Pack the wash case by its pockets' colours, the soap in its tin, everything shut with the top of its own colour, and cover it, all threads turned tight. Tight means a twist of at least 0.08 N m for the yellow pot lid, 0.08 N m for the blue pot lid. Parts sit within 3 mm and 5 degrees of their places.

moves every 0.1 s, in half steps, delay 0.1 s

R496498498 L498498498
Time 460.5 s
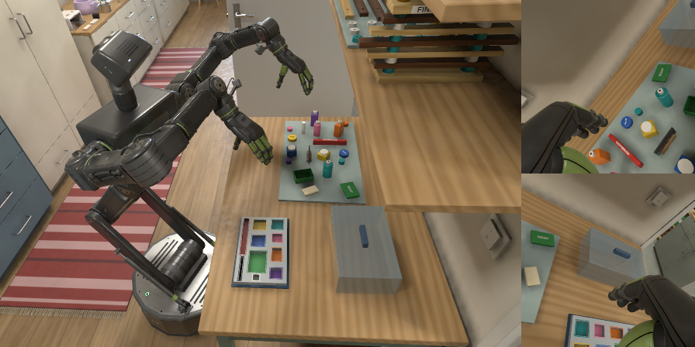C543 R487670459499600500590501456096t515488623i521606624m504606625r487607622l472604602e432628399 L523664542500600500410500544096t515512623i521394624m504394625r487393622l472396602e454647603

R498496498
R498490498e502492504 Le504508502
R496484500e502484504 Le506512503
R496478500e502478504 L496498498e508514503
R498474500e502474502 L496500498e512520501
R498468498e500470502 Le520532496
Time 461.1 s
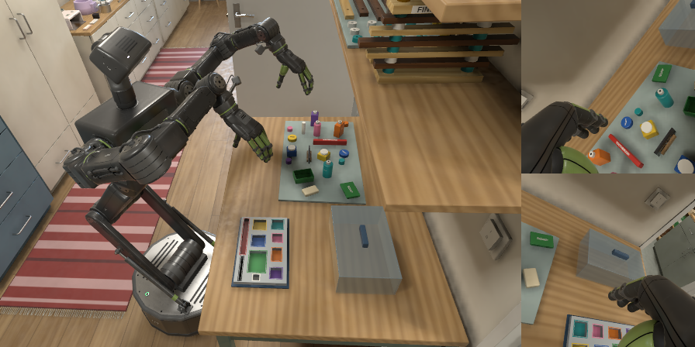C543 R487667459499600500590501456096t515488623i521606624m504606625r487607622l472604602e432625399 L523664542500600500410500544096t515512623i521394624m504394625r487393622l472396602e455648603

R498466498e500468502 Le529548489
R498464498e502468502 Le528552483
R496464498e502466502 L498496496e522540483
R496468498e502468502 Le513526487
R496472498e502472504 L496496498e505516489
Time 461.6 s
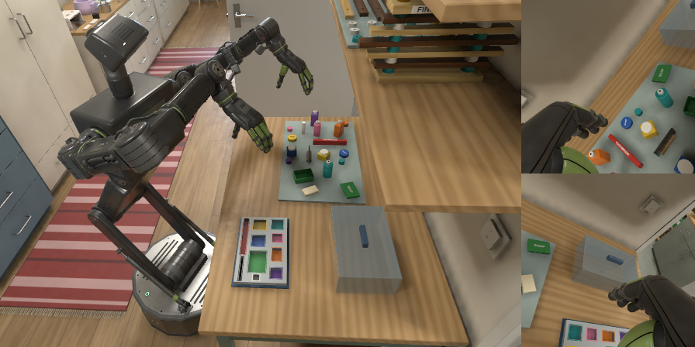C543 R487658459499600500590501456096t515488623i521606624m504606625r487607622l472604602e432616399 L523664542500600499410500544096t515512623i521394624m504394625r487393622l472396602e461659600

R496476500e502478504 Le501510494
R496480500e500482504
R496486500e500488504
hold
hold
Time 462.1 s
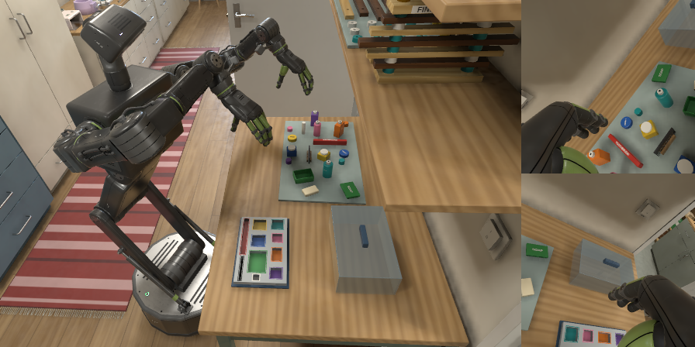C543 R487652459499600500590501456096t515488623i521606624m504606625r487607622l472604602e432610399 L523664542500600500410500544096t515512623i521394624m504394625r487393622l472396602e462661598

R498498498
hold
Li501500500r500511501l500502501
Li502500500m501500500r500542494l502524507
Lm502500500r502564467l506554496
Li502500500r503552448l507561468
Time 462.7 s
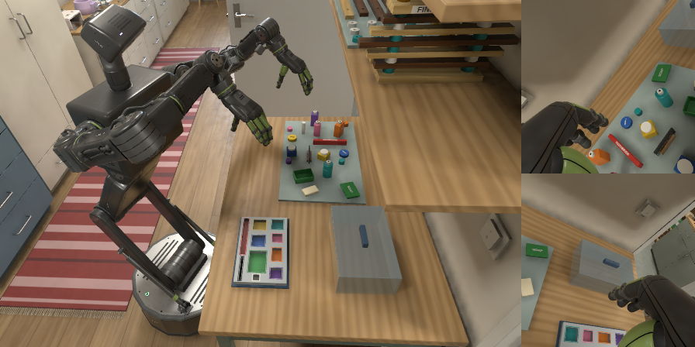C543 R487652459499600500590501456096t515488623i521606624m504606625r487607622l472604602e432610399 L523664542500600500410500544096t515512623i522395624m504394625r487422620l473410608e462661598

Lr502524456l504538454
Ll502512463
Lr500500495l500500483
Lr500499495l501500494
R490498487 Lr500499496
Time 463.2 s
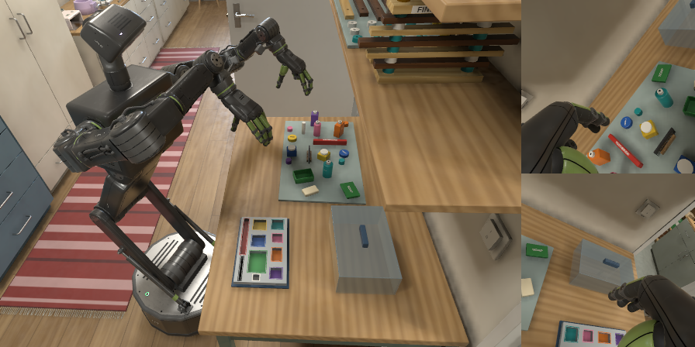C543 R487652459499600500590501456096t515488623i521606624m504606625r487607622l472604602e432610400 L523664542500600500410500544096t515512623i524395624m506394625r490461570l478461561e462661598

R482498468500502500500 Lt500499500i500501500m500501500
R471498443500504500500
R459498420500506500500 Li500501501
R449500407500506500500 Lt500498501m500502500
R445500404500506500500 Lt500498501i500502501m500503500
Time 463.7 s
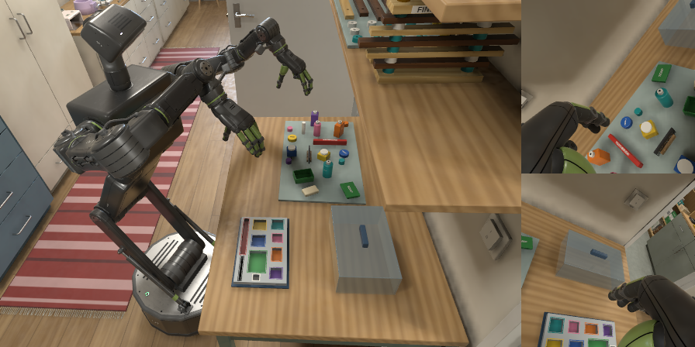C543 R480653445499600500588501453096t515488623i521606624m504606625r487607622l472604602e425611389 L523664542500600500410500544096t515511623i524396625m506395625r490460567l479461559e462661598

R443500404500506500500 Lt500498501
R441502406500506500500 Lt500498501i500502501
R439504408500506500500 Lt500495501m500501500r500500499
R436504411500506500500 Lt500487503i500506502m500506501r500500497l500499498
R434504411500506500500 Lt500496501i499500500m500502500r500500499l500499500
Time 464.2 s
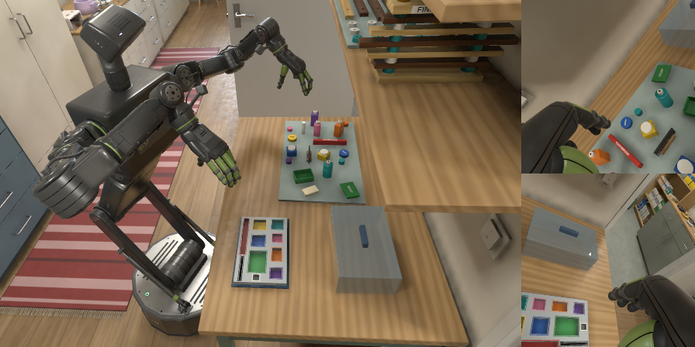C543 R465654419500600500585500448096t515488623i521606624m504606625r487607622l472604602e403617369 L523664542500600500410500544093t515507624i524399626m506398625r490460566l479461559e462661598

R432504413498506500500 Lt500483503i499507502m500509501r500500498l500500499
R428504415498506500500 Lt500505498i500500499m500501499r500500501l500500501
R426506416500506500500 Lt500504498m500501500
R424506418500508502500 Li501498498
R423506420500508502500 Lt500498500i500501500m500505500
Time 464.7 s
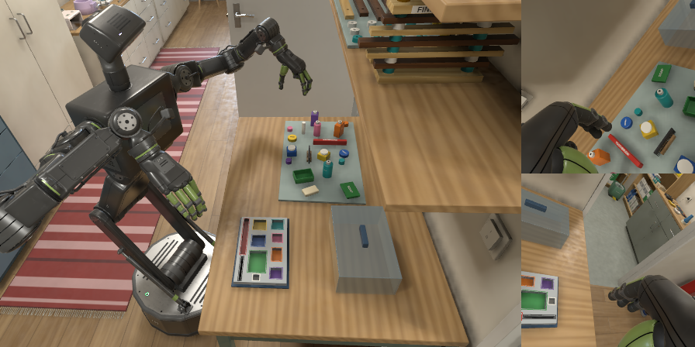C543 R446655395500600500582500443096t515488623i521606624m504606625r487607622l472604602e374628358 L523664542500600500410500544084t515502625i523402626m506403625r490460566l478461559e462661598

R421508422500506500500 Lt501482502i500509502m500512500r500500497l501500498
R417508425498506500500 Lt500493501i500504501m500503500r500500499l501500500
R415508427498508500500 Lt500484500i500508501m500505500r500500498l500500498
R416508429500508500500 Lt500506499i500496499m500499500r500500502l500500501
R418510431500506500500 Lt500494499i500502500m500506499r500500499l500500499
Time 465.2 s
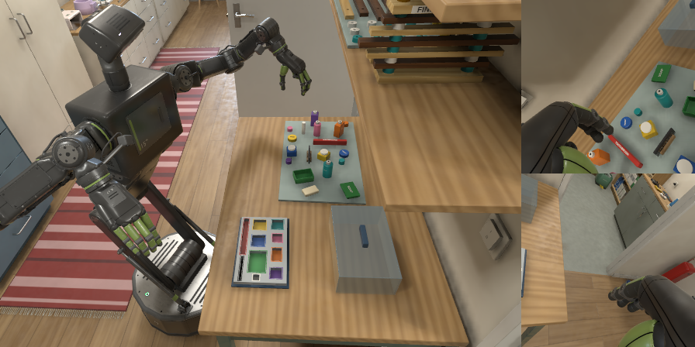C543 R424658374500600500578500438096t515488623i521606624m504606625r487607622l472604602e343641361 L523664542500600500410500544063t515488626i524410627m506411626r490460564l479461558e462661598

R418510435498506500500e421548545 Lt500509499i500494499m501498500r500500502l500500502e500498500
R432508447498506500500 Lt500498500i500500499m500501500r500500499l501500500
R452506463 Lt500509499i500500499m500495500r500500502l500500501
R471504479500502502500 Lt500506499r500500501l500500501
R489500493
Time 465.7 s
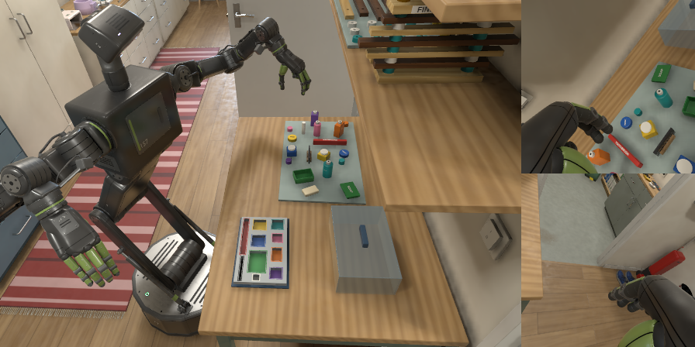C543 R406660360501600500575499434096t515488623i521606624m504606625r487607622l472604602e323652372 L523664542500600500410500544070t515494625i523408626m506410625r490460565l479461559e462661598

hold
hold
hold
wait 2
L498496500
hold
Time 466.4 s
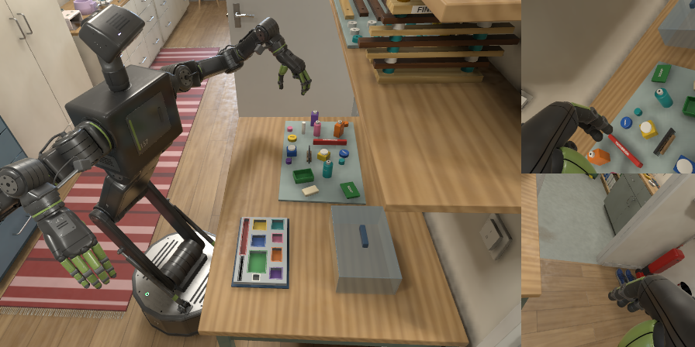C543 R406660359500600500575500434096t515488623i521606624m504606625r487607622l472604602e322653372 L523664542500600500410500544075t515498624i523408626m506408625r490460566l478461560e462661598

hold
hold
B503497494
B510491479
B517483461
L504500487 B521478451
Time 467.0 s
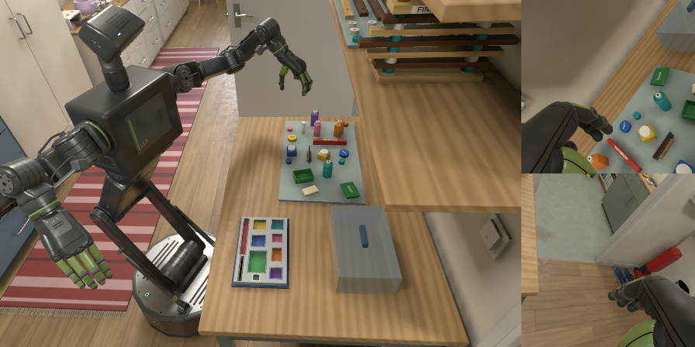C543 R402660358500600499573499432096t515488623i521606624m504606625r487607622l472604602e320653372 L524663538500600499411500546075t515498624i523408626m506408625r490460566l478461560e465661594

B522478451
B518483462
B509491480
hold
hold
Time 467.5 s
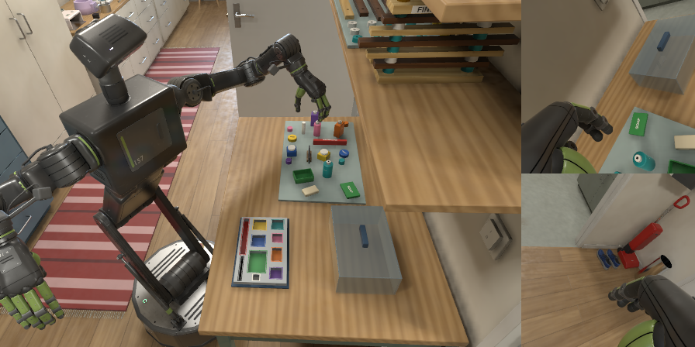C543 R387662340500600501562501422096t515488623i521606624m504606625r487607622l472604602e307653370 L535664499499600501419499559075t515498624i524408626m506408625r490460566l478461560e484661568

hold
hold
hold
hold
hold
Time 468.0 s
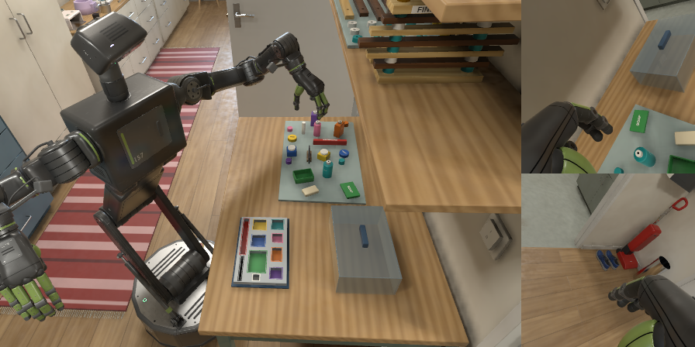C543 R387660343500600500563500422096t515488623i521606624m504606625r487607622l472604602e307653370 L534664503500600500419500559075t515498624i524408626m506408625r490460566l478461560e484661569

hold
hold
E504502
E521508
E544517
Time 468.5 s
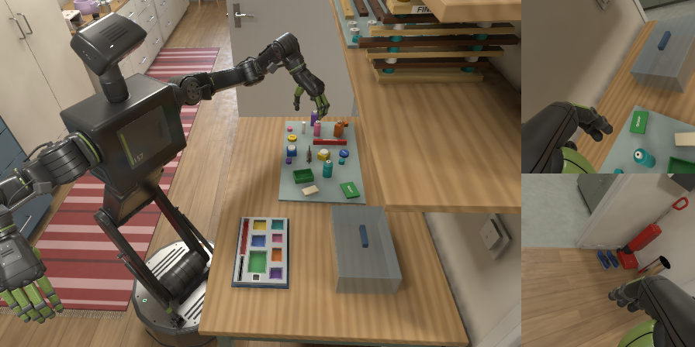C543 R387660343500600500563500422096t515488623i521606624m504606625r487607622l472604602e307653370 L534664503500600500419500559075t515498624i524408626m506408625r490460566l478461560e484661569

E557522
E549519
hold
hold
hold
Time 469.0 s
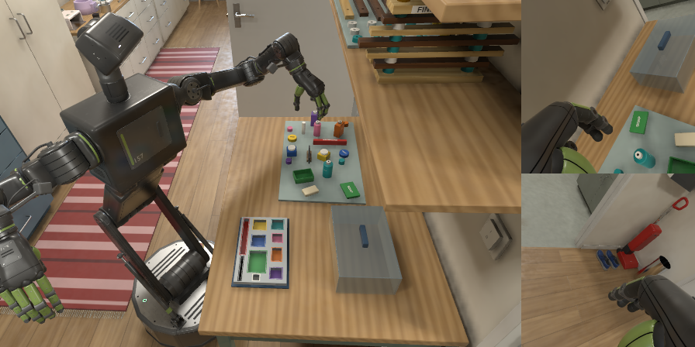C543 R387660343500600500563500422096t515488623i521606624m504606625r487607622l472604602e307653370 L534664502500600500419500559075t515498624i524408626m506408625r490460566l478461560e484661569

hold
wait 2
L500502500t500499500m500501500
L504514506t500495500i500510500m500505500
L508530512
L515552521t500495500m500505500
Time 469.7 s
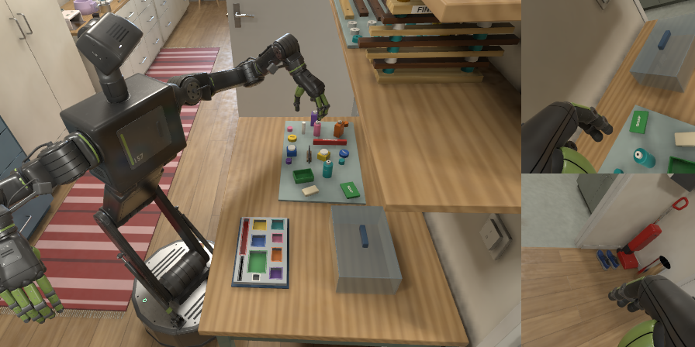C543 R387660343500600500563500422096t515488623i521606624m504606625r487607622l472604602e307653370 L535665503500600500419500559072t515497624i524410626m506410625r490460566l478461560e484663568

L521568527t500496500m500505500
L525578531t500496500m500505500
L525582533t499500500m501500500
L525584535t500488499i500507499m500505499r500500499l501500499
L527582537502502498500t500498500i500501500m500501500r500499500l501500500
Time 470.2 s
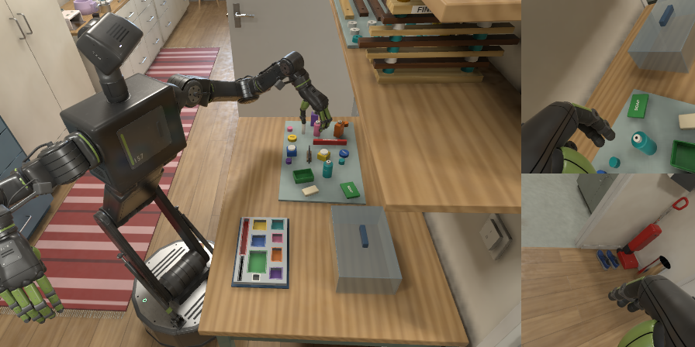C543 R387660343500600500563500422096t515488623i521606624m504606625r487607622l472604602e307653370 L540684510499600499419500559058t515491624i523418626m506417625r490460566l478461560e477681566

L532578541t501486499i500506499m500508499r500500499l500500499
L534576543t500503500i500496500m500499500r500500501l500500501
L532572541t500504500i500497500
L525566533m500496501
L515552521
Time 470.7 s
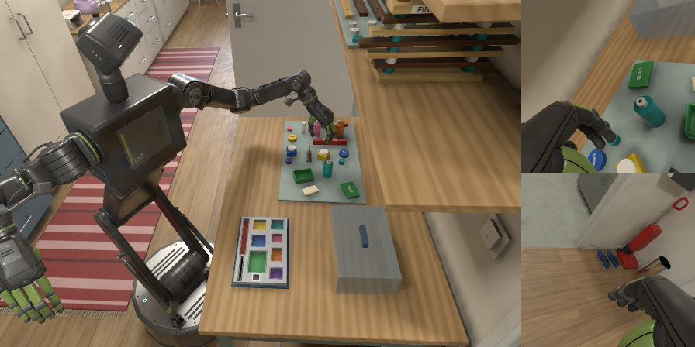C543 R387660343500600500563500422096t515488623i521606624m504606625r487607622l472604602e307653370 L549706521500600500420500560050t515485624i524420625m506419625r490460566l479461560e469691564

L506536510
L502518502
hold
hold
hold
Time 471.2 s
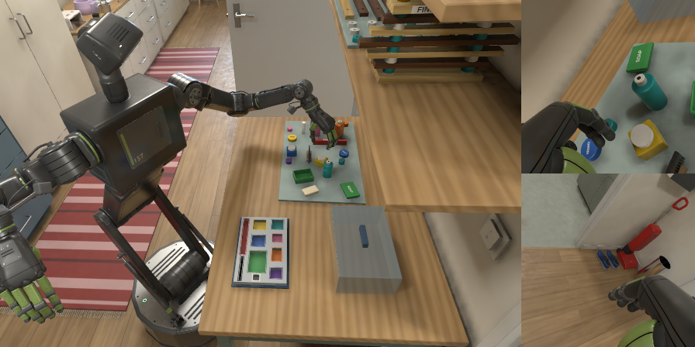C543 R387660343500600500563500422096t515488623i521606624m504606625r487607622l472604602e307653370 L551715524500600500420500560055t515488624i524418625m506418625r490460567l479461560e467693564

hold
L500494500500494500500
L500488500500486500500
L500484498500476500500
L500484496500468500500
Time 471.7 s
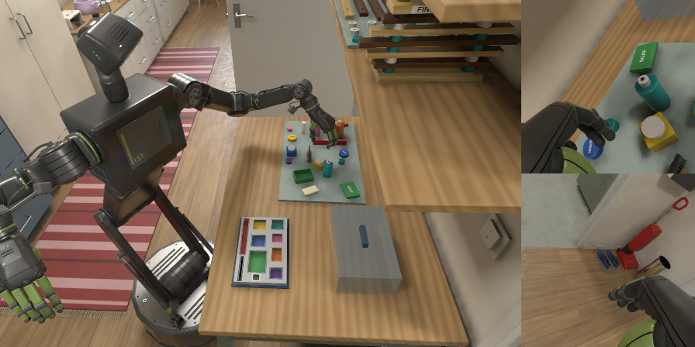C543 R387660343500600500563500422096t515488623i521606624m504606625r487607622l472604602e307653370 L551714524500600500417500555055t515488624i524418625m506418625r490460567l479461560e467694564

L500484492500466500500
L500484490500464500500
L498486488500462500500
L497490484500462500500
L497494480500464500500
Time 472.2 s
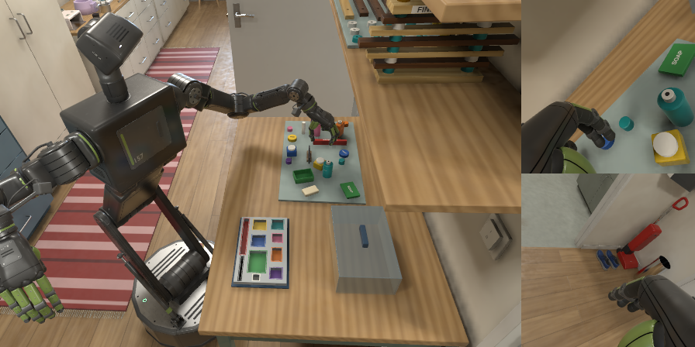C543 R387660343500600500563500422096t515488623i521606624m504606625r487607622l472604602e307653370 L551710523500600500403500525055t515488624i524418625m506418625r490460567l479461560e468695562

L497496478500464500500
L499498478500464500500
L499500478500464500500
L497498476500462500500
L497498476500462500500
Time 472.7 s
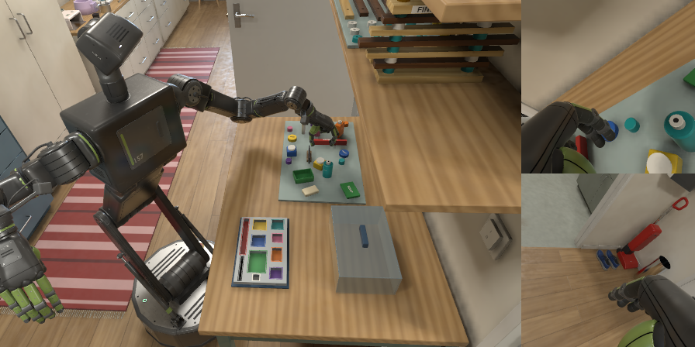C543 R387660343500600500563500422096t515488623i521606624m504606625r487607622l472604602e307653370 L551709517500600500401500490055t515488624i524418625m506418625r490460567l479461560e473697556

L497498478500464500500
L497500480500464500500
L497502482500464500500
L497506484500464500500
L498508488500464500500
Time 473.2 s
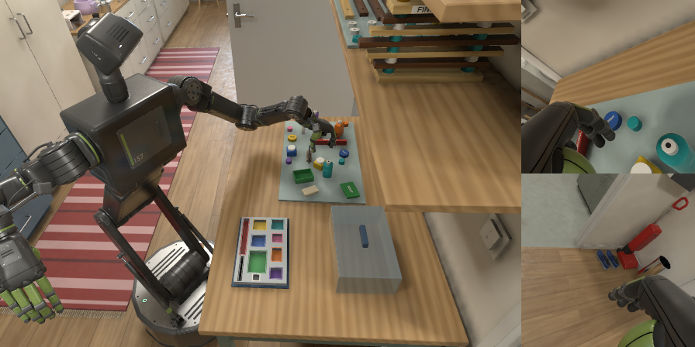C543 R387660343500600500563500422096t515488623i521606624m504606625r487607622l472604602e307653370 L550710511500600500411500455055t515488624i524418625m506418625r490460567l479461560e479699545

L500510488500464500500e521494475
L502512488500466500500e537444529
L500514498500468500500e544414554
L498514506500474502500e534430539
L498510504498482502500e521458519
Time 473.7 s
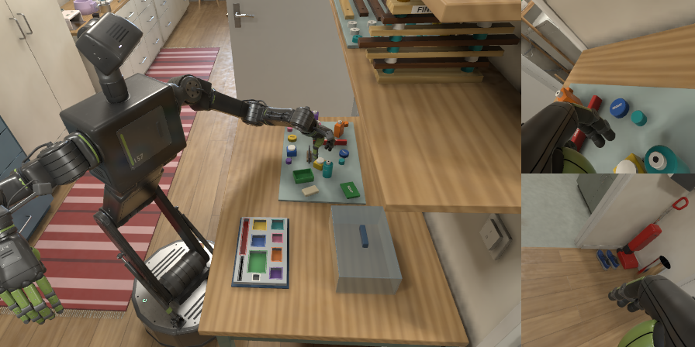C543 R387660342500600500563500422096t515488623i521606624m504606625r487607622l472604602e307652370 L550713508501600501431501428055t515488624i524418625m506418625r490460567l479461560e487690546

L498504502498490500500e510478510
hold
hold
hold
L498512504
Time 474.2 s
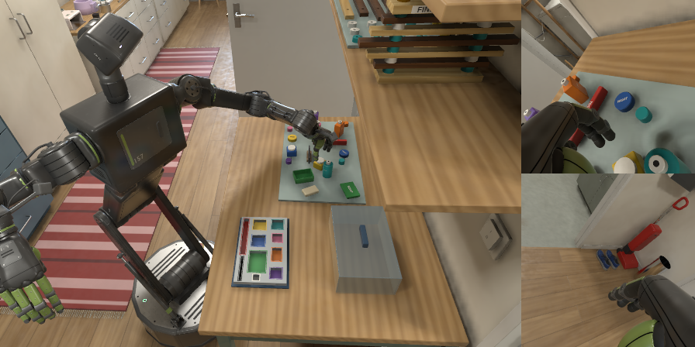C543 R387660343500600500563500422096t515488623i521606624m504606625r487607622l472604602e307653370 L550714508500600500437500422055t515488624i524418625m506418625r490460567l479461560e489684548

L496528504498500502500
L496538504
L498540502t500493500i500506500m500506500
L498532502t500487500i500512500m500512500
L500522502t500487500i500512500m500512500
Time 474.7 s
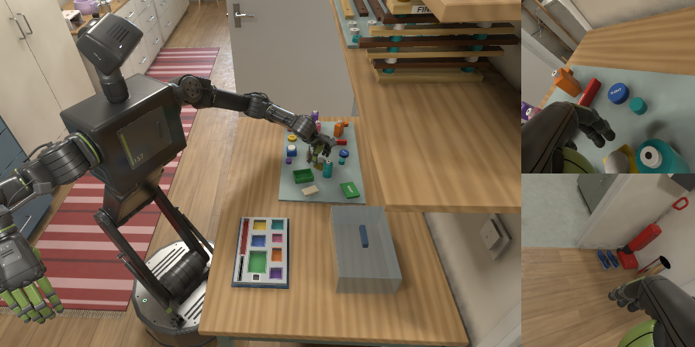C543 R387660343500600500563500422096t515488623i521606624m504606625r487607622l472604602e307653370 L549722509499600500437499422053t515487624i524419625m506419625r490460567l479461560e487687549

L500512500t500498500i500501500m500501500r500500499
L498504500t501492498i500502499m500502498r500500498l500500498
Lt502484496i499506498m500506497r500500497
Lt502480495i499510498m500510497r500500497l501500497
Li499510498r500500497
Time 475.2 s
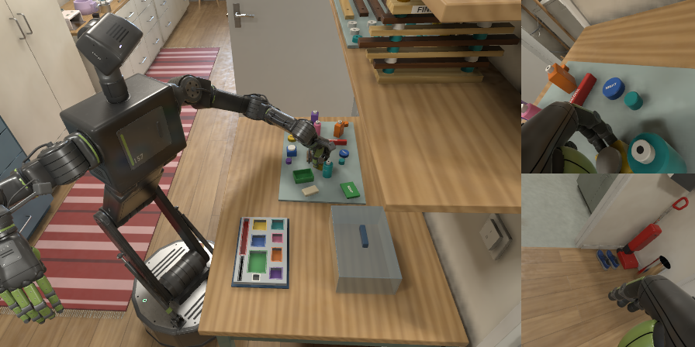C543 R387660343500600500563500422096t515488623i521606624m504606625r487607622l472604602e307653370 L549725509499600500437499422035t515477624i524427625m506427625r490460565l478461559e486688549

Lt501481496i499511498m499510498r500500497l501499497
Li499511498r500500497
Lt501481495r500500497l500500498
L500496500r500500497l500500498
L500478500
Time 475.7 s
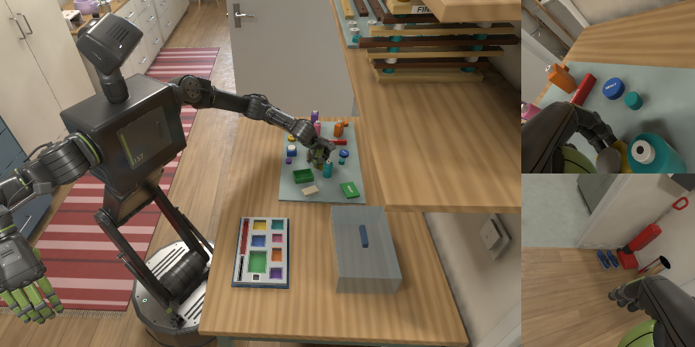C543 R387660343500600500563500422096t515488623i521606624m504606625r487607622l472604602e307653370 L549725509499600500437499422033t515477624i524428625m506428625r490460560l479460555e486688549

L498456500r500499497l500499498
L494430492502508500500e516472503
L485414479504516500500e531438513
L466428453504524500500r499499499l500499498e537416517
L445454432506530500500e536418505
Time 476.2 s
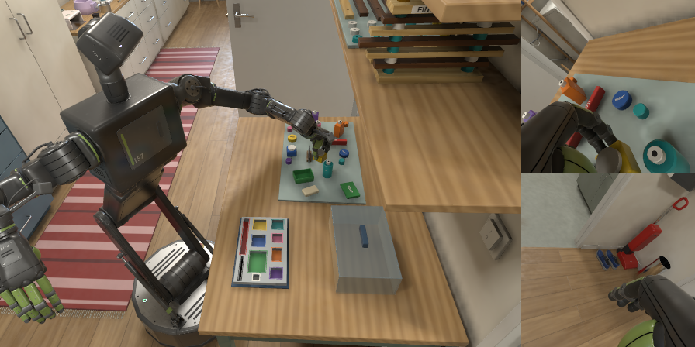C543 R387660343500600500563500422096t515488623i521606624m504606625r487607622l472604602e307653370 L548712506500600501433501426033t515477624i524428625m506428625r490459557l478459552e491680550

L435478420506530500500e536432487
L431492417504526502500t501481495r500498499e537444467
L431498415504526502500e538452450
L433500415504526502500e540450436
L433500415504526502500e537452427
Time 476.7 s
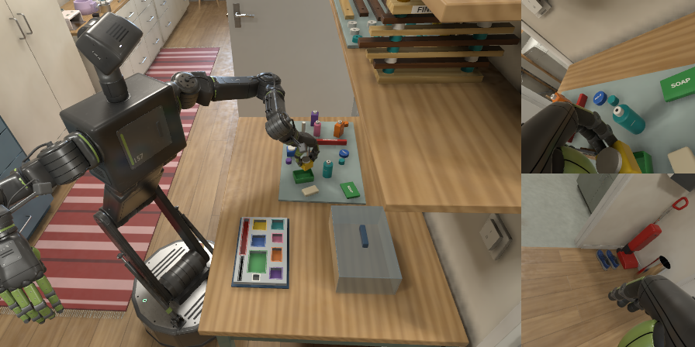C543 R387660342500600500562500422096t515488623i521606624m504606625r487607622l472604602e307653370 L531705485501600507416505447033t515477624i524428625m506428625r490457556l478458551e501663544

L431498417504524500500e533458419
L431498417504524500500e526466409
L433498417504524500500e518470397
L433498415504524498500e512474393
L431500417504526498500e504466390
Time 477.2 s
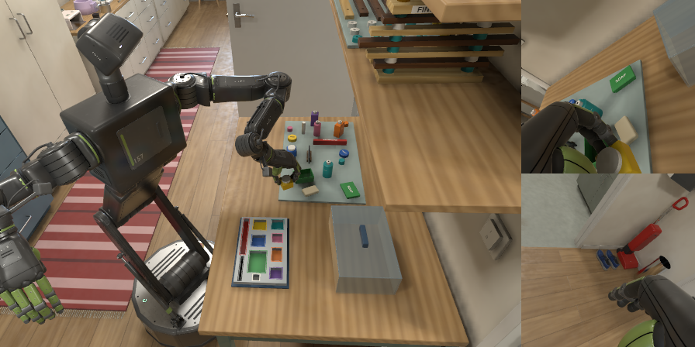C543 R387660342500600500563500422096t515488623i521606624m504606625r487607622l472604602e307652370 L512706461504599511405507468033t515477624i524428625m506428625r490457556l478458550e509652520

L431506417504526500500e496460386
L435514420504528498500e484456389
L445538436504528498500e476458399
L458560454504528498500e477480421
L477556477502520500500
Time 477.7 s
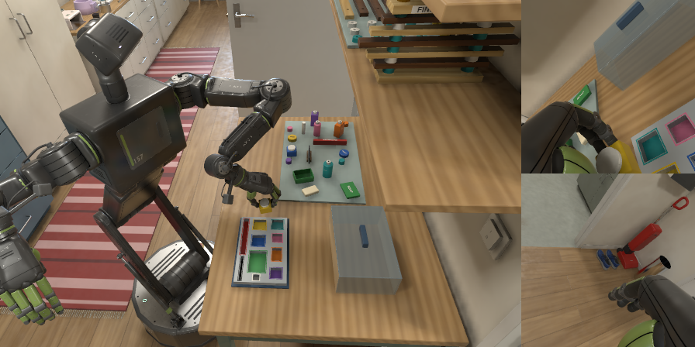C543 R387661342500600500562500422096t515488623i521606624m504606625r487607622l472604602e307653370 L495710439510599514401511494033t515477624i524428625m506428625r490457556l478458550e506641489

L492544494500512500500
L498524502
hold
hold
hold
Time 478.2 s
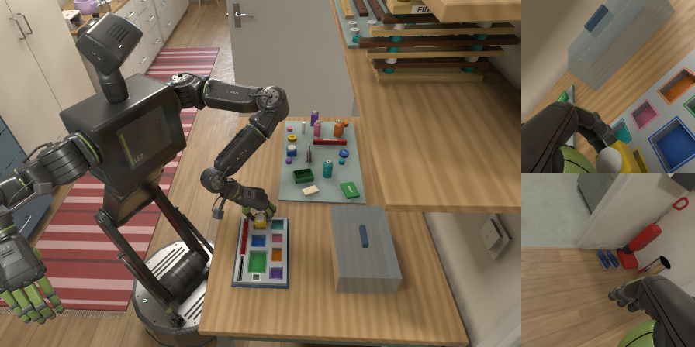C543 R387660342500600500563500422096t515488623i521606624m504606625r487607622l472604602e307652370 L492721435512598514401511505033t515477624i524428625m506428625r490457556l478458550e504644483

L500498502
hold
L502498506
hold
hold
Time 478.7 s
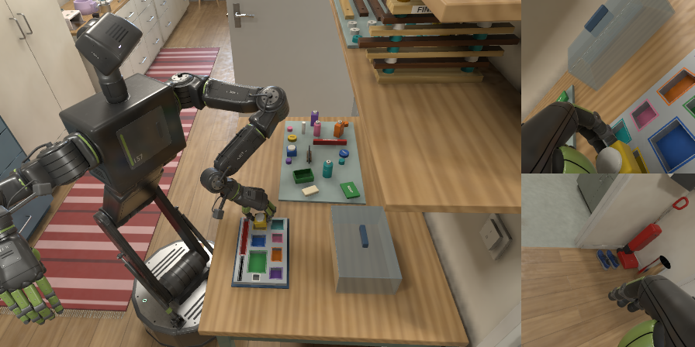C543 R387661342500600500562500422096t515488623i521606624m504606625r487607622l472604602e307652370 L492721435512598514401511504033t515477624i524428625m506428625r490457556l478458550e505644483

hold
L498498502
L496500502498502498500
L492500502
L492500504498502498500
L494502502498502498500
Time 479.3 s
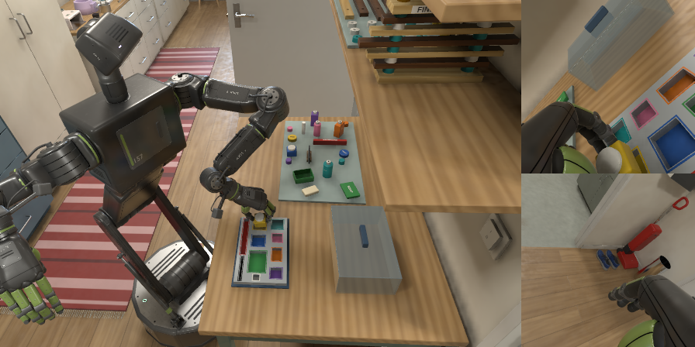C543 R387661342500600500563500422096t515488623i521606624m504606625r487607622l472604602e307652370 L491721435513598513401512505033t515477624i524428625m506428625r490457556l478458550e504645483

hold
L498502502
L500502502
L498502502
L496502500
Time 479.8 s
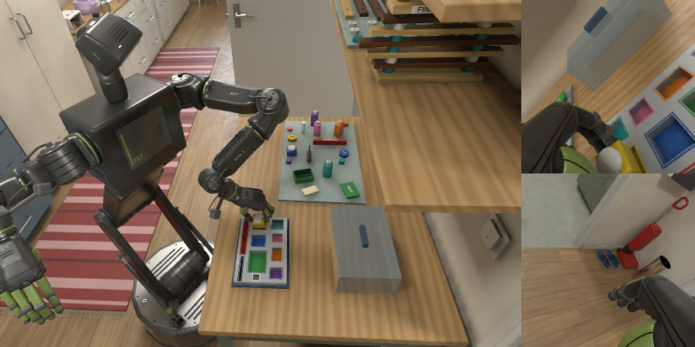C543 R387661342500600500563500422096t515488623i521606624m504606625r487607622l472604602e307652370 L490722435514598512401513506033t515477624i524428625m506428625r490457556l478458550e504646483

L496502500
L496502498
L498502500t500481495m500509497
L498502502
L500504504496500502500
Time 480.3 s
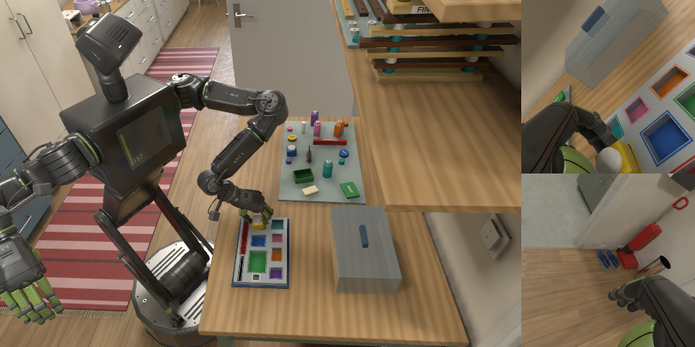C543 R387661342500600500563500422096t515488623i521606624m504606625r487607622l472604602e307652370 L490723435514598512401513506033t515477624i524428625m506428625r490457556l478458550e504647481

L504506506490500508500
L506506508488500512500
L506506508489500514500e511496534
L504508508488500512500
L502508506492500508500
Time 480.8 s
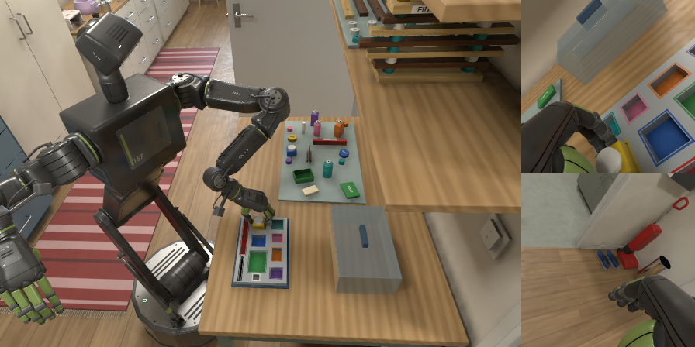C543 R387661342500600500563500422096t515488623i521606624m504606625r487607622l472604602e307653370 L490725435506600505400506505033t514477624i524428625m506428625r490457556l478458550e506647488

L502506504496500504500
hold
Lt501488497i499507498m500506498
Lt500497500i500502500m500502500
Lt500501500i500498500m500499500
Lt500503500i500496500m500496500
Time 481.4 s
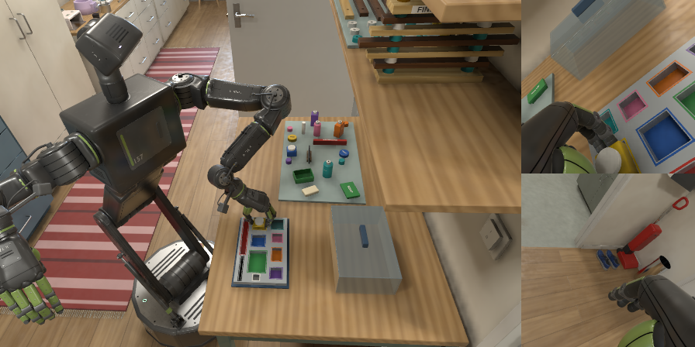C543 R387661342500600500563500422096t515488623i521606624m504606625r487607622l472604602e307653370 L491727436502600501400502505034t514477624i523428625m506427625r490457556l478458550e507648491

Lt500504500i500496500m500496500
Lt500503500i500497500
Li500499500m500499500
Lt500502500
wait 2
L500478504
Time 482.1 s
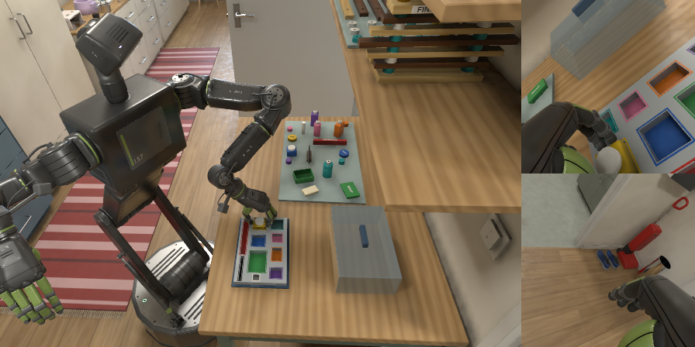C543 R387661342500600500563500422096t515488623i521606624m504606625r487607622l472604602e307653370 L491727436502600501400502505043t514481624i524423625m506423625r490457556l478458550e507648491

L502456506t502495500i500505500m500506500r500503511l501503509
L511434516t501489500i500511500m500512500
L523424533i500511500e508450554
L542438556t501496499i500502499m500502499r500500502e509452584
L555464576498502502500t500499500i500503500m500503500e504470610
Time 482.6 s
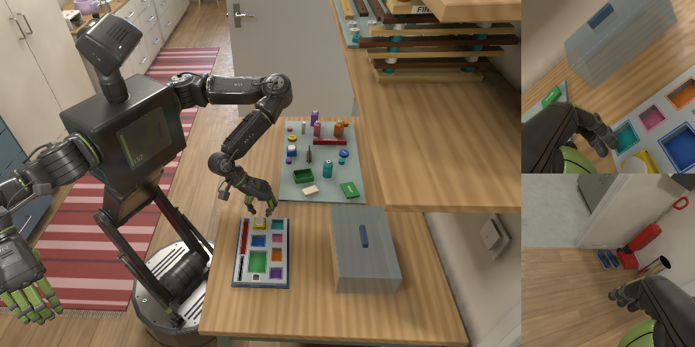C543 R387661342500600500563500422096t515488623i521606624m504606625r487607622l472604602e307653370 L494714439502600501400502505025t515474624i524433625m506433625r490460566l479461559e508640499

L561484586t500499500m500502500e499486626
L563494588t501490498i499507499m500507498r500500498l500499498e489498627
L562498590t500498500i500502500m500501500r500500501l500500501e477508621
L558498590t500496499i500502499m500503499r500500499l501500500e467512621
L556498592t499505501i501497501m500498501r500500501l500500501e457512622
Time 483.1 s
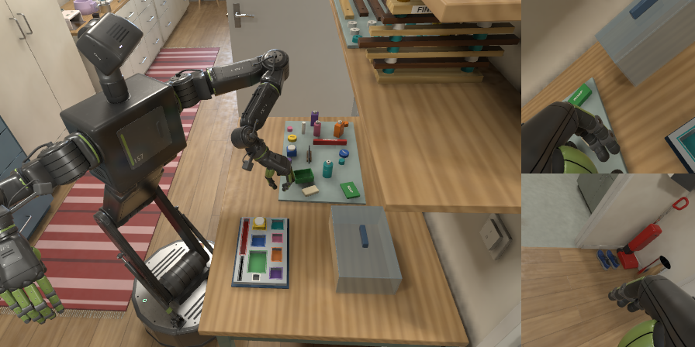C543 R387661342500600500563500422096t515488623i521606624m504606625r487607622l472604602e307653370 L510709462501600500400501506014t516467623i523438624m506438624r490460565l479461558e506636532

L554500592498502500500t500496499i500502499m500502499r500500499l500500499e444520616
L552500594t501488497i499506499m500505498r500500497l500500498e434536611
L550500596t502483495i499508498m500508497l501500497e426542603
L548498598t500506502i500497501m500496502r500500501l500500501
L544498598
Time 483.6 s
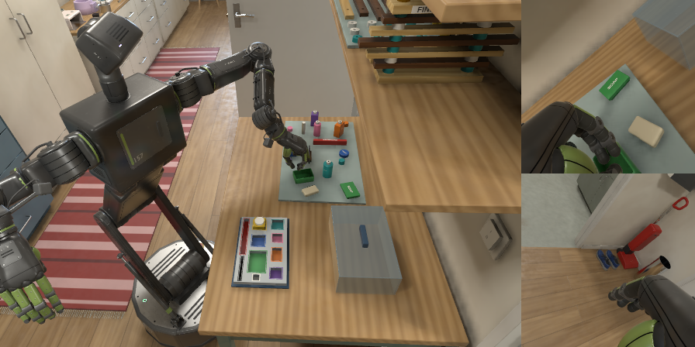C543 R387660343500600500563500422096t515488623i521606624m504606625r487607622l472604602e307652370 L525709488500600499400500507001t516459621i523442624m506442623r490460563l479461557e490643564

L542498598l500500502
L540500599500502500500r500500501
L538506595e434524541
L533512587e445522530
L524520561e467512517
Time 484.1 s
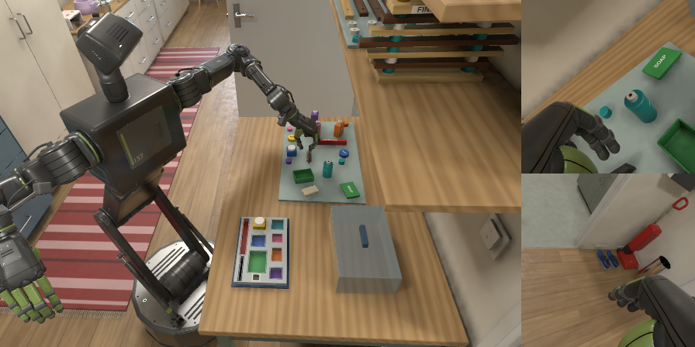C543 R387660343500600500563500422096t515488623i521606624m504606625r487607622l472604602e307653370 L536710515500600499400500508019t515470624i523436625m506435625r490460566l479461559e469651581

L513524536500500500500e484506507
L507516514
hold
L500500498
hold
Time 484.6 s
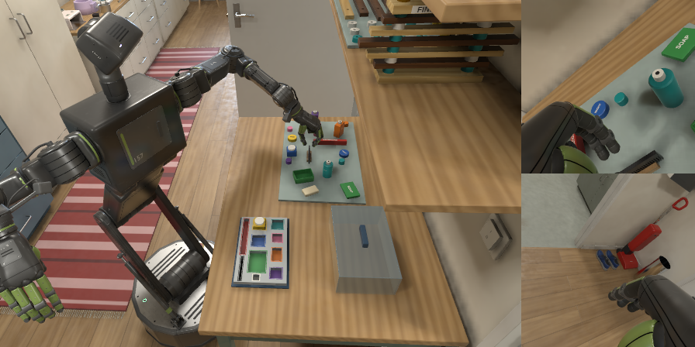C543 R387660343500600500563500422096t515488623i521606624m504606625r487607622l472604602e307652370 L540714524500600499400500508019t515471624i523436625m506435626r490460566l479461559e465653583

hold
hold
L500498498
L500498496
hold
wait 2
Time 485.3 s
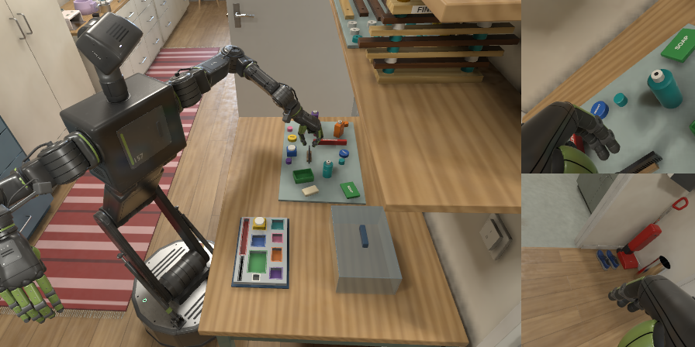C543 R387660343500600500563500422096t515488623i521606624m504606625r487607622l472604602e307653370 L540714524500600499400500508019t515471624i523436625m506435626r490460566l479461559e465653583

L502512498500496500500
L504526498502494500500
L504536498502496500500
L504538498t500494500i500504500m500505500
L502532500
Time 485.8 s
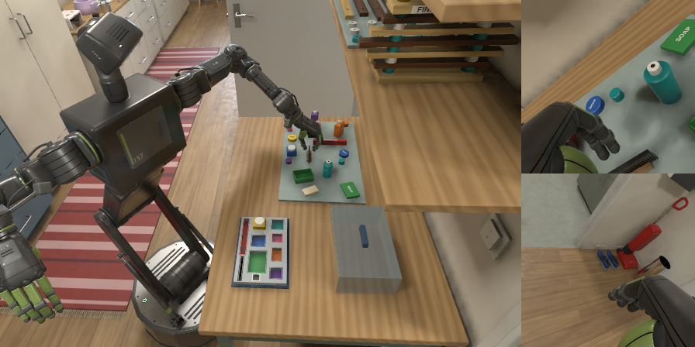C543 R387660343500600500563500422096t515488623i521606624m504606625r487607622l472604602e307653370 L540720524500600500400500505019t515471624i523436625m506435626r490460566l479461559e468652582

L500524500i500504500m500506500
L500512500t500495500i500504500m500506500
Li500504500m500506500
Lt499496500i500504500m500506499
Li500505500m500506499
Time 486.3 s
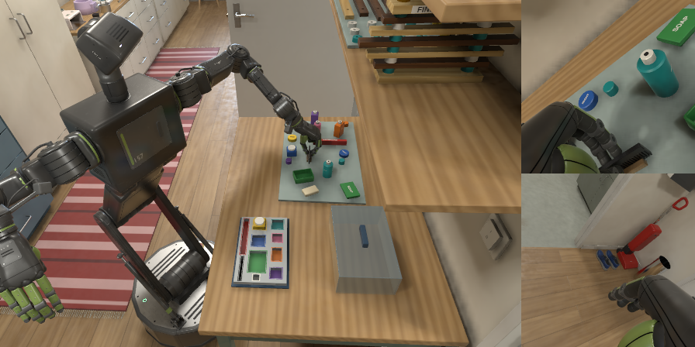C543 R387660343500600500563500422096t515488623i521606624m504606625r487607622l472604602e307653370 L541725524500600500400500505004t516463625i523443625m506444626r490460566l479461559e470651581

Lt500500499m500501499
Lt500500499i500505500
Lt500493498i500501499m500503498
Lt501486496i499503498m499507497r500500498l500500498
L500494500t502480493i498505497m499509496r500500497l501500497
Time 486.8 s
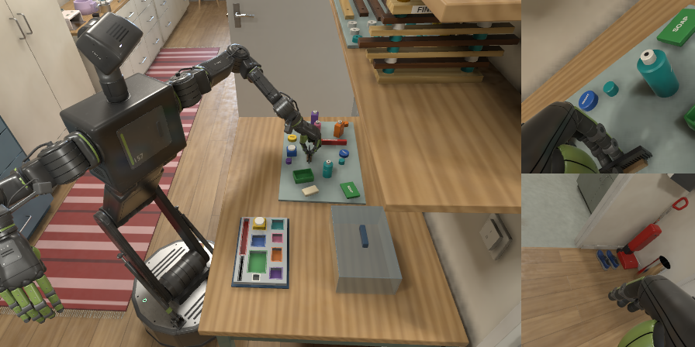C543 R387660343500600500563500422096t515488623i521606624m504606625r487607622l472604602e307653370 L541725524500600500400500505001t515463624i524447625m507446625r490460566l479461559e470651581

L500478500i498507497m499509496
L498458496i498508497m499510496r500500497l501499497
L491438480500498500500t502483494r500500497
L482428461l500500498
L469442435502500500500r500500497l500500498
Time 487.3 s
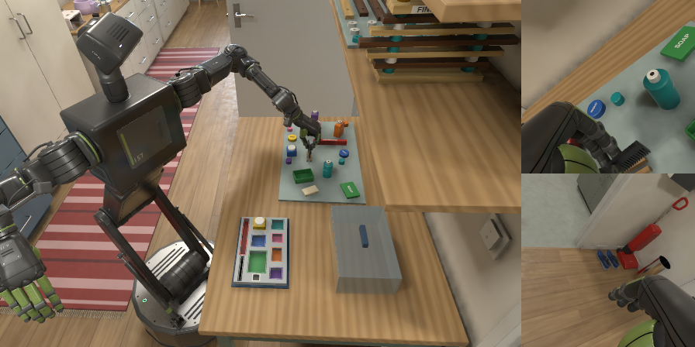C543 R387660343500600500563500422096t515488623i521606624m504606625r487607622l472604602e307653370 L539714521500600499400500504000t515461624i523446625m506447626r490460561l479460555e468651582

L461464415
L456484406502498500500
L454494404t501483494r500499498l500499498
L452500404
L454500406
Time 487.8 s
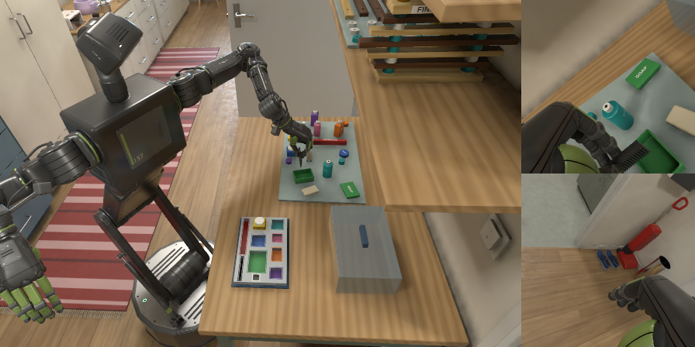C543 R387660343500600500563500422096t515488623i521606624m504606625r487607622l472604602e307653370 L528707497501600501400501503000t515461624i523446625m505447626r490460558l479460552e481647573

L454500406500500502500r499499499l500499499
L452498406e572476395
L452498406e564478385
L454498406502498500500m500509495r500498499e557482382
L454500406e545488372
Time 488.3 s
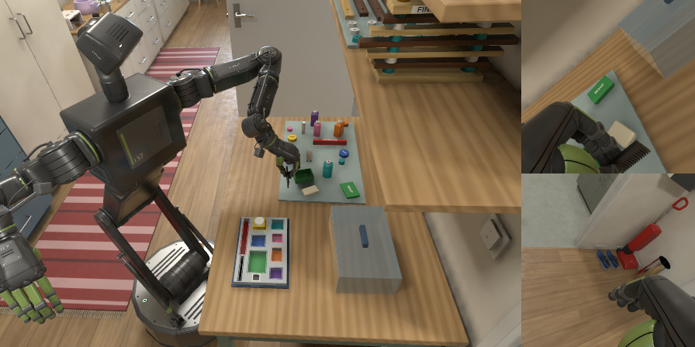C543 R387661343500600500563500422096t515488623i521606624m504606625r487607622l472604602e307652370 L515708470501600502400501503000t515461624i523446625m505447626r490459557l478458551e501641547

L454498404
L452500408
L452496408
L454498408500500500500e499500380
L454500408e489500380
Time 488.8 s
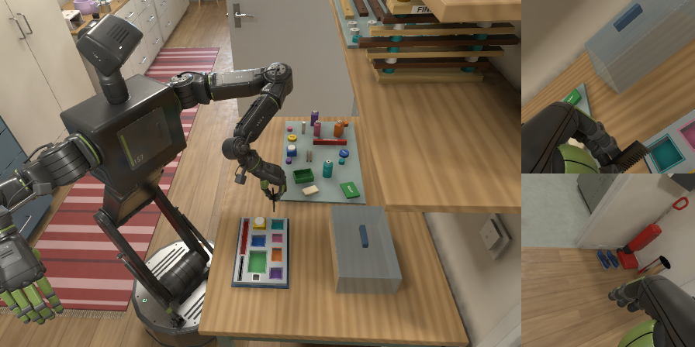C543 R387660342500600500563500422096t515488623i521606624m504606625r487607622l472604602e307653370 L502707444500600503400500502000t515461624i523446625m506447626r490457556l478458551e509640512

L452498406e480504385
L452498408500500500500
L454498410
L454498408500498498500
L454502408t500483494e450512402
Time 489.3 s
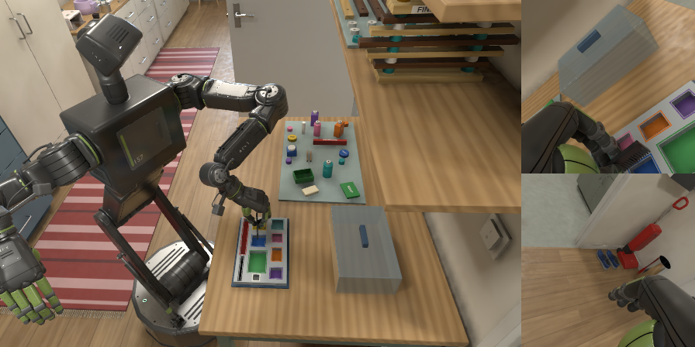C543 R387661342500600500562500422096t515488623i521606624m504606625r487607622l472604602e307653370 L489707417501600504400501501000t515461624i523446625m506447626r490457556l478458551e504641482

L454510410e447510412
L461528421e447520424
L468546437e452546440
L481546465e471560469
L492540490500500500500e483554487
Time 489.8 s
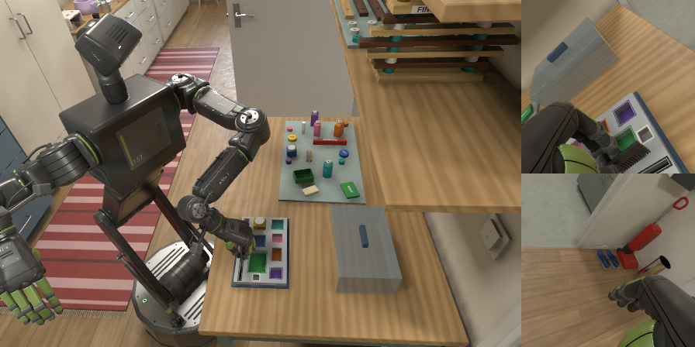C543 R387661342500600500563500422096t515488623i521606624m504606625r487607622l472604602e307653370 L478715395501600505400501501000t515461625i523446625m506447626r490457556l478458551e490648459

L500522502e494532498
hold
hold
hold
L500498502
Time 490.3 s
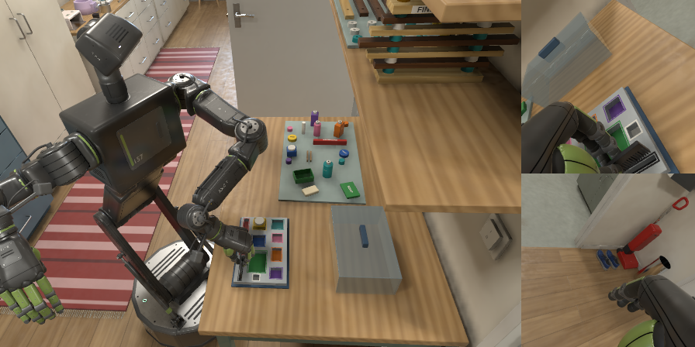C543 R387661342500600500563500422096t515488623i521606624m504606625r487607622l472604602e307653370 L478720394501600505400501500000t515461625i523446625m506447626r490457556l478458551e488655458

hold
L500498506
L500498506
hold
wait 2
L498500504500506498500
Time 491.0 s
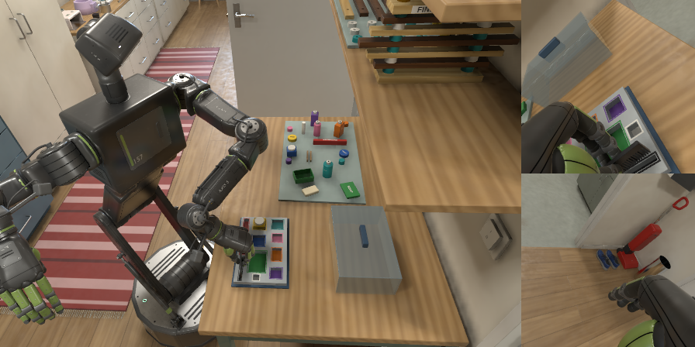C543 R387661342500600500563500422096t515488623i521606624m504606625r487607622l472604602e307653370 L478720395501600505400501500000t515461625i523446625m506447626r490457556l478458551e488655458

L496500504502512494500e498510500
L496502504502514494500
L496502504502512494500e500516504
L496504504500508496500
L498504504t499484494e496516498
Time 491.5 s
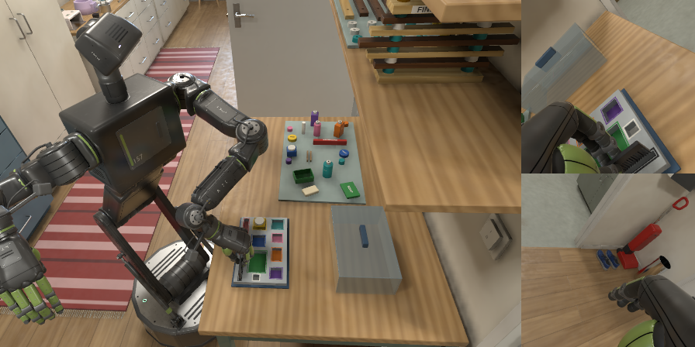C543 R387661342500600500563500422096t515488623i521606624m504606625r487607622l472604602e307652370 L478721395506600506401505510000t515461625i523446625m506447626r490457556l478458551e489658459

L500504502500500500500e496512498
L500504502
L500502500
L500502500
L498504500
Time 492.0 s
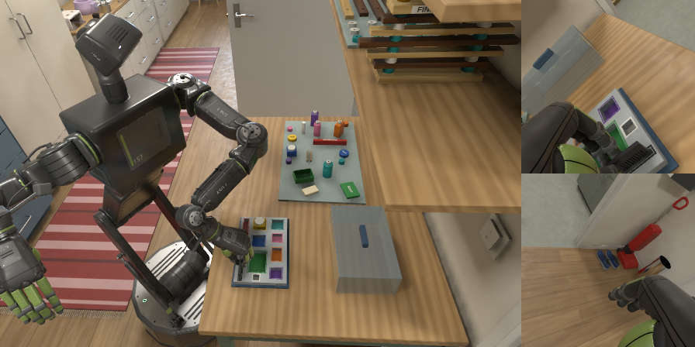C543 R387661342500600500563500422096t515488623i521606624m504606625r487607622l472604602e307653370 L478722395506600506401506511000t515461625i523446625m506447626r490457556l478458551e488660459

hold
L500502502
L500502502
L500504504496500500500
L498504506494500500500
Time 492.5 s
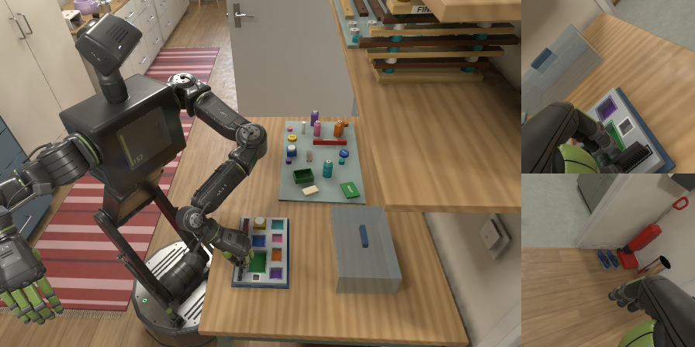C543 R387661342500600500563500422096t515488623i521606624m504606625r487607622l472604602e307653370 L477723395506600506401506511000t515461625i523446625m506447626r490457556l478458551e488661459

L500506506494500500500
L500506506492500500500
L500506506
L500504504
L500502502
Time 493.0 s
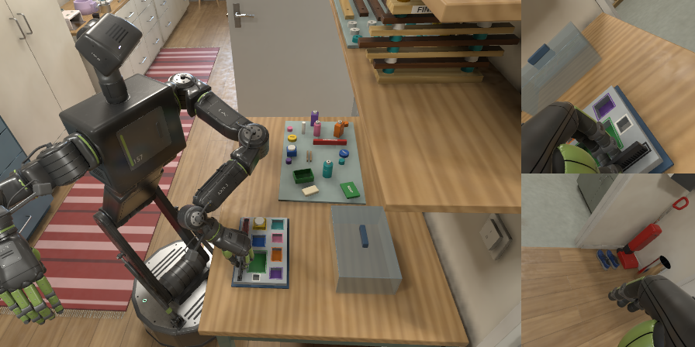C543 R387661342500600500563500422096t515488623i521606624m504606625r487607622l472604602e307653370 L477726395506600500401506511000t515461625i523446625m506447626r490457556l478458551e489663461

Lt500488496i499506498m500507497
Lt500496499i500502499m500502499
Lt500501500i500499500m500499500
Lt500503500i500497500m500497500
Lt500504500i500495500m500495500
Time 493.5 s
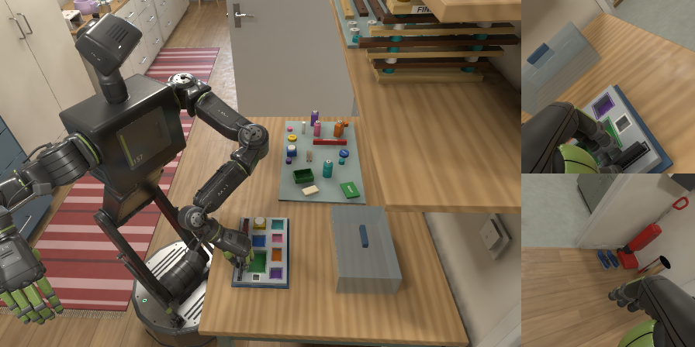C543 R387661342500600500563500422096t515488623i521606624m504606625r487607622l472604602e307653370 L477726395506600500401506511002t515462625i523445625m506446626r490457556l478458551e489663461

hold
Li500498500m500496500r500501502l500501501
Lr500500504l501503503
Lm500499499r500501504l501502505
Lr500502506
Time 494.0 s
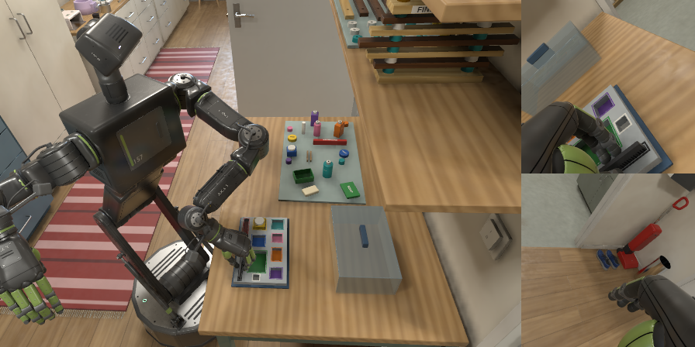C543 R387661342500600500563500422096t515488623i521606624m504606625r487607622l472604602e307653370 L478726395506600500401506511010t515466625i523441625m507440626r490458558l478460552e489663461

Lr500502505l500500502
Lr500501504l500499503
Ll500500504
L500494502r500500502
L500478504
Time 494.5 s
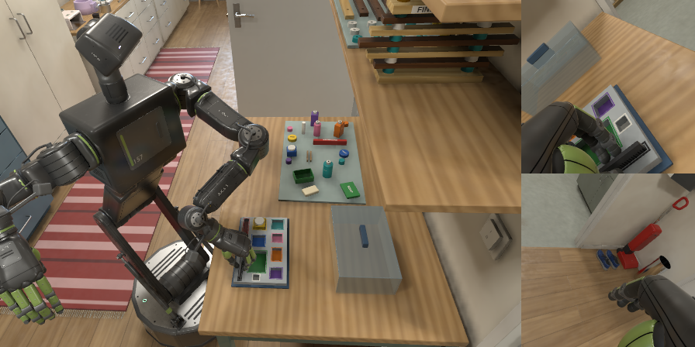C543 R387661342500600500563500422096t515488623i521606624m504606625r487607622l472604602e307653370 L478726395506600500401506511010t515466625i523441625m507440625r490459565l478460558e489663461

L500458506t500505499i500494500m500495500
L509438520500496502500t500517499i500482500m500483500
L520428539500494502500t500528500i500471500m500472500e529460527
L534442563500492502500t500533500i500468500m500468500e542448546
L545464582500492502500e549452566
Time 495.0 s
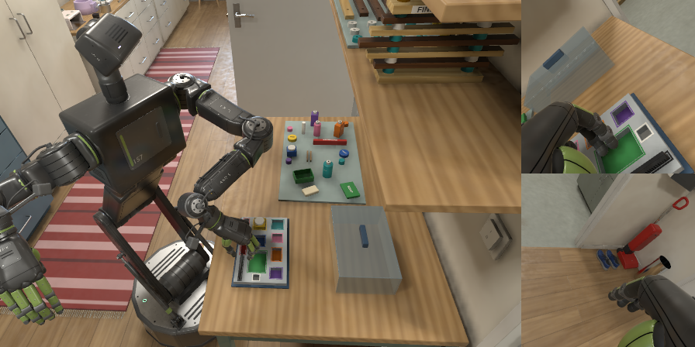C543 R387661342500600500563500422096t515488623i521606624m504606625r487607622l472604602e307653370 L480714399506600500401505508041t515481625i523424626m507424625r490460566l478461560e494657465

L552484592500492502500e547456576
L552494594500492502500e541460580
L550498594500492502500e535476585
L550498594500494502500e530488595
L550500594502494502500e524492597
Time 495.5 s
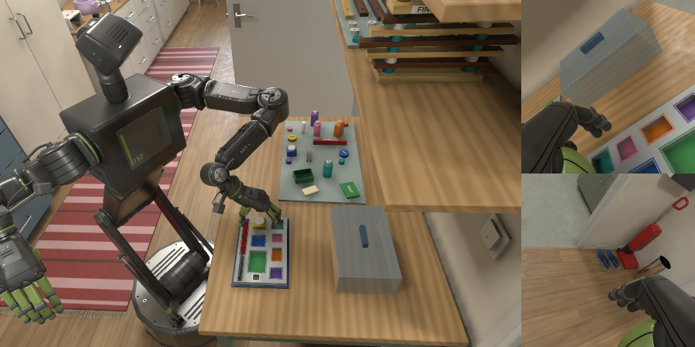C543 R387660342500600500563500422096t515488623i521606624m504606625r487607622l472604602e307652370 L493709423504600500400504501087t515504624i523402625m507402625r490460566l478461560e506646487

L552498594502494500500e516494597
L552498592500494500500e510494606
L550500594500492502500e502492608
L550500594500492502500
L552498592500492500500
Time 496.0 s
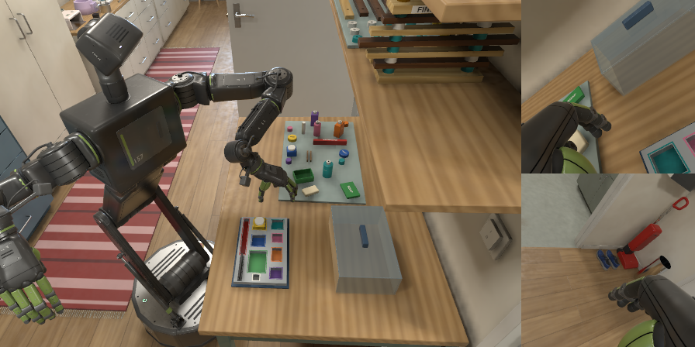C543 R387661342500600500563500422096t515488623i521606624m504606625r487607622l472604602e307653370 L507709449503600500400503495087t515504624i523402625m507402625r490460566l478461560e510644516

L552498592500492502500
L550498594500492502500
L550500594500494500500
L550502592500494500500
L549506588500492502500
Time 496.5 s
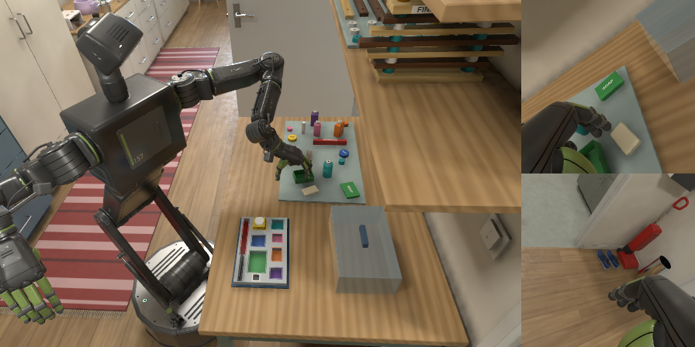C543 R387661342500600500563500422096t515488623i521606624m504606625r487607622l472604602e307653370 L521710475501600500401501488087t515504624i523402625m507402625r490460566l478461560e502645546

L545512578500492502500
L532520557500494500500
L517522531500496500500
L507514514
hold
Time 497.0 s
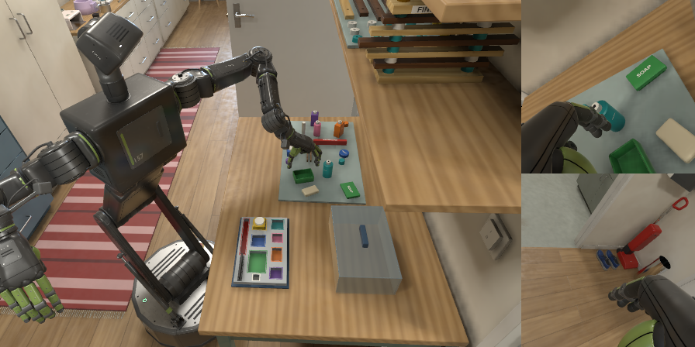C543 R387660343500600500563500422096t515488623i521606624m504606625r487607622l472604602e307653370 L531714493500600500402500482087t515504624i523402625m507402625r490460566l478461560e492647561

hold
hold
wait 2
L500498498
hold
hold
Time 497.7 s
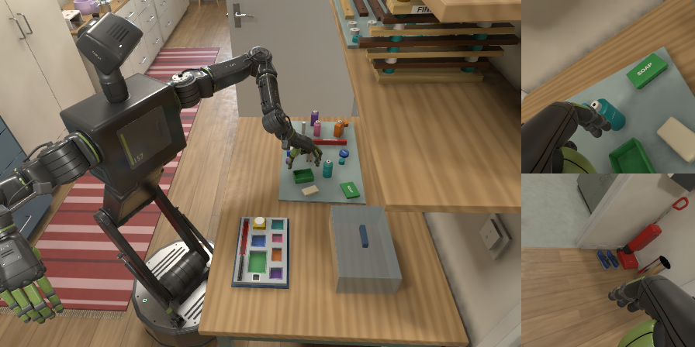C543 R387660343500600500563500422096t515488623i521606624m504606625r487607622l472604602e307653370 L532714493500600500402500482087t515504624i523402625m507402625r490460566l478461560e492647561

hold
L500514500500498498500
L502528498
L500538498
L500540500t500493500i500506500m500506500
L500534500t500487500i500512500m500512500
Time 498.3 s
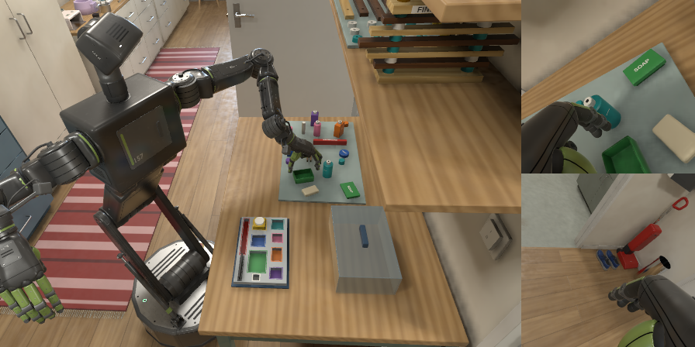C543 R387660343500600500563500422096t515488623i521606624m504606625r487607622l472604602e307653370 L532720492501600500402501481087t515504624i523402625m507402625r490460566l478461560e494648560

L500524500t500488500i500512500m500512500
Lt500498500i500501500m500502500
L498504502t501491500i500502500m500503500r500500498l500500499
L498502502t501483500i500506501m500506500r500500497l501500497
Lt501479499i500510500m499510499
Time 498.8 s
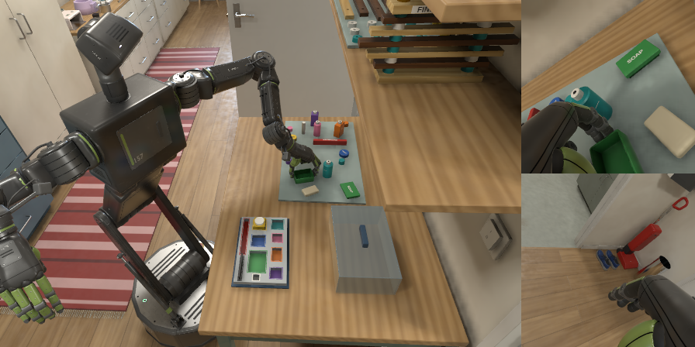C543 R387660343500600500563500422096t515488623i521606624m504606625r487607622l472604602e307653370 L532725492501600500402501481069t515496624i523411625m507411625r490460566l478461560e495650558

Lr500500497l501499497
Lt501479499i499511500m499512499r500500497l501500497
Ll500500498
Lm500511499r500500497l500500498
L500496500
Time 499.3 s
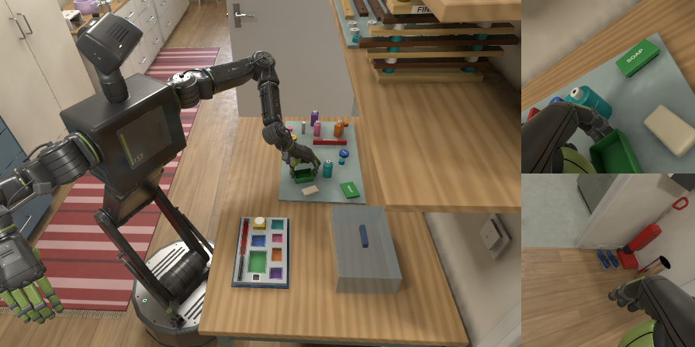C543 R387660343500600500563500422096t515488623i521606624m504606625r487607622l472604602e307653370 L532725492501600500402501481066t515494625i523412626m506412625r490460561l479461555e495650558

L500480500r500499497l500499498
L500460498e496486508
L493442484500508498500e498480506
L485438471500518498500t500479498r499499498l500499498
L480458461500528500500
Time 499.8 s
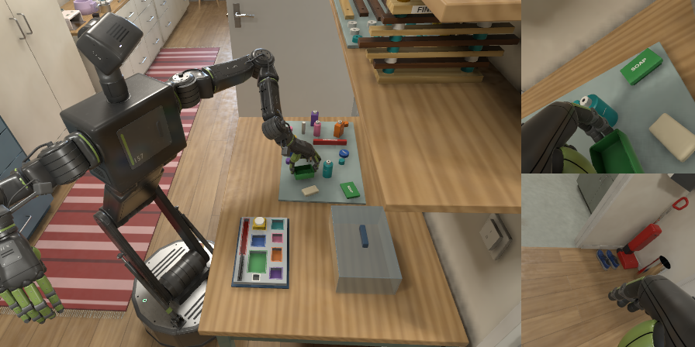C543 R387660343500600500563500422096t515488623i521606624m504606625r487607622l472604602e307653370 L531718491501600500401501483066t515494625i523412626m506412625r490459558l479459553e494647559

L480480455502534500500
L476492447502536498500r500498499
L472496441500538498500
L469498435500538498500
L467498431502536498500
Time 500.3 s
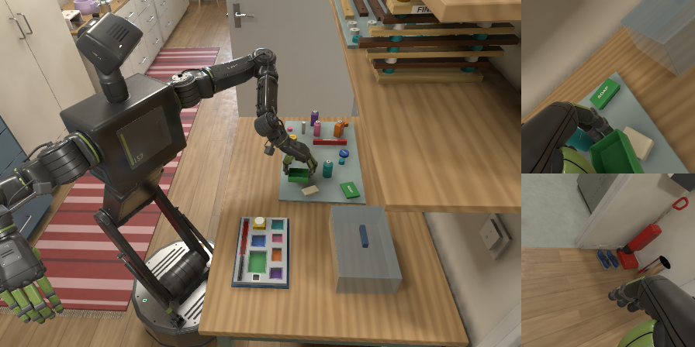C543 R387660343500600500563500422096t515488623i521606624m504606625r487607622l472604602e307653370 L525712477502600500401502515066t515494624i523412626m506412625r490457556l478459551e497646556

Re500500500 L465498429502536500500e526492453
L467498429500536500500e524490453
L467498431500536498500e522492453
L467498431500536498500
L467498431500536498500
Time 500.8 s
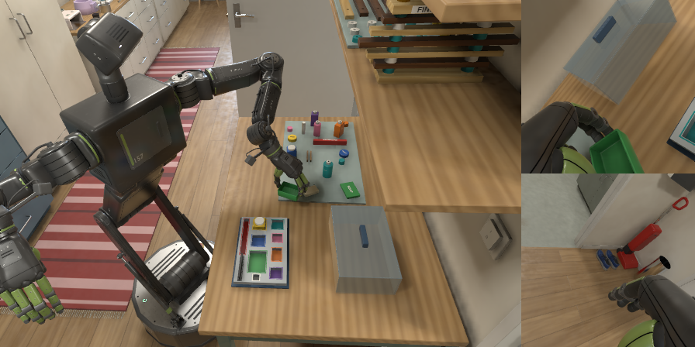C543 R387660342500600500563500422096t515488623i521606624m504606625r487607622l472604602e307652370 L516712457504600501412503548066t515494624i523412626m506412625r490457556l478459551e503645543

L465498431500536498500
L465498431500536498500
L465498429500536498500e514496443
L465498429498536498500e512490443
L465496429498536498500
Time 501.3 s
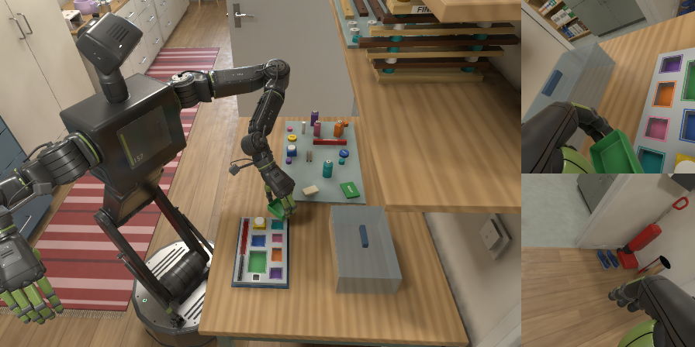C543 R387661342500600500563500422096t515488623i521606624m504606625r487607622l472604602e307653370 L507712437506600500434504575066t515494624i523412626m506412625r490457556l478459551e508644527

L465496429498536498500
L465498429498536498500
L467498431498536498500
L467500433498536498500e498492438
L470502441498538498500
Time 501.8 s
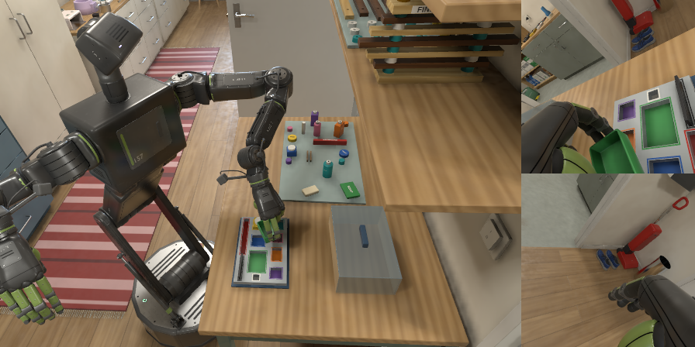C543 R387661342500600500563500422096t515488623i521606624m504606625r487607622l472604602e307652370 L498712417508600497464506593066t515494624i523412626m506412625r490457556l478459551e510643511

L474506449500536498500
L478514453498534496500
L480526459498532498500
L487532474498524500500
L494528490498514498500
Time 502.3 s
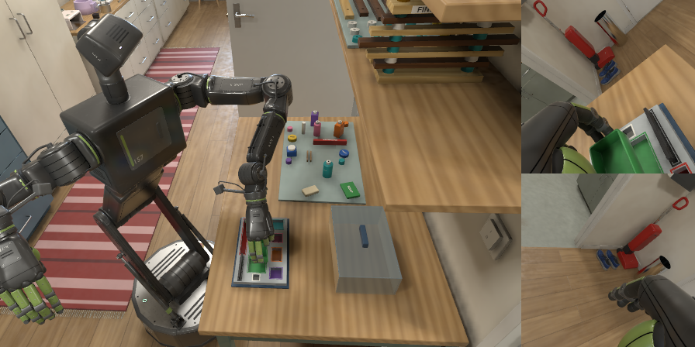C543 R387661342500600500563500422096t515488623i521606624m504606625r487607622l472604602e307653370 L490716401508599494498506600066t515494624i523412626m506412625r490457556l478459551e508642496

L498516502
L500502504500502500500
hold
hold
hold
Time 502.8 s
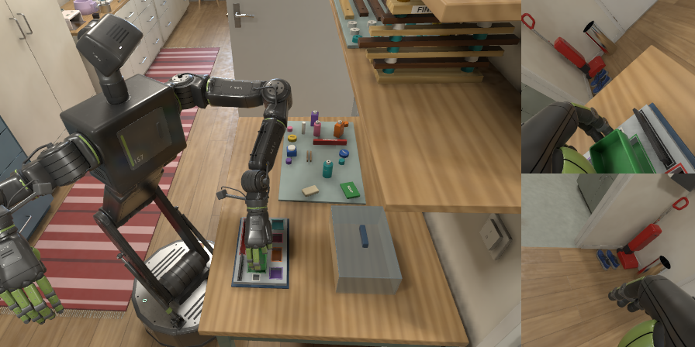C543 R387661342500600500563500422096t515488623i521606624m504606625r487607622l472604602e307653370 L490720400508599493505507600066t515494624i523412626m506412625r490457556l478459551e508644494

hold
hold
L498498504
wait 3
L500498504498500500500
L498502506496498500500
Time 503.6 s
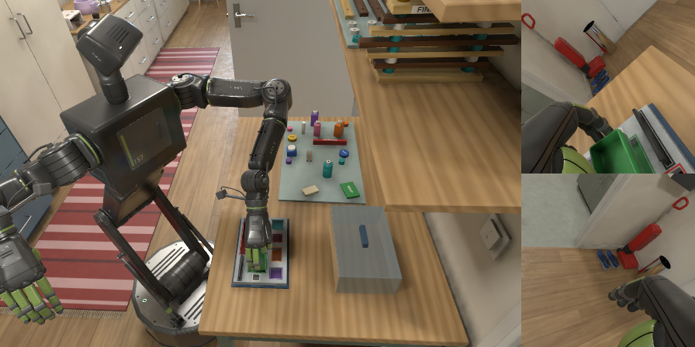C543 R387661342500600500563500422096t515488623i521606624m504606625r487607622l472604602e307653370 L490720400508599493505507600066t515494624i523412626m506412625r490457556l478459551e508644495

L498504506
L498506504
L500504502
L500504502
L498502504
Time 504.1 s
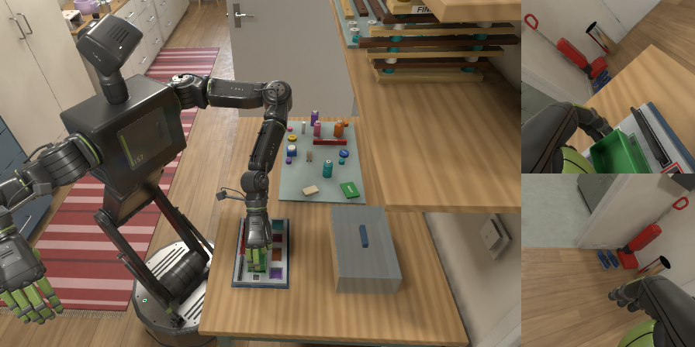C543 R387661342500600500563500422096t515488623i521606624m504606625r487607622l472604602e307653370 L490721400508599492504508600066t515494624i523412626m506412625r490457556l478459551e508647496

L496502506
L496502506
L496502506
L496502506
L498504504
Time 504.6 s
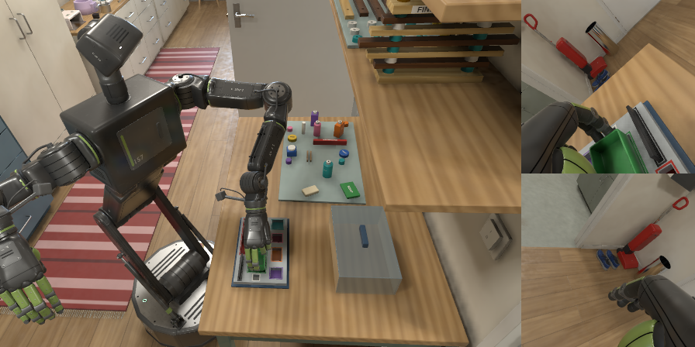C543 R387661342500600500563500422096t515488623i521606624m504606625r487607622l472604602e307653370 L489723401508599492504508600066t515494624i523412626m506412625r490457556l478459551e508648496

L500504502502500502500e498494490
L502506500504502506500e497484484
L504506500506502510500
L504508500508500510500
L504504500506500508500
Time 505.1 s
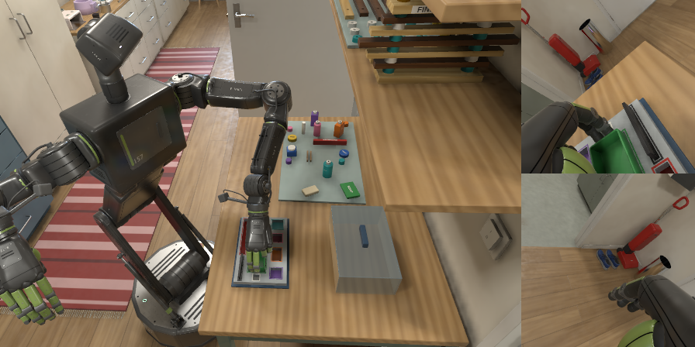C543 R387661342500600500562500422096t515488623i521606624m504606625r487607622l472604602e307653370 L489725401503600496504504600066t515494624i523412626m506412625r490457556l478459551e508646494

L502508500502500506500
hold
Lt502479498
L500498504500500500500t501489500i500505500m500506499
Lt499500500i500501500m500501500
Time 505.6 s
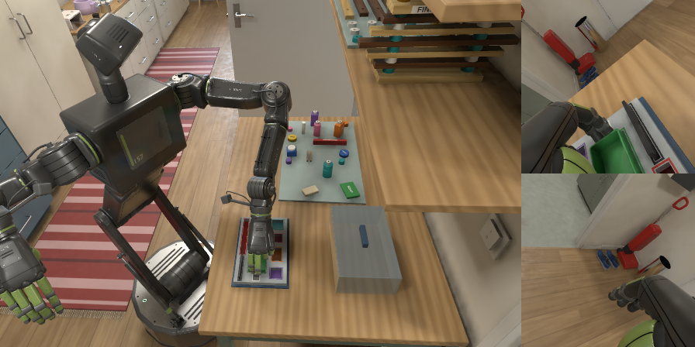C543 R387661342500600500563500422096t515488623i521606624m504606625r487607622l472604602e307653370 L489726400500600498504503600066t515494624i523412626m506412625r490457556l478459551e507645492

Lt499502500i500498500m500498500
L500498502t500504500i500496500m500496500
Lt500503500i500496500m500496500
Lt500503500
Lt500502500r500501502l501502503
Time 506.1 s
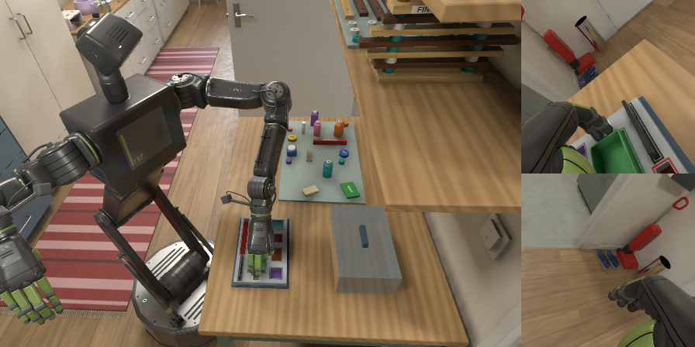C543 R387661342500600500563500422096t515488623i521606624m504606625r487607622l472604602e307653370 L489726400499600498504502600075t515498624i523408626m506408625r490457556l478459551e507645492

Lr500502506l501502505
Lr500502504l500501504
Lr500502506l500501502
Lr500501505l500500502
hold
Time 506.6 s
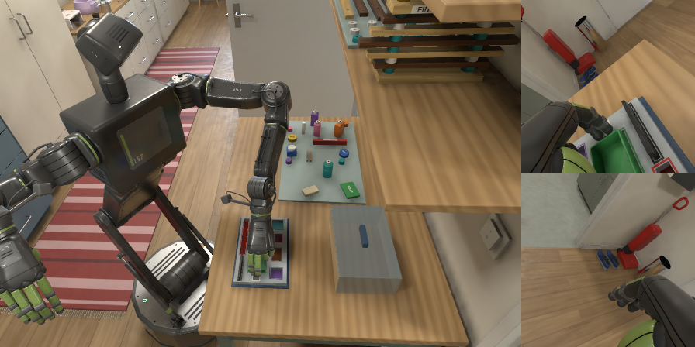C543 R387661342500600500563500422096t515488623i521606624m504606625r487607622l472604602e307653370 L489726400499600498504502600077t514500624i523407626m506407625r490460562l478461555e507645492

Lr500500502
L500492502r500500502l501500502
L500478502r500500501
L500476502
L498486502l500500502
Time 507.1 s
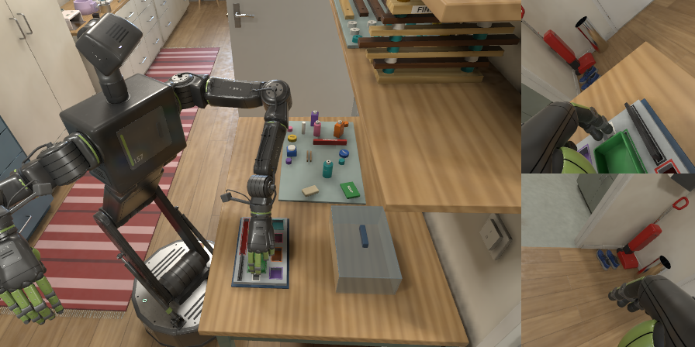C543 R387661342500600500563500422096t515488623i521606624m504606625r487607622l472604602e307653370 L490724400500600498504502600077t515500624i523407626m506407625r490460566l479461558e507644492

Ll500500501
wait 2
L500498504i500499500m500501500
Lt500503500i498496500m499514497
Lt500507500i495491500m498536483
Lt501510499i493489498m499543463
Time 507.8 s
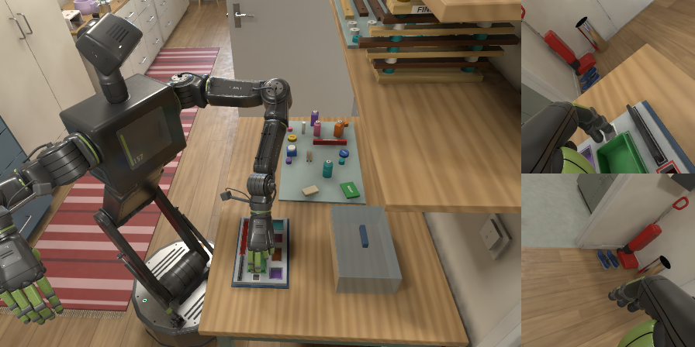C543 R387661342500600500563500422096t515488623i521606624m504606625r487607622l472604602e307653370 L489723400499600498504502600076t514502624i522404626m506416624r490460566l479461559e507643492

Lt501509499i494492498m501533458
Lm501514470
hold
Lm500501494
Lm500500496
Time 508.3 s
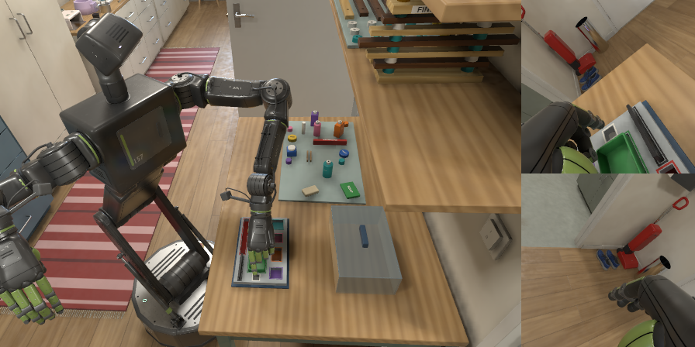C543 R387661342500600500563500422096t515488623i521606624m504606625r487607622l472604602e307653370 L489723400499600498504502600071t515512623i515394624m506456578r490460566l479461559e507643492

L500488504500498502500
L504468508500496502500
L517454523500492504500t500484502i500511502
L534450549500488506500e508468556
L549460570500488508500t500486501i500513501e509474578
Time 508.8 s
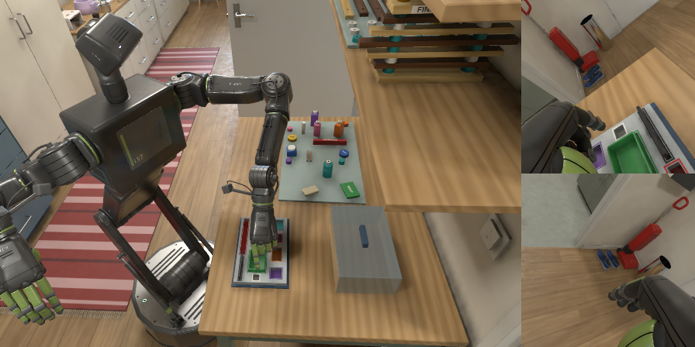C543 R387661342500600500563500422096t515488623i521606624m504606625r487607622l472604602e307653370 L492716404497600498499502600060t516504625i515401625m506456575r490460566l479461559e508640496

L557478582500488508500t499491500i499511500e505486584
L561492588500488508500t499491499i499510499
L561496588500488506500t500490500i500511500
L561498588500488506500t500498500i500502500
L561500588502488506500t501491499i501509500m501500497r500500498l500500499
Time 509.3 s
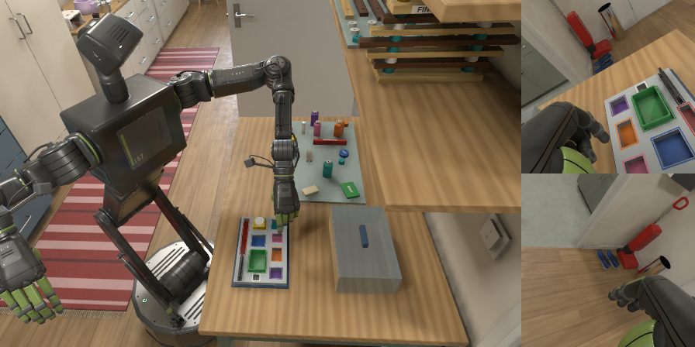C543 R387660342500600500563500422096t515488623i521606624m504606625r487607622l472604602e307653370 L508712426491600497487502599035t515487625i515418625m506456575r490460566l479461559e509637520

L563498588502488508500t500501500i500502500m500500499r499500500l501500500e483512577
L561498588500488508500t500493499i501510499m500500498r500500499l500500499e479512575
L561500588498488506500t500501500i500499500m500500501r500500501l500500501e477516569
L561500588498488506500e476518561
L563498588500488506500e476516553
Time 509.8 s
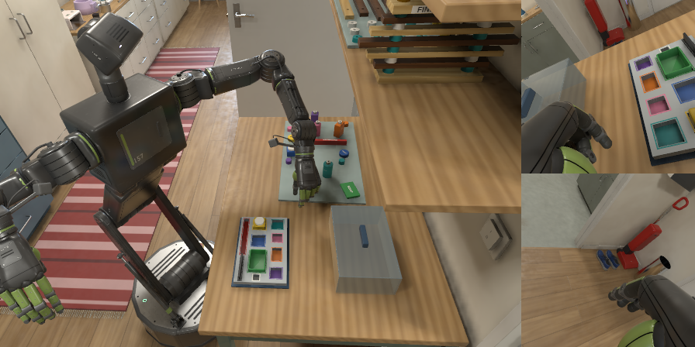C543 R387661342500600500563500422096t515488623i521606624m504606625r487607622l472604602e307652370 L525712450484599495476501597028t515483624i515424625m506456573r490460566l478461559e504642542

L561500588500486508500e478508543
L559504586498486508500
L557508582498486508500
L547516566500488506500
L530522541500492504500
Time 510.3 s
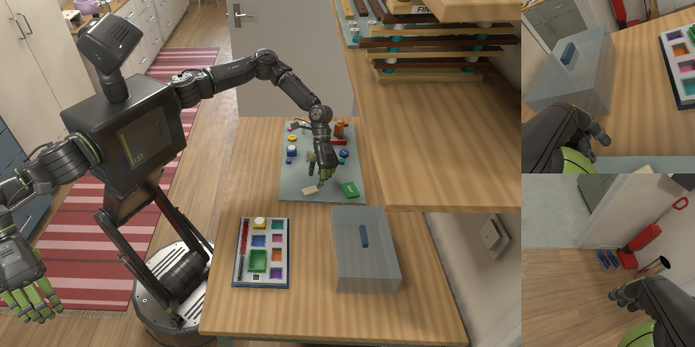C543 R387660343500600500563500422096t515488623i521606624m504606625r487607622l472604602e307653370 L541713473478597491463500593031t515485624i515421625m506456574r490460566l478461560e498646554

L513520520500496502500
L504510508
hold
hold
hold
hold
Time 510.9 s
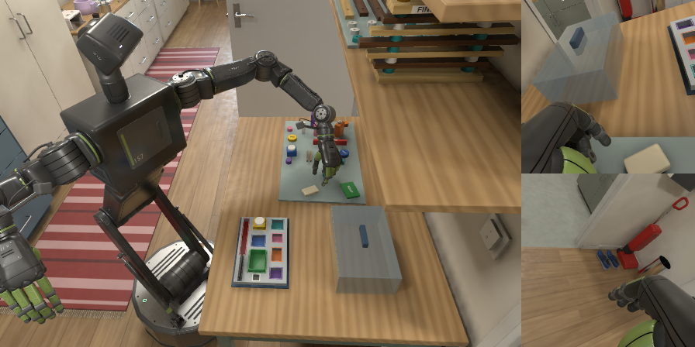C543 R387660343500600500563500422096t515488623i521606624m504606625r487607622l472604602e307653370 L544717477477597490461500592031t515485624i515421625m506456574r490460566l478461560e497647554

L498498498
L496500498
hold
hold
hold
L494510498
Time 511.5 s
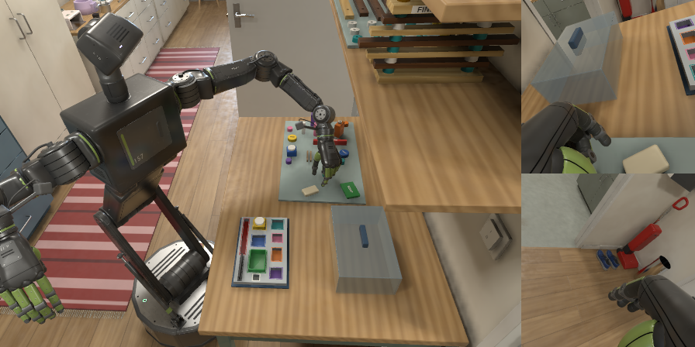C543 R387660343500600500563500422096t515488623i521606624m504606625r487607622l472604602e307653370 L544717477477597490461500592031t515485624i515421625m506456574r490460566l478461560e497647554

L488526494
L488536494
L492540496t500494500i500506500
L496534498t500488500i500512500
L498524500i500512500
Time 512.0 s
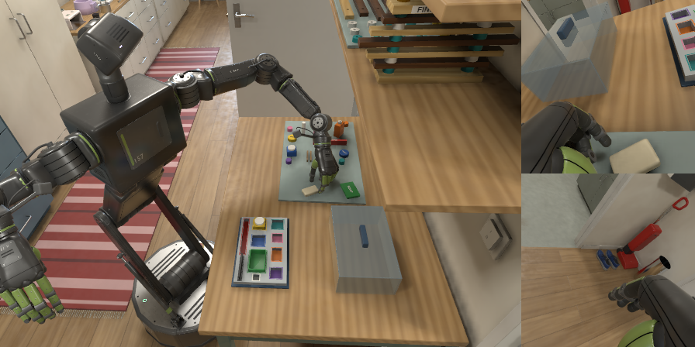C543 R387660343500600500563500422096t515488623i521606624m504606625r487607622l472604602e307653370 L542726476477597491461500592027t515482624i515424625m506456574r490460566l478461560e498650553

L498512500t500497499i500503499
Lt500493498i501507498m500500498r500500498l501500498
Lt501487497i502512497m500500497r500500497
Lt501485497i502514497m500500497l501500497
Li501514497m500500497r500500497l501500497
Lt501485496i501514496m500500497r500500497
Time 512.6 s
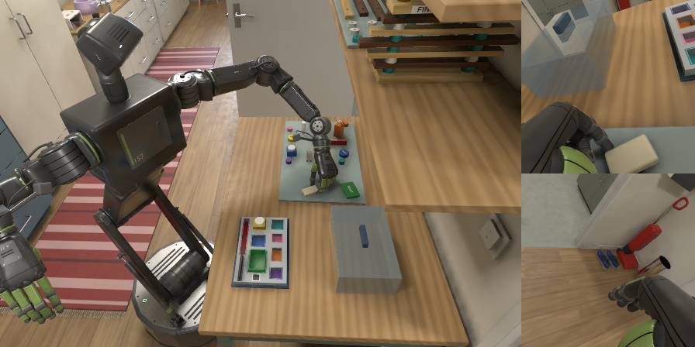C543 R387660343500600500563500422096t515488623i521606624m504606625r487607622l472604602e307653370 L542728476477597490461500592016t515475624i516431625m506456571r490460563l479461557e498651552

Lm500500497r500500497l500500498
Lm500500497r500500497l500500498
L500496502
L500480502500496498500m500500497r500499497l500499498
L498458498500492496500e493474516
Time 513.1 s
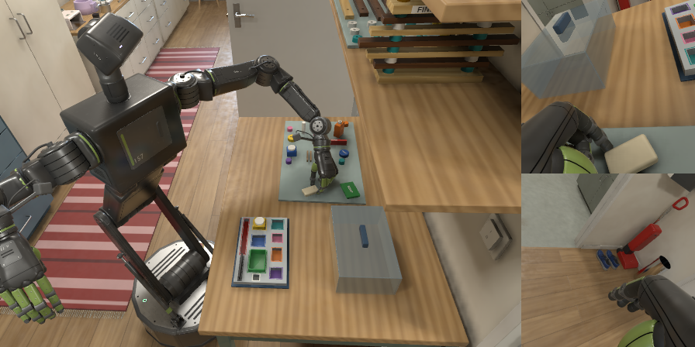C543 R387660343500600500563500422096t515488623i521606624m504606625r487607622l472604602e307653370 L542728476477597490461500592016t515475624i515431625m506456567r490460559l479461554e498651552

L488436488500486492500t501486497m500500497l500499498
L477424479502478488500
L467436463503474486500m500499498r500499499l500499499
L458454450503474486500
L452472440504476488500
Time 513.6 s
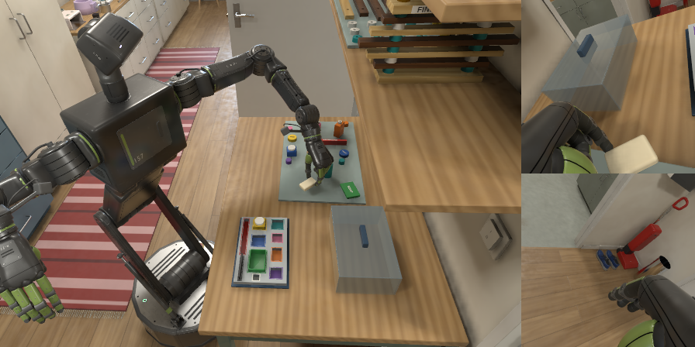C543 R387660343500600500563500422096t515488623i521606624m504606625r487607622l472604602e307653370 L537712470489599489445503583016t515475624i515431625m506455563r490459557l478459552e495644558

L447486432502476488500r499499499l500499499
L445496426502476488500
L441498422502476488500
L439498418503474486500
L439496416503472486500
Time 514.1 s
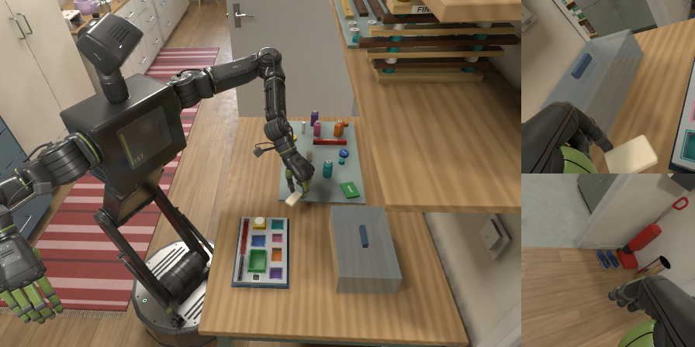C543 R387660343500600500563500422096t515488623i521606624m504606625r487607622l472604602e307653370 L522710450503600491428508569017t515475624i515431625m506455562r490458556l478458551e501642547

L437496416503472486500
L437498418507470486500e528502345
L439500418509468486500e509504326
L439500416511468486500e491508326
L439500420512470488500e469512333
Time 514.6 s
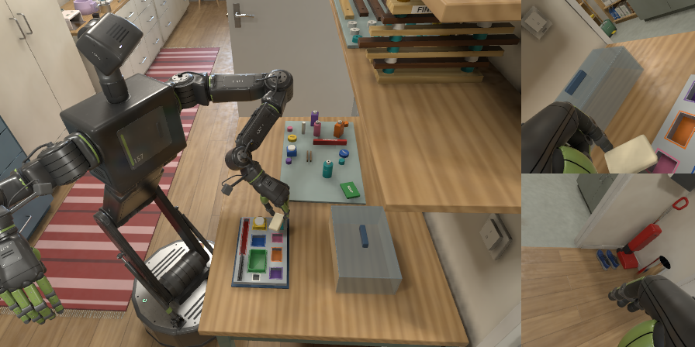C543 R387661342500600500563500422096t515488623i521606624m504606625r487607622l472604602e307653370 L505710427518598501413515547017t515475624i515431625m506455562r490458556l478458551e510644508

L443498424509470486500e454512344
L445504432511470486500
L454508440510474488500
L464516453508478490500
L477524473504484494500
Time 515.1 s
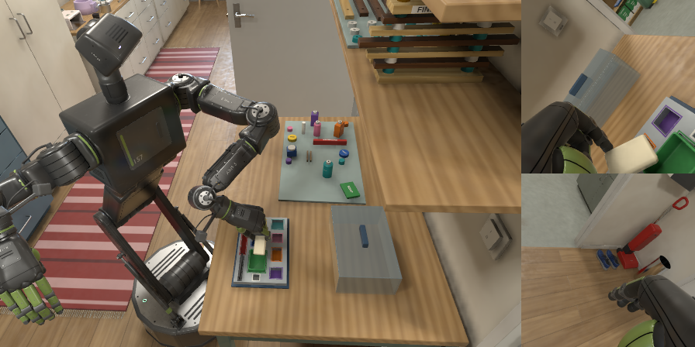C543 R387661342500600500562500422096t515488623i521606624m504606625r487607622l472604602e307653370 L491711407527595517406523524017t515475624i515431625m506455562r490458556l478458551e497649469

L488524488502492496500
L498512498
L500502502
hold
hold
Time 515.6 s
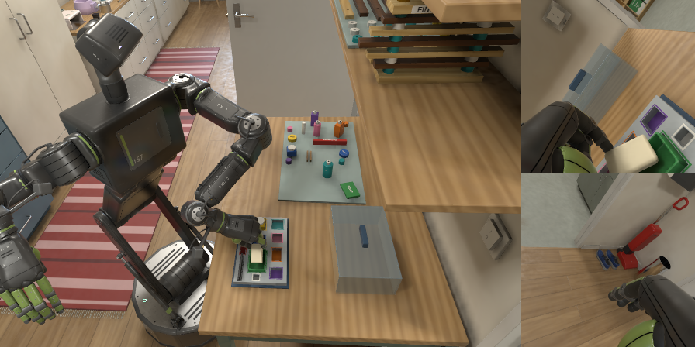C543 R387661342500600500563500422096t515488623i521606624m504606625r487607622l472604602e307653370 L489716405528594521405525519017t515475624i515431625m506455562r490458556l478458551e491654461

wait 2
L500496504
hold
L500498504500498500500
hold
L500498502
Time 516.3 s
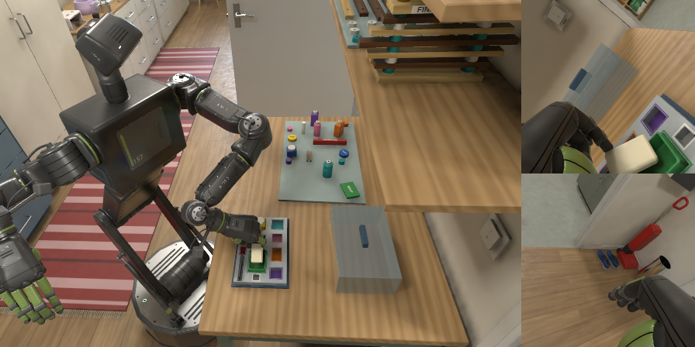C543 R387661342500600500563500422096t515488623i521606624m504606625r487607622l472604602e307653370 L489715405528594521405525518017t515475624i515431625m506455562r490458556l478458551e491654461

hold
L500496502500498504500
L502496502500496510500
L504496504501494516500
L504496504499490520500
L506496502499488522500
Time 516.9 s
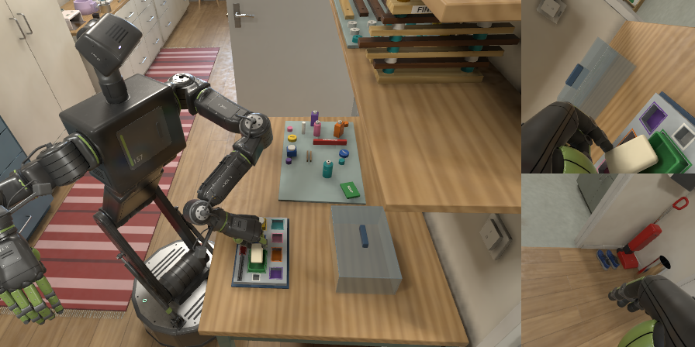C543 R387661342500600500563500422096t515488623i521606624m504606625r487607622l472604602e307653370 L489715405521595522403518515017t515475624i515431625m506455562r490458556l478458551e492654462

L506498502501488522500e504500506
L502498502501492518500
L502500502500494512500
L502500502500496506500
hold
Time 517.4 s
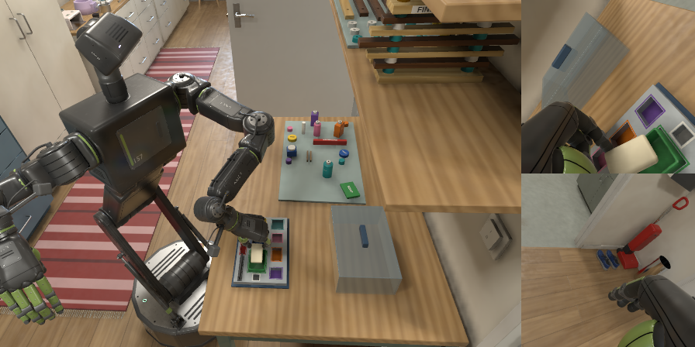C543 R387661342500600500563500422096t515488623i521606624m504606625r487607622l472604602e307652370 L490715405502597523400500506017t515475624i515431625m506455562r490458556l478458551e494654465

hold
L500498504498500500500
L500502504
L498504504
L498504502
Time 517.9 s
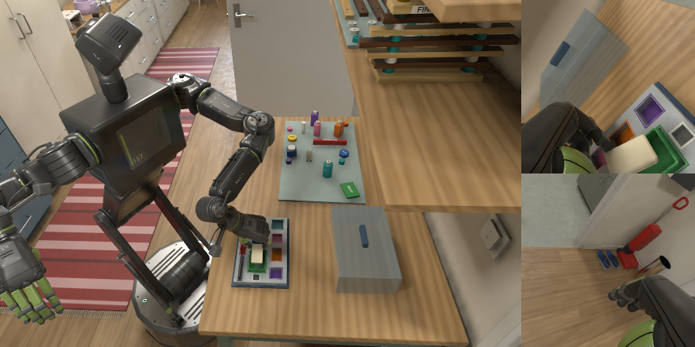C543 R387661342500600500563500422096t515488623i521606624m504606625r487607622l472604602e307652370 L490716405501597523400499506017t515475624i515431625m506455562r490458556l478458551e494655465

L498506502t500485496i502514497r500499500
L500506502
L500506504
L500506504
L500506502
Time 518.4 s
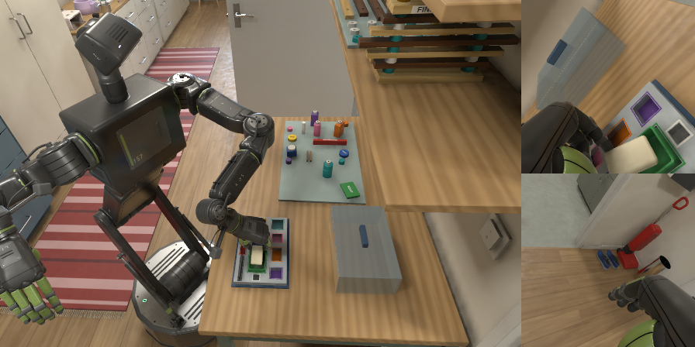C543 R387661342500600500563500422096t515488623i521606624m504606625r487607622l472604602e307652370 L490718405501597523400499506016t514475624i515431625m506455562r490457556l478458551e494656465

L500506502
L500506502
L500506502
L498506502
L498506504
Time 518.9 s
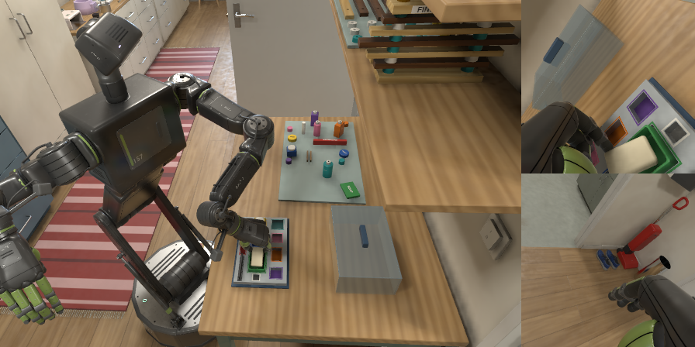C543 R387661342500600500563500422096t515488623i521606624m504606625r487607622l472604602e307652370 L490720405501597523400499506016t514475624i515431625m506455562r490457556l478458551e493657465

L500506504
L500506502
L500506502
hold
Lt502486496
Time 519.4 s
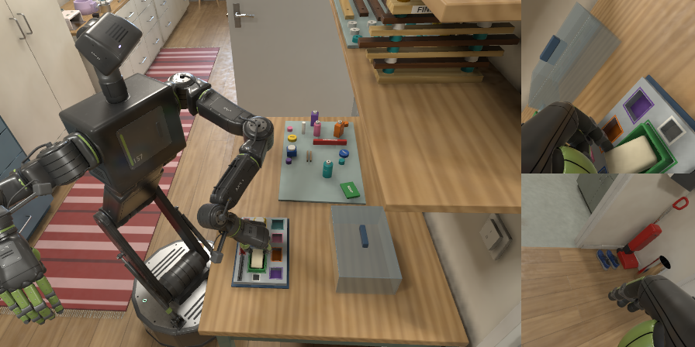C543 R387661342500600500563500422096t515488623i521606624m504606625r487607622l472604602e307652370 L490723405501597523400499506016t514475624i515431625m506455562r490457556l478458551e493659465

hold
hold
L500498504
L500500504
hold
Lt501489498i501511498
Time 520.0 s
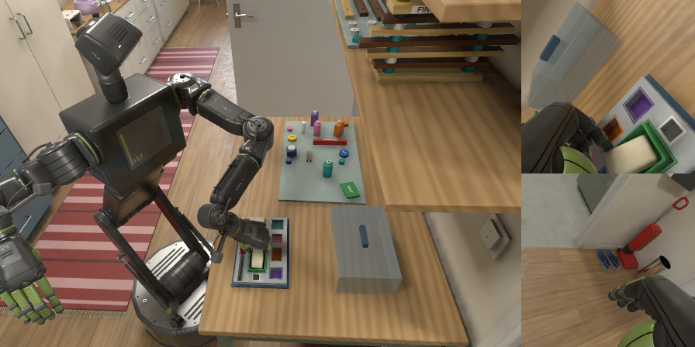C543 R387661342500600500563500422096t515488623i521606624m504606625r487607622l472604602e307652370 L490723405501597523400499506016t515475624i515431625m506455562r490457556l478458551e493659465

Lt500496499i500504499
Lt500501500i500499500
Lt500503500i500497500
Lt500505500i500495500
Lt500506500i500495500m500501505r500502503l501502503
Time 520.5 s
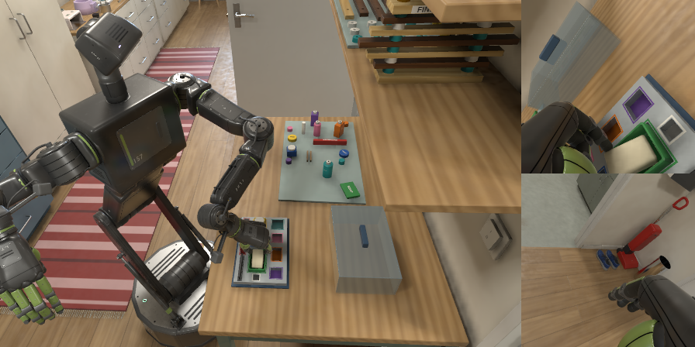C543 R387661342500600500563500422096t515488623i521606624m504606625r487607622l472604602e307652370 L490723405501597523400499506019t515476624i515429625m506455562r490457556l478458551e493659465

Lm500502507r500503504l500501503
Lm500501508r500501505l501502506
Lm500500506r500501503l500501503
Lm500500505l501502503
Lt500500501r500500502l501501503
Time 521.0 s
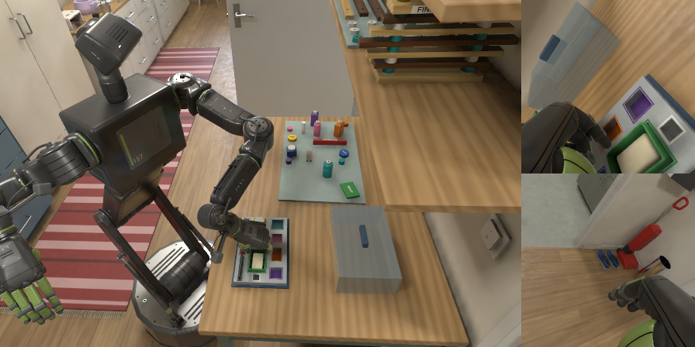C543 R387661342500600500563500422096t515488623i521606624m504606625r487607622l472604602e307652370 L490723405501597523400499506027t515482624i515424625m506456571r490459561l478460556e493659465

Lr500500502
Lr500500502
L498496502r500500502l500500501
L498488502r500500502l500500501
L500482502r500500502
L500486504
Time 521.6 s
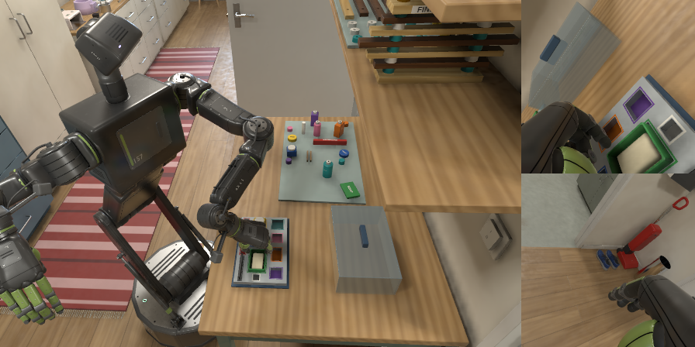C543 R387661342500600500563500422096t515488623i521606624m504606625r487607622l472604602e307652370 L490722405501597523400499506027t514482625i515424625m506457574r490460565l479461559e493658465

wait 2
L500498502
hold
Lt500503500i501496501m500500504
Lt500512501i503486501m499496522
Lt500523500i505477500m498473543
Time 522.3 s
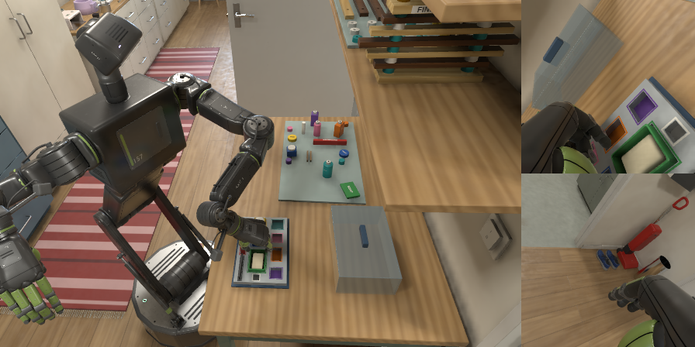C543 R387661342500600500563500422096t515488623i521606624m504606625r487607622l472604602e307652370 L490721405501597523400499506027t515482625i515423626m506457575r490460566l479461559e493658465

Lt501526498i506477498m499448545
Li506484498m500444528
Lt500510498m502463508
Lm502482500
hold
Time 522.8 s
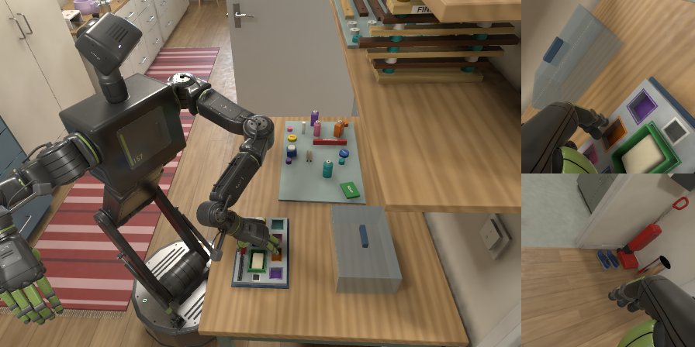C543 R387661342500600500563500422096t515488623i521606624m504606625r487607622l472604602e307652370 L490721405501597523400499506096t515511623i523395624m505400626r490460566l479461559e493658465

hold
hold
L500476502e502482498
L502452504500502502500t500492502i501505501m500505500e506468500
L515432515498514502500i501505501e523458525
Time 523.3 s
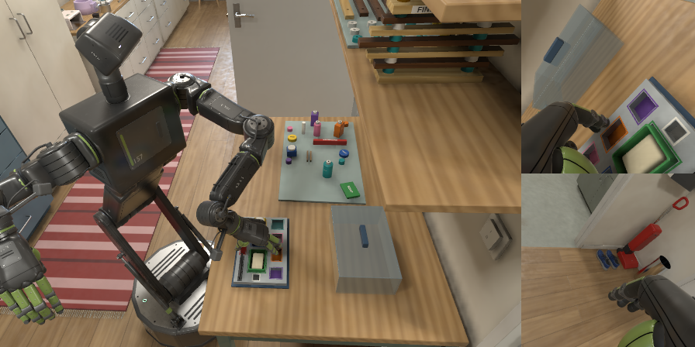C543 R387661342500600500563500422096t515488623i521606624m504606625r487607622l472604602e307653370 L490719405501597523400499506096t515513623i523396625m507394626r490460566l479461559e493656465

L529424529496526502500i500503500e540452556
L550442546494532502500i500498499m500504500e549458582
L564466558492536502500i500496498m500504500
L575484565494536502500i500496498
L581494571494532502500t500498500i500493498m499500500
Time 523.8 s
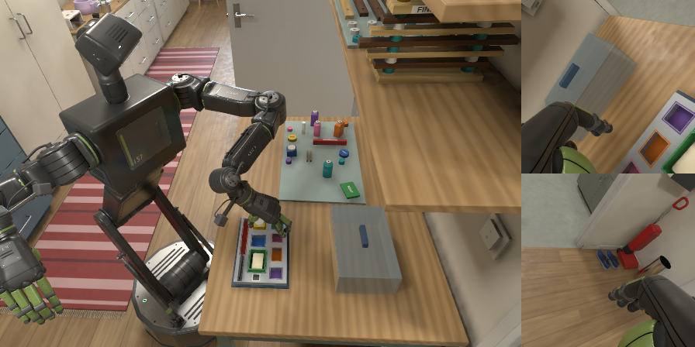C543 R387661342500600500563500422096t515488623i521606624m504606625r487607622l472604602e307653370 L500704413504598518404498529087t515505625i523405627m507401626r490460566l479461559e504646483

L583498573494532502500t500492501i500496499m500502500r500500498l500499499e523496625
L581500573494532502500t500500499i501496498m500501500r500500501l500499500e511494624
L583498573494532502500r500500501
L583498573494532502500t500504499r500500501l500500501
L585498573494530502500i500497498
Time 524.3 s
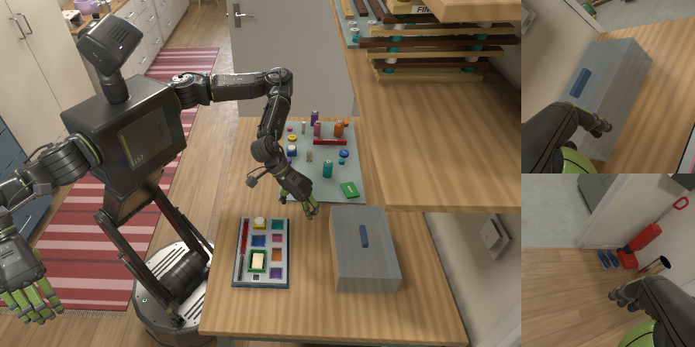C543 R387661342500600500563500422096t515488623i521606624m504606625r487607622l472604602e307653370 L523703432506599511418499558084t515502624i524404627m506403626r490460566l478460559e510645518

L585500573496530504500i500496498
L585500573496532504500i500494498e481498571
L585498573496532504500i500497498e482496557
L585498573496530504500
L585502573496530504500
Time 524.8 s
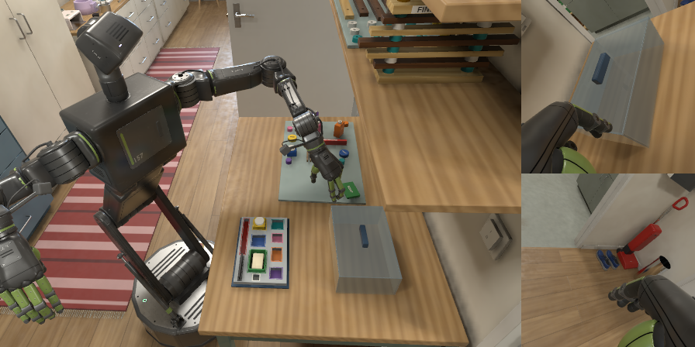C543 R387660342500600500563500422096t515488623i521606624m504606625r487607622l472604602e307652371 L547703452504600505439499579085t515504624i523404627m506403626r490460566l478461560e505645540

L583508571498532504500i501497498
L579516565498536504500i501495498
L562536554496536504500i501497498
L548554542496534504500i500495498
L527554525498526502500i500497498
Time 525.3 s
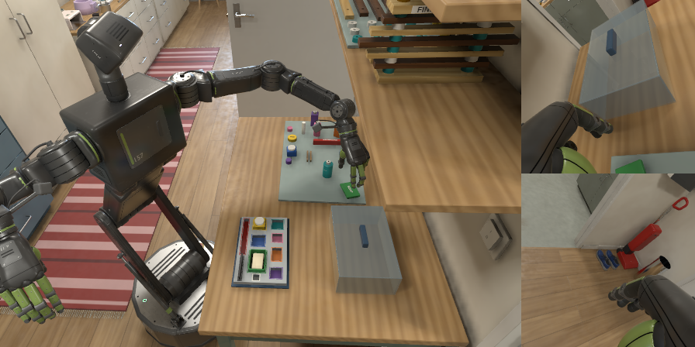C543 R387660343500600500563500422096t515488623i521606624m504606625r487607622l472604602e307652371 L568708470500600501466499594084t515504624i524406628m506403626r490460566l478461560e505651539

L510542510498518500500i500495498
L500522504i500497498
L498506502i501494498
L498498502i500497498
Li501494498
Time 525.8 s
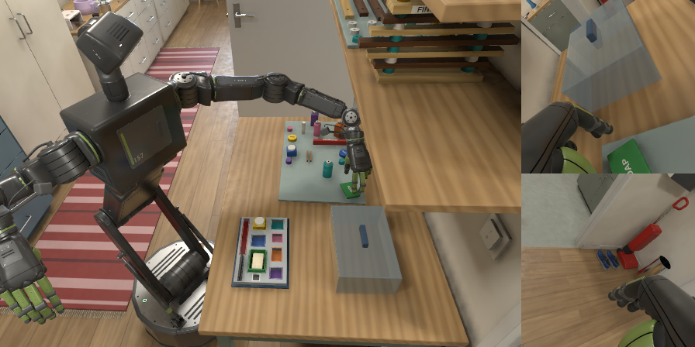C543 R387660342500600500563500422096t515488623i521606624m504606625r487607622l472604602e307652371 L572718473499600499480501598084t515504624i523407628m506403626r490460566l478461560e506657532

L500500502i500497498
L500510502i501494498
L496524500i500497498
L496534502500498500500i500495498
L498536504t500493500i500496498m500506500
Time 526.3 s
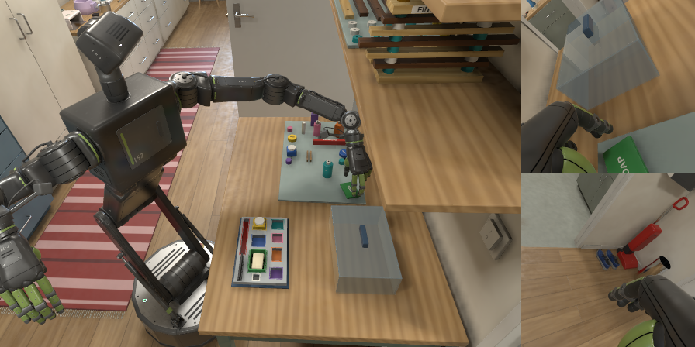C543 R387661342500600500563500422096t515488623i521606624m504606625r487607622l472604602e307652371 L572722473499600499480501598084t515504624i523406628m506403626r490460566l478461560e506659531

L498530502t500487500i501501498m500512500
L498522500t500488500m500512500
L498510500t500495500m500505500
Lt500501500i500506499m500499500
Lt500498500i500498499m500501499
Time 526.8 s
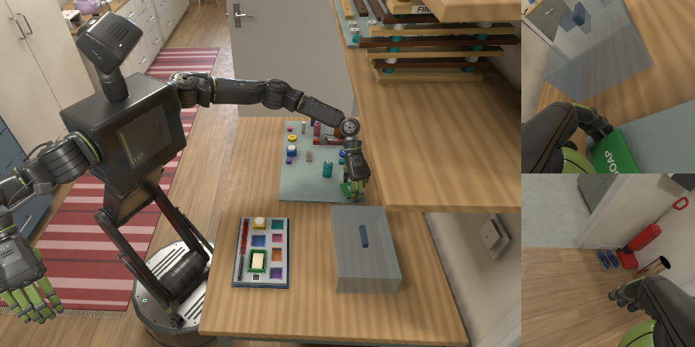C543 R387660342500600500563500422096t515488623i521606624m504606625r487607622l472604602e307652371 L572728473499600499479501598070t515495624i524408626m506411626r490460566l478461560e506662530

Lt501490500i499501500m500505499r500500499l501500499
Lt501480499i499503501m500510499r500500497l501500497
Lt501476498i499508501m500512499
Lm500513499r500500497
Li500509500m500515498r500500497l501500498
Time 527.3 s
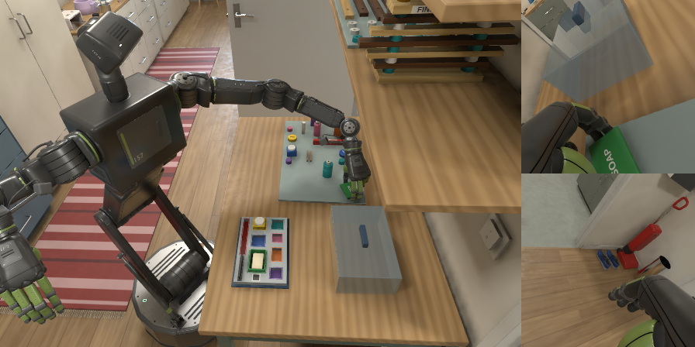C543 R387660342500600500563500422096t515488623i521606624m504606625r487607622l472604602e307652371 L572728473499600499479501598067t515492624i523410626m506410625r490460564l479461557e506662530

L500494502t500478498l501500498
L498478502r500500497l500500498e504482508
L498454500500502498500r500500497l500500498
L492426494500504498500
L484406489500506498500r500499497l500499498
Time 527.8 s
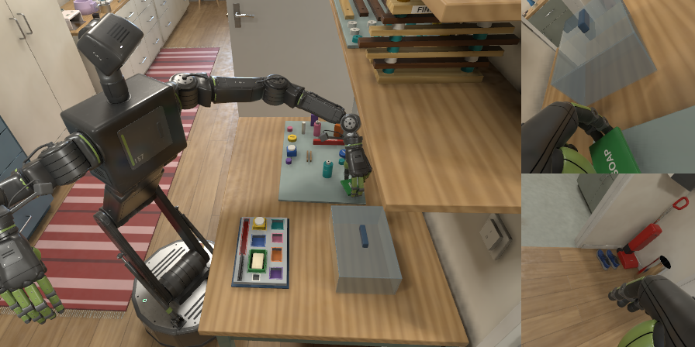C543 R387660343500600500563500422096t515488623i521606624m504606625r487607622l472604602e307653370 L572722473499600499480501598066t515492624i524410626m507411625r490460559l479460554e506659532

L469406475500508498500
L452418460500508500500
L436444444500506500500r500499499l500499498e497474516
L423470435500506498500e497478514
L417488431498506498500e500486504
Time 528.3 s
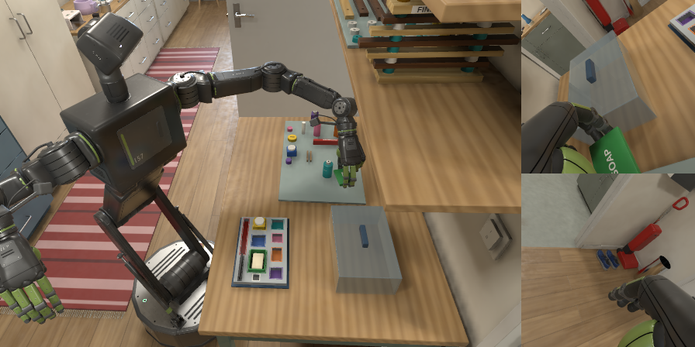C543 R387660342500600500563500422096t515488623i521606624m504606625r487607622l472604602e307652370 L560701462501600499486501599066t515492624i524410626m507411625r490459557l478459552e505650538

L415496429498506500500r499499499
L417496427498506500500
L417500429498506498500
L417498431498506498500
L415498431500506500500e511490466
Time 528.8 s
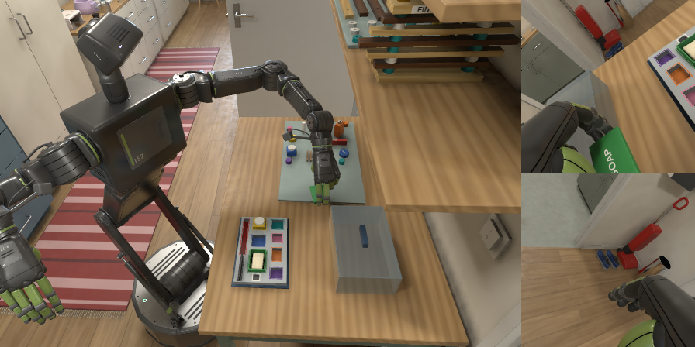C543 R387661342500600500563500422096t515488623i521606624m504606625r487607622l472604602e307653370 L537701442503600499492502600066t515492624i524410626m507411625r490458556l478459551e506648536

L417498429500506500500e512486455
L417498429498508498500e512490451
L417498431498506498500e510494446
L417498433498506500500e510496440
L417500431498506500500e507498434
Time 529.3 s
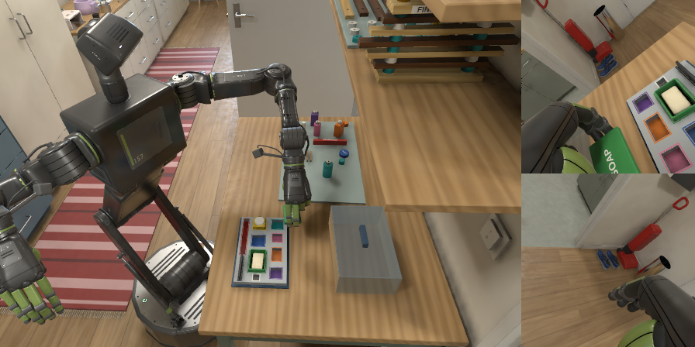C543 R387661342500600500563500422096t515488623i521606624m504606625r487607622l472604602e307653370 L514701422504600498498502600066t515492624i524410626m507411625r490458556l478459551e509645523

L417502431498506498500e503496430
L419518435500508498500
L428534441498508498500
L446560458498508498500
L467578475498508498500
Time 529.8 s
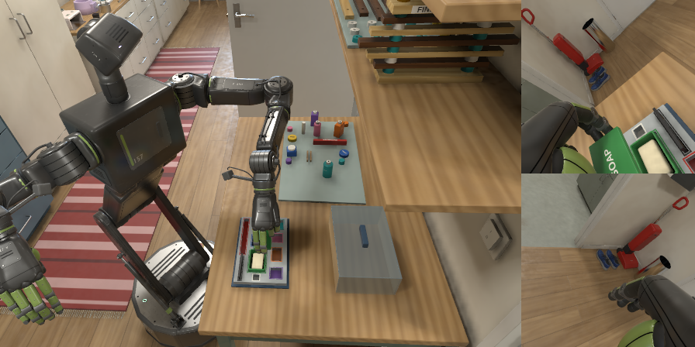C543 R387661342500600500562500422096t515488623i521606624m504606625r487607622l472604602e307653370 L493707403505600497505503600066t515492624i524410626m507411625r490458556l478459551e509647504

L484568491e493536474
L494546500498502500500
L498522502
L500506502
hold
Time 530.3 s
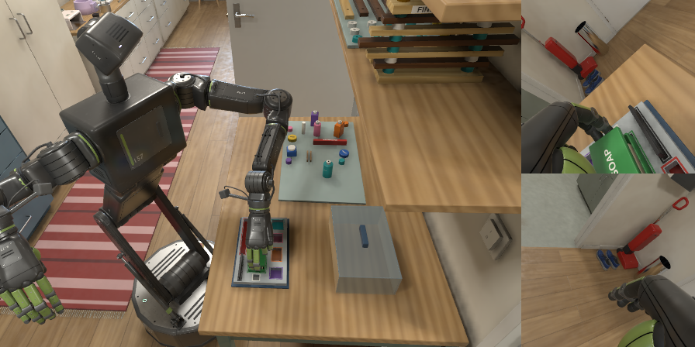C543 R387661342500600500563500422096t515488623i521606624m504606625r487607622l472604602e307652370 L490721401506600496508503600066t515492624i524410626m507411625r490458556l478459551e508655498

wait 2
L500500504
L500502502500498500500
L500502502
L500500502
L500500502
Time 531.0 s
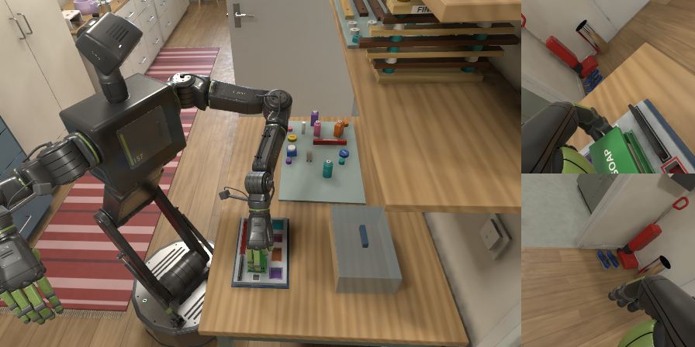C543 R387661342500600500563500422096t515488623i521606624m504606625r487607622l472604602e307652370 L490722401506600496507503600066t515492624i524410626m507411625r490458556l478459551e508656498

L500502504
L498502504
L496502506
hold
L498502506
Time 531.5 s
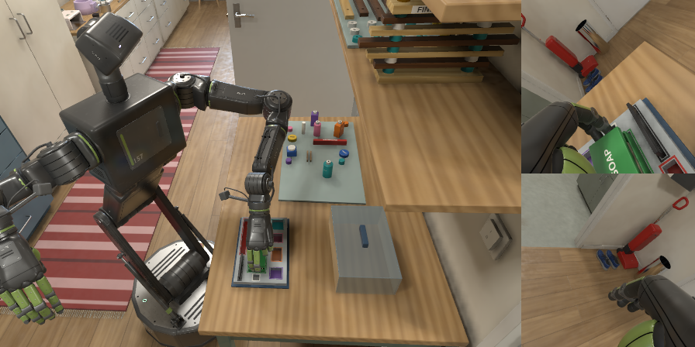C543 R387661342500600500563500422096t515488623i521606624m504606625r487607622l472604602e307652370 L490723401506600496507503600066t515492624i524410626m507411625r490458556l478459551e508656498

Lt502477498m499514499r500499500
L500502502500500502500
L502502500504500508500
L504504498508500510500
L504506500506500508500
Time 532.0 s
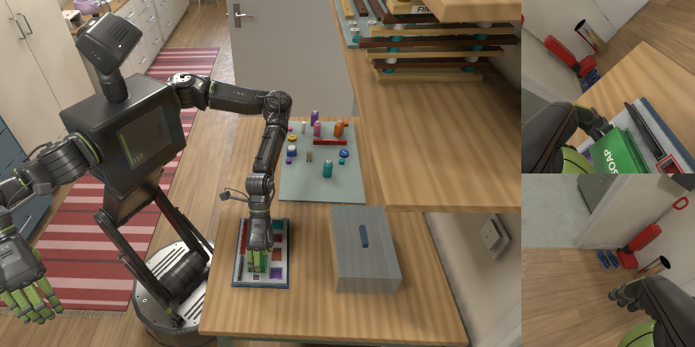C543 R387661342500600500563500422096t515488623i521606624m504606625r487607622l472604602e307652370 L490724401503600498507502600066t515492624i524410626m506411626r490457556l478459551e508656498

L500498502500500500500
hold
L500496502500500500500
hold
Lt499478497
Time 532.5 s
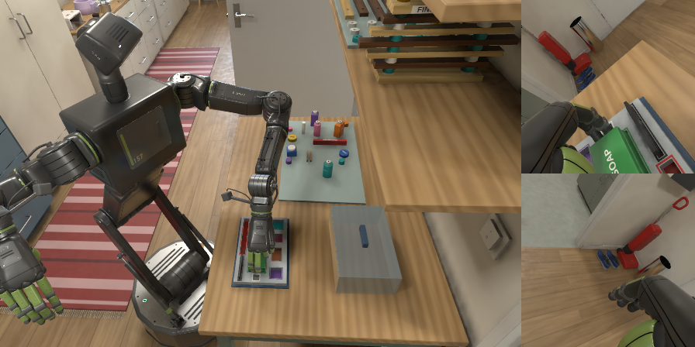C543 R387661342500600500563500422096t515488623i521606624m504606625r487607622l472604602e307652370 L490724401501600500507500600066t516492624i524410626m506411626r490457556l478459551e508656497

hold
Lt499481498i500507500m500512498
L500498502500500502500t500492500i500503500m500505500
Lt501501500i500499500m500499500
Lt501503500i500497500m500497500
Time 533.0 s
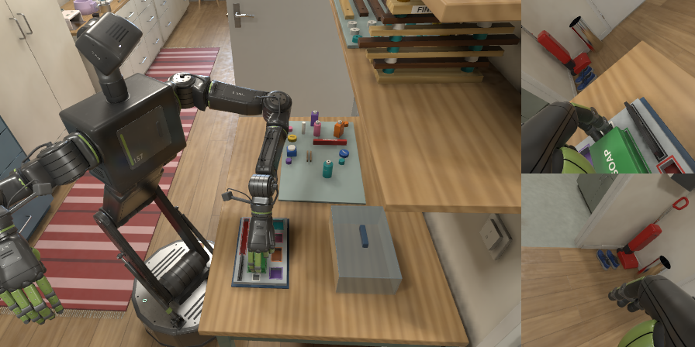C543 R387661342500600500563500422096t515488623i521606624m504606625r487607622l472604602e307652370 L490724401500600500507500600067t515493624i524410626m506411626r490457556l478459551e508656496

Li500497500m500497500
hold
Lt500501500i500501500m499500500
L498494504t500503500i500503500m500501500r500502502l500501502
L500490504t499497500i500501499m500502499r500503510l501502509
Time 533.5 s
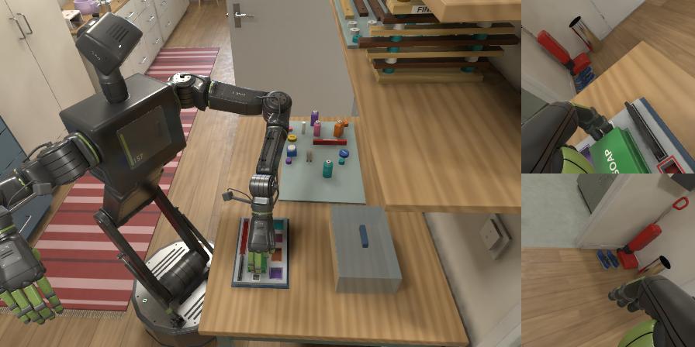C543 R387661342500600500563500422096t515488623i521606624m504606625r487607622l472604602e307652370 L490724401500600500507500600073t516496624i524408626m506408626r490457556l478459551e508656496

L500486502t499487500i500511499m501512499
L498486502t499487500i500499500m500512500
L498488502t500498500i500501500m500501500
L498492502500500502500t500496500i500502501m500500499r500499499l500500499
Lt500495500i500505500m500501499r500500497l500500497
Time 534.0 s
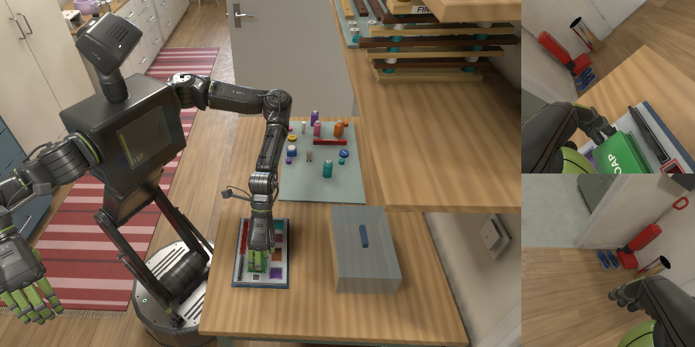C543 R387661342500600500563500422096t515488623i521606624m504606625r487607622l472604602e307652370 L490721401499600500507500600062t515489624i524411625m506414625r490460566l479461560e508655497

Lt500491500i500508500m500505500
Lt501491499i500507500m500506500r500500497l501500497
Lt500497500i500507500m500508501r500500503l500500502
Lt500498500i500511500m500512500r500500503l500500503
Lt499499501i500505500m500506501
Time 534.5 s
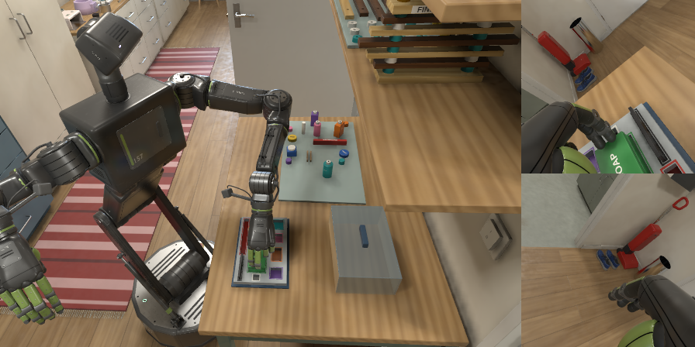C543 R387661342500600500563500422096t515488623i521606624m504606625r487607622l472604602e307652370 L490721400499600500507500600043t516480624i524421626m506422625r490460564l479461558e508655497

Lt500498500i500506500m500505500
Lt500497500i500503500m500503500
L500500502t500493499i500506499m500505499r500500499l500500499
Lt501485496i499509498m500509497r500500497l501500497
L500502504t499500500i500499500m501500500r500500501l501500500
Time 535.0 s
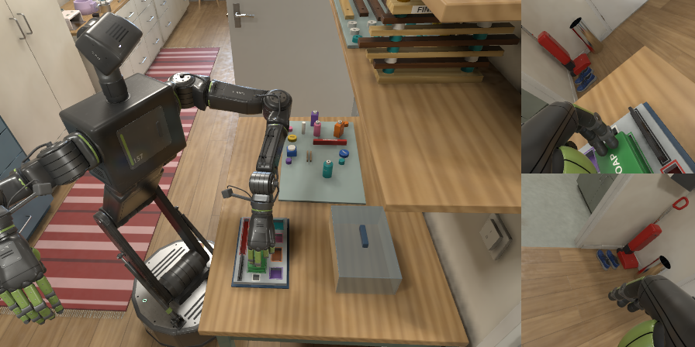C543 R387661342500600500563500422096t515488623i521606624m504606625r487607622l472604602e307652370 L490721400499600500507500600029t515475624i524431625m506431625r490460565l478461559e508655497

Lt500505501i500497501m500497501r500500501
Ll500500502
L498502502i500496501
hold
Li501497500
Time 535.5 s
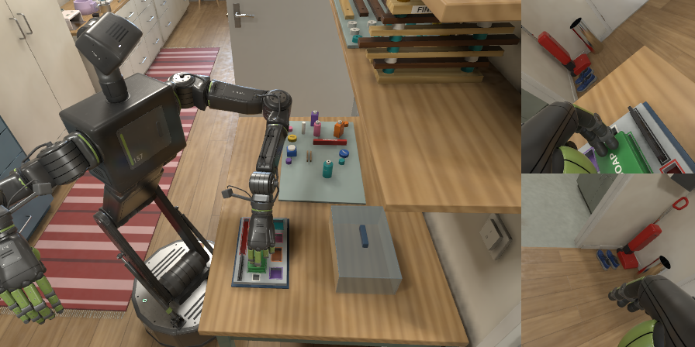C543 R387661342500600500563500422096t515488623i521606624m504606625r487607622l472604602e307652370 L490721400499600500507500600031t515477624i523430625m506431625r490460566l479461559e508655497

Lm500498501
L500498502
L500496504
L500494504i500501500m500497501
hold
Lm500500499
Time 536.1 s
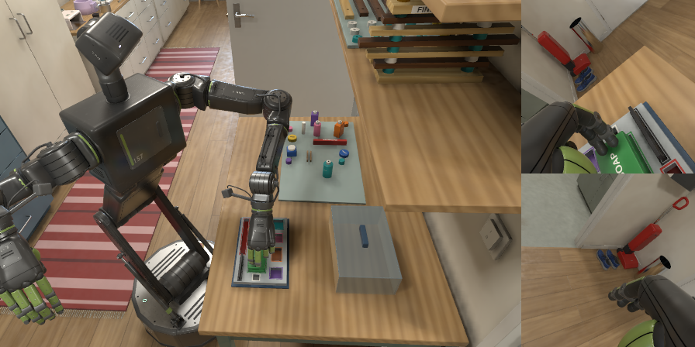C543 R387661342500600500563500422096t515488623i521606624m504606625r487607622l472604602e307652370 L490721401499600500507500600033t515477624i524429625m506428626r490460566l479461560e508655497

L498502504
L498506504m500502499
L498508504m500501500
L498512504t500499500
L498514506i499500500
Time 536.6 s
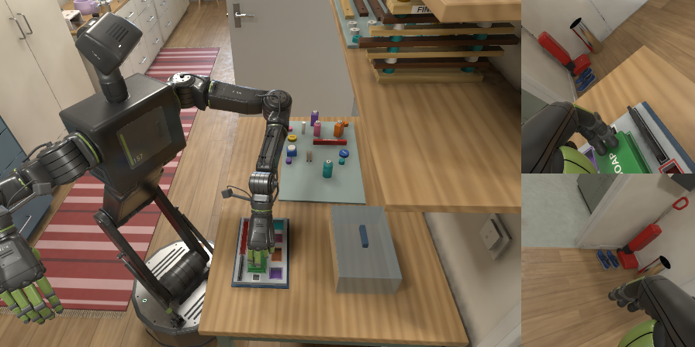C543 R387661342500600500563500422096t515488623i521606624m504606625r487607622l472604602e307652370 L490721401499600500507500600033t515477624i524429625m506429625r490460566l479461560e508655497

L498518506
L498522506
L498526506i500501500
L498532508
L498536508
L498540510
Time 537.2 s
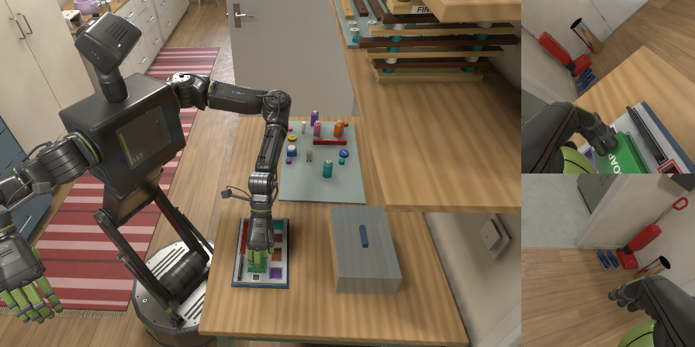C543 R387660343500600500563500422096t515488623i521606624m504606625r487607622l472604602e307652370 L489722401499600500507500600032t514477624i523430625m506430625r490460566l479461560e508656497

L498546510t502498501
L498550512
L504502500500500500500t503498501
hold
L504502498
L500502506
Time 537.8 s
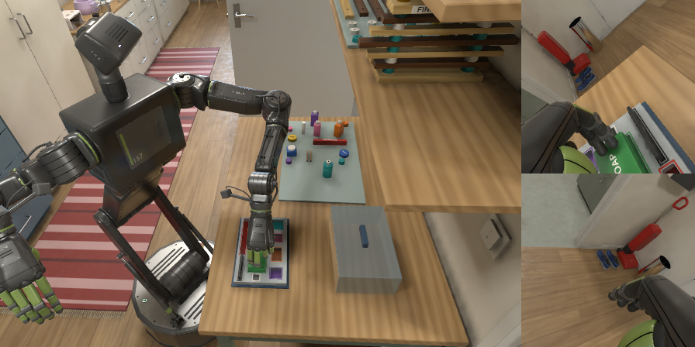C543 R387661342500600500562500422096t515488623i521606624m504606625r487607622l472604602e307652371 L490721400499600500507500600031t516476625i523430625m506430625r490460566l479461560e508656496

Lt499500500
hold
L500502504500500500500
L502486506500498500500t499502500
L502466508500496500500t499504500i500498500m500498500
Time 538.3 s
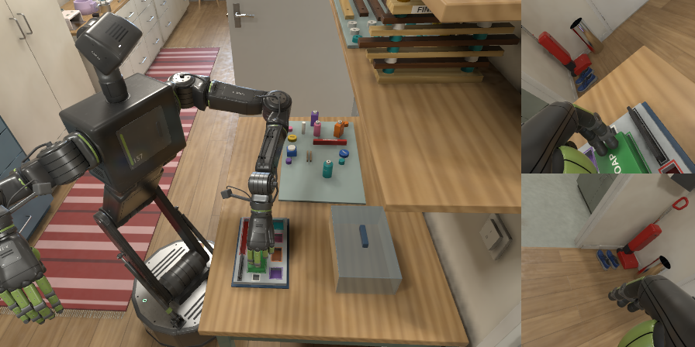C543 R387660342500600500563500422096t515488623i521606624m504606625r487607622l472604602e307652370 L490721401499600500507500600030t515475624i523430625m506430625r490460566l479461560e508656497

L511452528500488500500t500513500i500488500m500488500
L522458555500478500500t500511500
L533470577498472500500e509476578
L538484591500468500500
L540492595500466500500
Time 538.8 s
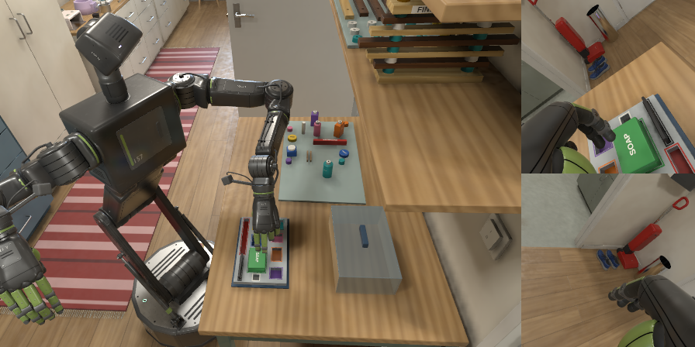C543 R387661342500600500563500422096t515488623i521606624m504606625r487607622l472604602e307653370 L494713411499600500492500600053t515487625i524419625m506418625r490460566l479461560e510651509

L540496595500468500500
L538500597500470500500
L538500599502472500500
L536498601502472500500e472490591
L532498601500470500500
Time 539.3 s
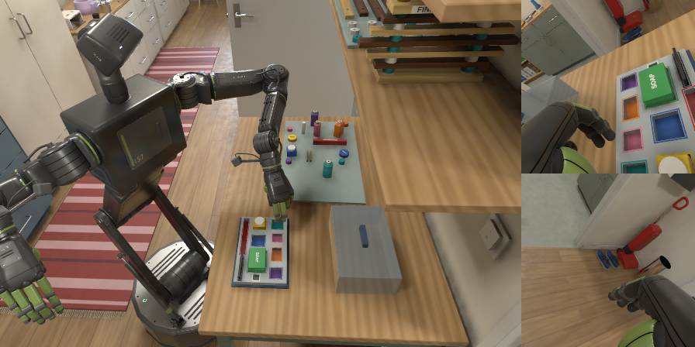C543 R387661342500600500563500422096t515488623i521606624m504606625r487607622l472604602e307653370 L505712438500600499462500592055t515488625i524418625m506418625r490460566l479461560e506651536

L532498599500470500500
L530500601500470502500
L528498601500470500500
L526498601502470500500
L524498601502470500500
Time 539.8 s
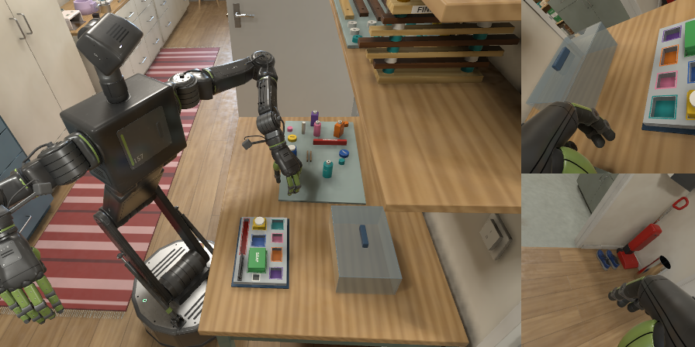C543 R387660343500600500563500422096t515488623i521606624m504606625r487607622l472604602e307653370 L514712466500600499437501577055t515488625i524418625m506418625r490460566l479461560e493649560

L524500601500470500500
L522500601500470500500
L520498601502470500500
L518498601502470500500
L516500601500470500500
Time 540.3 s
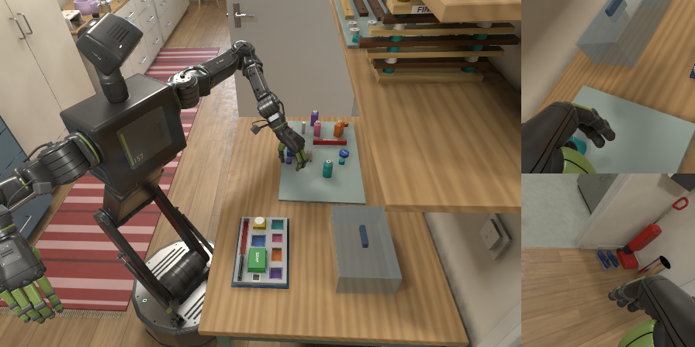C543 R387660343500600500563500422096t515488623i521606624m504606625r487607622l472604602e307653370 L520712494500600499417501556055t515488625i524418625m506418625r490460566l479461560e474646578

L514500602500468500500e427492537
L512500602500468500500e427498531
L512500602500470500500
L510500604502470502500
L508500604502470500500
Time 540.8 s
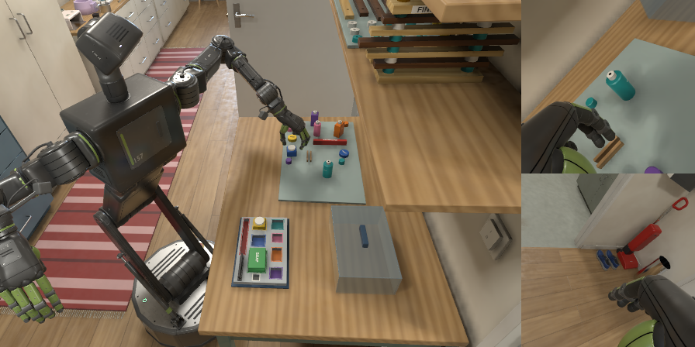C543 R387660343500600500563500422096t515488623i521606624m504606625r487607622l472604602e307653370 L524712523501600499404501529055t515488625i524418625m506418625r490460566l479461560e454643588

L506500602502468500500e441494514
L506504594500468500500e454500508
L505510582500470500500e470502503
L504518560502476500500
L503524538502484500500
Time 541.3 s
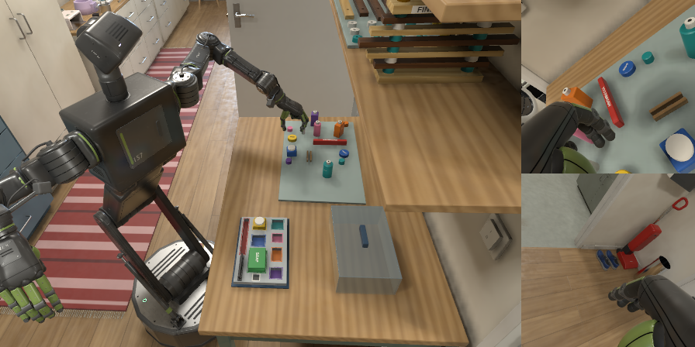C543 R387660343500600500563500422096t515488623i521606624m504606625r487607622l472604602e307652371 L525713550500600499400500500055t515488625i524418625m506418625r490460566l479461560e440642591

L503518520500492500500
hold
hold
hold
hold
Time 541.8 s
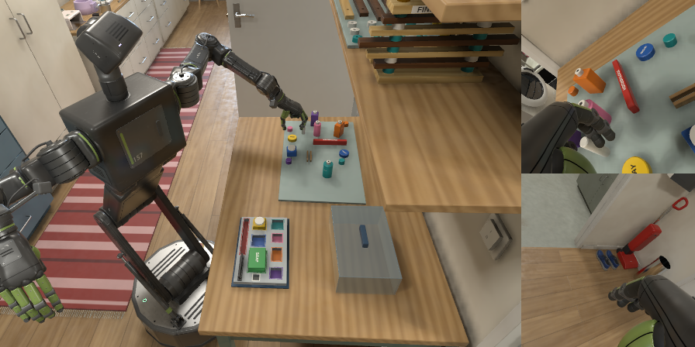C543 R387660343500600500563500422096t515488623i521606624m504606625r487607622l472604602e307652371 L525716555501600499400501492055t515488625i523418625m506418625r490460566l479461560e439643591

L502500496
L502500494
L502500496
hold
hold
L500514498
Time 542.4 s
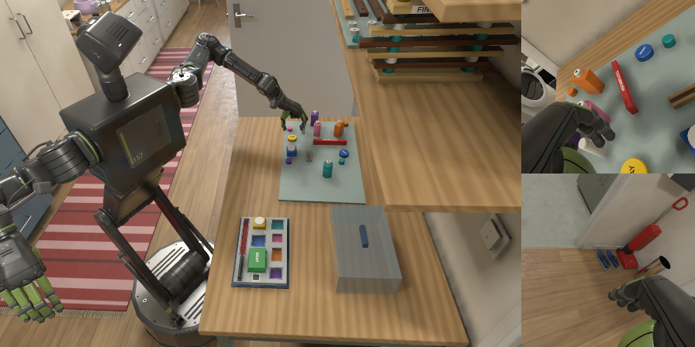C543 R387660343500600500563500422096t515488623i521606624m504606625r487607622l472604602e307652371 L525717555501600499400501492055t515488625i523418625m506418625r490460566l479461560e439643591

L498530496500498502500
L498540496
L498542496t500493500i500506500m500506500
L500536498t500487500i500512500m500512500
L502524498i500512500m500512500
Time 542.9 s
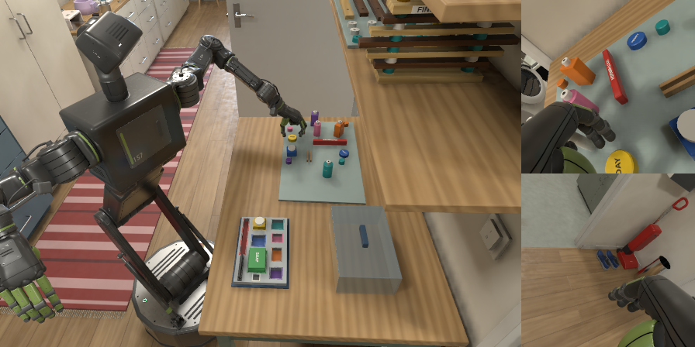C543 R387660343500600500563500422096t515488623i521606624m504606625r487607622l472604602e307652371 L525726554500600499400500491049t515485625i524421625m506421625r490460566l479461560e442645590

L500512498t500498500i500501500m500501500
Lt501493498i500502499m500502499r500500499l500500499
Lt501486496i499506498m500505498r500500497l500500497
Lt502481495i499510498m500509497l501500497
Lt501484496r500500497
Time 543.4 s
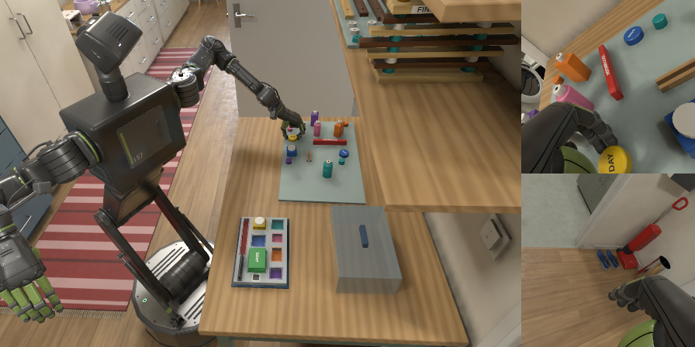C543 R387660343500600500563500422096t515488623i521606624m504606625r487607622l472604602e307652371 L525728554500600499400500491033t515476624i524428625m506428625r490460564l478461558e444646590

Lm500509498r500500497l501499498
Ll501500498
Lm500508498r500500497l500500498
L502496500r500499497l500500498
L502478500
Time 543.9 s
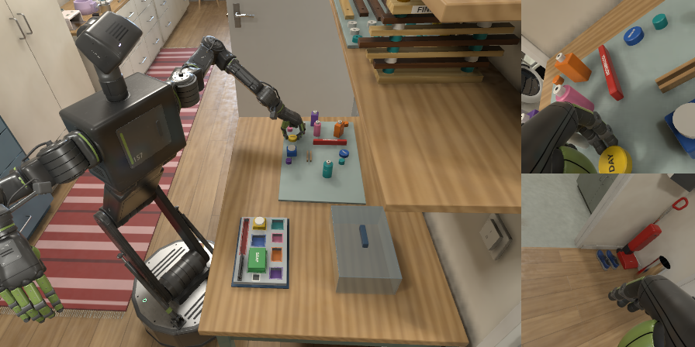C543 R387660343500600500563500422096t515488623i521606624m504606625r487607622l472604602e307652371 L525728554500600499400500491032t515476624i524429625m506429625r490460560l479460554e444646590

L500458494502498500500r500499498l500499498e486496505
L501438474502494500500
L506428450500492500500
L507444422500490500500r500499498l500499499
L508468400500490500500
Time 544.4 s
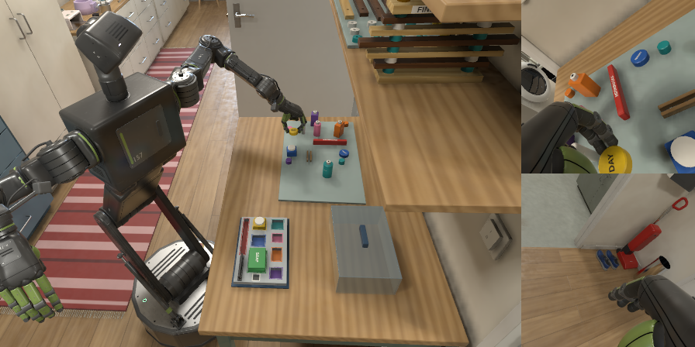C543 R387660343500600500563500422096t515488623i521606624m504606625r487607622l472604602e307652371 L525714547500600500401500486032t515476624i524429625m506428625r490459558l479459552e443644590

L508486392500492502500
L506496392500492502500r499498499
L500500392500492500500
L494500390500492500500
L490500392500492500500
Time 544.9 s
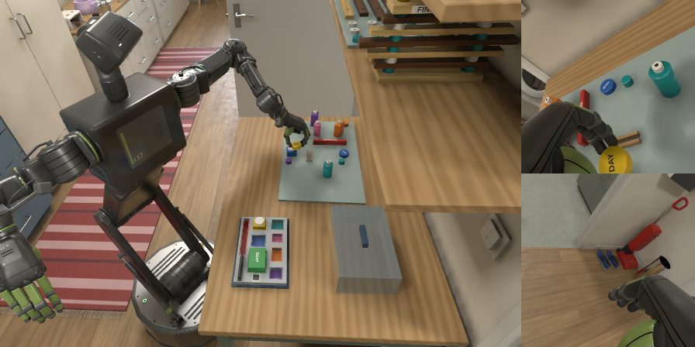C543 R387660343500600500563500422096t515488623i521606624m504606625r487607622l472604602e307652371 L526712517500600500402500478032t515476624i524429625m506429625r490457556l478458551e468646582

L484500393500492500500
L478500393500490500500
L474500395498490502500e588500397
L468500397498492502500
L464498399500492500500
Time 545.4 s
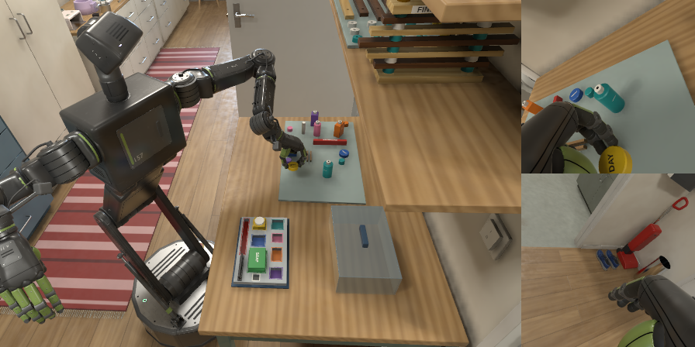C543 R387661343500600500562500422096t515488623i521606624m504606625r487607622l472604602e307652371 L521712487500600499405500470032t515476624i524429625m506428625r490457556l478458551e495647558

L458500402500490500500
L452500404500490500500e543506374
L448498406500490500500e531502373
L444498408500490500500e519490367
L438500410498492502500e507472364
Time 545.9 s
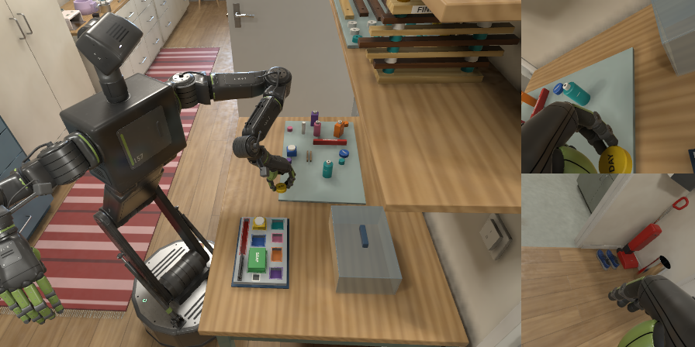C543 R387660342500600500562500422096t515488623i521606624m504606625r487607622l472604602e307652370 L508712460500600500408500461032t515476624i524429625m506429625r490457556l478458551e509649524

Re496498502 L437502414498492500500e493458364
L439506418500490500500e481462371
L445514428500490500500e474490389
L462522451498492500500e479512429
L479528479e489522464
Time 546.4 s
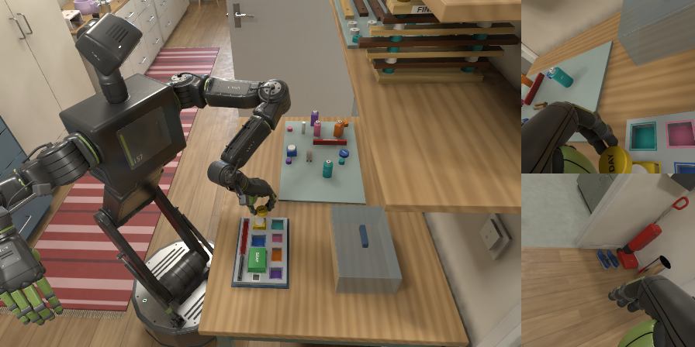C543 R387661342500600500563500422096t515488623i521606624m504606625r487607622l472604602e307652371 L492715437501600500412500453032t515476624i524429625m506429625r490457556l478458551e506642488

L494518494e495512486
hold
hold
hold
L498498502
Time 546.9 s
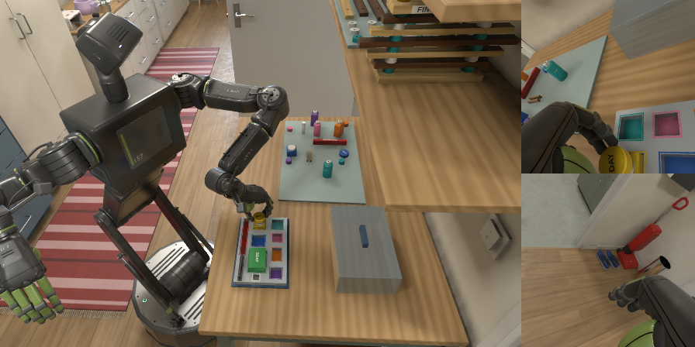C543 R387661342500600500563500422096t515488623i521606624m504606625r487607622l472604602e307652371 L490718435500600499412500452032t515476624i524429625m506429625r490457556l478458551e505644484

hold
L498498506
L498498508
hold
Lt500484496m500508497
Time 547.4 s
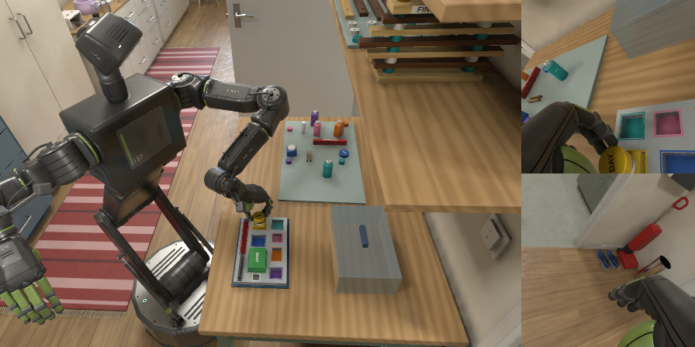C543 R387661342500600500562500422096t515488623i521606624m504606625r487607622l472604602e307652371 L490718436500600499412500452032t515476624i524429625m506429625r490457556l478458551e505644484

hold
hold
L500500502
L502504502502500500500
L502508502504500500500
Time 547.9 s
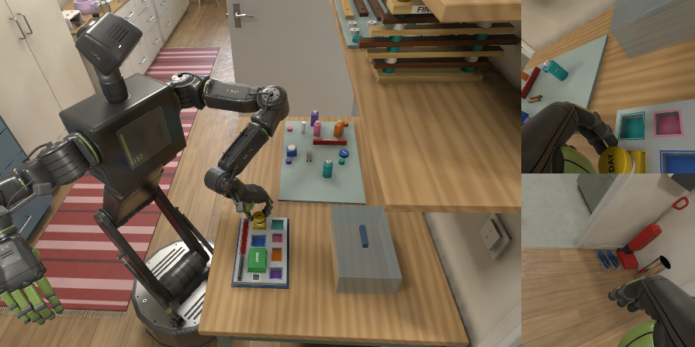C543 R387661342500600500563500422096t515488623i521606624m504606625r487607622l472604602e307652371 L490718436500600499412500452032t514476624i524429625m506429625r490457556l478458551e505644484

L502508502
L500506502
L500506502
L500506502
L500506502
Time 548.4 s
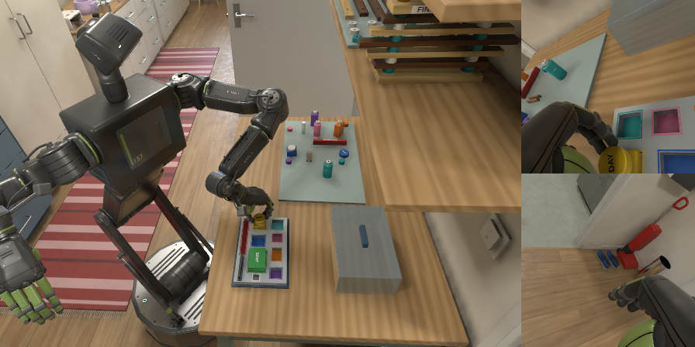C543 R387661342500600500563500422096t515488623i521606624m504606625r487607622l472604602e307652371 L491721436500600501412501452032t514476624i524429625m506428625r490457556l478458551e504646483

L500506502
hold
L500498502
hold
hold
hold
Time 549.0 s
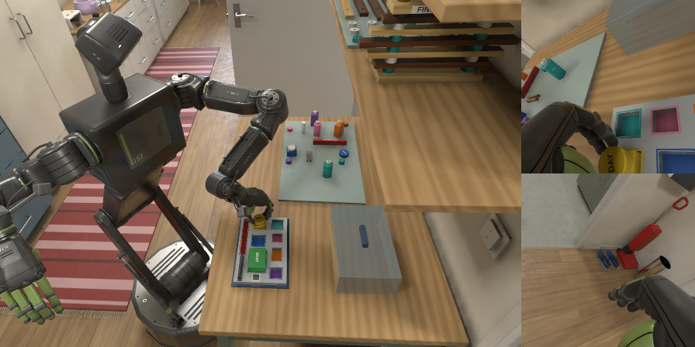C543 R387661342500600500563500422096t515488623i521606624m504606625r487607622l472604602e307652371 L491722436500600501412501452032t514476624i524429625m506429624r490457556l478458551e504646483

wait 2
L498500504500522500500t502484497
L498500504500548500500
L500500504500574500500
L500500504500594500500e516462553
L500500504500602500500
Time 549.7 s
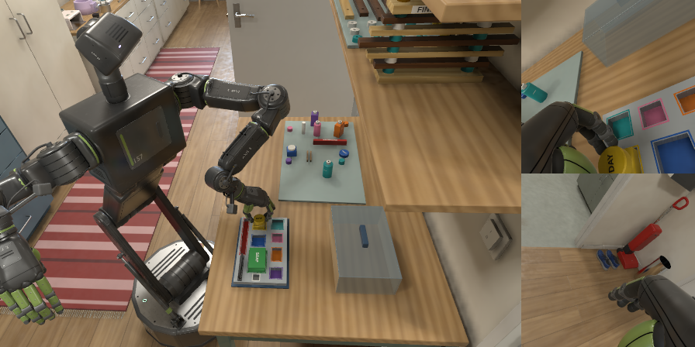C543 R387661342500600500563500422096t515488623i521606624m504606625r487607622l472604602e307652371 L491722436501600501401501484032t515476624i524429625m506429624r490457556l478458551e506644488

L500502504500604500500
L498502504500606502500e514488606
L498500504500606502500e506508614
L500502504498606500500
L500502504498600500500
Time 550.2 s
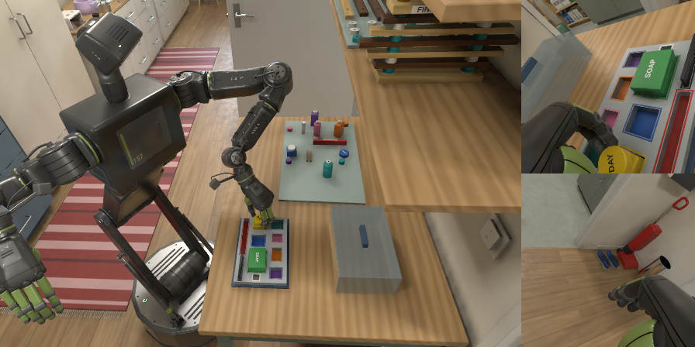C543 R387661342500600500563500422096t515488623i521606624m504606625r487607622l472604602e307652371 L491722436501600501433500574032t515476624i524429625m506429624r490457556l478458551e509638512

L500500504500574502500
L500502502500548502500
L500502502500536502500
L500500504500532502500
L500502504500532502500
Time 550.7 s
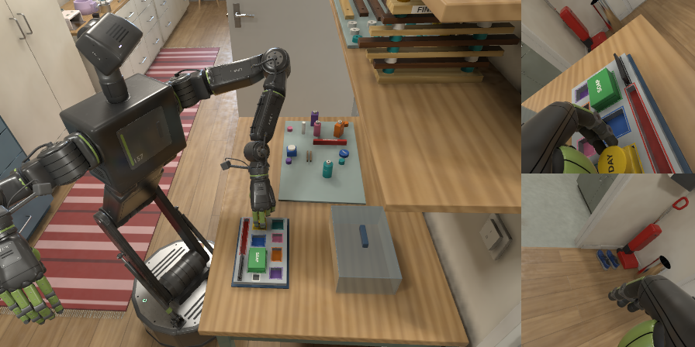C543 R387661342500600500563500422096t515488623i521606624m504606625r487607622l472604602e307652371 L491722436501600500492500600032t515476624i524429625m506429624r490457556l478458551e508629519

L500502504500532500500e493468470
L500502504500528500500
L502500502500522500500e500500494
L504500502500520500500e504512504
L502500500500520500500e509528518
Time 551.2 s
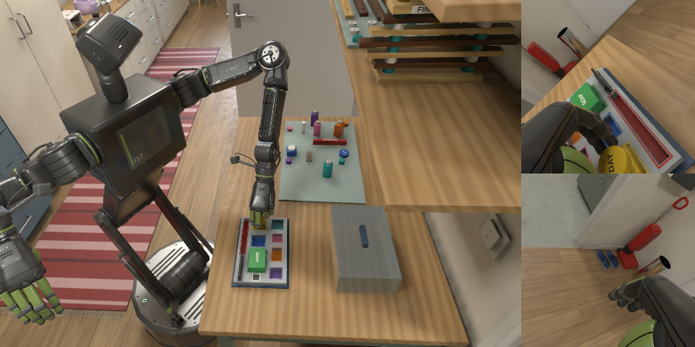C543 R387661342500600500562500422096t515488623i521606624m504606625r487607622l472604602e307652371 L491722436501600499520500598032t515476624i524429625m506429624r490457556l478458551e506622513

L500500500500520500500
L500500500498520500500
L500500500498520500500
L500500500500520500500
L500500498500522500500
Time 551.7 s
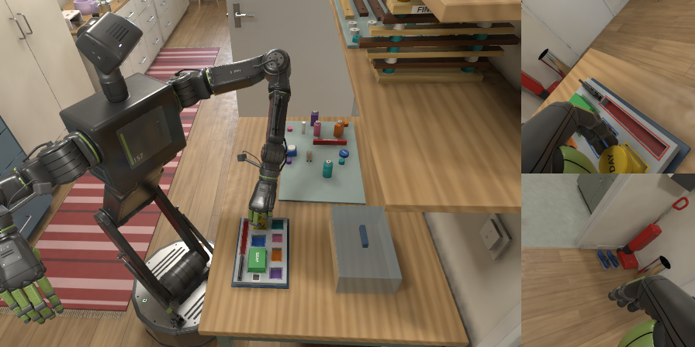C543 R387660343500600500563500422096t515488623i521606624m504606625r487607622l472604602e306652371 L491722436501600499538501593032t516476624i524429625m506429624r490457556l478458551e508633520

L500500498498522500500
L502502500500538498500
L502502500500568498500
L502502500500590500500
L502502498500600500500e503532426
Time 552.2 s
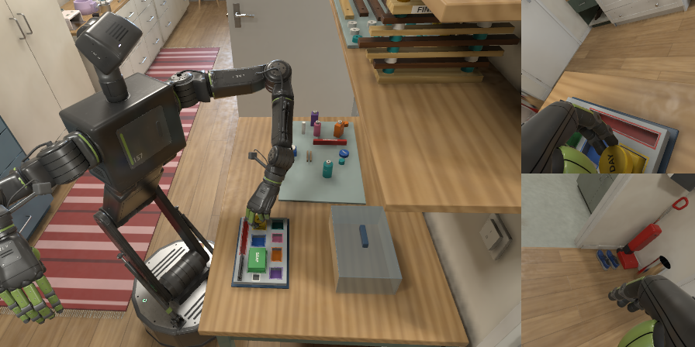C543 R387660343500600500562500422096t515488623i521606624m504606625r487607622l472604602e306652371 L491722436501600498569500573032t516476625i524429625m506429624r490457556l478458551e509643520

L502502498500604500500t499483495m500507498
L500502498500606500500
L500502498502606498500e486508400
L500502498502608498500
L500502498500608498500e477494411
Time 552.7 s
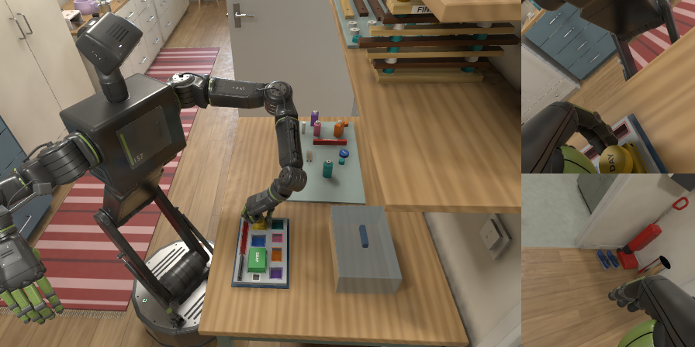C543 R387660342500600500563500422096t515488623i521606624m504606625r487607622l472604602e307652371 L491722435499600498599501484032t516476624i524429625m506429624r490457556l478458551e508649497

L498502500500606498500t498485496i499510498l500500499
L498504500500606496500
L498504500500608498500e478488447
L498502498500600498500
L498502498500578496500
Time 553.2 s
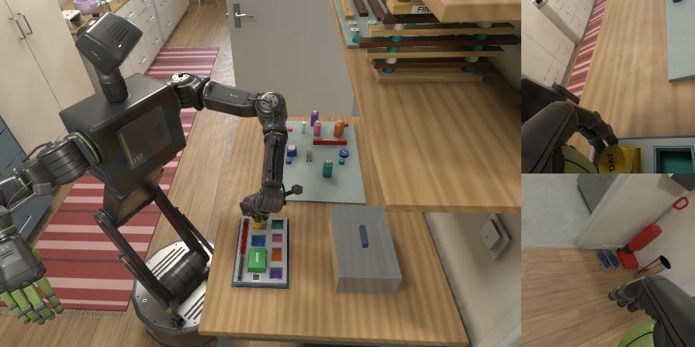C543 R387661342500600500563500422096t515488623i521606624m504606625r487607622l472604602e307652371 L491722435498600498539499408032t515476624i524428625m506429624r490457556l478458551e503647479

L498502500500552498500e491488482
L498502500500526498500
hold
hold
hold
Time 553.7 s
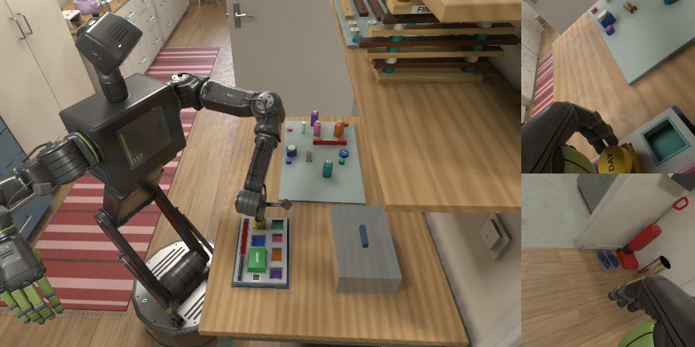C543 R387661342500600500563500422096t515488623i521606624m504606625r487607622l472604602e306652371 L490722435498600500498500400032t515475624i524428625m506428624r490457556l478458550e501644475

L500498502500500500500
hold
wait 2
L500498502500500500500
hold
hold
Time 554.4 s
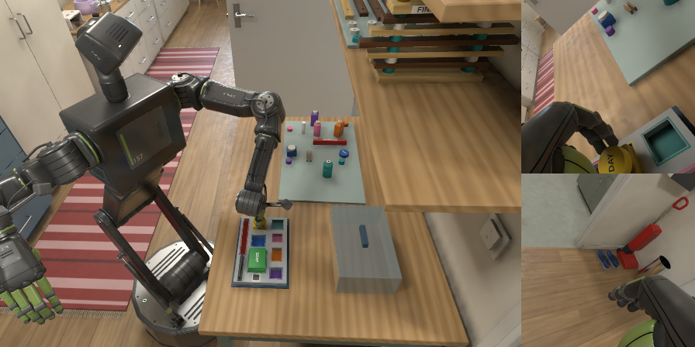C543 R387661342500600500563500422096t515488623i521606624m504606625r487607622l472604602e306652371 L491722435498600500498500400032t514476624i524429625m506428624r490457556l478458550e501644475

hold
Lt501488498i498507499m500506499
Lt500495499i499503499m500502499
Lt500501500i500499500m500499500
Lt500503500i501497500m500497500
Lt500505500i500495500m500495500
Lt500508500i500493500m500493500r500501502l500501501
Li499496500m500496500r500502506l501502505
Lt501504500r500502504l501501504
Lr500501507l501501506
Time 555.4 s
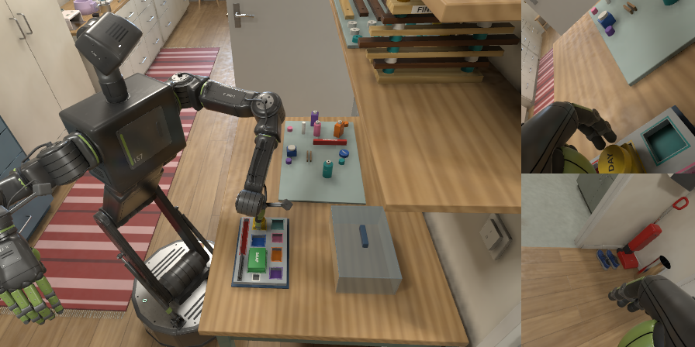C543 R387661342500600500562500422096t515488623i521606624m504606625r487607622l472604602e306652371 L491722435498600500498500400047t514484624i524421625m506421625r490458558l478460552e501644475

L500490504498500496500r500501505
L500480504498498494500r500501505l501501504
L500478504500478496500r500500502
L500482504500454500500r500500501
L500490504500426500500e509510520
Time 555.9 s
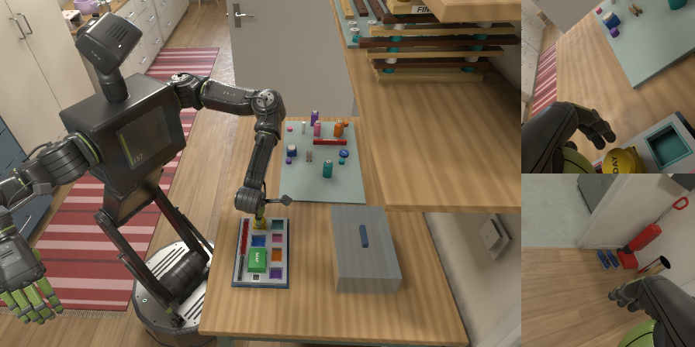C543 R387661342500600500563500422096t515488623i521606624m504606625r487607622l472604602e306652371 L491719435501600500505499400049t515485624i524421625m506421625r490460566l479461559e501643476

L500496504500402500500e511512530
L498498502498392502500
L498498502498392502500e522512559
L500498504500392500500
L500500504500390500500e521500583
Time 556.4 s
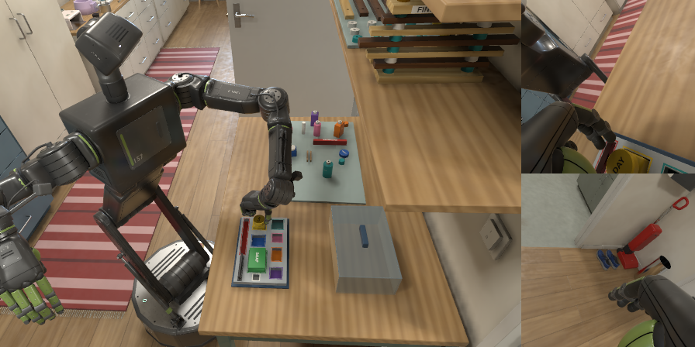C543 R387661342500600500563500422096t515488623i521606624m504606625r487607622l472604602e306652371 L491718435500600500581500441049t515485624i524421625m506421625r490460566l479461559e506646487

L498500504498390500500
L498498502498390500500e514494596
L498498502498390500500
L500498502498392500500e499478590
L498498502498406500500
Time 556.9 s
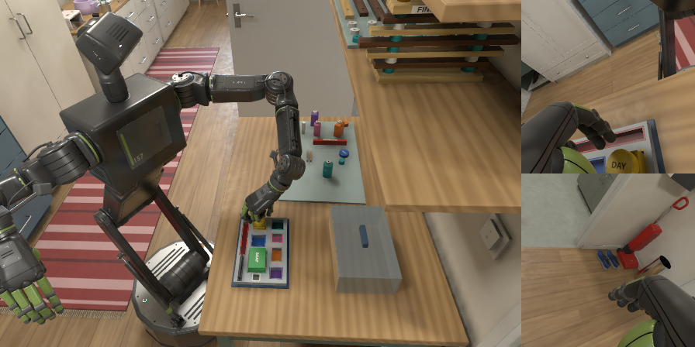C543 R387661342500600500563500422096t515488623i521606624m504606625r487607622l472604602e306652371 L491718435500600501591499541049t515485624i524421625m506421625r490460566l479461559e510645511

L498498502498422500500e494460546
L498498502498430500500
L498498502498444500500
L498496502498460500500
L500498502500468500500e493446478
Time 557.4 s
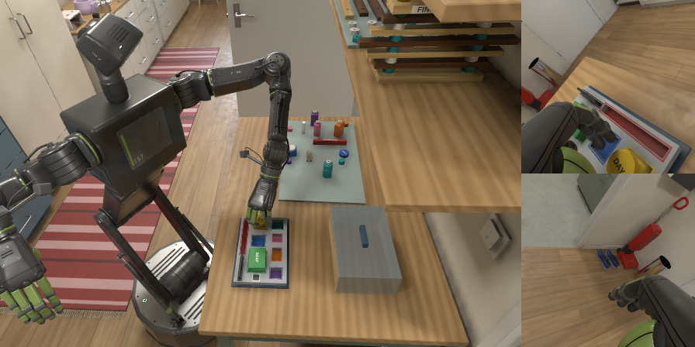C543 R387661342500600500563500422096t515488623i521606624m504606625r487607622l472604602e307652370 L491718435500600500540500592049t515485624i524421625m506421625r490460566l479461559e508634522

L500498502500470500500
L498498502500472502500e493462480
L496500502500472502500e502510512
L498500502500470500500
L500498502500462500500e510570548
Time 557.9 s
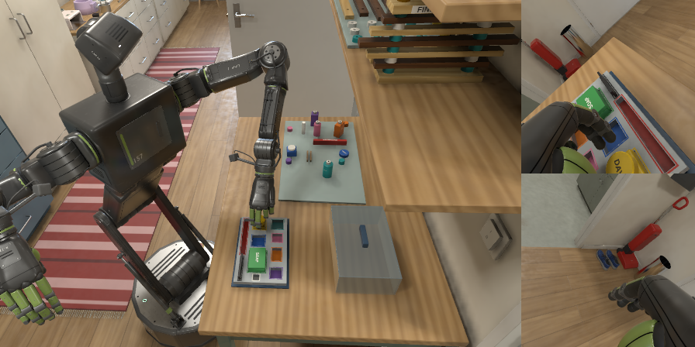C543 R387661342500600500562500422096t515488623i521606624m504606625r487607622l472604602e306652371 L490718435499600500512500599049t515485624i524421625m506421625r490460566l479461559e507625518

L502498502500444500500e508592548
L504498502498430498500
L502496500498418498500
L500496500500404500500e506544448
L500498500500392500500
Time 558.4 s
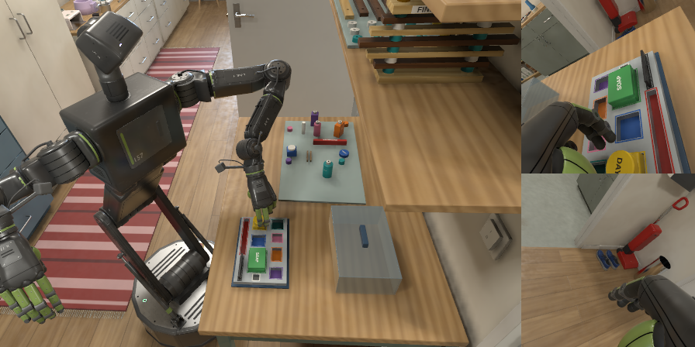C543 R387660343500600500563500422096t515488623i521606624m504606625r487607622l472604602e306652371 L491718435500600499457501590049t515485624i523421625m506421625r490460566l479461559e509645525

L500500500498390500500e502534398
L500500500500390500500
L500500502502390500500e488530392
L496500504502400502500e484496401
L496500504502422500500e485464417
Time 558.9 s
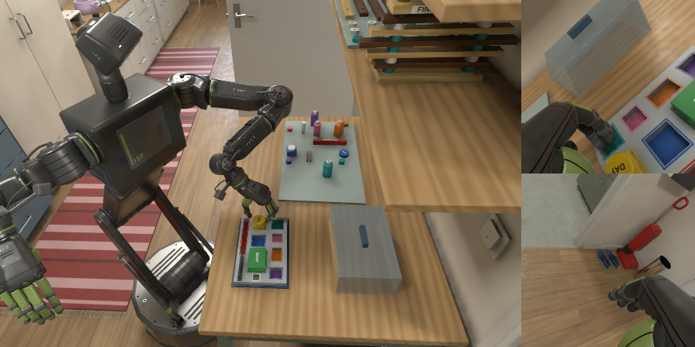C543 R387661342500600500563500422096t515488623i521606624m504606625r487607622l472604602e306652371 L491718435500600498400501508049t515485624i523421625m506421625r490460566l479461559e508655500

L500498502502450500500e488464444
L500496502502478500500
L500496504
L500498504500500500500
hold
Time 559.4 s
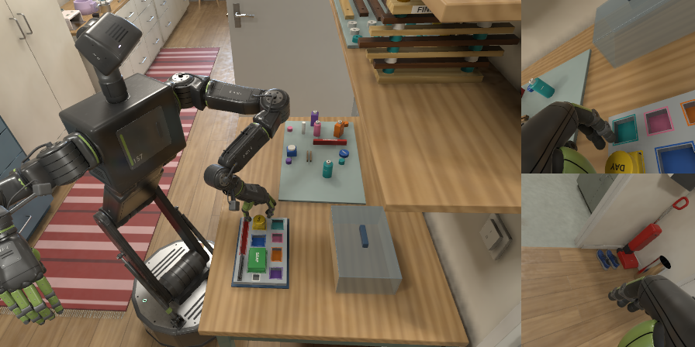C543 R387661342500600500563500422096t515488623i521606624m504606625r487607622l472604602e307652371 L491718435501600499405501468049t515485624i523421625m506421625r490460566l479461559e506649488

L500504502
L500514504
L500518506t500489500i500510500m500510500
L500514506t500496500i500502500m500501500
L500508504i500502500m500502500
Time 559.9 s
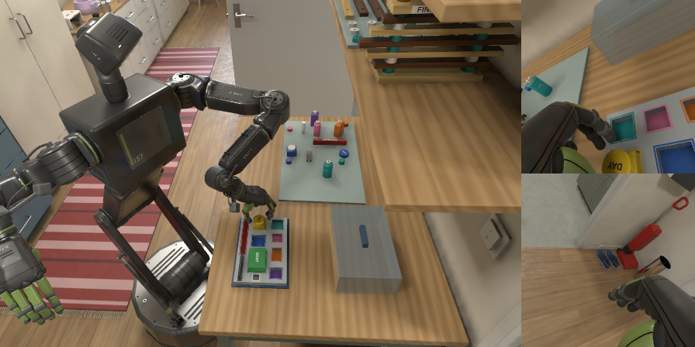C543 R387661342500600500563500422096t515488623i521606624m504606625r487607622l472604602e307652371 L491721436501600499405500468045t515483624i524423625m506423625r490460566l479461559e506651488

Lt500502500i500504500m500504500
Li500504500m500504500
Lt500501500i500504500m500504500
L500498502500500502500t500499500i501500500m500499500
Lt501492499i500503499m500503499r500500499l500500499
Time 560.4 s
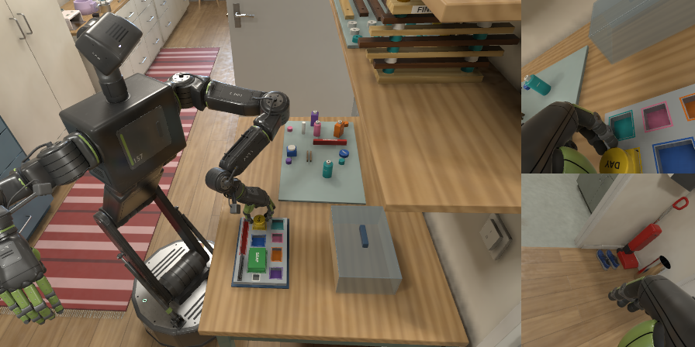C543 R387661342500600500563500422096t515488623i521606624m504606625r487607622l472604602e307652371 L491722436501600499405501468037t515481624i524429625m506429625r490460566l479461559e506652488

L500498504500500500500t501485498i499507499m500506499r500500497l500500498
Lt501481496i499509498m500508498l501500497
Lt501483496r500500497
L500500502500510500500t501482496i499510498m500509498r500500497l501499497
L500500502500530500500e504484512
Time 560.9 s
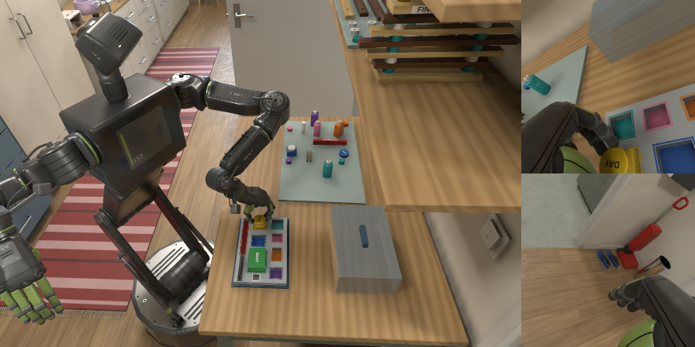C543 R387661342500600500563500422096t515488623i521606624m504606625r487607622l472604602e307652371 L491722436500600499405500468032t515477624i524431625m506430625r490460563l479461556e506652489

L500500502500556500500r500500497l500500498
L500500502500584500500r500499497l500500498
L498500504500600500500e515462573
L498500504500604500500
L498502504500606502500m500508497r500499498l500499499e506466594
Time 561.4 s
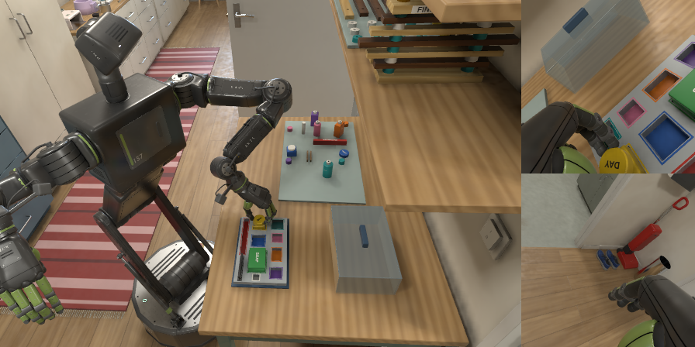C543 R387661342500600500563500422096t515488623i521606624m504606625r487607622l472604602e307652371 L491722436500600500404500529032t515478624i524431625m506431625r490459559l479460553e509645500

L498502504500606502500
L498502504500604502500e495460568
L496502504500602502500r500499499l500499499
L496502504500588502500e490432494
L498500504498556502500
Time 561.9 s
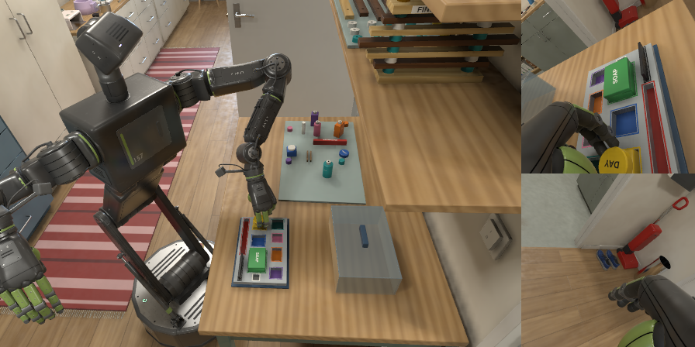C543 R387660342500600500562500422096t515488623i521606624m504606625r487607622l472604602e306652371 L491722436500600501472499596031t515477624i524431625m506430625r490458557l478459552e509633519

L500500504500530502500
L500500506500522502500
L500500506500520502500e495484484
L500502504502520500500e500498494
L500500504500520500500
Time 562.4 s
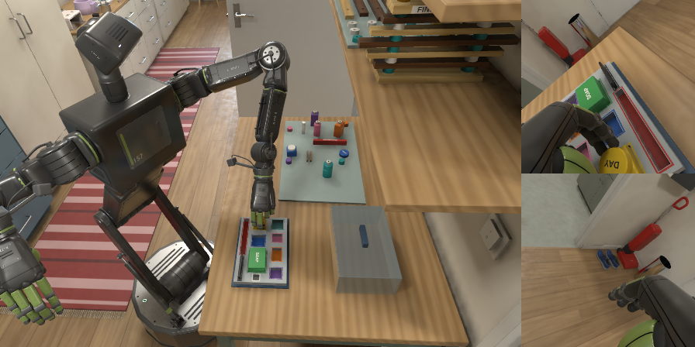C543 R387661342500600500562500422096t515488623i521606624m504606625r487607622l472604602e306652371 L491722436499600500508500600031t514477624i524431625m506430625r490457556l478459551e506622513

L500500504500520500500e500500496
L502500502500520498500e504514506
L500500502500520498500e509532522
L500502502500524500500e511552532
L498502502500540500500
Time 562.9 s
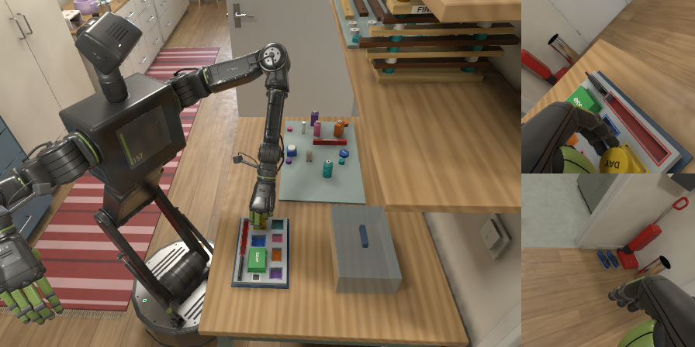C543 R387661342500600500563500422096t515488623i521606624m504606625r487607622l472604602e306652371 L491722436500600501527499596032t515478624i524431625m506430625r490457556l478459551e507625515

L498500504500558500500
L500500504500566502500t503482496
L500502504502580500500
L500500504500596500500e504538440
L500500504500606500500
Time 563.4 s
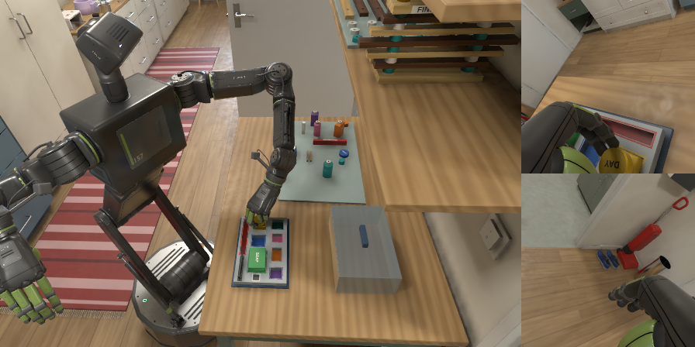C543 R387661342500600500563500422096t515488623i521606624m504606625r487607622l472604602e306652371 L491722436500600501573499568032t515478624i524431625m506430625r490457556l478459551e510644518

L500502504500608500500e496518406
Re500500500 L500502504500606500500
L502500504500604498500
L502500502502588498500
L502500502502566498500
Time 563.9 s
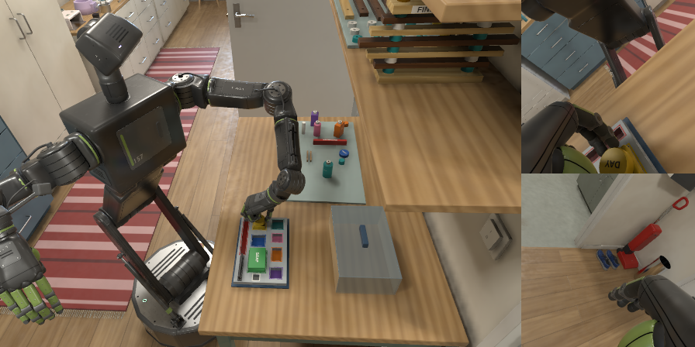C543 R387660342500600500563500422096t515488623i521606624m504606625r487607622l472604602e306652371 L491722436500600500597500475032t516478624i524431625m506431625r490457556l478459551e508648495

L502500504500552498500
L502500504500548500500t499482496e489494468
L502500504500546500500
L502500504500544498500
L502500504500534498500
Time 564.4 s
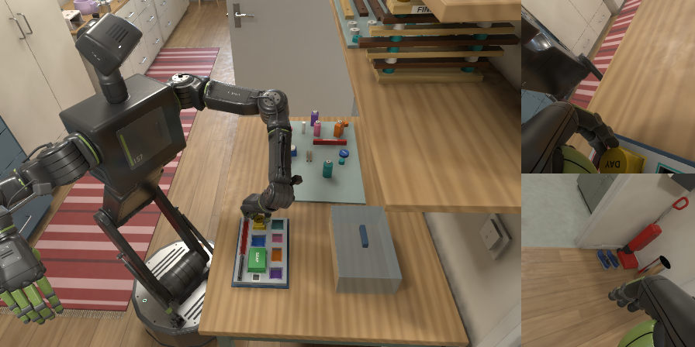C543 R387661342500600500563500422096t515488623i521606624m504606625r487607622l472604602e307652371 L490722436500600500571500429031t518478624i524431625m506431625r490457556l478459551e505648484

L502500504500522498500
L500498504500494500500t496482495m500507498
hold
hold
Lt495482496
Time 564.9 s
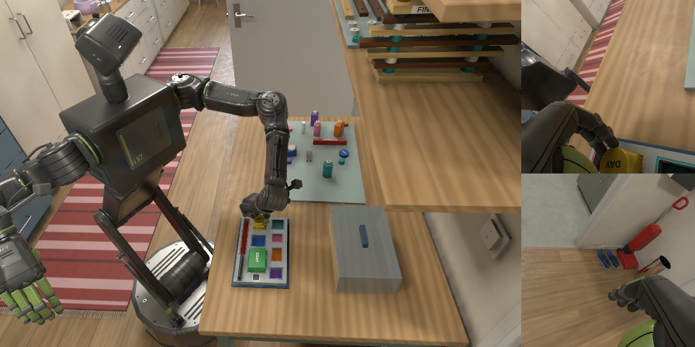C543 R387661342500600500563500422096t515488623i521606624m504606625r487607622l472604602e307652370 L491722436500600500562500422031t518478624i524431625m506432625r490457556l478459551e504648483

hold
Lt496487497i499507498m500505498
Lt499496500i500502500m500501500
Lt500501500i500499500m500499500
Lt500503500i500496500m500496500
Lt500505500i500493500m500494500
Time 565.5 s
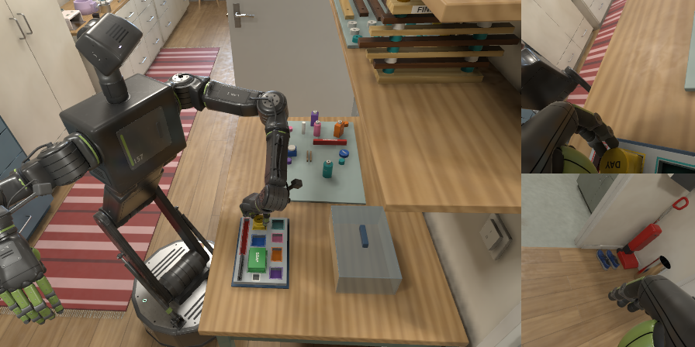C543 R387661342500600500563500422096t515488623i521606624m504606625r487607622l472604602e307652371 L491722436500600500563500422034t518480625i524430626m505431625r490457556l478459551e504648483

Lt498507500i500491500m501490500r500501504l500501504
Lt498504500i500494500m501493501l500501503
Lr500503504l501502506
Lr500501505
Lr500501505l501501504
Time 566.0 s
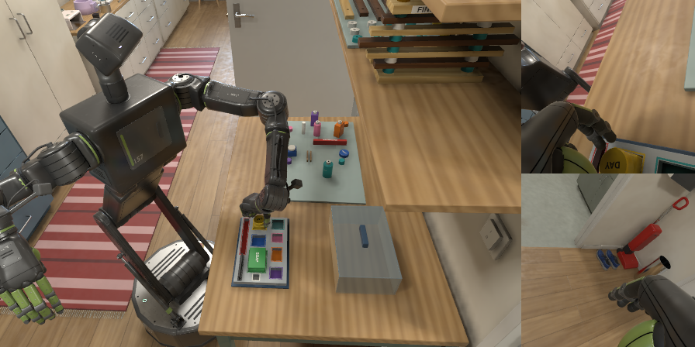C543 R387661342500600500563500422096t515488623i521606624m504606625r487607622l472604602e306652371 L491722436500600500562500422049t516486625i524421625m506421626r490459560l478460555e504648483

Lr500499503
Lr500500502l500500502
Ll500500501
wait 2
L500482502500496500500
L502462504500486500500t499494500i500506500m500506500
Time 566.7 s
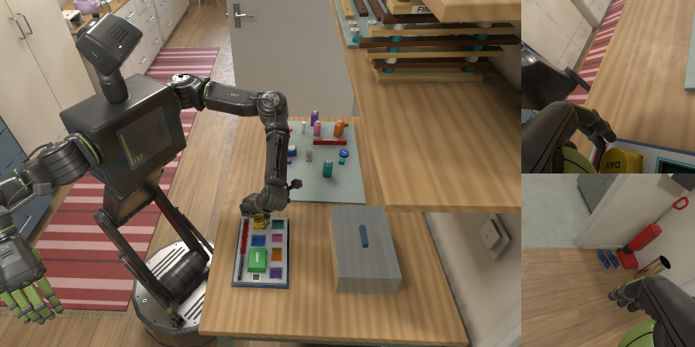C543 R387661342500600500563500422096t515488623i521606624m504606625r487607622l472604602e306652371 L491722436500600500562500422050t516486625i524421625m506421626r490460566l479461560e504648482

Re500500500 L511452518498460500500t499489500i500510500e516474543
L519454533500434500500t499495500i500505500m500506500e521472573
Re500500500 L526466541500420500500t500496500i500505500m500506500e521482589
L528478545500418500500t500498499m500502499e518494597
L532486547498418500500t501492498i499505499m500504498r500500499l500500499e510492608
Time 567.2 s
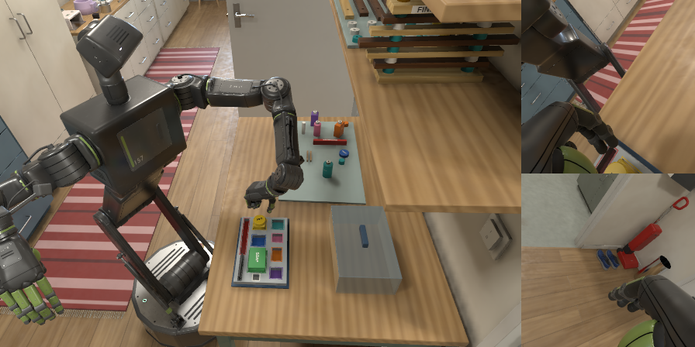C543 R387661342500600500563500422096t515488623i521606624m504606625r487607622l472604602e307652370 L494712442501600500590500457035t515478625i524429625m506428626r490460566l479461560e508643497

L534494553500418502500t500497499i500502499m500502499r499500500l501500500e502496612
L536494559500416502500t501492499i500504499m500505499r500500498l500500498e493498620
L540496562500416500500t500500501i500501500m500500501r500500501l501500500e483500623
L543500566500418500500t501493499i499504500m500502500r500499499l500499499e474502615
L543498566500418500500t499505501i500497501m500498501r500500502l500500501e464502613
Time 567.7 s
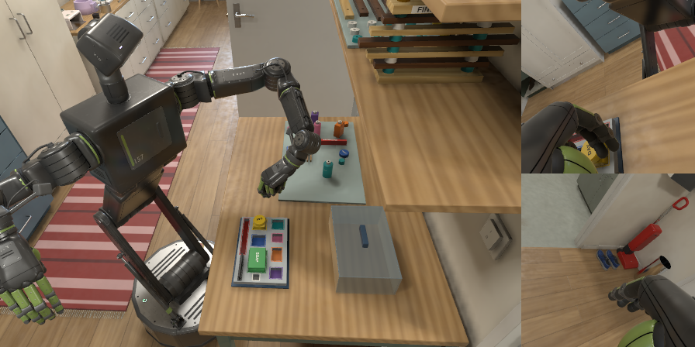C543 R387661342500600500563500422096t515488623i521606624m504606625r487607622l472604602e306652371 L504710456500600501594500535022t516471623i524434624m506433624r490460565l479461558e508642529

L543500564500418500500r500500501e456506608
L543500564500418500500e448504602
L543498564500418500500e445506590
L542498562500418498500
L542498562500418498500
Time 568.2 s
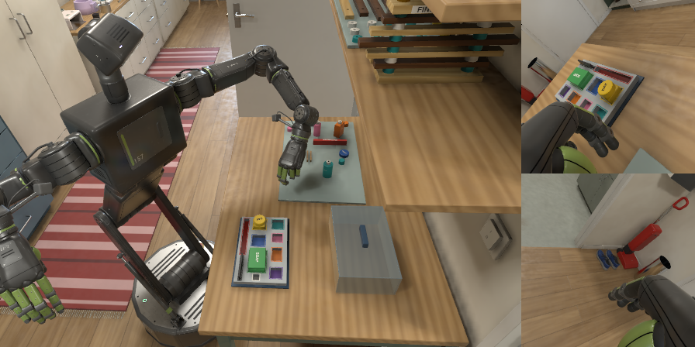C543 R387661343500600500563500422096t515488623i521606624m504606625r487607622l472604602e306652371 L517710474499600500540500592028t515475624i524431625m506431625r490460566l478461559e495643557

L540498562500418500500
L540498562500418500500
L542498560500418500500
L540498558500418502500
L540498558500416500500
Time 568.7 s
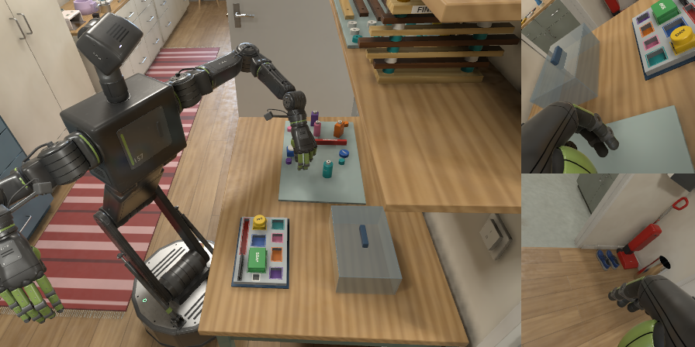C543 R387660343500600500563500422096t515488623i521606624m504606625r487607622l472604602e306652371 L528710491499600500463500593029t515475624i524431625m506431625r490460566l478461559e479648575

L542500558500416500500
L542500558500416500500
L542500558502416502500e494508500
L542500558502416502500
L542498558502416500500
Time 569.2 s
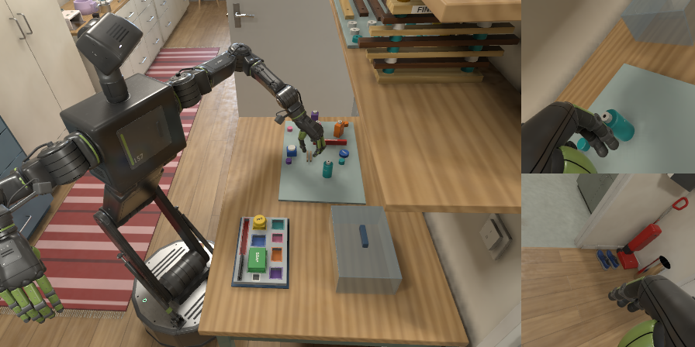C543 R387660343500600500563500422096t515488623i521606624m504606625r487607622l472604602e306652371 L540710508499600499408500538029t515475624i524431625m506431625r490460566l478461559e473650579

L542500560502416500500
L542500560502416500500
L542500558502416500500
L542500556502416502500
L540500554502416502500
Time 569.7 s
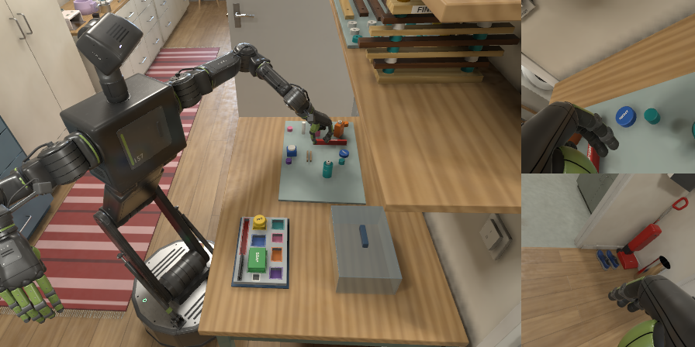C543 R387660343500600500563500422096t515488623i521606624m504606625r487607622l472604602e306652371 L551710525500600498408499460029t515475624i524431625m506431625r490460566l478461559e480647574

L536502551502416500500
Re498500500 L532504547502418500500e550480446
L530508543500422502500
L528510539500428500500
L519518529502444500500
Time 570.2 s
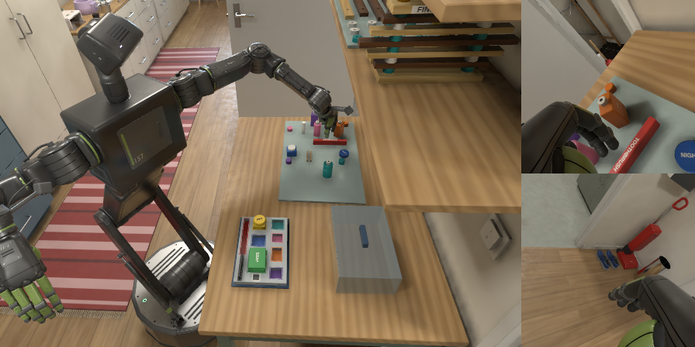C543 R387660343500600500563500422096t515488623i521606624m504606625r487607622l472604602e306652371 L561712538500600498463498407029t515475624i524431625m506431625r490460566l478461559e493643561

L513518518502462500500
L504510508500482500500
L500502502500496500500
hold
hold
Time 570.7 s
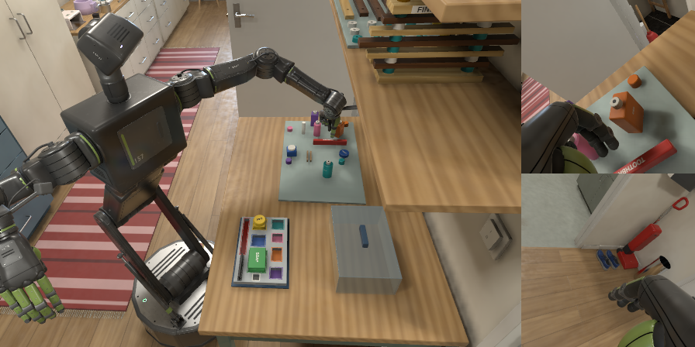C543 R387660343500600500563500422096t515488623i521606624m504606625r487607622l472604602e306652371 L564716543500600499494499400029t515475624i524431625m506431625r490460566l478461559e498644553

hold
hold
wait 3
L496510500500498500500
L494524502502498500500
L494534502
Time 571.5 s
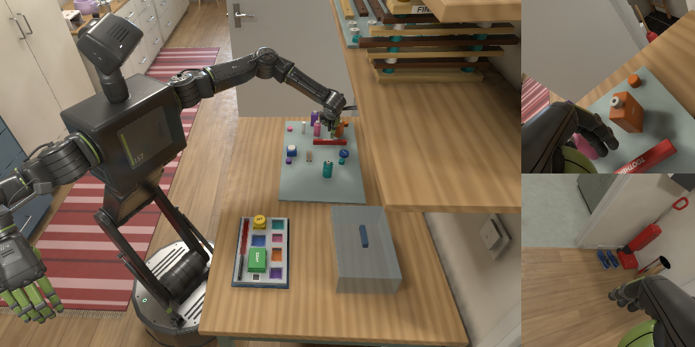C543 R387660343500600500563500422096t515488623i521606624m504606625r487607622l472604602e306652371 L564717543500600499494499400029t515475624i524431625m506431625r490460566l478461559e498644553

L496536500t500494500i500505500m500505500
L496532500
L498522500i500505500m500505500
Lt500496500i500505500m500505500
L498500500t500496500i500505500m500505500
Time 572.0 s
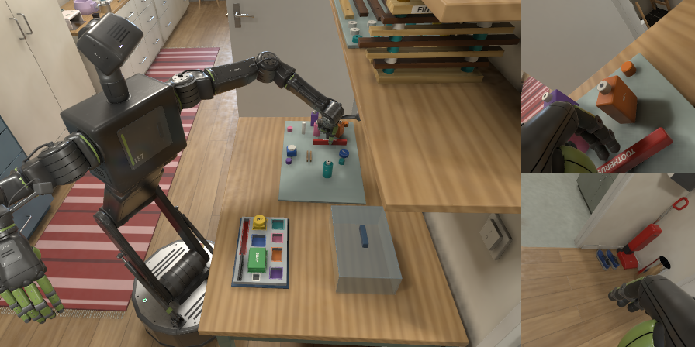C543 R387660343500600500563500422096t515488623i521606624m504606625r487607622l472604602e306652371 L563726543500600500494500400019t515470624i524436625m506436625r490460566l478461559e500647551

Lt500496500i500506500m500505500
Lt500496500i500505500m500505500
Lt500498499i500501499m500501499
Lt501492497i499503498m500502498r500500498l500500499
Lt501487496i499505498m500504498r500500497l501500497
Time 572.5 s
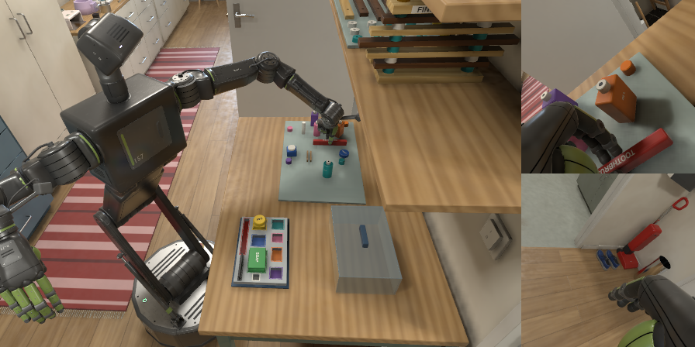C543 R387660343500600500563500422096t515488623i521606624m504606625r487607622l472604602e306652371 L563726543501600500494500400011t515468625i524441626m506441626r490460566l478461559e500647551

Lt501487496m500505498
L500494500i499506498m499506498r500500497l501499497
L500478500500502500500i499507497m499507497r500500497l501499497
L498454498502506500500
L492428492504516500500i499507498r500500497l500500498e483474525
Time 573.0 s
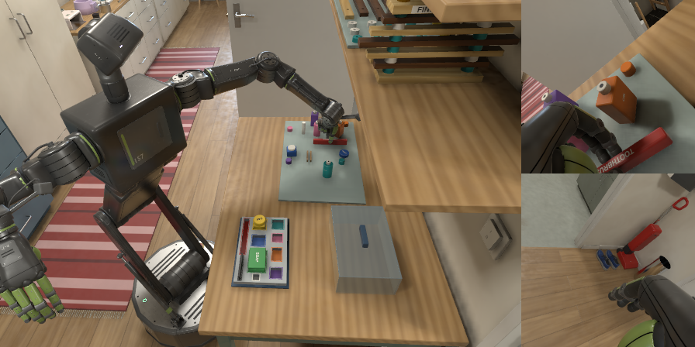C543 R387660343500600500563500422096t515488623i521606624m504606625r487607622l472604602e306652371 L563724543500600500493500400009t515465624i524441625m506441625r490460562l479460555e499647551

L487410482506524498500
L473410465506530498500r500499497l500500498
L460422446508532500500
L447448428508530500500
L441474414506528500500r499499499l500499499
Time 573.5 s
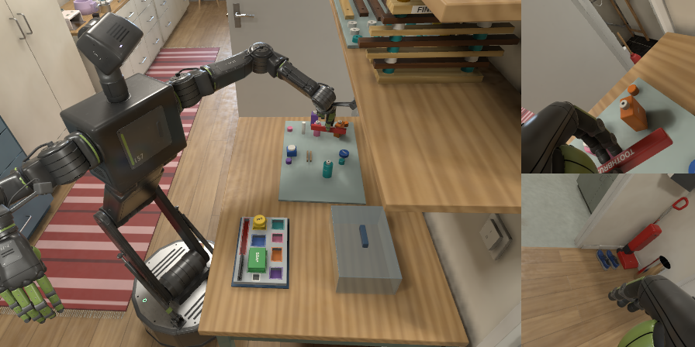C543 R387660343500600500563500422096t515488623i521606624m504606625r487607622l472604602e306652371 L558703536502600505471505405009t515466624i524441625m506441625r491459558l479460552e494641559

L436490410506526500500e509488486
L434498410506526502500e519486471
L434500410506524502500r500499499l500499499e525488461
L436500410504524500500e526488457
L435500412504524500500e528486449
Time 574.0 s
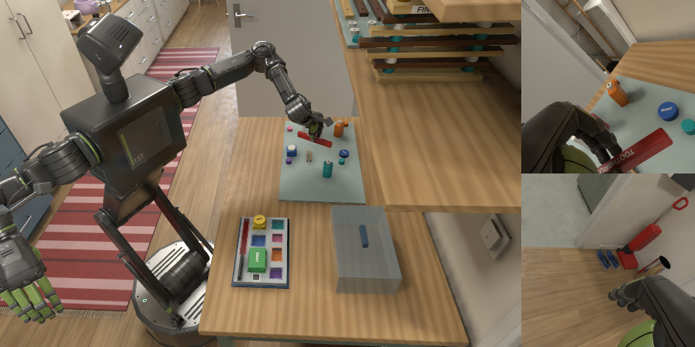C543 R387660343500600500563500422096t515488623i521606624m504606625r487607622l472604602e306652371 L541699512505599511448512416009t515466624i524442625m506441625r490458557l478459551e497639554

L435500412506524502500
L437500412506526502500
L437498412504526500500e527476415
L435498412504524500500e522462401
L435498414504524498500e516458393
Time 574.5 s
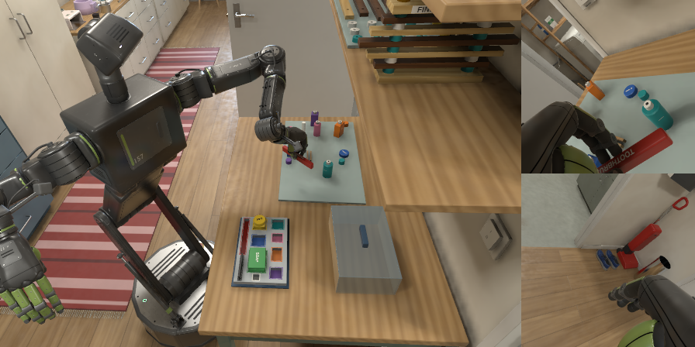C543 R387661343500600500563500422096t515488623i521606624m504606625r487607622l472604602e306652371 L523699487509599514429516432009t515466624i524442625m506441625r490458556l478458551e505634535

L435498414504526496500e510466392
L437498414502526496500e497466384
L437500414502526498500e483460379
L437498416504526496500e473464379
L435498416504526496500e463466383
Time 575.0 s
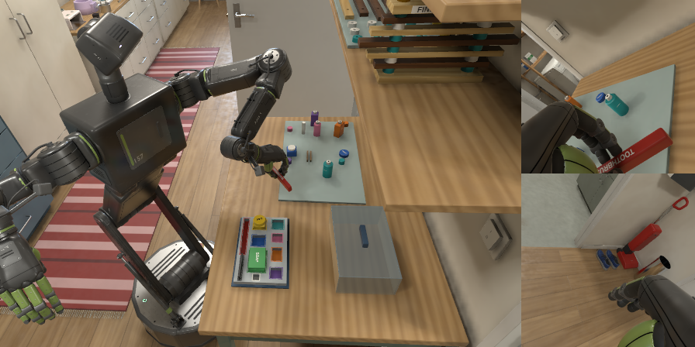C543 R387661342500600500562500422096t515488623i521606624m504606625r487607622l472604602e306652371 L506699462516598515415522452009t515466624i524442625m506441625r490458556l478458551e506624503

L435498414502526496500e454472388
L437498416502526496500e452490398
L437504416504528496500e454506408
L439520420504530496500e453520412
L443538428504534494500e463548423
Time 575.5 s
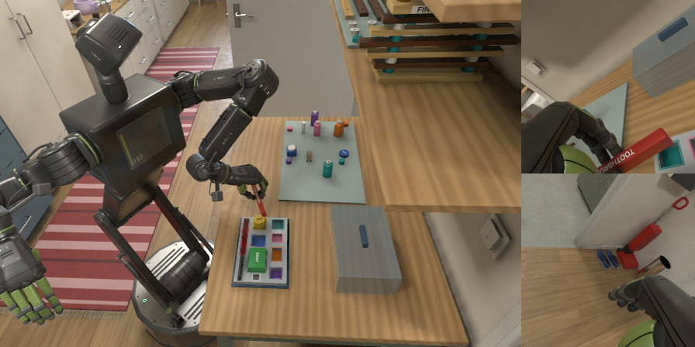C543 R387661342500600500563500422096t515488623i521606624m504606625r487607622l472604602e306652371 L488700438525596514407528476009t515466624i524442625m506441625r490458556l478458551e494619472

L456560446504534494500e486582447
L471574465502530496500e499602468
L487566486500522498500e504592488
L496548500500514498500e504566498
L500524504e504534502
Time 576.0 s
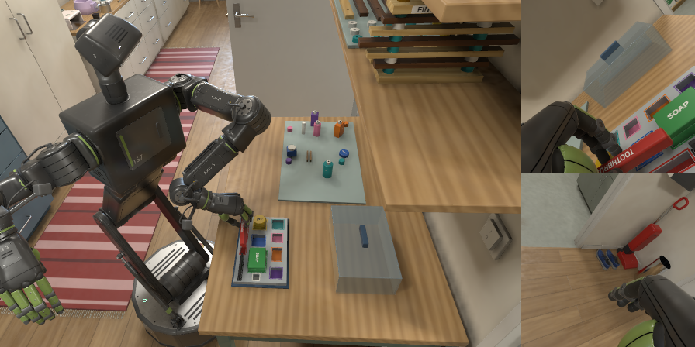C543 R387661342500600500563500422096t515488623i521606624m504606625r487607622l472604602e307652370 L478715424532594510405532503009t515466624i524442625m506441625r490458556l478458551e490640459

L500506502
hold
hold
hold
hold
L500498506
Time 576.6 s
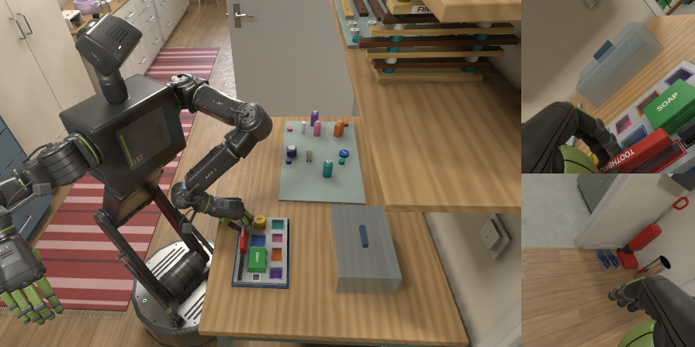C543 R387661342500600500563500422096t515488623i521606624m504606625r487607622l472604602e307652371 L478719424533594509406533505009t515466624i524442625m506441625r490458556l478458551e490644460

L500498506
hold
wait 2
L500500504500500498500
L498504504e500518496
L496506504500498496500e500528500
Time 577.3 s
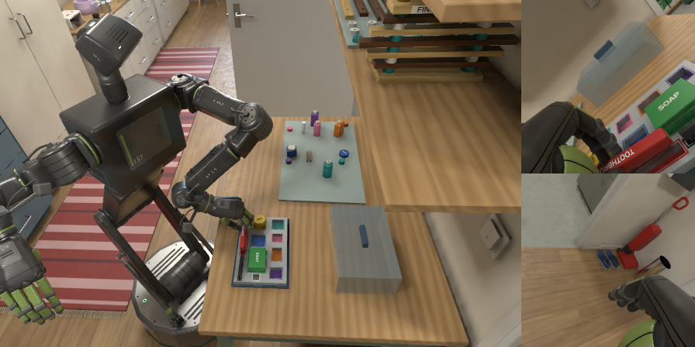C543 R387661342500600500563500422096t515488623i521606624m504606625r487607622l472604602e307652370 L478719425534594509406533505009t515466624i524442625m506441625r490458556l478458551e490644460

L498506504e498522498
L498508504500500498500e496514496
L498508504
L496504502
L492500500500500502500
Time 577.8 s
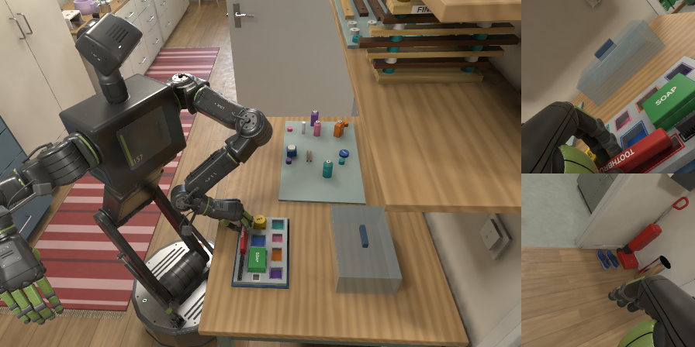C543 R387661342500600500563500422096t515488623i521606624m504606625r487607622l472604602e306652371 L478721425536593509407535505009t515466624i524442625m506441625r490458556l478458551e490649460

L494498498500500508500
L498498498501498516500e508480508
L506498500501498526500
L512498500501498532500
L514498501501498532500
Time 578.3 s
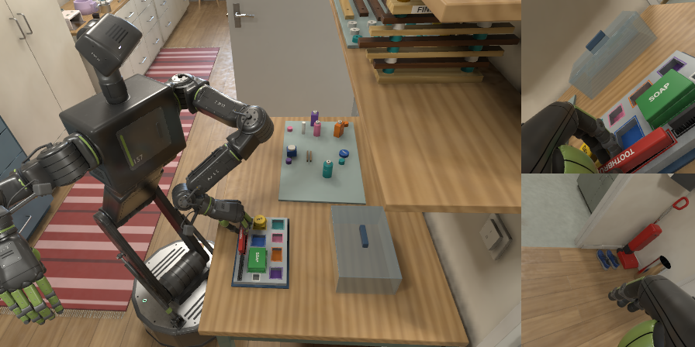C543 R387661342500600500563500422096t515488623i521606624m504606625r487607622l472604602e307652370 L477722424524597510403524504009t515466624i524441625m506441625r490458556l478458551e492647462

L514500501501500528500
L510502502499500518500
L504506502
L500508504496500502500
L500508506492500500500
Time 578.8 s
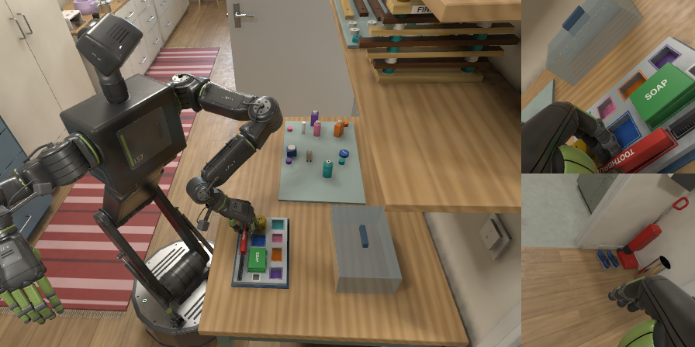C543 R387661342500600500563500422096t515488623i521606624m504606625r487607622l472604602e307652371 L479723424504599511400503503009t515466624i524442625m506441625r490458556l478458551e499646471

L500508508488500500500e507516514
L500508508488500500500
L500506506492500500500
L500504506496500500500
hold
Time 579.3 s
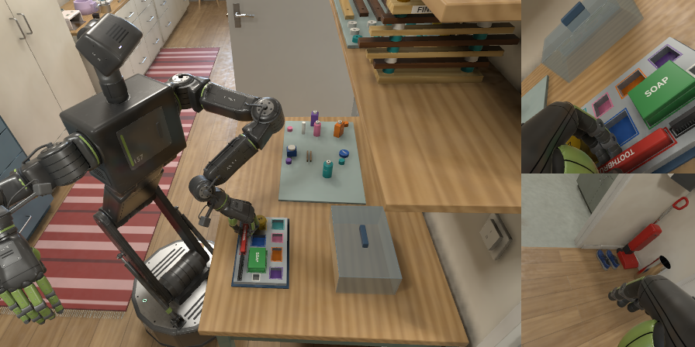C543 R387661342500600500563500422096t515488623i521606624m504606625r487607622l472604602e307652371 L479726424503600502400503503009t515466624i524442625m506441625r490458556l478458551e501649475

Lt502489497m500506498r500499500
Lt501495499i499503499m500503499
Lt500501500i500499500m500499500r500501500
Lt500502500i500497500m500497500r500501500
Lt500503500i500496500m500496500
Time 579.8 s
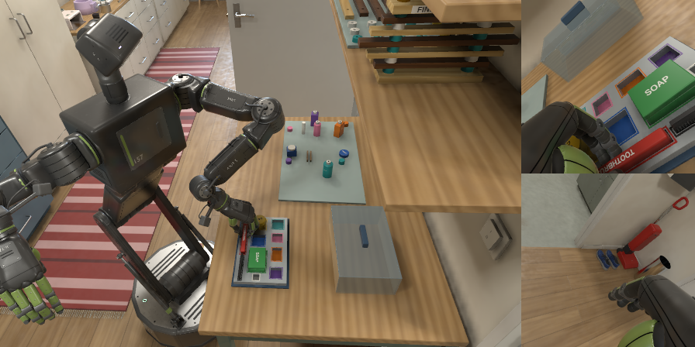C543 R387661342500600500563500422096t515488623i521606624m504606625r487607622l472604602e307652371 L479726425503600502400503503011t515467624i524441625m506441625r490457556l478458551e501649475

hold
Li500497500m500498500
Lr500502503l500501501
Lm500499500r500501506l500502505
Ll500501504
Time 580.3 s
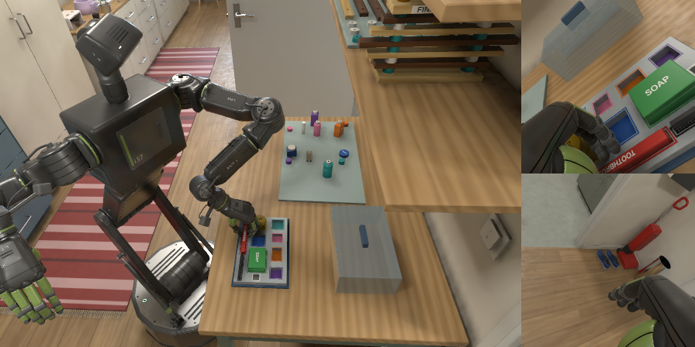C543 R387661342500600500563500422096t515488623i521606624m504606625r487607622l472604602e307652371 L479726425503600502400503503018t515470624i524436625m506437625r490459557l478459551e501649475

Lt500501500r500500503l501501506
Lr500500502
Lr500500502l501501504
Lr500500502l500500502
L500486502r500500502
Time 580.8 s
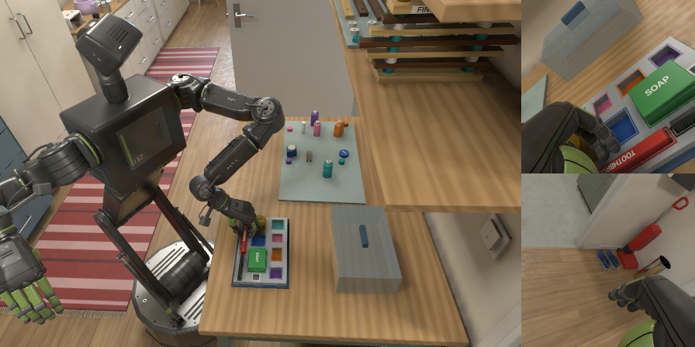C543 R387661342500600500563500422096t515488623i521606624m504606625r487607622l472604602e307652371 L479726425503600502400503503019t515471624i524436625m506436625r490460563l479461558e501649475

L500468502t500501500i500499500m500499500r500500502
L510448512t500513500i500487500m500487500
L525430523498498500500t500518500i500482500m500482500
L546436540e524452563
L564456558500498502500e525460583
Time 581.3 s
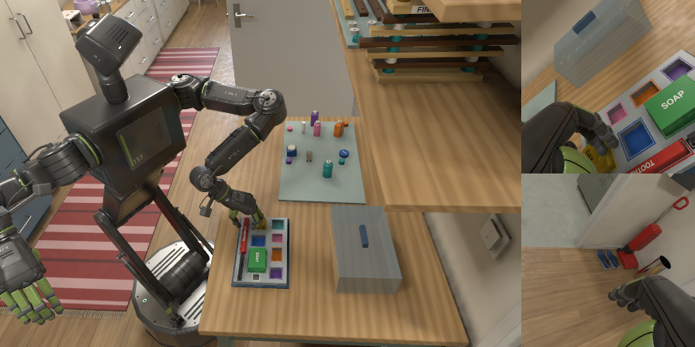C543 R387661342500600500563500422096t515488623i521606624m504606625r487607622l472604602e307652371 L482716427503600501400503502040t515480625i524425626m506425626r490460566l479461559e503643480

L575476567e526474601
L577492571e520488607
L573498571e512492606
L569498575500498500500e504496606
L565496580498498500500e496496614
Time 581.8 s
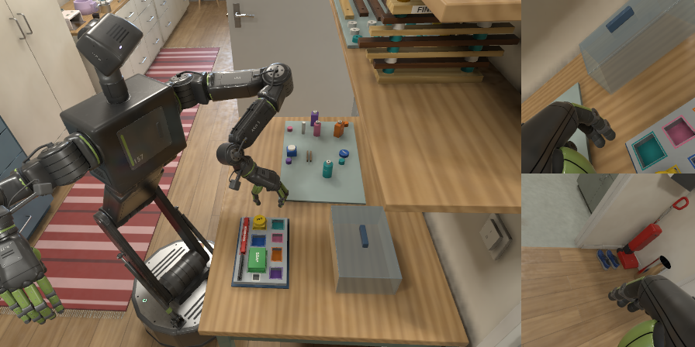C543 R387661342500600500563500422096t515488623i521606624m504606625r487607622l472604602e306652371 L502710444502600501400502501055t515489624i524418625m506418625r490460566l479461559e509636508

L559500586e486500615
L554500592500498500500e476506613
L548498594e468510613
L542498596
L534500597500498500500
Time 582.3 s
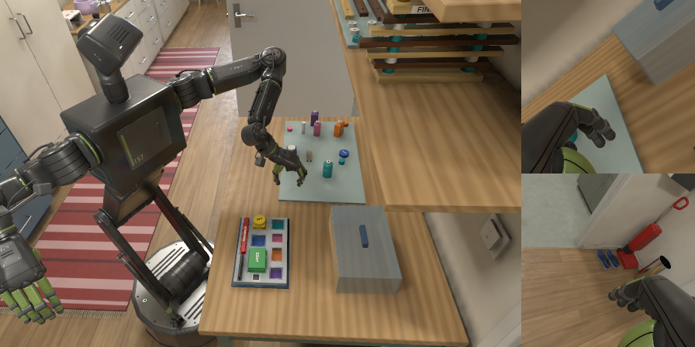C543 R387661342500600500563500422096t515488623i521606624m504606625r487607622l472604602e306652371 L518710468501600500400501500055t515489624i524418625m506418625r490460566l479461559e504637540

L524502599e434536615
L518498601498498500500
L512498604
L506496604
L500500604500498500500
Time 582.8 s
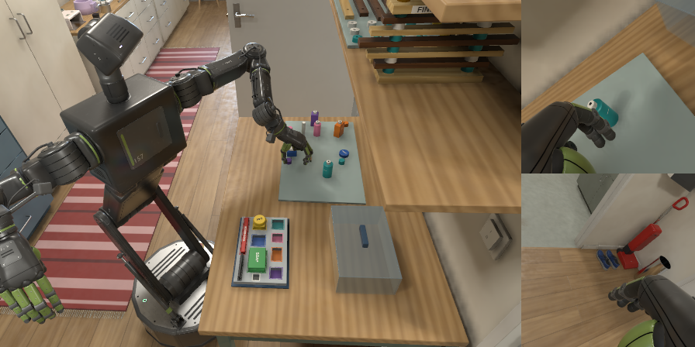C543 R387660343500600500563500422096t515488623i521606624m504606625r487607622l472604602e306652371 L524710496501600499400501499055t515489624i524418625m506418625r490460566l479461559e484646570

L494500602
L492504598500498502500
L492512594e397528538
L495518574
L496524544
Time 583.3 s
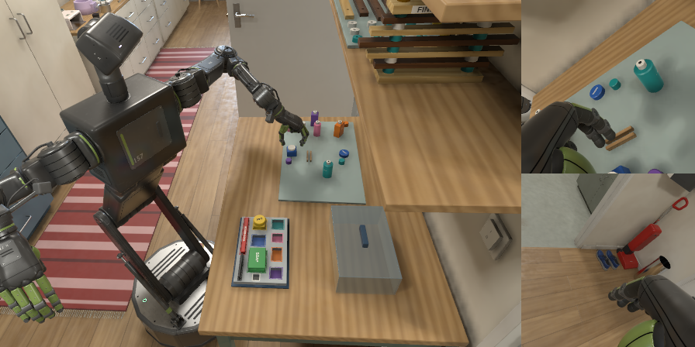C543 R387660343500600500563500422096t515488623i521606624m504606625r487607622l472604602e306652371 L523711524500600499400500497055t515489624i524418625m506418625r490460566l479461559e455655587

L499520522
hold
hold
hold
hold
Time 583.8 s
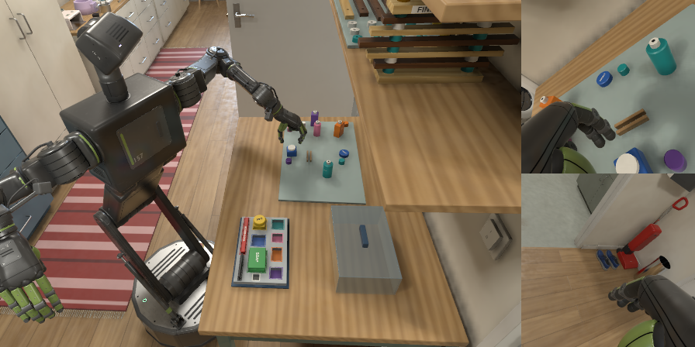C543 R387660343500600500563500422096t515488623i521606624m504606625r487607622l472604602e306651371 L522715530500600499400500497055t515489624i524418625m506418625r490460566l479461559e448656589

hold
L502500496
hold
L502500496
hold
hold
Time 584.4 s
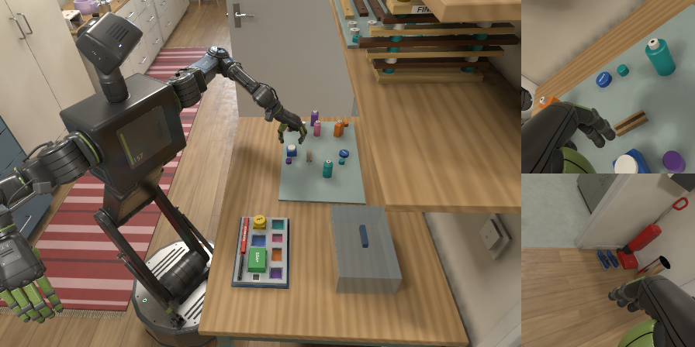C543 R387660343500600500563500422096t515488623i521606624m504606625r487607622l472604602e306651371 L522715530500600499400500497055t515489624i524418625m506418625r490460566l479461559e449655588

hold
L502514500500498500500
L504528500
L504536500
L502538500t500493500i500506500m500506500
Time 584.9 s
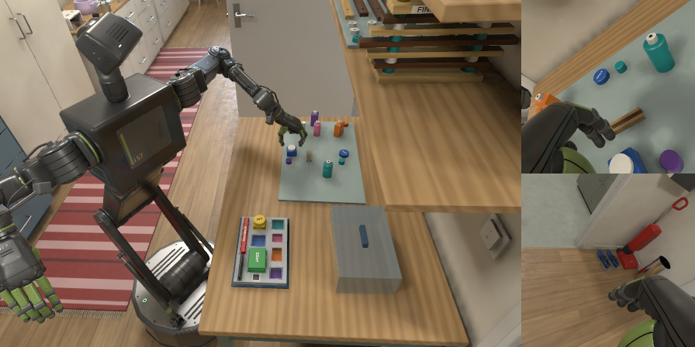C543 R387660343500600500563500422096t515488623i521606624m504606625r487607622l472604602e306651371 L523719530500600499400500496055t515489624i524418625m506418625r490460566l479461559e450655588

L500532500t500487500i500512500m500512500
L500522500i500512500m500512500
L500512500t500499500i500501500m500501500
Lt501493498i499502499m500503498r500500499l500500499
Lt502484496i499506498m500506497r500500497l501500497
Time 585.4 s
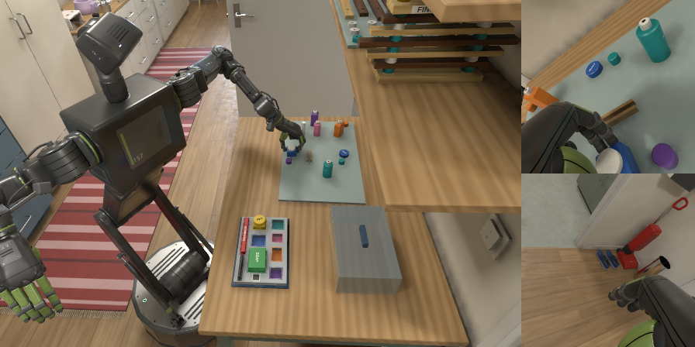C543 R387660343500600500563500422096t515488623i521606624m504606625r487607622l472604602e306651371 L523726530500600499400500496038t515480625i524427626m506426626r490460566l479461559e453655588

Lt502479495i499510498m500510497
Lr500500497
Li499511498m499511497r500500497l500500498
Ll500500498
Lt501481495r500500497l500500498
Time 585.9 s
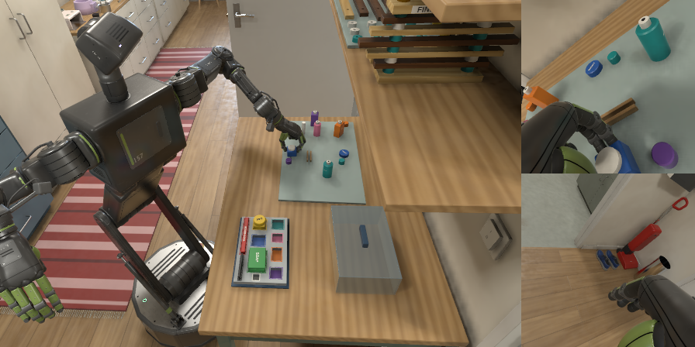C543 R387660343500600500563500422096t515488623i521606624m504606625r487607622l472604602e306651371 L523726530500600499400500496033t515477624i524428625m506428625r490460561l479461556e453655588

L502494498r500500497l501499498e496504502
L502478498e494506500
L502456494r500499498l500499498e492500502
L505436476502502498500e508500498
L508426454504502496500
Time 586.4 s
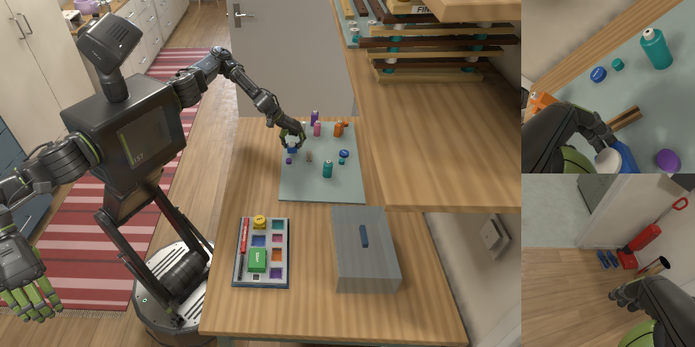C543 R387660343500600500563500422096t515488623i521606624m504606625r487607622l472604602e306652371 L523719529500600499400500496033t515477624i524429625m506429625r491459558l479459553e452655588

L513440427504502496500r499499499l500499499
L518462405504502498500
L520482395502502498500
L518496391502502498500t501481495m500509498r500499499l500500499
L510500392502502498500
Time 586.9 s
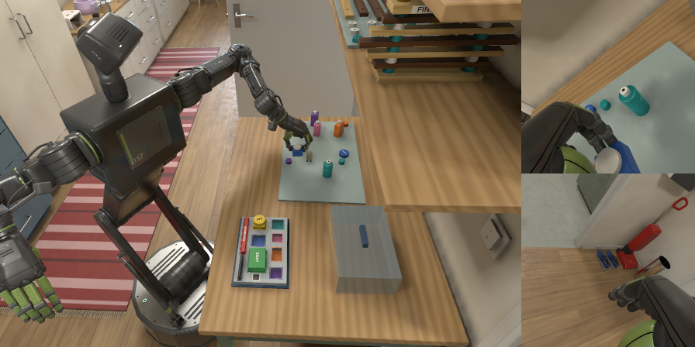C543 R387660343500600500563500422096t515488623i521606624m504606625r487607622l472604602e306652371 L527708506504600502400504499033t515477624i524429625m506429625r490458557l478458552e473650579

L502500392502502498500
L494498392502504496500e588464389
L488498392
L480498393502502498500
L472500395504502498500
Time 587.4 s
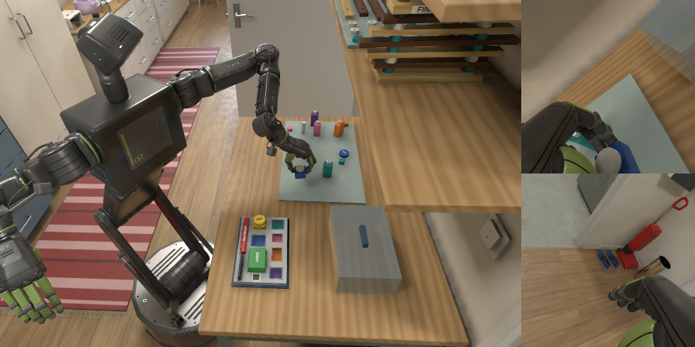C543 R387660343500600500563500422096t515488623i521606624m504606625r487607622l472604602e306652371 L526708476506600504400506501033t515477624i524428625m506428625r490458556l478459551e499640551

L464498399504502496500e539488374
L456498402502504496500e527490379
L448498406502504496500e515496377
L440498410e505502378
L435498414502502498500e498506386
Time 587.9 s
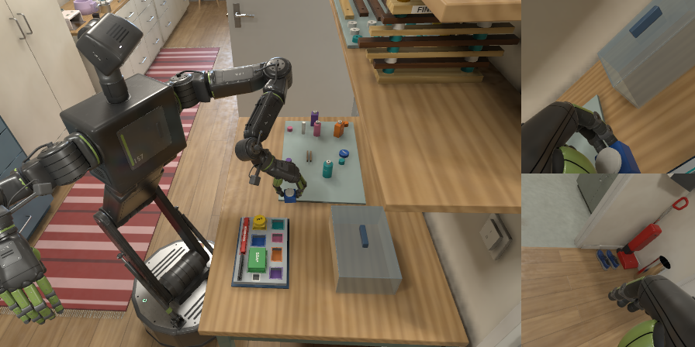C543 R387661342500600500563500422096t515488623i521606624m504606625r487607622l472604602e306652371 L515708448510599507400509503033t515477624i524428625m506428625r490458556l478459551e509637517

L431498419502502496500e488508384
L427504423502502496500e480512389
L427508427500504496500e470516393
L433528437502504498500e468528407
L444544448502502498500e467538419
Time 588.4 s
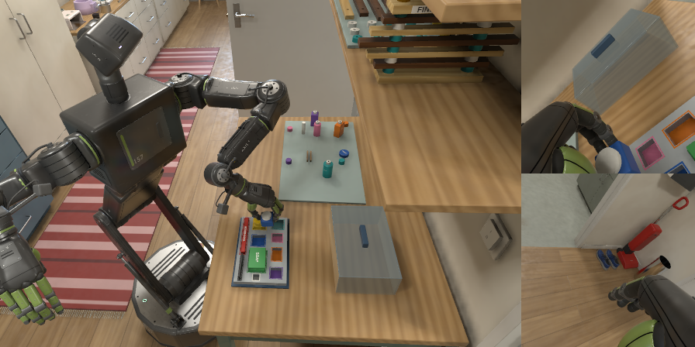C543 R387661342500600500563500422096t515488623i521606624m504606625r487607622l472604602e306652371 L495710425513599509401513506033t515477624i524428625m506428625r490458556l478459551e505640485

L467548469500502498500e474532445
L488542490e487526476
L498522502
L500506504
hold
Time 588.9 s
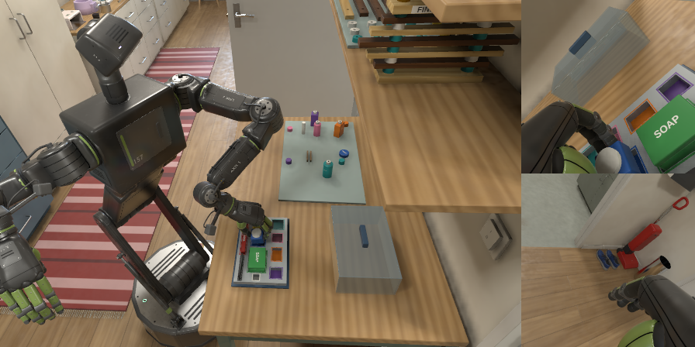C543 R387661342500600500563500422096t515488623i521606624m504606625r487607622l472604602e307652370 L489720419514599510401514507033t515477624i524429625m506428625r490458556l478459551e500648473

hold
hold
hold
L500496504
L500496506
hold
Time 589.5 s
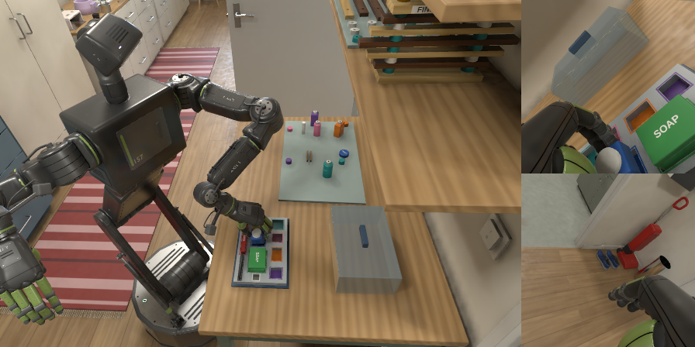C543 R387661342500600500562500422096t515488623i521606624m504606625r487607622l472604602e306652371 L489720419514599510401513507033t515477624i524429625m506428625r490458556l478459551e500648473

L498498504t500481495m500510497r500499500
hold
hold
L500498502502498498500
L502500502504496496500
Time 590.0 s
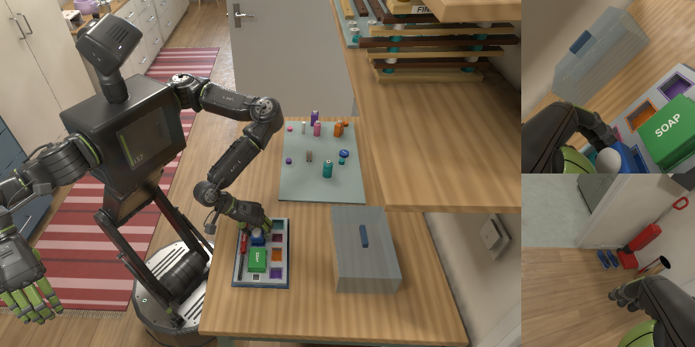C543 R387661342500600500563500422096t515488623i521606624m504606625r487607622l472604602e306652371 L489720419514599510401514507033t514477624i524429625m506428625r490457556l478459551e500648473

L502504502502496498500
L500506502
L500504504
L500502504
L498502502
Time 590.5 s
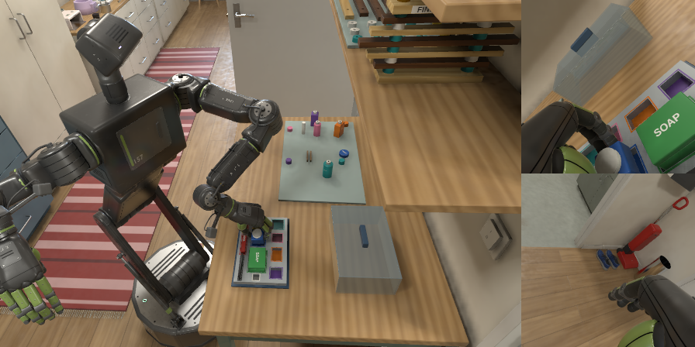C543 R387661342500600500563500422096t515488623i521606624m504606625r487607622l472604602e307652371 L490722419515598512401515505033t514477624i524429625m506428625r490457556l478459551e499649472

L496502500
L496502498t502481496
L496502498
L496504500
L498504502
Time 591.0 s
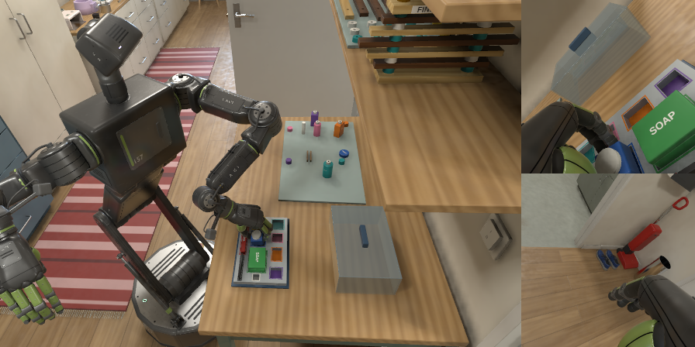C543 R387661342500600500563500422096t515488623i521606624m504606625r487607622l472604602e307652371 L489723419515598512401515505033t514477624i524429625m506428625r490457556l478459551e498650471

L500504504498500502500
L502504506494500508500
L504504508490500512500
L506506508488500512500
L504506508488500510500
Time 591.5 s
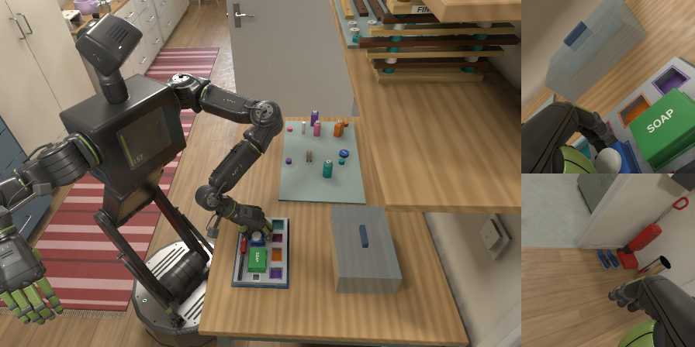C543 R387661342500600500563500422096t515488623i521606624m504606625r487607622l472604602e307652371 L489725419510599508401510504033t514477624i524429625m506428625r490457556l478459551e500651474

L504504506490500508500t503481495
L502504506494500506500
hold
Lt501489498i499505499m500505498
Lt499499500i500501500m500501500
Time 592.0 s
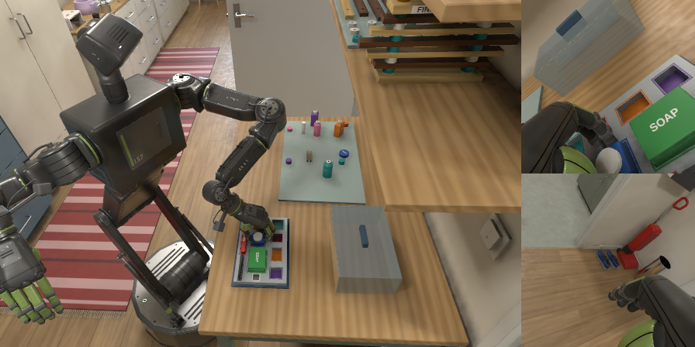C543 R387661342500600500563500422096t515488623i521606624m504606625r487607622l472604602e306652371 L490726420503600501400503504033t515477624i524429625m506429625r490457556l478459551e503652480

Lt499502500i500498500m500498500
Lt499504500i500496500m500496500
Lt500504500i500495500m500495500
Li500497500
L500498502i500499500m500499500
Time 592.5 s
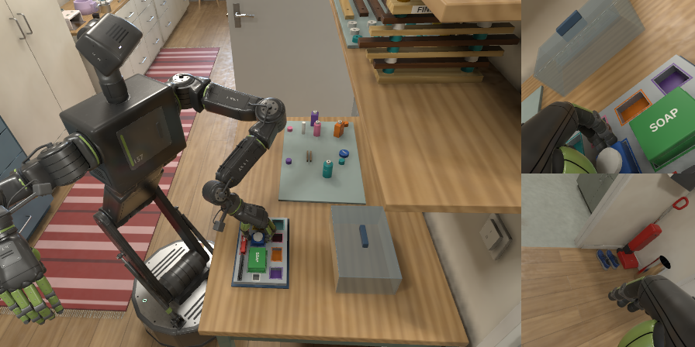C543 R387661342500600500562500422096t515488623i521606624m504606625r487607622l472604602e306652371 L490726420503600501400503504041t514481624i524425625m507424625r490457556l478459551e503652480

hold
Li500501500
L500498502498500500500
hold
hold
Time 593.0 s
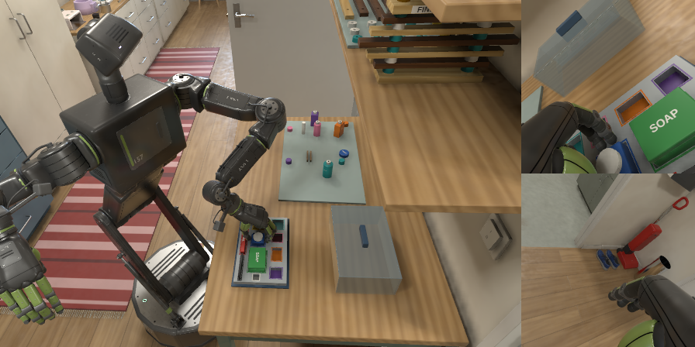C543 R387661342500600500563500422096t515488623i521606624m504606625r487607622l472604602e306652371 L490726420503600500400503504044t514483624i524424625m507423625r490457556l478459551e503652480

L500480504
L500458504e504468504
L506434510r500501501l500501501
L515420521500502500500t500505500i500494500m500495500r500500503
L534428543500504502500t501505500r500501504l501502505
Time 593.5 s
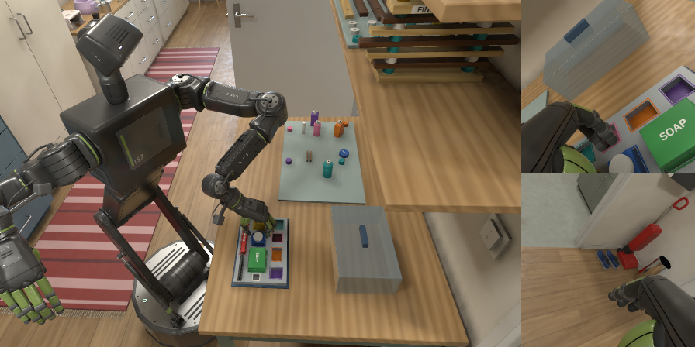C543 R387661342500600500563500422096t515488623i521606624m504606625r487607622l472604602e307652371 L491718420504600500400504504044t514483625i524424625m507423625r490457556l478459551e504646482

L551446564r500501503l501501504
L559470578500502502500r500502506e520474599
L563486582500502500500l500500502e514482606
L563496582500504500500r500501505e506492608
L563498580r500500502l500500502e498498606
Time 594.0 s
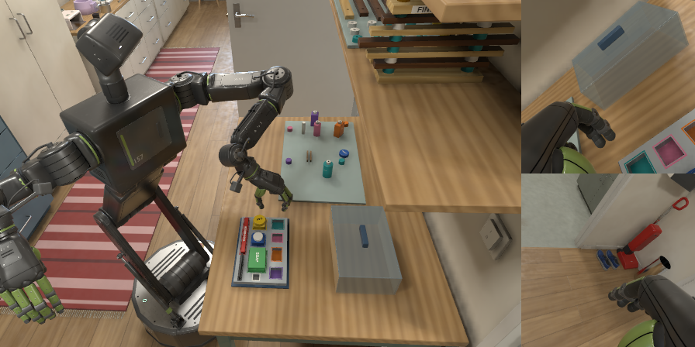C543 R387660342500600500563500422096t515488623i521606624m504606625r487607622l472604602e307652371 L504706437502600500400502506054t515488625i524418625m507418625r490459563l479460556e509638506

L565498582500502500500e490500608
L565498582500502500500r500500501l500500502e482504605
L565498582500502500500e476506603
L563500584500502500500e470508597
L565498582500502500500l501500501
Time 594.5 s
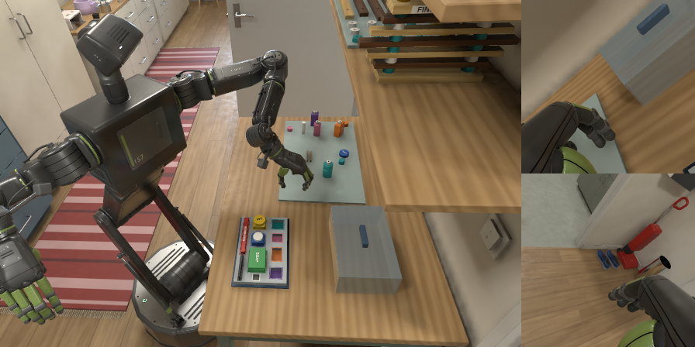C543 R387661342500600500563500422096t515488623i521606624m504606625r487607622l472604602e306652371 L522706459502600500400502509054t515488624i524418625m507418625r490460566l478461558e506639536

L565500582500502500500
L563498582500502500500
L563498582500502500500
L565498580498504500500
L565498580
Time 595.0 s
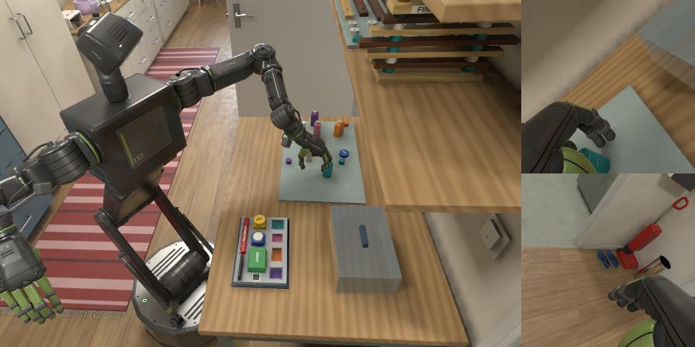C543 R387661343500600500563500422096t515488623i521606624m504606625r487607622l472604602e306651371 L540706482501600500401501511054t515488624i524418625m507418625r490460566l479461559e495642558

L565498580500502500500
L565498580
L565498580500502500500
L563500580500504500500
L563504582
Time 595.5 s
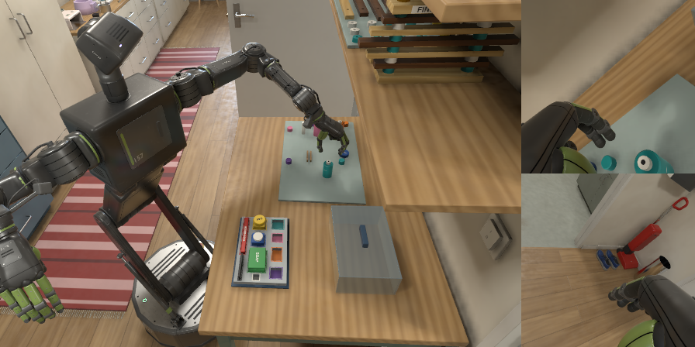C543 R387660343500600500563500422096t515488623i521606624m504606625r487607622l472604602e306651371 L558706504500600499401500514054t515488624i524418625m507418625r490460566l479461559e487645568

L563510578500502500500
L555526570500504500500
L544540556
L527544535
L511536514502502498500
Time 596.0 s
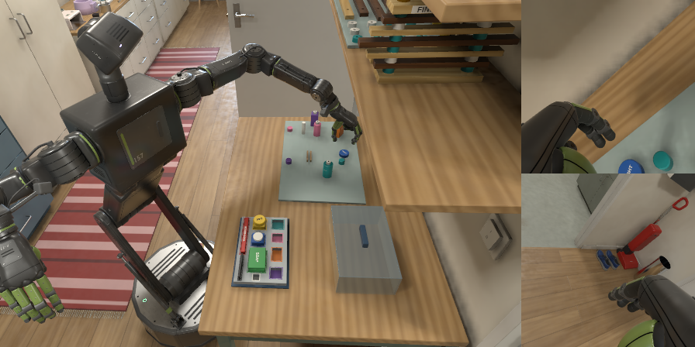C543 R387660343500600500563500422096t515488623i521606624m504606625r487607622l472604602e306651371 L574712524499600498401499517054t515488624i524418625m507418625r490460566l479461559e487646567

L502520502
L500504500500500500500
L498498500
Re500500498 Le502492498
hold
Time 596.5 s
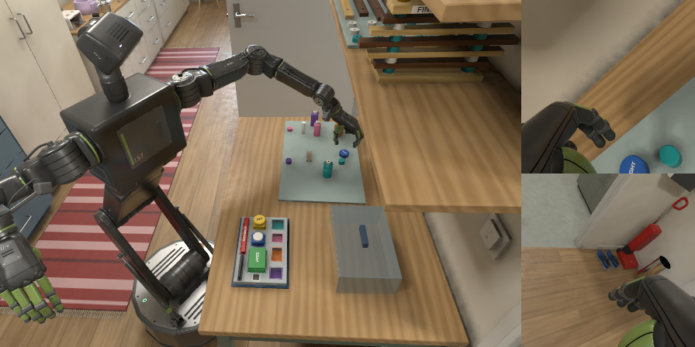C543 R387660343500600500563500422096t515488623i521606624m504606625r487607622l472604602e306651371 L576717526499600499402500518054t515488624i524418625m507418625r490460566l479461559e488647566

hold
hold
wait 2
L498498498
L498498496
hold
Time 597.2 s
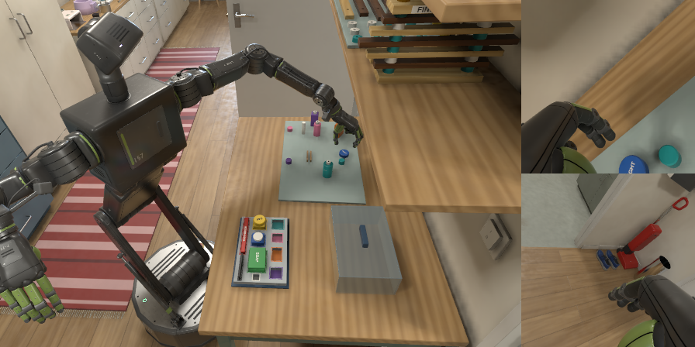C543 R387660343500600500563500422096t515488623i521606624m504606625r487607622l472604602e306651371 L576717526499600499402500518054t515488624i524418625m507418625r490460566l479461559e489646566

hold
hold
L498512500
L498528500
L498538500
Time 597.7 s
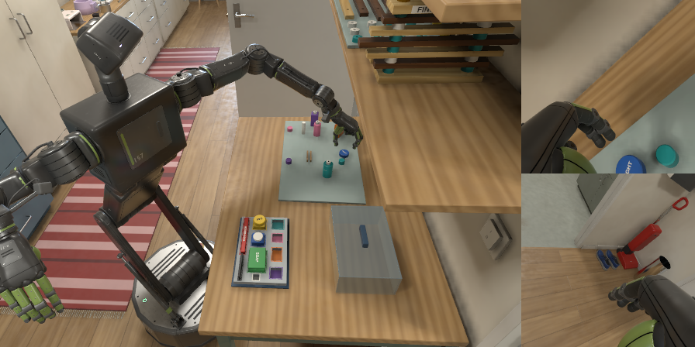C543 R387660343500600500563500422096t515488623i521606624m504606625r487607622l472604602e306651371 L576719526499600499402500518054t515488624i524418625m507418625r490460566l479461559e489646566

L500540500t500494500i500506500m500506500
L500532500t500488500i500512500m500512500
L498522500t500488500i500512500m500512500
L498510500t500498500i500501500m500501500
Lt500493499i500502500m500503499r500500498l500500499
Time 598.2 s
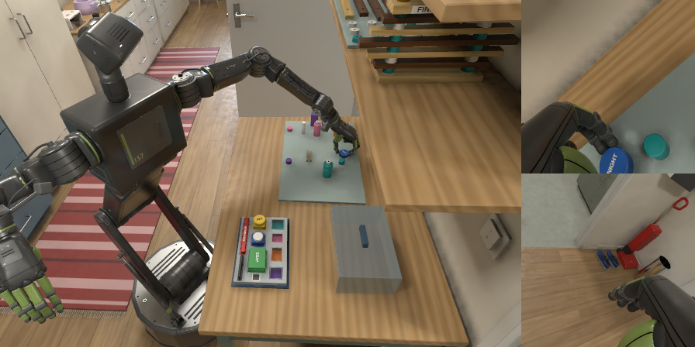C543 R387660343500600500563500422096t515488623i521606624m504606625r487607622l472604602e306651371 L576728526499600499402500518035t515479625i524429625m507429626r490460566l479461559e491647563

Lt501486497i499505499m499506498r500500497l500500497
Lt501481495i499510498m499510497
Lr500500497
Lt501483496i499510498m500510497r500500497l501499498
Ll501499498
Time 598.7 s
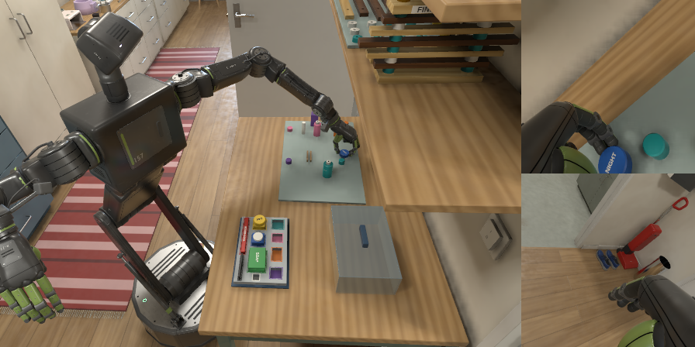C543 R387660343500600500563500422096t515488623i521606624m504606625r487607622l472604602e306651371 L576728526500600499402500518032t515476624i524429625m506429625r490460563l479461556e491647563

Lr500500497l500499498
L498496500r500500497l500500498
L498478500
L498456498500498500500r500499497l500500498
L494432490500494500500
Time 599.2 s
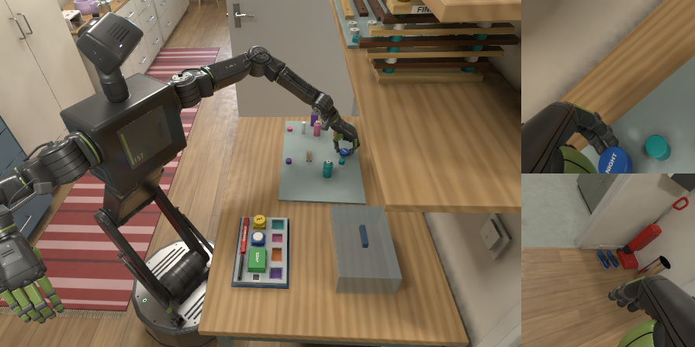C543 R387660343500600500563500422096t515488623i521606624m504606625r487607622l472604602e306651371 L576725526499600499402500517032t515477624i524429625m506429625r491460559l479460553e491647563

L483416481502490500500
L468420461502488500500r499499499l500499499
L454434442500486500500
L441458428500488500500
L435482420500490500500r500499499
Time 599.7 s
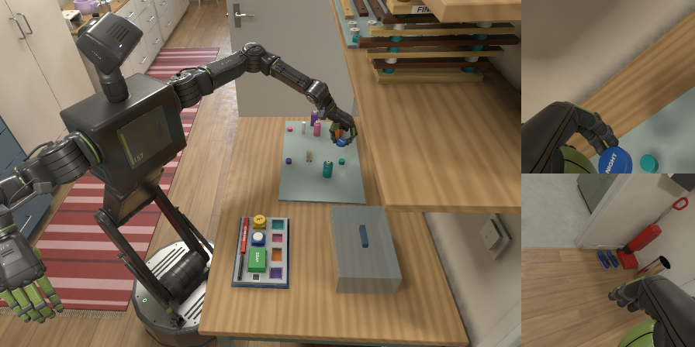C543 R387660343500600500563500422096t515488623i521606624m504606625r487607622l472604602e306651371 L567706516500600499400500507032t515477624i524429625m506429625r490458557l478459551e487645568

L435494418500490500500
Re500500498 L435498418500490502500e525486473
L433500419500490502500
L433498419500490500500
L433502419498490502500
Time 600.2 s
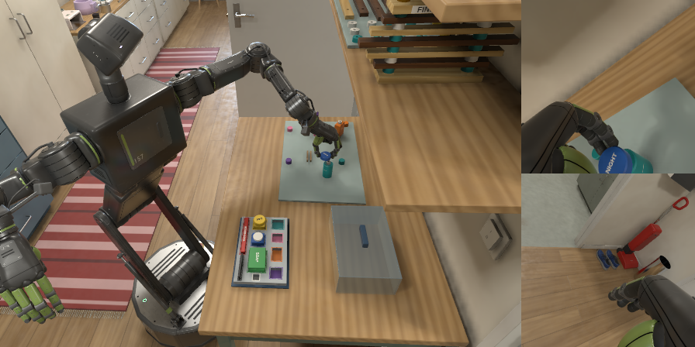C543 R387661343500600500563500422096t515488623i521606624m504606625r487607622l472604602e306652371 L549705493500600500400500497032t515477624i524429625m506429625r490458556l478458551e491643563

L435500418498490502500
L433500421500490500500e541482430
L433500421500490500500e541480418
L435500420500490502500e538484408
L435500420500488502500e534490403
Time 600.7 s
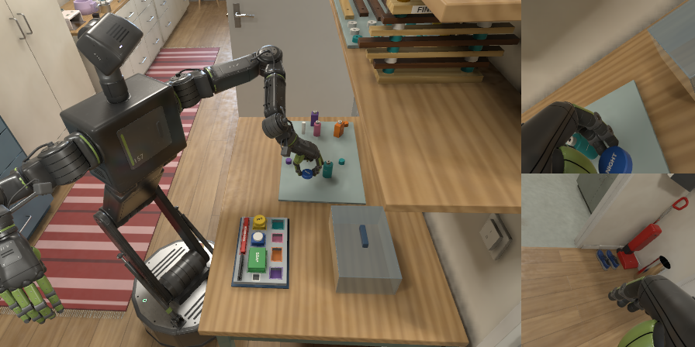C543 R387661343500600500563500422096t515488623i521606624m504606625r487607622l472604602e306651371 L531706470501600499401500488032t515477624i524429625m506429625r490458556l478458551e502639545

L433498421500488500500e528492395
L433498421500490500500e520494389
L435498420498490502500
L435500420498488502500
L435500422500488500500
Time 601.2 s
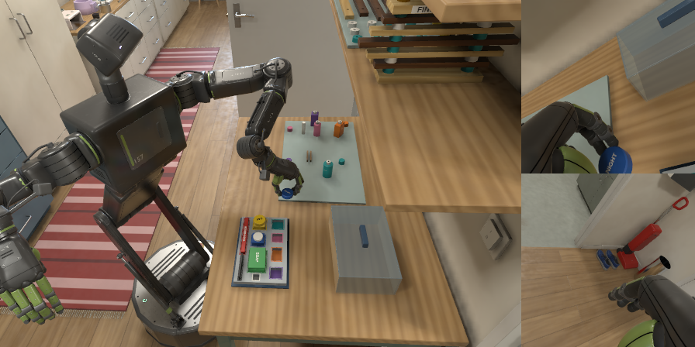C543 R387661342500600500563500422096t515488623i521606624m504606625r487607622l472604602e306652371 L512706447500600499403500477032t515477624i524429625m506429625r490458556l478458551e509637516

L435500422500490500500e486506384
L433504423500490500500e476496385
L435512424498488500500e466494387
L445530434498486500500e464512403
L456546450500488500500e469532425
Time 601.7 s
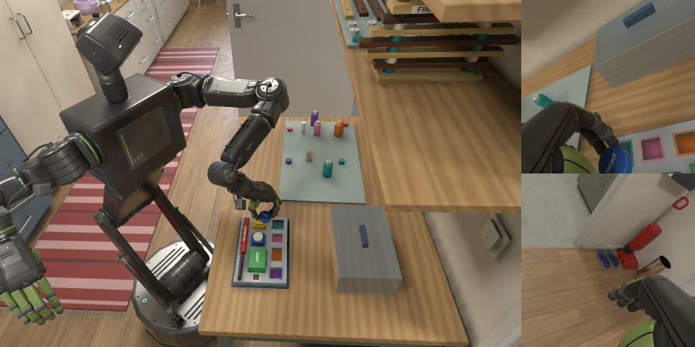C543 R387661342500600500562500422096t515488623i521606624m504606625r487607622l472604602e306651371 L494708425501600499406500466032t515477624i524429625m506429625r490458556l478458551e504638484

Re502504498 L473548473500492500500e480536455
L492538490498496500500e489524478
L498522500e496512492
Le498506496
hold
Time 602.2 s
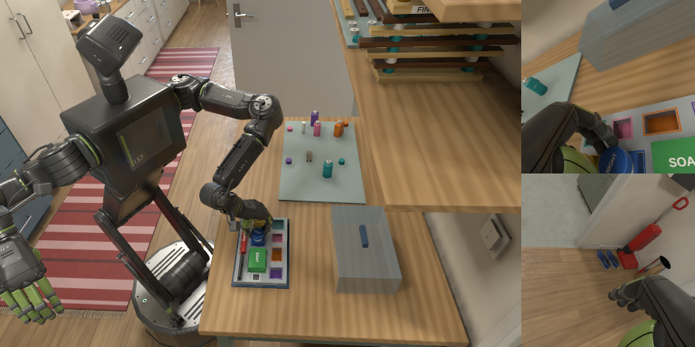C543 R387661342500600500563500422096t515488623i521606624m504606625r487607622l472604602e307652370 L490718419501600499408500461032t515477624i524429625m506429625r490458556l478458551e499645472

hold
hold
hold
L502498504
L502498506
hold
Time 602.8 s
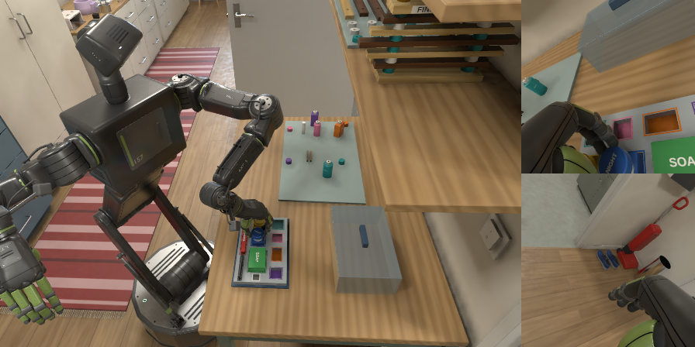C543 R387661342500600500563500422096t515488623i521606624m504606625r487607622l472604602e307652370 L490718419501600499408500461032t515477624i524429625m506429625r490458556l478458551e499645473

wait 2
L500500502
L498504504498498496500
L496506504498498494500
L498506502
L500506502
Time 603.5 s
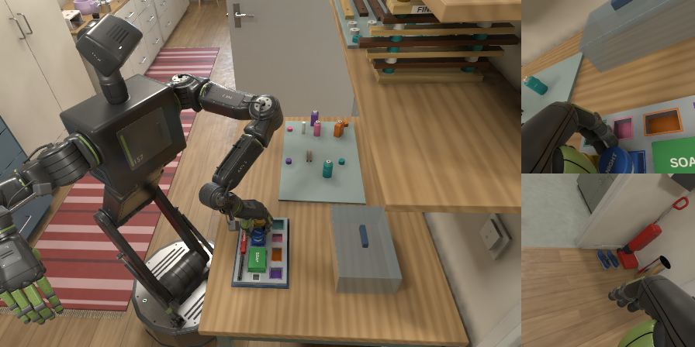C543 R387661342500600500563500422096t515488623i521606624m504606625r487607622l472604602e307652370 L490719420503600498408502460032t515477624i524429625m506429625r490458556l478458551e499645472

L500508502
L500508502
L500506504t502482496i498510498
L498504504
hold
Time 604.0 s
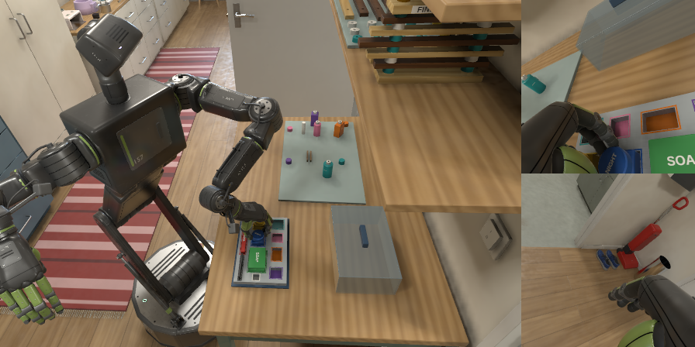C543 R387661342500600500563500422096t515488623i521606624m504606625r487607622l472604602e307652370 L490721420503600498408502460032t515477624i524430625m506429625r490458556l478458551e499647472

L500498502
hold
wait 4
L498498502e500506500
Le504532510
L498500502500502500500e505558516
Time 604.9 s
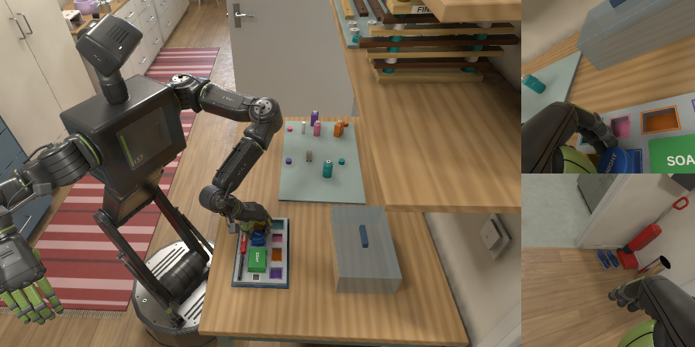C543 R387661342500600500563500422096t515488623i521606624m504606625r487607622l472604602e307652370 L490721420503600498408502460032t515477624i523430625m506429625r490458556l478458551e499647472

Le503564518
Le499562516
L498498502500502500500e496552512
L500500502500520500500e504506512
L500500502500546500500
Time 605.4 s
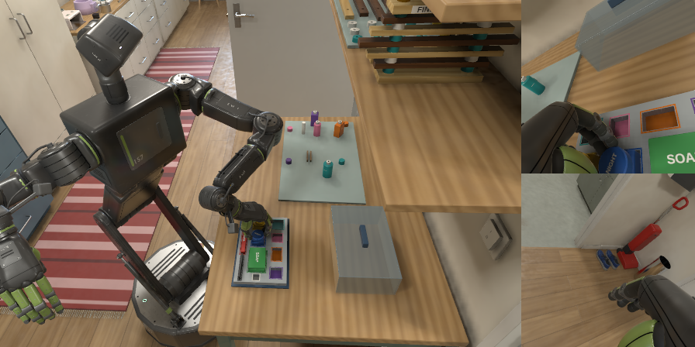C543 R387661342500600500563500422096t515488623i521606624m504606625r487607622l472604602e307652370 L490721420503600499407502463032t515477624i523430625m506429625r490458556l478458551e500663477

L500500502498574500500e526458541
L500502502498598500500
L500500504500608500500
L500500502500610500500e528464593
L498502502500610502500
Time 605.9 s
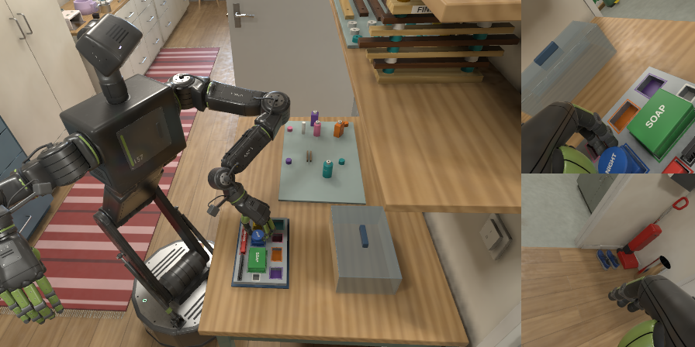C543 R387660343500600500563500422096t515488623i521606624m504606625r487607622l472604602e307652370 L490722420501600497410502543032t515477624i523430625m506429625r490458556l478458551e507654491

L498502502500610502500e513462584
L498502502498602500500
L498502502498590502500
L498502502500576502500e496440498
L498500500498552500500
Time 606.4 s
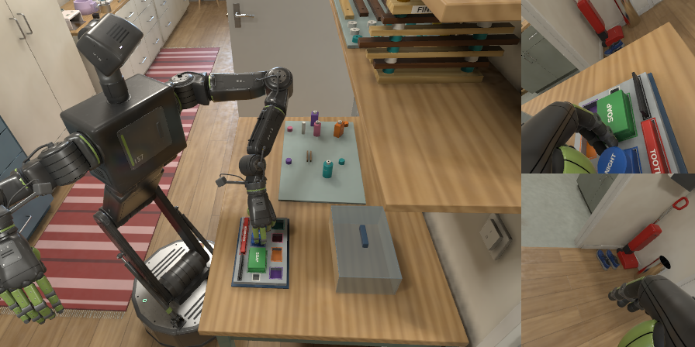C543 R387661342500600500563500422096t515488623i521606624m504606625r487607622l472604602e307652371 L490722420498600498482502598032t514477624i523430625m506429625r490458556l478458551e510642510

L498500500498532500500
L498500500500526502500
L498500500500526502500e486452460
L502500498500524500500e495484482
L500500498500524498500
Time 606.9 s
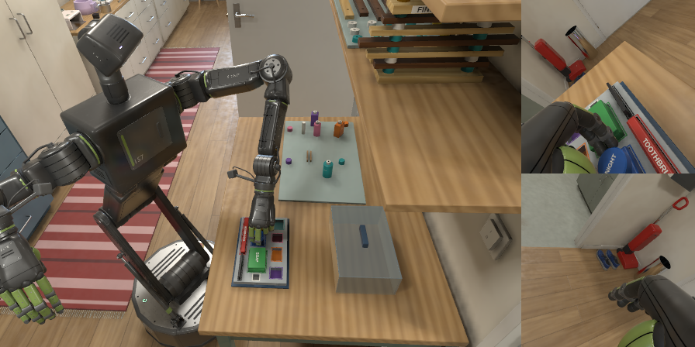C543 R387661342500600500563500422096t515488623i521606624m504606625r487607622l472604602e307652370 L490722419497600497515503599032t515477624i523430625m506430625r490458556l478458551e507628503

L500500498500526500500t501481495m501507498
L500500498500528500500
L500500498500542500500e509582524
L500502498500560500500
L500502500500568500500
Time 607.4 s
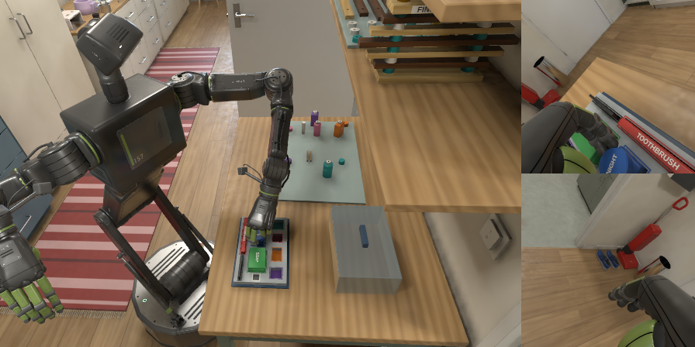C543 R387660343500600500563500422096t515488623i521606624m504606625r487607622l472604602e306652371 L490722419497600499546502589032t515478624i523431625m507430625r490458556l478458551e510642508

L500502498500582500500e494544450
L500502498500600500500
L498502498500608500500
L498504498502610500500e470514389
L498504498502612500500
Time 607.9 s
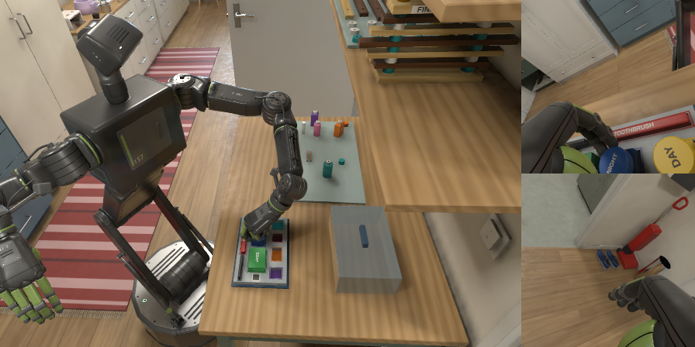C543 R387660342500600500563500422096t515488623i521606624m504606625r487607622l472604602e307652370 L490722419498600500598502522032t516478624i523430625m507430625r490458556l478458551e507655494

L498504500502614498500t499482495
L498504500500612498500e452496406
L498504500502612498500
L498502500502612498500
L498502500500612498500e468480451
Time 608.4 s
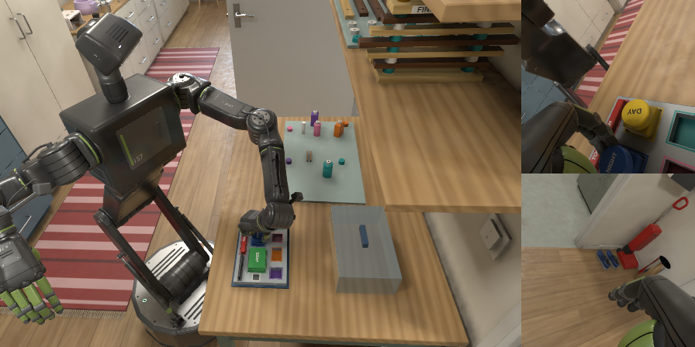C543 R387661342500600500563500422096t515488623i521606624m504606625r487607622l472604602e306652371 L490722419500600502566501425032t516476624i524429625m507429625r490457556l478458551e496655468

L498502500500596498500
L498502500500572498500
L498502500500542498500
L498502500500516498500
hold
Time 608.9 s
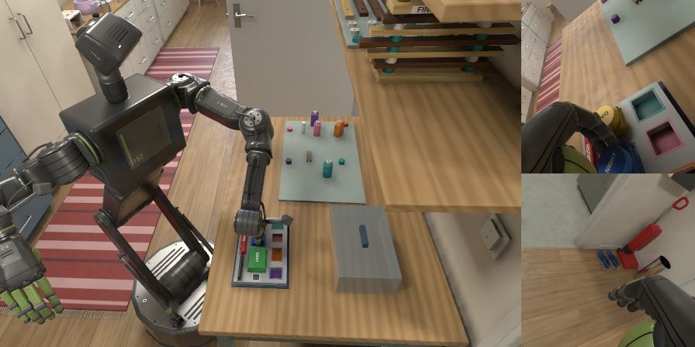C543 R387661342500600500563500422096t515488623i521606624m504606625r487607622l472604602e306652371 L489722419502600501506501400032t515476624i524429625m507429625r490457556l478458551e492650462

hold
L500498502500500500500
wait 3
L500498502500500500500
hold
hold
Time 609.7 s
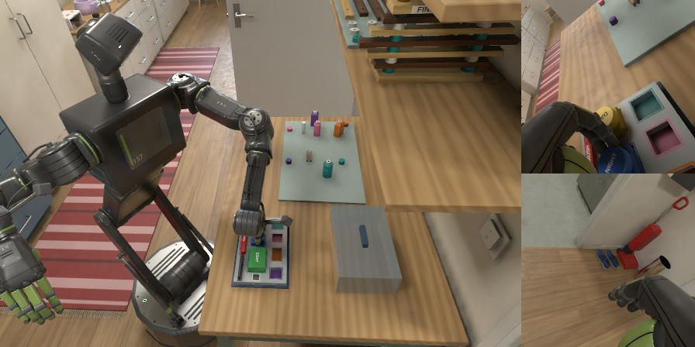C543 R387661342500600500563500422096t515488623i521606624m504606625r487607622l472604602e306652371 L490722419501600501505501400032t514476624i523429625m507429625r490457556l478458551e492650462

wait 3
Lt502483496m499510497
hold
Lt502484497m500509498
Lt501492499i499505499m500504499
Lt500500499i500499500m501500500
Lt500502500i500497500m500497500
Lt500504500i500496500m500496500
Lt500507500i500493500m500493500r500501502l500501501
L500498504t501506500r500501504l501503503
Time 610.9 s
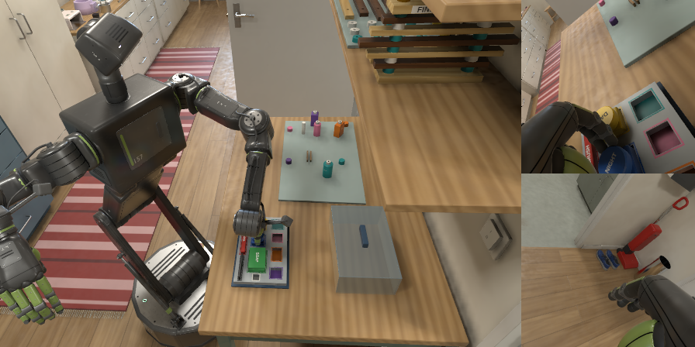C543 R387661342500600500563500422096t515488623i521606624m504606625r487607622l472604602e306652371 L490722419501600501506501400037t514479624i523426625m507426626r490457556l478458551e492650462

Lm500497500r500503505l500502505
Li500499500r500501506l500501503
L500490504l500500502
L500480504498500502500r500499503l501500502
L500478502498486502500r500500502
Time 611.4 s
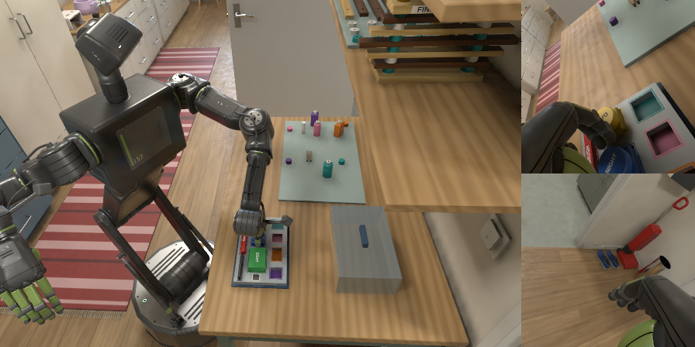C543 R387661342500600500563500422096t515488623i521606624m504606625r487607622l472604602e306652371 L490721419501600501505501400049t515485624i524421625m507421626r490460563l478461556e492650462

L498482502498462500500r500500502
L498488504498434500500l500500502
L500494504500408500500r500500501e515516521
L500498504500394500500l500500502
L498500504498392500500e534510555
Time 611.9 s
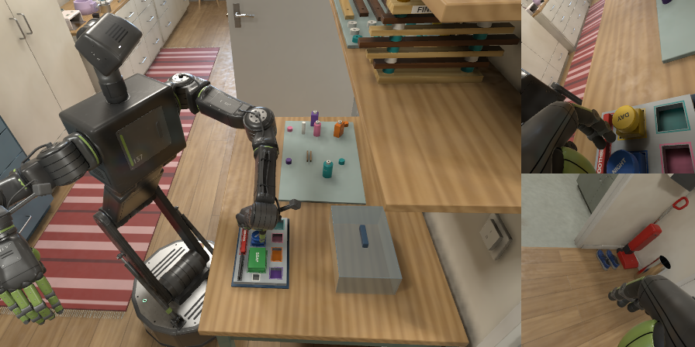C543 R387661342500600500563500422096t515488623i521606624m504606625r487607622l472604602e306652371 L490718419501600501551500414049t515485624i524421625m507421626r490460566l479461559e495651466

L500500504498392500500
L500496502500390500500e539502579
L498498502500390500500
L498498504498392500500e534494599
Re496494504 L498498504496390500500
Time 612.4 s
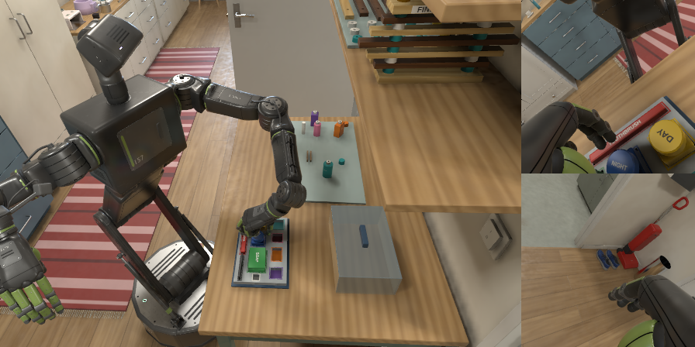C543 R387661342500600500563500422096t515488623i521606624m504606625r487607622l472604602e307652370 L490718419500600502600500501049t515485624i524421625m507421626r490460566l479461560e505653486

L498498502498390500500
L498498502498402500500
L498498502498418500500
L498496502498428498500e501448526
L498498502498438500500e496426502
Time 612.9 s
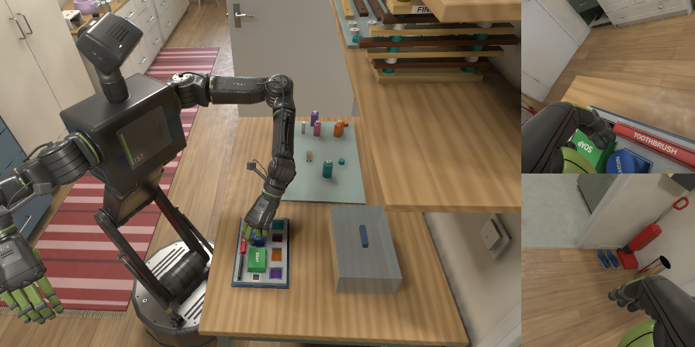C543 R387661342500600500563500422096t515488623i521606624m504606625r487607622l472604602e306652371 L490718419499600501557499582049t515485624i524421625m507421626r490460566l479461560e510646508

L498498502498448500500
L498498504500456500500e491448484
L496498504500458502500e498488500
L498498502500458502500e505526514
L500498502500454500500
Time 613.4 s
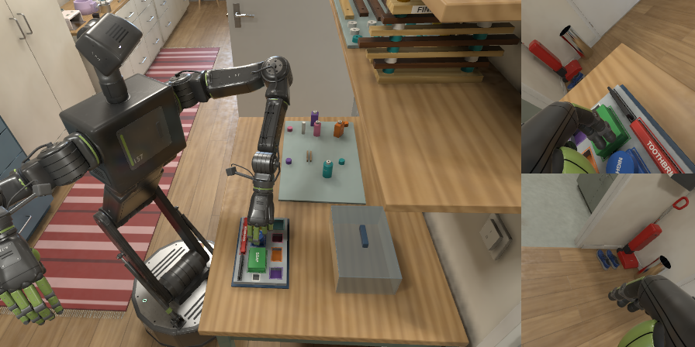C543 R387661342500600500562500422096t515488623i521606624m504606625r487607622l472604602e306652371 L489718419500600500512500599049t515485624i524421625m507421626r490460566l479461560e508632507

L502498502500440498500
L502496500498428498500
L502496500498416500500
L500498500498404500500e498534444
L498498500500394500500
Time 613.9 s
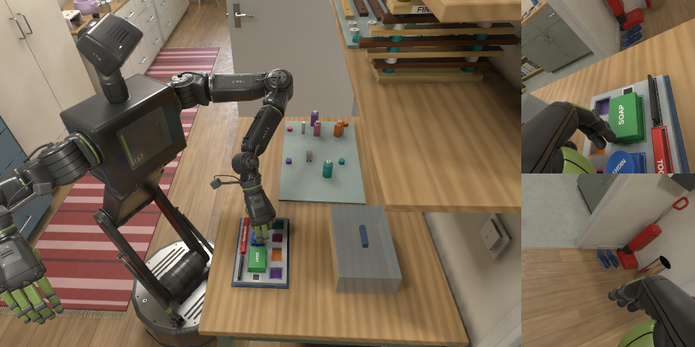C543 R387661342500600500563500422096t515488623i521606624m504606625r487607622l472604602e307652371 L490718419499600500452500588049t515485624i524421625m507421626r490460566l479461560e510644507

L500498500500390500500e482528407
L500500502500390500500
L498500504502390500500e466526403
L498500506502398500500e467498413
L498498504502420500500e471488433
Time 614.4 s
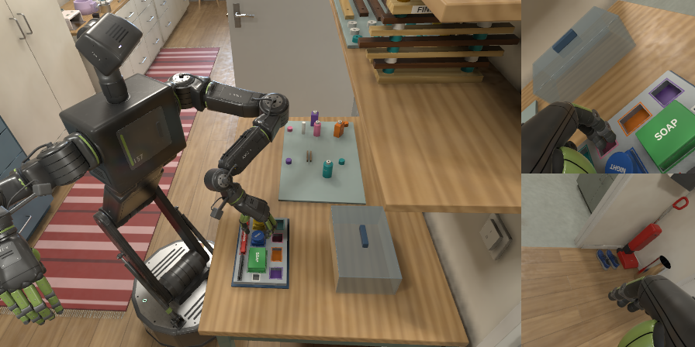C543 R387661342500600500563500422096t515488623i521606624m504606625r487607622l472604602e306652371 L490718419500600498400500504049t515485624i524421625m507421626r490460566l479461560e504652484

L500498502502446500500
L500498502502474500500
hold
hold
hold
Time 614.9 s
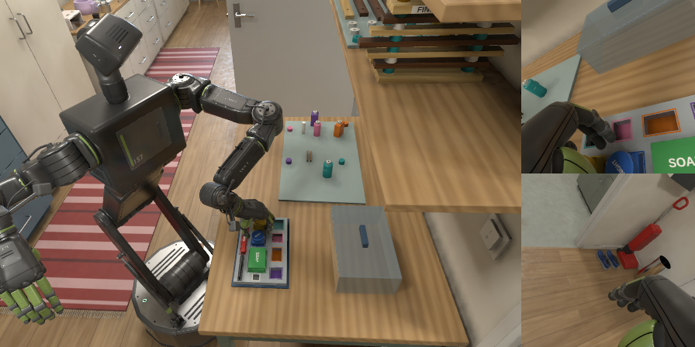C543 R387661342500600500563500422096t515488623i521606624m504606625r487607622l472604602e307652370 L490718419501600500408500462049t515485624i524421625m507421626r490460566l479461560e500652475

L498510506
L498520508498500500500t500494501i500506500m500507500
L500518506t500498501i500501500m500501500
L502510504t500492500i500504500m499504499r500500499l500500499
L500504502t500495500i500505500m500506500r500500501l501500500
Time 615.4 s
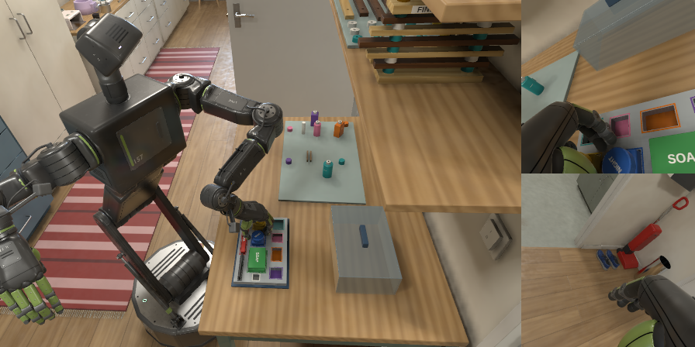C543 R387661342500600500563500422096t515488623i521606624m504606625r487607622l472604602e307652370 L490721420500600499408500462042t515482625i524424626m507425626r490460566l479461560e500654475

Lm500505500
Lt500502500i500506500m500505500r500500501
Lt500496499i500502499m500502499
Lt501487497i500504499m500505498r500500497l500500498
Lt502479495i499506498m500507497l500500497
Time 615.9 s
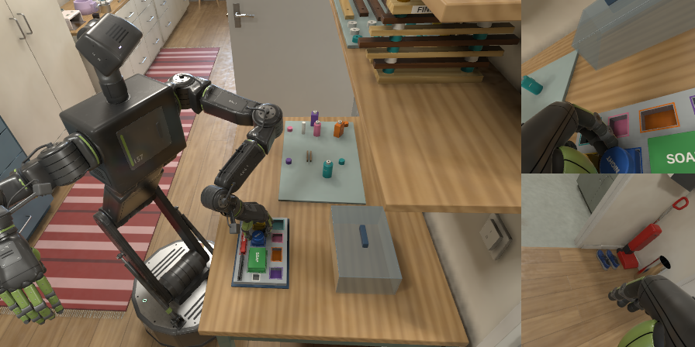C543 R387661342500600500563500422096t515488623i521606624m504606625r487607622l472604602e307652370 L490722420501600499408500462035t515480625i524429626m506429625r490460566l479461560e500654475

Lt502480495i499508498r500500497
Li499509498m499509497r500500497l501500497
L500498502500504500500r500500497
L500500504500524500500r500500497l500500498
L500500504500548500500r500500497l500500498
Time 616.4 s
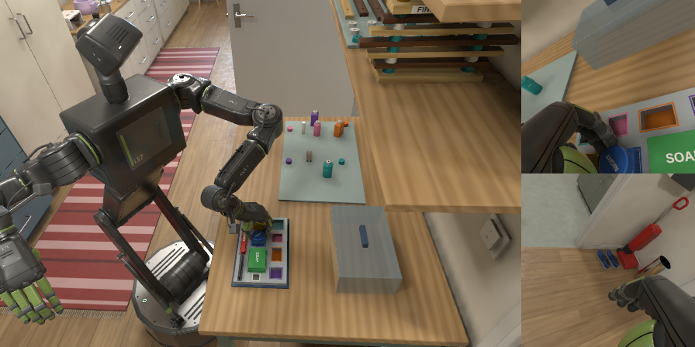C543 R387661342500600500563500422096t515488623i521606624m504606625r487607622l472604602e307652370 L490722420500600499407500463032t515476624i524429625m506429625r490460562l480461556e500654475

L500500502500576500500e522468541
L500500502500598500500r500499497l500499498
L500500502498608500500e529462579
L500500502498610502500
L498500502500610502500r499499499l500499499e519468587
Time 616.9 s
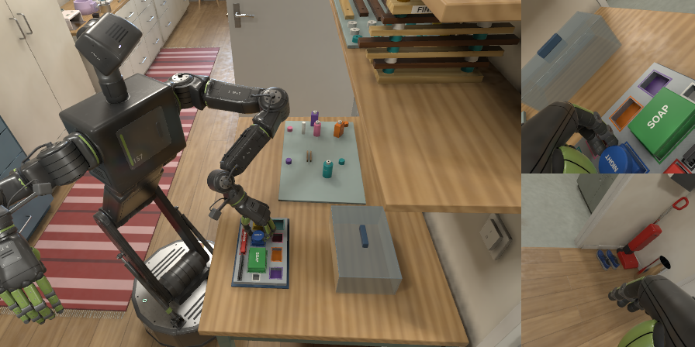C543 R387661342500600500563500422096t515488623i521606624m504606625r487607622l472604602e307652371 L490722420500600499407500537032t515476624i524429625m505429625r491459558l479460553e506646489

L498500502500608500500
L496500502500606500500e504458552
L496502504500600502500t501482496m501508498r500499499l500499499
L498500502498572502500
L498498500498536502500
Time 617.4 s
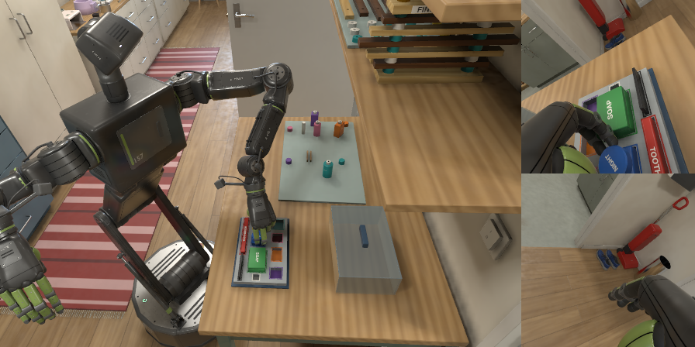C543 R387661342500600500563500422096t515488623i521606624m504606625r487607622l472604602e306652371 L490722420500600501482499598032t515476624i524429625m506429625r490458557l478459552e509634505

L496500500498518502500e491470478
L498500502498516500500
L496500502500516500500
L496500500500514500500
L498500502500514500500e487474474
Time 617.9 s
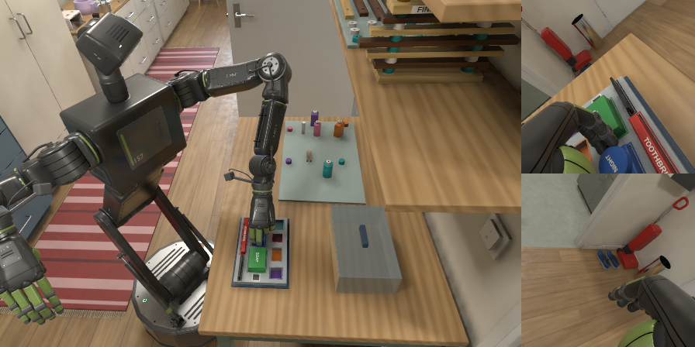C543 R387661342500600500563500422096t515488623i521606624m504606625r487607622l472604602e306652371 L490722420499600500506500600032t514476624i524429625m507429625r490458556l478458551e506625499

L498500502500514500500t504481495r500499499e489482478
L498498500500514500500e498498492
L498498498498514500500
L498500500498514500500
L498500500500514500500
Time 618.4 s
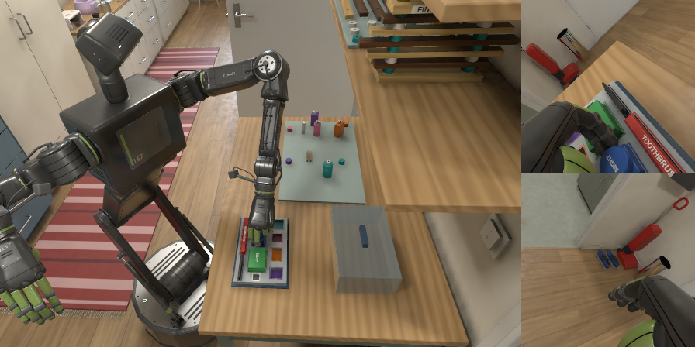C543 R387661342500600500563500422096t515488623i521606624m504606625r487607622l472604602e306652371 L490722419499600499519501598032t515477624i524430625m507430625r490457556l478458551e505624498

L498498500500516500500
L498498500498516500500
L498498498498516500500e509548522
L498500498500536500500e509576522
L498500500500558500500
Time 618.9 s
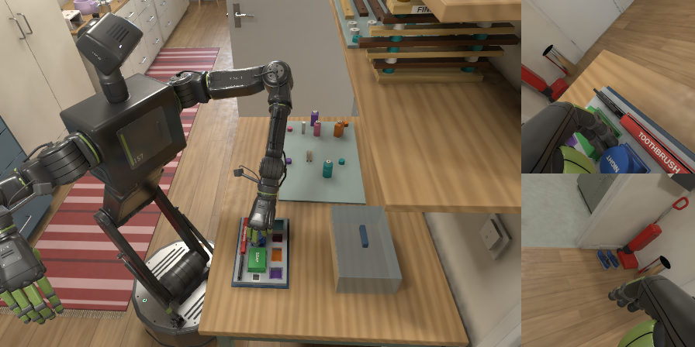C543 R387661342500600500563500422096t515488623i521606624m504606625r487607622l472604602e306652371 L490722419500600499534501594032t516477624i524430625m507430625r490457556l478458551e509636506

L500500502500570500500
L500500500500584500500
L498502500500600500500e487540428
L498502500500610498500t500481495
L498502502500612498500e472516399
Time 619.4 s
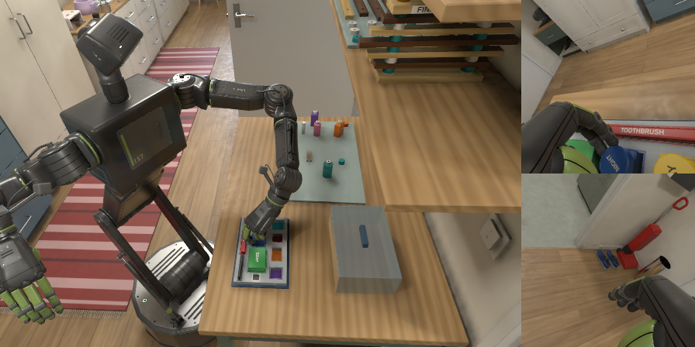C543 R387660342500600500563500422096t515488623i521606624m504606625r487607622l472604602e306652371 L490722419499600500588501548032t517477624i524429625m507430625r490457556l478458551e508653499

L498502502502610498500
L500502502502610498500e458502400
L500502502500592498500
L500502502500570498500
L500502504502556498500t498481495i498509498e476494459
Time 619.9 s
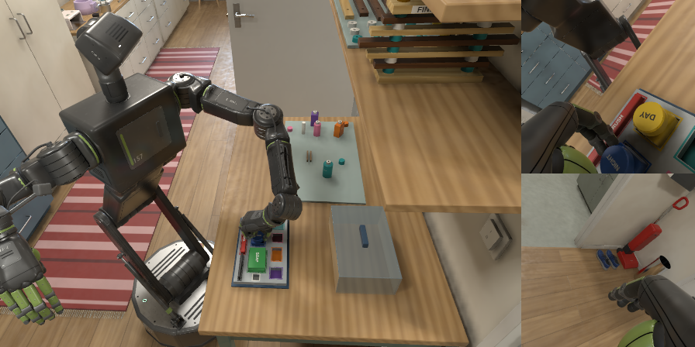C543 R387661342500600500563500422096t515488623i521606624m504606625r487607622l472604602e306651371 L490722419500600499588500453032t517476624i524429625m507430625r490457556l478458551e500655474

L502502504502548498500
L502502502500546496500
L500502502500546496500t496482495
L500502502500536498500
L502502502500524498500
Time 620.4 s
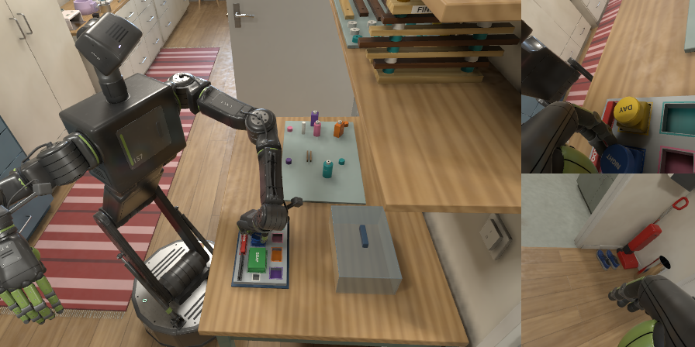C543 R387661342500600500563500422096t515488623i521606624m504606625r487607622l472604602e306652371 L489723419500600499557499418032t518476624i523428625m506430625r490457556l478458551e495654467

L502502502500518498500
L500498502500494500500t494483496i499511498
hold
L502500504
hold
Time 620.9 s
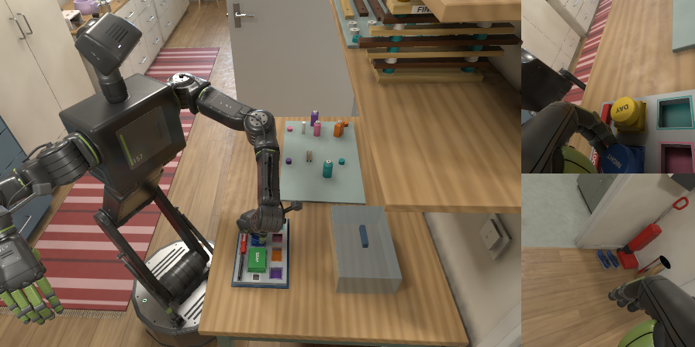C543 R387661342500600500563500422096t515488623i521606624m504606625r487607622l472604602e306652371 L489722419499600499552500415031t516475624i523427625m506430625r490457556l478458551e495654466

hold
L500498502t498490498i500506499m500504499
L500496502t500499500i500501500m500501500
Lt500502500i500498500m500498500
Lt500504500i500496500m500496500
Lt499508500i500493500m500492500r500501502l500501501
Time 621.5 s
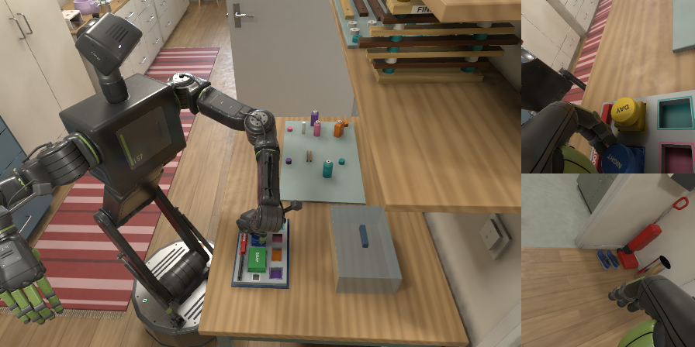C543 R387661342500600500563500422096t515488623i521606624m504606625r487607622l472604602e306652371 L489722419499600499552499415034t516477625i523426625m506429625r490457556l478458551e495654466

Lt499508500i500493500m500492500r500502504l500502504
Lt499505500i500498500m500495500l501503504
Lm500499500r500501506l501501505
L500494504
L500478504500494500500r500500504l500500503
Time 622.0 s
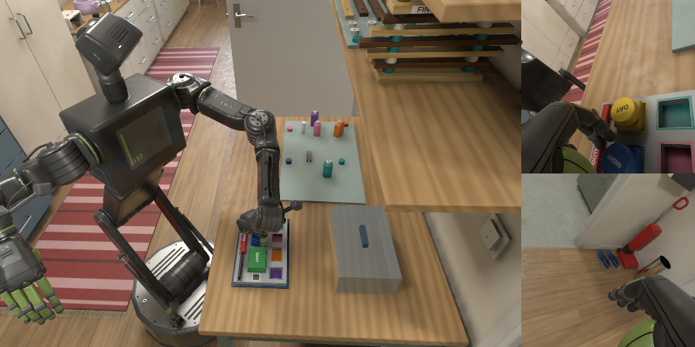C543 R387661342500600500563500422096t515488623i521606624m504606625r487607622l472604602e306652371 L489722419499600499552499415049t515485624i523420625m506421625r490459560l479461555e495654466

L500462508500484500500t500495500i500505500m500505500r500501504l500500503
L507456530500462500500e530472545
L512458554500440500500t500499500i500501500m500501500
L515470569500426502500t500495500i500502500m500502500r500500499
L517484577500420502500t500500499i501500500m501500500r500499500
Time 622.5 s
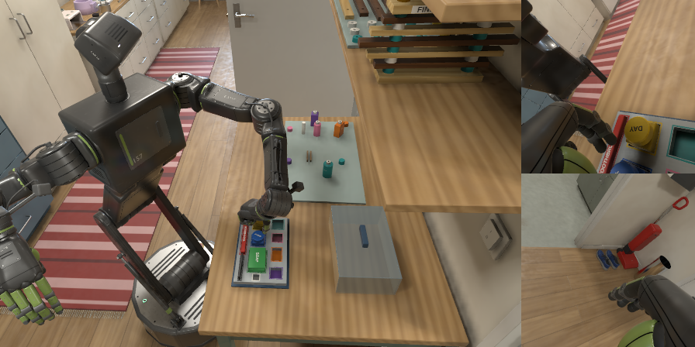C543 R387661342500600500563500422096t515488623i521606624m504606625r487607622l472604602e306651371 L491713425500600499573499432041t515481625i523425625m506425625r490460566l478461559e501649477

L519492585500418502500t501493499i500504500m500504500r500499499l500500499e537492637
L520496593500418502500t500501500i500501500m500501500r500500501l501500500
L520496599500418502500
L522496599500418502500m500499500l500500501e488494661
L522500601500420502500t500501500e470490659
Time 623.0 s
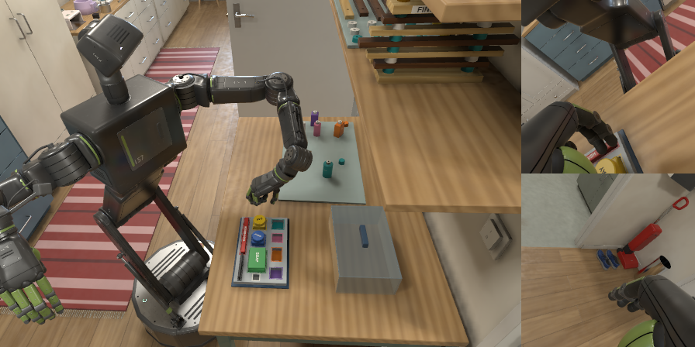C543 R387661342500600500563500422096t515488623i521606624m504606625r487607622l472604602e307652370 L496711448500600499600500503037t515479624i524426625m506427625r490460566l479461559e510648517

L524500601500420500500
L522500601500418502500
L522498601500418502500
L522498601502420500500
L522498599502420500500
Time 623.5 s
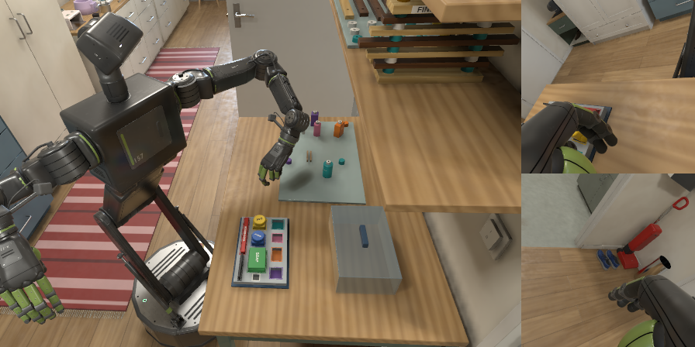C543 R387661343500600500563500422096t515488623i521606624m504606625r487607622l472604602e306652371 L503711476500600499568501573038t515480624i524426625m506426625r490460566l478461560e495647558

L522498597500418502500
L524498597500418502500
L524498597500420500500e384504565
L522500595500420500500e390502552
L522500593500420500500e397494540
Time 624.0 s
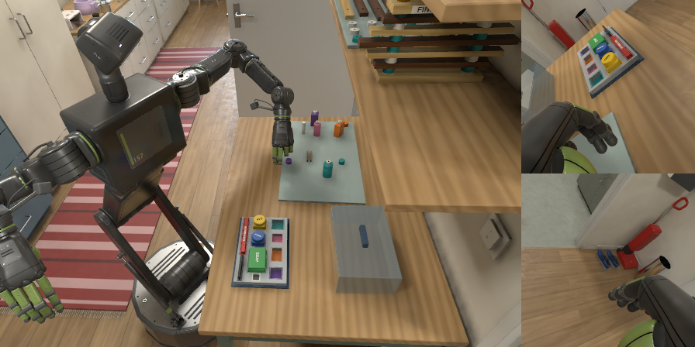C543 R387660343500600500563500422096t515488623i521606624m504606625r487607622l472604602e306652371 L509711503500600499497501600038t515480624i524426625m506426625r490460566l478461560e465647583

L522500593500420500500e407486528
L522498593500418500500e419484517
L524498593500418500500e426484513
L524500593500420500500e442486506
L524500593500420502500e454496504
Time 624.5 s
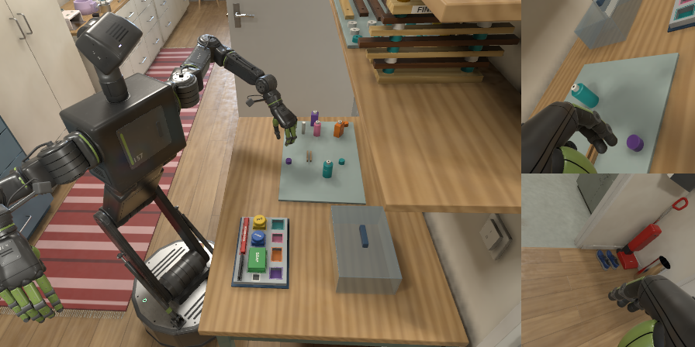C543 R387660343500600500563500422096t515488623i521606624m504606625r487607622l472604602e306652371 L515711530501600498427502568038t515480624i524426625m506426625r490460566l478461560e440644591

L524500593500418502500e460512504
L524500591500418500500e472526501
Re506506496 L523502585500418500500e486532501
L521504579500420500500e502532498
L521508569502424502500e516528499
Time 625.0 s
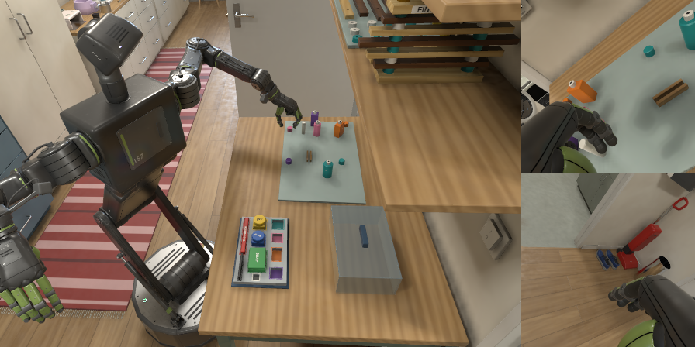C543 R387660343500600500563500422096t515488623i521606624m504606625r487607622l472604602e307652370 L520712555502600498400502498038t515480624i524426625m506426625r490460566l478461560e430647591

L518514557502432502500e526522499
L514518542502450500500e528516497
L509522526502466500500e524514497
L504514512500482502500
L502504502
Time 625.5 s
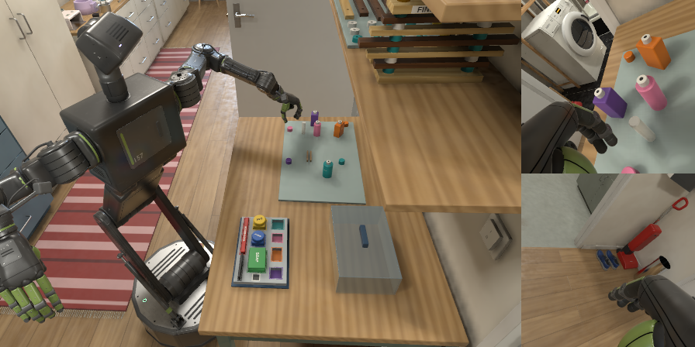C543 R387660343500600500563500422096t515488623i521606624m504606625r487607622l472604602e307652371 L524716570502600499416502446038t515480624i524426625m506426625r490460566l478461560e435653591

hold
hold
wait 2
L502500496
L502500494
hold
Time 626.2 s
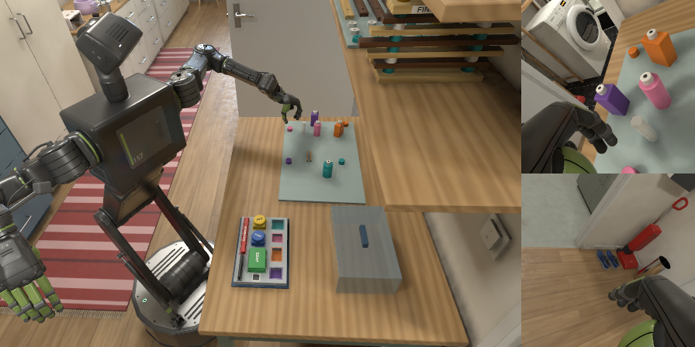C543 R387660343500600500563500422096t515488623i521606624m504606625r487607622l472604602e307652371 L524717570502600499417501444038t515480624i524426625m506426625r490460566l478461560e436653591

hold
hold
L498512500
L494528504500498502500
L494538504
L498542502t500494500i500506500m500506500
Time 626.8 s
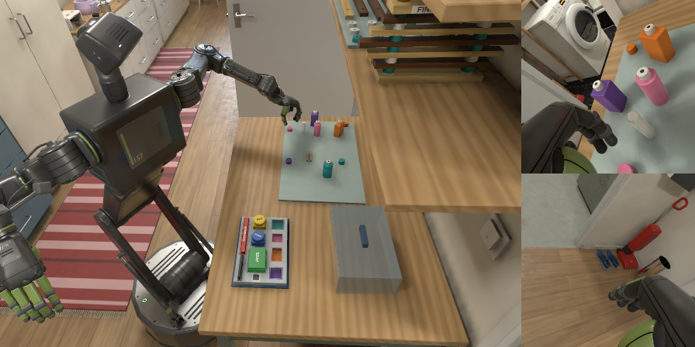C543 R387660343500600500563500422096t515488623i521606624m504606625r487607622l472604602e307652371 L523720570501600499418500443038t515480624i524426625m506426625r490460566l478461560e436653591

L500534500t500488500i500512500m500512500
L500524500i500512500m500512500
L500512498t500499500i500501500m500501500
Lt501494498i500503499m500502499r500500498l501500499
Lt501487496i499505498m500505497r500500497l501500497
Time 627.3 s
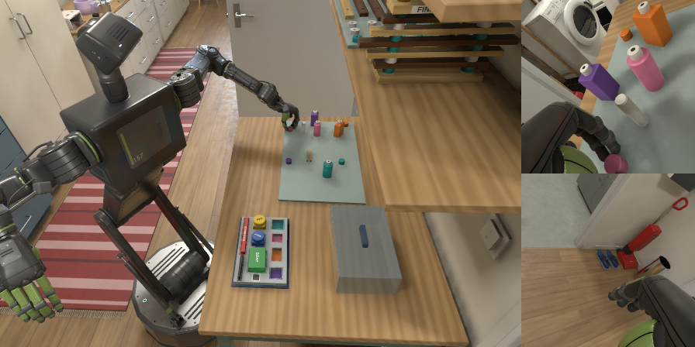C543 R387660343500600500563500422096t515488623i521606624m504606625r487607622l472604602e307652371 L523728571501600499418500443019t515471625i524436626m506436626r490460566l478461560e438654591

Lt501483495i499509498m499509497
Li499508498r500500497l501500497
Lt501486496r500500497l500500498
Ll500500498
Lr500500497l500500498
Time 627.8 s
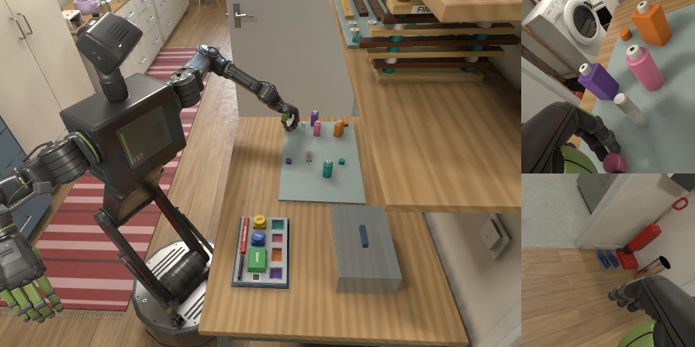C543 R387660343500600500563500422096t515488623i521606624m504606625r487607622l472604602e307652371 L523728571501600499418500443016t515468623i524437625m506437625r491460562l479461556e438654590

L502496500l500499498
L502478500r500500497l500499498
L502456498500502500500e488498500
L504430498500506500500r499499498l500499498e480488503
L510408496500510500500e484484503
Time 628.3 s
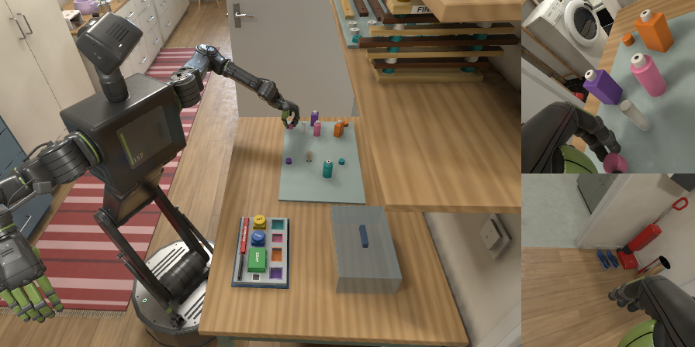C543 R387660343500600500563500422096t515488623i521606624m504606625r487607622l472604602e307652371 L523723571501600499417500444016t515468624i524437625m505437625r491460558l479460553e436654591

L526402489500512500500e508484500
L543412484500512500500r500499499l500499499e530486499
L571448475500512500500e564490494
L593484466500512500500e588496487
L599504464500516500500r500498499e589498481
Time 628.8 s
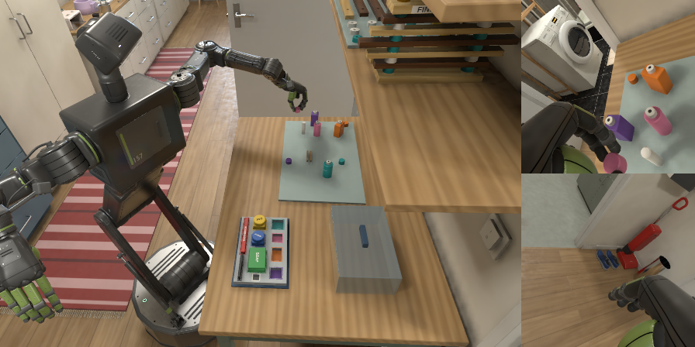C543 R386660343500600500563500422096t515488623i521606624m504606625r487607622l472604602e307652371 L532701567501600498412500453016t515468624i524437625m505437625r490459557l478458551e442650590

L589516469500520500500
L557524480500516498500
L524530491500508498500
L504520498500504498500
L498508500
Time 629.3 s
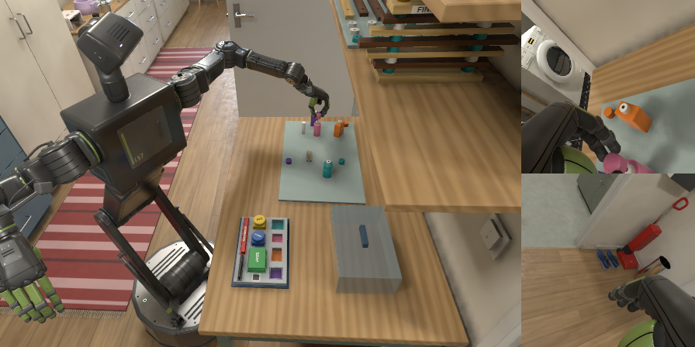C543 R387660343500600500563500422096t515488623i521606624m504606625r487607622l472604602e307652371 L552706561501600498406500465016t515468624i524437625m505437625r490457556l478458551e459649586

L498500500
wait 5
L500498500
hold
hold
hold
L500500498
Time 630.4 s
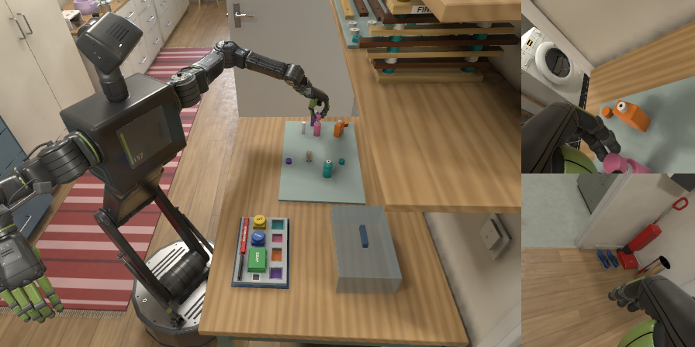C543 R387660343500600500563500422096t515488623i521606624m504606625r487607622l472604602e307652371 L552707561501600498406501466016t515468624i524437625m505437625r490457556l478458551e459649586

L498502498
L498506498i498508497m501507497
L500506500
L500506500
L500506498498500498500
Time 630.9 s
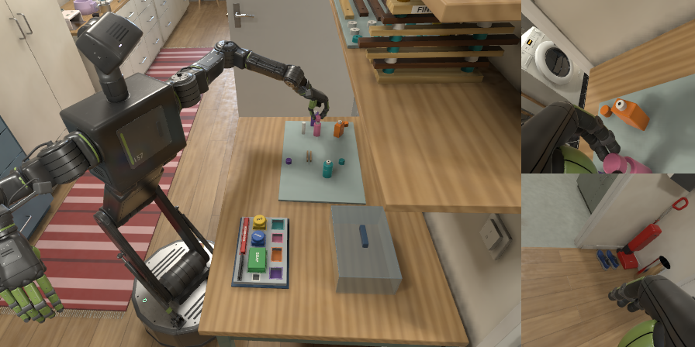C543 R387660343500600500563500422096t515488623i521606624m504606625r487607622l472604602e307652371 L551708561501600498406501466016t515469624i523438625m507437625r490457556l478458551e459649586

L500506498
L500508500500500500500
L500508500
L500508498
L500508498
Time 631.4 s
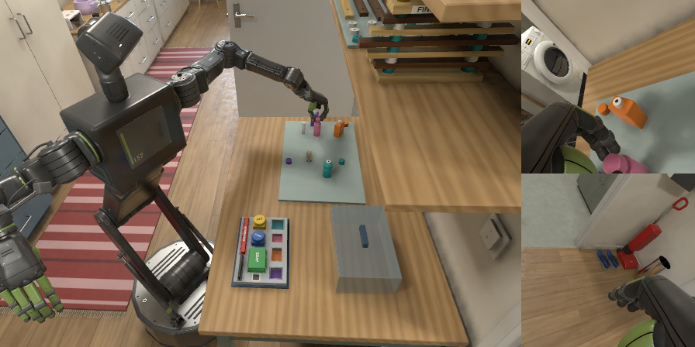C543 R387660343500600500563500422096t515488623i521606624m504606625r487607622l472604602e307652371 L551711561502600497406501466016t515469624i523438625m507437625r490457556l478458551e459649586

L500510498
hold
L500498498
hold
hold
hold
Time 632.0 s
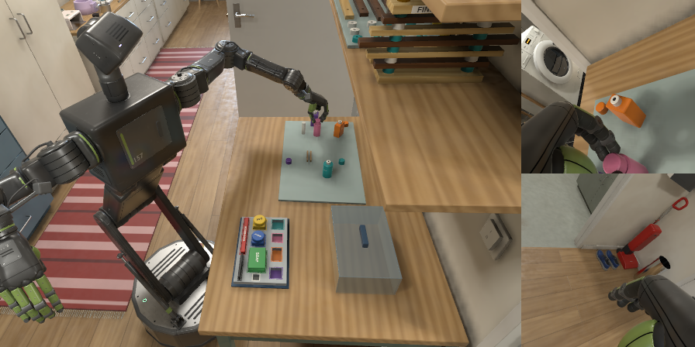C543 R387660343500600500563500422096t515488623i521606624m504606625r487607622l472604602e307652371 L551712561502600497406501466016t515469624i523438625m507437625r490457556l478458551e459649586

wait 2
Lt501486496i499507498
Lt500493498i500503499m500503499
Lt500501500i500499500m500499500
Lt500502500i500498500m500498500
Lt500503500i499497500m500498500
Lm500498500
Lt500501500i500499500
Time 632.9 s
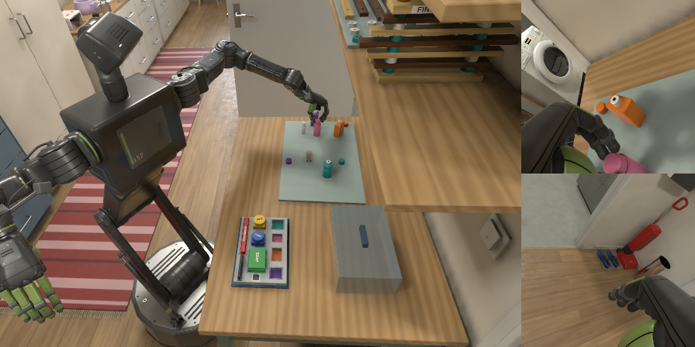C543 R387660343500600500563500422096t515488623i521606624m504606625r487607622l472604602e307652371 L551712561502600497406501466021t515471624i524435625m507435625r490457556l478458551e459649586

L500496500
L500490500t500501500i501499500m500499500r500501502l500500503
L500488498t500496500i500508500m499504500r500503510l501503509
L500488498l501503508
L502488500t500494500i500504500m500504500
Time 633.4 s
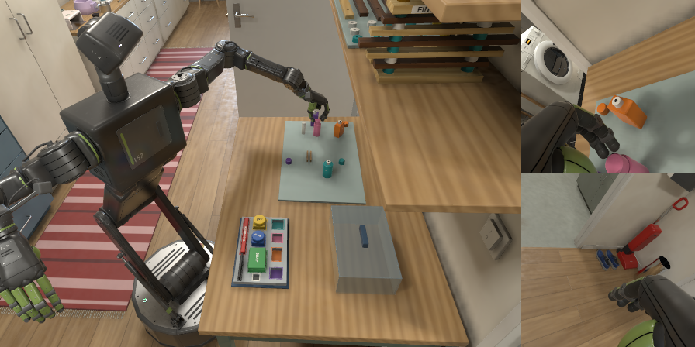C543 R387660343500600500563500422096t515488623i521606624m504606625r487607622l472604602e307652371 L551711561502600497406501466022t515472624i524435625m507434625r490459559l478459554e459649586

L502488500502500502500t500497500m500504500
L502490498504500504500t500497500m500504500
Lt500497500m500504500
Li500499500
Lt501497499i500502499m500501499
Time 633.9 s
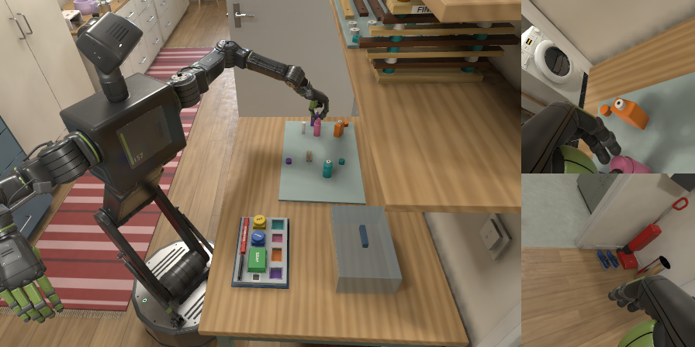C543 R387660343500600500563500422096t515488623i521606624m504606625r487607622l472604602e307652371 L551709561500600499406500466011t515466624i524439625m506441625r490460566l479461560e460648586

L500500500t500500501i500501500m500501500
L500506500t500498500m500501500
L498510500t501492498i499503500m500504499r500499498l500500498
L498510500t500499499i500499500m500499500r500500501l501500500
L498512500t500495499i500502500m500501500r500500499l500500499
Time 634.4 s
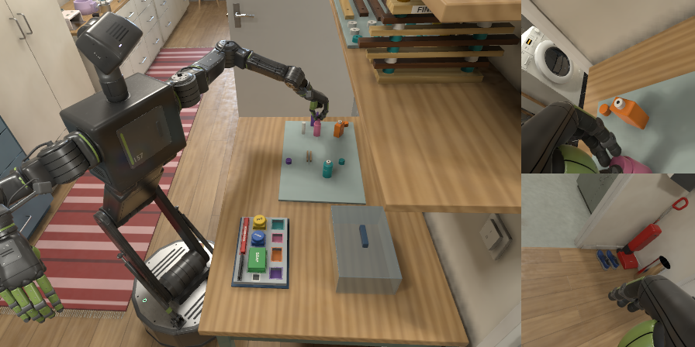C543 R387660343500600500563500422096t515488623i521606624m504606625r487607622l472604602e307652371 L551710561501600499406500466003t516461623i523441625m506445624r490460565l479461559e460648586

L498516502r500500499l500500499
L498520502r500500497l500500498
L498524504l500499498
L498528506
L498532506r500499498l500499498
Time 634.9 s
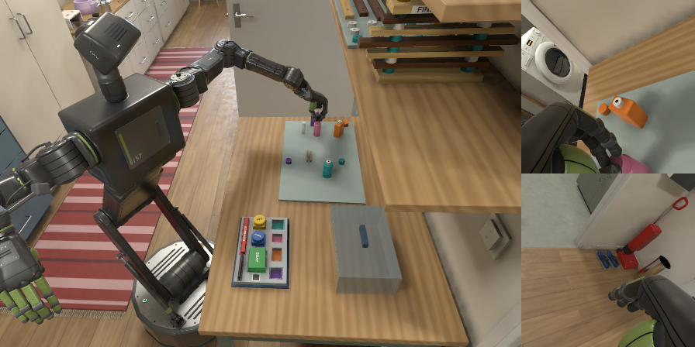C543 R386661342501600500563500422096t515488623i521606624m504606625r487607622l472604602e306652371 L551710561502600499406501466001t515460623i524441625m506446623r490460563l479460557e460648586

L498536506
L498542508i499502499
L506504502500500502500r500499499
L504504502l501500499
hold
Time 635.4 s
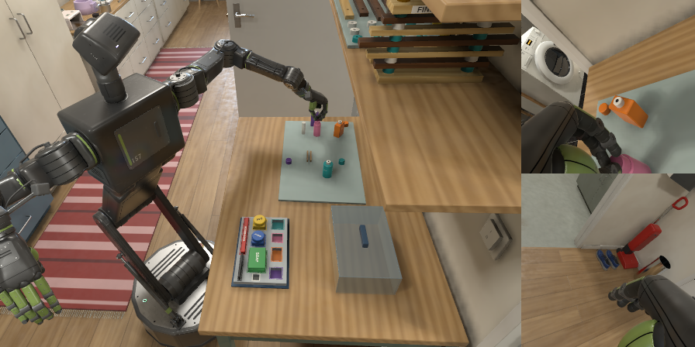C543 R387661343500600500563500422096t515488623i521606624m504606625r487607622l472604602e307652370 L551710561501600499406501466001t515459623i523441625m506445624r490459561l478460555e460648585

Lt501496499i500502499m500501500
Lr499500499
hold
L500504502500498502500
L500494502500498504500
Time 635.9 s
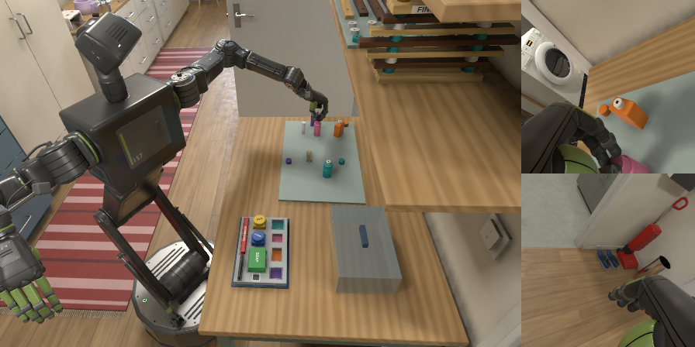C543 R387660343500600500562500422096t515488623i521606624m504606625r487607622l472604602e306652371 L551710561502600499406501466001t515460623i523441625m506446624r490459560l479460554e460648586

L500488500t501497499
Lt500505500i500496500m500494501r500500501l500500501
L500494498t500516502i500489502m500486502r500502503l500500502
Lt499521502i500486502m500483502r501502504
Li500489501m500487501l500500502
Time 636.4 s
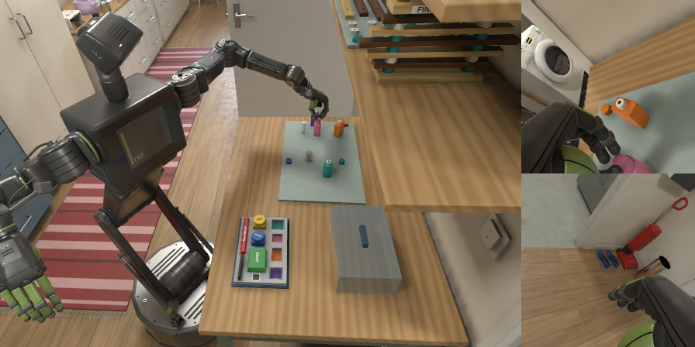C543 R387660343500600500563500422096t515488623i521606624m504606625r487607622l472604602e307652371 L551708561500600499406499466015t515466624i523436625m506437625r490460562l478460556e460648586

Lm500494500r500500502l500500502
Lr500500502
hold
Lr500499502l500500501
Ll501501502
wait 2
L502508498t500501500i500499500m500498500
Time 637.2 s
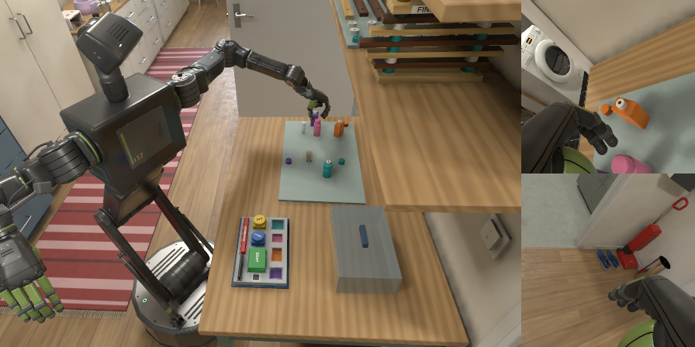C543 R387660343500600500563500422096t515488623i521606624m504606625r487607622l472604602e307652371 L551708561500600499406499466036t515479625i523427626m506428626r490460566l479461560e460648586

L504516498t500493500i500507500m500506500
L504516498t501497500i500503500m500502500
L502514500t501492498i500504499m500504499r500500498l500500499
L500508500t500495500i500506500m500506500r500500499l500501500
Li500505500m500505500
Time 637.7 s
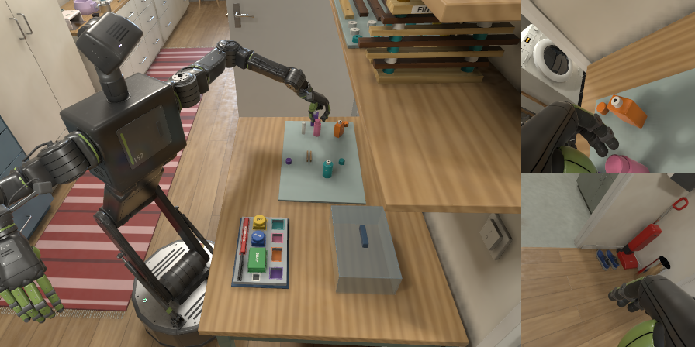C543 R387660343500600500563500422096t515488623i521606624m504606625r487607622l472604602e307652371 L552712561500600499406499466028t515474624i523431625m506431625r490460566l479461560e461647585

Li500505500m500505500r500500501
Li500505500m500505500
Lt501494498i500504499m500503499r500500499l500499499
Lt501487496i499505498m500505498r500500497l500500498
Lt502482494i499507497m500506496l501500497
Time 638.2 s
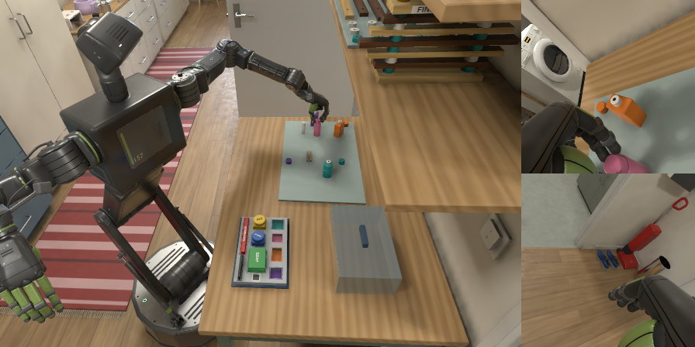C543 R387660343500600500563500422096t515488623i521606624m504606625r487607622l472604602e307652371 L552712561500600499406499466018t515471625i524438626m506438626r490460566l479461560e461647585

Lr500500497l501500497
Lt501484495i499509498m500508497r500500497
Ll501500497
L500488498500502498500r500500497l500500498
L498470494502504498500
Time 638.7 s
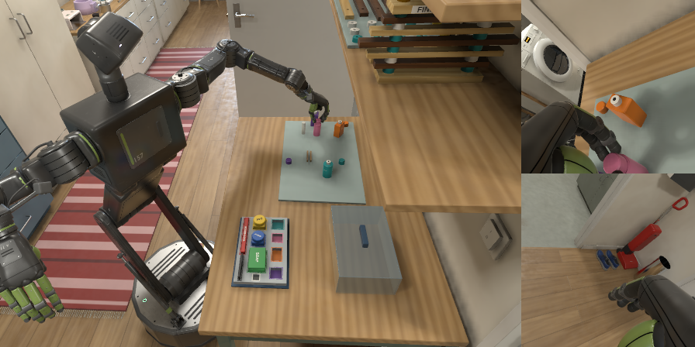C543 R387660343500600500563500422096t515488623i521606624m504606625r487607622l472604602e307652371 L552712561500600499406499466016t515469624i524438626m507437625r491460561l479461555e461647585

L493456476502510498500i498508497r499500497l500499498
L486454443500518496500
L479462415500524496500
L474478399500526496500r500499498l500499499e508506496
L474492393500524496500
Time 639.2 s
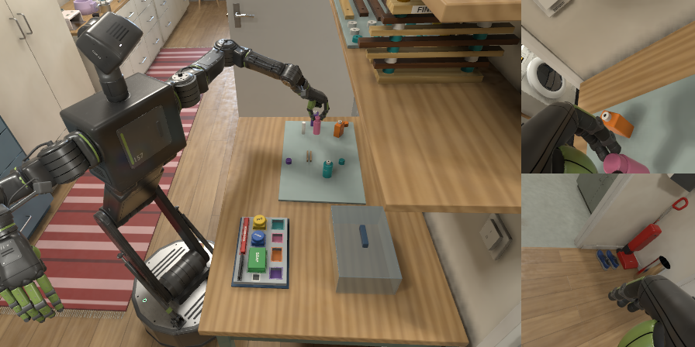C543 R387660343500600500563500422096t515488623i521606624m504606625r487607622l472604602e307652371 L549703550503600499402503478016t515469624i524438625m507437625r490460558l479460553e459647586

L474498393500524496500
L470500393500524496500r500498499l500499499
L468500393498522496500
L468498393498522496500
L468500395500524498500
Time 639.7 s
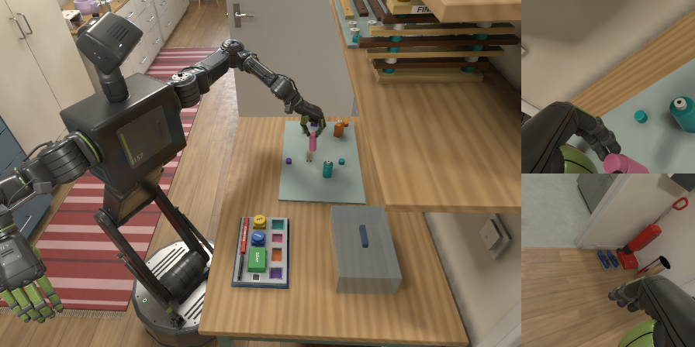C543 R387660343500600500563500422096t515488623i521606624m504606625r487607622l472604602e307652371 L541702520507600498400507501016t515469624i524438625m507437625r490458556l478459551e467647582

L466500397500524498500
L464498397500522496500
L464498397500522496500
L462500397498524496500
L460500399496524496500e558498446
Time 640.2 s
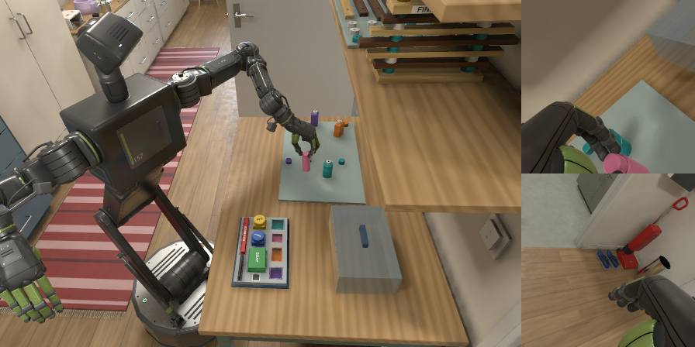C543 R387660343500600500563500422096t515488623i521606624m504606625r487607622l472604602e307652371 L532702491510599497403511522016t515469624i524438625m507437625r490458556l478458551e482646572

L460500399496524496500e560496438
L458498400498524496500e557494430
L456500402498524496500e553498424
L456498402496524496500
L456500404496524498500
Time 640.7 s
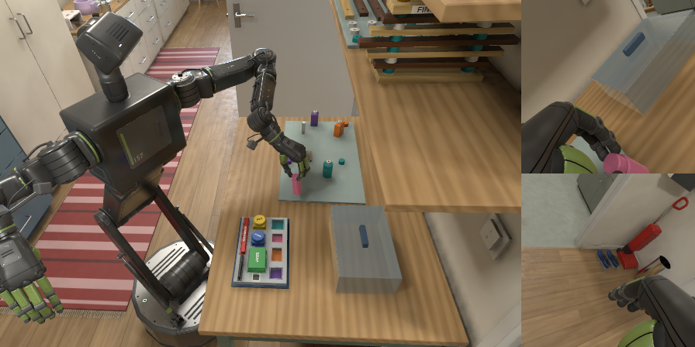C543 R387660343500600500563500422096t515488623i521606624m504606625r487607622l472604602e306652371 L521702463513599492411515544016t515469624i524438625m507437625r490458556l478458551e498646554

L454498404498524496500
L452500406498524496500e532504409
L454504408496524496500e525504411
L457510414496526496500e517506417
L463518431496524496500e510514436
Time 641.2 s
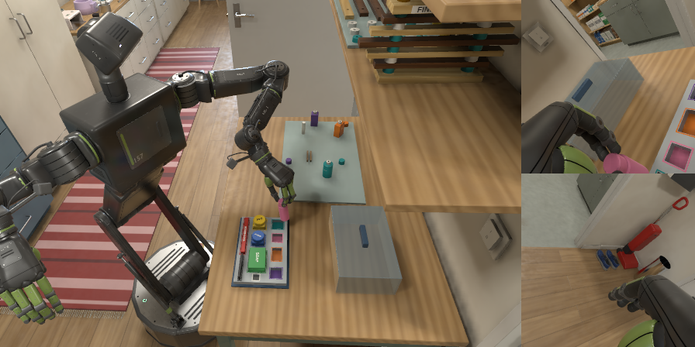C543 R387661342500600500563500422096t515488623i521606624m504606625r487607622l472604602e306652371 L508703435514598486424519562016t515469624i524438625m507437625r490458556l478458551e508647529

L476526459496516498500e505516462
L489524484498508500500e499516478
L498510498
hold
hold
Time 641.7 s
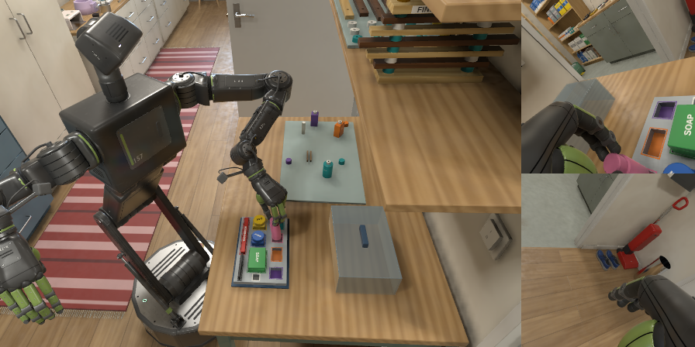C543 R387660342500600500563500422096t515488623i521606624m504606625r487607622l472604602e306652371 L503708424513598483433521571016t515469624i524438625m507437625r490458556l478458551e509650519

hold
hold
hold
L498496506
hold
hold
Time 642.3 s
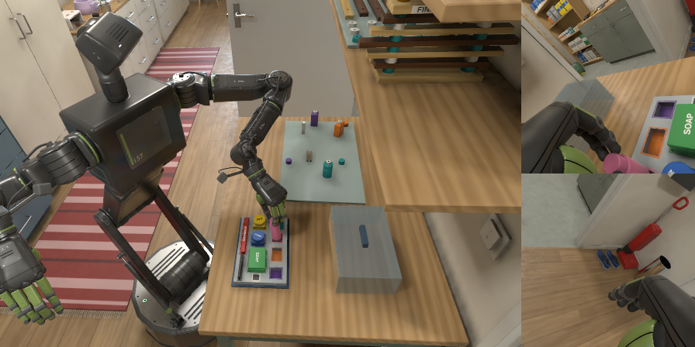C543 R387661342500600500563500422096t515488623i521606624m504606625r487607622l472604602e306652371 L503708424513598483433521571016t515469624i524438625m507437625r490458556l478458551e509650520

hold
L502498502500500498500
L504502502500500496500t502485495m499509496
hold
L500500504498502498500
L500500504
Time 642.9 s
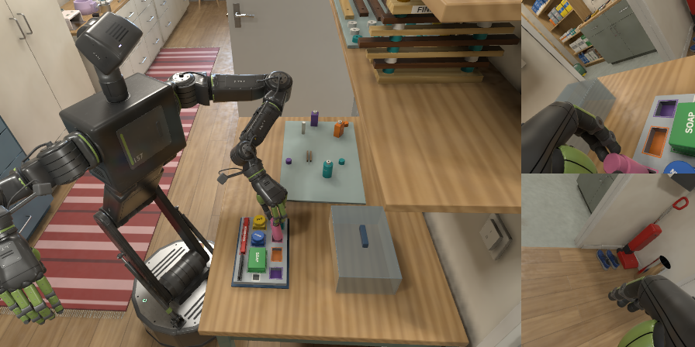C543 R387661342500600500563500422096t515488623i521606624m504606625r487607622l472604602e306652371 L503709424515597483434522571016t516469624i524438625m506438625r490458556l478458551e509651520

L500502504500500500500
L500502504
L496502504
L496502506
L494502508
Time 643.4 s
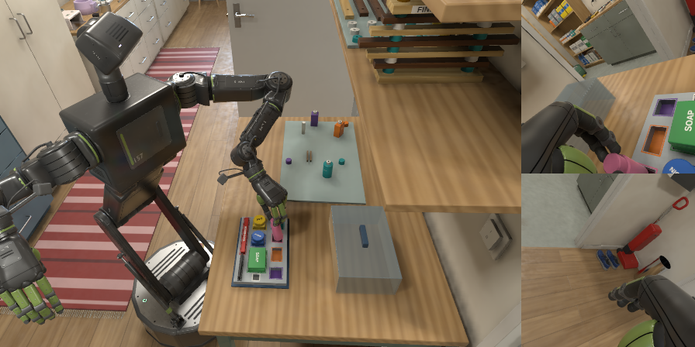C543 R387661342500600500563500422096t515488623i521606624m504606625r487607622l472604602e306652371 L503710425515597483434523572016t516469624i524438625m506438625r490458556l478458551e509651520

L496502508
L498502504
L502502500502500502500
L506502496506500506500
L508500494508500508500
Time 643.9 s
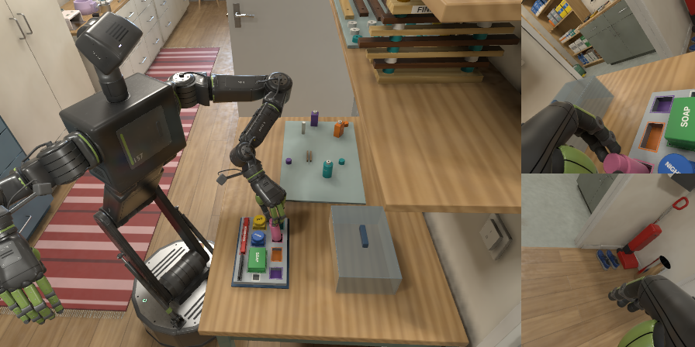C543 R387661342500600500563500422096t515488623i521606624m504606625r487607622l472604602e306652371 L503711425515598483434522572016t516469624i524438625m506438625r490458556l478458551e509652520

L508500494510500510500
L508500492510500510500
L510500492510500508500
L508502494510500508500
L508502494508500508500
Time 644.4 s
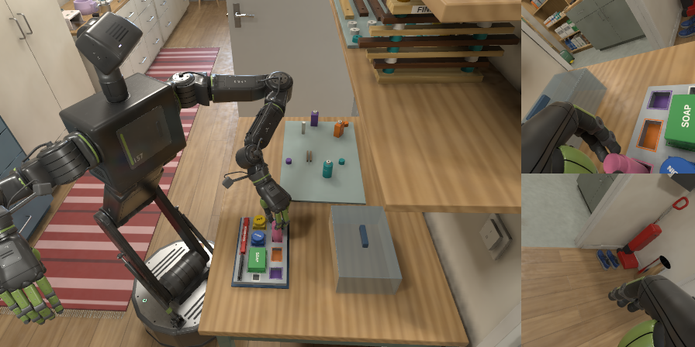C543 R387661342500600500563500422096t515488623i521606624m504606625r487607622l472604602e306652371 L505712423506600493433509573016t516469624i524438625m506438625r490458556l478458551e510649516

L504502498504500506500
L500504502t500485495m500508497
hold
L500500504t500488497i499507498m500506498
Lt500495499i500503499m500502499
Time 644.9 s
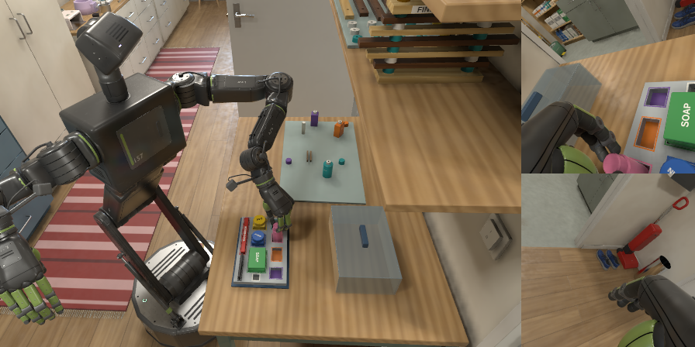C543 R387661342500600500563500422096t515488623i521606624m504606625r487607622l472604602e306652371 L505713422502600497432504574016t515469624i524438625m506438625r490458556l478458551e510649514

Lt501501500i500499500m500499500
Lt501503500i500497500m500497500
Lt500505500i500495500m500495500
Lt500507500i500492500m500493500r500502503l501502502
Lt499505500r500502506l501502506
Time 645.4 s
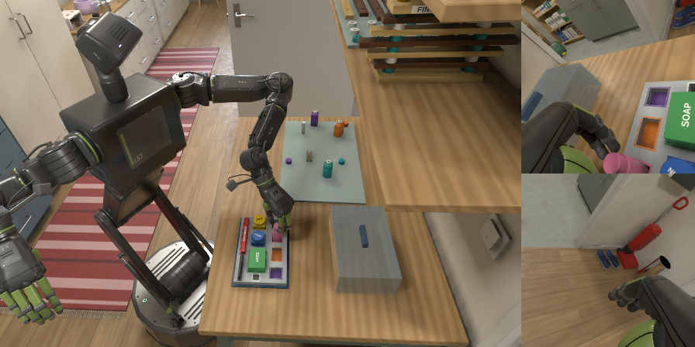C543 R387661342500600500563500422096t515488623i521606624m504606625r487607622l472604602e306652371 L505714422502600497432504574024t516473624i524434625m506434625r490458556l478459551e510649514

Lr500502506l500501504
Li500499500r500500503l500501503
L500498502r500500502l500500502
Lr500500502
Ll500500502
Lr500500502
L500496504r500500502l500500502
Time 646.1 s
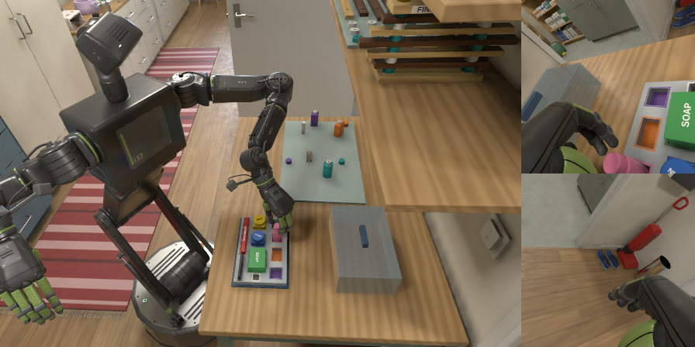C543 R387661342500600500563500422096t515488623i521606624m504606625r487607622l472604602e306652371 L505714422502600497432504574033t515478624i524429625m506429625r490460564l478461558e510649514

L500478504500498500500
L502458510500496500500l501500501e502474508
L511452538500490500500t500495500i499502500m500502500l501500500e499470536
Re498494502 L521456569500484502500t500499500i500501500m500501500e494474564
L530468593500480502500t500495499i499503499m500503499e487486585
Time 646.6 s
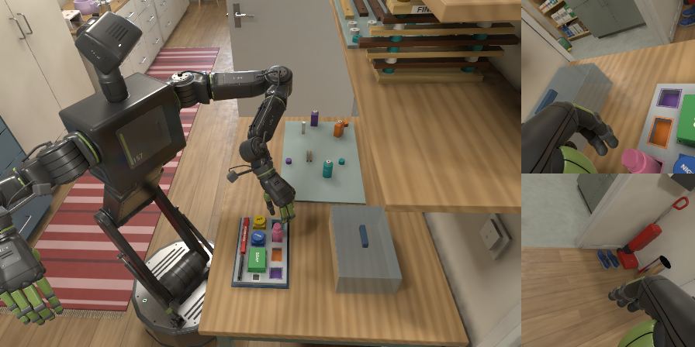C543 R387661342500600500563500422096t515488623i521606624m504606625r487607622l472604602e306651371 L507705427502600497428504570030t515475624i524430625m506430625r490460566l479461559e510645517

L532486605502480502500t500501500i500501500m500500501e480498593
L534492605500482500500i500499500m500499500e472502599
L534498605500482500500i500499501e464502599
L532498605500482500500e458504596
Re498496504 L530500605502482502500e448506592
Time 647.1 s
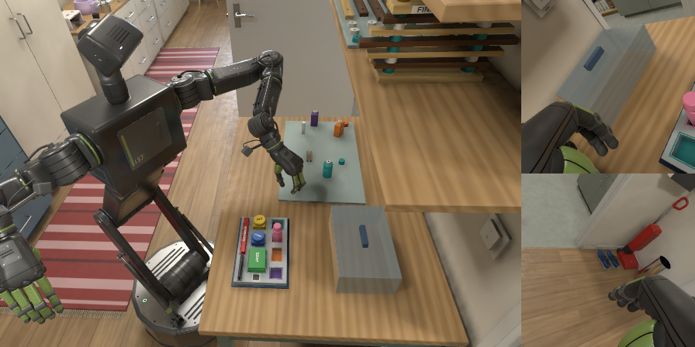C543 R387661343500600500563500422096t515488623i521606624m504606625r487607622l472604602e307652370 L516703456502600497417503555030t515475624i523430626m506430625r490460566l479461559e503643544

L530500607502482502500
L528502607502482500500
L526496607500482500500
L526498605500482500500
L524500605500482500500
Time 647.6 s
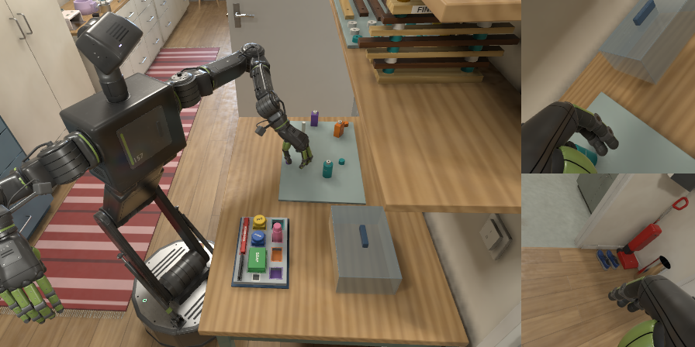C543 R387660343500600500563500422096t515488623i521606624m504606625r487607622l472604602e306652371 L524703485501600498408502540030t515476624i523430626m506430625r490460566l479461559e486646569

L524500607502482502500
L524498607502482502500e422516547
L522498605500482500500e424518541
L520498605500482500500e427508535
L518500607502482500500e433506527
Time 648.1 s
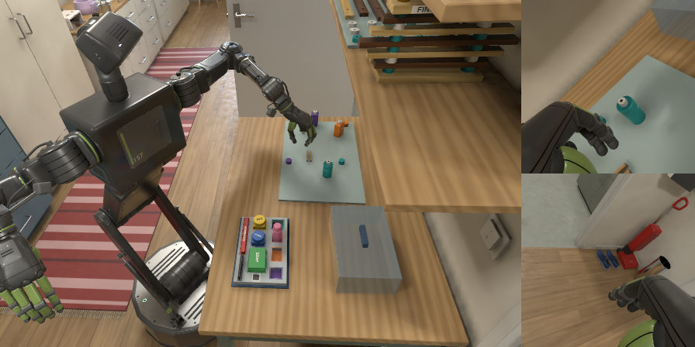C543 R387660343500600500563500422096t515488623i521606624m504606625r487607622l472604602e306652371 L530703515501600498403501524030t515476624i523430626m506430625r490460566l479461559e464649584

L518500607502482500500
L518498607500480500500
L516500607500480502500
L516500607502482502500e458504510
L514506604502480500500e468506505
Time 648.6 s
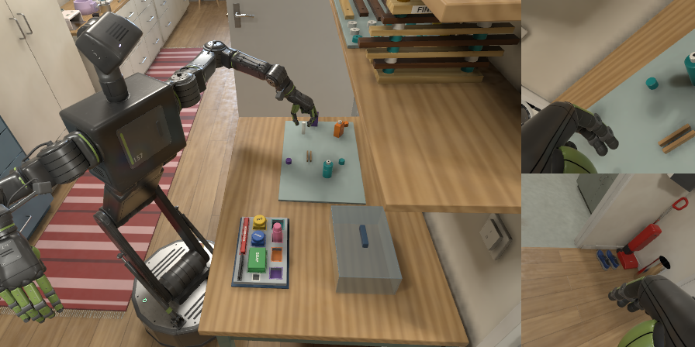C543 R387660343500600500563500422096t515488623i521606624m504606625r487607622l472604602e306652371 L534703545500600499400500506030t515476624i523430626m506430625r490460566l479461559e448650589

L514512596500478500500e472504505
L509520570500484500500e484502503
L506524540500492500500e494504500
L503516518502496500500
L502504502502498500500
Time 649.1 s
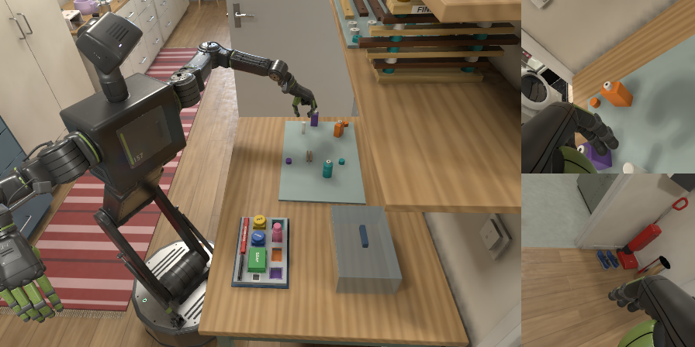C543 R387660343500600500563500422096t515488623i521606624m504606625r487607622l472604602e307652371 L537707565500600498400500492030t515476624i523430626m506430625r490460566l479461559e442651590

hold
hold
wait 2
L502498498
L502498494
L502500494
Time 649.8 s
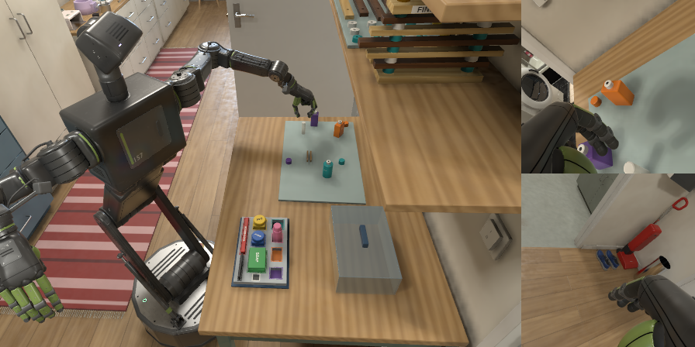C543 R387660343500600500563500422096t515488623i521606624m504606625r487607622l472604602e306652371 L537708565500600499400500491030t515476624i523430626m506430625r490460566l479461559e442651590

hold
hold
L502500498
L502512498
L502526500
L502538500
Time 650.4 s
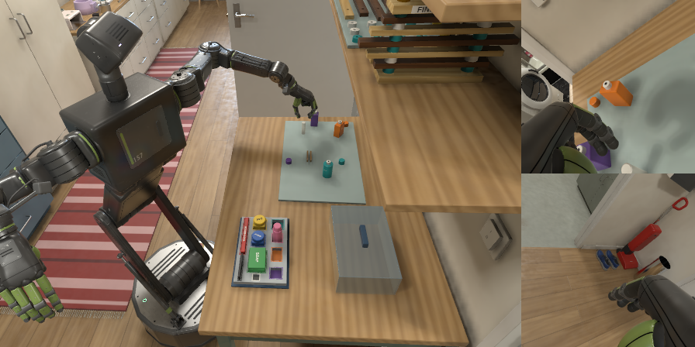C543 R387660343500600500563500422096t515488623i521606624m504606625r487607622l472604602e306652371 L537709564500600499400500491030t515476624i523430626m506430625r490460566l479461559e442651590

L502540498t500496500i500507499m500504500
L500534496
L500524498t500496500m500504500e500508500
Lt500497500i500504500m500504500
L500502500t500497500i500503500m500504500
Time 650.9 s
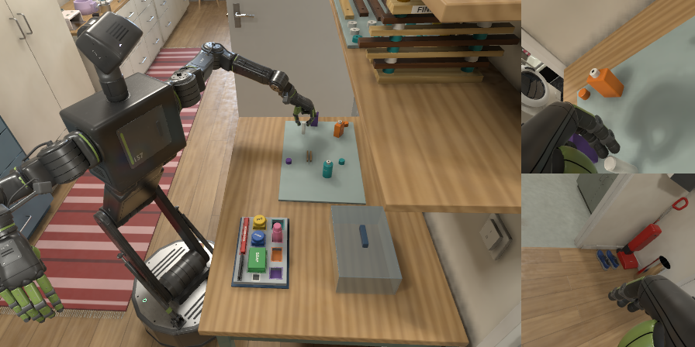C543 R387660343500600500563500422096t515488623i521606624m504606625r487607622l472604602e306652371 L537719564500600499400500491022t515472624i523437625m506433625r490460566l479461559e444652590

Lt500497500i500503500m500504500
Lt500497500i500504500m500504500
Lt500496500m500504500
Lt500496500i500503500m500504500
Lt500501500i500501500m500502500
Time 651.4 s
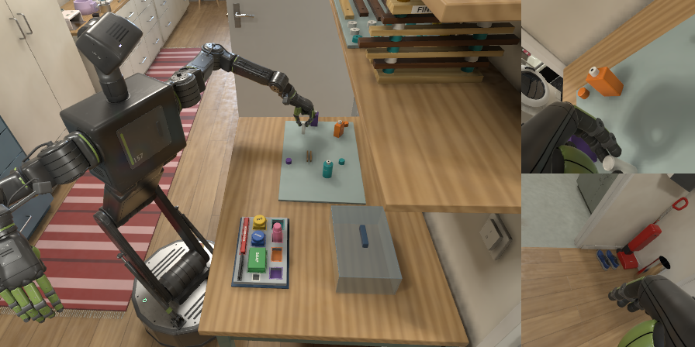C543 R387660343500600500563500422096t515488623i521606624m504606625r487607622l472604602e307652371 L537719564500600499400500491012t515468624i524441625m506440625r490460566l479461559e444652590

Lt500496499i500502499m500501499
L502496498t501491497i499504498m500502498r500500497l500500498
L502478498t501488496i499505498m500504498
L500454496500502500500l501500497
L497430486500504500500t501490497i499506498m500505498r500500497
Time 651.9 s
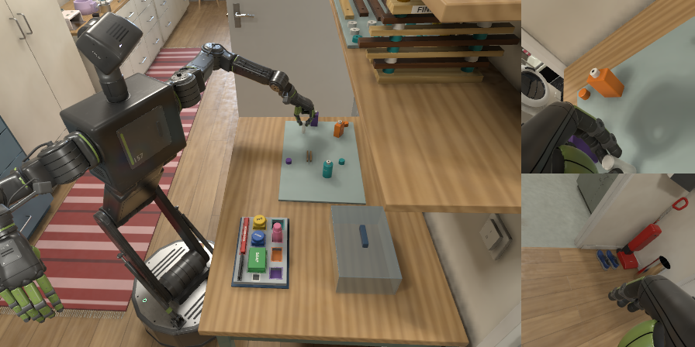C543 R387660343500600500563500422096t515488623i521606624m504606625r487607622l472604602e307652371 L537717564500600499400500491008t515466624i524442625m506441624r490460564l479461558e444652590

L499412470502506498500t501490497l501500498e498494500
L496416444504506498500t501489497i499507498m499506498r500500497l500500498e510500498
L493434420504506498500t502487496r500500497l500500498
L490460402504506498500t502486495i498508497m499507497l500500498
L488482394502506500500t502485495i498509497m500507497r499499497l500499498
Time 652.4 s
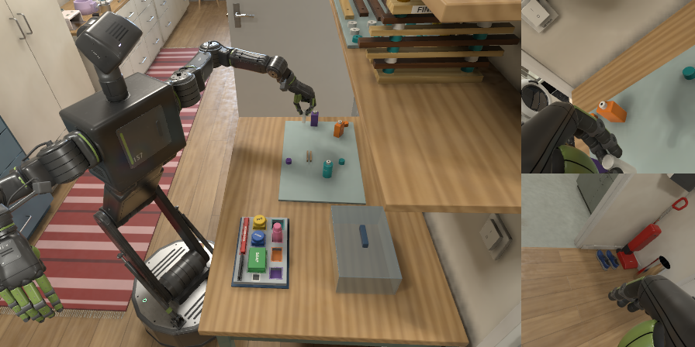C543 R387660343500600500562500422096t515488623i521606624m504606625r487607622l472604602e306652371 L536697553502600501400502497007t515465624i524443625m506442625r491460560l479461554e445650590

L488492390502506500500l500499498
L486498388502506500500e567496479
L484500389502506500500e575496473
L482500391502506498500r500498499l500499499e581492463
L480498393502506498500
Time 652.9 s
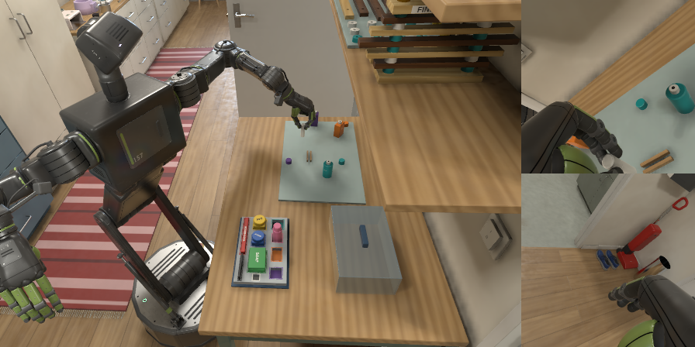C543 R387660343500600500563500422096t515488623i521606624m504606625r487607622l472604602e306652371 L532695523503600504400503502007t515465624i524443625m506442624r490459557l479460552e462648585

L480498393502506500500
L478498393502506500500
L476498393502504500500
L476500393502504498500
L474500393502506498500e580488401
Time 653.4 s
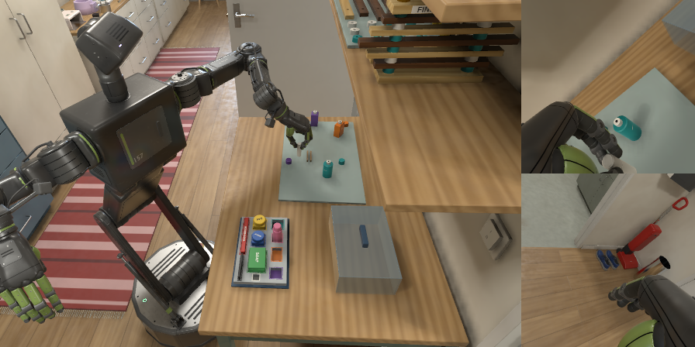C543 R387660343500600500563500422096t515488623i521606624m504606625r487607622l472604602e306652371 L526694493505600506400504507007t515465624i524443625m506442624r490458556l478459551e486645568

Re498496502 L472498395502506498500t501488496i498508497m500505498r500499499e572484393
L470498395502506498500t501487496i498509497m500506498e562484388
L468500397502506500500t501491498i498507498m500504499e552494384
Re500500500 L466496397502506498500t501490497m500505498e541496382
L464498397502506498500m500504498e529492375
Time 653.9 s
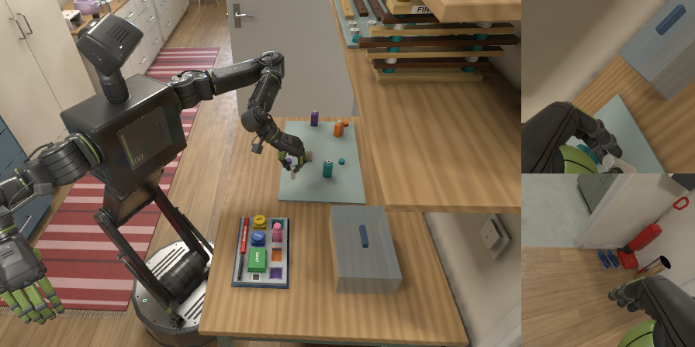C543 R387661342500600500562500422096t515488623i521606624m504606625r487607622l472604602e306652371 L519695464507599508401506512007t515465624i524443625m506442625r490457556l478459551e505642539

L464502399502506498500
L464496399502506498500
L460496399502506498500
L458498400500506498500e487498382
L458498402500506498500e480498389
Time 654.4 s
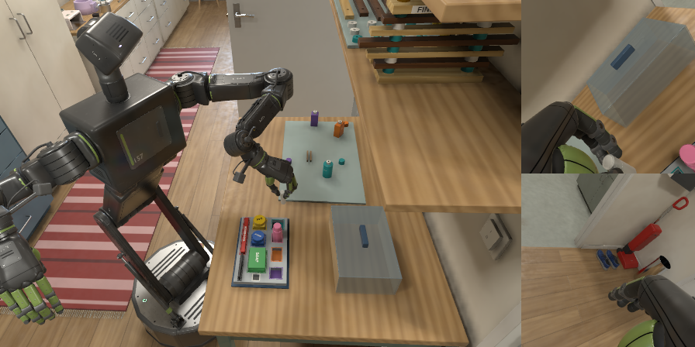C543 R387661342500600500562500422096t515488623i521606624m504606625r487607622l472604602e307652371 L509694435509599510402507518007t515465624i523443625m506442625r490457556l478459551e509642505

L458498404502506498500e470482391
L456498404502506498500e462476395
L456498404500506496500i499507497e454490398
L454500406500506496500e450504406
L454518410502506498500t502487496i499508497m500505498e444514410
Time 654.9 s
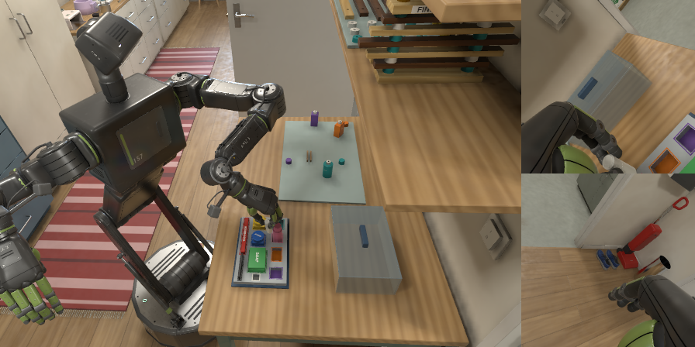C543 R387661342500600500562500422096t515488623i521606624m504606625r487607622l472604602e307652371 L497694406512599512403509523007t515465624i523443625m506442625r490457556l478459551e500638475

L459536416502508498500t502485495e443524420
Re500502500 L467558435500508496500i498509497m499506498e452560440
L478574459500506496500m499506497e465590463
L489566480500504498500e477582485
L498550496e488560498
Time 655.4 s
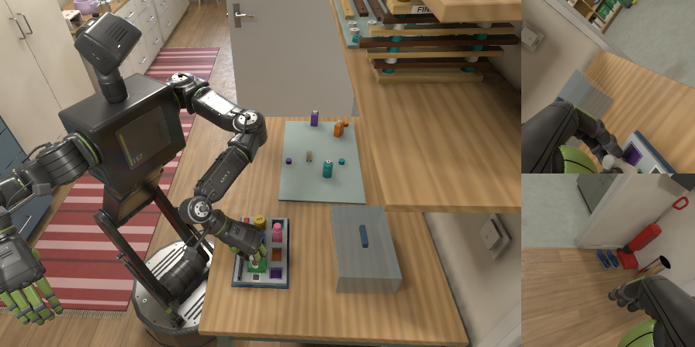C543 R387661342500600500562500422096t515488623i521606624m504606625r487607622l472604602e307652370 L487707386515598514405511529007t515465624i524443625m506443625r490457556l478459551e487651457

L500524504e494532500
L500506504
hold
hold
hold
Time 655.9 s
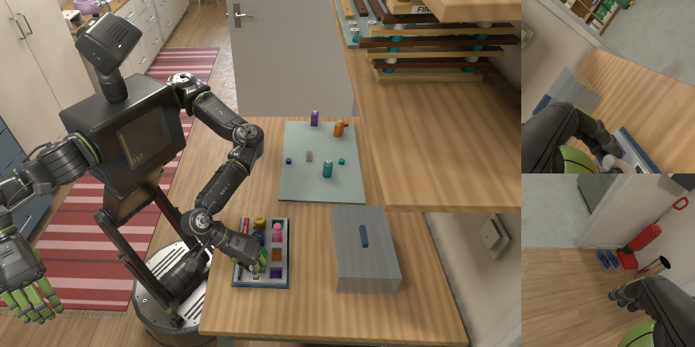C543 R387661342500600500563500422096t515488623i521606624m504606625r487607622l472604602e307652370 L487714385516598513405511530007t515465624i524443625m506443625r490457556l478459551e486659456

hold
L500496506
L498496508
hold
hold
hold
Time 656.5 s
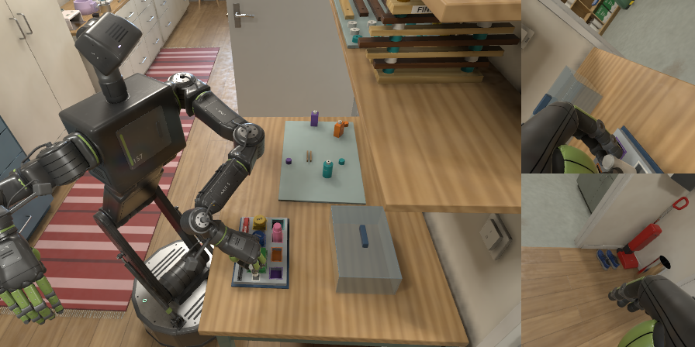C543 R387661342500600500563500422096t515488623i521606624m504606625r487607622l472604602e307652370 L487714385516598513405511530007t515465624i524443625m506443625r490457556l478459551e486659457

L500500504
L500504504496502498500
L500506506494502496500
L500504506494500496500e500514504
L500504504e496520500
L500506502e494520498
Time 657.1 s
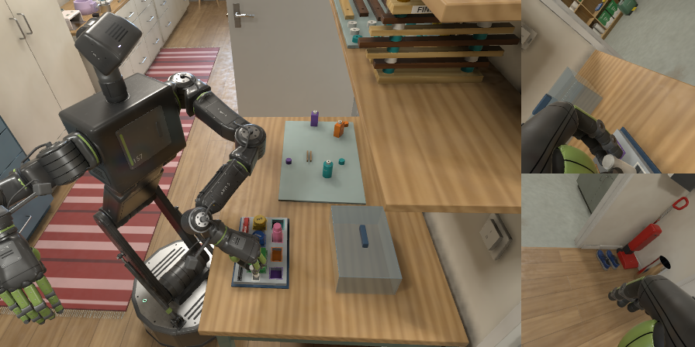C543 R387661342500600500563500422096t515488623i521606624m504606625r487607622l472604602e307652370 L487715386518598510406514530007t515465624i524443625m506443625r490457556l478459551e487661458

L500506502
hold
L498502502
Li498510496m500505498
L496500500
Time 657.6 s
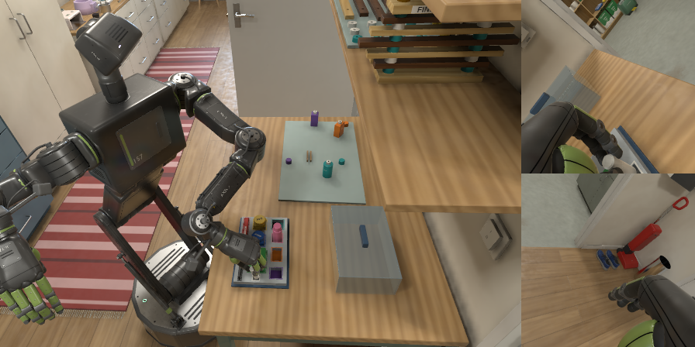C543 R387661342500600500563500422096t515488623i521606624m504606625r487607622l472604602e307652370 L487717386518598510406514530007t515465624i524443625m506443625r490457556l478459551e486664458

L496500498
hold
L500500504
L502502506494500504500
L506502510490500510500
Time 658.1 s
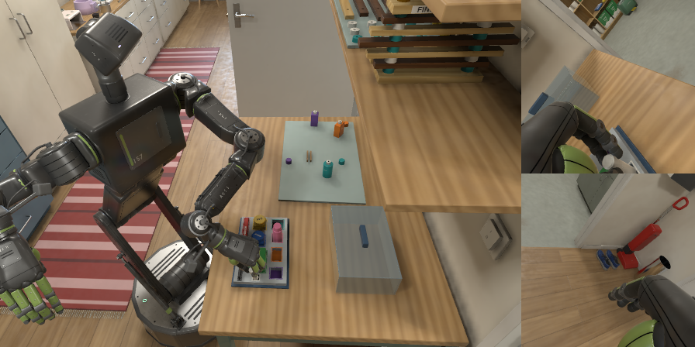C543 R387661342500600500563500422096t515488623i521606624m504606625r487607622l472604602e307652370 L486718385518598509406514530007t515465624i524444625m506443625r490457556l478459551e486664458

L508502512489500514500
L510504512487500515500
L508504512487500515500
L508502510488500512500
L504504508492500508500
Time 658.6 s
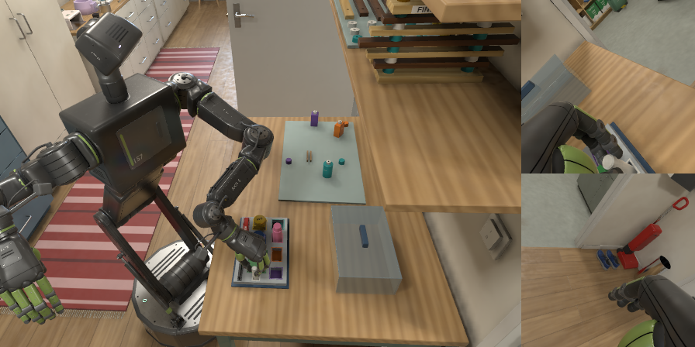C543 R387661342500600500563500422096t515488623i521606624m504606625r487607622l472604602e307652370 L488719387505600498404505529007t515465624i524444625m506443625r490457556l478459551e491667466

L500506504
L500504502
Lt502488496i498508497m500504498
Lt501495499i499503499m500502500
Lt500501500i500499500m500499500
Lt500503500i500497500m500497500
Lt500505500i500495500m500495500
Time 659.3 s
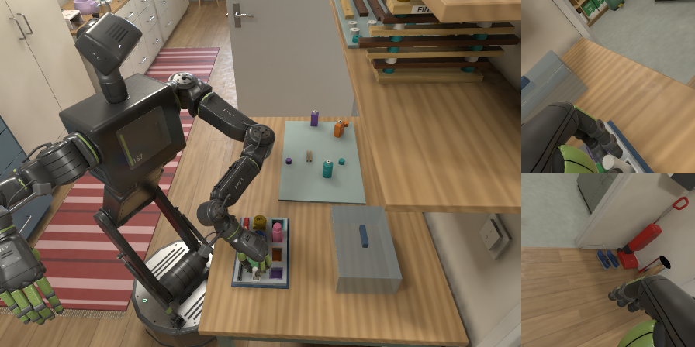C543 R387661342500600500562500422096t515488623i521606624m504606625r487607622l472604602e307652370 L489720387503600495404504528008t515466624i524443625m506442625r490457556l478459551e493668468

Lt500508500i500490500m500491500r500501502l501502502
Lt500505500i500492500m500493500r500502506l501502505
Lm500496500r500502505l501502505
Li500499500r500503504l500501503
Lr500501505l500500502
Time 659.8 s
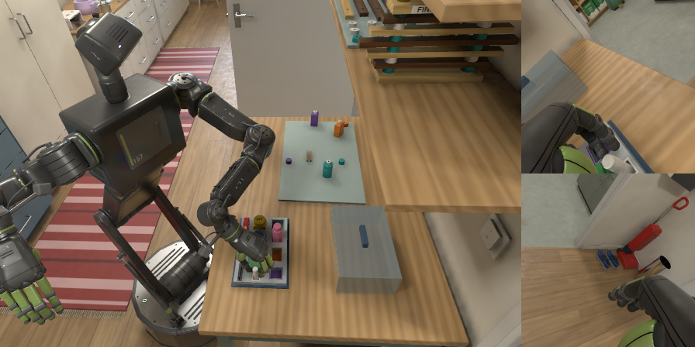C543 R387661342500600500563500422096t515488623i521606624m504606625r487607622l472604602e307652370 L489721387503600496404504528025t515473624i524433625m506433625r490459560l479461555e493668468

Ll500500502
hold
Lr500500502l500500502
L500496504
L500480504
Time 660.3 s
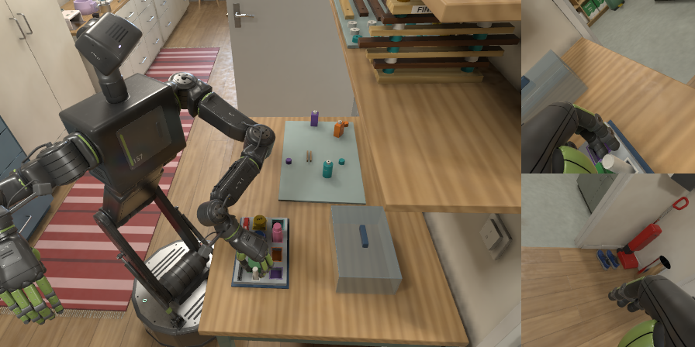C543 R387661342500600500563500422096t515488623i521606624m504606625r487607622l472604602e307652370 L489720387503600496404504528025t515473624i524433625m506433625r490460566l478461558e493668468

L502458504t500506500i500495500m500495500
L509438520500502500500t500507500i500493500m500493500
L518426539500506500500e533458535
L531440565500510500500
L541464588502510502500
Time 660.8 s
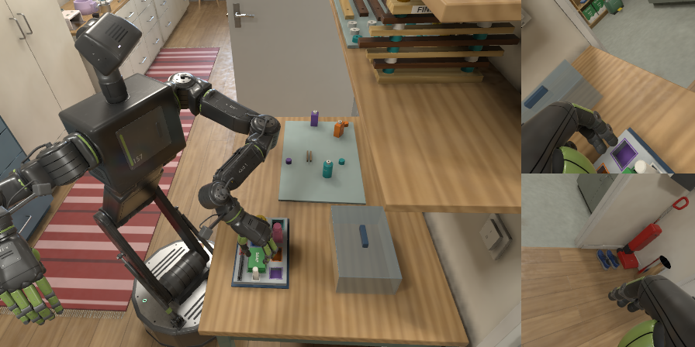C543 R387661342500600500563500422096t515488623i521606624m504606625r487607622l472604602e307652370 L492706393503600495405504532038t515480624i524426625m506426625r490460566l478461559e497662472

L546486598502510502500
L544494598502508502500e534492603
L542498600502508502500e526490609
L540498601502508500500e518490615
L536500603500508500500e507492616
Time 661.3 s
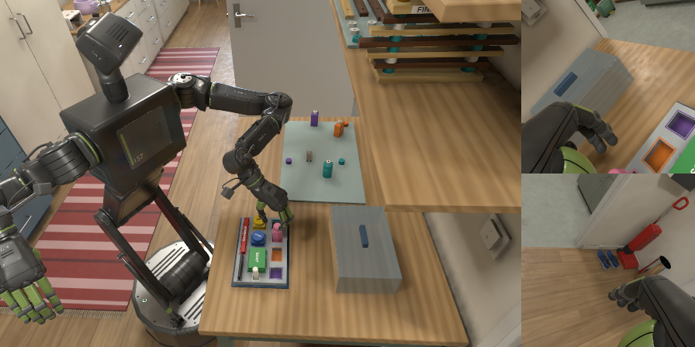C543 R387661342500600500563500422096t515488623i521606624m504606625r487607622l472604602e307652370 L504704420501600496408503540039t515480624i524426625m506426625r490460566l478461559e508659500

L534500605500508500500e497490618
L532498605502508502500
L530498605502508502500
L526498605502508500500
L522498607502508500500
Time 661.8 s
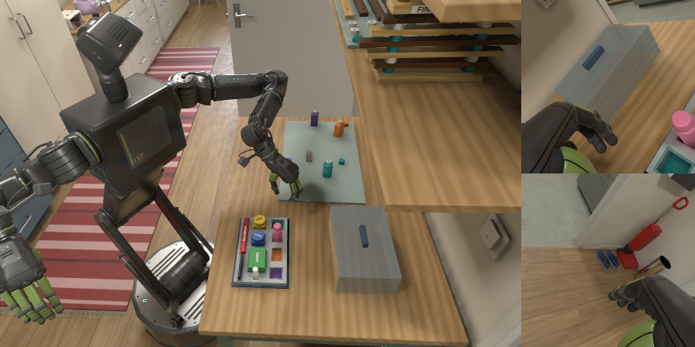C543 R387661342500600500563500422096t515488623i521606624m504606625r487607622l472604602e307652371 L513704448501600497412502547039t515480624i524426625m506426625r490460566l478461559e506656534

L520498607500508502500
L518500607500508502500
L514500610502508500500
L510498610502508500500
L508498608500508500500
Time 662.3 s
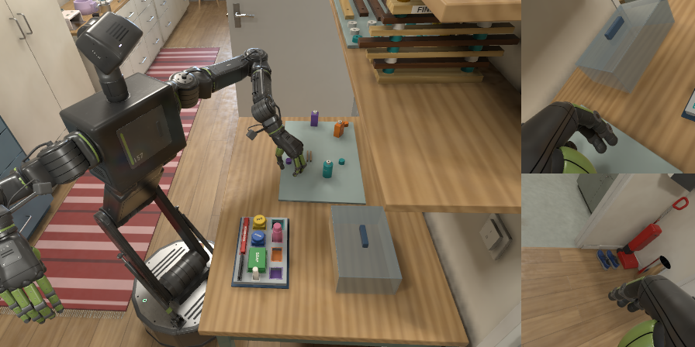C543 R387660343500600500563500422096t515488623i521606624m504606625r487607622l472604602e307652371 L518704478500600498416501554039t515480624i524426625m506426625r490460566l478461559e489649566

L506500608500508500500
L504504608502508502500e404470558
L502510606502508502500e408476546
L502528592500510500500
L503548576502510500500
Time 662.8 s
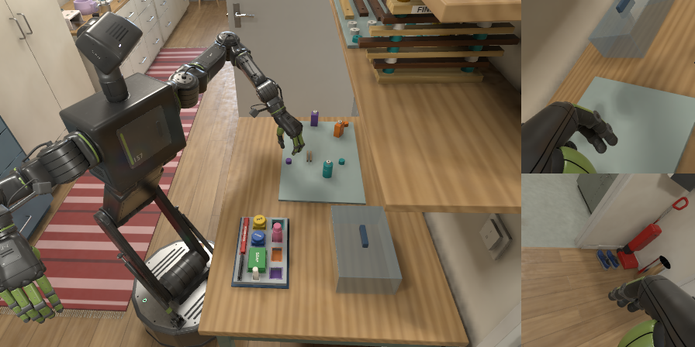C543 R387660343500600500563500422096t515488623i521606624m504606625r487607622l472604602e307652371 L518706508500600498420501560039t515480624i524426625m506426625r490460566l478461559e462640585

L502554550502506500500
L501544522502504500500
L502526504
hold
hold
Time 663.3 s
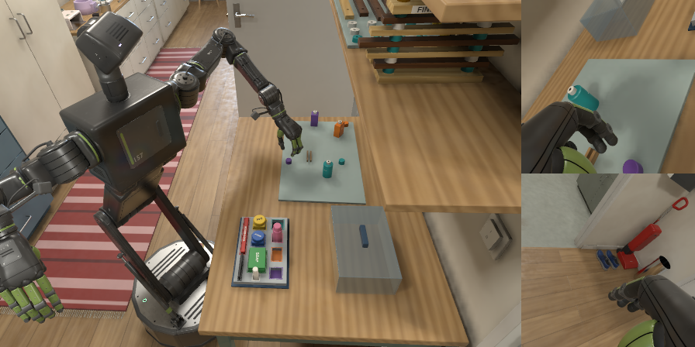C543 R387660343500600500563500422096t515488623i521606624m504606625r487607622l472604602e307652371 L519717517500600500424500564039t515480624i524426625m506426625r490460566l478461559e457637586

hold
hold
hold
L500500496
hold
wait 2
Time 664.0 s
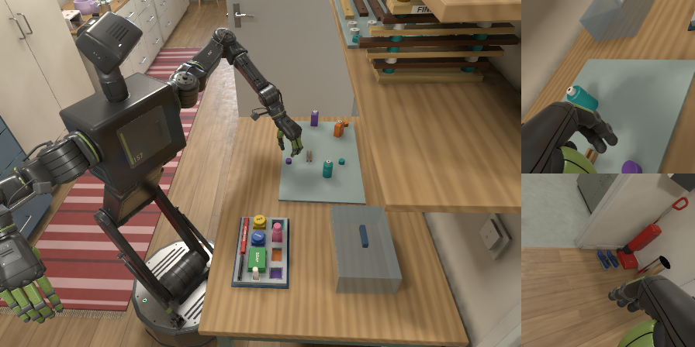C543 R387660343500600500563500422096t515488623i521606624m504606625r487607622l472604602e307652371 L519717516500600500423500564039t515480624i524426625m506426625r490460566l478461559e458637586

L502514498
L504528498
L504538498500502502500
L504540500t500494500i500506500m500505500
L502534500t500488500i500512500m500512500
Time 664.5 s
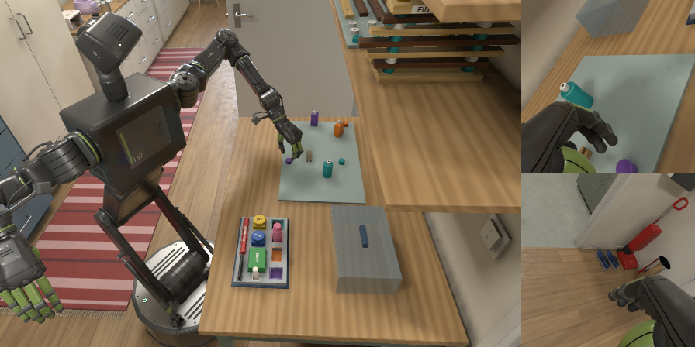C543 R387660343500600500563500422096t515488623i521606624m504606625r487607622l472604602e307652371 L519722516499600500424500565039t515480624i524426625m506426625r490460566l478461559e461638585

L500524500t500488500i500512500
Lt501499500i499501500m500501500
L500502498t501494499i499503499m500502499r500499498l501500499
Lt501488496i499505498m500505498r500500497l501500497
Lt501483495i499509497m500508497
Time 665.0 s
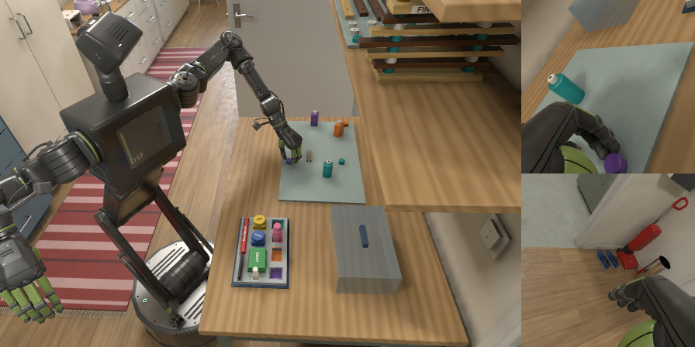C543 R387660343500600500563500422096t515488623i521606624m504606625r487607622l472604602e307652371 L519728516499600500424500565021t515471624i524435625m506434625r490460566l479461559e463640584

Li499508498r500500497
Lm500508497r500500497l501499498
Ll501499498
Lr500500497l500500498
L500496500m500507498l500500498
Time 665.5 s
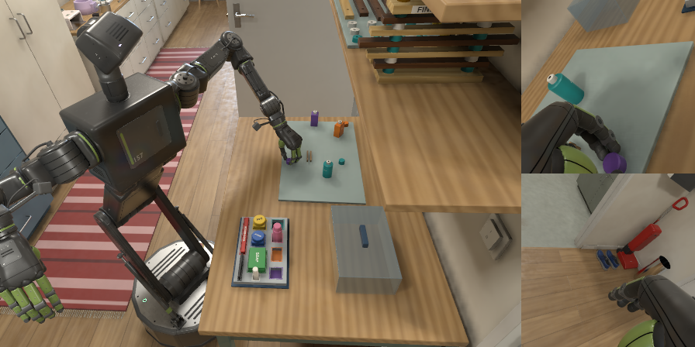C543 R387660343500600500563500422096t515488623i521606624m504606625r487607622l472604602e307652371 L519728516499600500424500565016t515468624i524437625m506436625r491460561l480460555e463640584

L500480500500498500500r500500497l500500498
L502462502500496500500
L504438504498494500500e466490513
L506418510498488500500r499499499l500499499
L511412522500484500500
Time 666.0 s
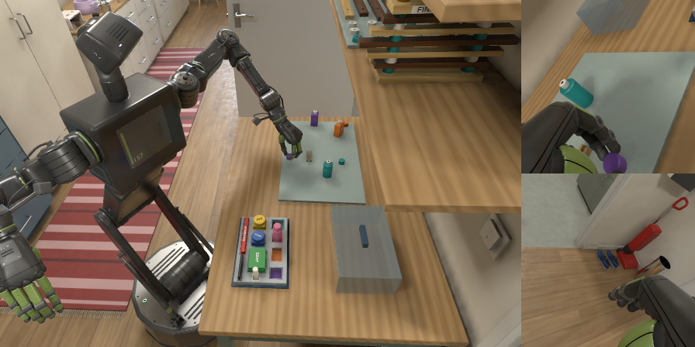C543 R387660343500600500563500422096t515488623i521606624m504606625r487607622l472604602e307652371 L520720517499600499422500563016t515468624i524437625m506436625r491460558l479460552e459638586

L520418539500484500500
L530438559500486500500t502486496r500499499l500499499e464490507
L539462577500486500500e468496507
L545484584500486500500e480500505
L545496588500486502500r500498499
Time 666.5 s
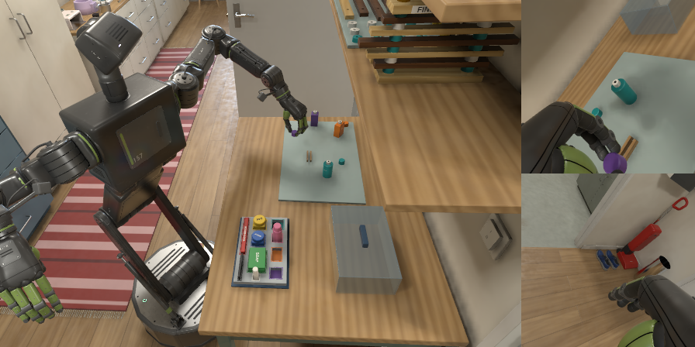C543 R387660343500600500563500422096t515488623i521606624m504606625r487607622l472604602e307652370 L526701530500600498414500551016t516468624i524437625m506436625r490459557l478459551e448635589

L545502588500486502500
L545502588500486500500
L545500588500484498500
L543498588502482500500
L543500588502482500500e516514497
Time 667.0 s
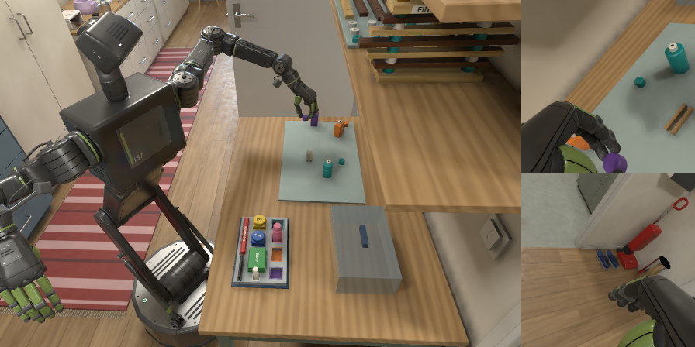C543 R387660343500600500563500422096t515488623i521606624m504606625r487607622l472604602e307652371 L538701554499600497408500538016t516468624i524437625m506436625r490457556l478458551e447636589

L545502586500480500500e518520497
L541508580500480500500
L537514573502480500500
L524526545502486500500
L511526520502492500500
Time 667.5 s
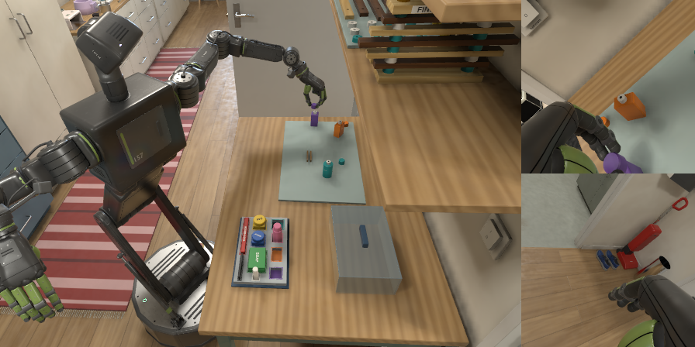C543 R387660343500600500563500422096t515488623i521606624m504606625r487607622l472604602e307652371 L549703578499600497402500521016t516468624i524437625m506436625r490457556l478458551e453640588

L504516506
hold
L500498498500500498500
hold
hold
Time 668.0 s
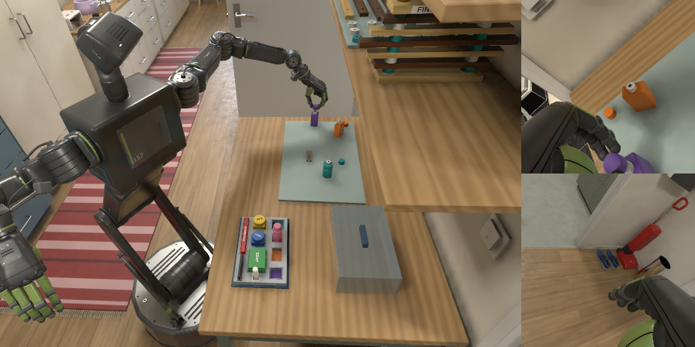C543 R387660343500600500563500422096t515488623i521606624m504606625r487607622l472604602e307652371 L551707581500600497402500517016t516468624i524437625m506436625r490457556l478458551e455641587

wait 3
L500502496500500502500t500487496m500507497
L500504494
L500506494502500502500
L500506496502500502500
L500506496
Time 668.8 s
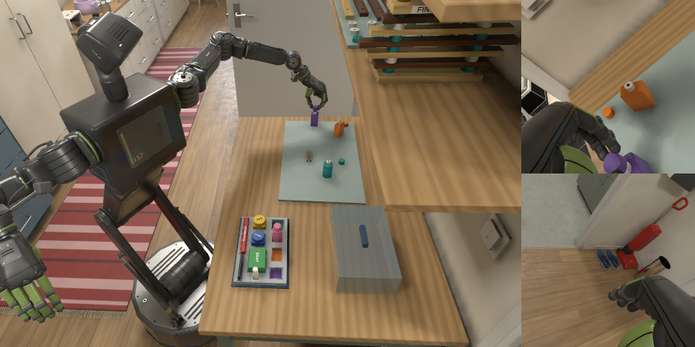C543 R387660343500600500563500422096t515488623i521606624m504606625r487607622l472604602e307652371 L551708580499600498402499517016t516468624i524437625m507436625r490457556l478458551e455640587

L500506498
L500508498
L500508498
L500506498
L500508498
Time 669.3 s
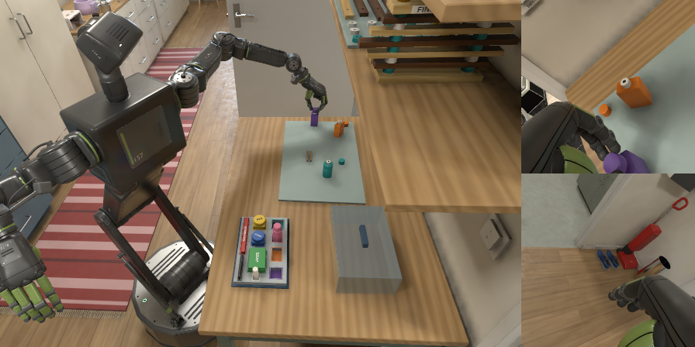C543 R387660343500600500563500422096t515488623i521606624m504606625r487607622l472604602e307652371 L550710580498600498402498517016t516468624i524437625m507436625r490457556l478458551e456641587

L500508500
L500506500
hold
L500498498
hold
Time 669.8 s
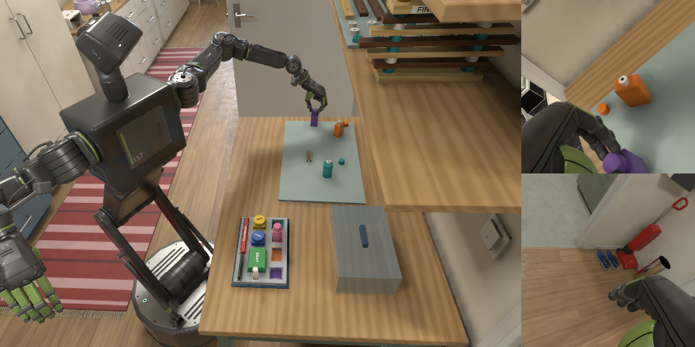C543 R387660343500600500563500422096t515488623i521606624m504606625r487607622l472604602e307652371 L550712580498600498402499517016t516468624i524437625m507437625r490457556l478458551e457641587

hold
hold
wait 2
Lt500489497i499506498m499506498
Lt500496499i500502499m500502499
Lt500501500i500499500m500499500
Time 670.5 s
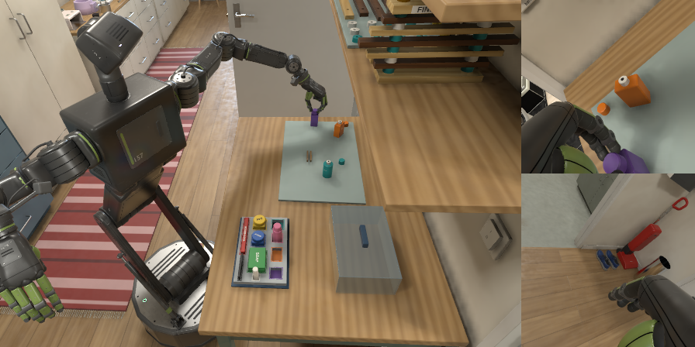C543 R387660343500600500563500422096t515488623i521606624m504606625r487607622l472604602e307652371 L550712580498600498402499517016t515468624i524437625m506437625r490457556l478458551e457641587

Lt500503500i500497500m501497500
Li500497500m500497500
hold
Lt500501500r500501501l500501501
L502494498t500502500i500499500r500501502l501503503
L502488498t500499500i499501500m500501500r500503510l501502509
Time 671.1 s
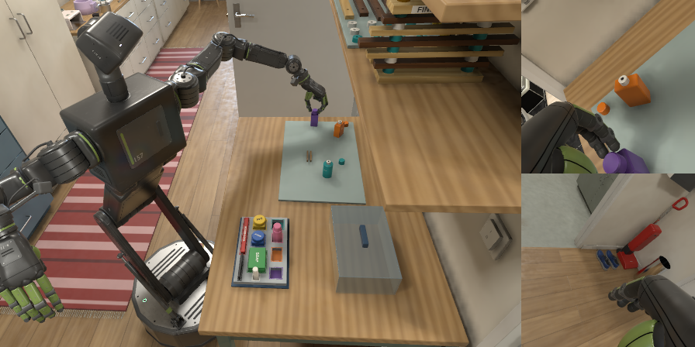C543 R387660343500600500563500422096t515488623i521606624m504606625r487607622l472604602e307652371 L550712580498600498402498517023t515472624i524434625m506433625r490457556l478459551e457641587

L500488498t500496500i499509500m500510500r500502509
L500488498t500496500
L500488498t500497500i500504500m500504500
L500490498502500498500t500499500
L502492498t500493498i500502499m500502499r500500499l500500499
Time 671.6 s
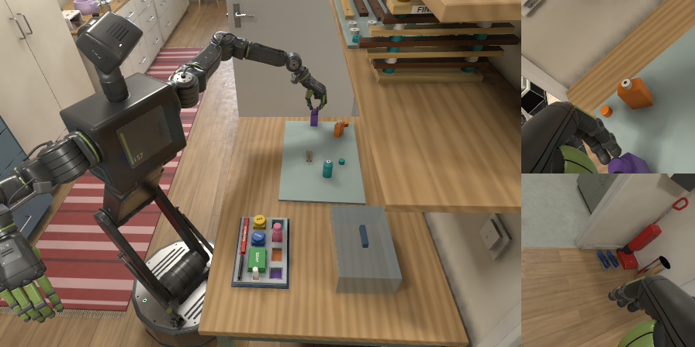C543 R387660343500600500563500422096t515488623i521606624m504606625r487607622l472604602e307652371 L551709580498600498402499517012t515469624i523441625m506441625r490460566l479461560e456641587

L502496498500500498500t500492498i499504499m500504499r500500497l500500497
Lt500501501i500500501m500500501r500500499l500501500
Lt500500502i500500501m500500501r500500501l500500501
L500502498t500502501i500499500
L498506498t501492497i500505498m500506498r500499499l500499499
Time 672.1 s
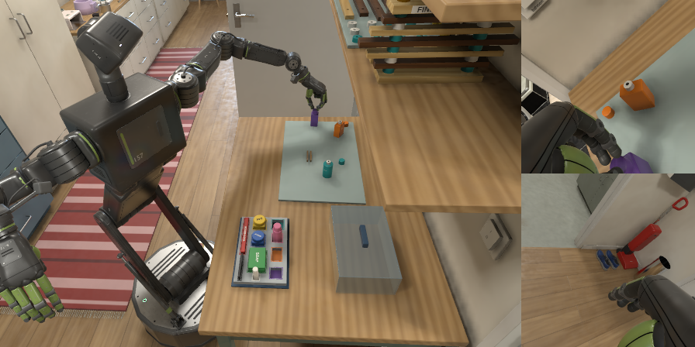C543 R387660343500600500563500422096t515488623i521606624m504606625r487607622l472604602e307652371 L551709580500600498401500517009t515466624i523442626m506442625r490460565l479461559e456640587

L498508498t500499500i500501500m500501500r500500501l501500500
L498512500
L498516500m500497502l500500501
L498518502t499501501m500496502
L498524502
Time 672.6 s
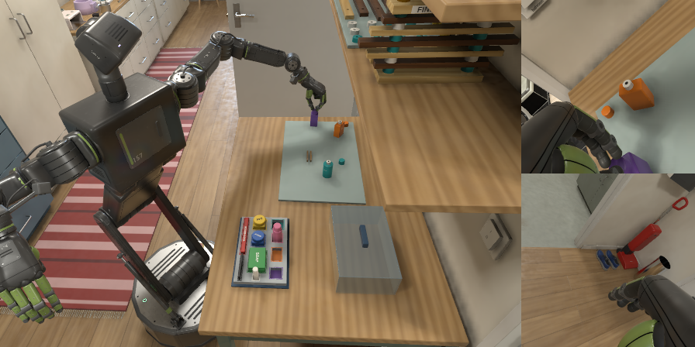C543 R386660343500600500563500422096t515488623i521606624m504606625r487607622l472604602e307652371 L551709580501600498401501517003t515463624i523443625m506445624r490460566l479461560e456641587

L498528502i501499500m500495503
L498532502m500494504
L498536504
L498540506m501494504
L506504504500500500500m501493504
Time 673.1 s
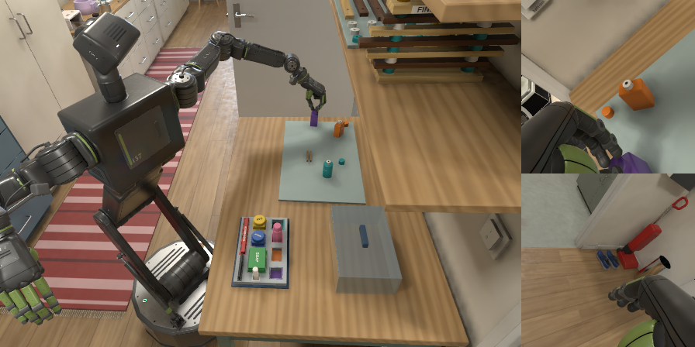C543 R386661342501600500562500422096t515488623i521606624m504606625r487607622l472604602e307652370 L551710580502600498401502517004t515463624i524443625m506445623r490460566l479461560e456641587

Lt499502501m501492505
L506508502t499503501
L498508500500500502500t500501500
hold
hold
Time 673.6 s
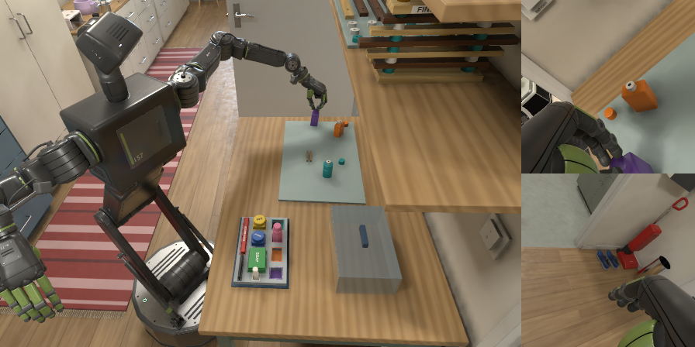C543 R387660343500600500563500422096t515488623i521606624m504606625r487607622l472604602e307652371 L551709581502600498401503517006t515464625i524442625m506443625r490460566l479461560e455641587

L502500500m500493503
L502492500t500507500i500495500m500487503
L502494500t500515500i500485500m499477501
Lt500513500m499481499
L500496498m500495497
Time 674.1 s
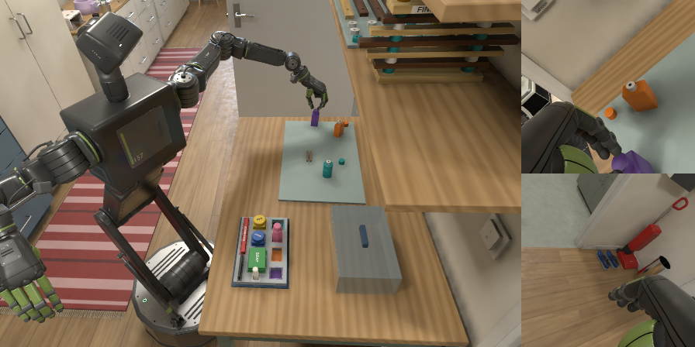C543 R387660343500600500563500422096t515488623i521606624m504606625r487607622l472604602e307652371 L551708581501600498401502517021t515470625i524437625m506430628r490460566l479461560e455640587

Lm500505498
hold
Lm500504500
hold
hold
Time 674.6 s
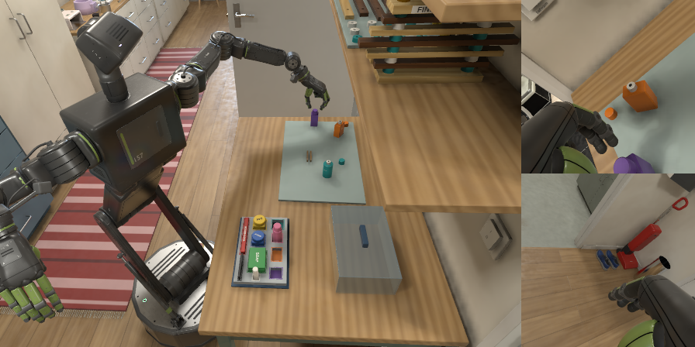C543 R387660343500600500563500422096t515488623i521606624m504606625r487607622l472604602e307652370 L551708581501600498401502517036t515479625i524428625m506427626r490460566l479461560e455640587

L498506496500500502500t500502500i500499500m500499500
L496514494502500504500t500493500i500506500m500506500
L498518494t500488500i500512500m500512500
L500516496
L500508498t501495499i499502500m500503499r500500499
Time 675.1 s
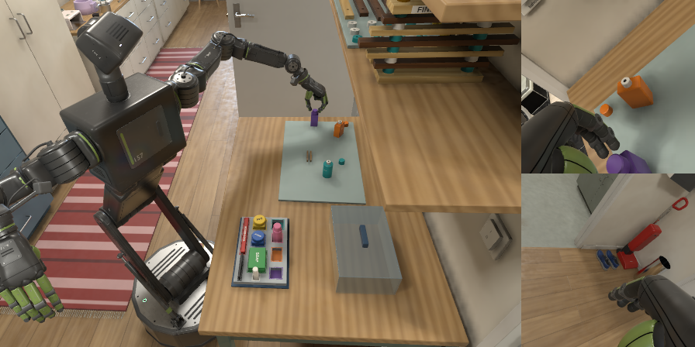C543 R387660343500600500563500422096t515488623i521606624m504606625r487607622l472604602e307652370 L551711580500600499401500517021t515471625i524435625m506435626r490460566l479461560e456640587

L500502498t501490497i499502499m500503498r500500498l500500498
Lt502484495i498505498m500506497r500500497l501500497
Lt502484495i499507498m500507497r500500497
Lt501484495i499508498m500509497r500500497l501499497
Lt501487496i499507498m500508497r500500497
Lt501490497i499506498m500506498r500500497l500500498
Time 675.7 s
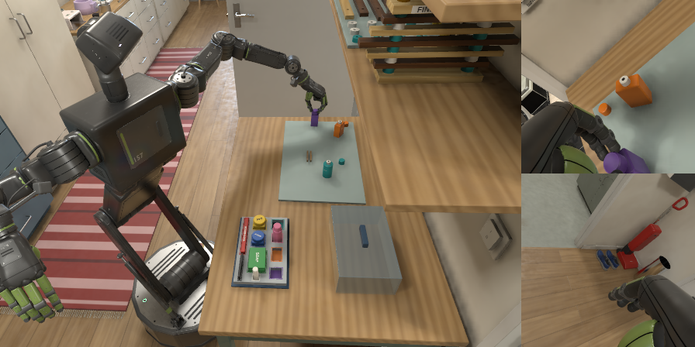C543 R387660343500600500563500422096t515488623i521606624m504606625r487607622l472604602e307652371 L551712580500600499401500517016t515468624i524436625m506436625r491460563l479460557e456640587

Lt501488496m500507497r500500497l500500498
L500496498l500500498
L502480498500502500500t501489497i499505499m500505498r499499497l500499498
L502456496500506500500l500499498
L498430488500512498500
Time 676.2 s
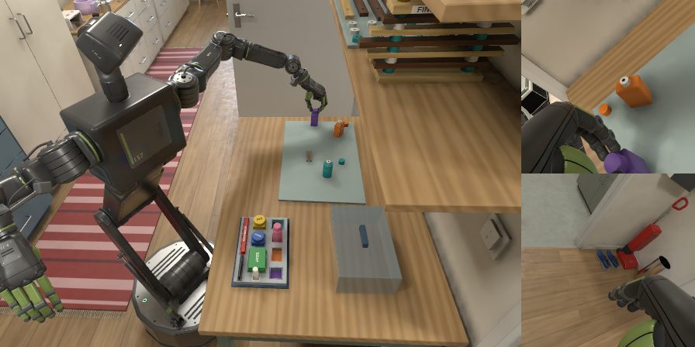C543 R387660343500600500563500422096t515488623i521606624m504606625r487607622l472604602e307652371 L551711580500600499402500517016t515469624i524437625m507437625r490460559l479460553e456640587

L493412474500518498500t501488497m499506498r500499499l500499498
L486414451502522498500t501487496i499506498m499507498
L481428427502526496500t501485495i499507497m499508497r500498499
L477454411500524496500t501484495i499508497m500508497
L474476399500522498500
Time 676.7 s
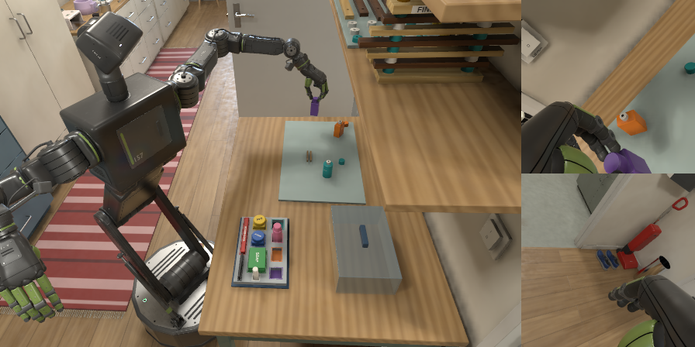C543 R387660343500600500562500422096t515488623i521606624m504606625r487607622l472604602e307652371 L548690570502600499406502535016t515468624i524437625m506437625r490458556l478458551e451638588

L474490395500520498500
L474496395500520498500
L474498395500520498500e512504498
L472500395500520498500e520508495
L472500395498520498500
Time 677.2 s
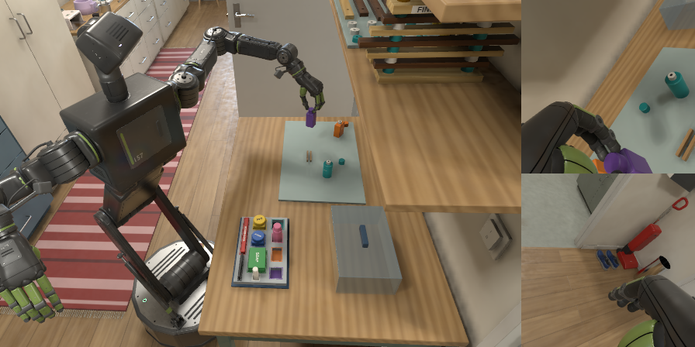C543 R387660343500600500563500422096t515488623i521606624m504606625r487607622l472604602e307652371 L541687542505600500415504553016t515468624i524437625m506437625r490457556l478458551e451636588

L472498395498518498500
L472498395500518498500
L472498395500520498500
L474498395500520498500
L474500395500520498500
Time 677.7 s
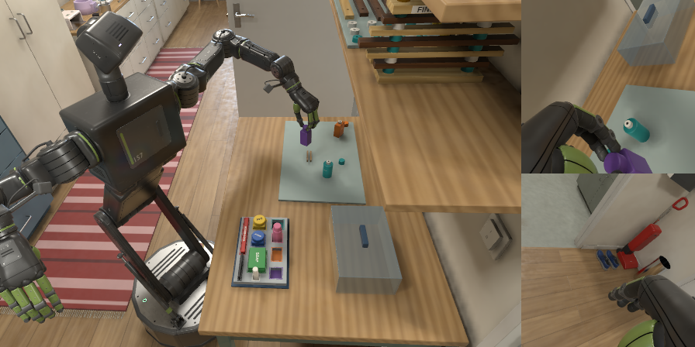C543 R387660343500600500563500422096t515488623i521606624m504606625r487607622l472604602e307652371 L533687513507600499426506567016t515468624i524437625m506437625r490457556l478458551e461638585

L472500397500520498500
L472498397500520498500
L472498397500520498500
L472498397498520498500
L472498397498518498500
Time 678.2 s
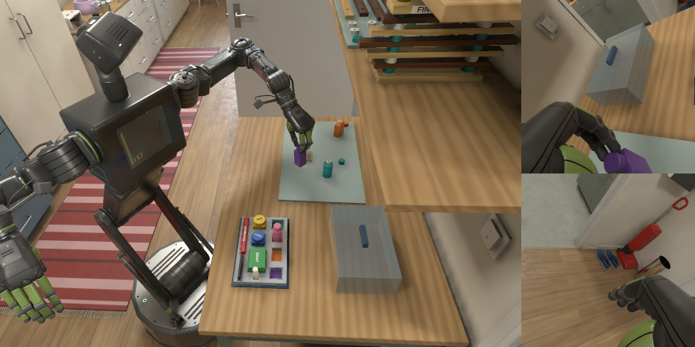C543 R387660343500600500563500422096t515488623i521606624m504606625r487607622l472604602e307652371 L525687484508600498441507580016t515468624i524437625m506437625r490457556l478458551e479644575

L472498397498518498500
L472498399498520496500e563524421
L472498399498520496500e559516416
L472498399498520498500
L472498399498520498500
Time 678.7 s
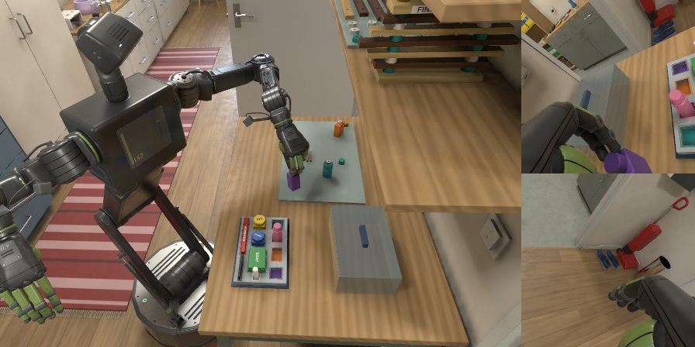C543 R387661343500600500563500422096t515488623i521606624m504606625r487607622l472604602e307652370 L518687455510599495457509590016t515468624i524437625m506437625r490457556l478458551e497651555

L472496399498520496500
L472498399498520496500
L472498401498520498500
L472498401498520498500
L470500401498520496500t500485495
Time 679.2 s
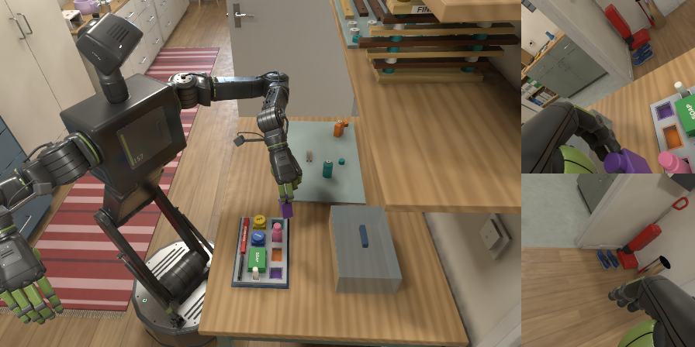C543 R387661342500600500563500422096t515488623i521606624m504606625r487607622l472604602e307653370 L511687426511599492475510596016t515468624i524437625m506437625r490457556l478458551e508655528

L470504401498520496500
L472518405496522496500e499506414
L477536415496524496500e491516422
L482558439498524498500e488530444
L488574460498522498500
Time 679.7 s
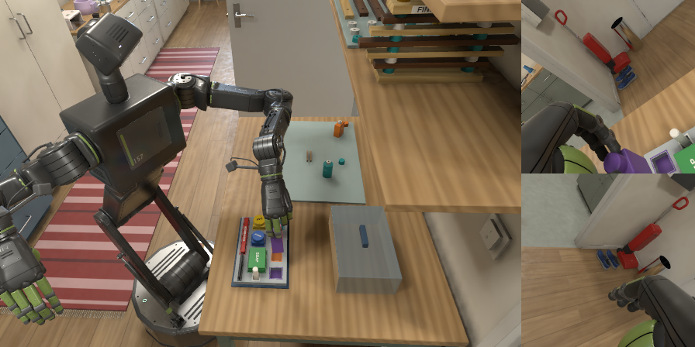C543 R387661342500600500563500422096t515488623i521606624m504606625r487607622l472604602e307652371 L503692398512599489496512599016t514468624i524437625m506437625r490457556l478458551e508658502

L495568484496516498500
L498546498496510498500
L500524504t501488497i499506499
Lt501490497i499504499m500506497
Lt501489497i499505499
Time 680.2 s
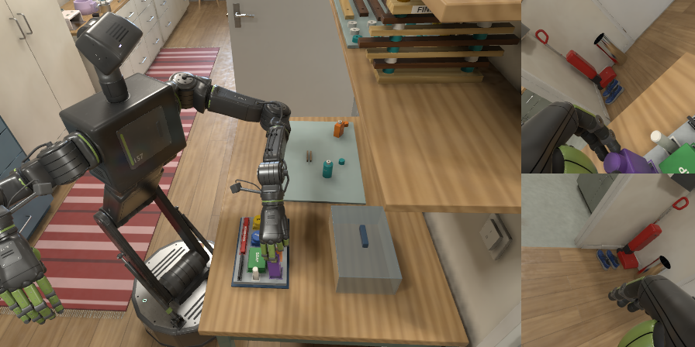C543 R387661342500600500563500422096t515488623i521606624m504606625r487607622l472604602e307652371 L502707392511598486509513599016t514468624i524437625m506437625r490457556l478458551e506666498

Lt501487496m500507497
Lt502485495i499506498m500508497
Lt502484495i498507498
L498496506
Lm499509497
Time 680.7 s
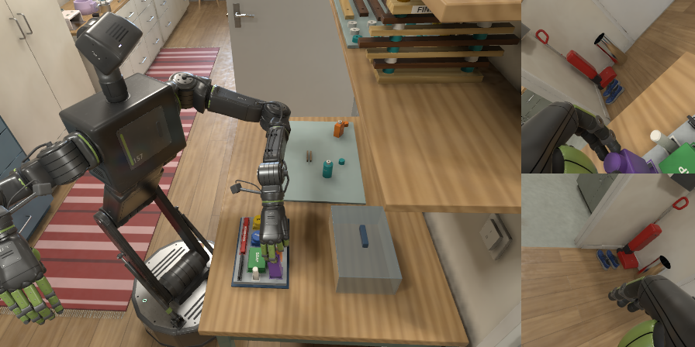C543 R387661342500600500562500422096t515488623i521606624m504606625r487607622l472604602e307652371 L502707392511598486509513599016t514468624i524437625m506436625r490457556l478458551e506666498

hold
L498498504
hold
hold
hold
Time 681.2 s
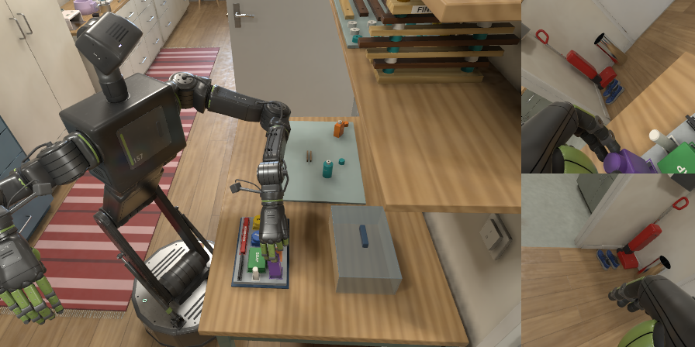C543 R387661342500600500563500422096t515488623i521606624m504606625r487607622l472604602e307652371 L501707393511598486509513599016t514468624i523437625m506437625r490457556l478458551e506666499

L500500504498496498500
L500502504496494496500
L500504504
L500504504
L500504504
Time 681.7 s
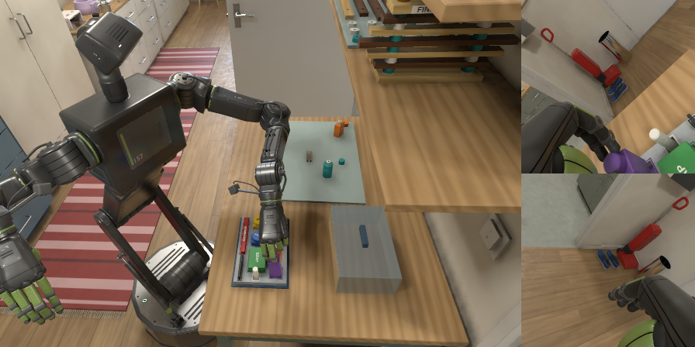C543 R387661342500600500563500422096t515488623i521606624m504606625r487607622l472604602e307652371 L502708393513598485507515599016t514468624i523437625m506437625r490457556l478458551e506667500

L500502504
L498502504
L496502506
L494500508
L494500508
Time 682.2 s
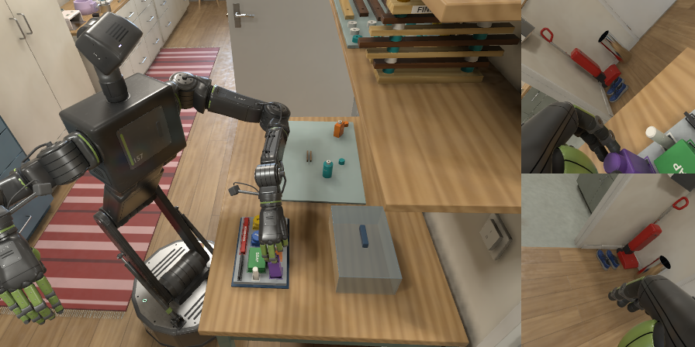C543 R387661342500600500563500422096t515488623i521606624m504606625r487607622l472604602e307652371 L501710394513598484507515599016t514468624i523437625m506437625r490457556l478458551e506668500

L498502506
L500502502502500502500
L504502498506500504500
L508502494508500508500
L508502494508500510500
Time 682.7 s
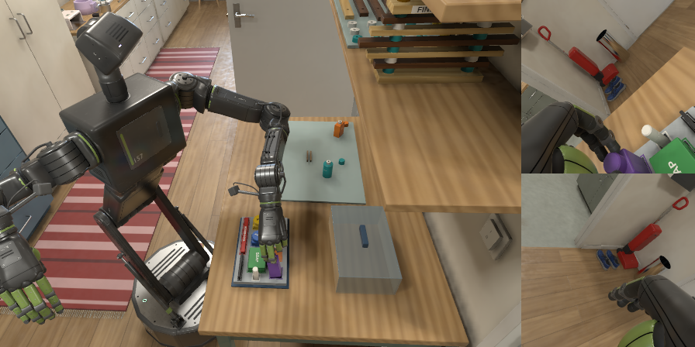C543 R387661342500600500563500422096t515488623i521606624m504606625r487607622l472604602e307652371 L501711394512598487506513599016t514468624i523437625m505437625r490457556l478458551e505668500

L508500494508500508500t501485496
L508500494508500508500
L508502494508500508500
L508504494510500508500
L504504496506500506500
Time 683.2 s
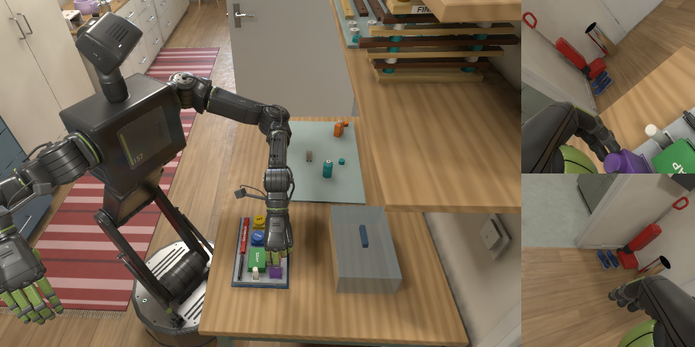C543 R387661342500600500563500422096t515488623i521606624m504606625r487607622l472604602e307652371 L503712392503600495506505600016t514468624i523437625m505437625r490457556l478458551e505667494

L502504500
hold
L500500504
Lt500492498i500504499m500504498
Lt500501500i500501500m500501500
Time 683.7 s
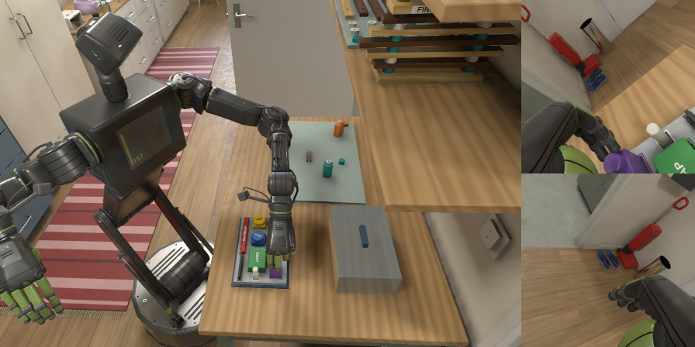C543 R387661342500600500563500422096t515488623i521606624m504606625r487607622l472604602e307652371 L504713391501600498506502600016t514468624i523437625m505437625r490457556l478458551e504667492

Lt500502500i500498500m500498500
Lt500504500i500495500m500496500
Lt500508500i500491500m500492500r500501502l500501501
Lt501507500m500492500r500503503l501503503
Li500497500m501496500r500502506l500501504
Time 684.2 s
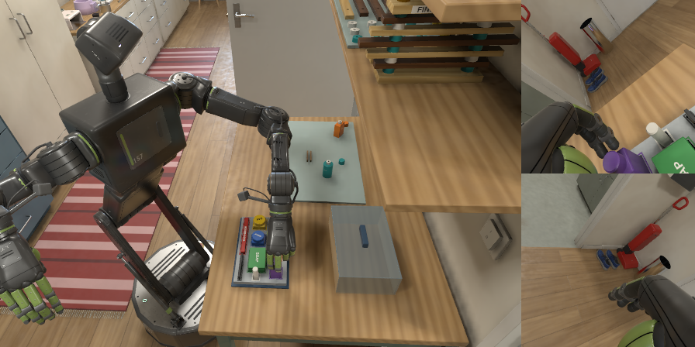C543 R387661342500600500562500422096t515488623i521606624m504606625r487607622l472604602e307652371 L504713391501600498506502600029t514475625i524430625m505431625r490458557l478459551e504667492

Lt501501500m501500500r500501504l500501503
Lr500500503l500501506
Lr500500502
Lr500500502
Lr500500502
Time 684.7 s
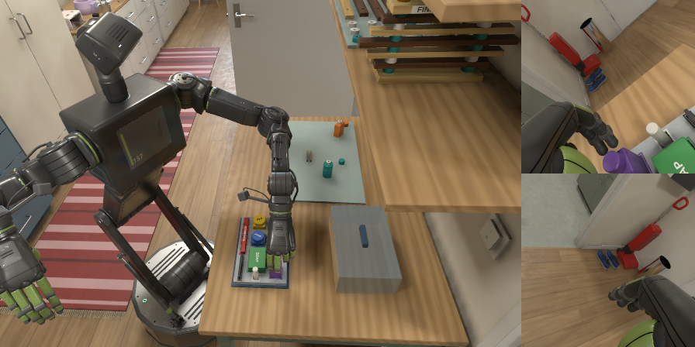C543 R387661342500600500563500422096t515488623i521606624m504606625r487607622l472604602e307652371 L504713391501600498506502600033t515477625i524429625m506429625r490460563l478461559e504667492

Lr500500502
L500488504500498500500r500500502
L500468506500496500500r500500502e506480502
L511458528500490500500t500503500i500497500m500497500e513472524
L526464561500480500500
L537476587500472502500i500498500
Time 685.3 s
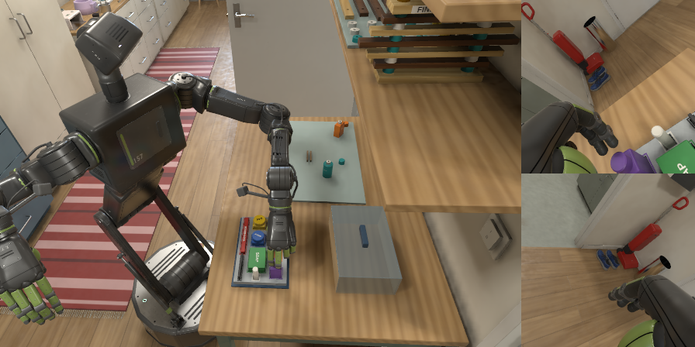C543 R387661342500600500563500422096t515488623i521606624m504606625r487607622l472604602e307652371 L505708393501600498502502600034t515478625i524428625m506429625r490460566l478461559e506663494

L542486598500468502500
L542494602500468502500
L542498600500470502500
L544498600502470500500e493486590
L544498600502470500500e489480586
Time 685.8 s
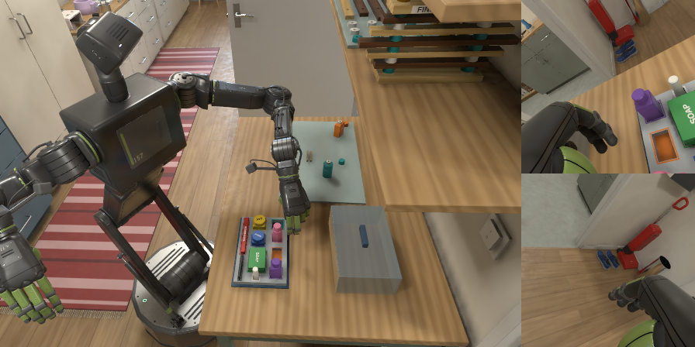C543 R387660342500600500563500422096t515488623i521606624m504606625r487607622l472604602e307652371 L516705419500600498473502596038t515480625i524426625m507426625r490460566l478461559e508662520

L544498600500472500500
L542498600500472502500
L542498600502472502500
L544500600502472500500
L544500600500472500500
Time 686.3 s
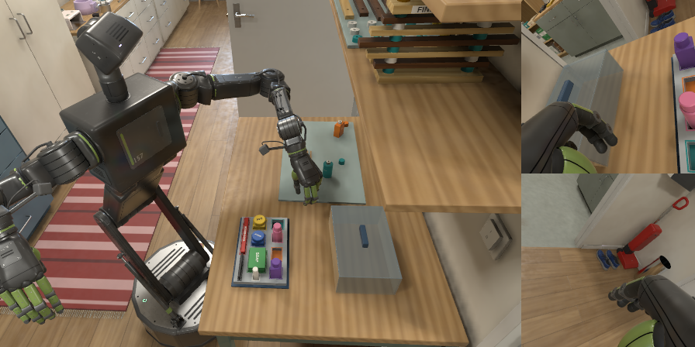C543 R387661342500600500562500422096t515488623i521606624m504606625r487607622l472604602e307652371 L528705447500600499447501585038t515480625i524426625m507426625r490460566l478461559e502657543

L544498600500472500500
L544498600502470500500
L542500600502470502500
L544498598500472502500
L544498600500472500500
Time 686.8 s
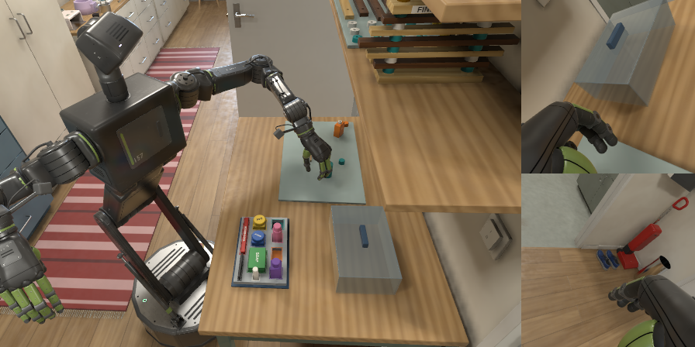C543 R387660343500600500563500422096t515488623i521606624m504606625r487607622l472604602e307652371 L540705475500600499426501567038t515480625i524426625m507426625r490460566l478461559e492652561

L544498600500472500500
L544500598500472500500
L544500598502474500500
L544498598500474500500
L544498598500472500500
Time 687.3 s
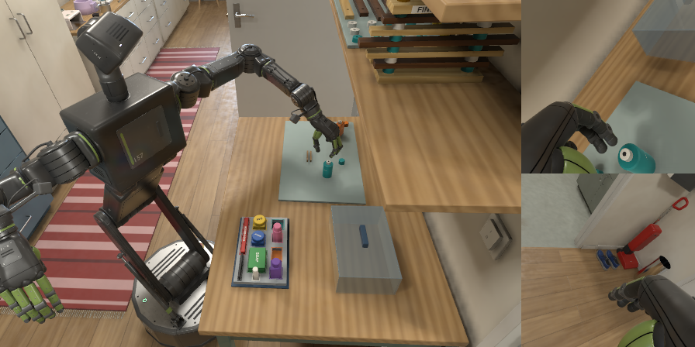C543 R387660343500600500563500422096t515488623i521606624m504606625r487607622l472604602e307652371 L553705502500600499411500545039t515480625i524426625m507426625r490460566l478461559e482647572

L544498598500472500500
L544498600502472500500
L544498600502472500500
L544498598500472500500
L544498596500474500500
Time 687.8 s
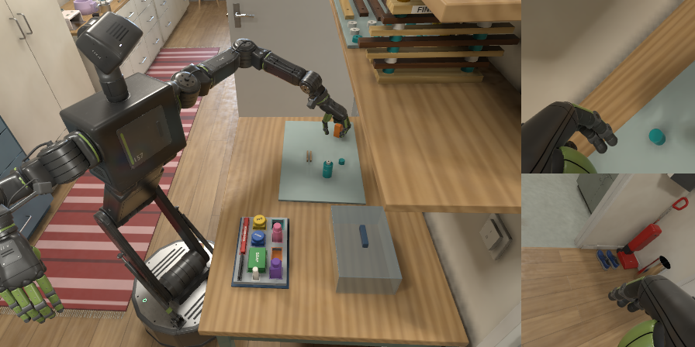C543 R387660343500600500563500422096t515488623i521606624m504606625r487607622l472604602e307652371 L565705530500600499402500520039t515480625i524426625m507426625r490460566l478461559e478644576

L544498598502474500500
L544500598502472500500
L542502598500472498500
L542504598500470498500
L542514592502468500500
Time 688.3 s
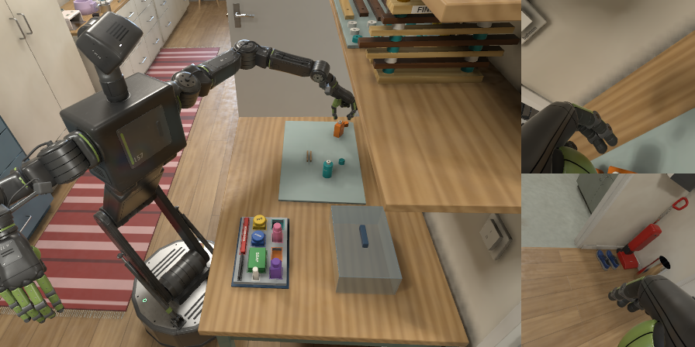C543 R387660343500600500563500422096t515488623i521606624m504606625r487607622l472604602e307652371 L577705558500600498400500493039t515480625i524426625m507426625r490460566l478461559e480645574

L537532583502468500500
L526542559502472500500
L513542532502480500500e523514477
L504530510502490498500
L502510502
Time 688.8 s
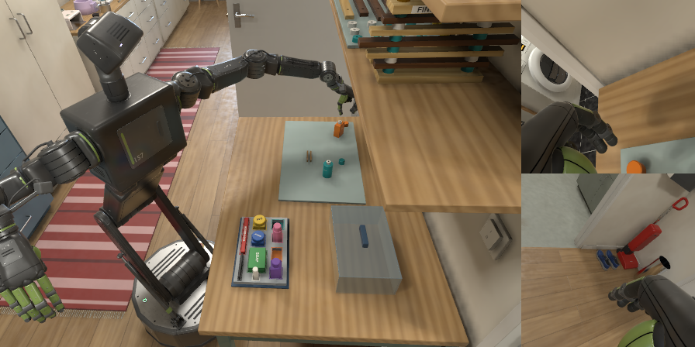C543 R387660343500600500563500422096t515488623i521606624m504606625r487607622l472604602e307652371 L585714577499600498405499468039t515480625i524426625m506426625r490460566l478461559e488651567

hold
hold
hold
L498498498500498500500
L498500498
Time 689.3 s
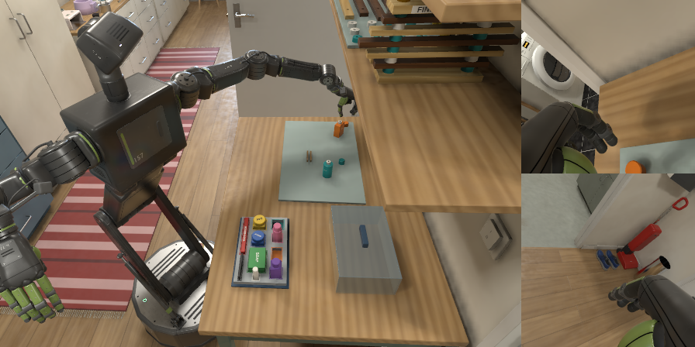C543 R387660343500600500563500422096t515488623i521606624m504606625r487607622l472604602e307652371 L586716577501600498406500466039t515480625i524426625m506426625r490460566l478461559e488651566

L500512496
L500526494
L500536494
L500540494t500493500i500506500m500506500
L500534496t500487500i500512500m500512500
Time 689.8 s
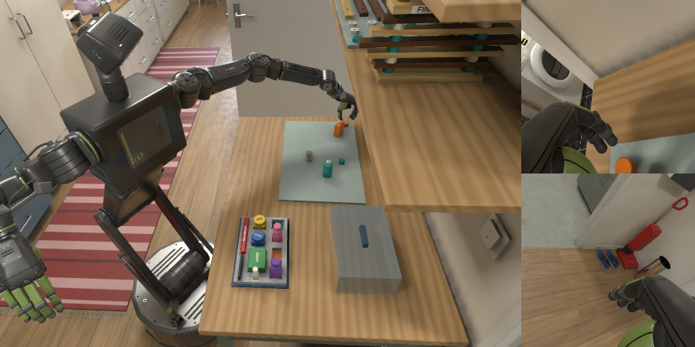C543 R387660343500600500563500422096t515488623i521606624m504606625r487607622l472604602e307652370 L586723576500600498406500465038t515480625i524426625m506426625r490460566l478461559e489653565

L500522498i500512500m500512500
L498510500t500496499i500501499m500502499
Lt501492497i499502499m500503498r500500498l501499499
Lt501485495i499505498m499506497r500500497l501499497
Lt501484495i499508498m499508497
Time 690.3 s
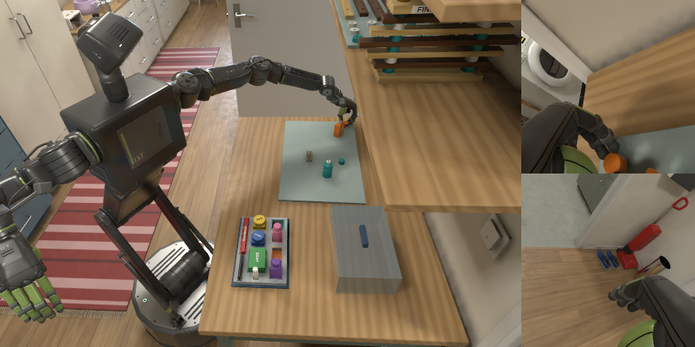C543 R387660343500600500563500422096t515488623i521606624m504606625r487607622l472604602e307652371 L586728576500600498406500465018t515469624i524436625m507435625r490460565l479461559e490656563

Lt501486496m499508497r500500497l501500497
Lt501489497i499506499m500507498r500500497
Lt500492498i499504499m500505498l500500498
Lr500500497l500500498
Ll500500498
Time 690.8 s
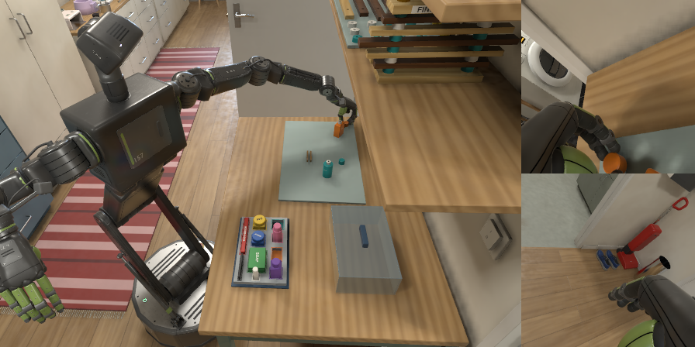C543 R387660343500600500563500422096t515488623i521606624m504606625r487607622l472604602e307652371 L586728576500600499406500465017t515468624i524437625m506436625r490460561l479460555e490656563

Lr500499497l500499498
L498498496
L498498494
Lm500505499r500499498l500499499
hold
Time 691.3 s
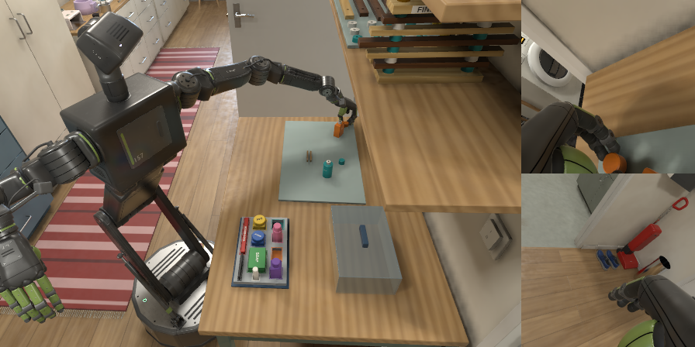C543 R387660343500600500563500422096t515488623i521606624m504606625r487607622l472604602e307652371 L586728576500600499406500466017t515468624i523437625m506436625r490459558l479459552e490656563

hold
L500478500500504502500r499499499l500499499
L500454498500508502500
L498428498500518500500
L496412496500530500500
L494408492500532500500
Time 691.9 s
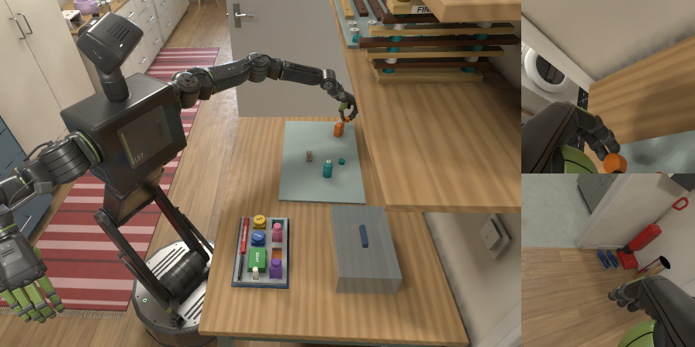C543 R387660343500600500563500422096t515488623i521606624m504606625r487607622l472604602e307652371 L586719576500600499404499473017t515468624i524437625m506436625r490458556l478458551e489653565

L487416480500530500500
L474442461500530500500
L462468441500532500500t499490497i499505499r500499500
L460486442498536500500t499489496i499506498m500506497
L466498453498536500500t499487496i499507498m500507497
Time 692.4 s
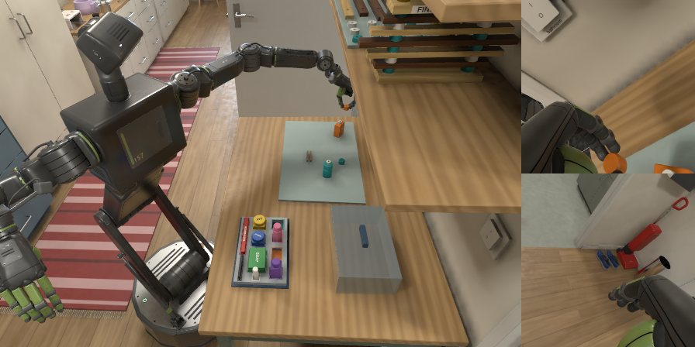C543 R387660343500600500563500422096t515488623i521606624m504606625r487607622l472604602e307652370 L580701568500600499400500503017t515468624i523437625m506436625r490458556l478458551e481646573

L477512467500534500500t500486496
L485522477500532500500t501489497i499505499m500506498
L492526488498524500500t501491498i499504499m500505499
L498522496498516500500
L500512498
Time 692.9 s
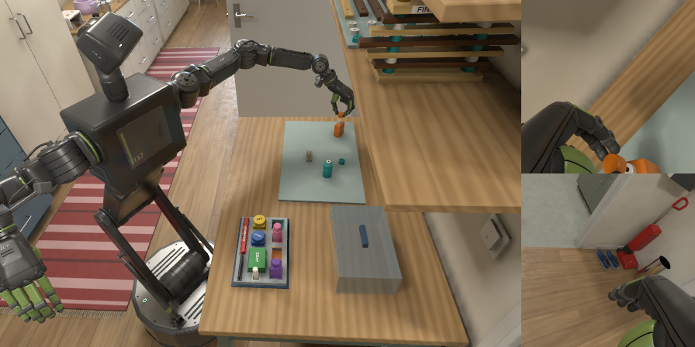C543 R387660343500600500563500422096t515488623i521606624m504606625r487607622l472604602e307652370 L575704559500600499406500533017t514468624i523437625m506436625r490457556l478458551e479645575

L498502498500502500500
R498500498 L498498498
hold
hold
L500502500
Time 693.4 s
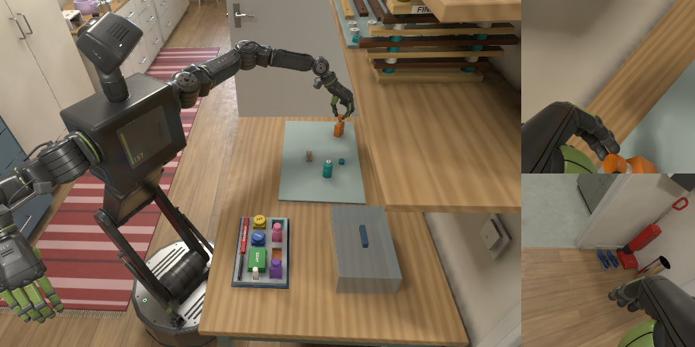C543 R387660343500600500563500422096t515488623i521606624m504606625r487607622l472604602e307652371 L575706559500600499407500536017t514469624i523437625m506436626r490457556l478458551e479645574

L500504500502500498500
L498504498
L498504498
L500506500
L500506500
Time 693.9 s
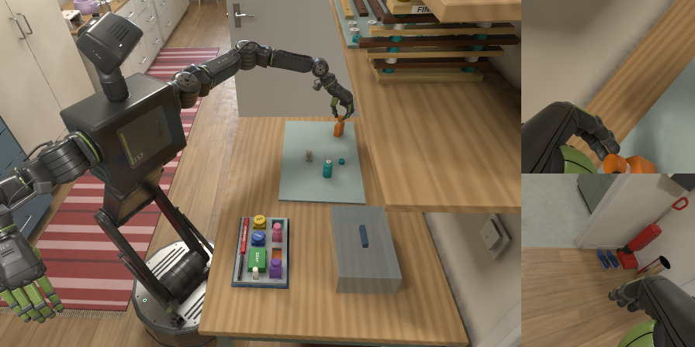C543 R387660343500600500563500422096t515488623i521606624m504606625r487607622l472604602e307652371 L575708559501600499407501536017t514469624i523437625m506436626r490457556l478458551e479645575

L498508498
L498508498
L500508498
L500506500
L500508500
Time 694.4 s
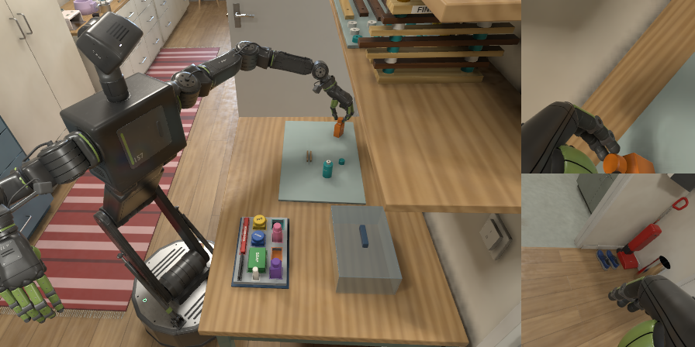C543 R387660343500600500563500422096t515488623i521606624m504606625r487607622l472604602e307652371 L575711559501600499407501536017t514469624i523437625m506436626r490457556l478458551e480646574

L498508498
hold
L500498500t501489497i500505498m500506497
L500498500i499506498
hold
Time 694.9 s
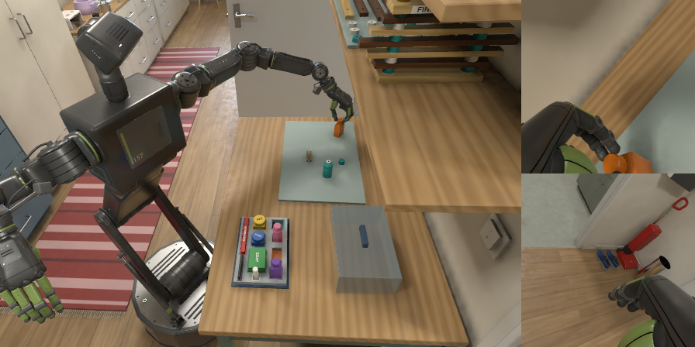C543 R387660343500600500563500422096t515488623i521606624m504606625r487607622l472604602e307652371 L575712559501600499407501536016t514469624i523438625m506436625r490457556l478458551e480646574

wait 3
Lt501491498i500504499m500504499
Lt500496499i500502499m500502499
Lt500501500i500499500m500499500
Lt500503500i500497500m500497500
hold
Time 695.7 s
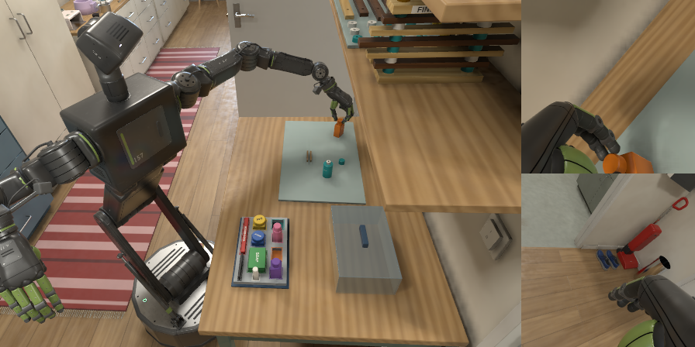C543 R387660343500600500563500422096t515488623i521606624m504606625r487607622l472604602e307652371 L575712559501600499407501536018t514470624i523437624m506436625r490457556l478458551e480646574

hold
Lt500502500r500501502l500501502
L498494498t501502500i500499500r500501504
L498488498t501497500i500500501m501502500r500502509l501503508
L500486498t501495500i500508501m501504500r500502508
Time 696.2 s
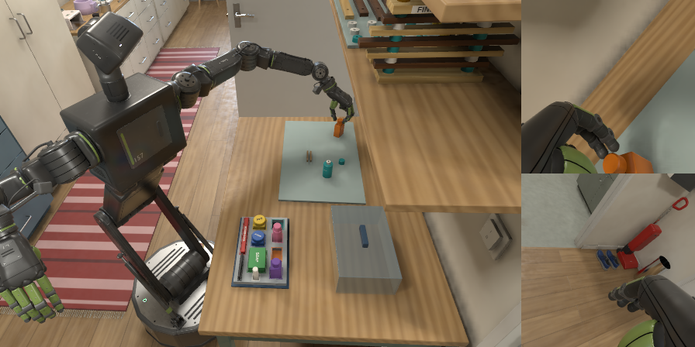C543 R387660343500600500563500422096t515488623i521606624m504606625r487607622l472604602e307652371 L575711559501600499407501536024t514473624i523434625m506433625r490458559l478459553e480646574

L500486498m500504500r500501506
L502488500t500496500i500506500m500505500
L502490500498500502500t500497500i500503499m500505500l500500501
L500492500t500497500m500505500
Lt500501500i500501500m499500500
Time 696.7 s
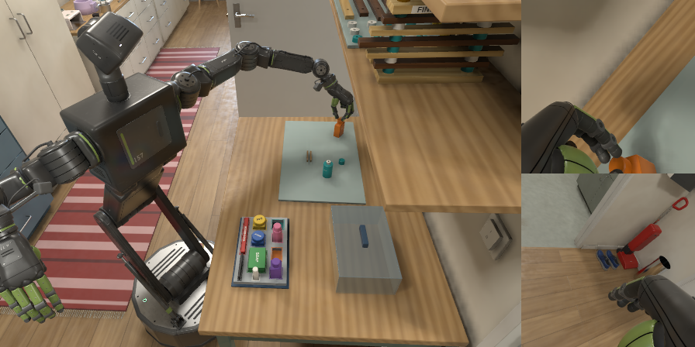C543 R387660343500600500563500422096t515488623i521606624m504606625r487607622l472604602e307652371 L575708559500600498407500536010t515467624i524442625m507440625r490460566l478461559e480646574

Lt500495499i500503500m500502499r500500499l501500499
Lt500499500i500499500m500501500r501500500l501500500
L500502500t501493498i499502499m500504499r500500499l500500499
L500506500t500501501i500499501m500500501
L498508500t500498500i500502500m500501500
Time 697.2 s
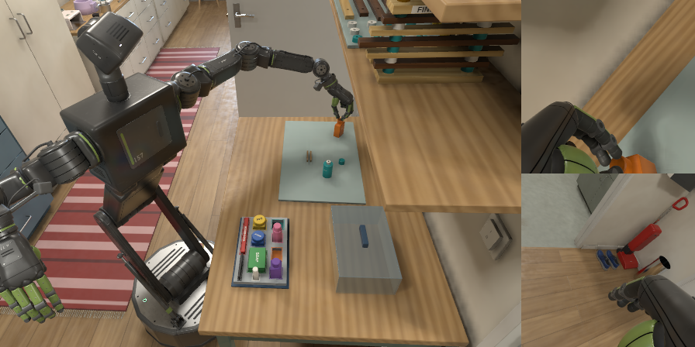C543 R387660343500600500563500422096t515488623i521606624m504606625r487607622l472604602e307652371 L575709560500600498407500536003t515462623i523444625m506444625r490460566l479461559e480646574

L498510500t500496499i500503499m500501499r500500498l500500499
L496514500t500501501i500499500m500498501r500500501l501500501
L496518502i500498500
L496522502m500497502
L498526502t500502501m500497503
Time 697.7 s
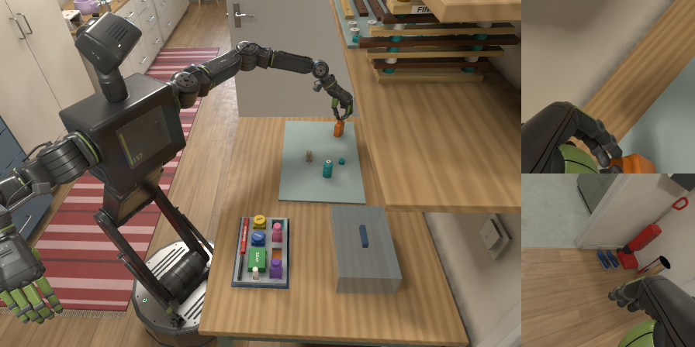C543 R386661343500600500563500422096t515488623i521606624m504606625r487607622l472604602e307652371 L575709560501600498407502536003t515462624i524443625m506444624r490460566l479461559e480646574

L498530504t500503501m501497503
L496534504m501496503
L496540504t499504500
L496544504m500496503
L506504502500500500500t499505501m500496504
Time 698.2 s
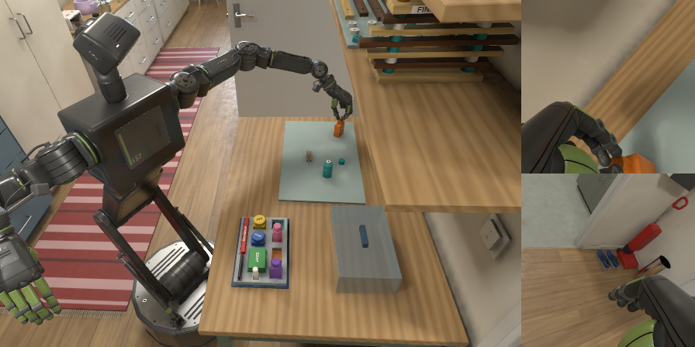C543 R386661342501600500562500422096t515488623i521606624m504606625r487607622l472604602e307652371 L575710560503600498407503536003t516462624i524442625m507444624r490460566l479461560e480646574

L506504502500500502500
Lm500495503
Lt500499500
Lt500498500m500492504
Lt500497500
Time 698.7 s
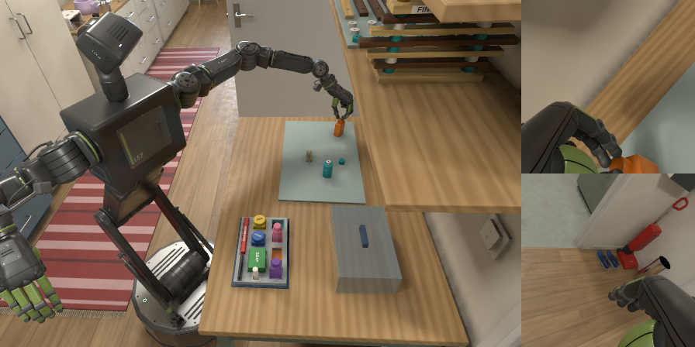C543 R387660343500600500563500422096t515488623i521606624m504606625r487607622l472604602e307652371 L576709560503600498407503535007t515466625i524442625m506445625r490460566l479461560e480646574

L500506500
L500500500t501498499m501492503
L500492500t501504499i500495500m501487503
L502492500t500515500i500485500m500476501
Lt500515500m500478499
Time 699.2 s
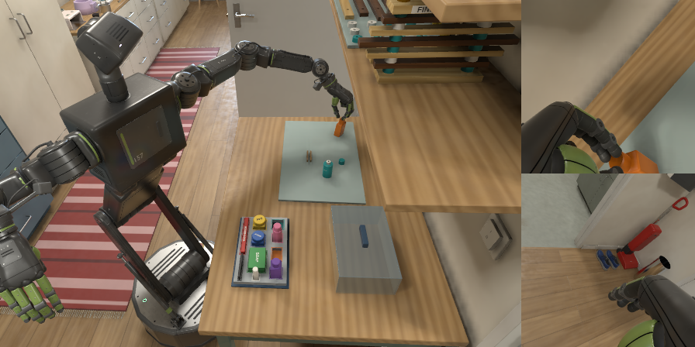C543 R387660343500600500563500422096t515488623i521606624m504606625r487607622l472604602e307652371 L576708561502600498407503536013t515465624i524440625m507435628r490460566l479461560e480646574

Li500491500m499494498
Lm500505498
R498500498 Lm500508499
L498498498
hold
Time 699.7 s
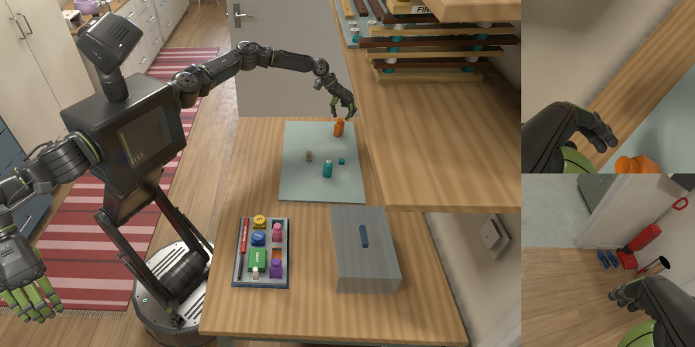C543 R387660343500600500563500422096t515488623i521606624m504606625r487607622l472604602e307652371 L576708560502600498407503536036t515479624i524428625m506426626r490460566l479461560e480646574

hold
L496504496500500502500t500502500i500498500m500499500
L494512492502500504500t500495500i500506500m500506500
L496516492t500489500i500512500m500512500
L498516496m500512500
Lt500498500i500501500m500502499
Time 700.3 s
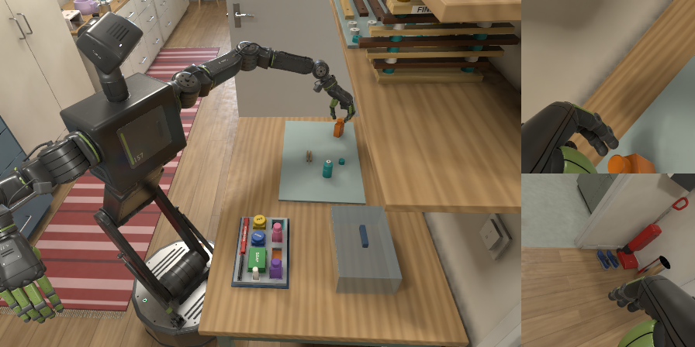C543 R387660343500600500563500422096t515488623i521606624m504606625r487607622l472604602e307652371 L575710559500600499407501536027t515475624i524433626m506432626r490460566l479461560e480646574

L500502500t501493498i499502499m500503498r500500498l500500499
Lt501486496i499505498m499506497r500500497l500500497
Lt501484495i499508497m499508497
Lr500500497l501500497
Li499508498m500507498r500500497l501499497
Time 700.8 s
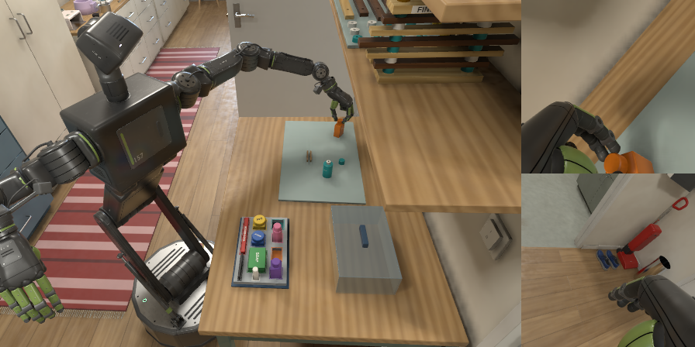C543 R387660343500600500563500422096t515488623i521606624m504606625r487607622l472604602e307652371 L575712560500600498407501536016t515469624i524437625m506437625r490460564l479461557e481646573

Lt501486496
Lr500500497l500500498
L498494498l500500498
L498478498r500499497l500500498
L500454498500498500500
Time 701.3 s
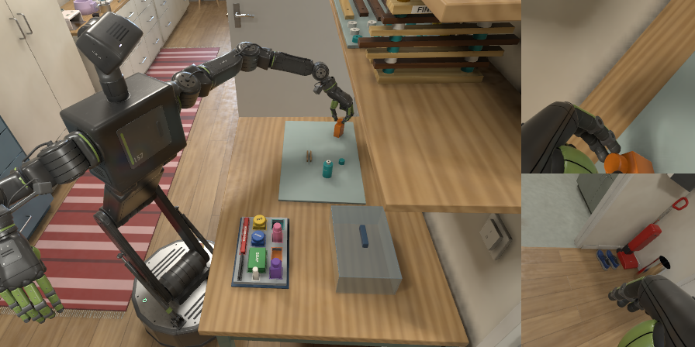C543 R387660343500600500563500422096t515488623i521606624m504606625r487607622l472604602e307652371 L575712559500600499407501536016t515469624i524438625m506438625r490460560l479460554e480646574

L498424492500494498500
L491406482500490496500m500507497r500499498l500499499
L480408461500490496500
L470426437500490498500
L459458416500492498500r499499499l500499499
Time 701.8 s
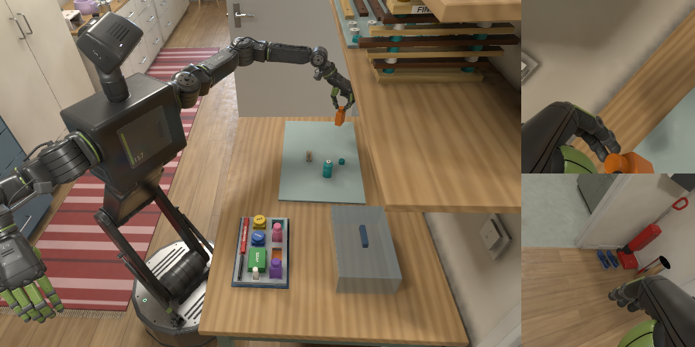C543 R387660343500600500563500422096t515488623i521606624m504606625r487607622l472604602e307652371 L573693555502600499405502530016t515469624i524438625m506438625r490458557l479459552e475642577

L454486404500492496500
L452498400500492498500
L452498398498492498500
L450498398498492498500
L450498398500492498500
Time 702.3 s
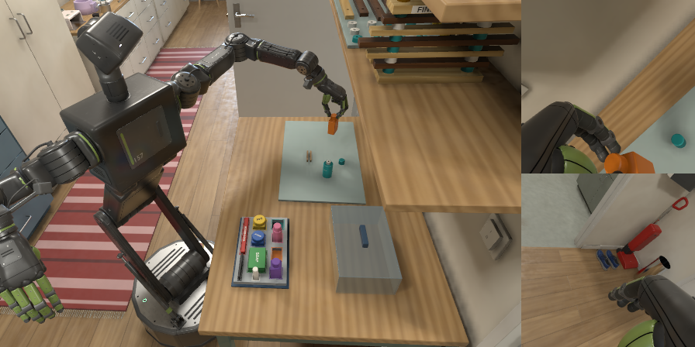C543 R387660343500600500563500422096t515488623i521606624m504606625r487607622l472604602e307652371 L561687530505600500403505522016t515469624i524438625m506438625r490458556l478458551e472639579

L452498400500490498500
L452498400498490498500
L452500400500492498500
L452498400500492500500
L452498400500492498500e562534442
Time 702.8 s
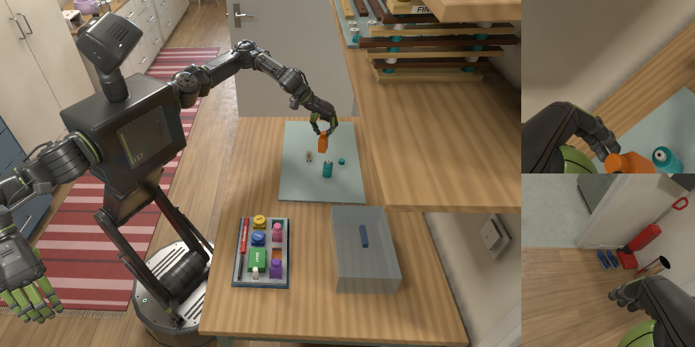C543 R387660343500600500563500422096t515488623i521606624m504606625r487607622l472604602e307652371 L547687502508600501401508514016t515469624i524438625m506438625r490458556l478458551e482645573

L452498400500492498500e563534427
L452496400500492498500
L452500402500492498500
L452498402502492498500
L452498402502492498500
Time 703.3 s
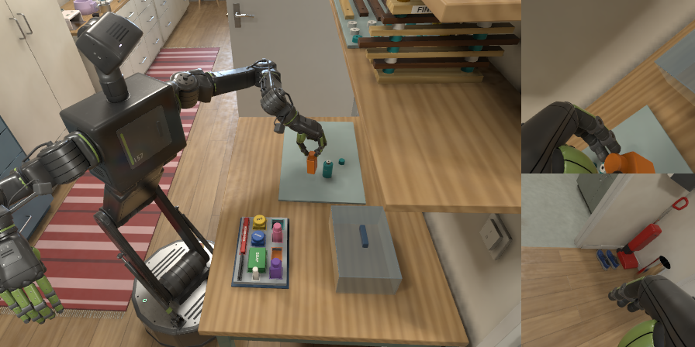C543 R387661342500600500562500422096t515488623i521606624m504606625r487607622l472604602e307652371 L534687475510599501401510506016t515469624i524438625m506438625r490458556l478458551e499656551

L452498402502492498500e539514380
L450500402500490498500e531490381
L450498404500492498500e521474379
L450498404502492498500e513452379
L452498404502492498500e503438380
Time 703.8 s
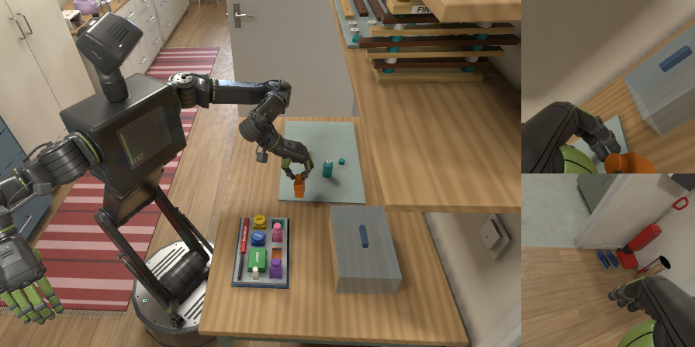C543 R387661342500600500563500422096t515488623i521606624m504606625r487607622l472604602e307652371 L521687447512599503401512497016t515469624i524438625m506438625r490458556l478458551e509657518

L452496404500492498500e491440382
Re500498500 L450498406500492498500e479446383
L452500406500492498500e468450387
L454514410500492498500e458454394
L459532420500490498500e450464400
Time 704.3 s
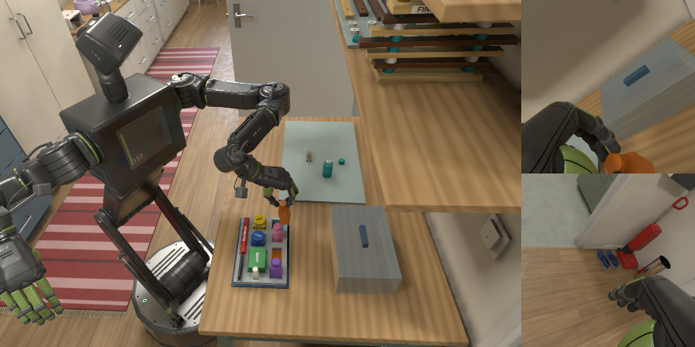C543 R387661342500600500563500422096t515488623i521606624m504606625r487607622l472604602e306652371 L508688419514599506402515489016t515469624i524438625m506438625r490458556l478458551e505642485

L470560445500490498500e455484422
L483578471500490498500t500486496i498509497m500506498r500499500e468514447
L494570490500494498500
L498548498
L500522502498498500500
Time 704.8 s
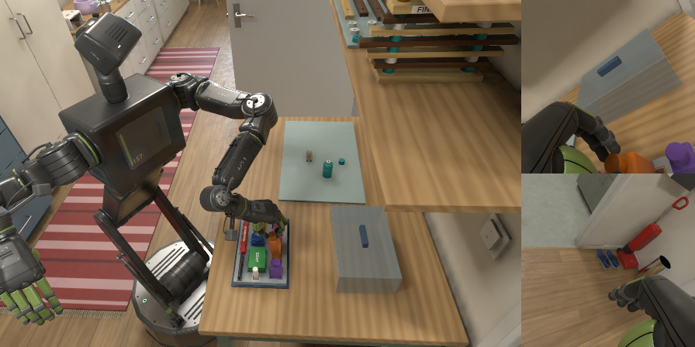C543 R387661342500600500563500422096t515488623i521606624m504606625r487607622l472604602e306652371 L501704405516598508403517481016t514469624i523438625m506437625r490457556l478458551e495641466

hold
L498498502
hold
hold
hold
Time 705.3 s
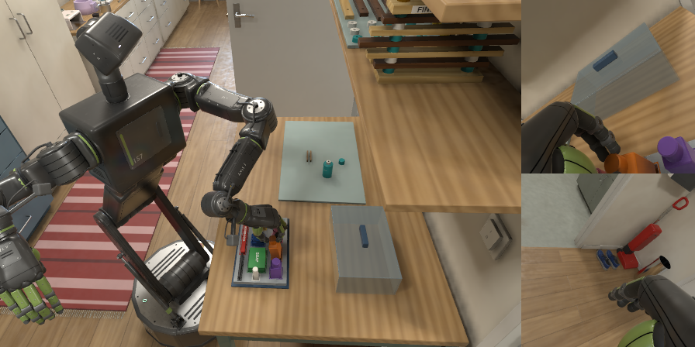C543 R387661342500600500563500422096t515488623i521606624m504606625r487607622l472604602e306652371 L501707405516598508404517480016t514469624i523438625m506437625r490457556l478458551e495643465

L500496506t502485495i499508497
L500496508
hold
hold
hold
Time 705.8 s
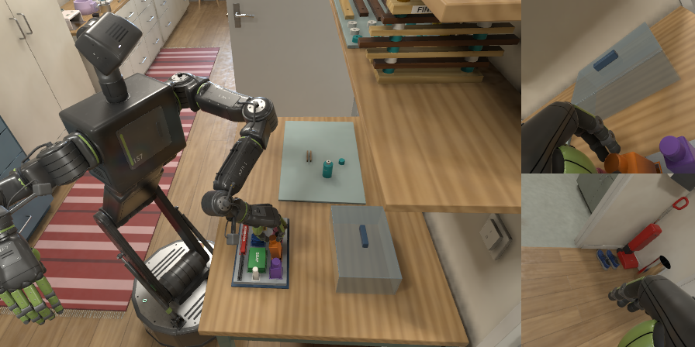C543 R387661342500600500563500422096t515488623i521606624m504606625r487607622l472604602e306652371 L501707405515599508403517480016t514469624i524438625m506437625r490457556l478458551e495643466

L500498502502500498500
L500500502504496496500
L498500500506494496500
L498502500506494496500
L498502500504494498500
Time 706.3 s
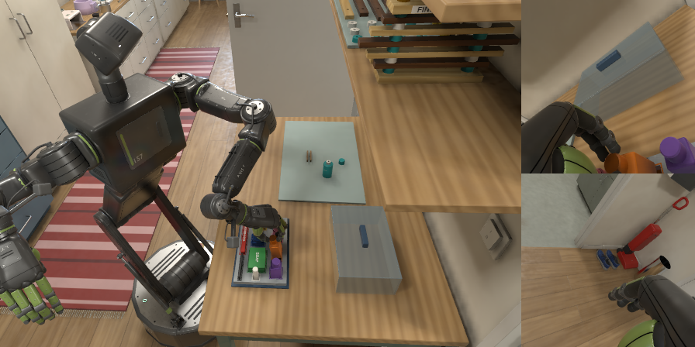C543 R387661342500600500563500422096t515488623i521606624m504606625r487607622l472604602e306652371 L501707405517598511404519478016t514469624i524438625m506437625r490457556l478458551e493643464

L498504502
L500504504
L502504504500500498500t503486496m500507497
L500502502
L496500500
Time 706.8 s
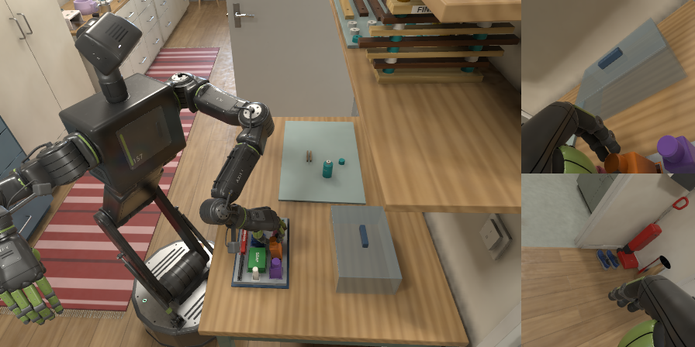C543 R387661342500600500563500422096t515488623i521606624m504606625r487607622l472604602e306652371 L501709405518597513405521476016t514469624i524438625m506437625r490457556l478458551e492645462

L494500498
L494502496
L496502498
L498502502
L500502504498500502500
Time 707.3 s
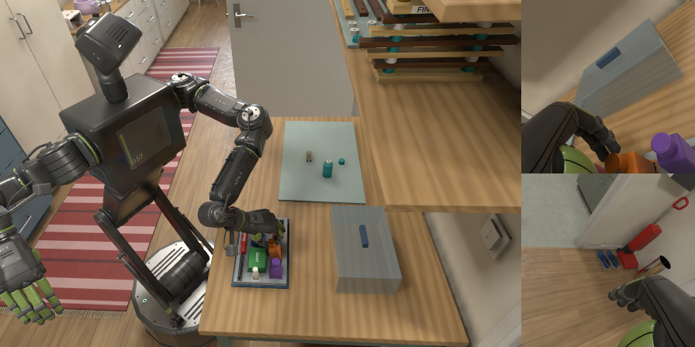C543 R387661342500600500563500422096t515488623i521606624m504606625r487607622l472604602e306652371 L500710404519597513405521476016t516469624i524438625m506438625r490457556l478458551e491646461

L504502506496500508500
L508502510494500510500
L510502510494500510500
L510502508494500510500
L510502510494500510500
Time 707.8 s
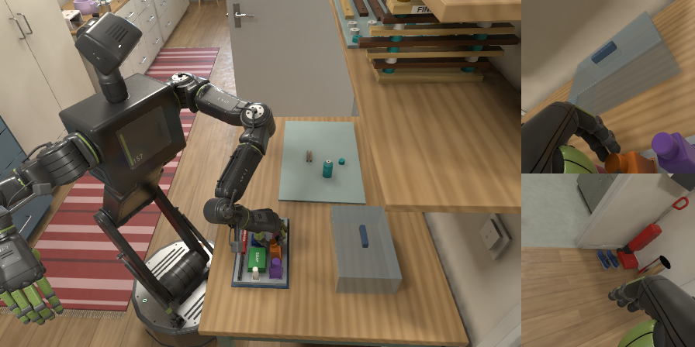C543 R387661342500600500563500422096t515488623i521606624m504606625r487607622l472604602e306652371 L502711405512599510404514475016t515469624i524438625m506438625r490457556l478458551e494646464

L510502510494500510500
L510502508494500510500
L506502506494500508500
L504504506
L500504504
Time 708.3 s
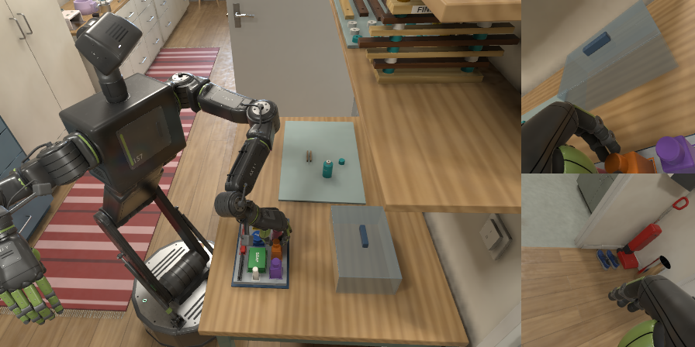C543 R387661342500600500563500422096t515488623i521606624m504606625r487607622l472604602e306652371 L504713406503600505403504475016t515469624i524438625m506438625r490457556l478458551e497647469

hold
Lt500492498i499505499m500503499
L500500502t500499500i500501500m500501500
Lt500502500i500498500m500498500
Lt500504500i500496500m500496500
Lt500506500i500493500m500492500r500501502l500501501
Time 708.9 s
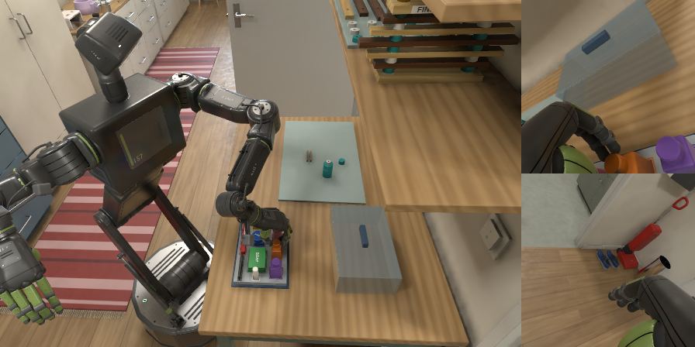C543 R387661342500600500562500422096t515488623i521606624m504606625r487607622l472604602e306652371 L504713406503600505403504475019t515471624i524437625m506437625r490457556l478458551e498648470

Lt500506500i500494500m500493500r500503503l500501504
Lt500504500m500496500r500502506l500501503
Lr500500504l501501505
Lr500500503
Lr500500502l500500503
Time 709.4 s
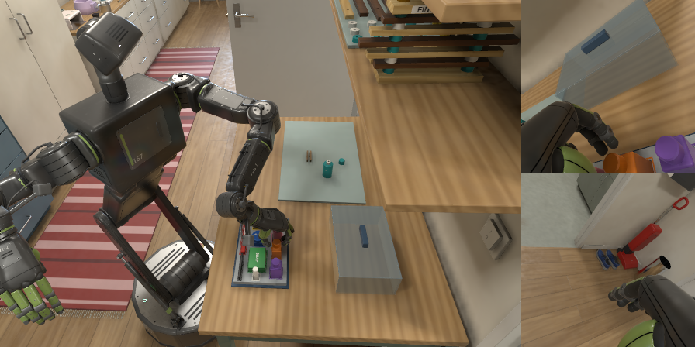C543 R387661342500600500563500422096t515488623i521606624m504606625r487607622l472604602e306652371 L504714406503600505403504475032t515477624i524430625m506429625r490459561l478460555e498648470

Lr500500502l500500502
Lr500500502
Lr500500502l501500501
L500488504i500499500r500500502l501500501e500488500
L502470506500502500500e504478504
L511460522500504500500t500503500i500497500m500497500r500501501l500501501e513476522
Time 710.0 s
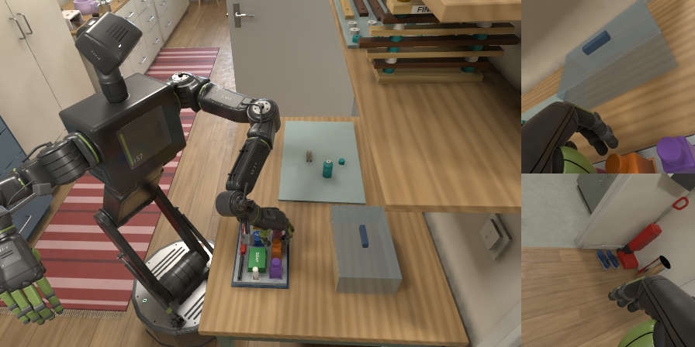C543 R387661342500600500563500422096t515488623i521606624m504606625r487607622l472604602e306652371 L504712406503600505403504475033t515477624i524429625m506429625r490459565l479460559e498647470

L530466553500506502500e530472557
L547474578498510502500
L554486590498510502500
L556494592498510500500
L556498590498510500500e524492605
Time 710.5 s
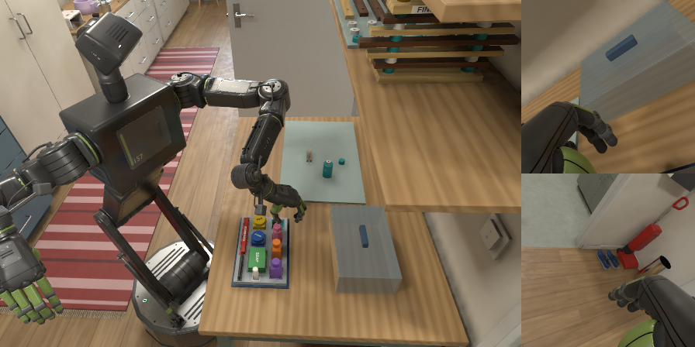C543 R387661342500600500563500422096t515488623i521606624m504606625r487607622l472604602e306652371 L515705424502600503402503482038t515480624i524427625m506426625r490460566l478461560e506641487

L556498590500510502500e516490605
Re502504498 L556498590500510502500e508492604
L556498590498510500500e500496606
L554500592498508500500e492500604
L556498592500508500500e484498605
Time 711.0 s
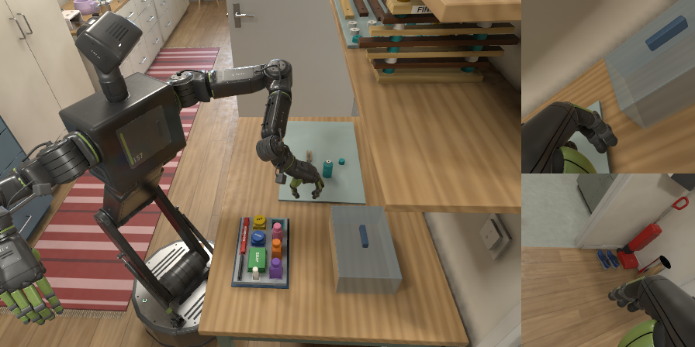C543 R387660342500600500563500422096t515488623i521606624m504606625r487607622l472604602e306652371 L531705448502600502400502492038t515480624i524427625m506426625r490460566l478461560e509639517

Re502502498 L556500592500510500500e478506599
L556496590498510500500e472506597
L556498590498508500500e469508585
L556500592500508500500e465508579
L556496590500508500500
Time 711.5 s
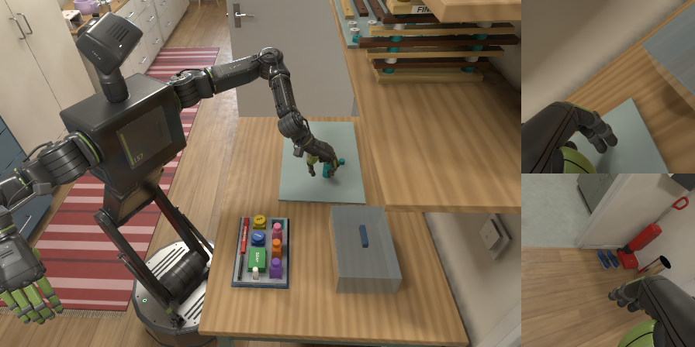C543 R387660342500600500562500422096t515488623i521606624m504606625r487607622l472604602e307652371 L546705473501600501400501501038t515480624i524427625m506426625r490460566l478461560e503640544

L556498590498508502500
L556496590498508500500
L556502590500510500500
L556504590500510500500
L553514586500510500500
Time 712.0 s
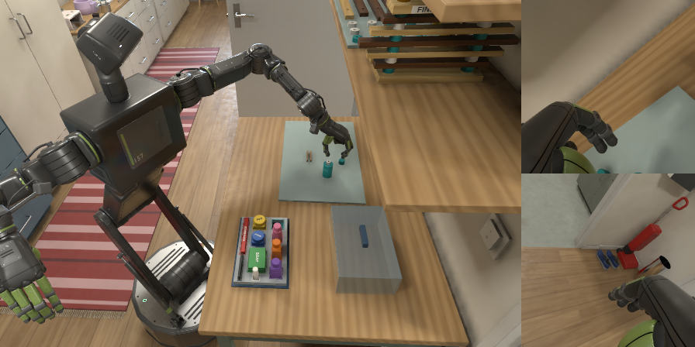C543 R387660343500600500563500422096t515488623i521606624m504606625r487607622l472604602e307653370 L562706498500600500400500510038t515480624i524427625m506426625r490460566l478461560e493643561

L547532574498510500500
L534542557498508500500
L517544531500506500500
L504532510500504500500
L500512500
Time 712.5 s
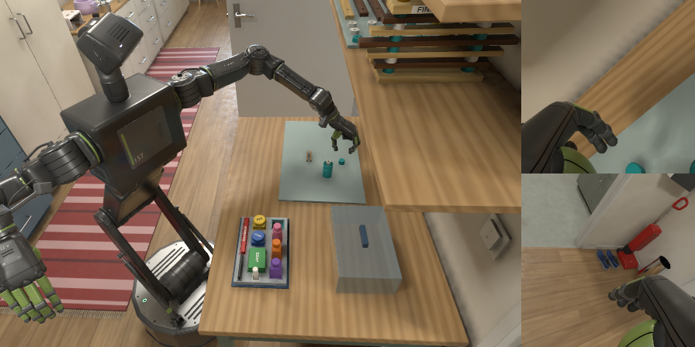C543 R387660343500600500563500422096t515488623i521606624m504606625r487607622l472604602e307653370 L571715513499600499402500517038t515480624i524427625m506426625r490460566l478461560e490646564

hold
hold
L498498500
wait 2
L498500498
hold
L500498498
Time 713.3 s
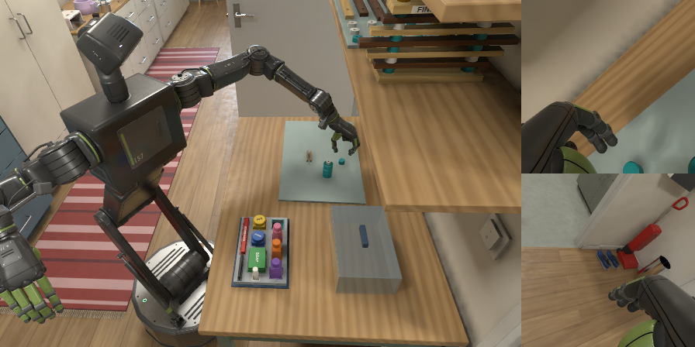C543 R387660343500600500563500422096t515488623i521606624m504606625r487607622l472604602e307653370 L571716513499600498402500517038t515480624i524427625m506426625r490460566l478461560e490646564

hold
hold
L498512500e504496498
L498526500e508498494
L500536500e510502490
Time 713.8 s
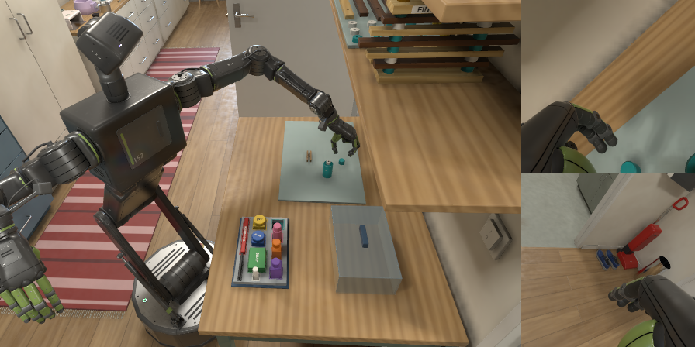C543 R387660343500600500563500422096t515488623i521606624m504606625r487607622l472604602e307652371 L571718513499600499402500518038t515480624i524427625m506426625r490460566l478461560e491646563

L498540500t500494500i500505500m500506500
L498532500t500488500i500511500m500512500
L498524502i500511500m500512500
Lt501500500i499500500m500501499
L498502500t501495499i499502500m500502499r500500499l501500499
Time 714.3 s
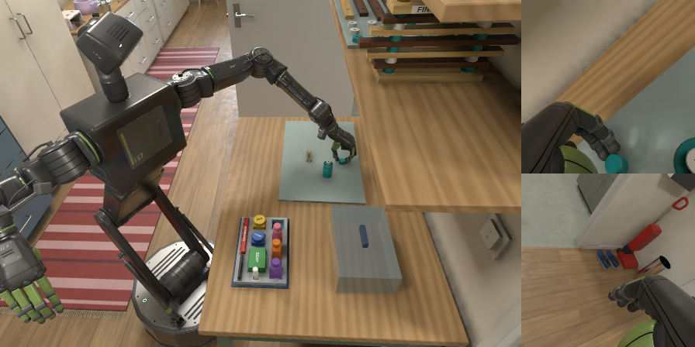C543 R387660343500600500563500422096t515488623i521606624m504606625r487607622l472604602e307652371 L571727513499600499402500517019t515471624i524436625m507437626r490460566l478461560e493647561

Lt501488497i499504499m499505498r500500497l501500497
Lt501483495i499509497m499509497
Lr500500497l501500497
Li499508498m500508497r500500497l501499497
Lt501486496
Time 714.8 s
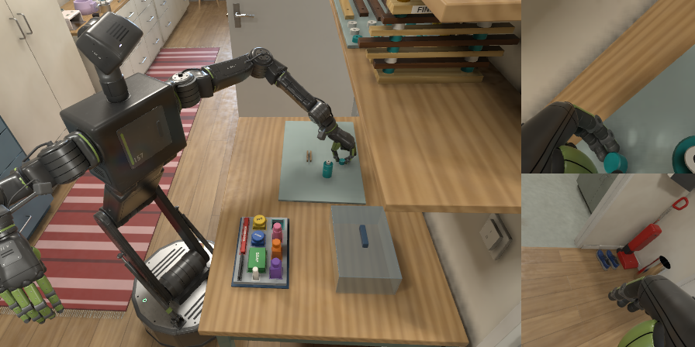C543 R387660343500600500563500422096t515488623i521606624m504606625r487607622l472604602e307652371 L571728513500600499402500517016t515468623i523436625m506437625r490460562l479461556e493647561

Lr500500497l500500498
L500494500r500499497l500500498
L500480500
L498460500
L496436498502500500500r500499498l500499499
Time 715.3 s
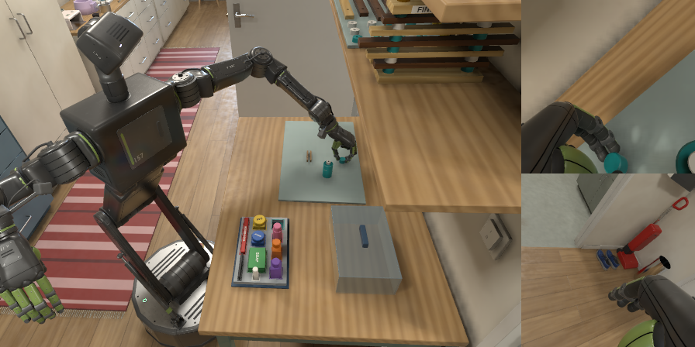C543 R387660343500600500563500422096t515488623i521606624m504606625r487607622l472604602e307652371 L571725513500600499402500517016t515469624i523437625m506437625r490460558l479460553e493647561

L496416496
L490406490
L479408481r499499499l500499499
L460438460
L442472442
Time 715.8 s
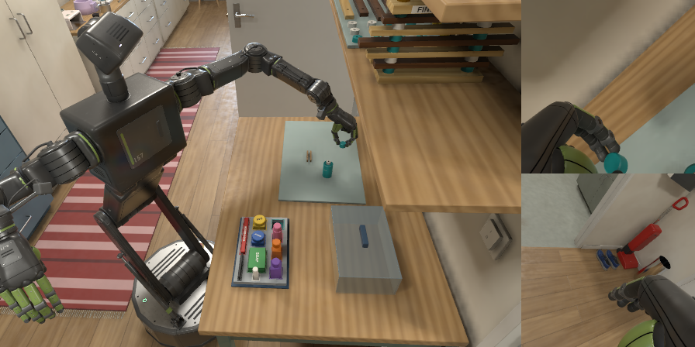C543 R387660343500600500563500422096t515488623i521606624m504606625r487607622l472604602e307652371 L568702509500600499402500518016t515469624i523437625m506437625r490458556l478459551e489644566

L435498436
L442514444
L465526463
L485530485e508496492
L496520498
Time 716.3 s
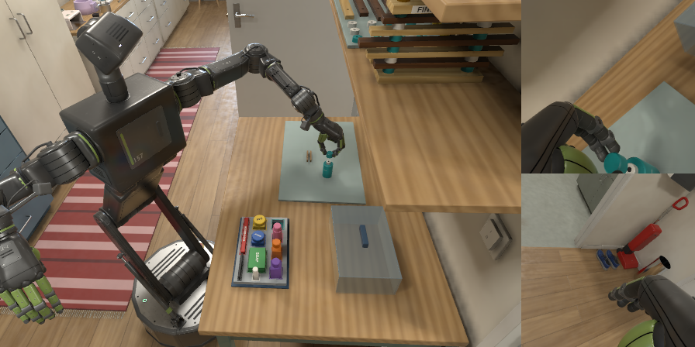C543 R387661342500600500563500422096t515488623i521606624m504606625r487607622l472604602e307652371 L554705496500600500402500517016t515469624i523437625m506437625r490458556l478459551e489644565

hold
hold
L498498500
hold
L500502500
L500504502498500498500
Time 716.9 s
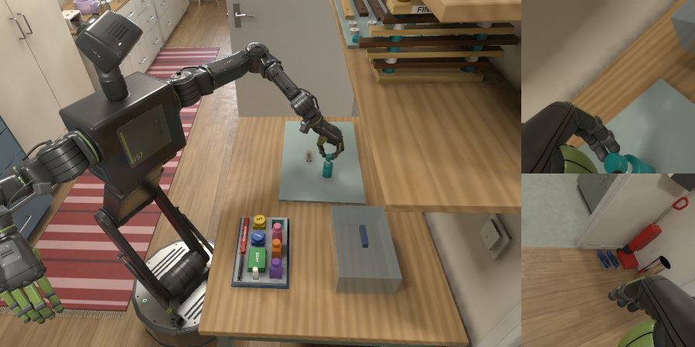C543 R387661343500600500563500422096t515488623i521606624m504606625r487607622l472604602e306652371 L554707496500600500402500517016t515469624i523437625m506437625r490458556l478459551e490644565

L500506502
L500506502498500498500
L500504500
L498506500
L498508500
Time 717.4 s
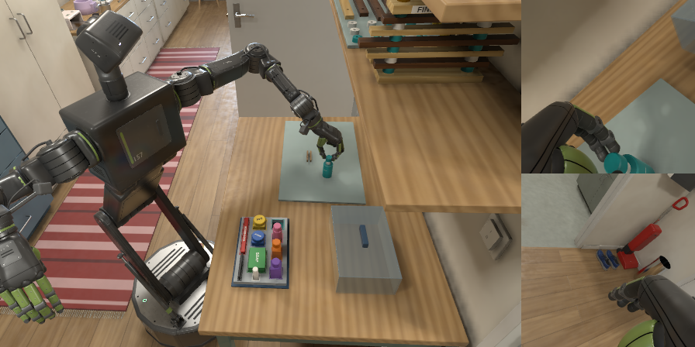C543 R387660343500600500563500422096t515488623i521606624m504606625r487607622l472604602e306652371 L555709496501600498402501517016t515469624i523437625m506437625r490458556l478459551e489644565

L500508500
L500508500
L500508500
L500508500
L498508500
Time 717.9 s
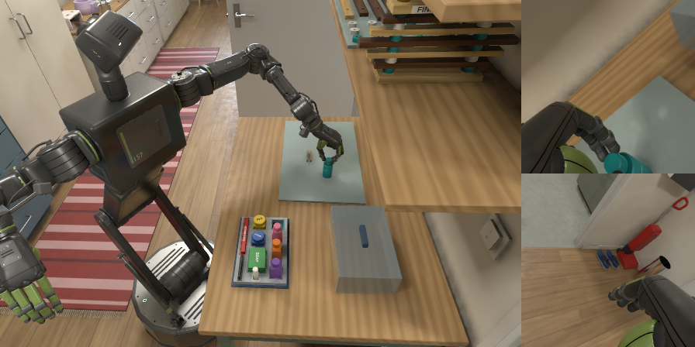C543 R387660343500600500563500422096t515488623i521606624m504606625r487607622l472604602e306652371 L555711496501600498402501517016t515469624i523437625m506437625r490458556l478459551e490645564

hold
L500498500
hold
hold
hold
hold
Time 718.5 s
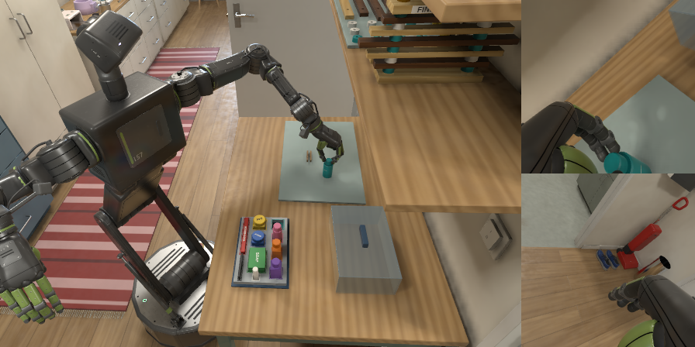C543 R387661343500600500563500422096t515488623i521606624m504606625r487607622l472604602e306652371 L555712496501600498402501517016t515469624i523437625m506437625r490458556l478459551e490645564

hold
Lm500507498r500499499
L498500500t500493498i500503499m500503499r500499500
Lt500501500i500499500m500499500r500501500
Lt500502500i500498500m500498500r500501500
Lt500503500i500497500m500497500
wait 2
L500494502m500499500r500501502l500500502
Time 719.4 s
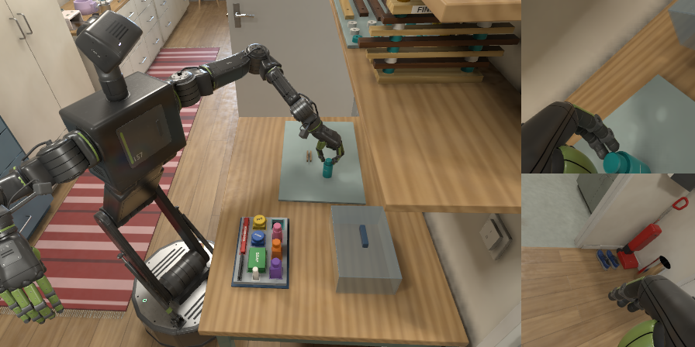C543 R387661343500600500563500422096t515488623i521606624m504606625r487607622l472604602e306652371 L555712496501600498402501517023t515472624i523433625m506434625r490459556l478459551e490645564

L500490502t500501500m500499500r500501506l500501503
L500486500t500492501i500505500m500504500r500501510l501502508
L500486498
L500488500t500496500i500505500m500505500
L500490500502500502500t500498500i500505500m500505500
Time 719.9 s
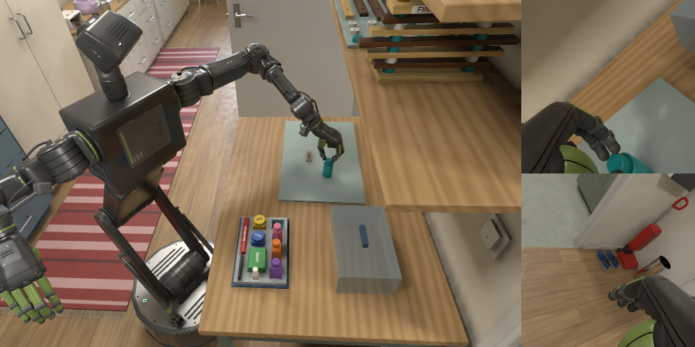C543 R387660343500600500563500422096t515488623i521606624m504606625r487607622l472604602e306652371 L555710496501600498402501517014t515467625i523437625m506437625r490460566l479461559e490645565

L500492500t500501500i500505500m500505500
Lt500497499i500501499m500501499
L500498500t501489497i499504498m500503498r500500498l500500499
Lt500496499i500502500m500501500r500500499l500501500
L498502500t501493497i500505499m500504499r500500498l500500498
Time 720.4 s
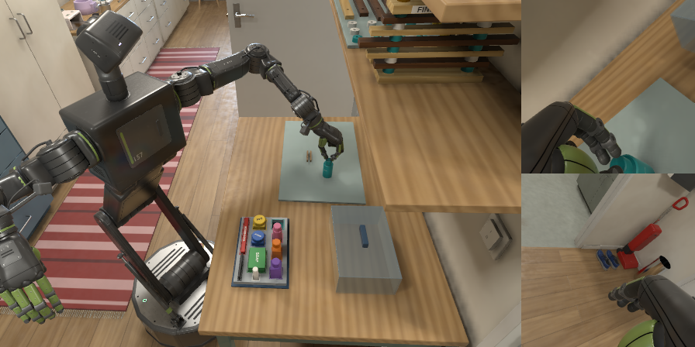C543 R387661343500600500563500422096t515488623i521606624m504606625r487607622l472604602e306652371 L555709496500600499402500517003t516461623i523443624m506442624r490460566l479461559e490644564

L498506502t501490496i499506498m500506498r500500497l501500497
L498508502t501489496i499506498m500506498
L498510502r500500497l501499497
L498514504t500501501i500500501m500499501r500500497
L496518504t499509503i501496502m500496502r500499503l500500502
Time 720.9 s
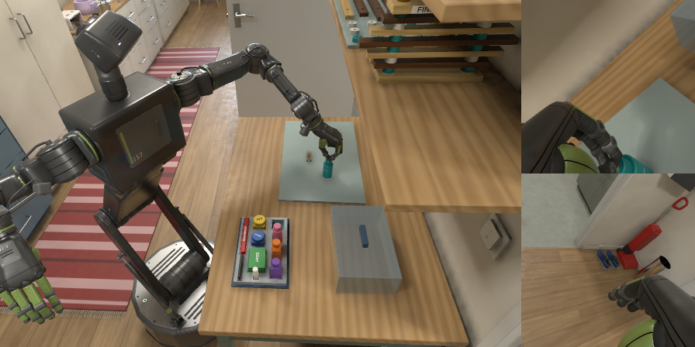C543 R387661342500600500563500422096t515488623i521606624m504606625r487607622l472604602e306652371 L555709496501600498402501518000t516455621i523447624m506447623r490460562l479460555e490644564

L496524506i501495502
L496528508502500504500i501494502m500496502
L496532508t499509503i501493502m500495502r500500502l500500502
L496536508t499511504i502492503m500495503l500500502
L494540510t500512504i502492503m500495503
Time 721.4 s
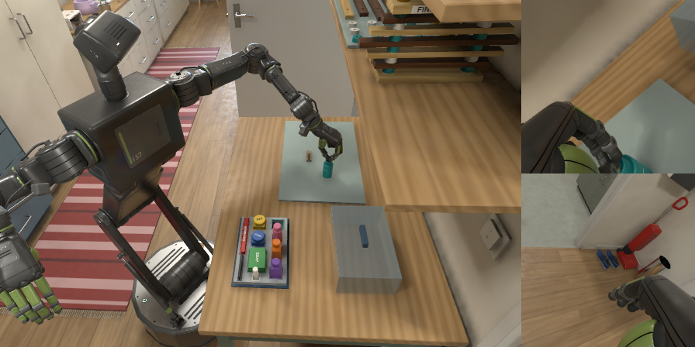C543 R386661342501600500563500422096t515488623i521606624m504606625r487607622l472604602e306652371 L555710496502600498402502518000t515457622i523446624m506445624r490459565l479461558e490645564

L494546510t500513504i502491503m501495503
L506504500500500502500t499515504m501494503
Lt499517504i502490503
Lt500509502
Lt500497499i500503499m500496502
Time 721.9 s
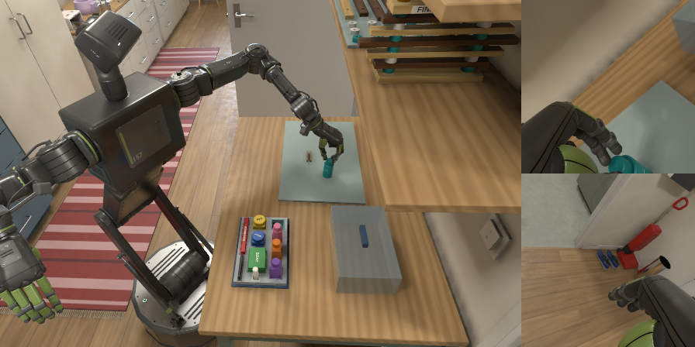C543 R387661343500600500563500422096t515488623i521606624m504606625r487607622l472604602e306652371 L556709496502600497402503518015t514471626i525437627m506444624r490459566l479461559e490645564

Lt500493498i499506498
Lm500494503
L500502502t500496499m500495503
L500492502m500495503
L500488500t500509500i500489500m500483502
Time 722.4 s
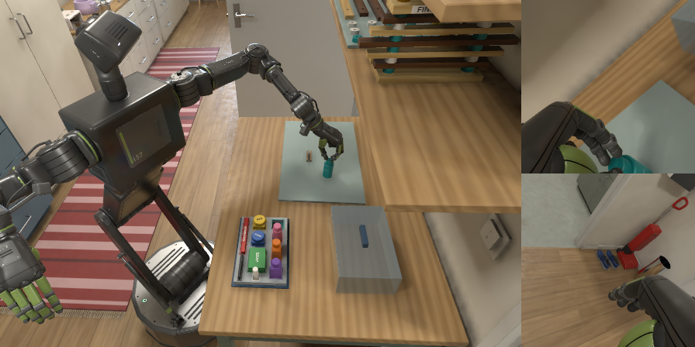C543 R387660343500600500563500422096t515488623i521606624m504606625r487607622l472604602e306652371 L555709496502600498402502518007t515465624i524442625m506442626r490459566l479461559e490645564

L500490500t500514500i500485500m500481500
Lm500490498
Lm500499498
hold
hold
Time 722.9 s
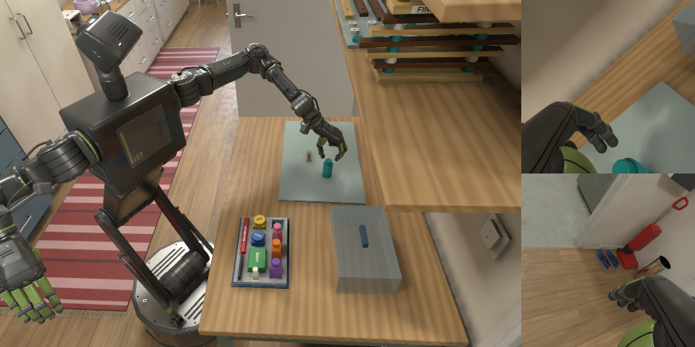C543 R387660343500600500562500422096t515488623i521606624m504606625r487607622l472604602e306652371 L555708496501600497402502518035t515478624i524428625m506426625r490459566l479461559e490645565

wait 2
L498506500502500502500t500502500i500499500m500499500
L496514500t500494500i500506500m500506500
L496520500502500502500t500488500i500512500m500512500
L498520500i500512500m500512500
L498510500t501497499i499502499m500501499
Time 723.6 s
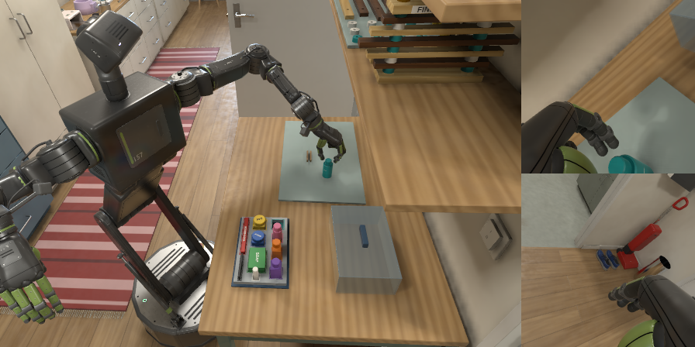C543 R387660343500600500563500422096t515488623i521606624m504606625r487607622l472604602e306652371 L555711496500600499402500518026t515474624i524433625m506432625r490459566l479461559e490645564

L498502502t501492498i499502499m500502499r500500498l500500498
Lt502485495i499504498m500505497r500500497
Lt502484495i499507498m500507497l501500497
Li499508498m500508498r500500497
Lt501486496m499508498r500500497l501499498
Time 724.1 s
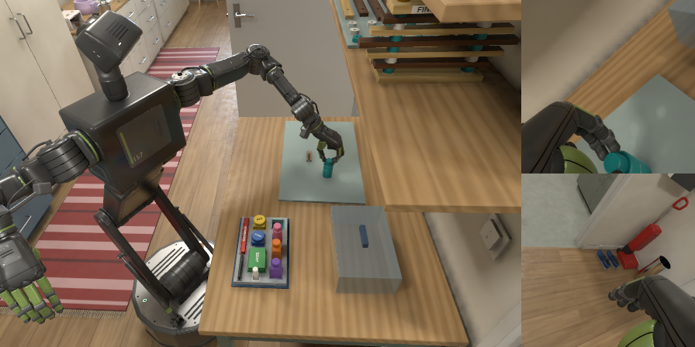C543 R387660343500600500563500422096t515488623i521606624m504606625r487607622l472604602e306652371 L555712496500600499402500518016t515468623i524436625m506436625r490459563l479461557e490645564

Ll500500498
Lr500500497l500500498
hold
Lm500506497r500499497l500499498
hold
hold
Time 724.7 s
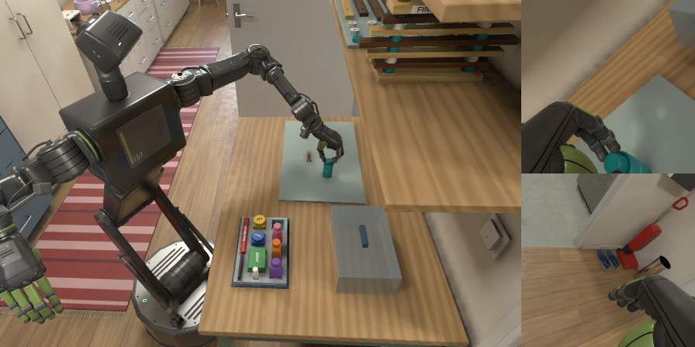C543 R387661343500600500563500422096t515488623i521606624m504606625r487607622l472604602e306652371 L555712496500600499402500518016t515468624i524437625m505437625r490459558l479460553e490645564

Lr500499498l500499498
L500500502
hold
Lt500486496r499499499
L500496500
L500478498500502500500
L492460490500506498500
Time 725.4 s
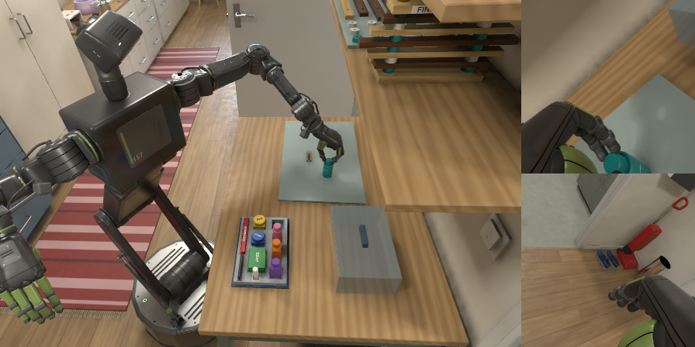C543 R387661343500600500563500422096t515488623i521606624m504606625r487607622l472604602e306652371 L555711496500600499402500518016t514468624i524437625m506437625r490457556l478459551e490645564

L473452469500514496500
L452456448498522494500
L439472432498524494500
L433488425498522494500
L431496423498520494500e519496473
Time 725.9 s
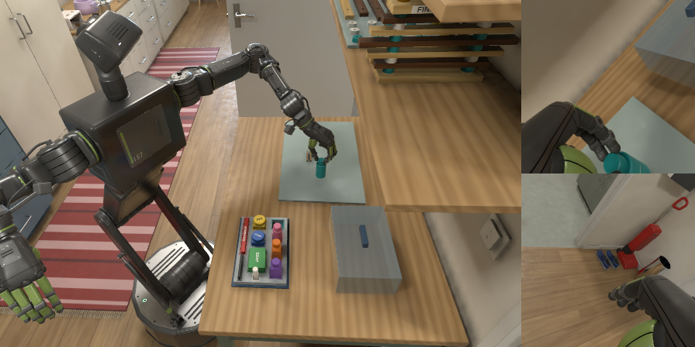C543 R387660343500600500562500422096t515488623i521606624m504606625r487607622l472604602e306652371 L544702483504600498406505534016t514468624i524437625m506437625r490457556l478459551e490644564

L431500425498520494500e523494467
L431500425498522496500e528496459
L431498425498522496500e530496455
L433496425496522496500
L433498425496522496500
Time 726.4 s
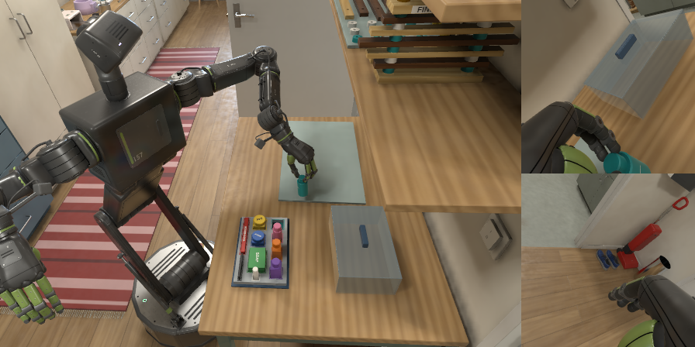C543 R387661342500600500563500422096t515488623i521606624m504606625r487607622l472604602e306652371 L525702462509599494415511552016t514468624i524437625m506437625r490457556l478459551e497643555

L431500425496522496500
L433502427496522496500e529502433
L437508432496524494500e528504437
L448516444496522494500e518512445
L467526467496514498500e511514466
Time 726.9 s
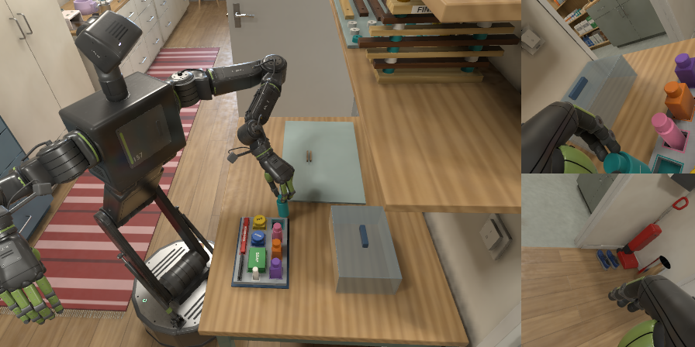C543 R387661342500600500563500422096t515488623i521606624m504606625r487607622l472604602e306652371 L508703441512599489429516569016t514468624i524437625m506437625r490457556l478459551e505644538

Re504504498 L485526487498508498500e505516482
L496514498
hold
hold
L498498502
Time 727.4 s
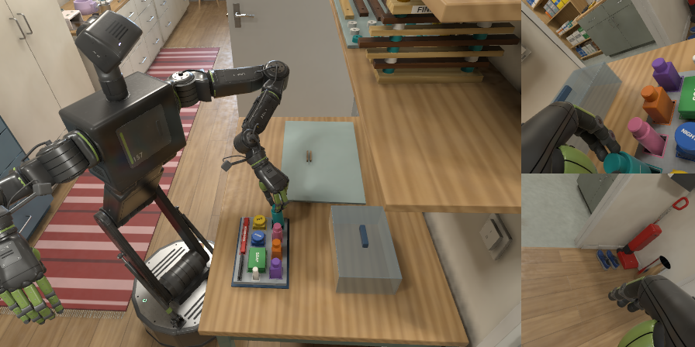C543 R387661342500600500563500422096t515488623i521606624m504606625r487607622l472604602e307652371 L505708438513598487433518572016t514468624i524437625m506437625r490457556l478459551e507647532

hold
L498498502498500502500
L500500504496502502500
L500502506496502502500
L500504504
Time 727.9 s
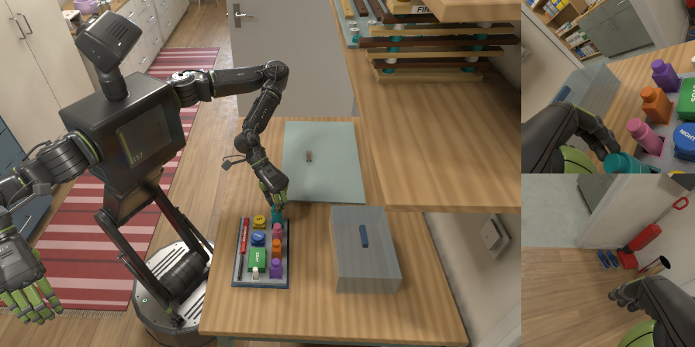C543 R387661342500600500563500422096t515488623i521606624m504606625r487607622l472604602e307652371 L504708438512598486433518572016t514468624i524437625m506437625r490457556l478459551e507647533

hold
L498502500
L498502504
L496502506
L494502508
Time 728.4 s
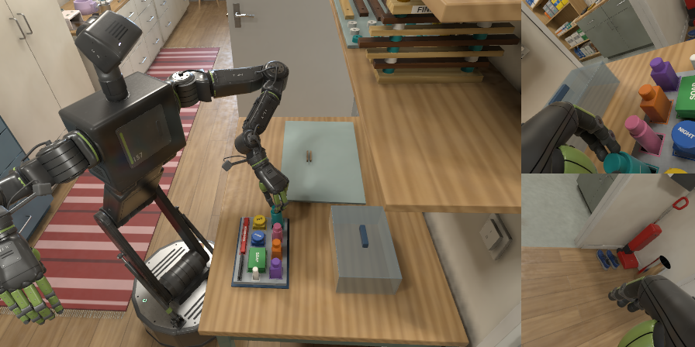C543 R387661342500600500563500422096t515488623i521606624m504606625r487607622l472604602e307652371 L504710438511598485433519572016t514468624i524437625m506437625r490457556l478459551e507648534

L494502508
L496502506
L500504502
L504504498502500504500
L506502496506500508500
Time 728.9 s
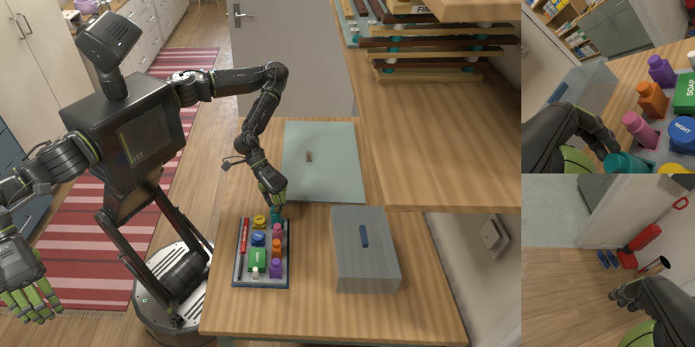C543 R387661342500600500563500422096t515488623i521606624m504606625r487607622l472604602e307652371 L503711439511598485433518572016t514468624i524437625m506437625r490457556l478459551e506649535

L508500494508500508500
L508502492510500508500
L508502492510500508500
L508502492508500508500
L508502494508500508500
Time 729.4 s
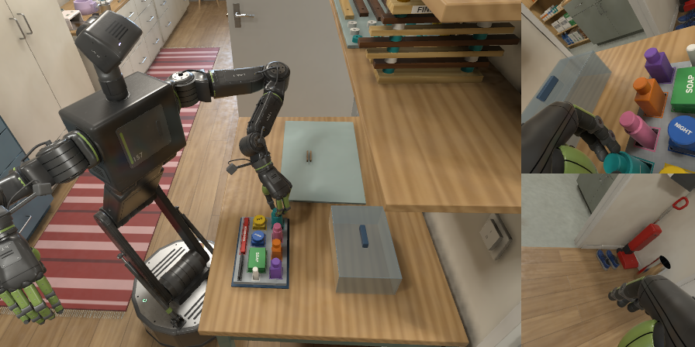C543 R387661342500600500563500422096t515488623i521606624m504606625r487607622l472604602e307652371 L505712436503600494432506573016t514468624i524437625m506437625r490457556l478459551e508647530

L504502498
L500504500
L500504502500500500500
L500500504t501489497i499506499m500505499
Lt501496499i500502499m500502499
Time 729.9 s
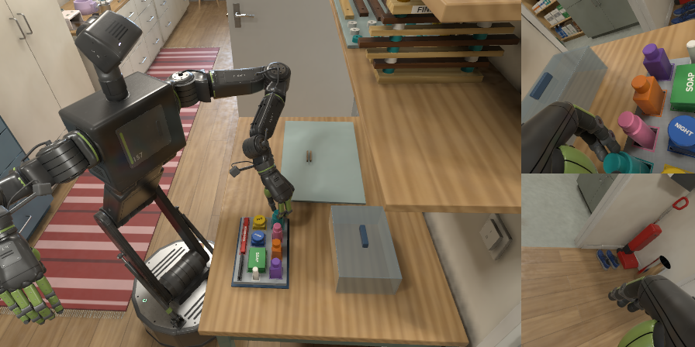C543 R387661342500600500563500422096t515488623i521606624m504606625r487607622l472604602e307652371 L506713436500600497432502574016t514468624i524437625m506437625r490457556l478459551e508646528

Lt500501500i500499500m500499500
Lt500503500i500497500m500497500
Lt500505500i500495500m500495500
Lt501508500i500493500m500493500r500500503l500500503
Lt501506500i500495500m500496500r500501504l500501503
Lm501498500r500502507l501502506
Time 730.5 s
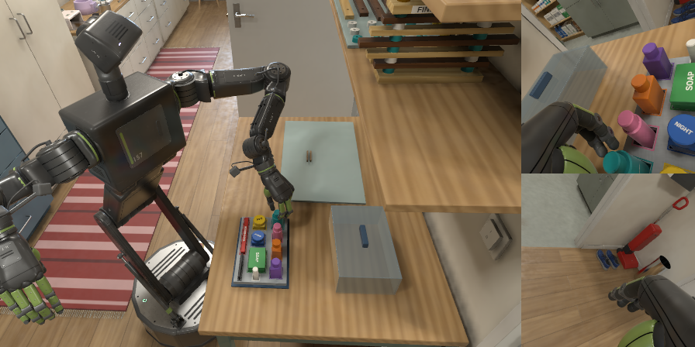C543 R387661342500600500563500422096t515488623i521606624m504606625r487607622l472604602e307652371 L506714436500600497432502574030t514475624i524430625m506430625r490458557l478459552e508646528

Lr500501504l500501503
Lr500499504l500500503
Lr500500502l500500502
Lr500500502
hold
Lr500500501l501500501
Lr500501501
hold
Lr500501501l500501501
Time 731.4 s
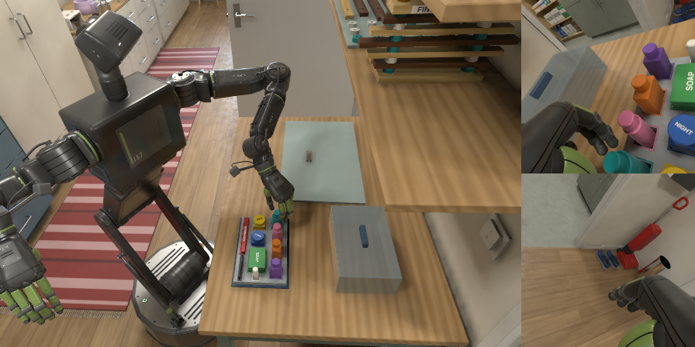C543 R387661342500600500563500422096t515488623i521606624m504606625r487607622l472604602e307652371 L506714436500600497432502574033t515477624i524429625m507429625r490460565l479460559e508646528

L498496504
hold
L500498502
hold
L500488502
L500470502500498500500e502480502
Re498496502 L504446500500490500500e500468498
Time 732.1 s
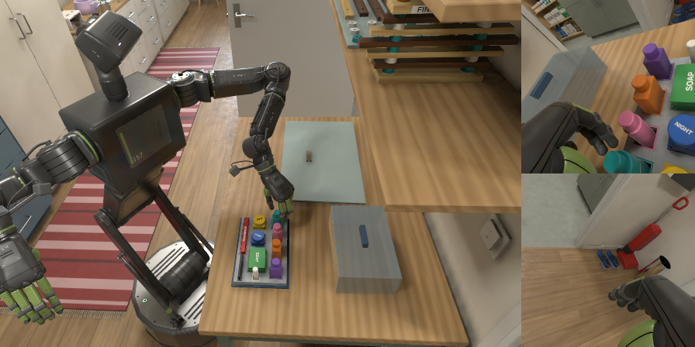C543 R387661342500600500563500422096t515488623i521606624m504606625r487607622l472604602e307652371 L506713436500600497432502574033t515477624i524429625m507429625r490460566l478461560e508646528

L512426496500482500500e502460492
L532420487502476500500t501498500i500501500m500501500
L557430476502472500500t501493499i499504499m500503499r500499498l501499498
L575456467502472502500t501498500i500501500m500501500r500499500l501500500
L589478461500474500500t501492498i499504499m500504499r500500498l501500498
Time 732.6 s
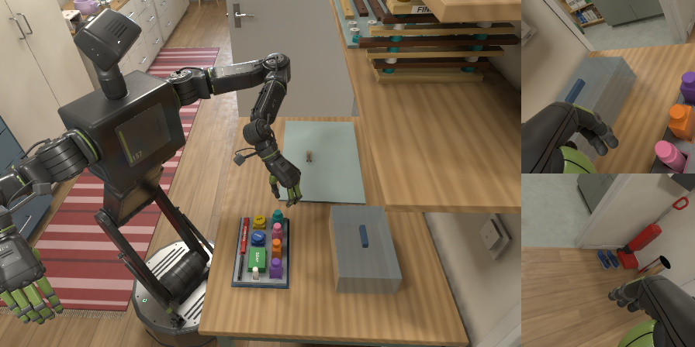C543 R387661342500600500563500422096t515488623i521606624m504606625r487607622l472604602e306651372 L513695433500600498420502560030t515475624i524430625m507430625r490460566l478461559e509637524

L592494458500476500500t499503501i500499501m500499501r500500501l500500501e502494446
L592500458500478500500
L592496458500476498500
L593494460500472498500
L595500460500470500500t500501500
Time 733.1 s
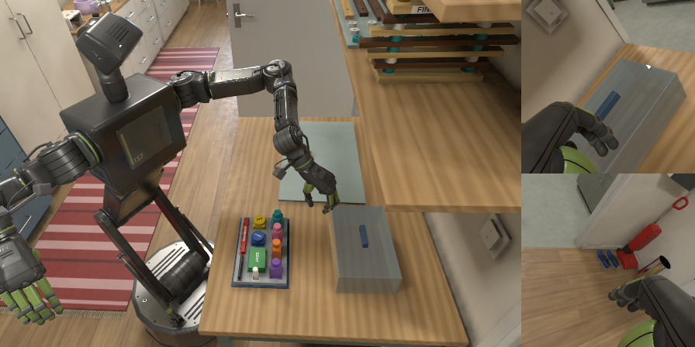C543 R387661342500600500562500422096t515488623i521606624m504606625r487607622l472604602e307652371 L538692421499600499408500540029t515475624i523431626m507430625r490459566l479461560e509636508

L596500458500470498500e484508409
L587504463500470498500e478510401
L573506469500472498500
L557516478500476498500
L538520487500482498500
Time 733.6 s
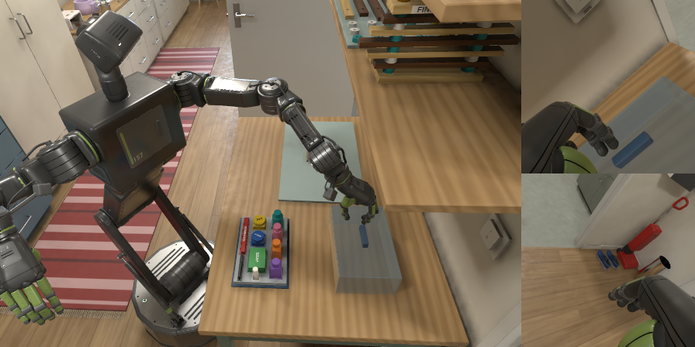C543 R387661342500600500563500422096t515488623i521606624m504606625r487607622l472604602e306652371 L562693410498600499401498513030t515476624i523431626m507430625r490459566l479461560e504639483

L522522493500488498500
hold
L502504502
hold
hold
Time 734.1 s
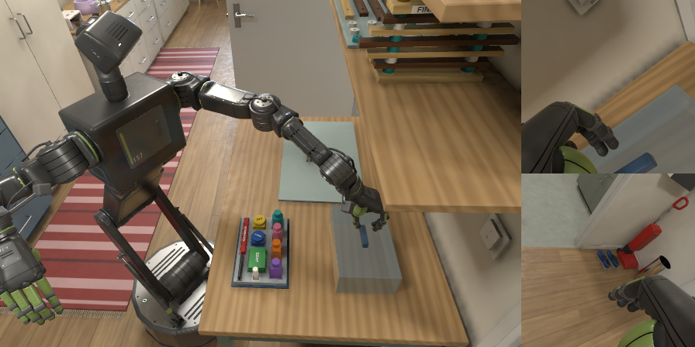C543 R387661342500600500563500422096t515488623i521606624m504606625r487607622l472604602e306652371 L568697407499600499400499503030t515476624i523431626m507430625r490459566l479461560e499644472

L498512504500500498500
L498528504
L498538504
L498540502t500494500i500507500m500506500
L498532502t500488500i500513500m500512500
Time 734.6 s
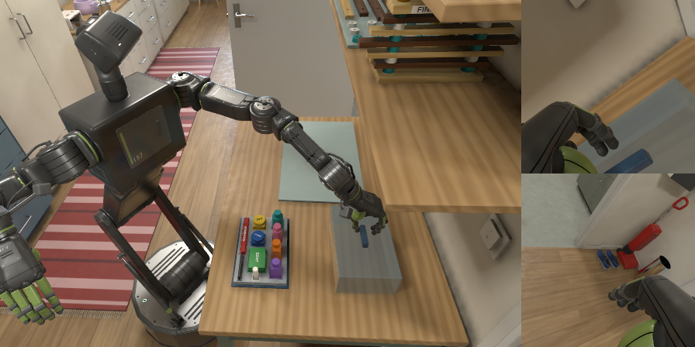C543 R387661342500600500563500422096t515488623i521606624m504606625r487607622l472604602e306652371 L568703407500600499400500503030t515476624i523431626m507430625r490459566l479461560e499647472

L498522504t500488500m500512500
L498510504t500496500m500506500
Lt501498499i500503499m500501499
Lt501492497i499505498m499503498r500500499l500500499
L498502502t501486495i499507497m499505497r500500497l501500497
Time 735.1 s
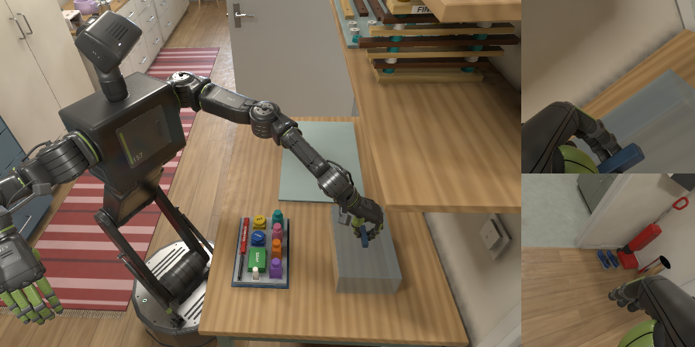C543 R387661342500600500563500422096t515488623i521606624m504606625r487607622l472604602e306652371 L568708407500600499400500503013t515469625i524441626m507440626r490459566l479461560e498650471

Lt501485495i499507497
Li499508498m500506498r500500497
Lt502486496r500500497l501500498
Li498508497l500500498
L500498504r500500497l500500498
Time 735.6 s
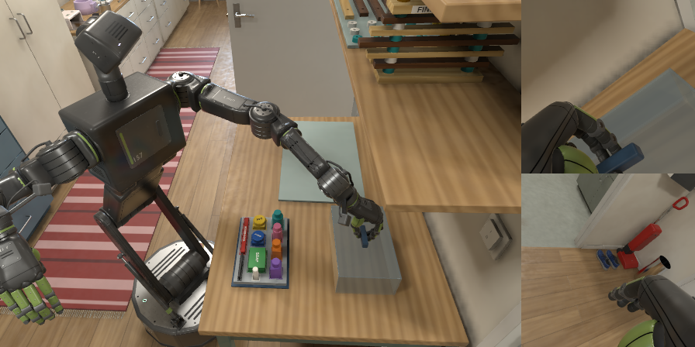C543 R387661342500600500563500422096t515488623i521606624m504606625r487607622l472604602e306652371 L568708407500600499400500503011t515467624i524441626m506441625r490460562l479461556e498650471

L498478504r500500497l500500498
L498452504
L496422504500500498500r500499497l500499498
L486402505500500496500e511442518
L470394505
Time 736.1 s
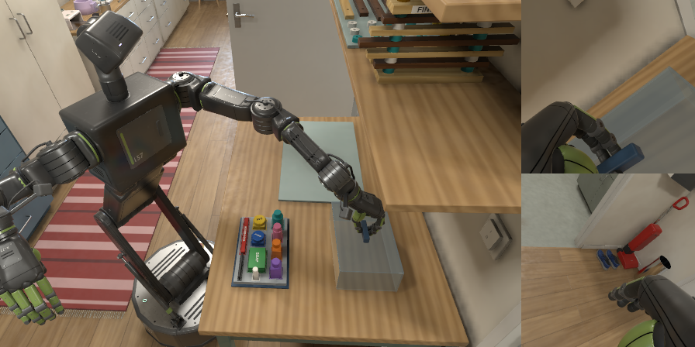C543 R387661342500600500563500422096t515488623i521606624m504606625r487607622l472604602e306652371 L568700407500600499400500503011t515467624i524441625m506441625r490460558l479460553e500645473

L452402508502500498500r500499499l500499499
L428430509502500498500
L408458508
L398480508500500500500r499499499l500499499e507470532
L392492508500500498500e503474522
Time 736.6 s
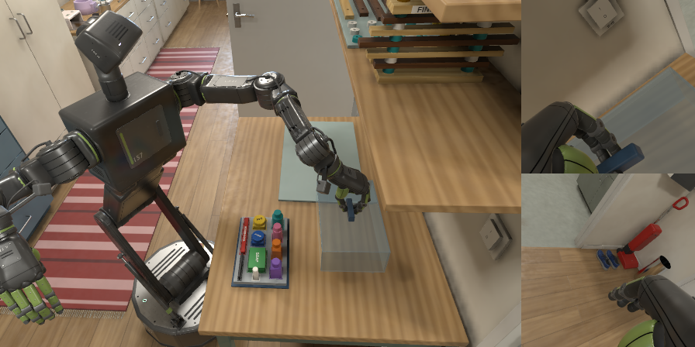C543 R387661342500600500563500422096t515488623i521606624m504606625r487607622l472604602e306652371 L552679408503600500400503503011t515467624i524441625m506441625r490458557l478459552e503631484

L390498510e500482512
L390498508502500500500e498490504
L392496508502500500500e494486492
L392498508502500498500
L390498508
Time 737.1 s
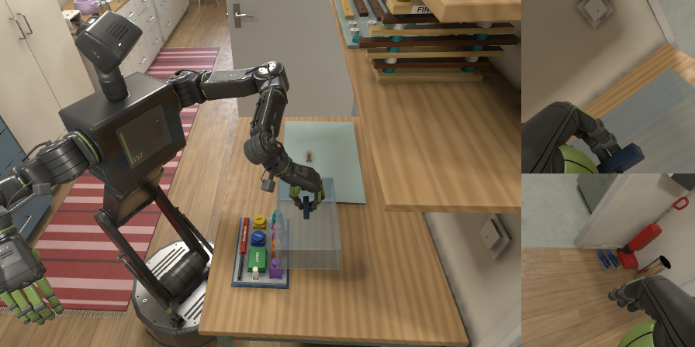C543 R387661342500600500563500422096t515488623i521606624m504606625r487607622l472604602e306652371 L522678410506600501400506503011t515467624i524441625m506441625r490458556l478458551e503626487

L390498506502500500500
L396506506502500498500e479478463
L406514508502500498500e472470459
L436522506e481490467
L468528503502500500500e491510476
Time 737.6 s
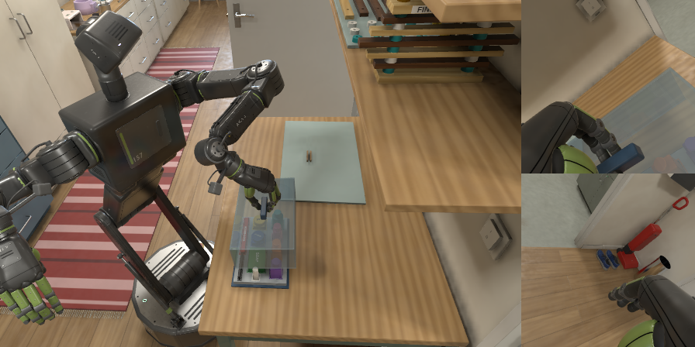C543 R387661342500600500562500422096t515488623i521606624m504606625r487607622l472604602e306652371 L494680411509600502400509503011t515467624i524441625m506441625r490458556l478458551e499621479

L488520502e498510488
hold
hold
hold
hold
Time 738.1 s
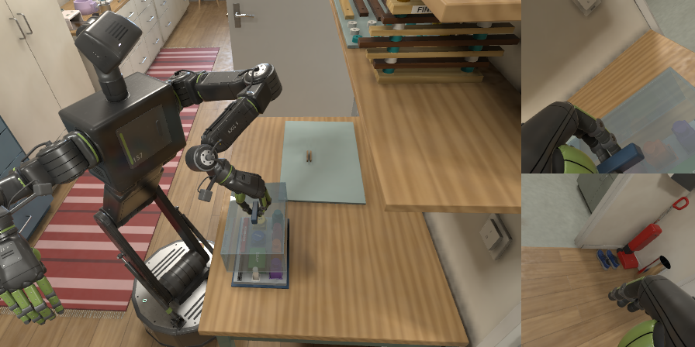C543 R387661342500600500563500422096t515488623i521606624m504606625r487607622l472604602e306652371 L490684412509600503400509504011t515467624i524441625m506441625r490458556l478458551e498622476

hold
L498504502502498496500
L496514500506498494500
L496536500
L498554502502500498500
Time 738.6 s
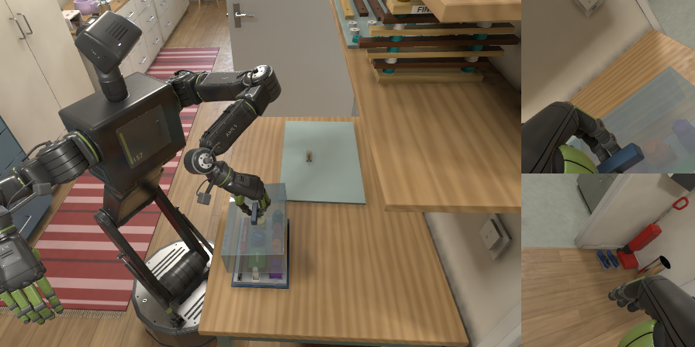C543 R387661342500600500562500422096t515488623i521606624m504606625r487607622l472604602e306652371 L490686411511599505401511503011t515467624i524441625m506441625r490458556l478458551e497623474

L498552502
L500538502
L500520504
hold
hold
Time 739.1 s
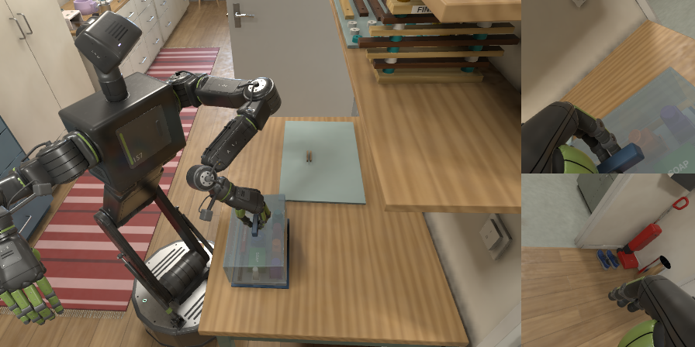C543 R387661342500600500563500422096t515488623i521606624m504606625r487607622l472604602e306652371 L490698411512599506401512503011t515467624i524441625m506441625r490458556l478458551e497630471

hold
hold
L500500502
L498504504e498500496
L498506504e498500496
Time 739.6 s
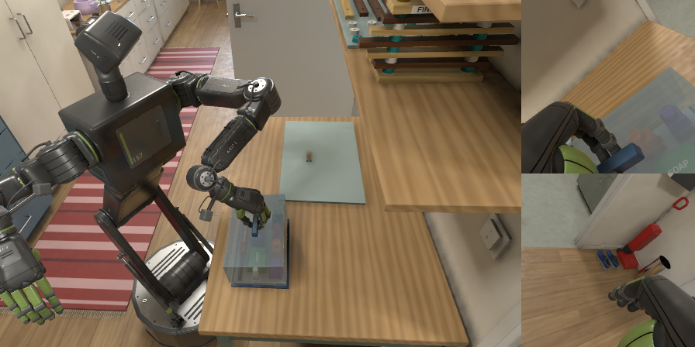C543 R387661342500600500562500422096t515488623i521606624m504606625r487607622l472604602e306652371 L490698411512599506401512503011t515467624i524441625m506441625r490458556l478458551e497631471

L498504502e498500496
L498504502e498502496
L500504504
L500502508
L500500512
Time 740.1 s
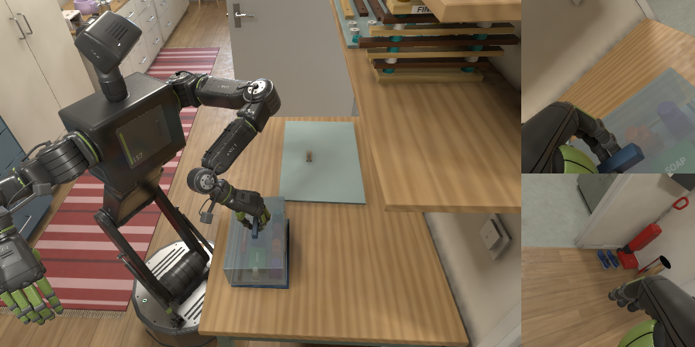C543 R387661342500600500563500422096t515488623i521606624m504606625r487607622l472604602e306652371 L489701411512599506401512503011t515467624i524441625m506441625r490458556l478458551e497631470

L500498512
L500498510498500500500
L498500508496500500500
L498502508496500500500
L502502506496500500500
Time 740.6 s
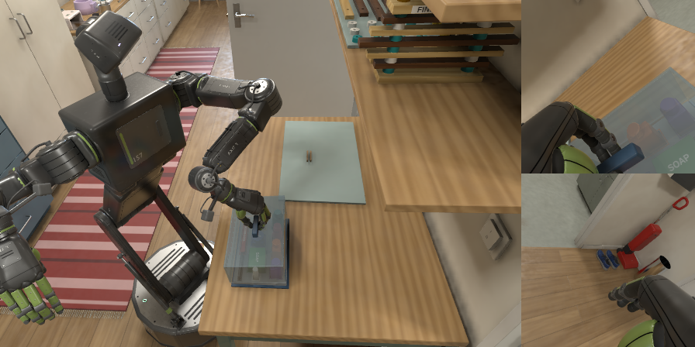C543 R387661342500600500563500422096t515488623i521606624m504606625r487607622l472604602e306652371 L489702413512599505401512503011t515467624i524441625m506441625r490458556l478458551e498632472

L504500504496500500500
L506500504t501486496i499507498m499507497r500499500
L508498502
L508498502
L506500502498500502500
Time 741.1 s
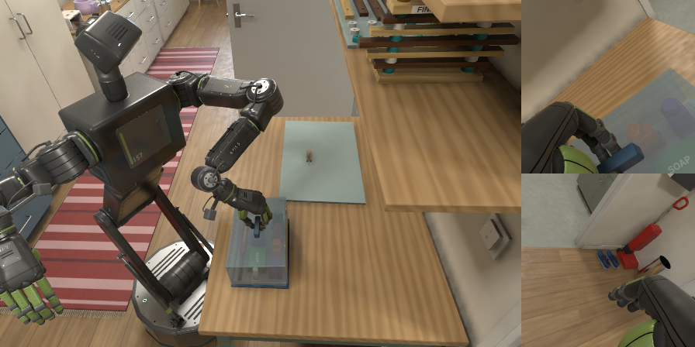C543 R387661342500600500563500422096t515488623i521606624m504606625r487607622l472604602e306652371 L491703414512599503401512503011t515467624i524441626m506441625r490457556l478458551e499632474

L506504502498500504500
L506506502500500506500
L506506502500500508500
L506506502500500508500
L504506504500500506500
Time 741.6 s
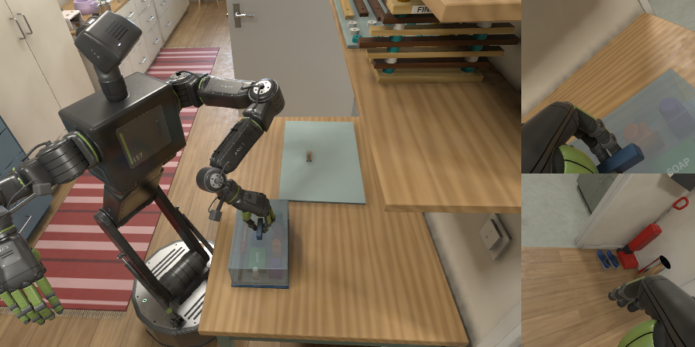C543 R387661342500600500563500422096t515488623i521606624m504606625r487607622l472604602e306652371 L493705413507600502400507502011t514467624i524441626m506441625r490457556l478458551e500634476

L502504502500500504500
hold
L500500502500500502500t501491497i499505498m500505497
Lt500498500i500501500m500501500
Lt500502500i500498500m500498500
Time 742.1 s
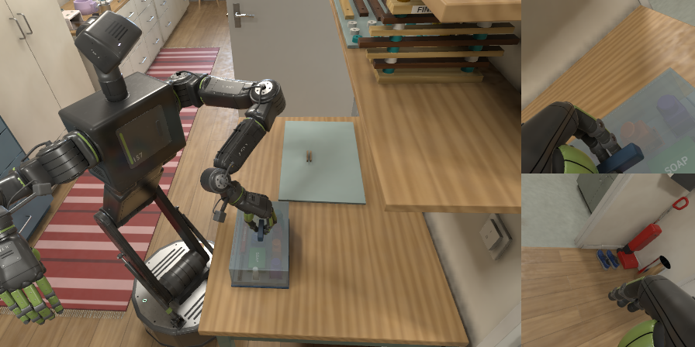C543 R387661342500600500563500422096t515488623i521606624m504606625r487607622l472604602e306652371 L493706413503600503400503502011t514467624i524441626m506441625r490457556l478458551e501635477

Lt500503500i500496500m500496500
L500498502t500506500i500492500m500493500r500501501l500500501
Lt501506500i500493500m500494500r500502503l501502503
Lt501503500i500496500r500501503l501503504
Lr500502506l500501503
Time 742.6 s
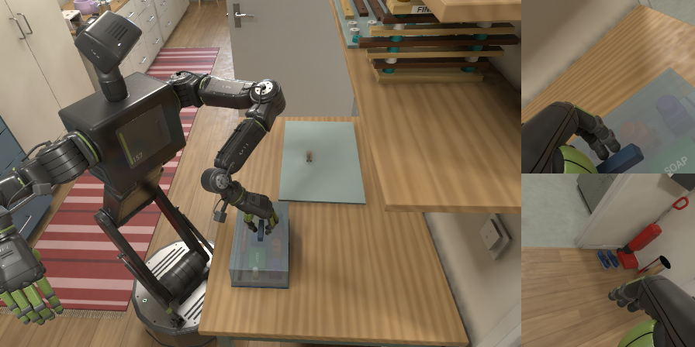C543 R387661342500600500562500422096t515488623i521606624m504606625r487607622l472604602e306652371 L493706413503600503400503502024t514473624i524434626m506434626r490458557l478458552e501635477

Lt500499500r500500504l500500502
Lr500500503l500500502
Lr500500502
Lr500500502l500500502
Lr500500502l501500502
Lr500500502
Ll501500502
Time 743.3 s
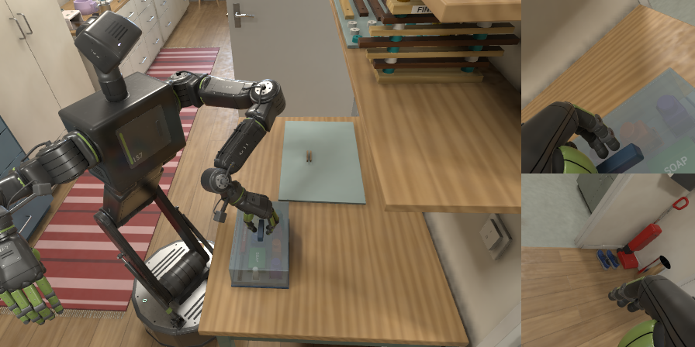C543 R387661342500600500563500422096t515488623i521606624m504606625r487607622l472604602e306652371 L493706413503600503400503503025t515474624i524433626m506433625r490459564l478460558e501635477

hold
Lr500501501
L500492504l500501501
L500474504
L502452504
L510430510
L525422519t500509500i500491500m500491500
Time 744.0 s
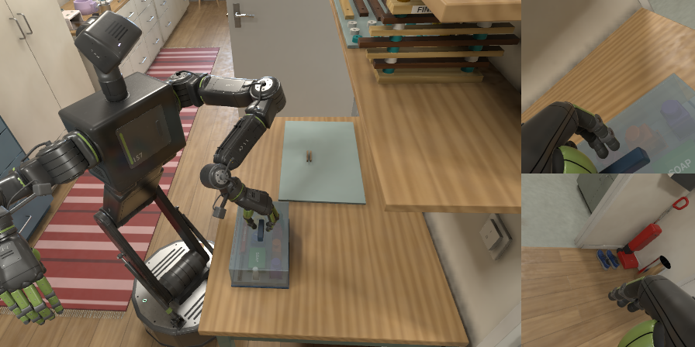C543 R387661342500600500563500422096t515488623i521606624m504606625r487607622l472604602e306652371 L494701413503600503400503503025t515474624i524433626m506433625r490460566l478461560e501632478

L547430534t500521500i500479500m500479500e512460554
L568450547t500521500i500479500m500480500e517470569
L580472555e519486575
L582486555
L578494553
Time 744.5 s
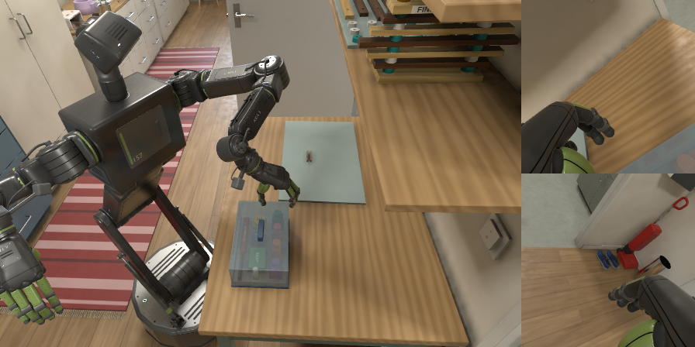C543 R387661342500600500563500422096t515488623i521606624m504606625r487607622l472604602e306652371 L508686423503600503400503503067t515494625i524412626m506412626r490460566l478461560e505624494

L568498547
L551498536
L531498523
L512498512
hold
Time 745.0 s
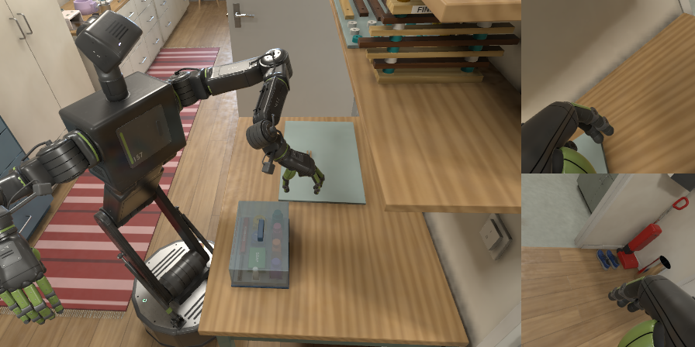C543 R387661342500600500563500422096t515488623i521606624m504606625r487607622l472604602e306652371 L524685433503600503400503503070t515496624i524410626m506411625r490460566l478461560e508626508

hold
hold
hold
hold
hold
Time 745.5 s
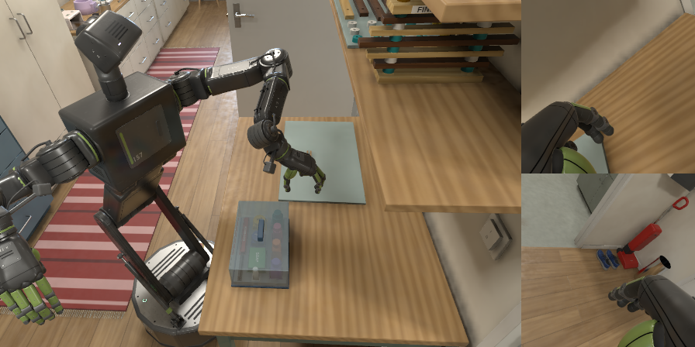C543 R387661342500600500562500422096t515488623i521606624m504606625r487607622l472604602e306652371 L525685434503600503400503503070t515496624i524410626m506411625r490460566l478461560e508626509

hold
hold
hold
hold
hold
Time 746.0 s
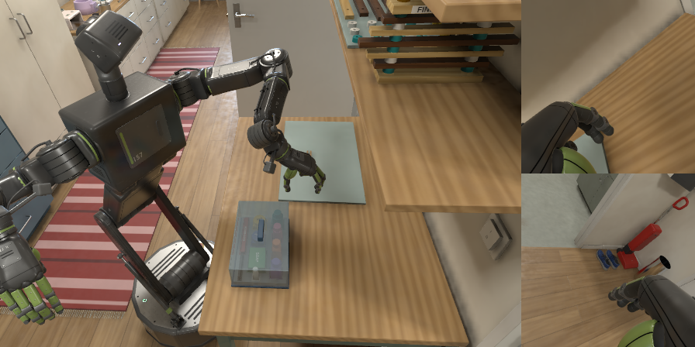C543 R387661342500600500563500422096t515488623i521606624m504606625r487607622l472604602e306652371 L525685434503600503400503503070t515496624i524410626m506411625r490460566l478461560e508626509

done
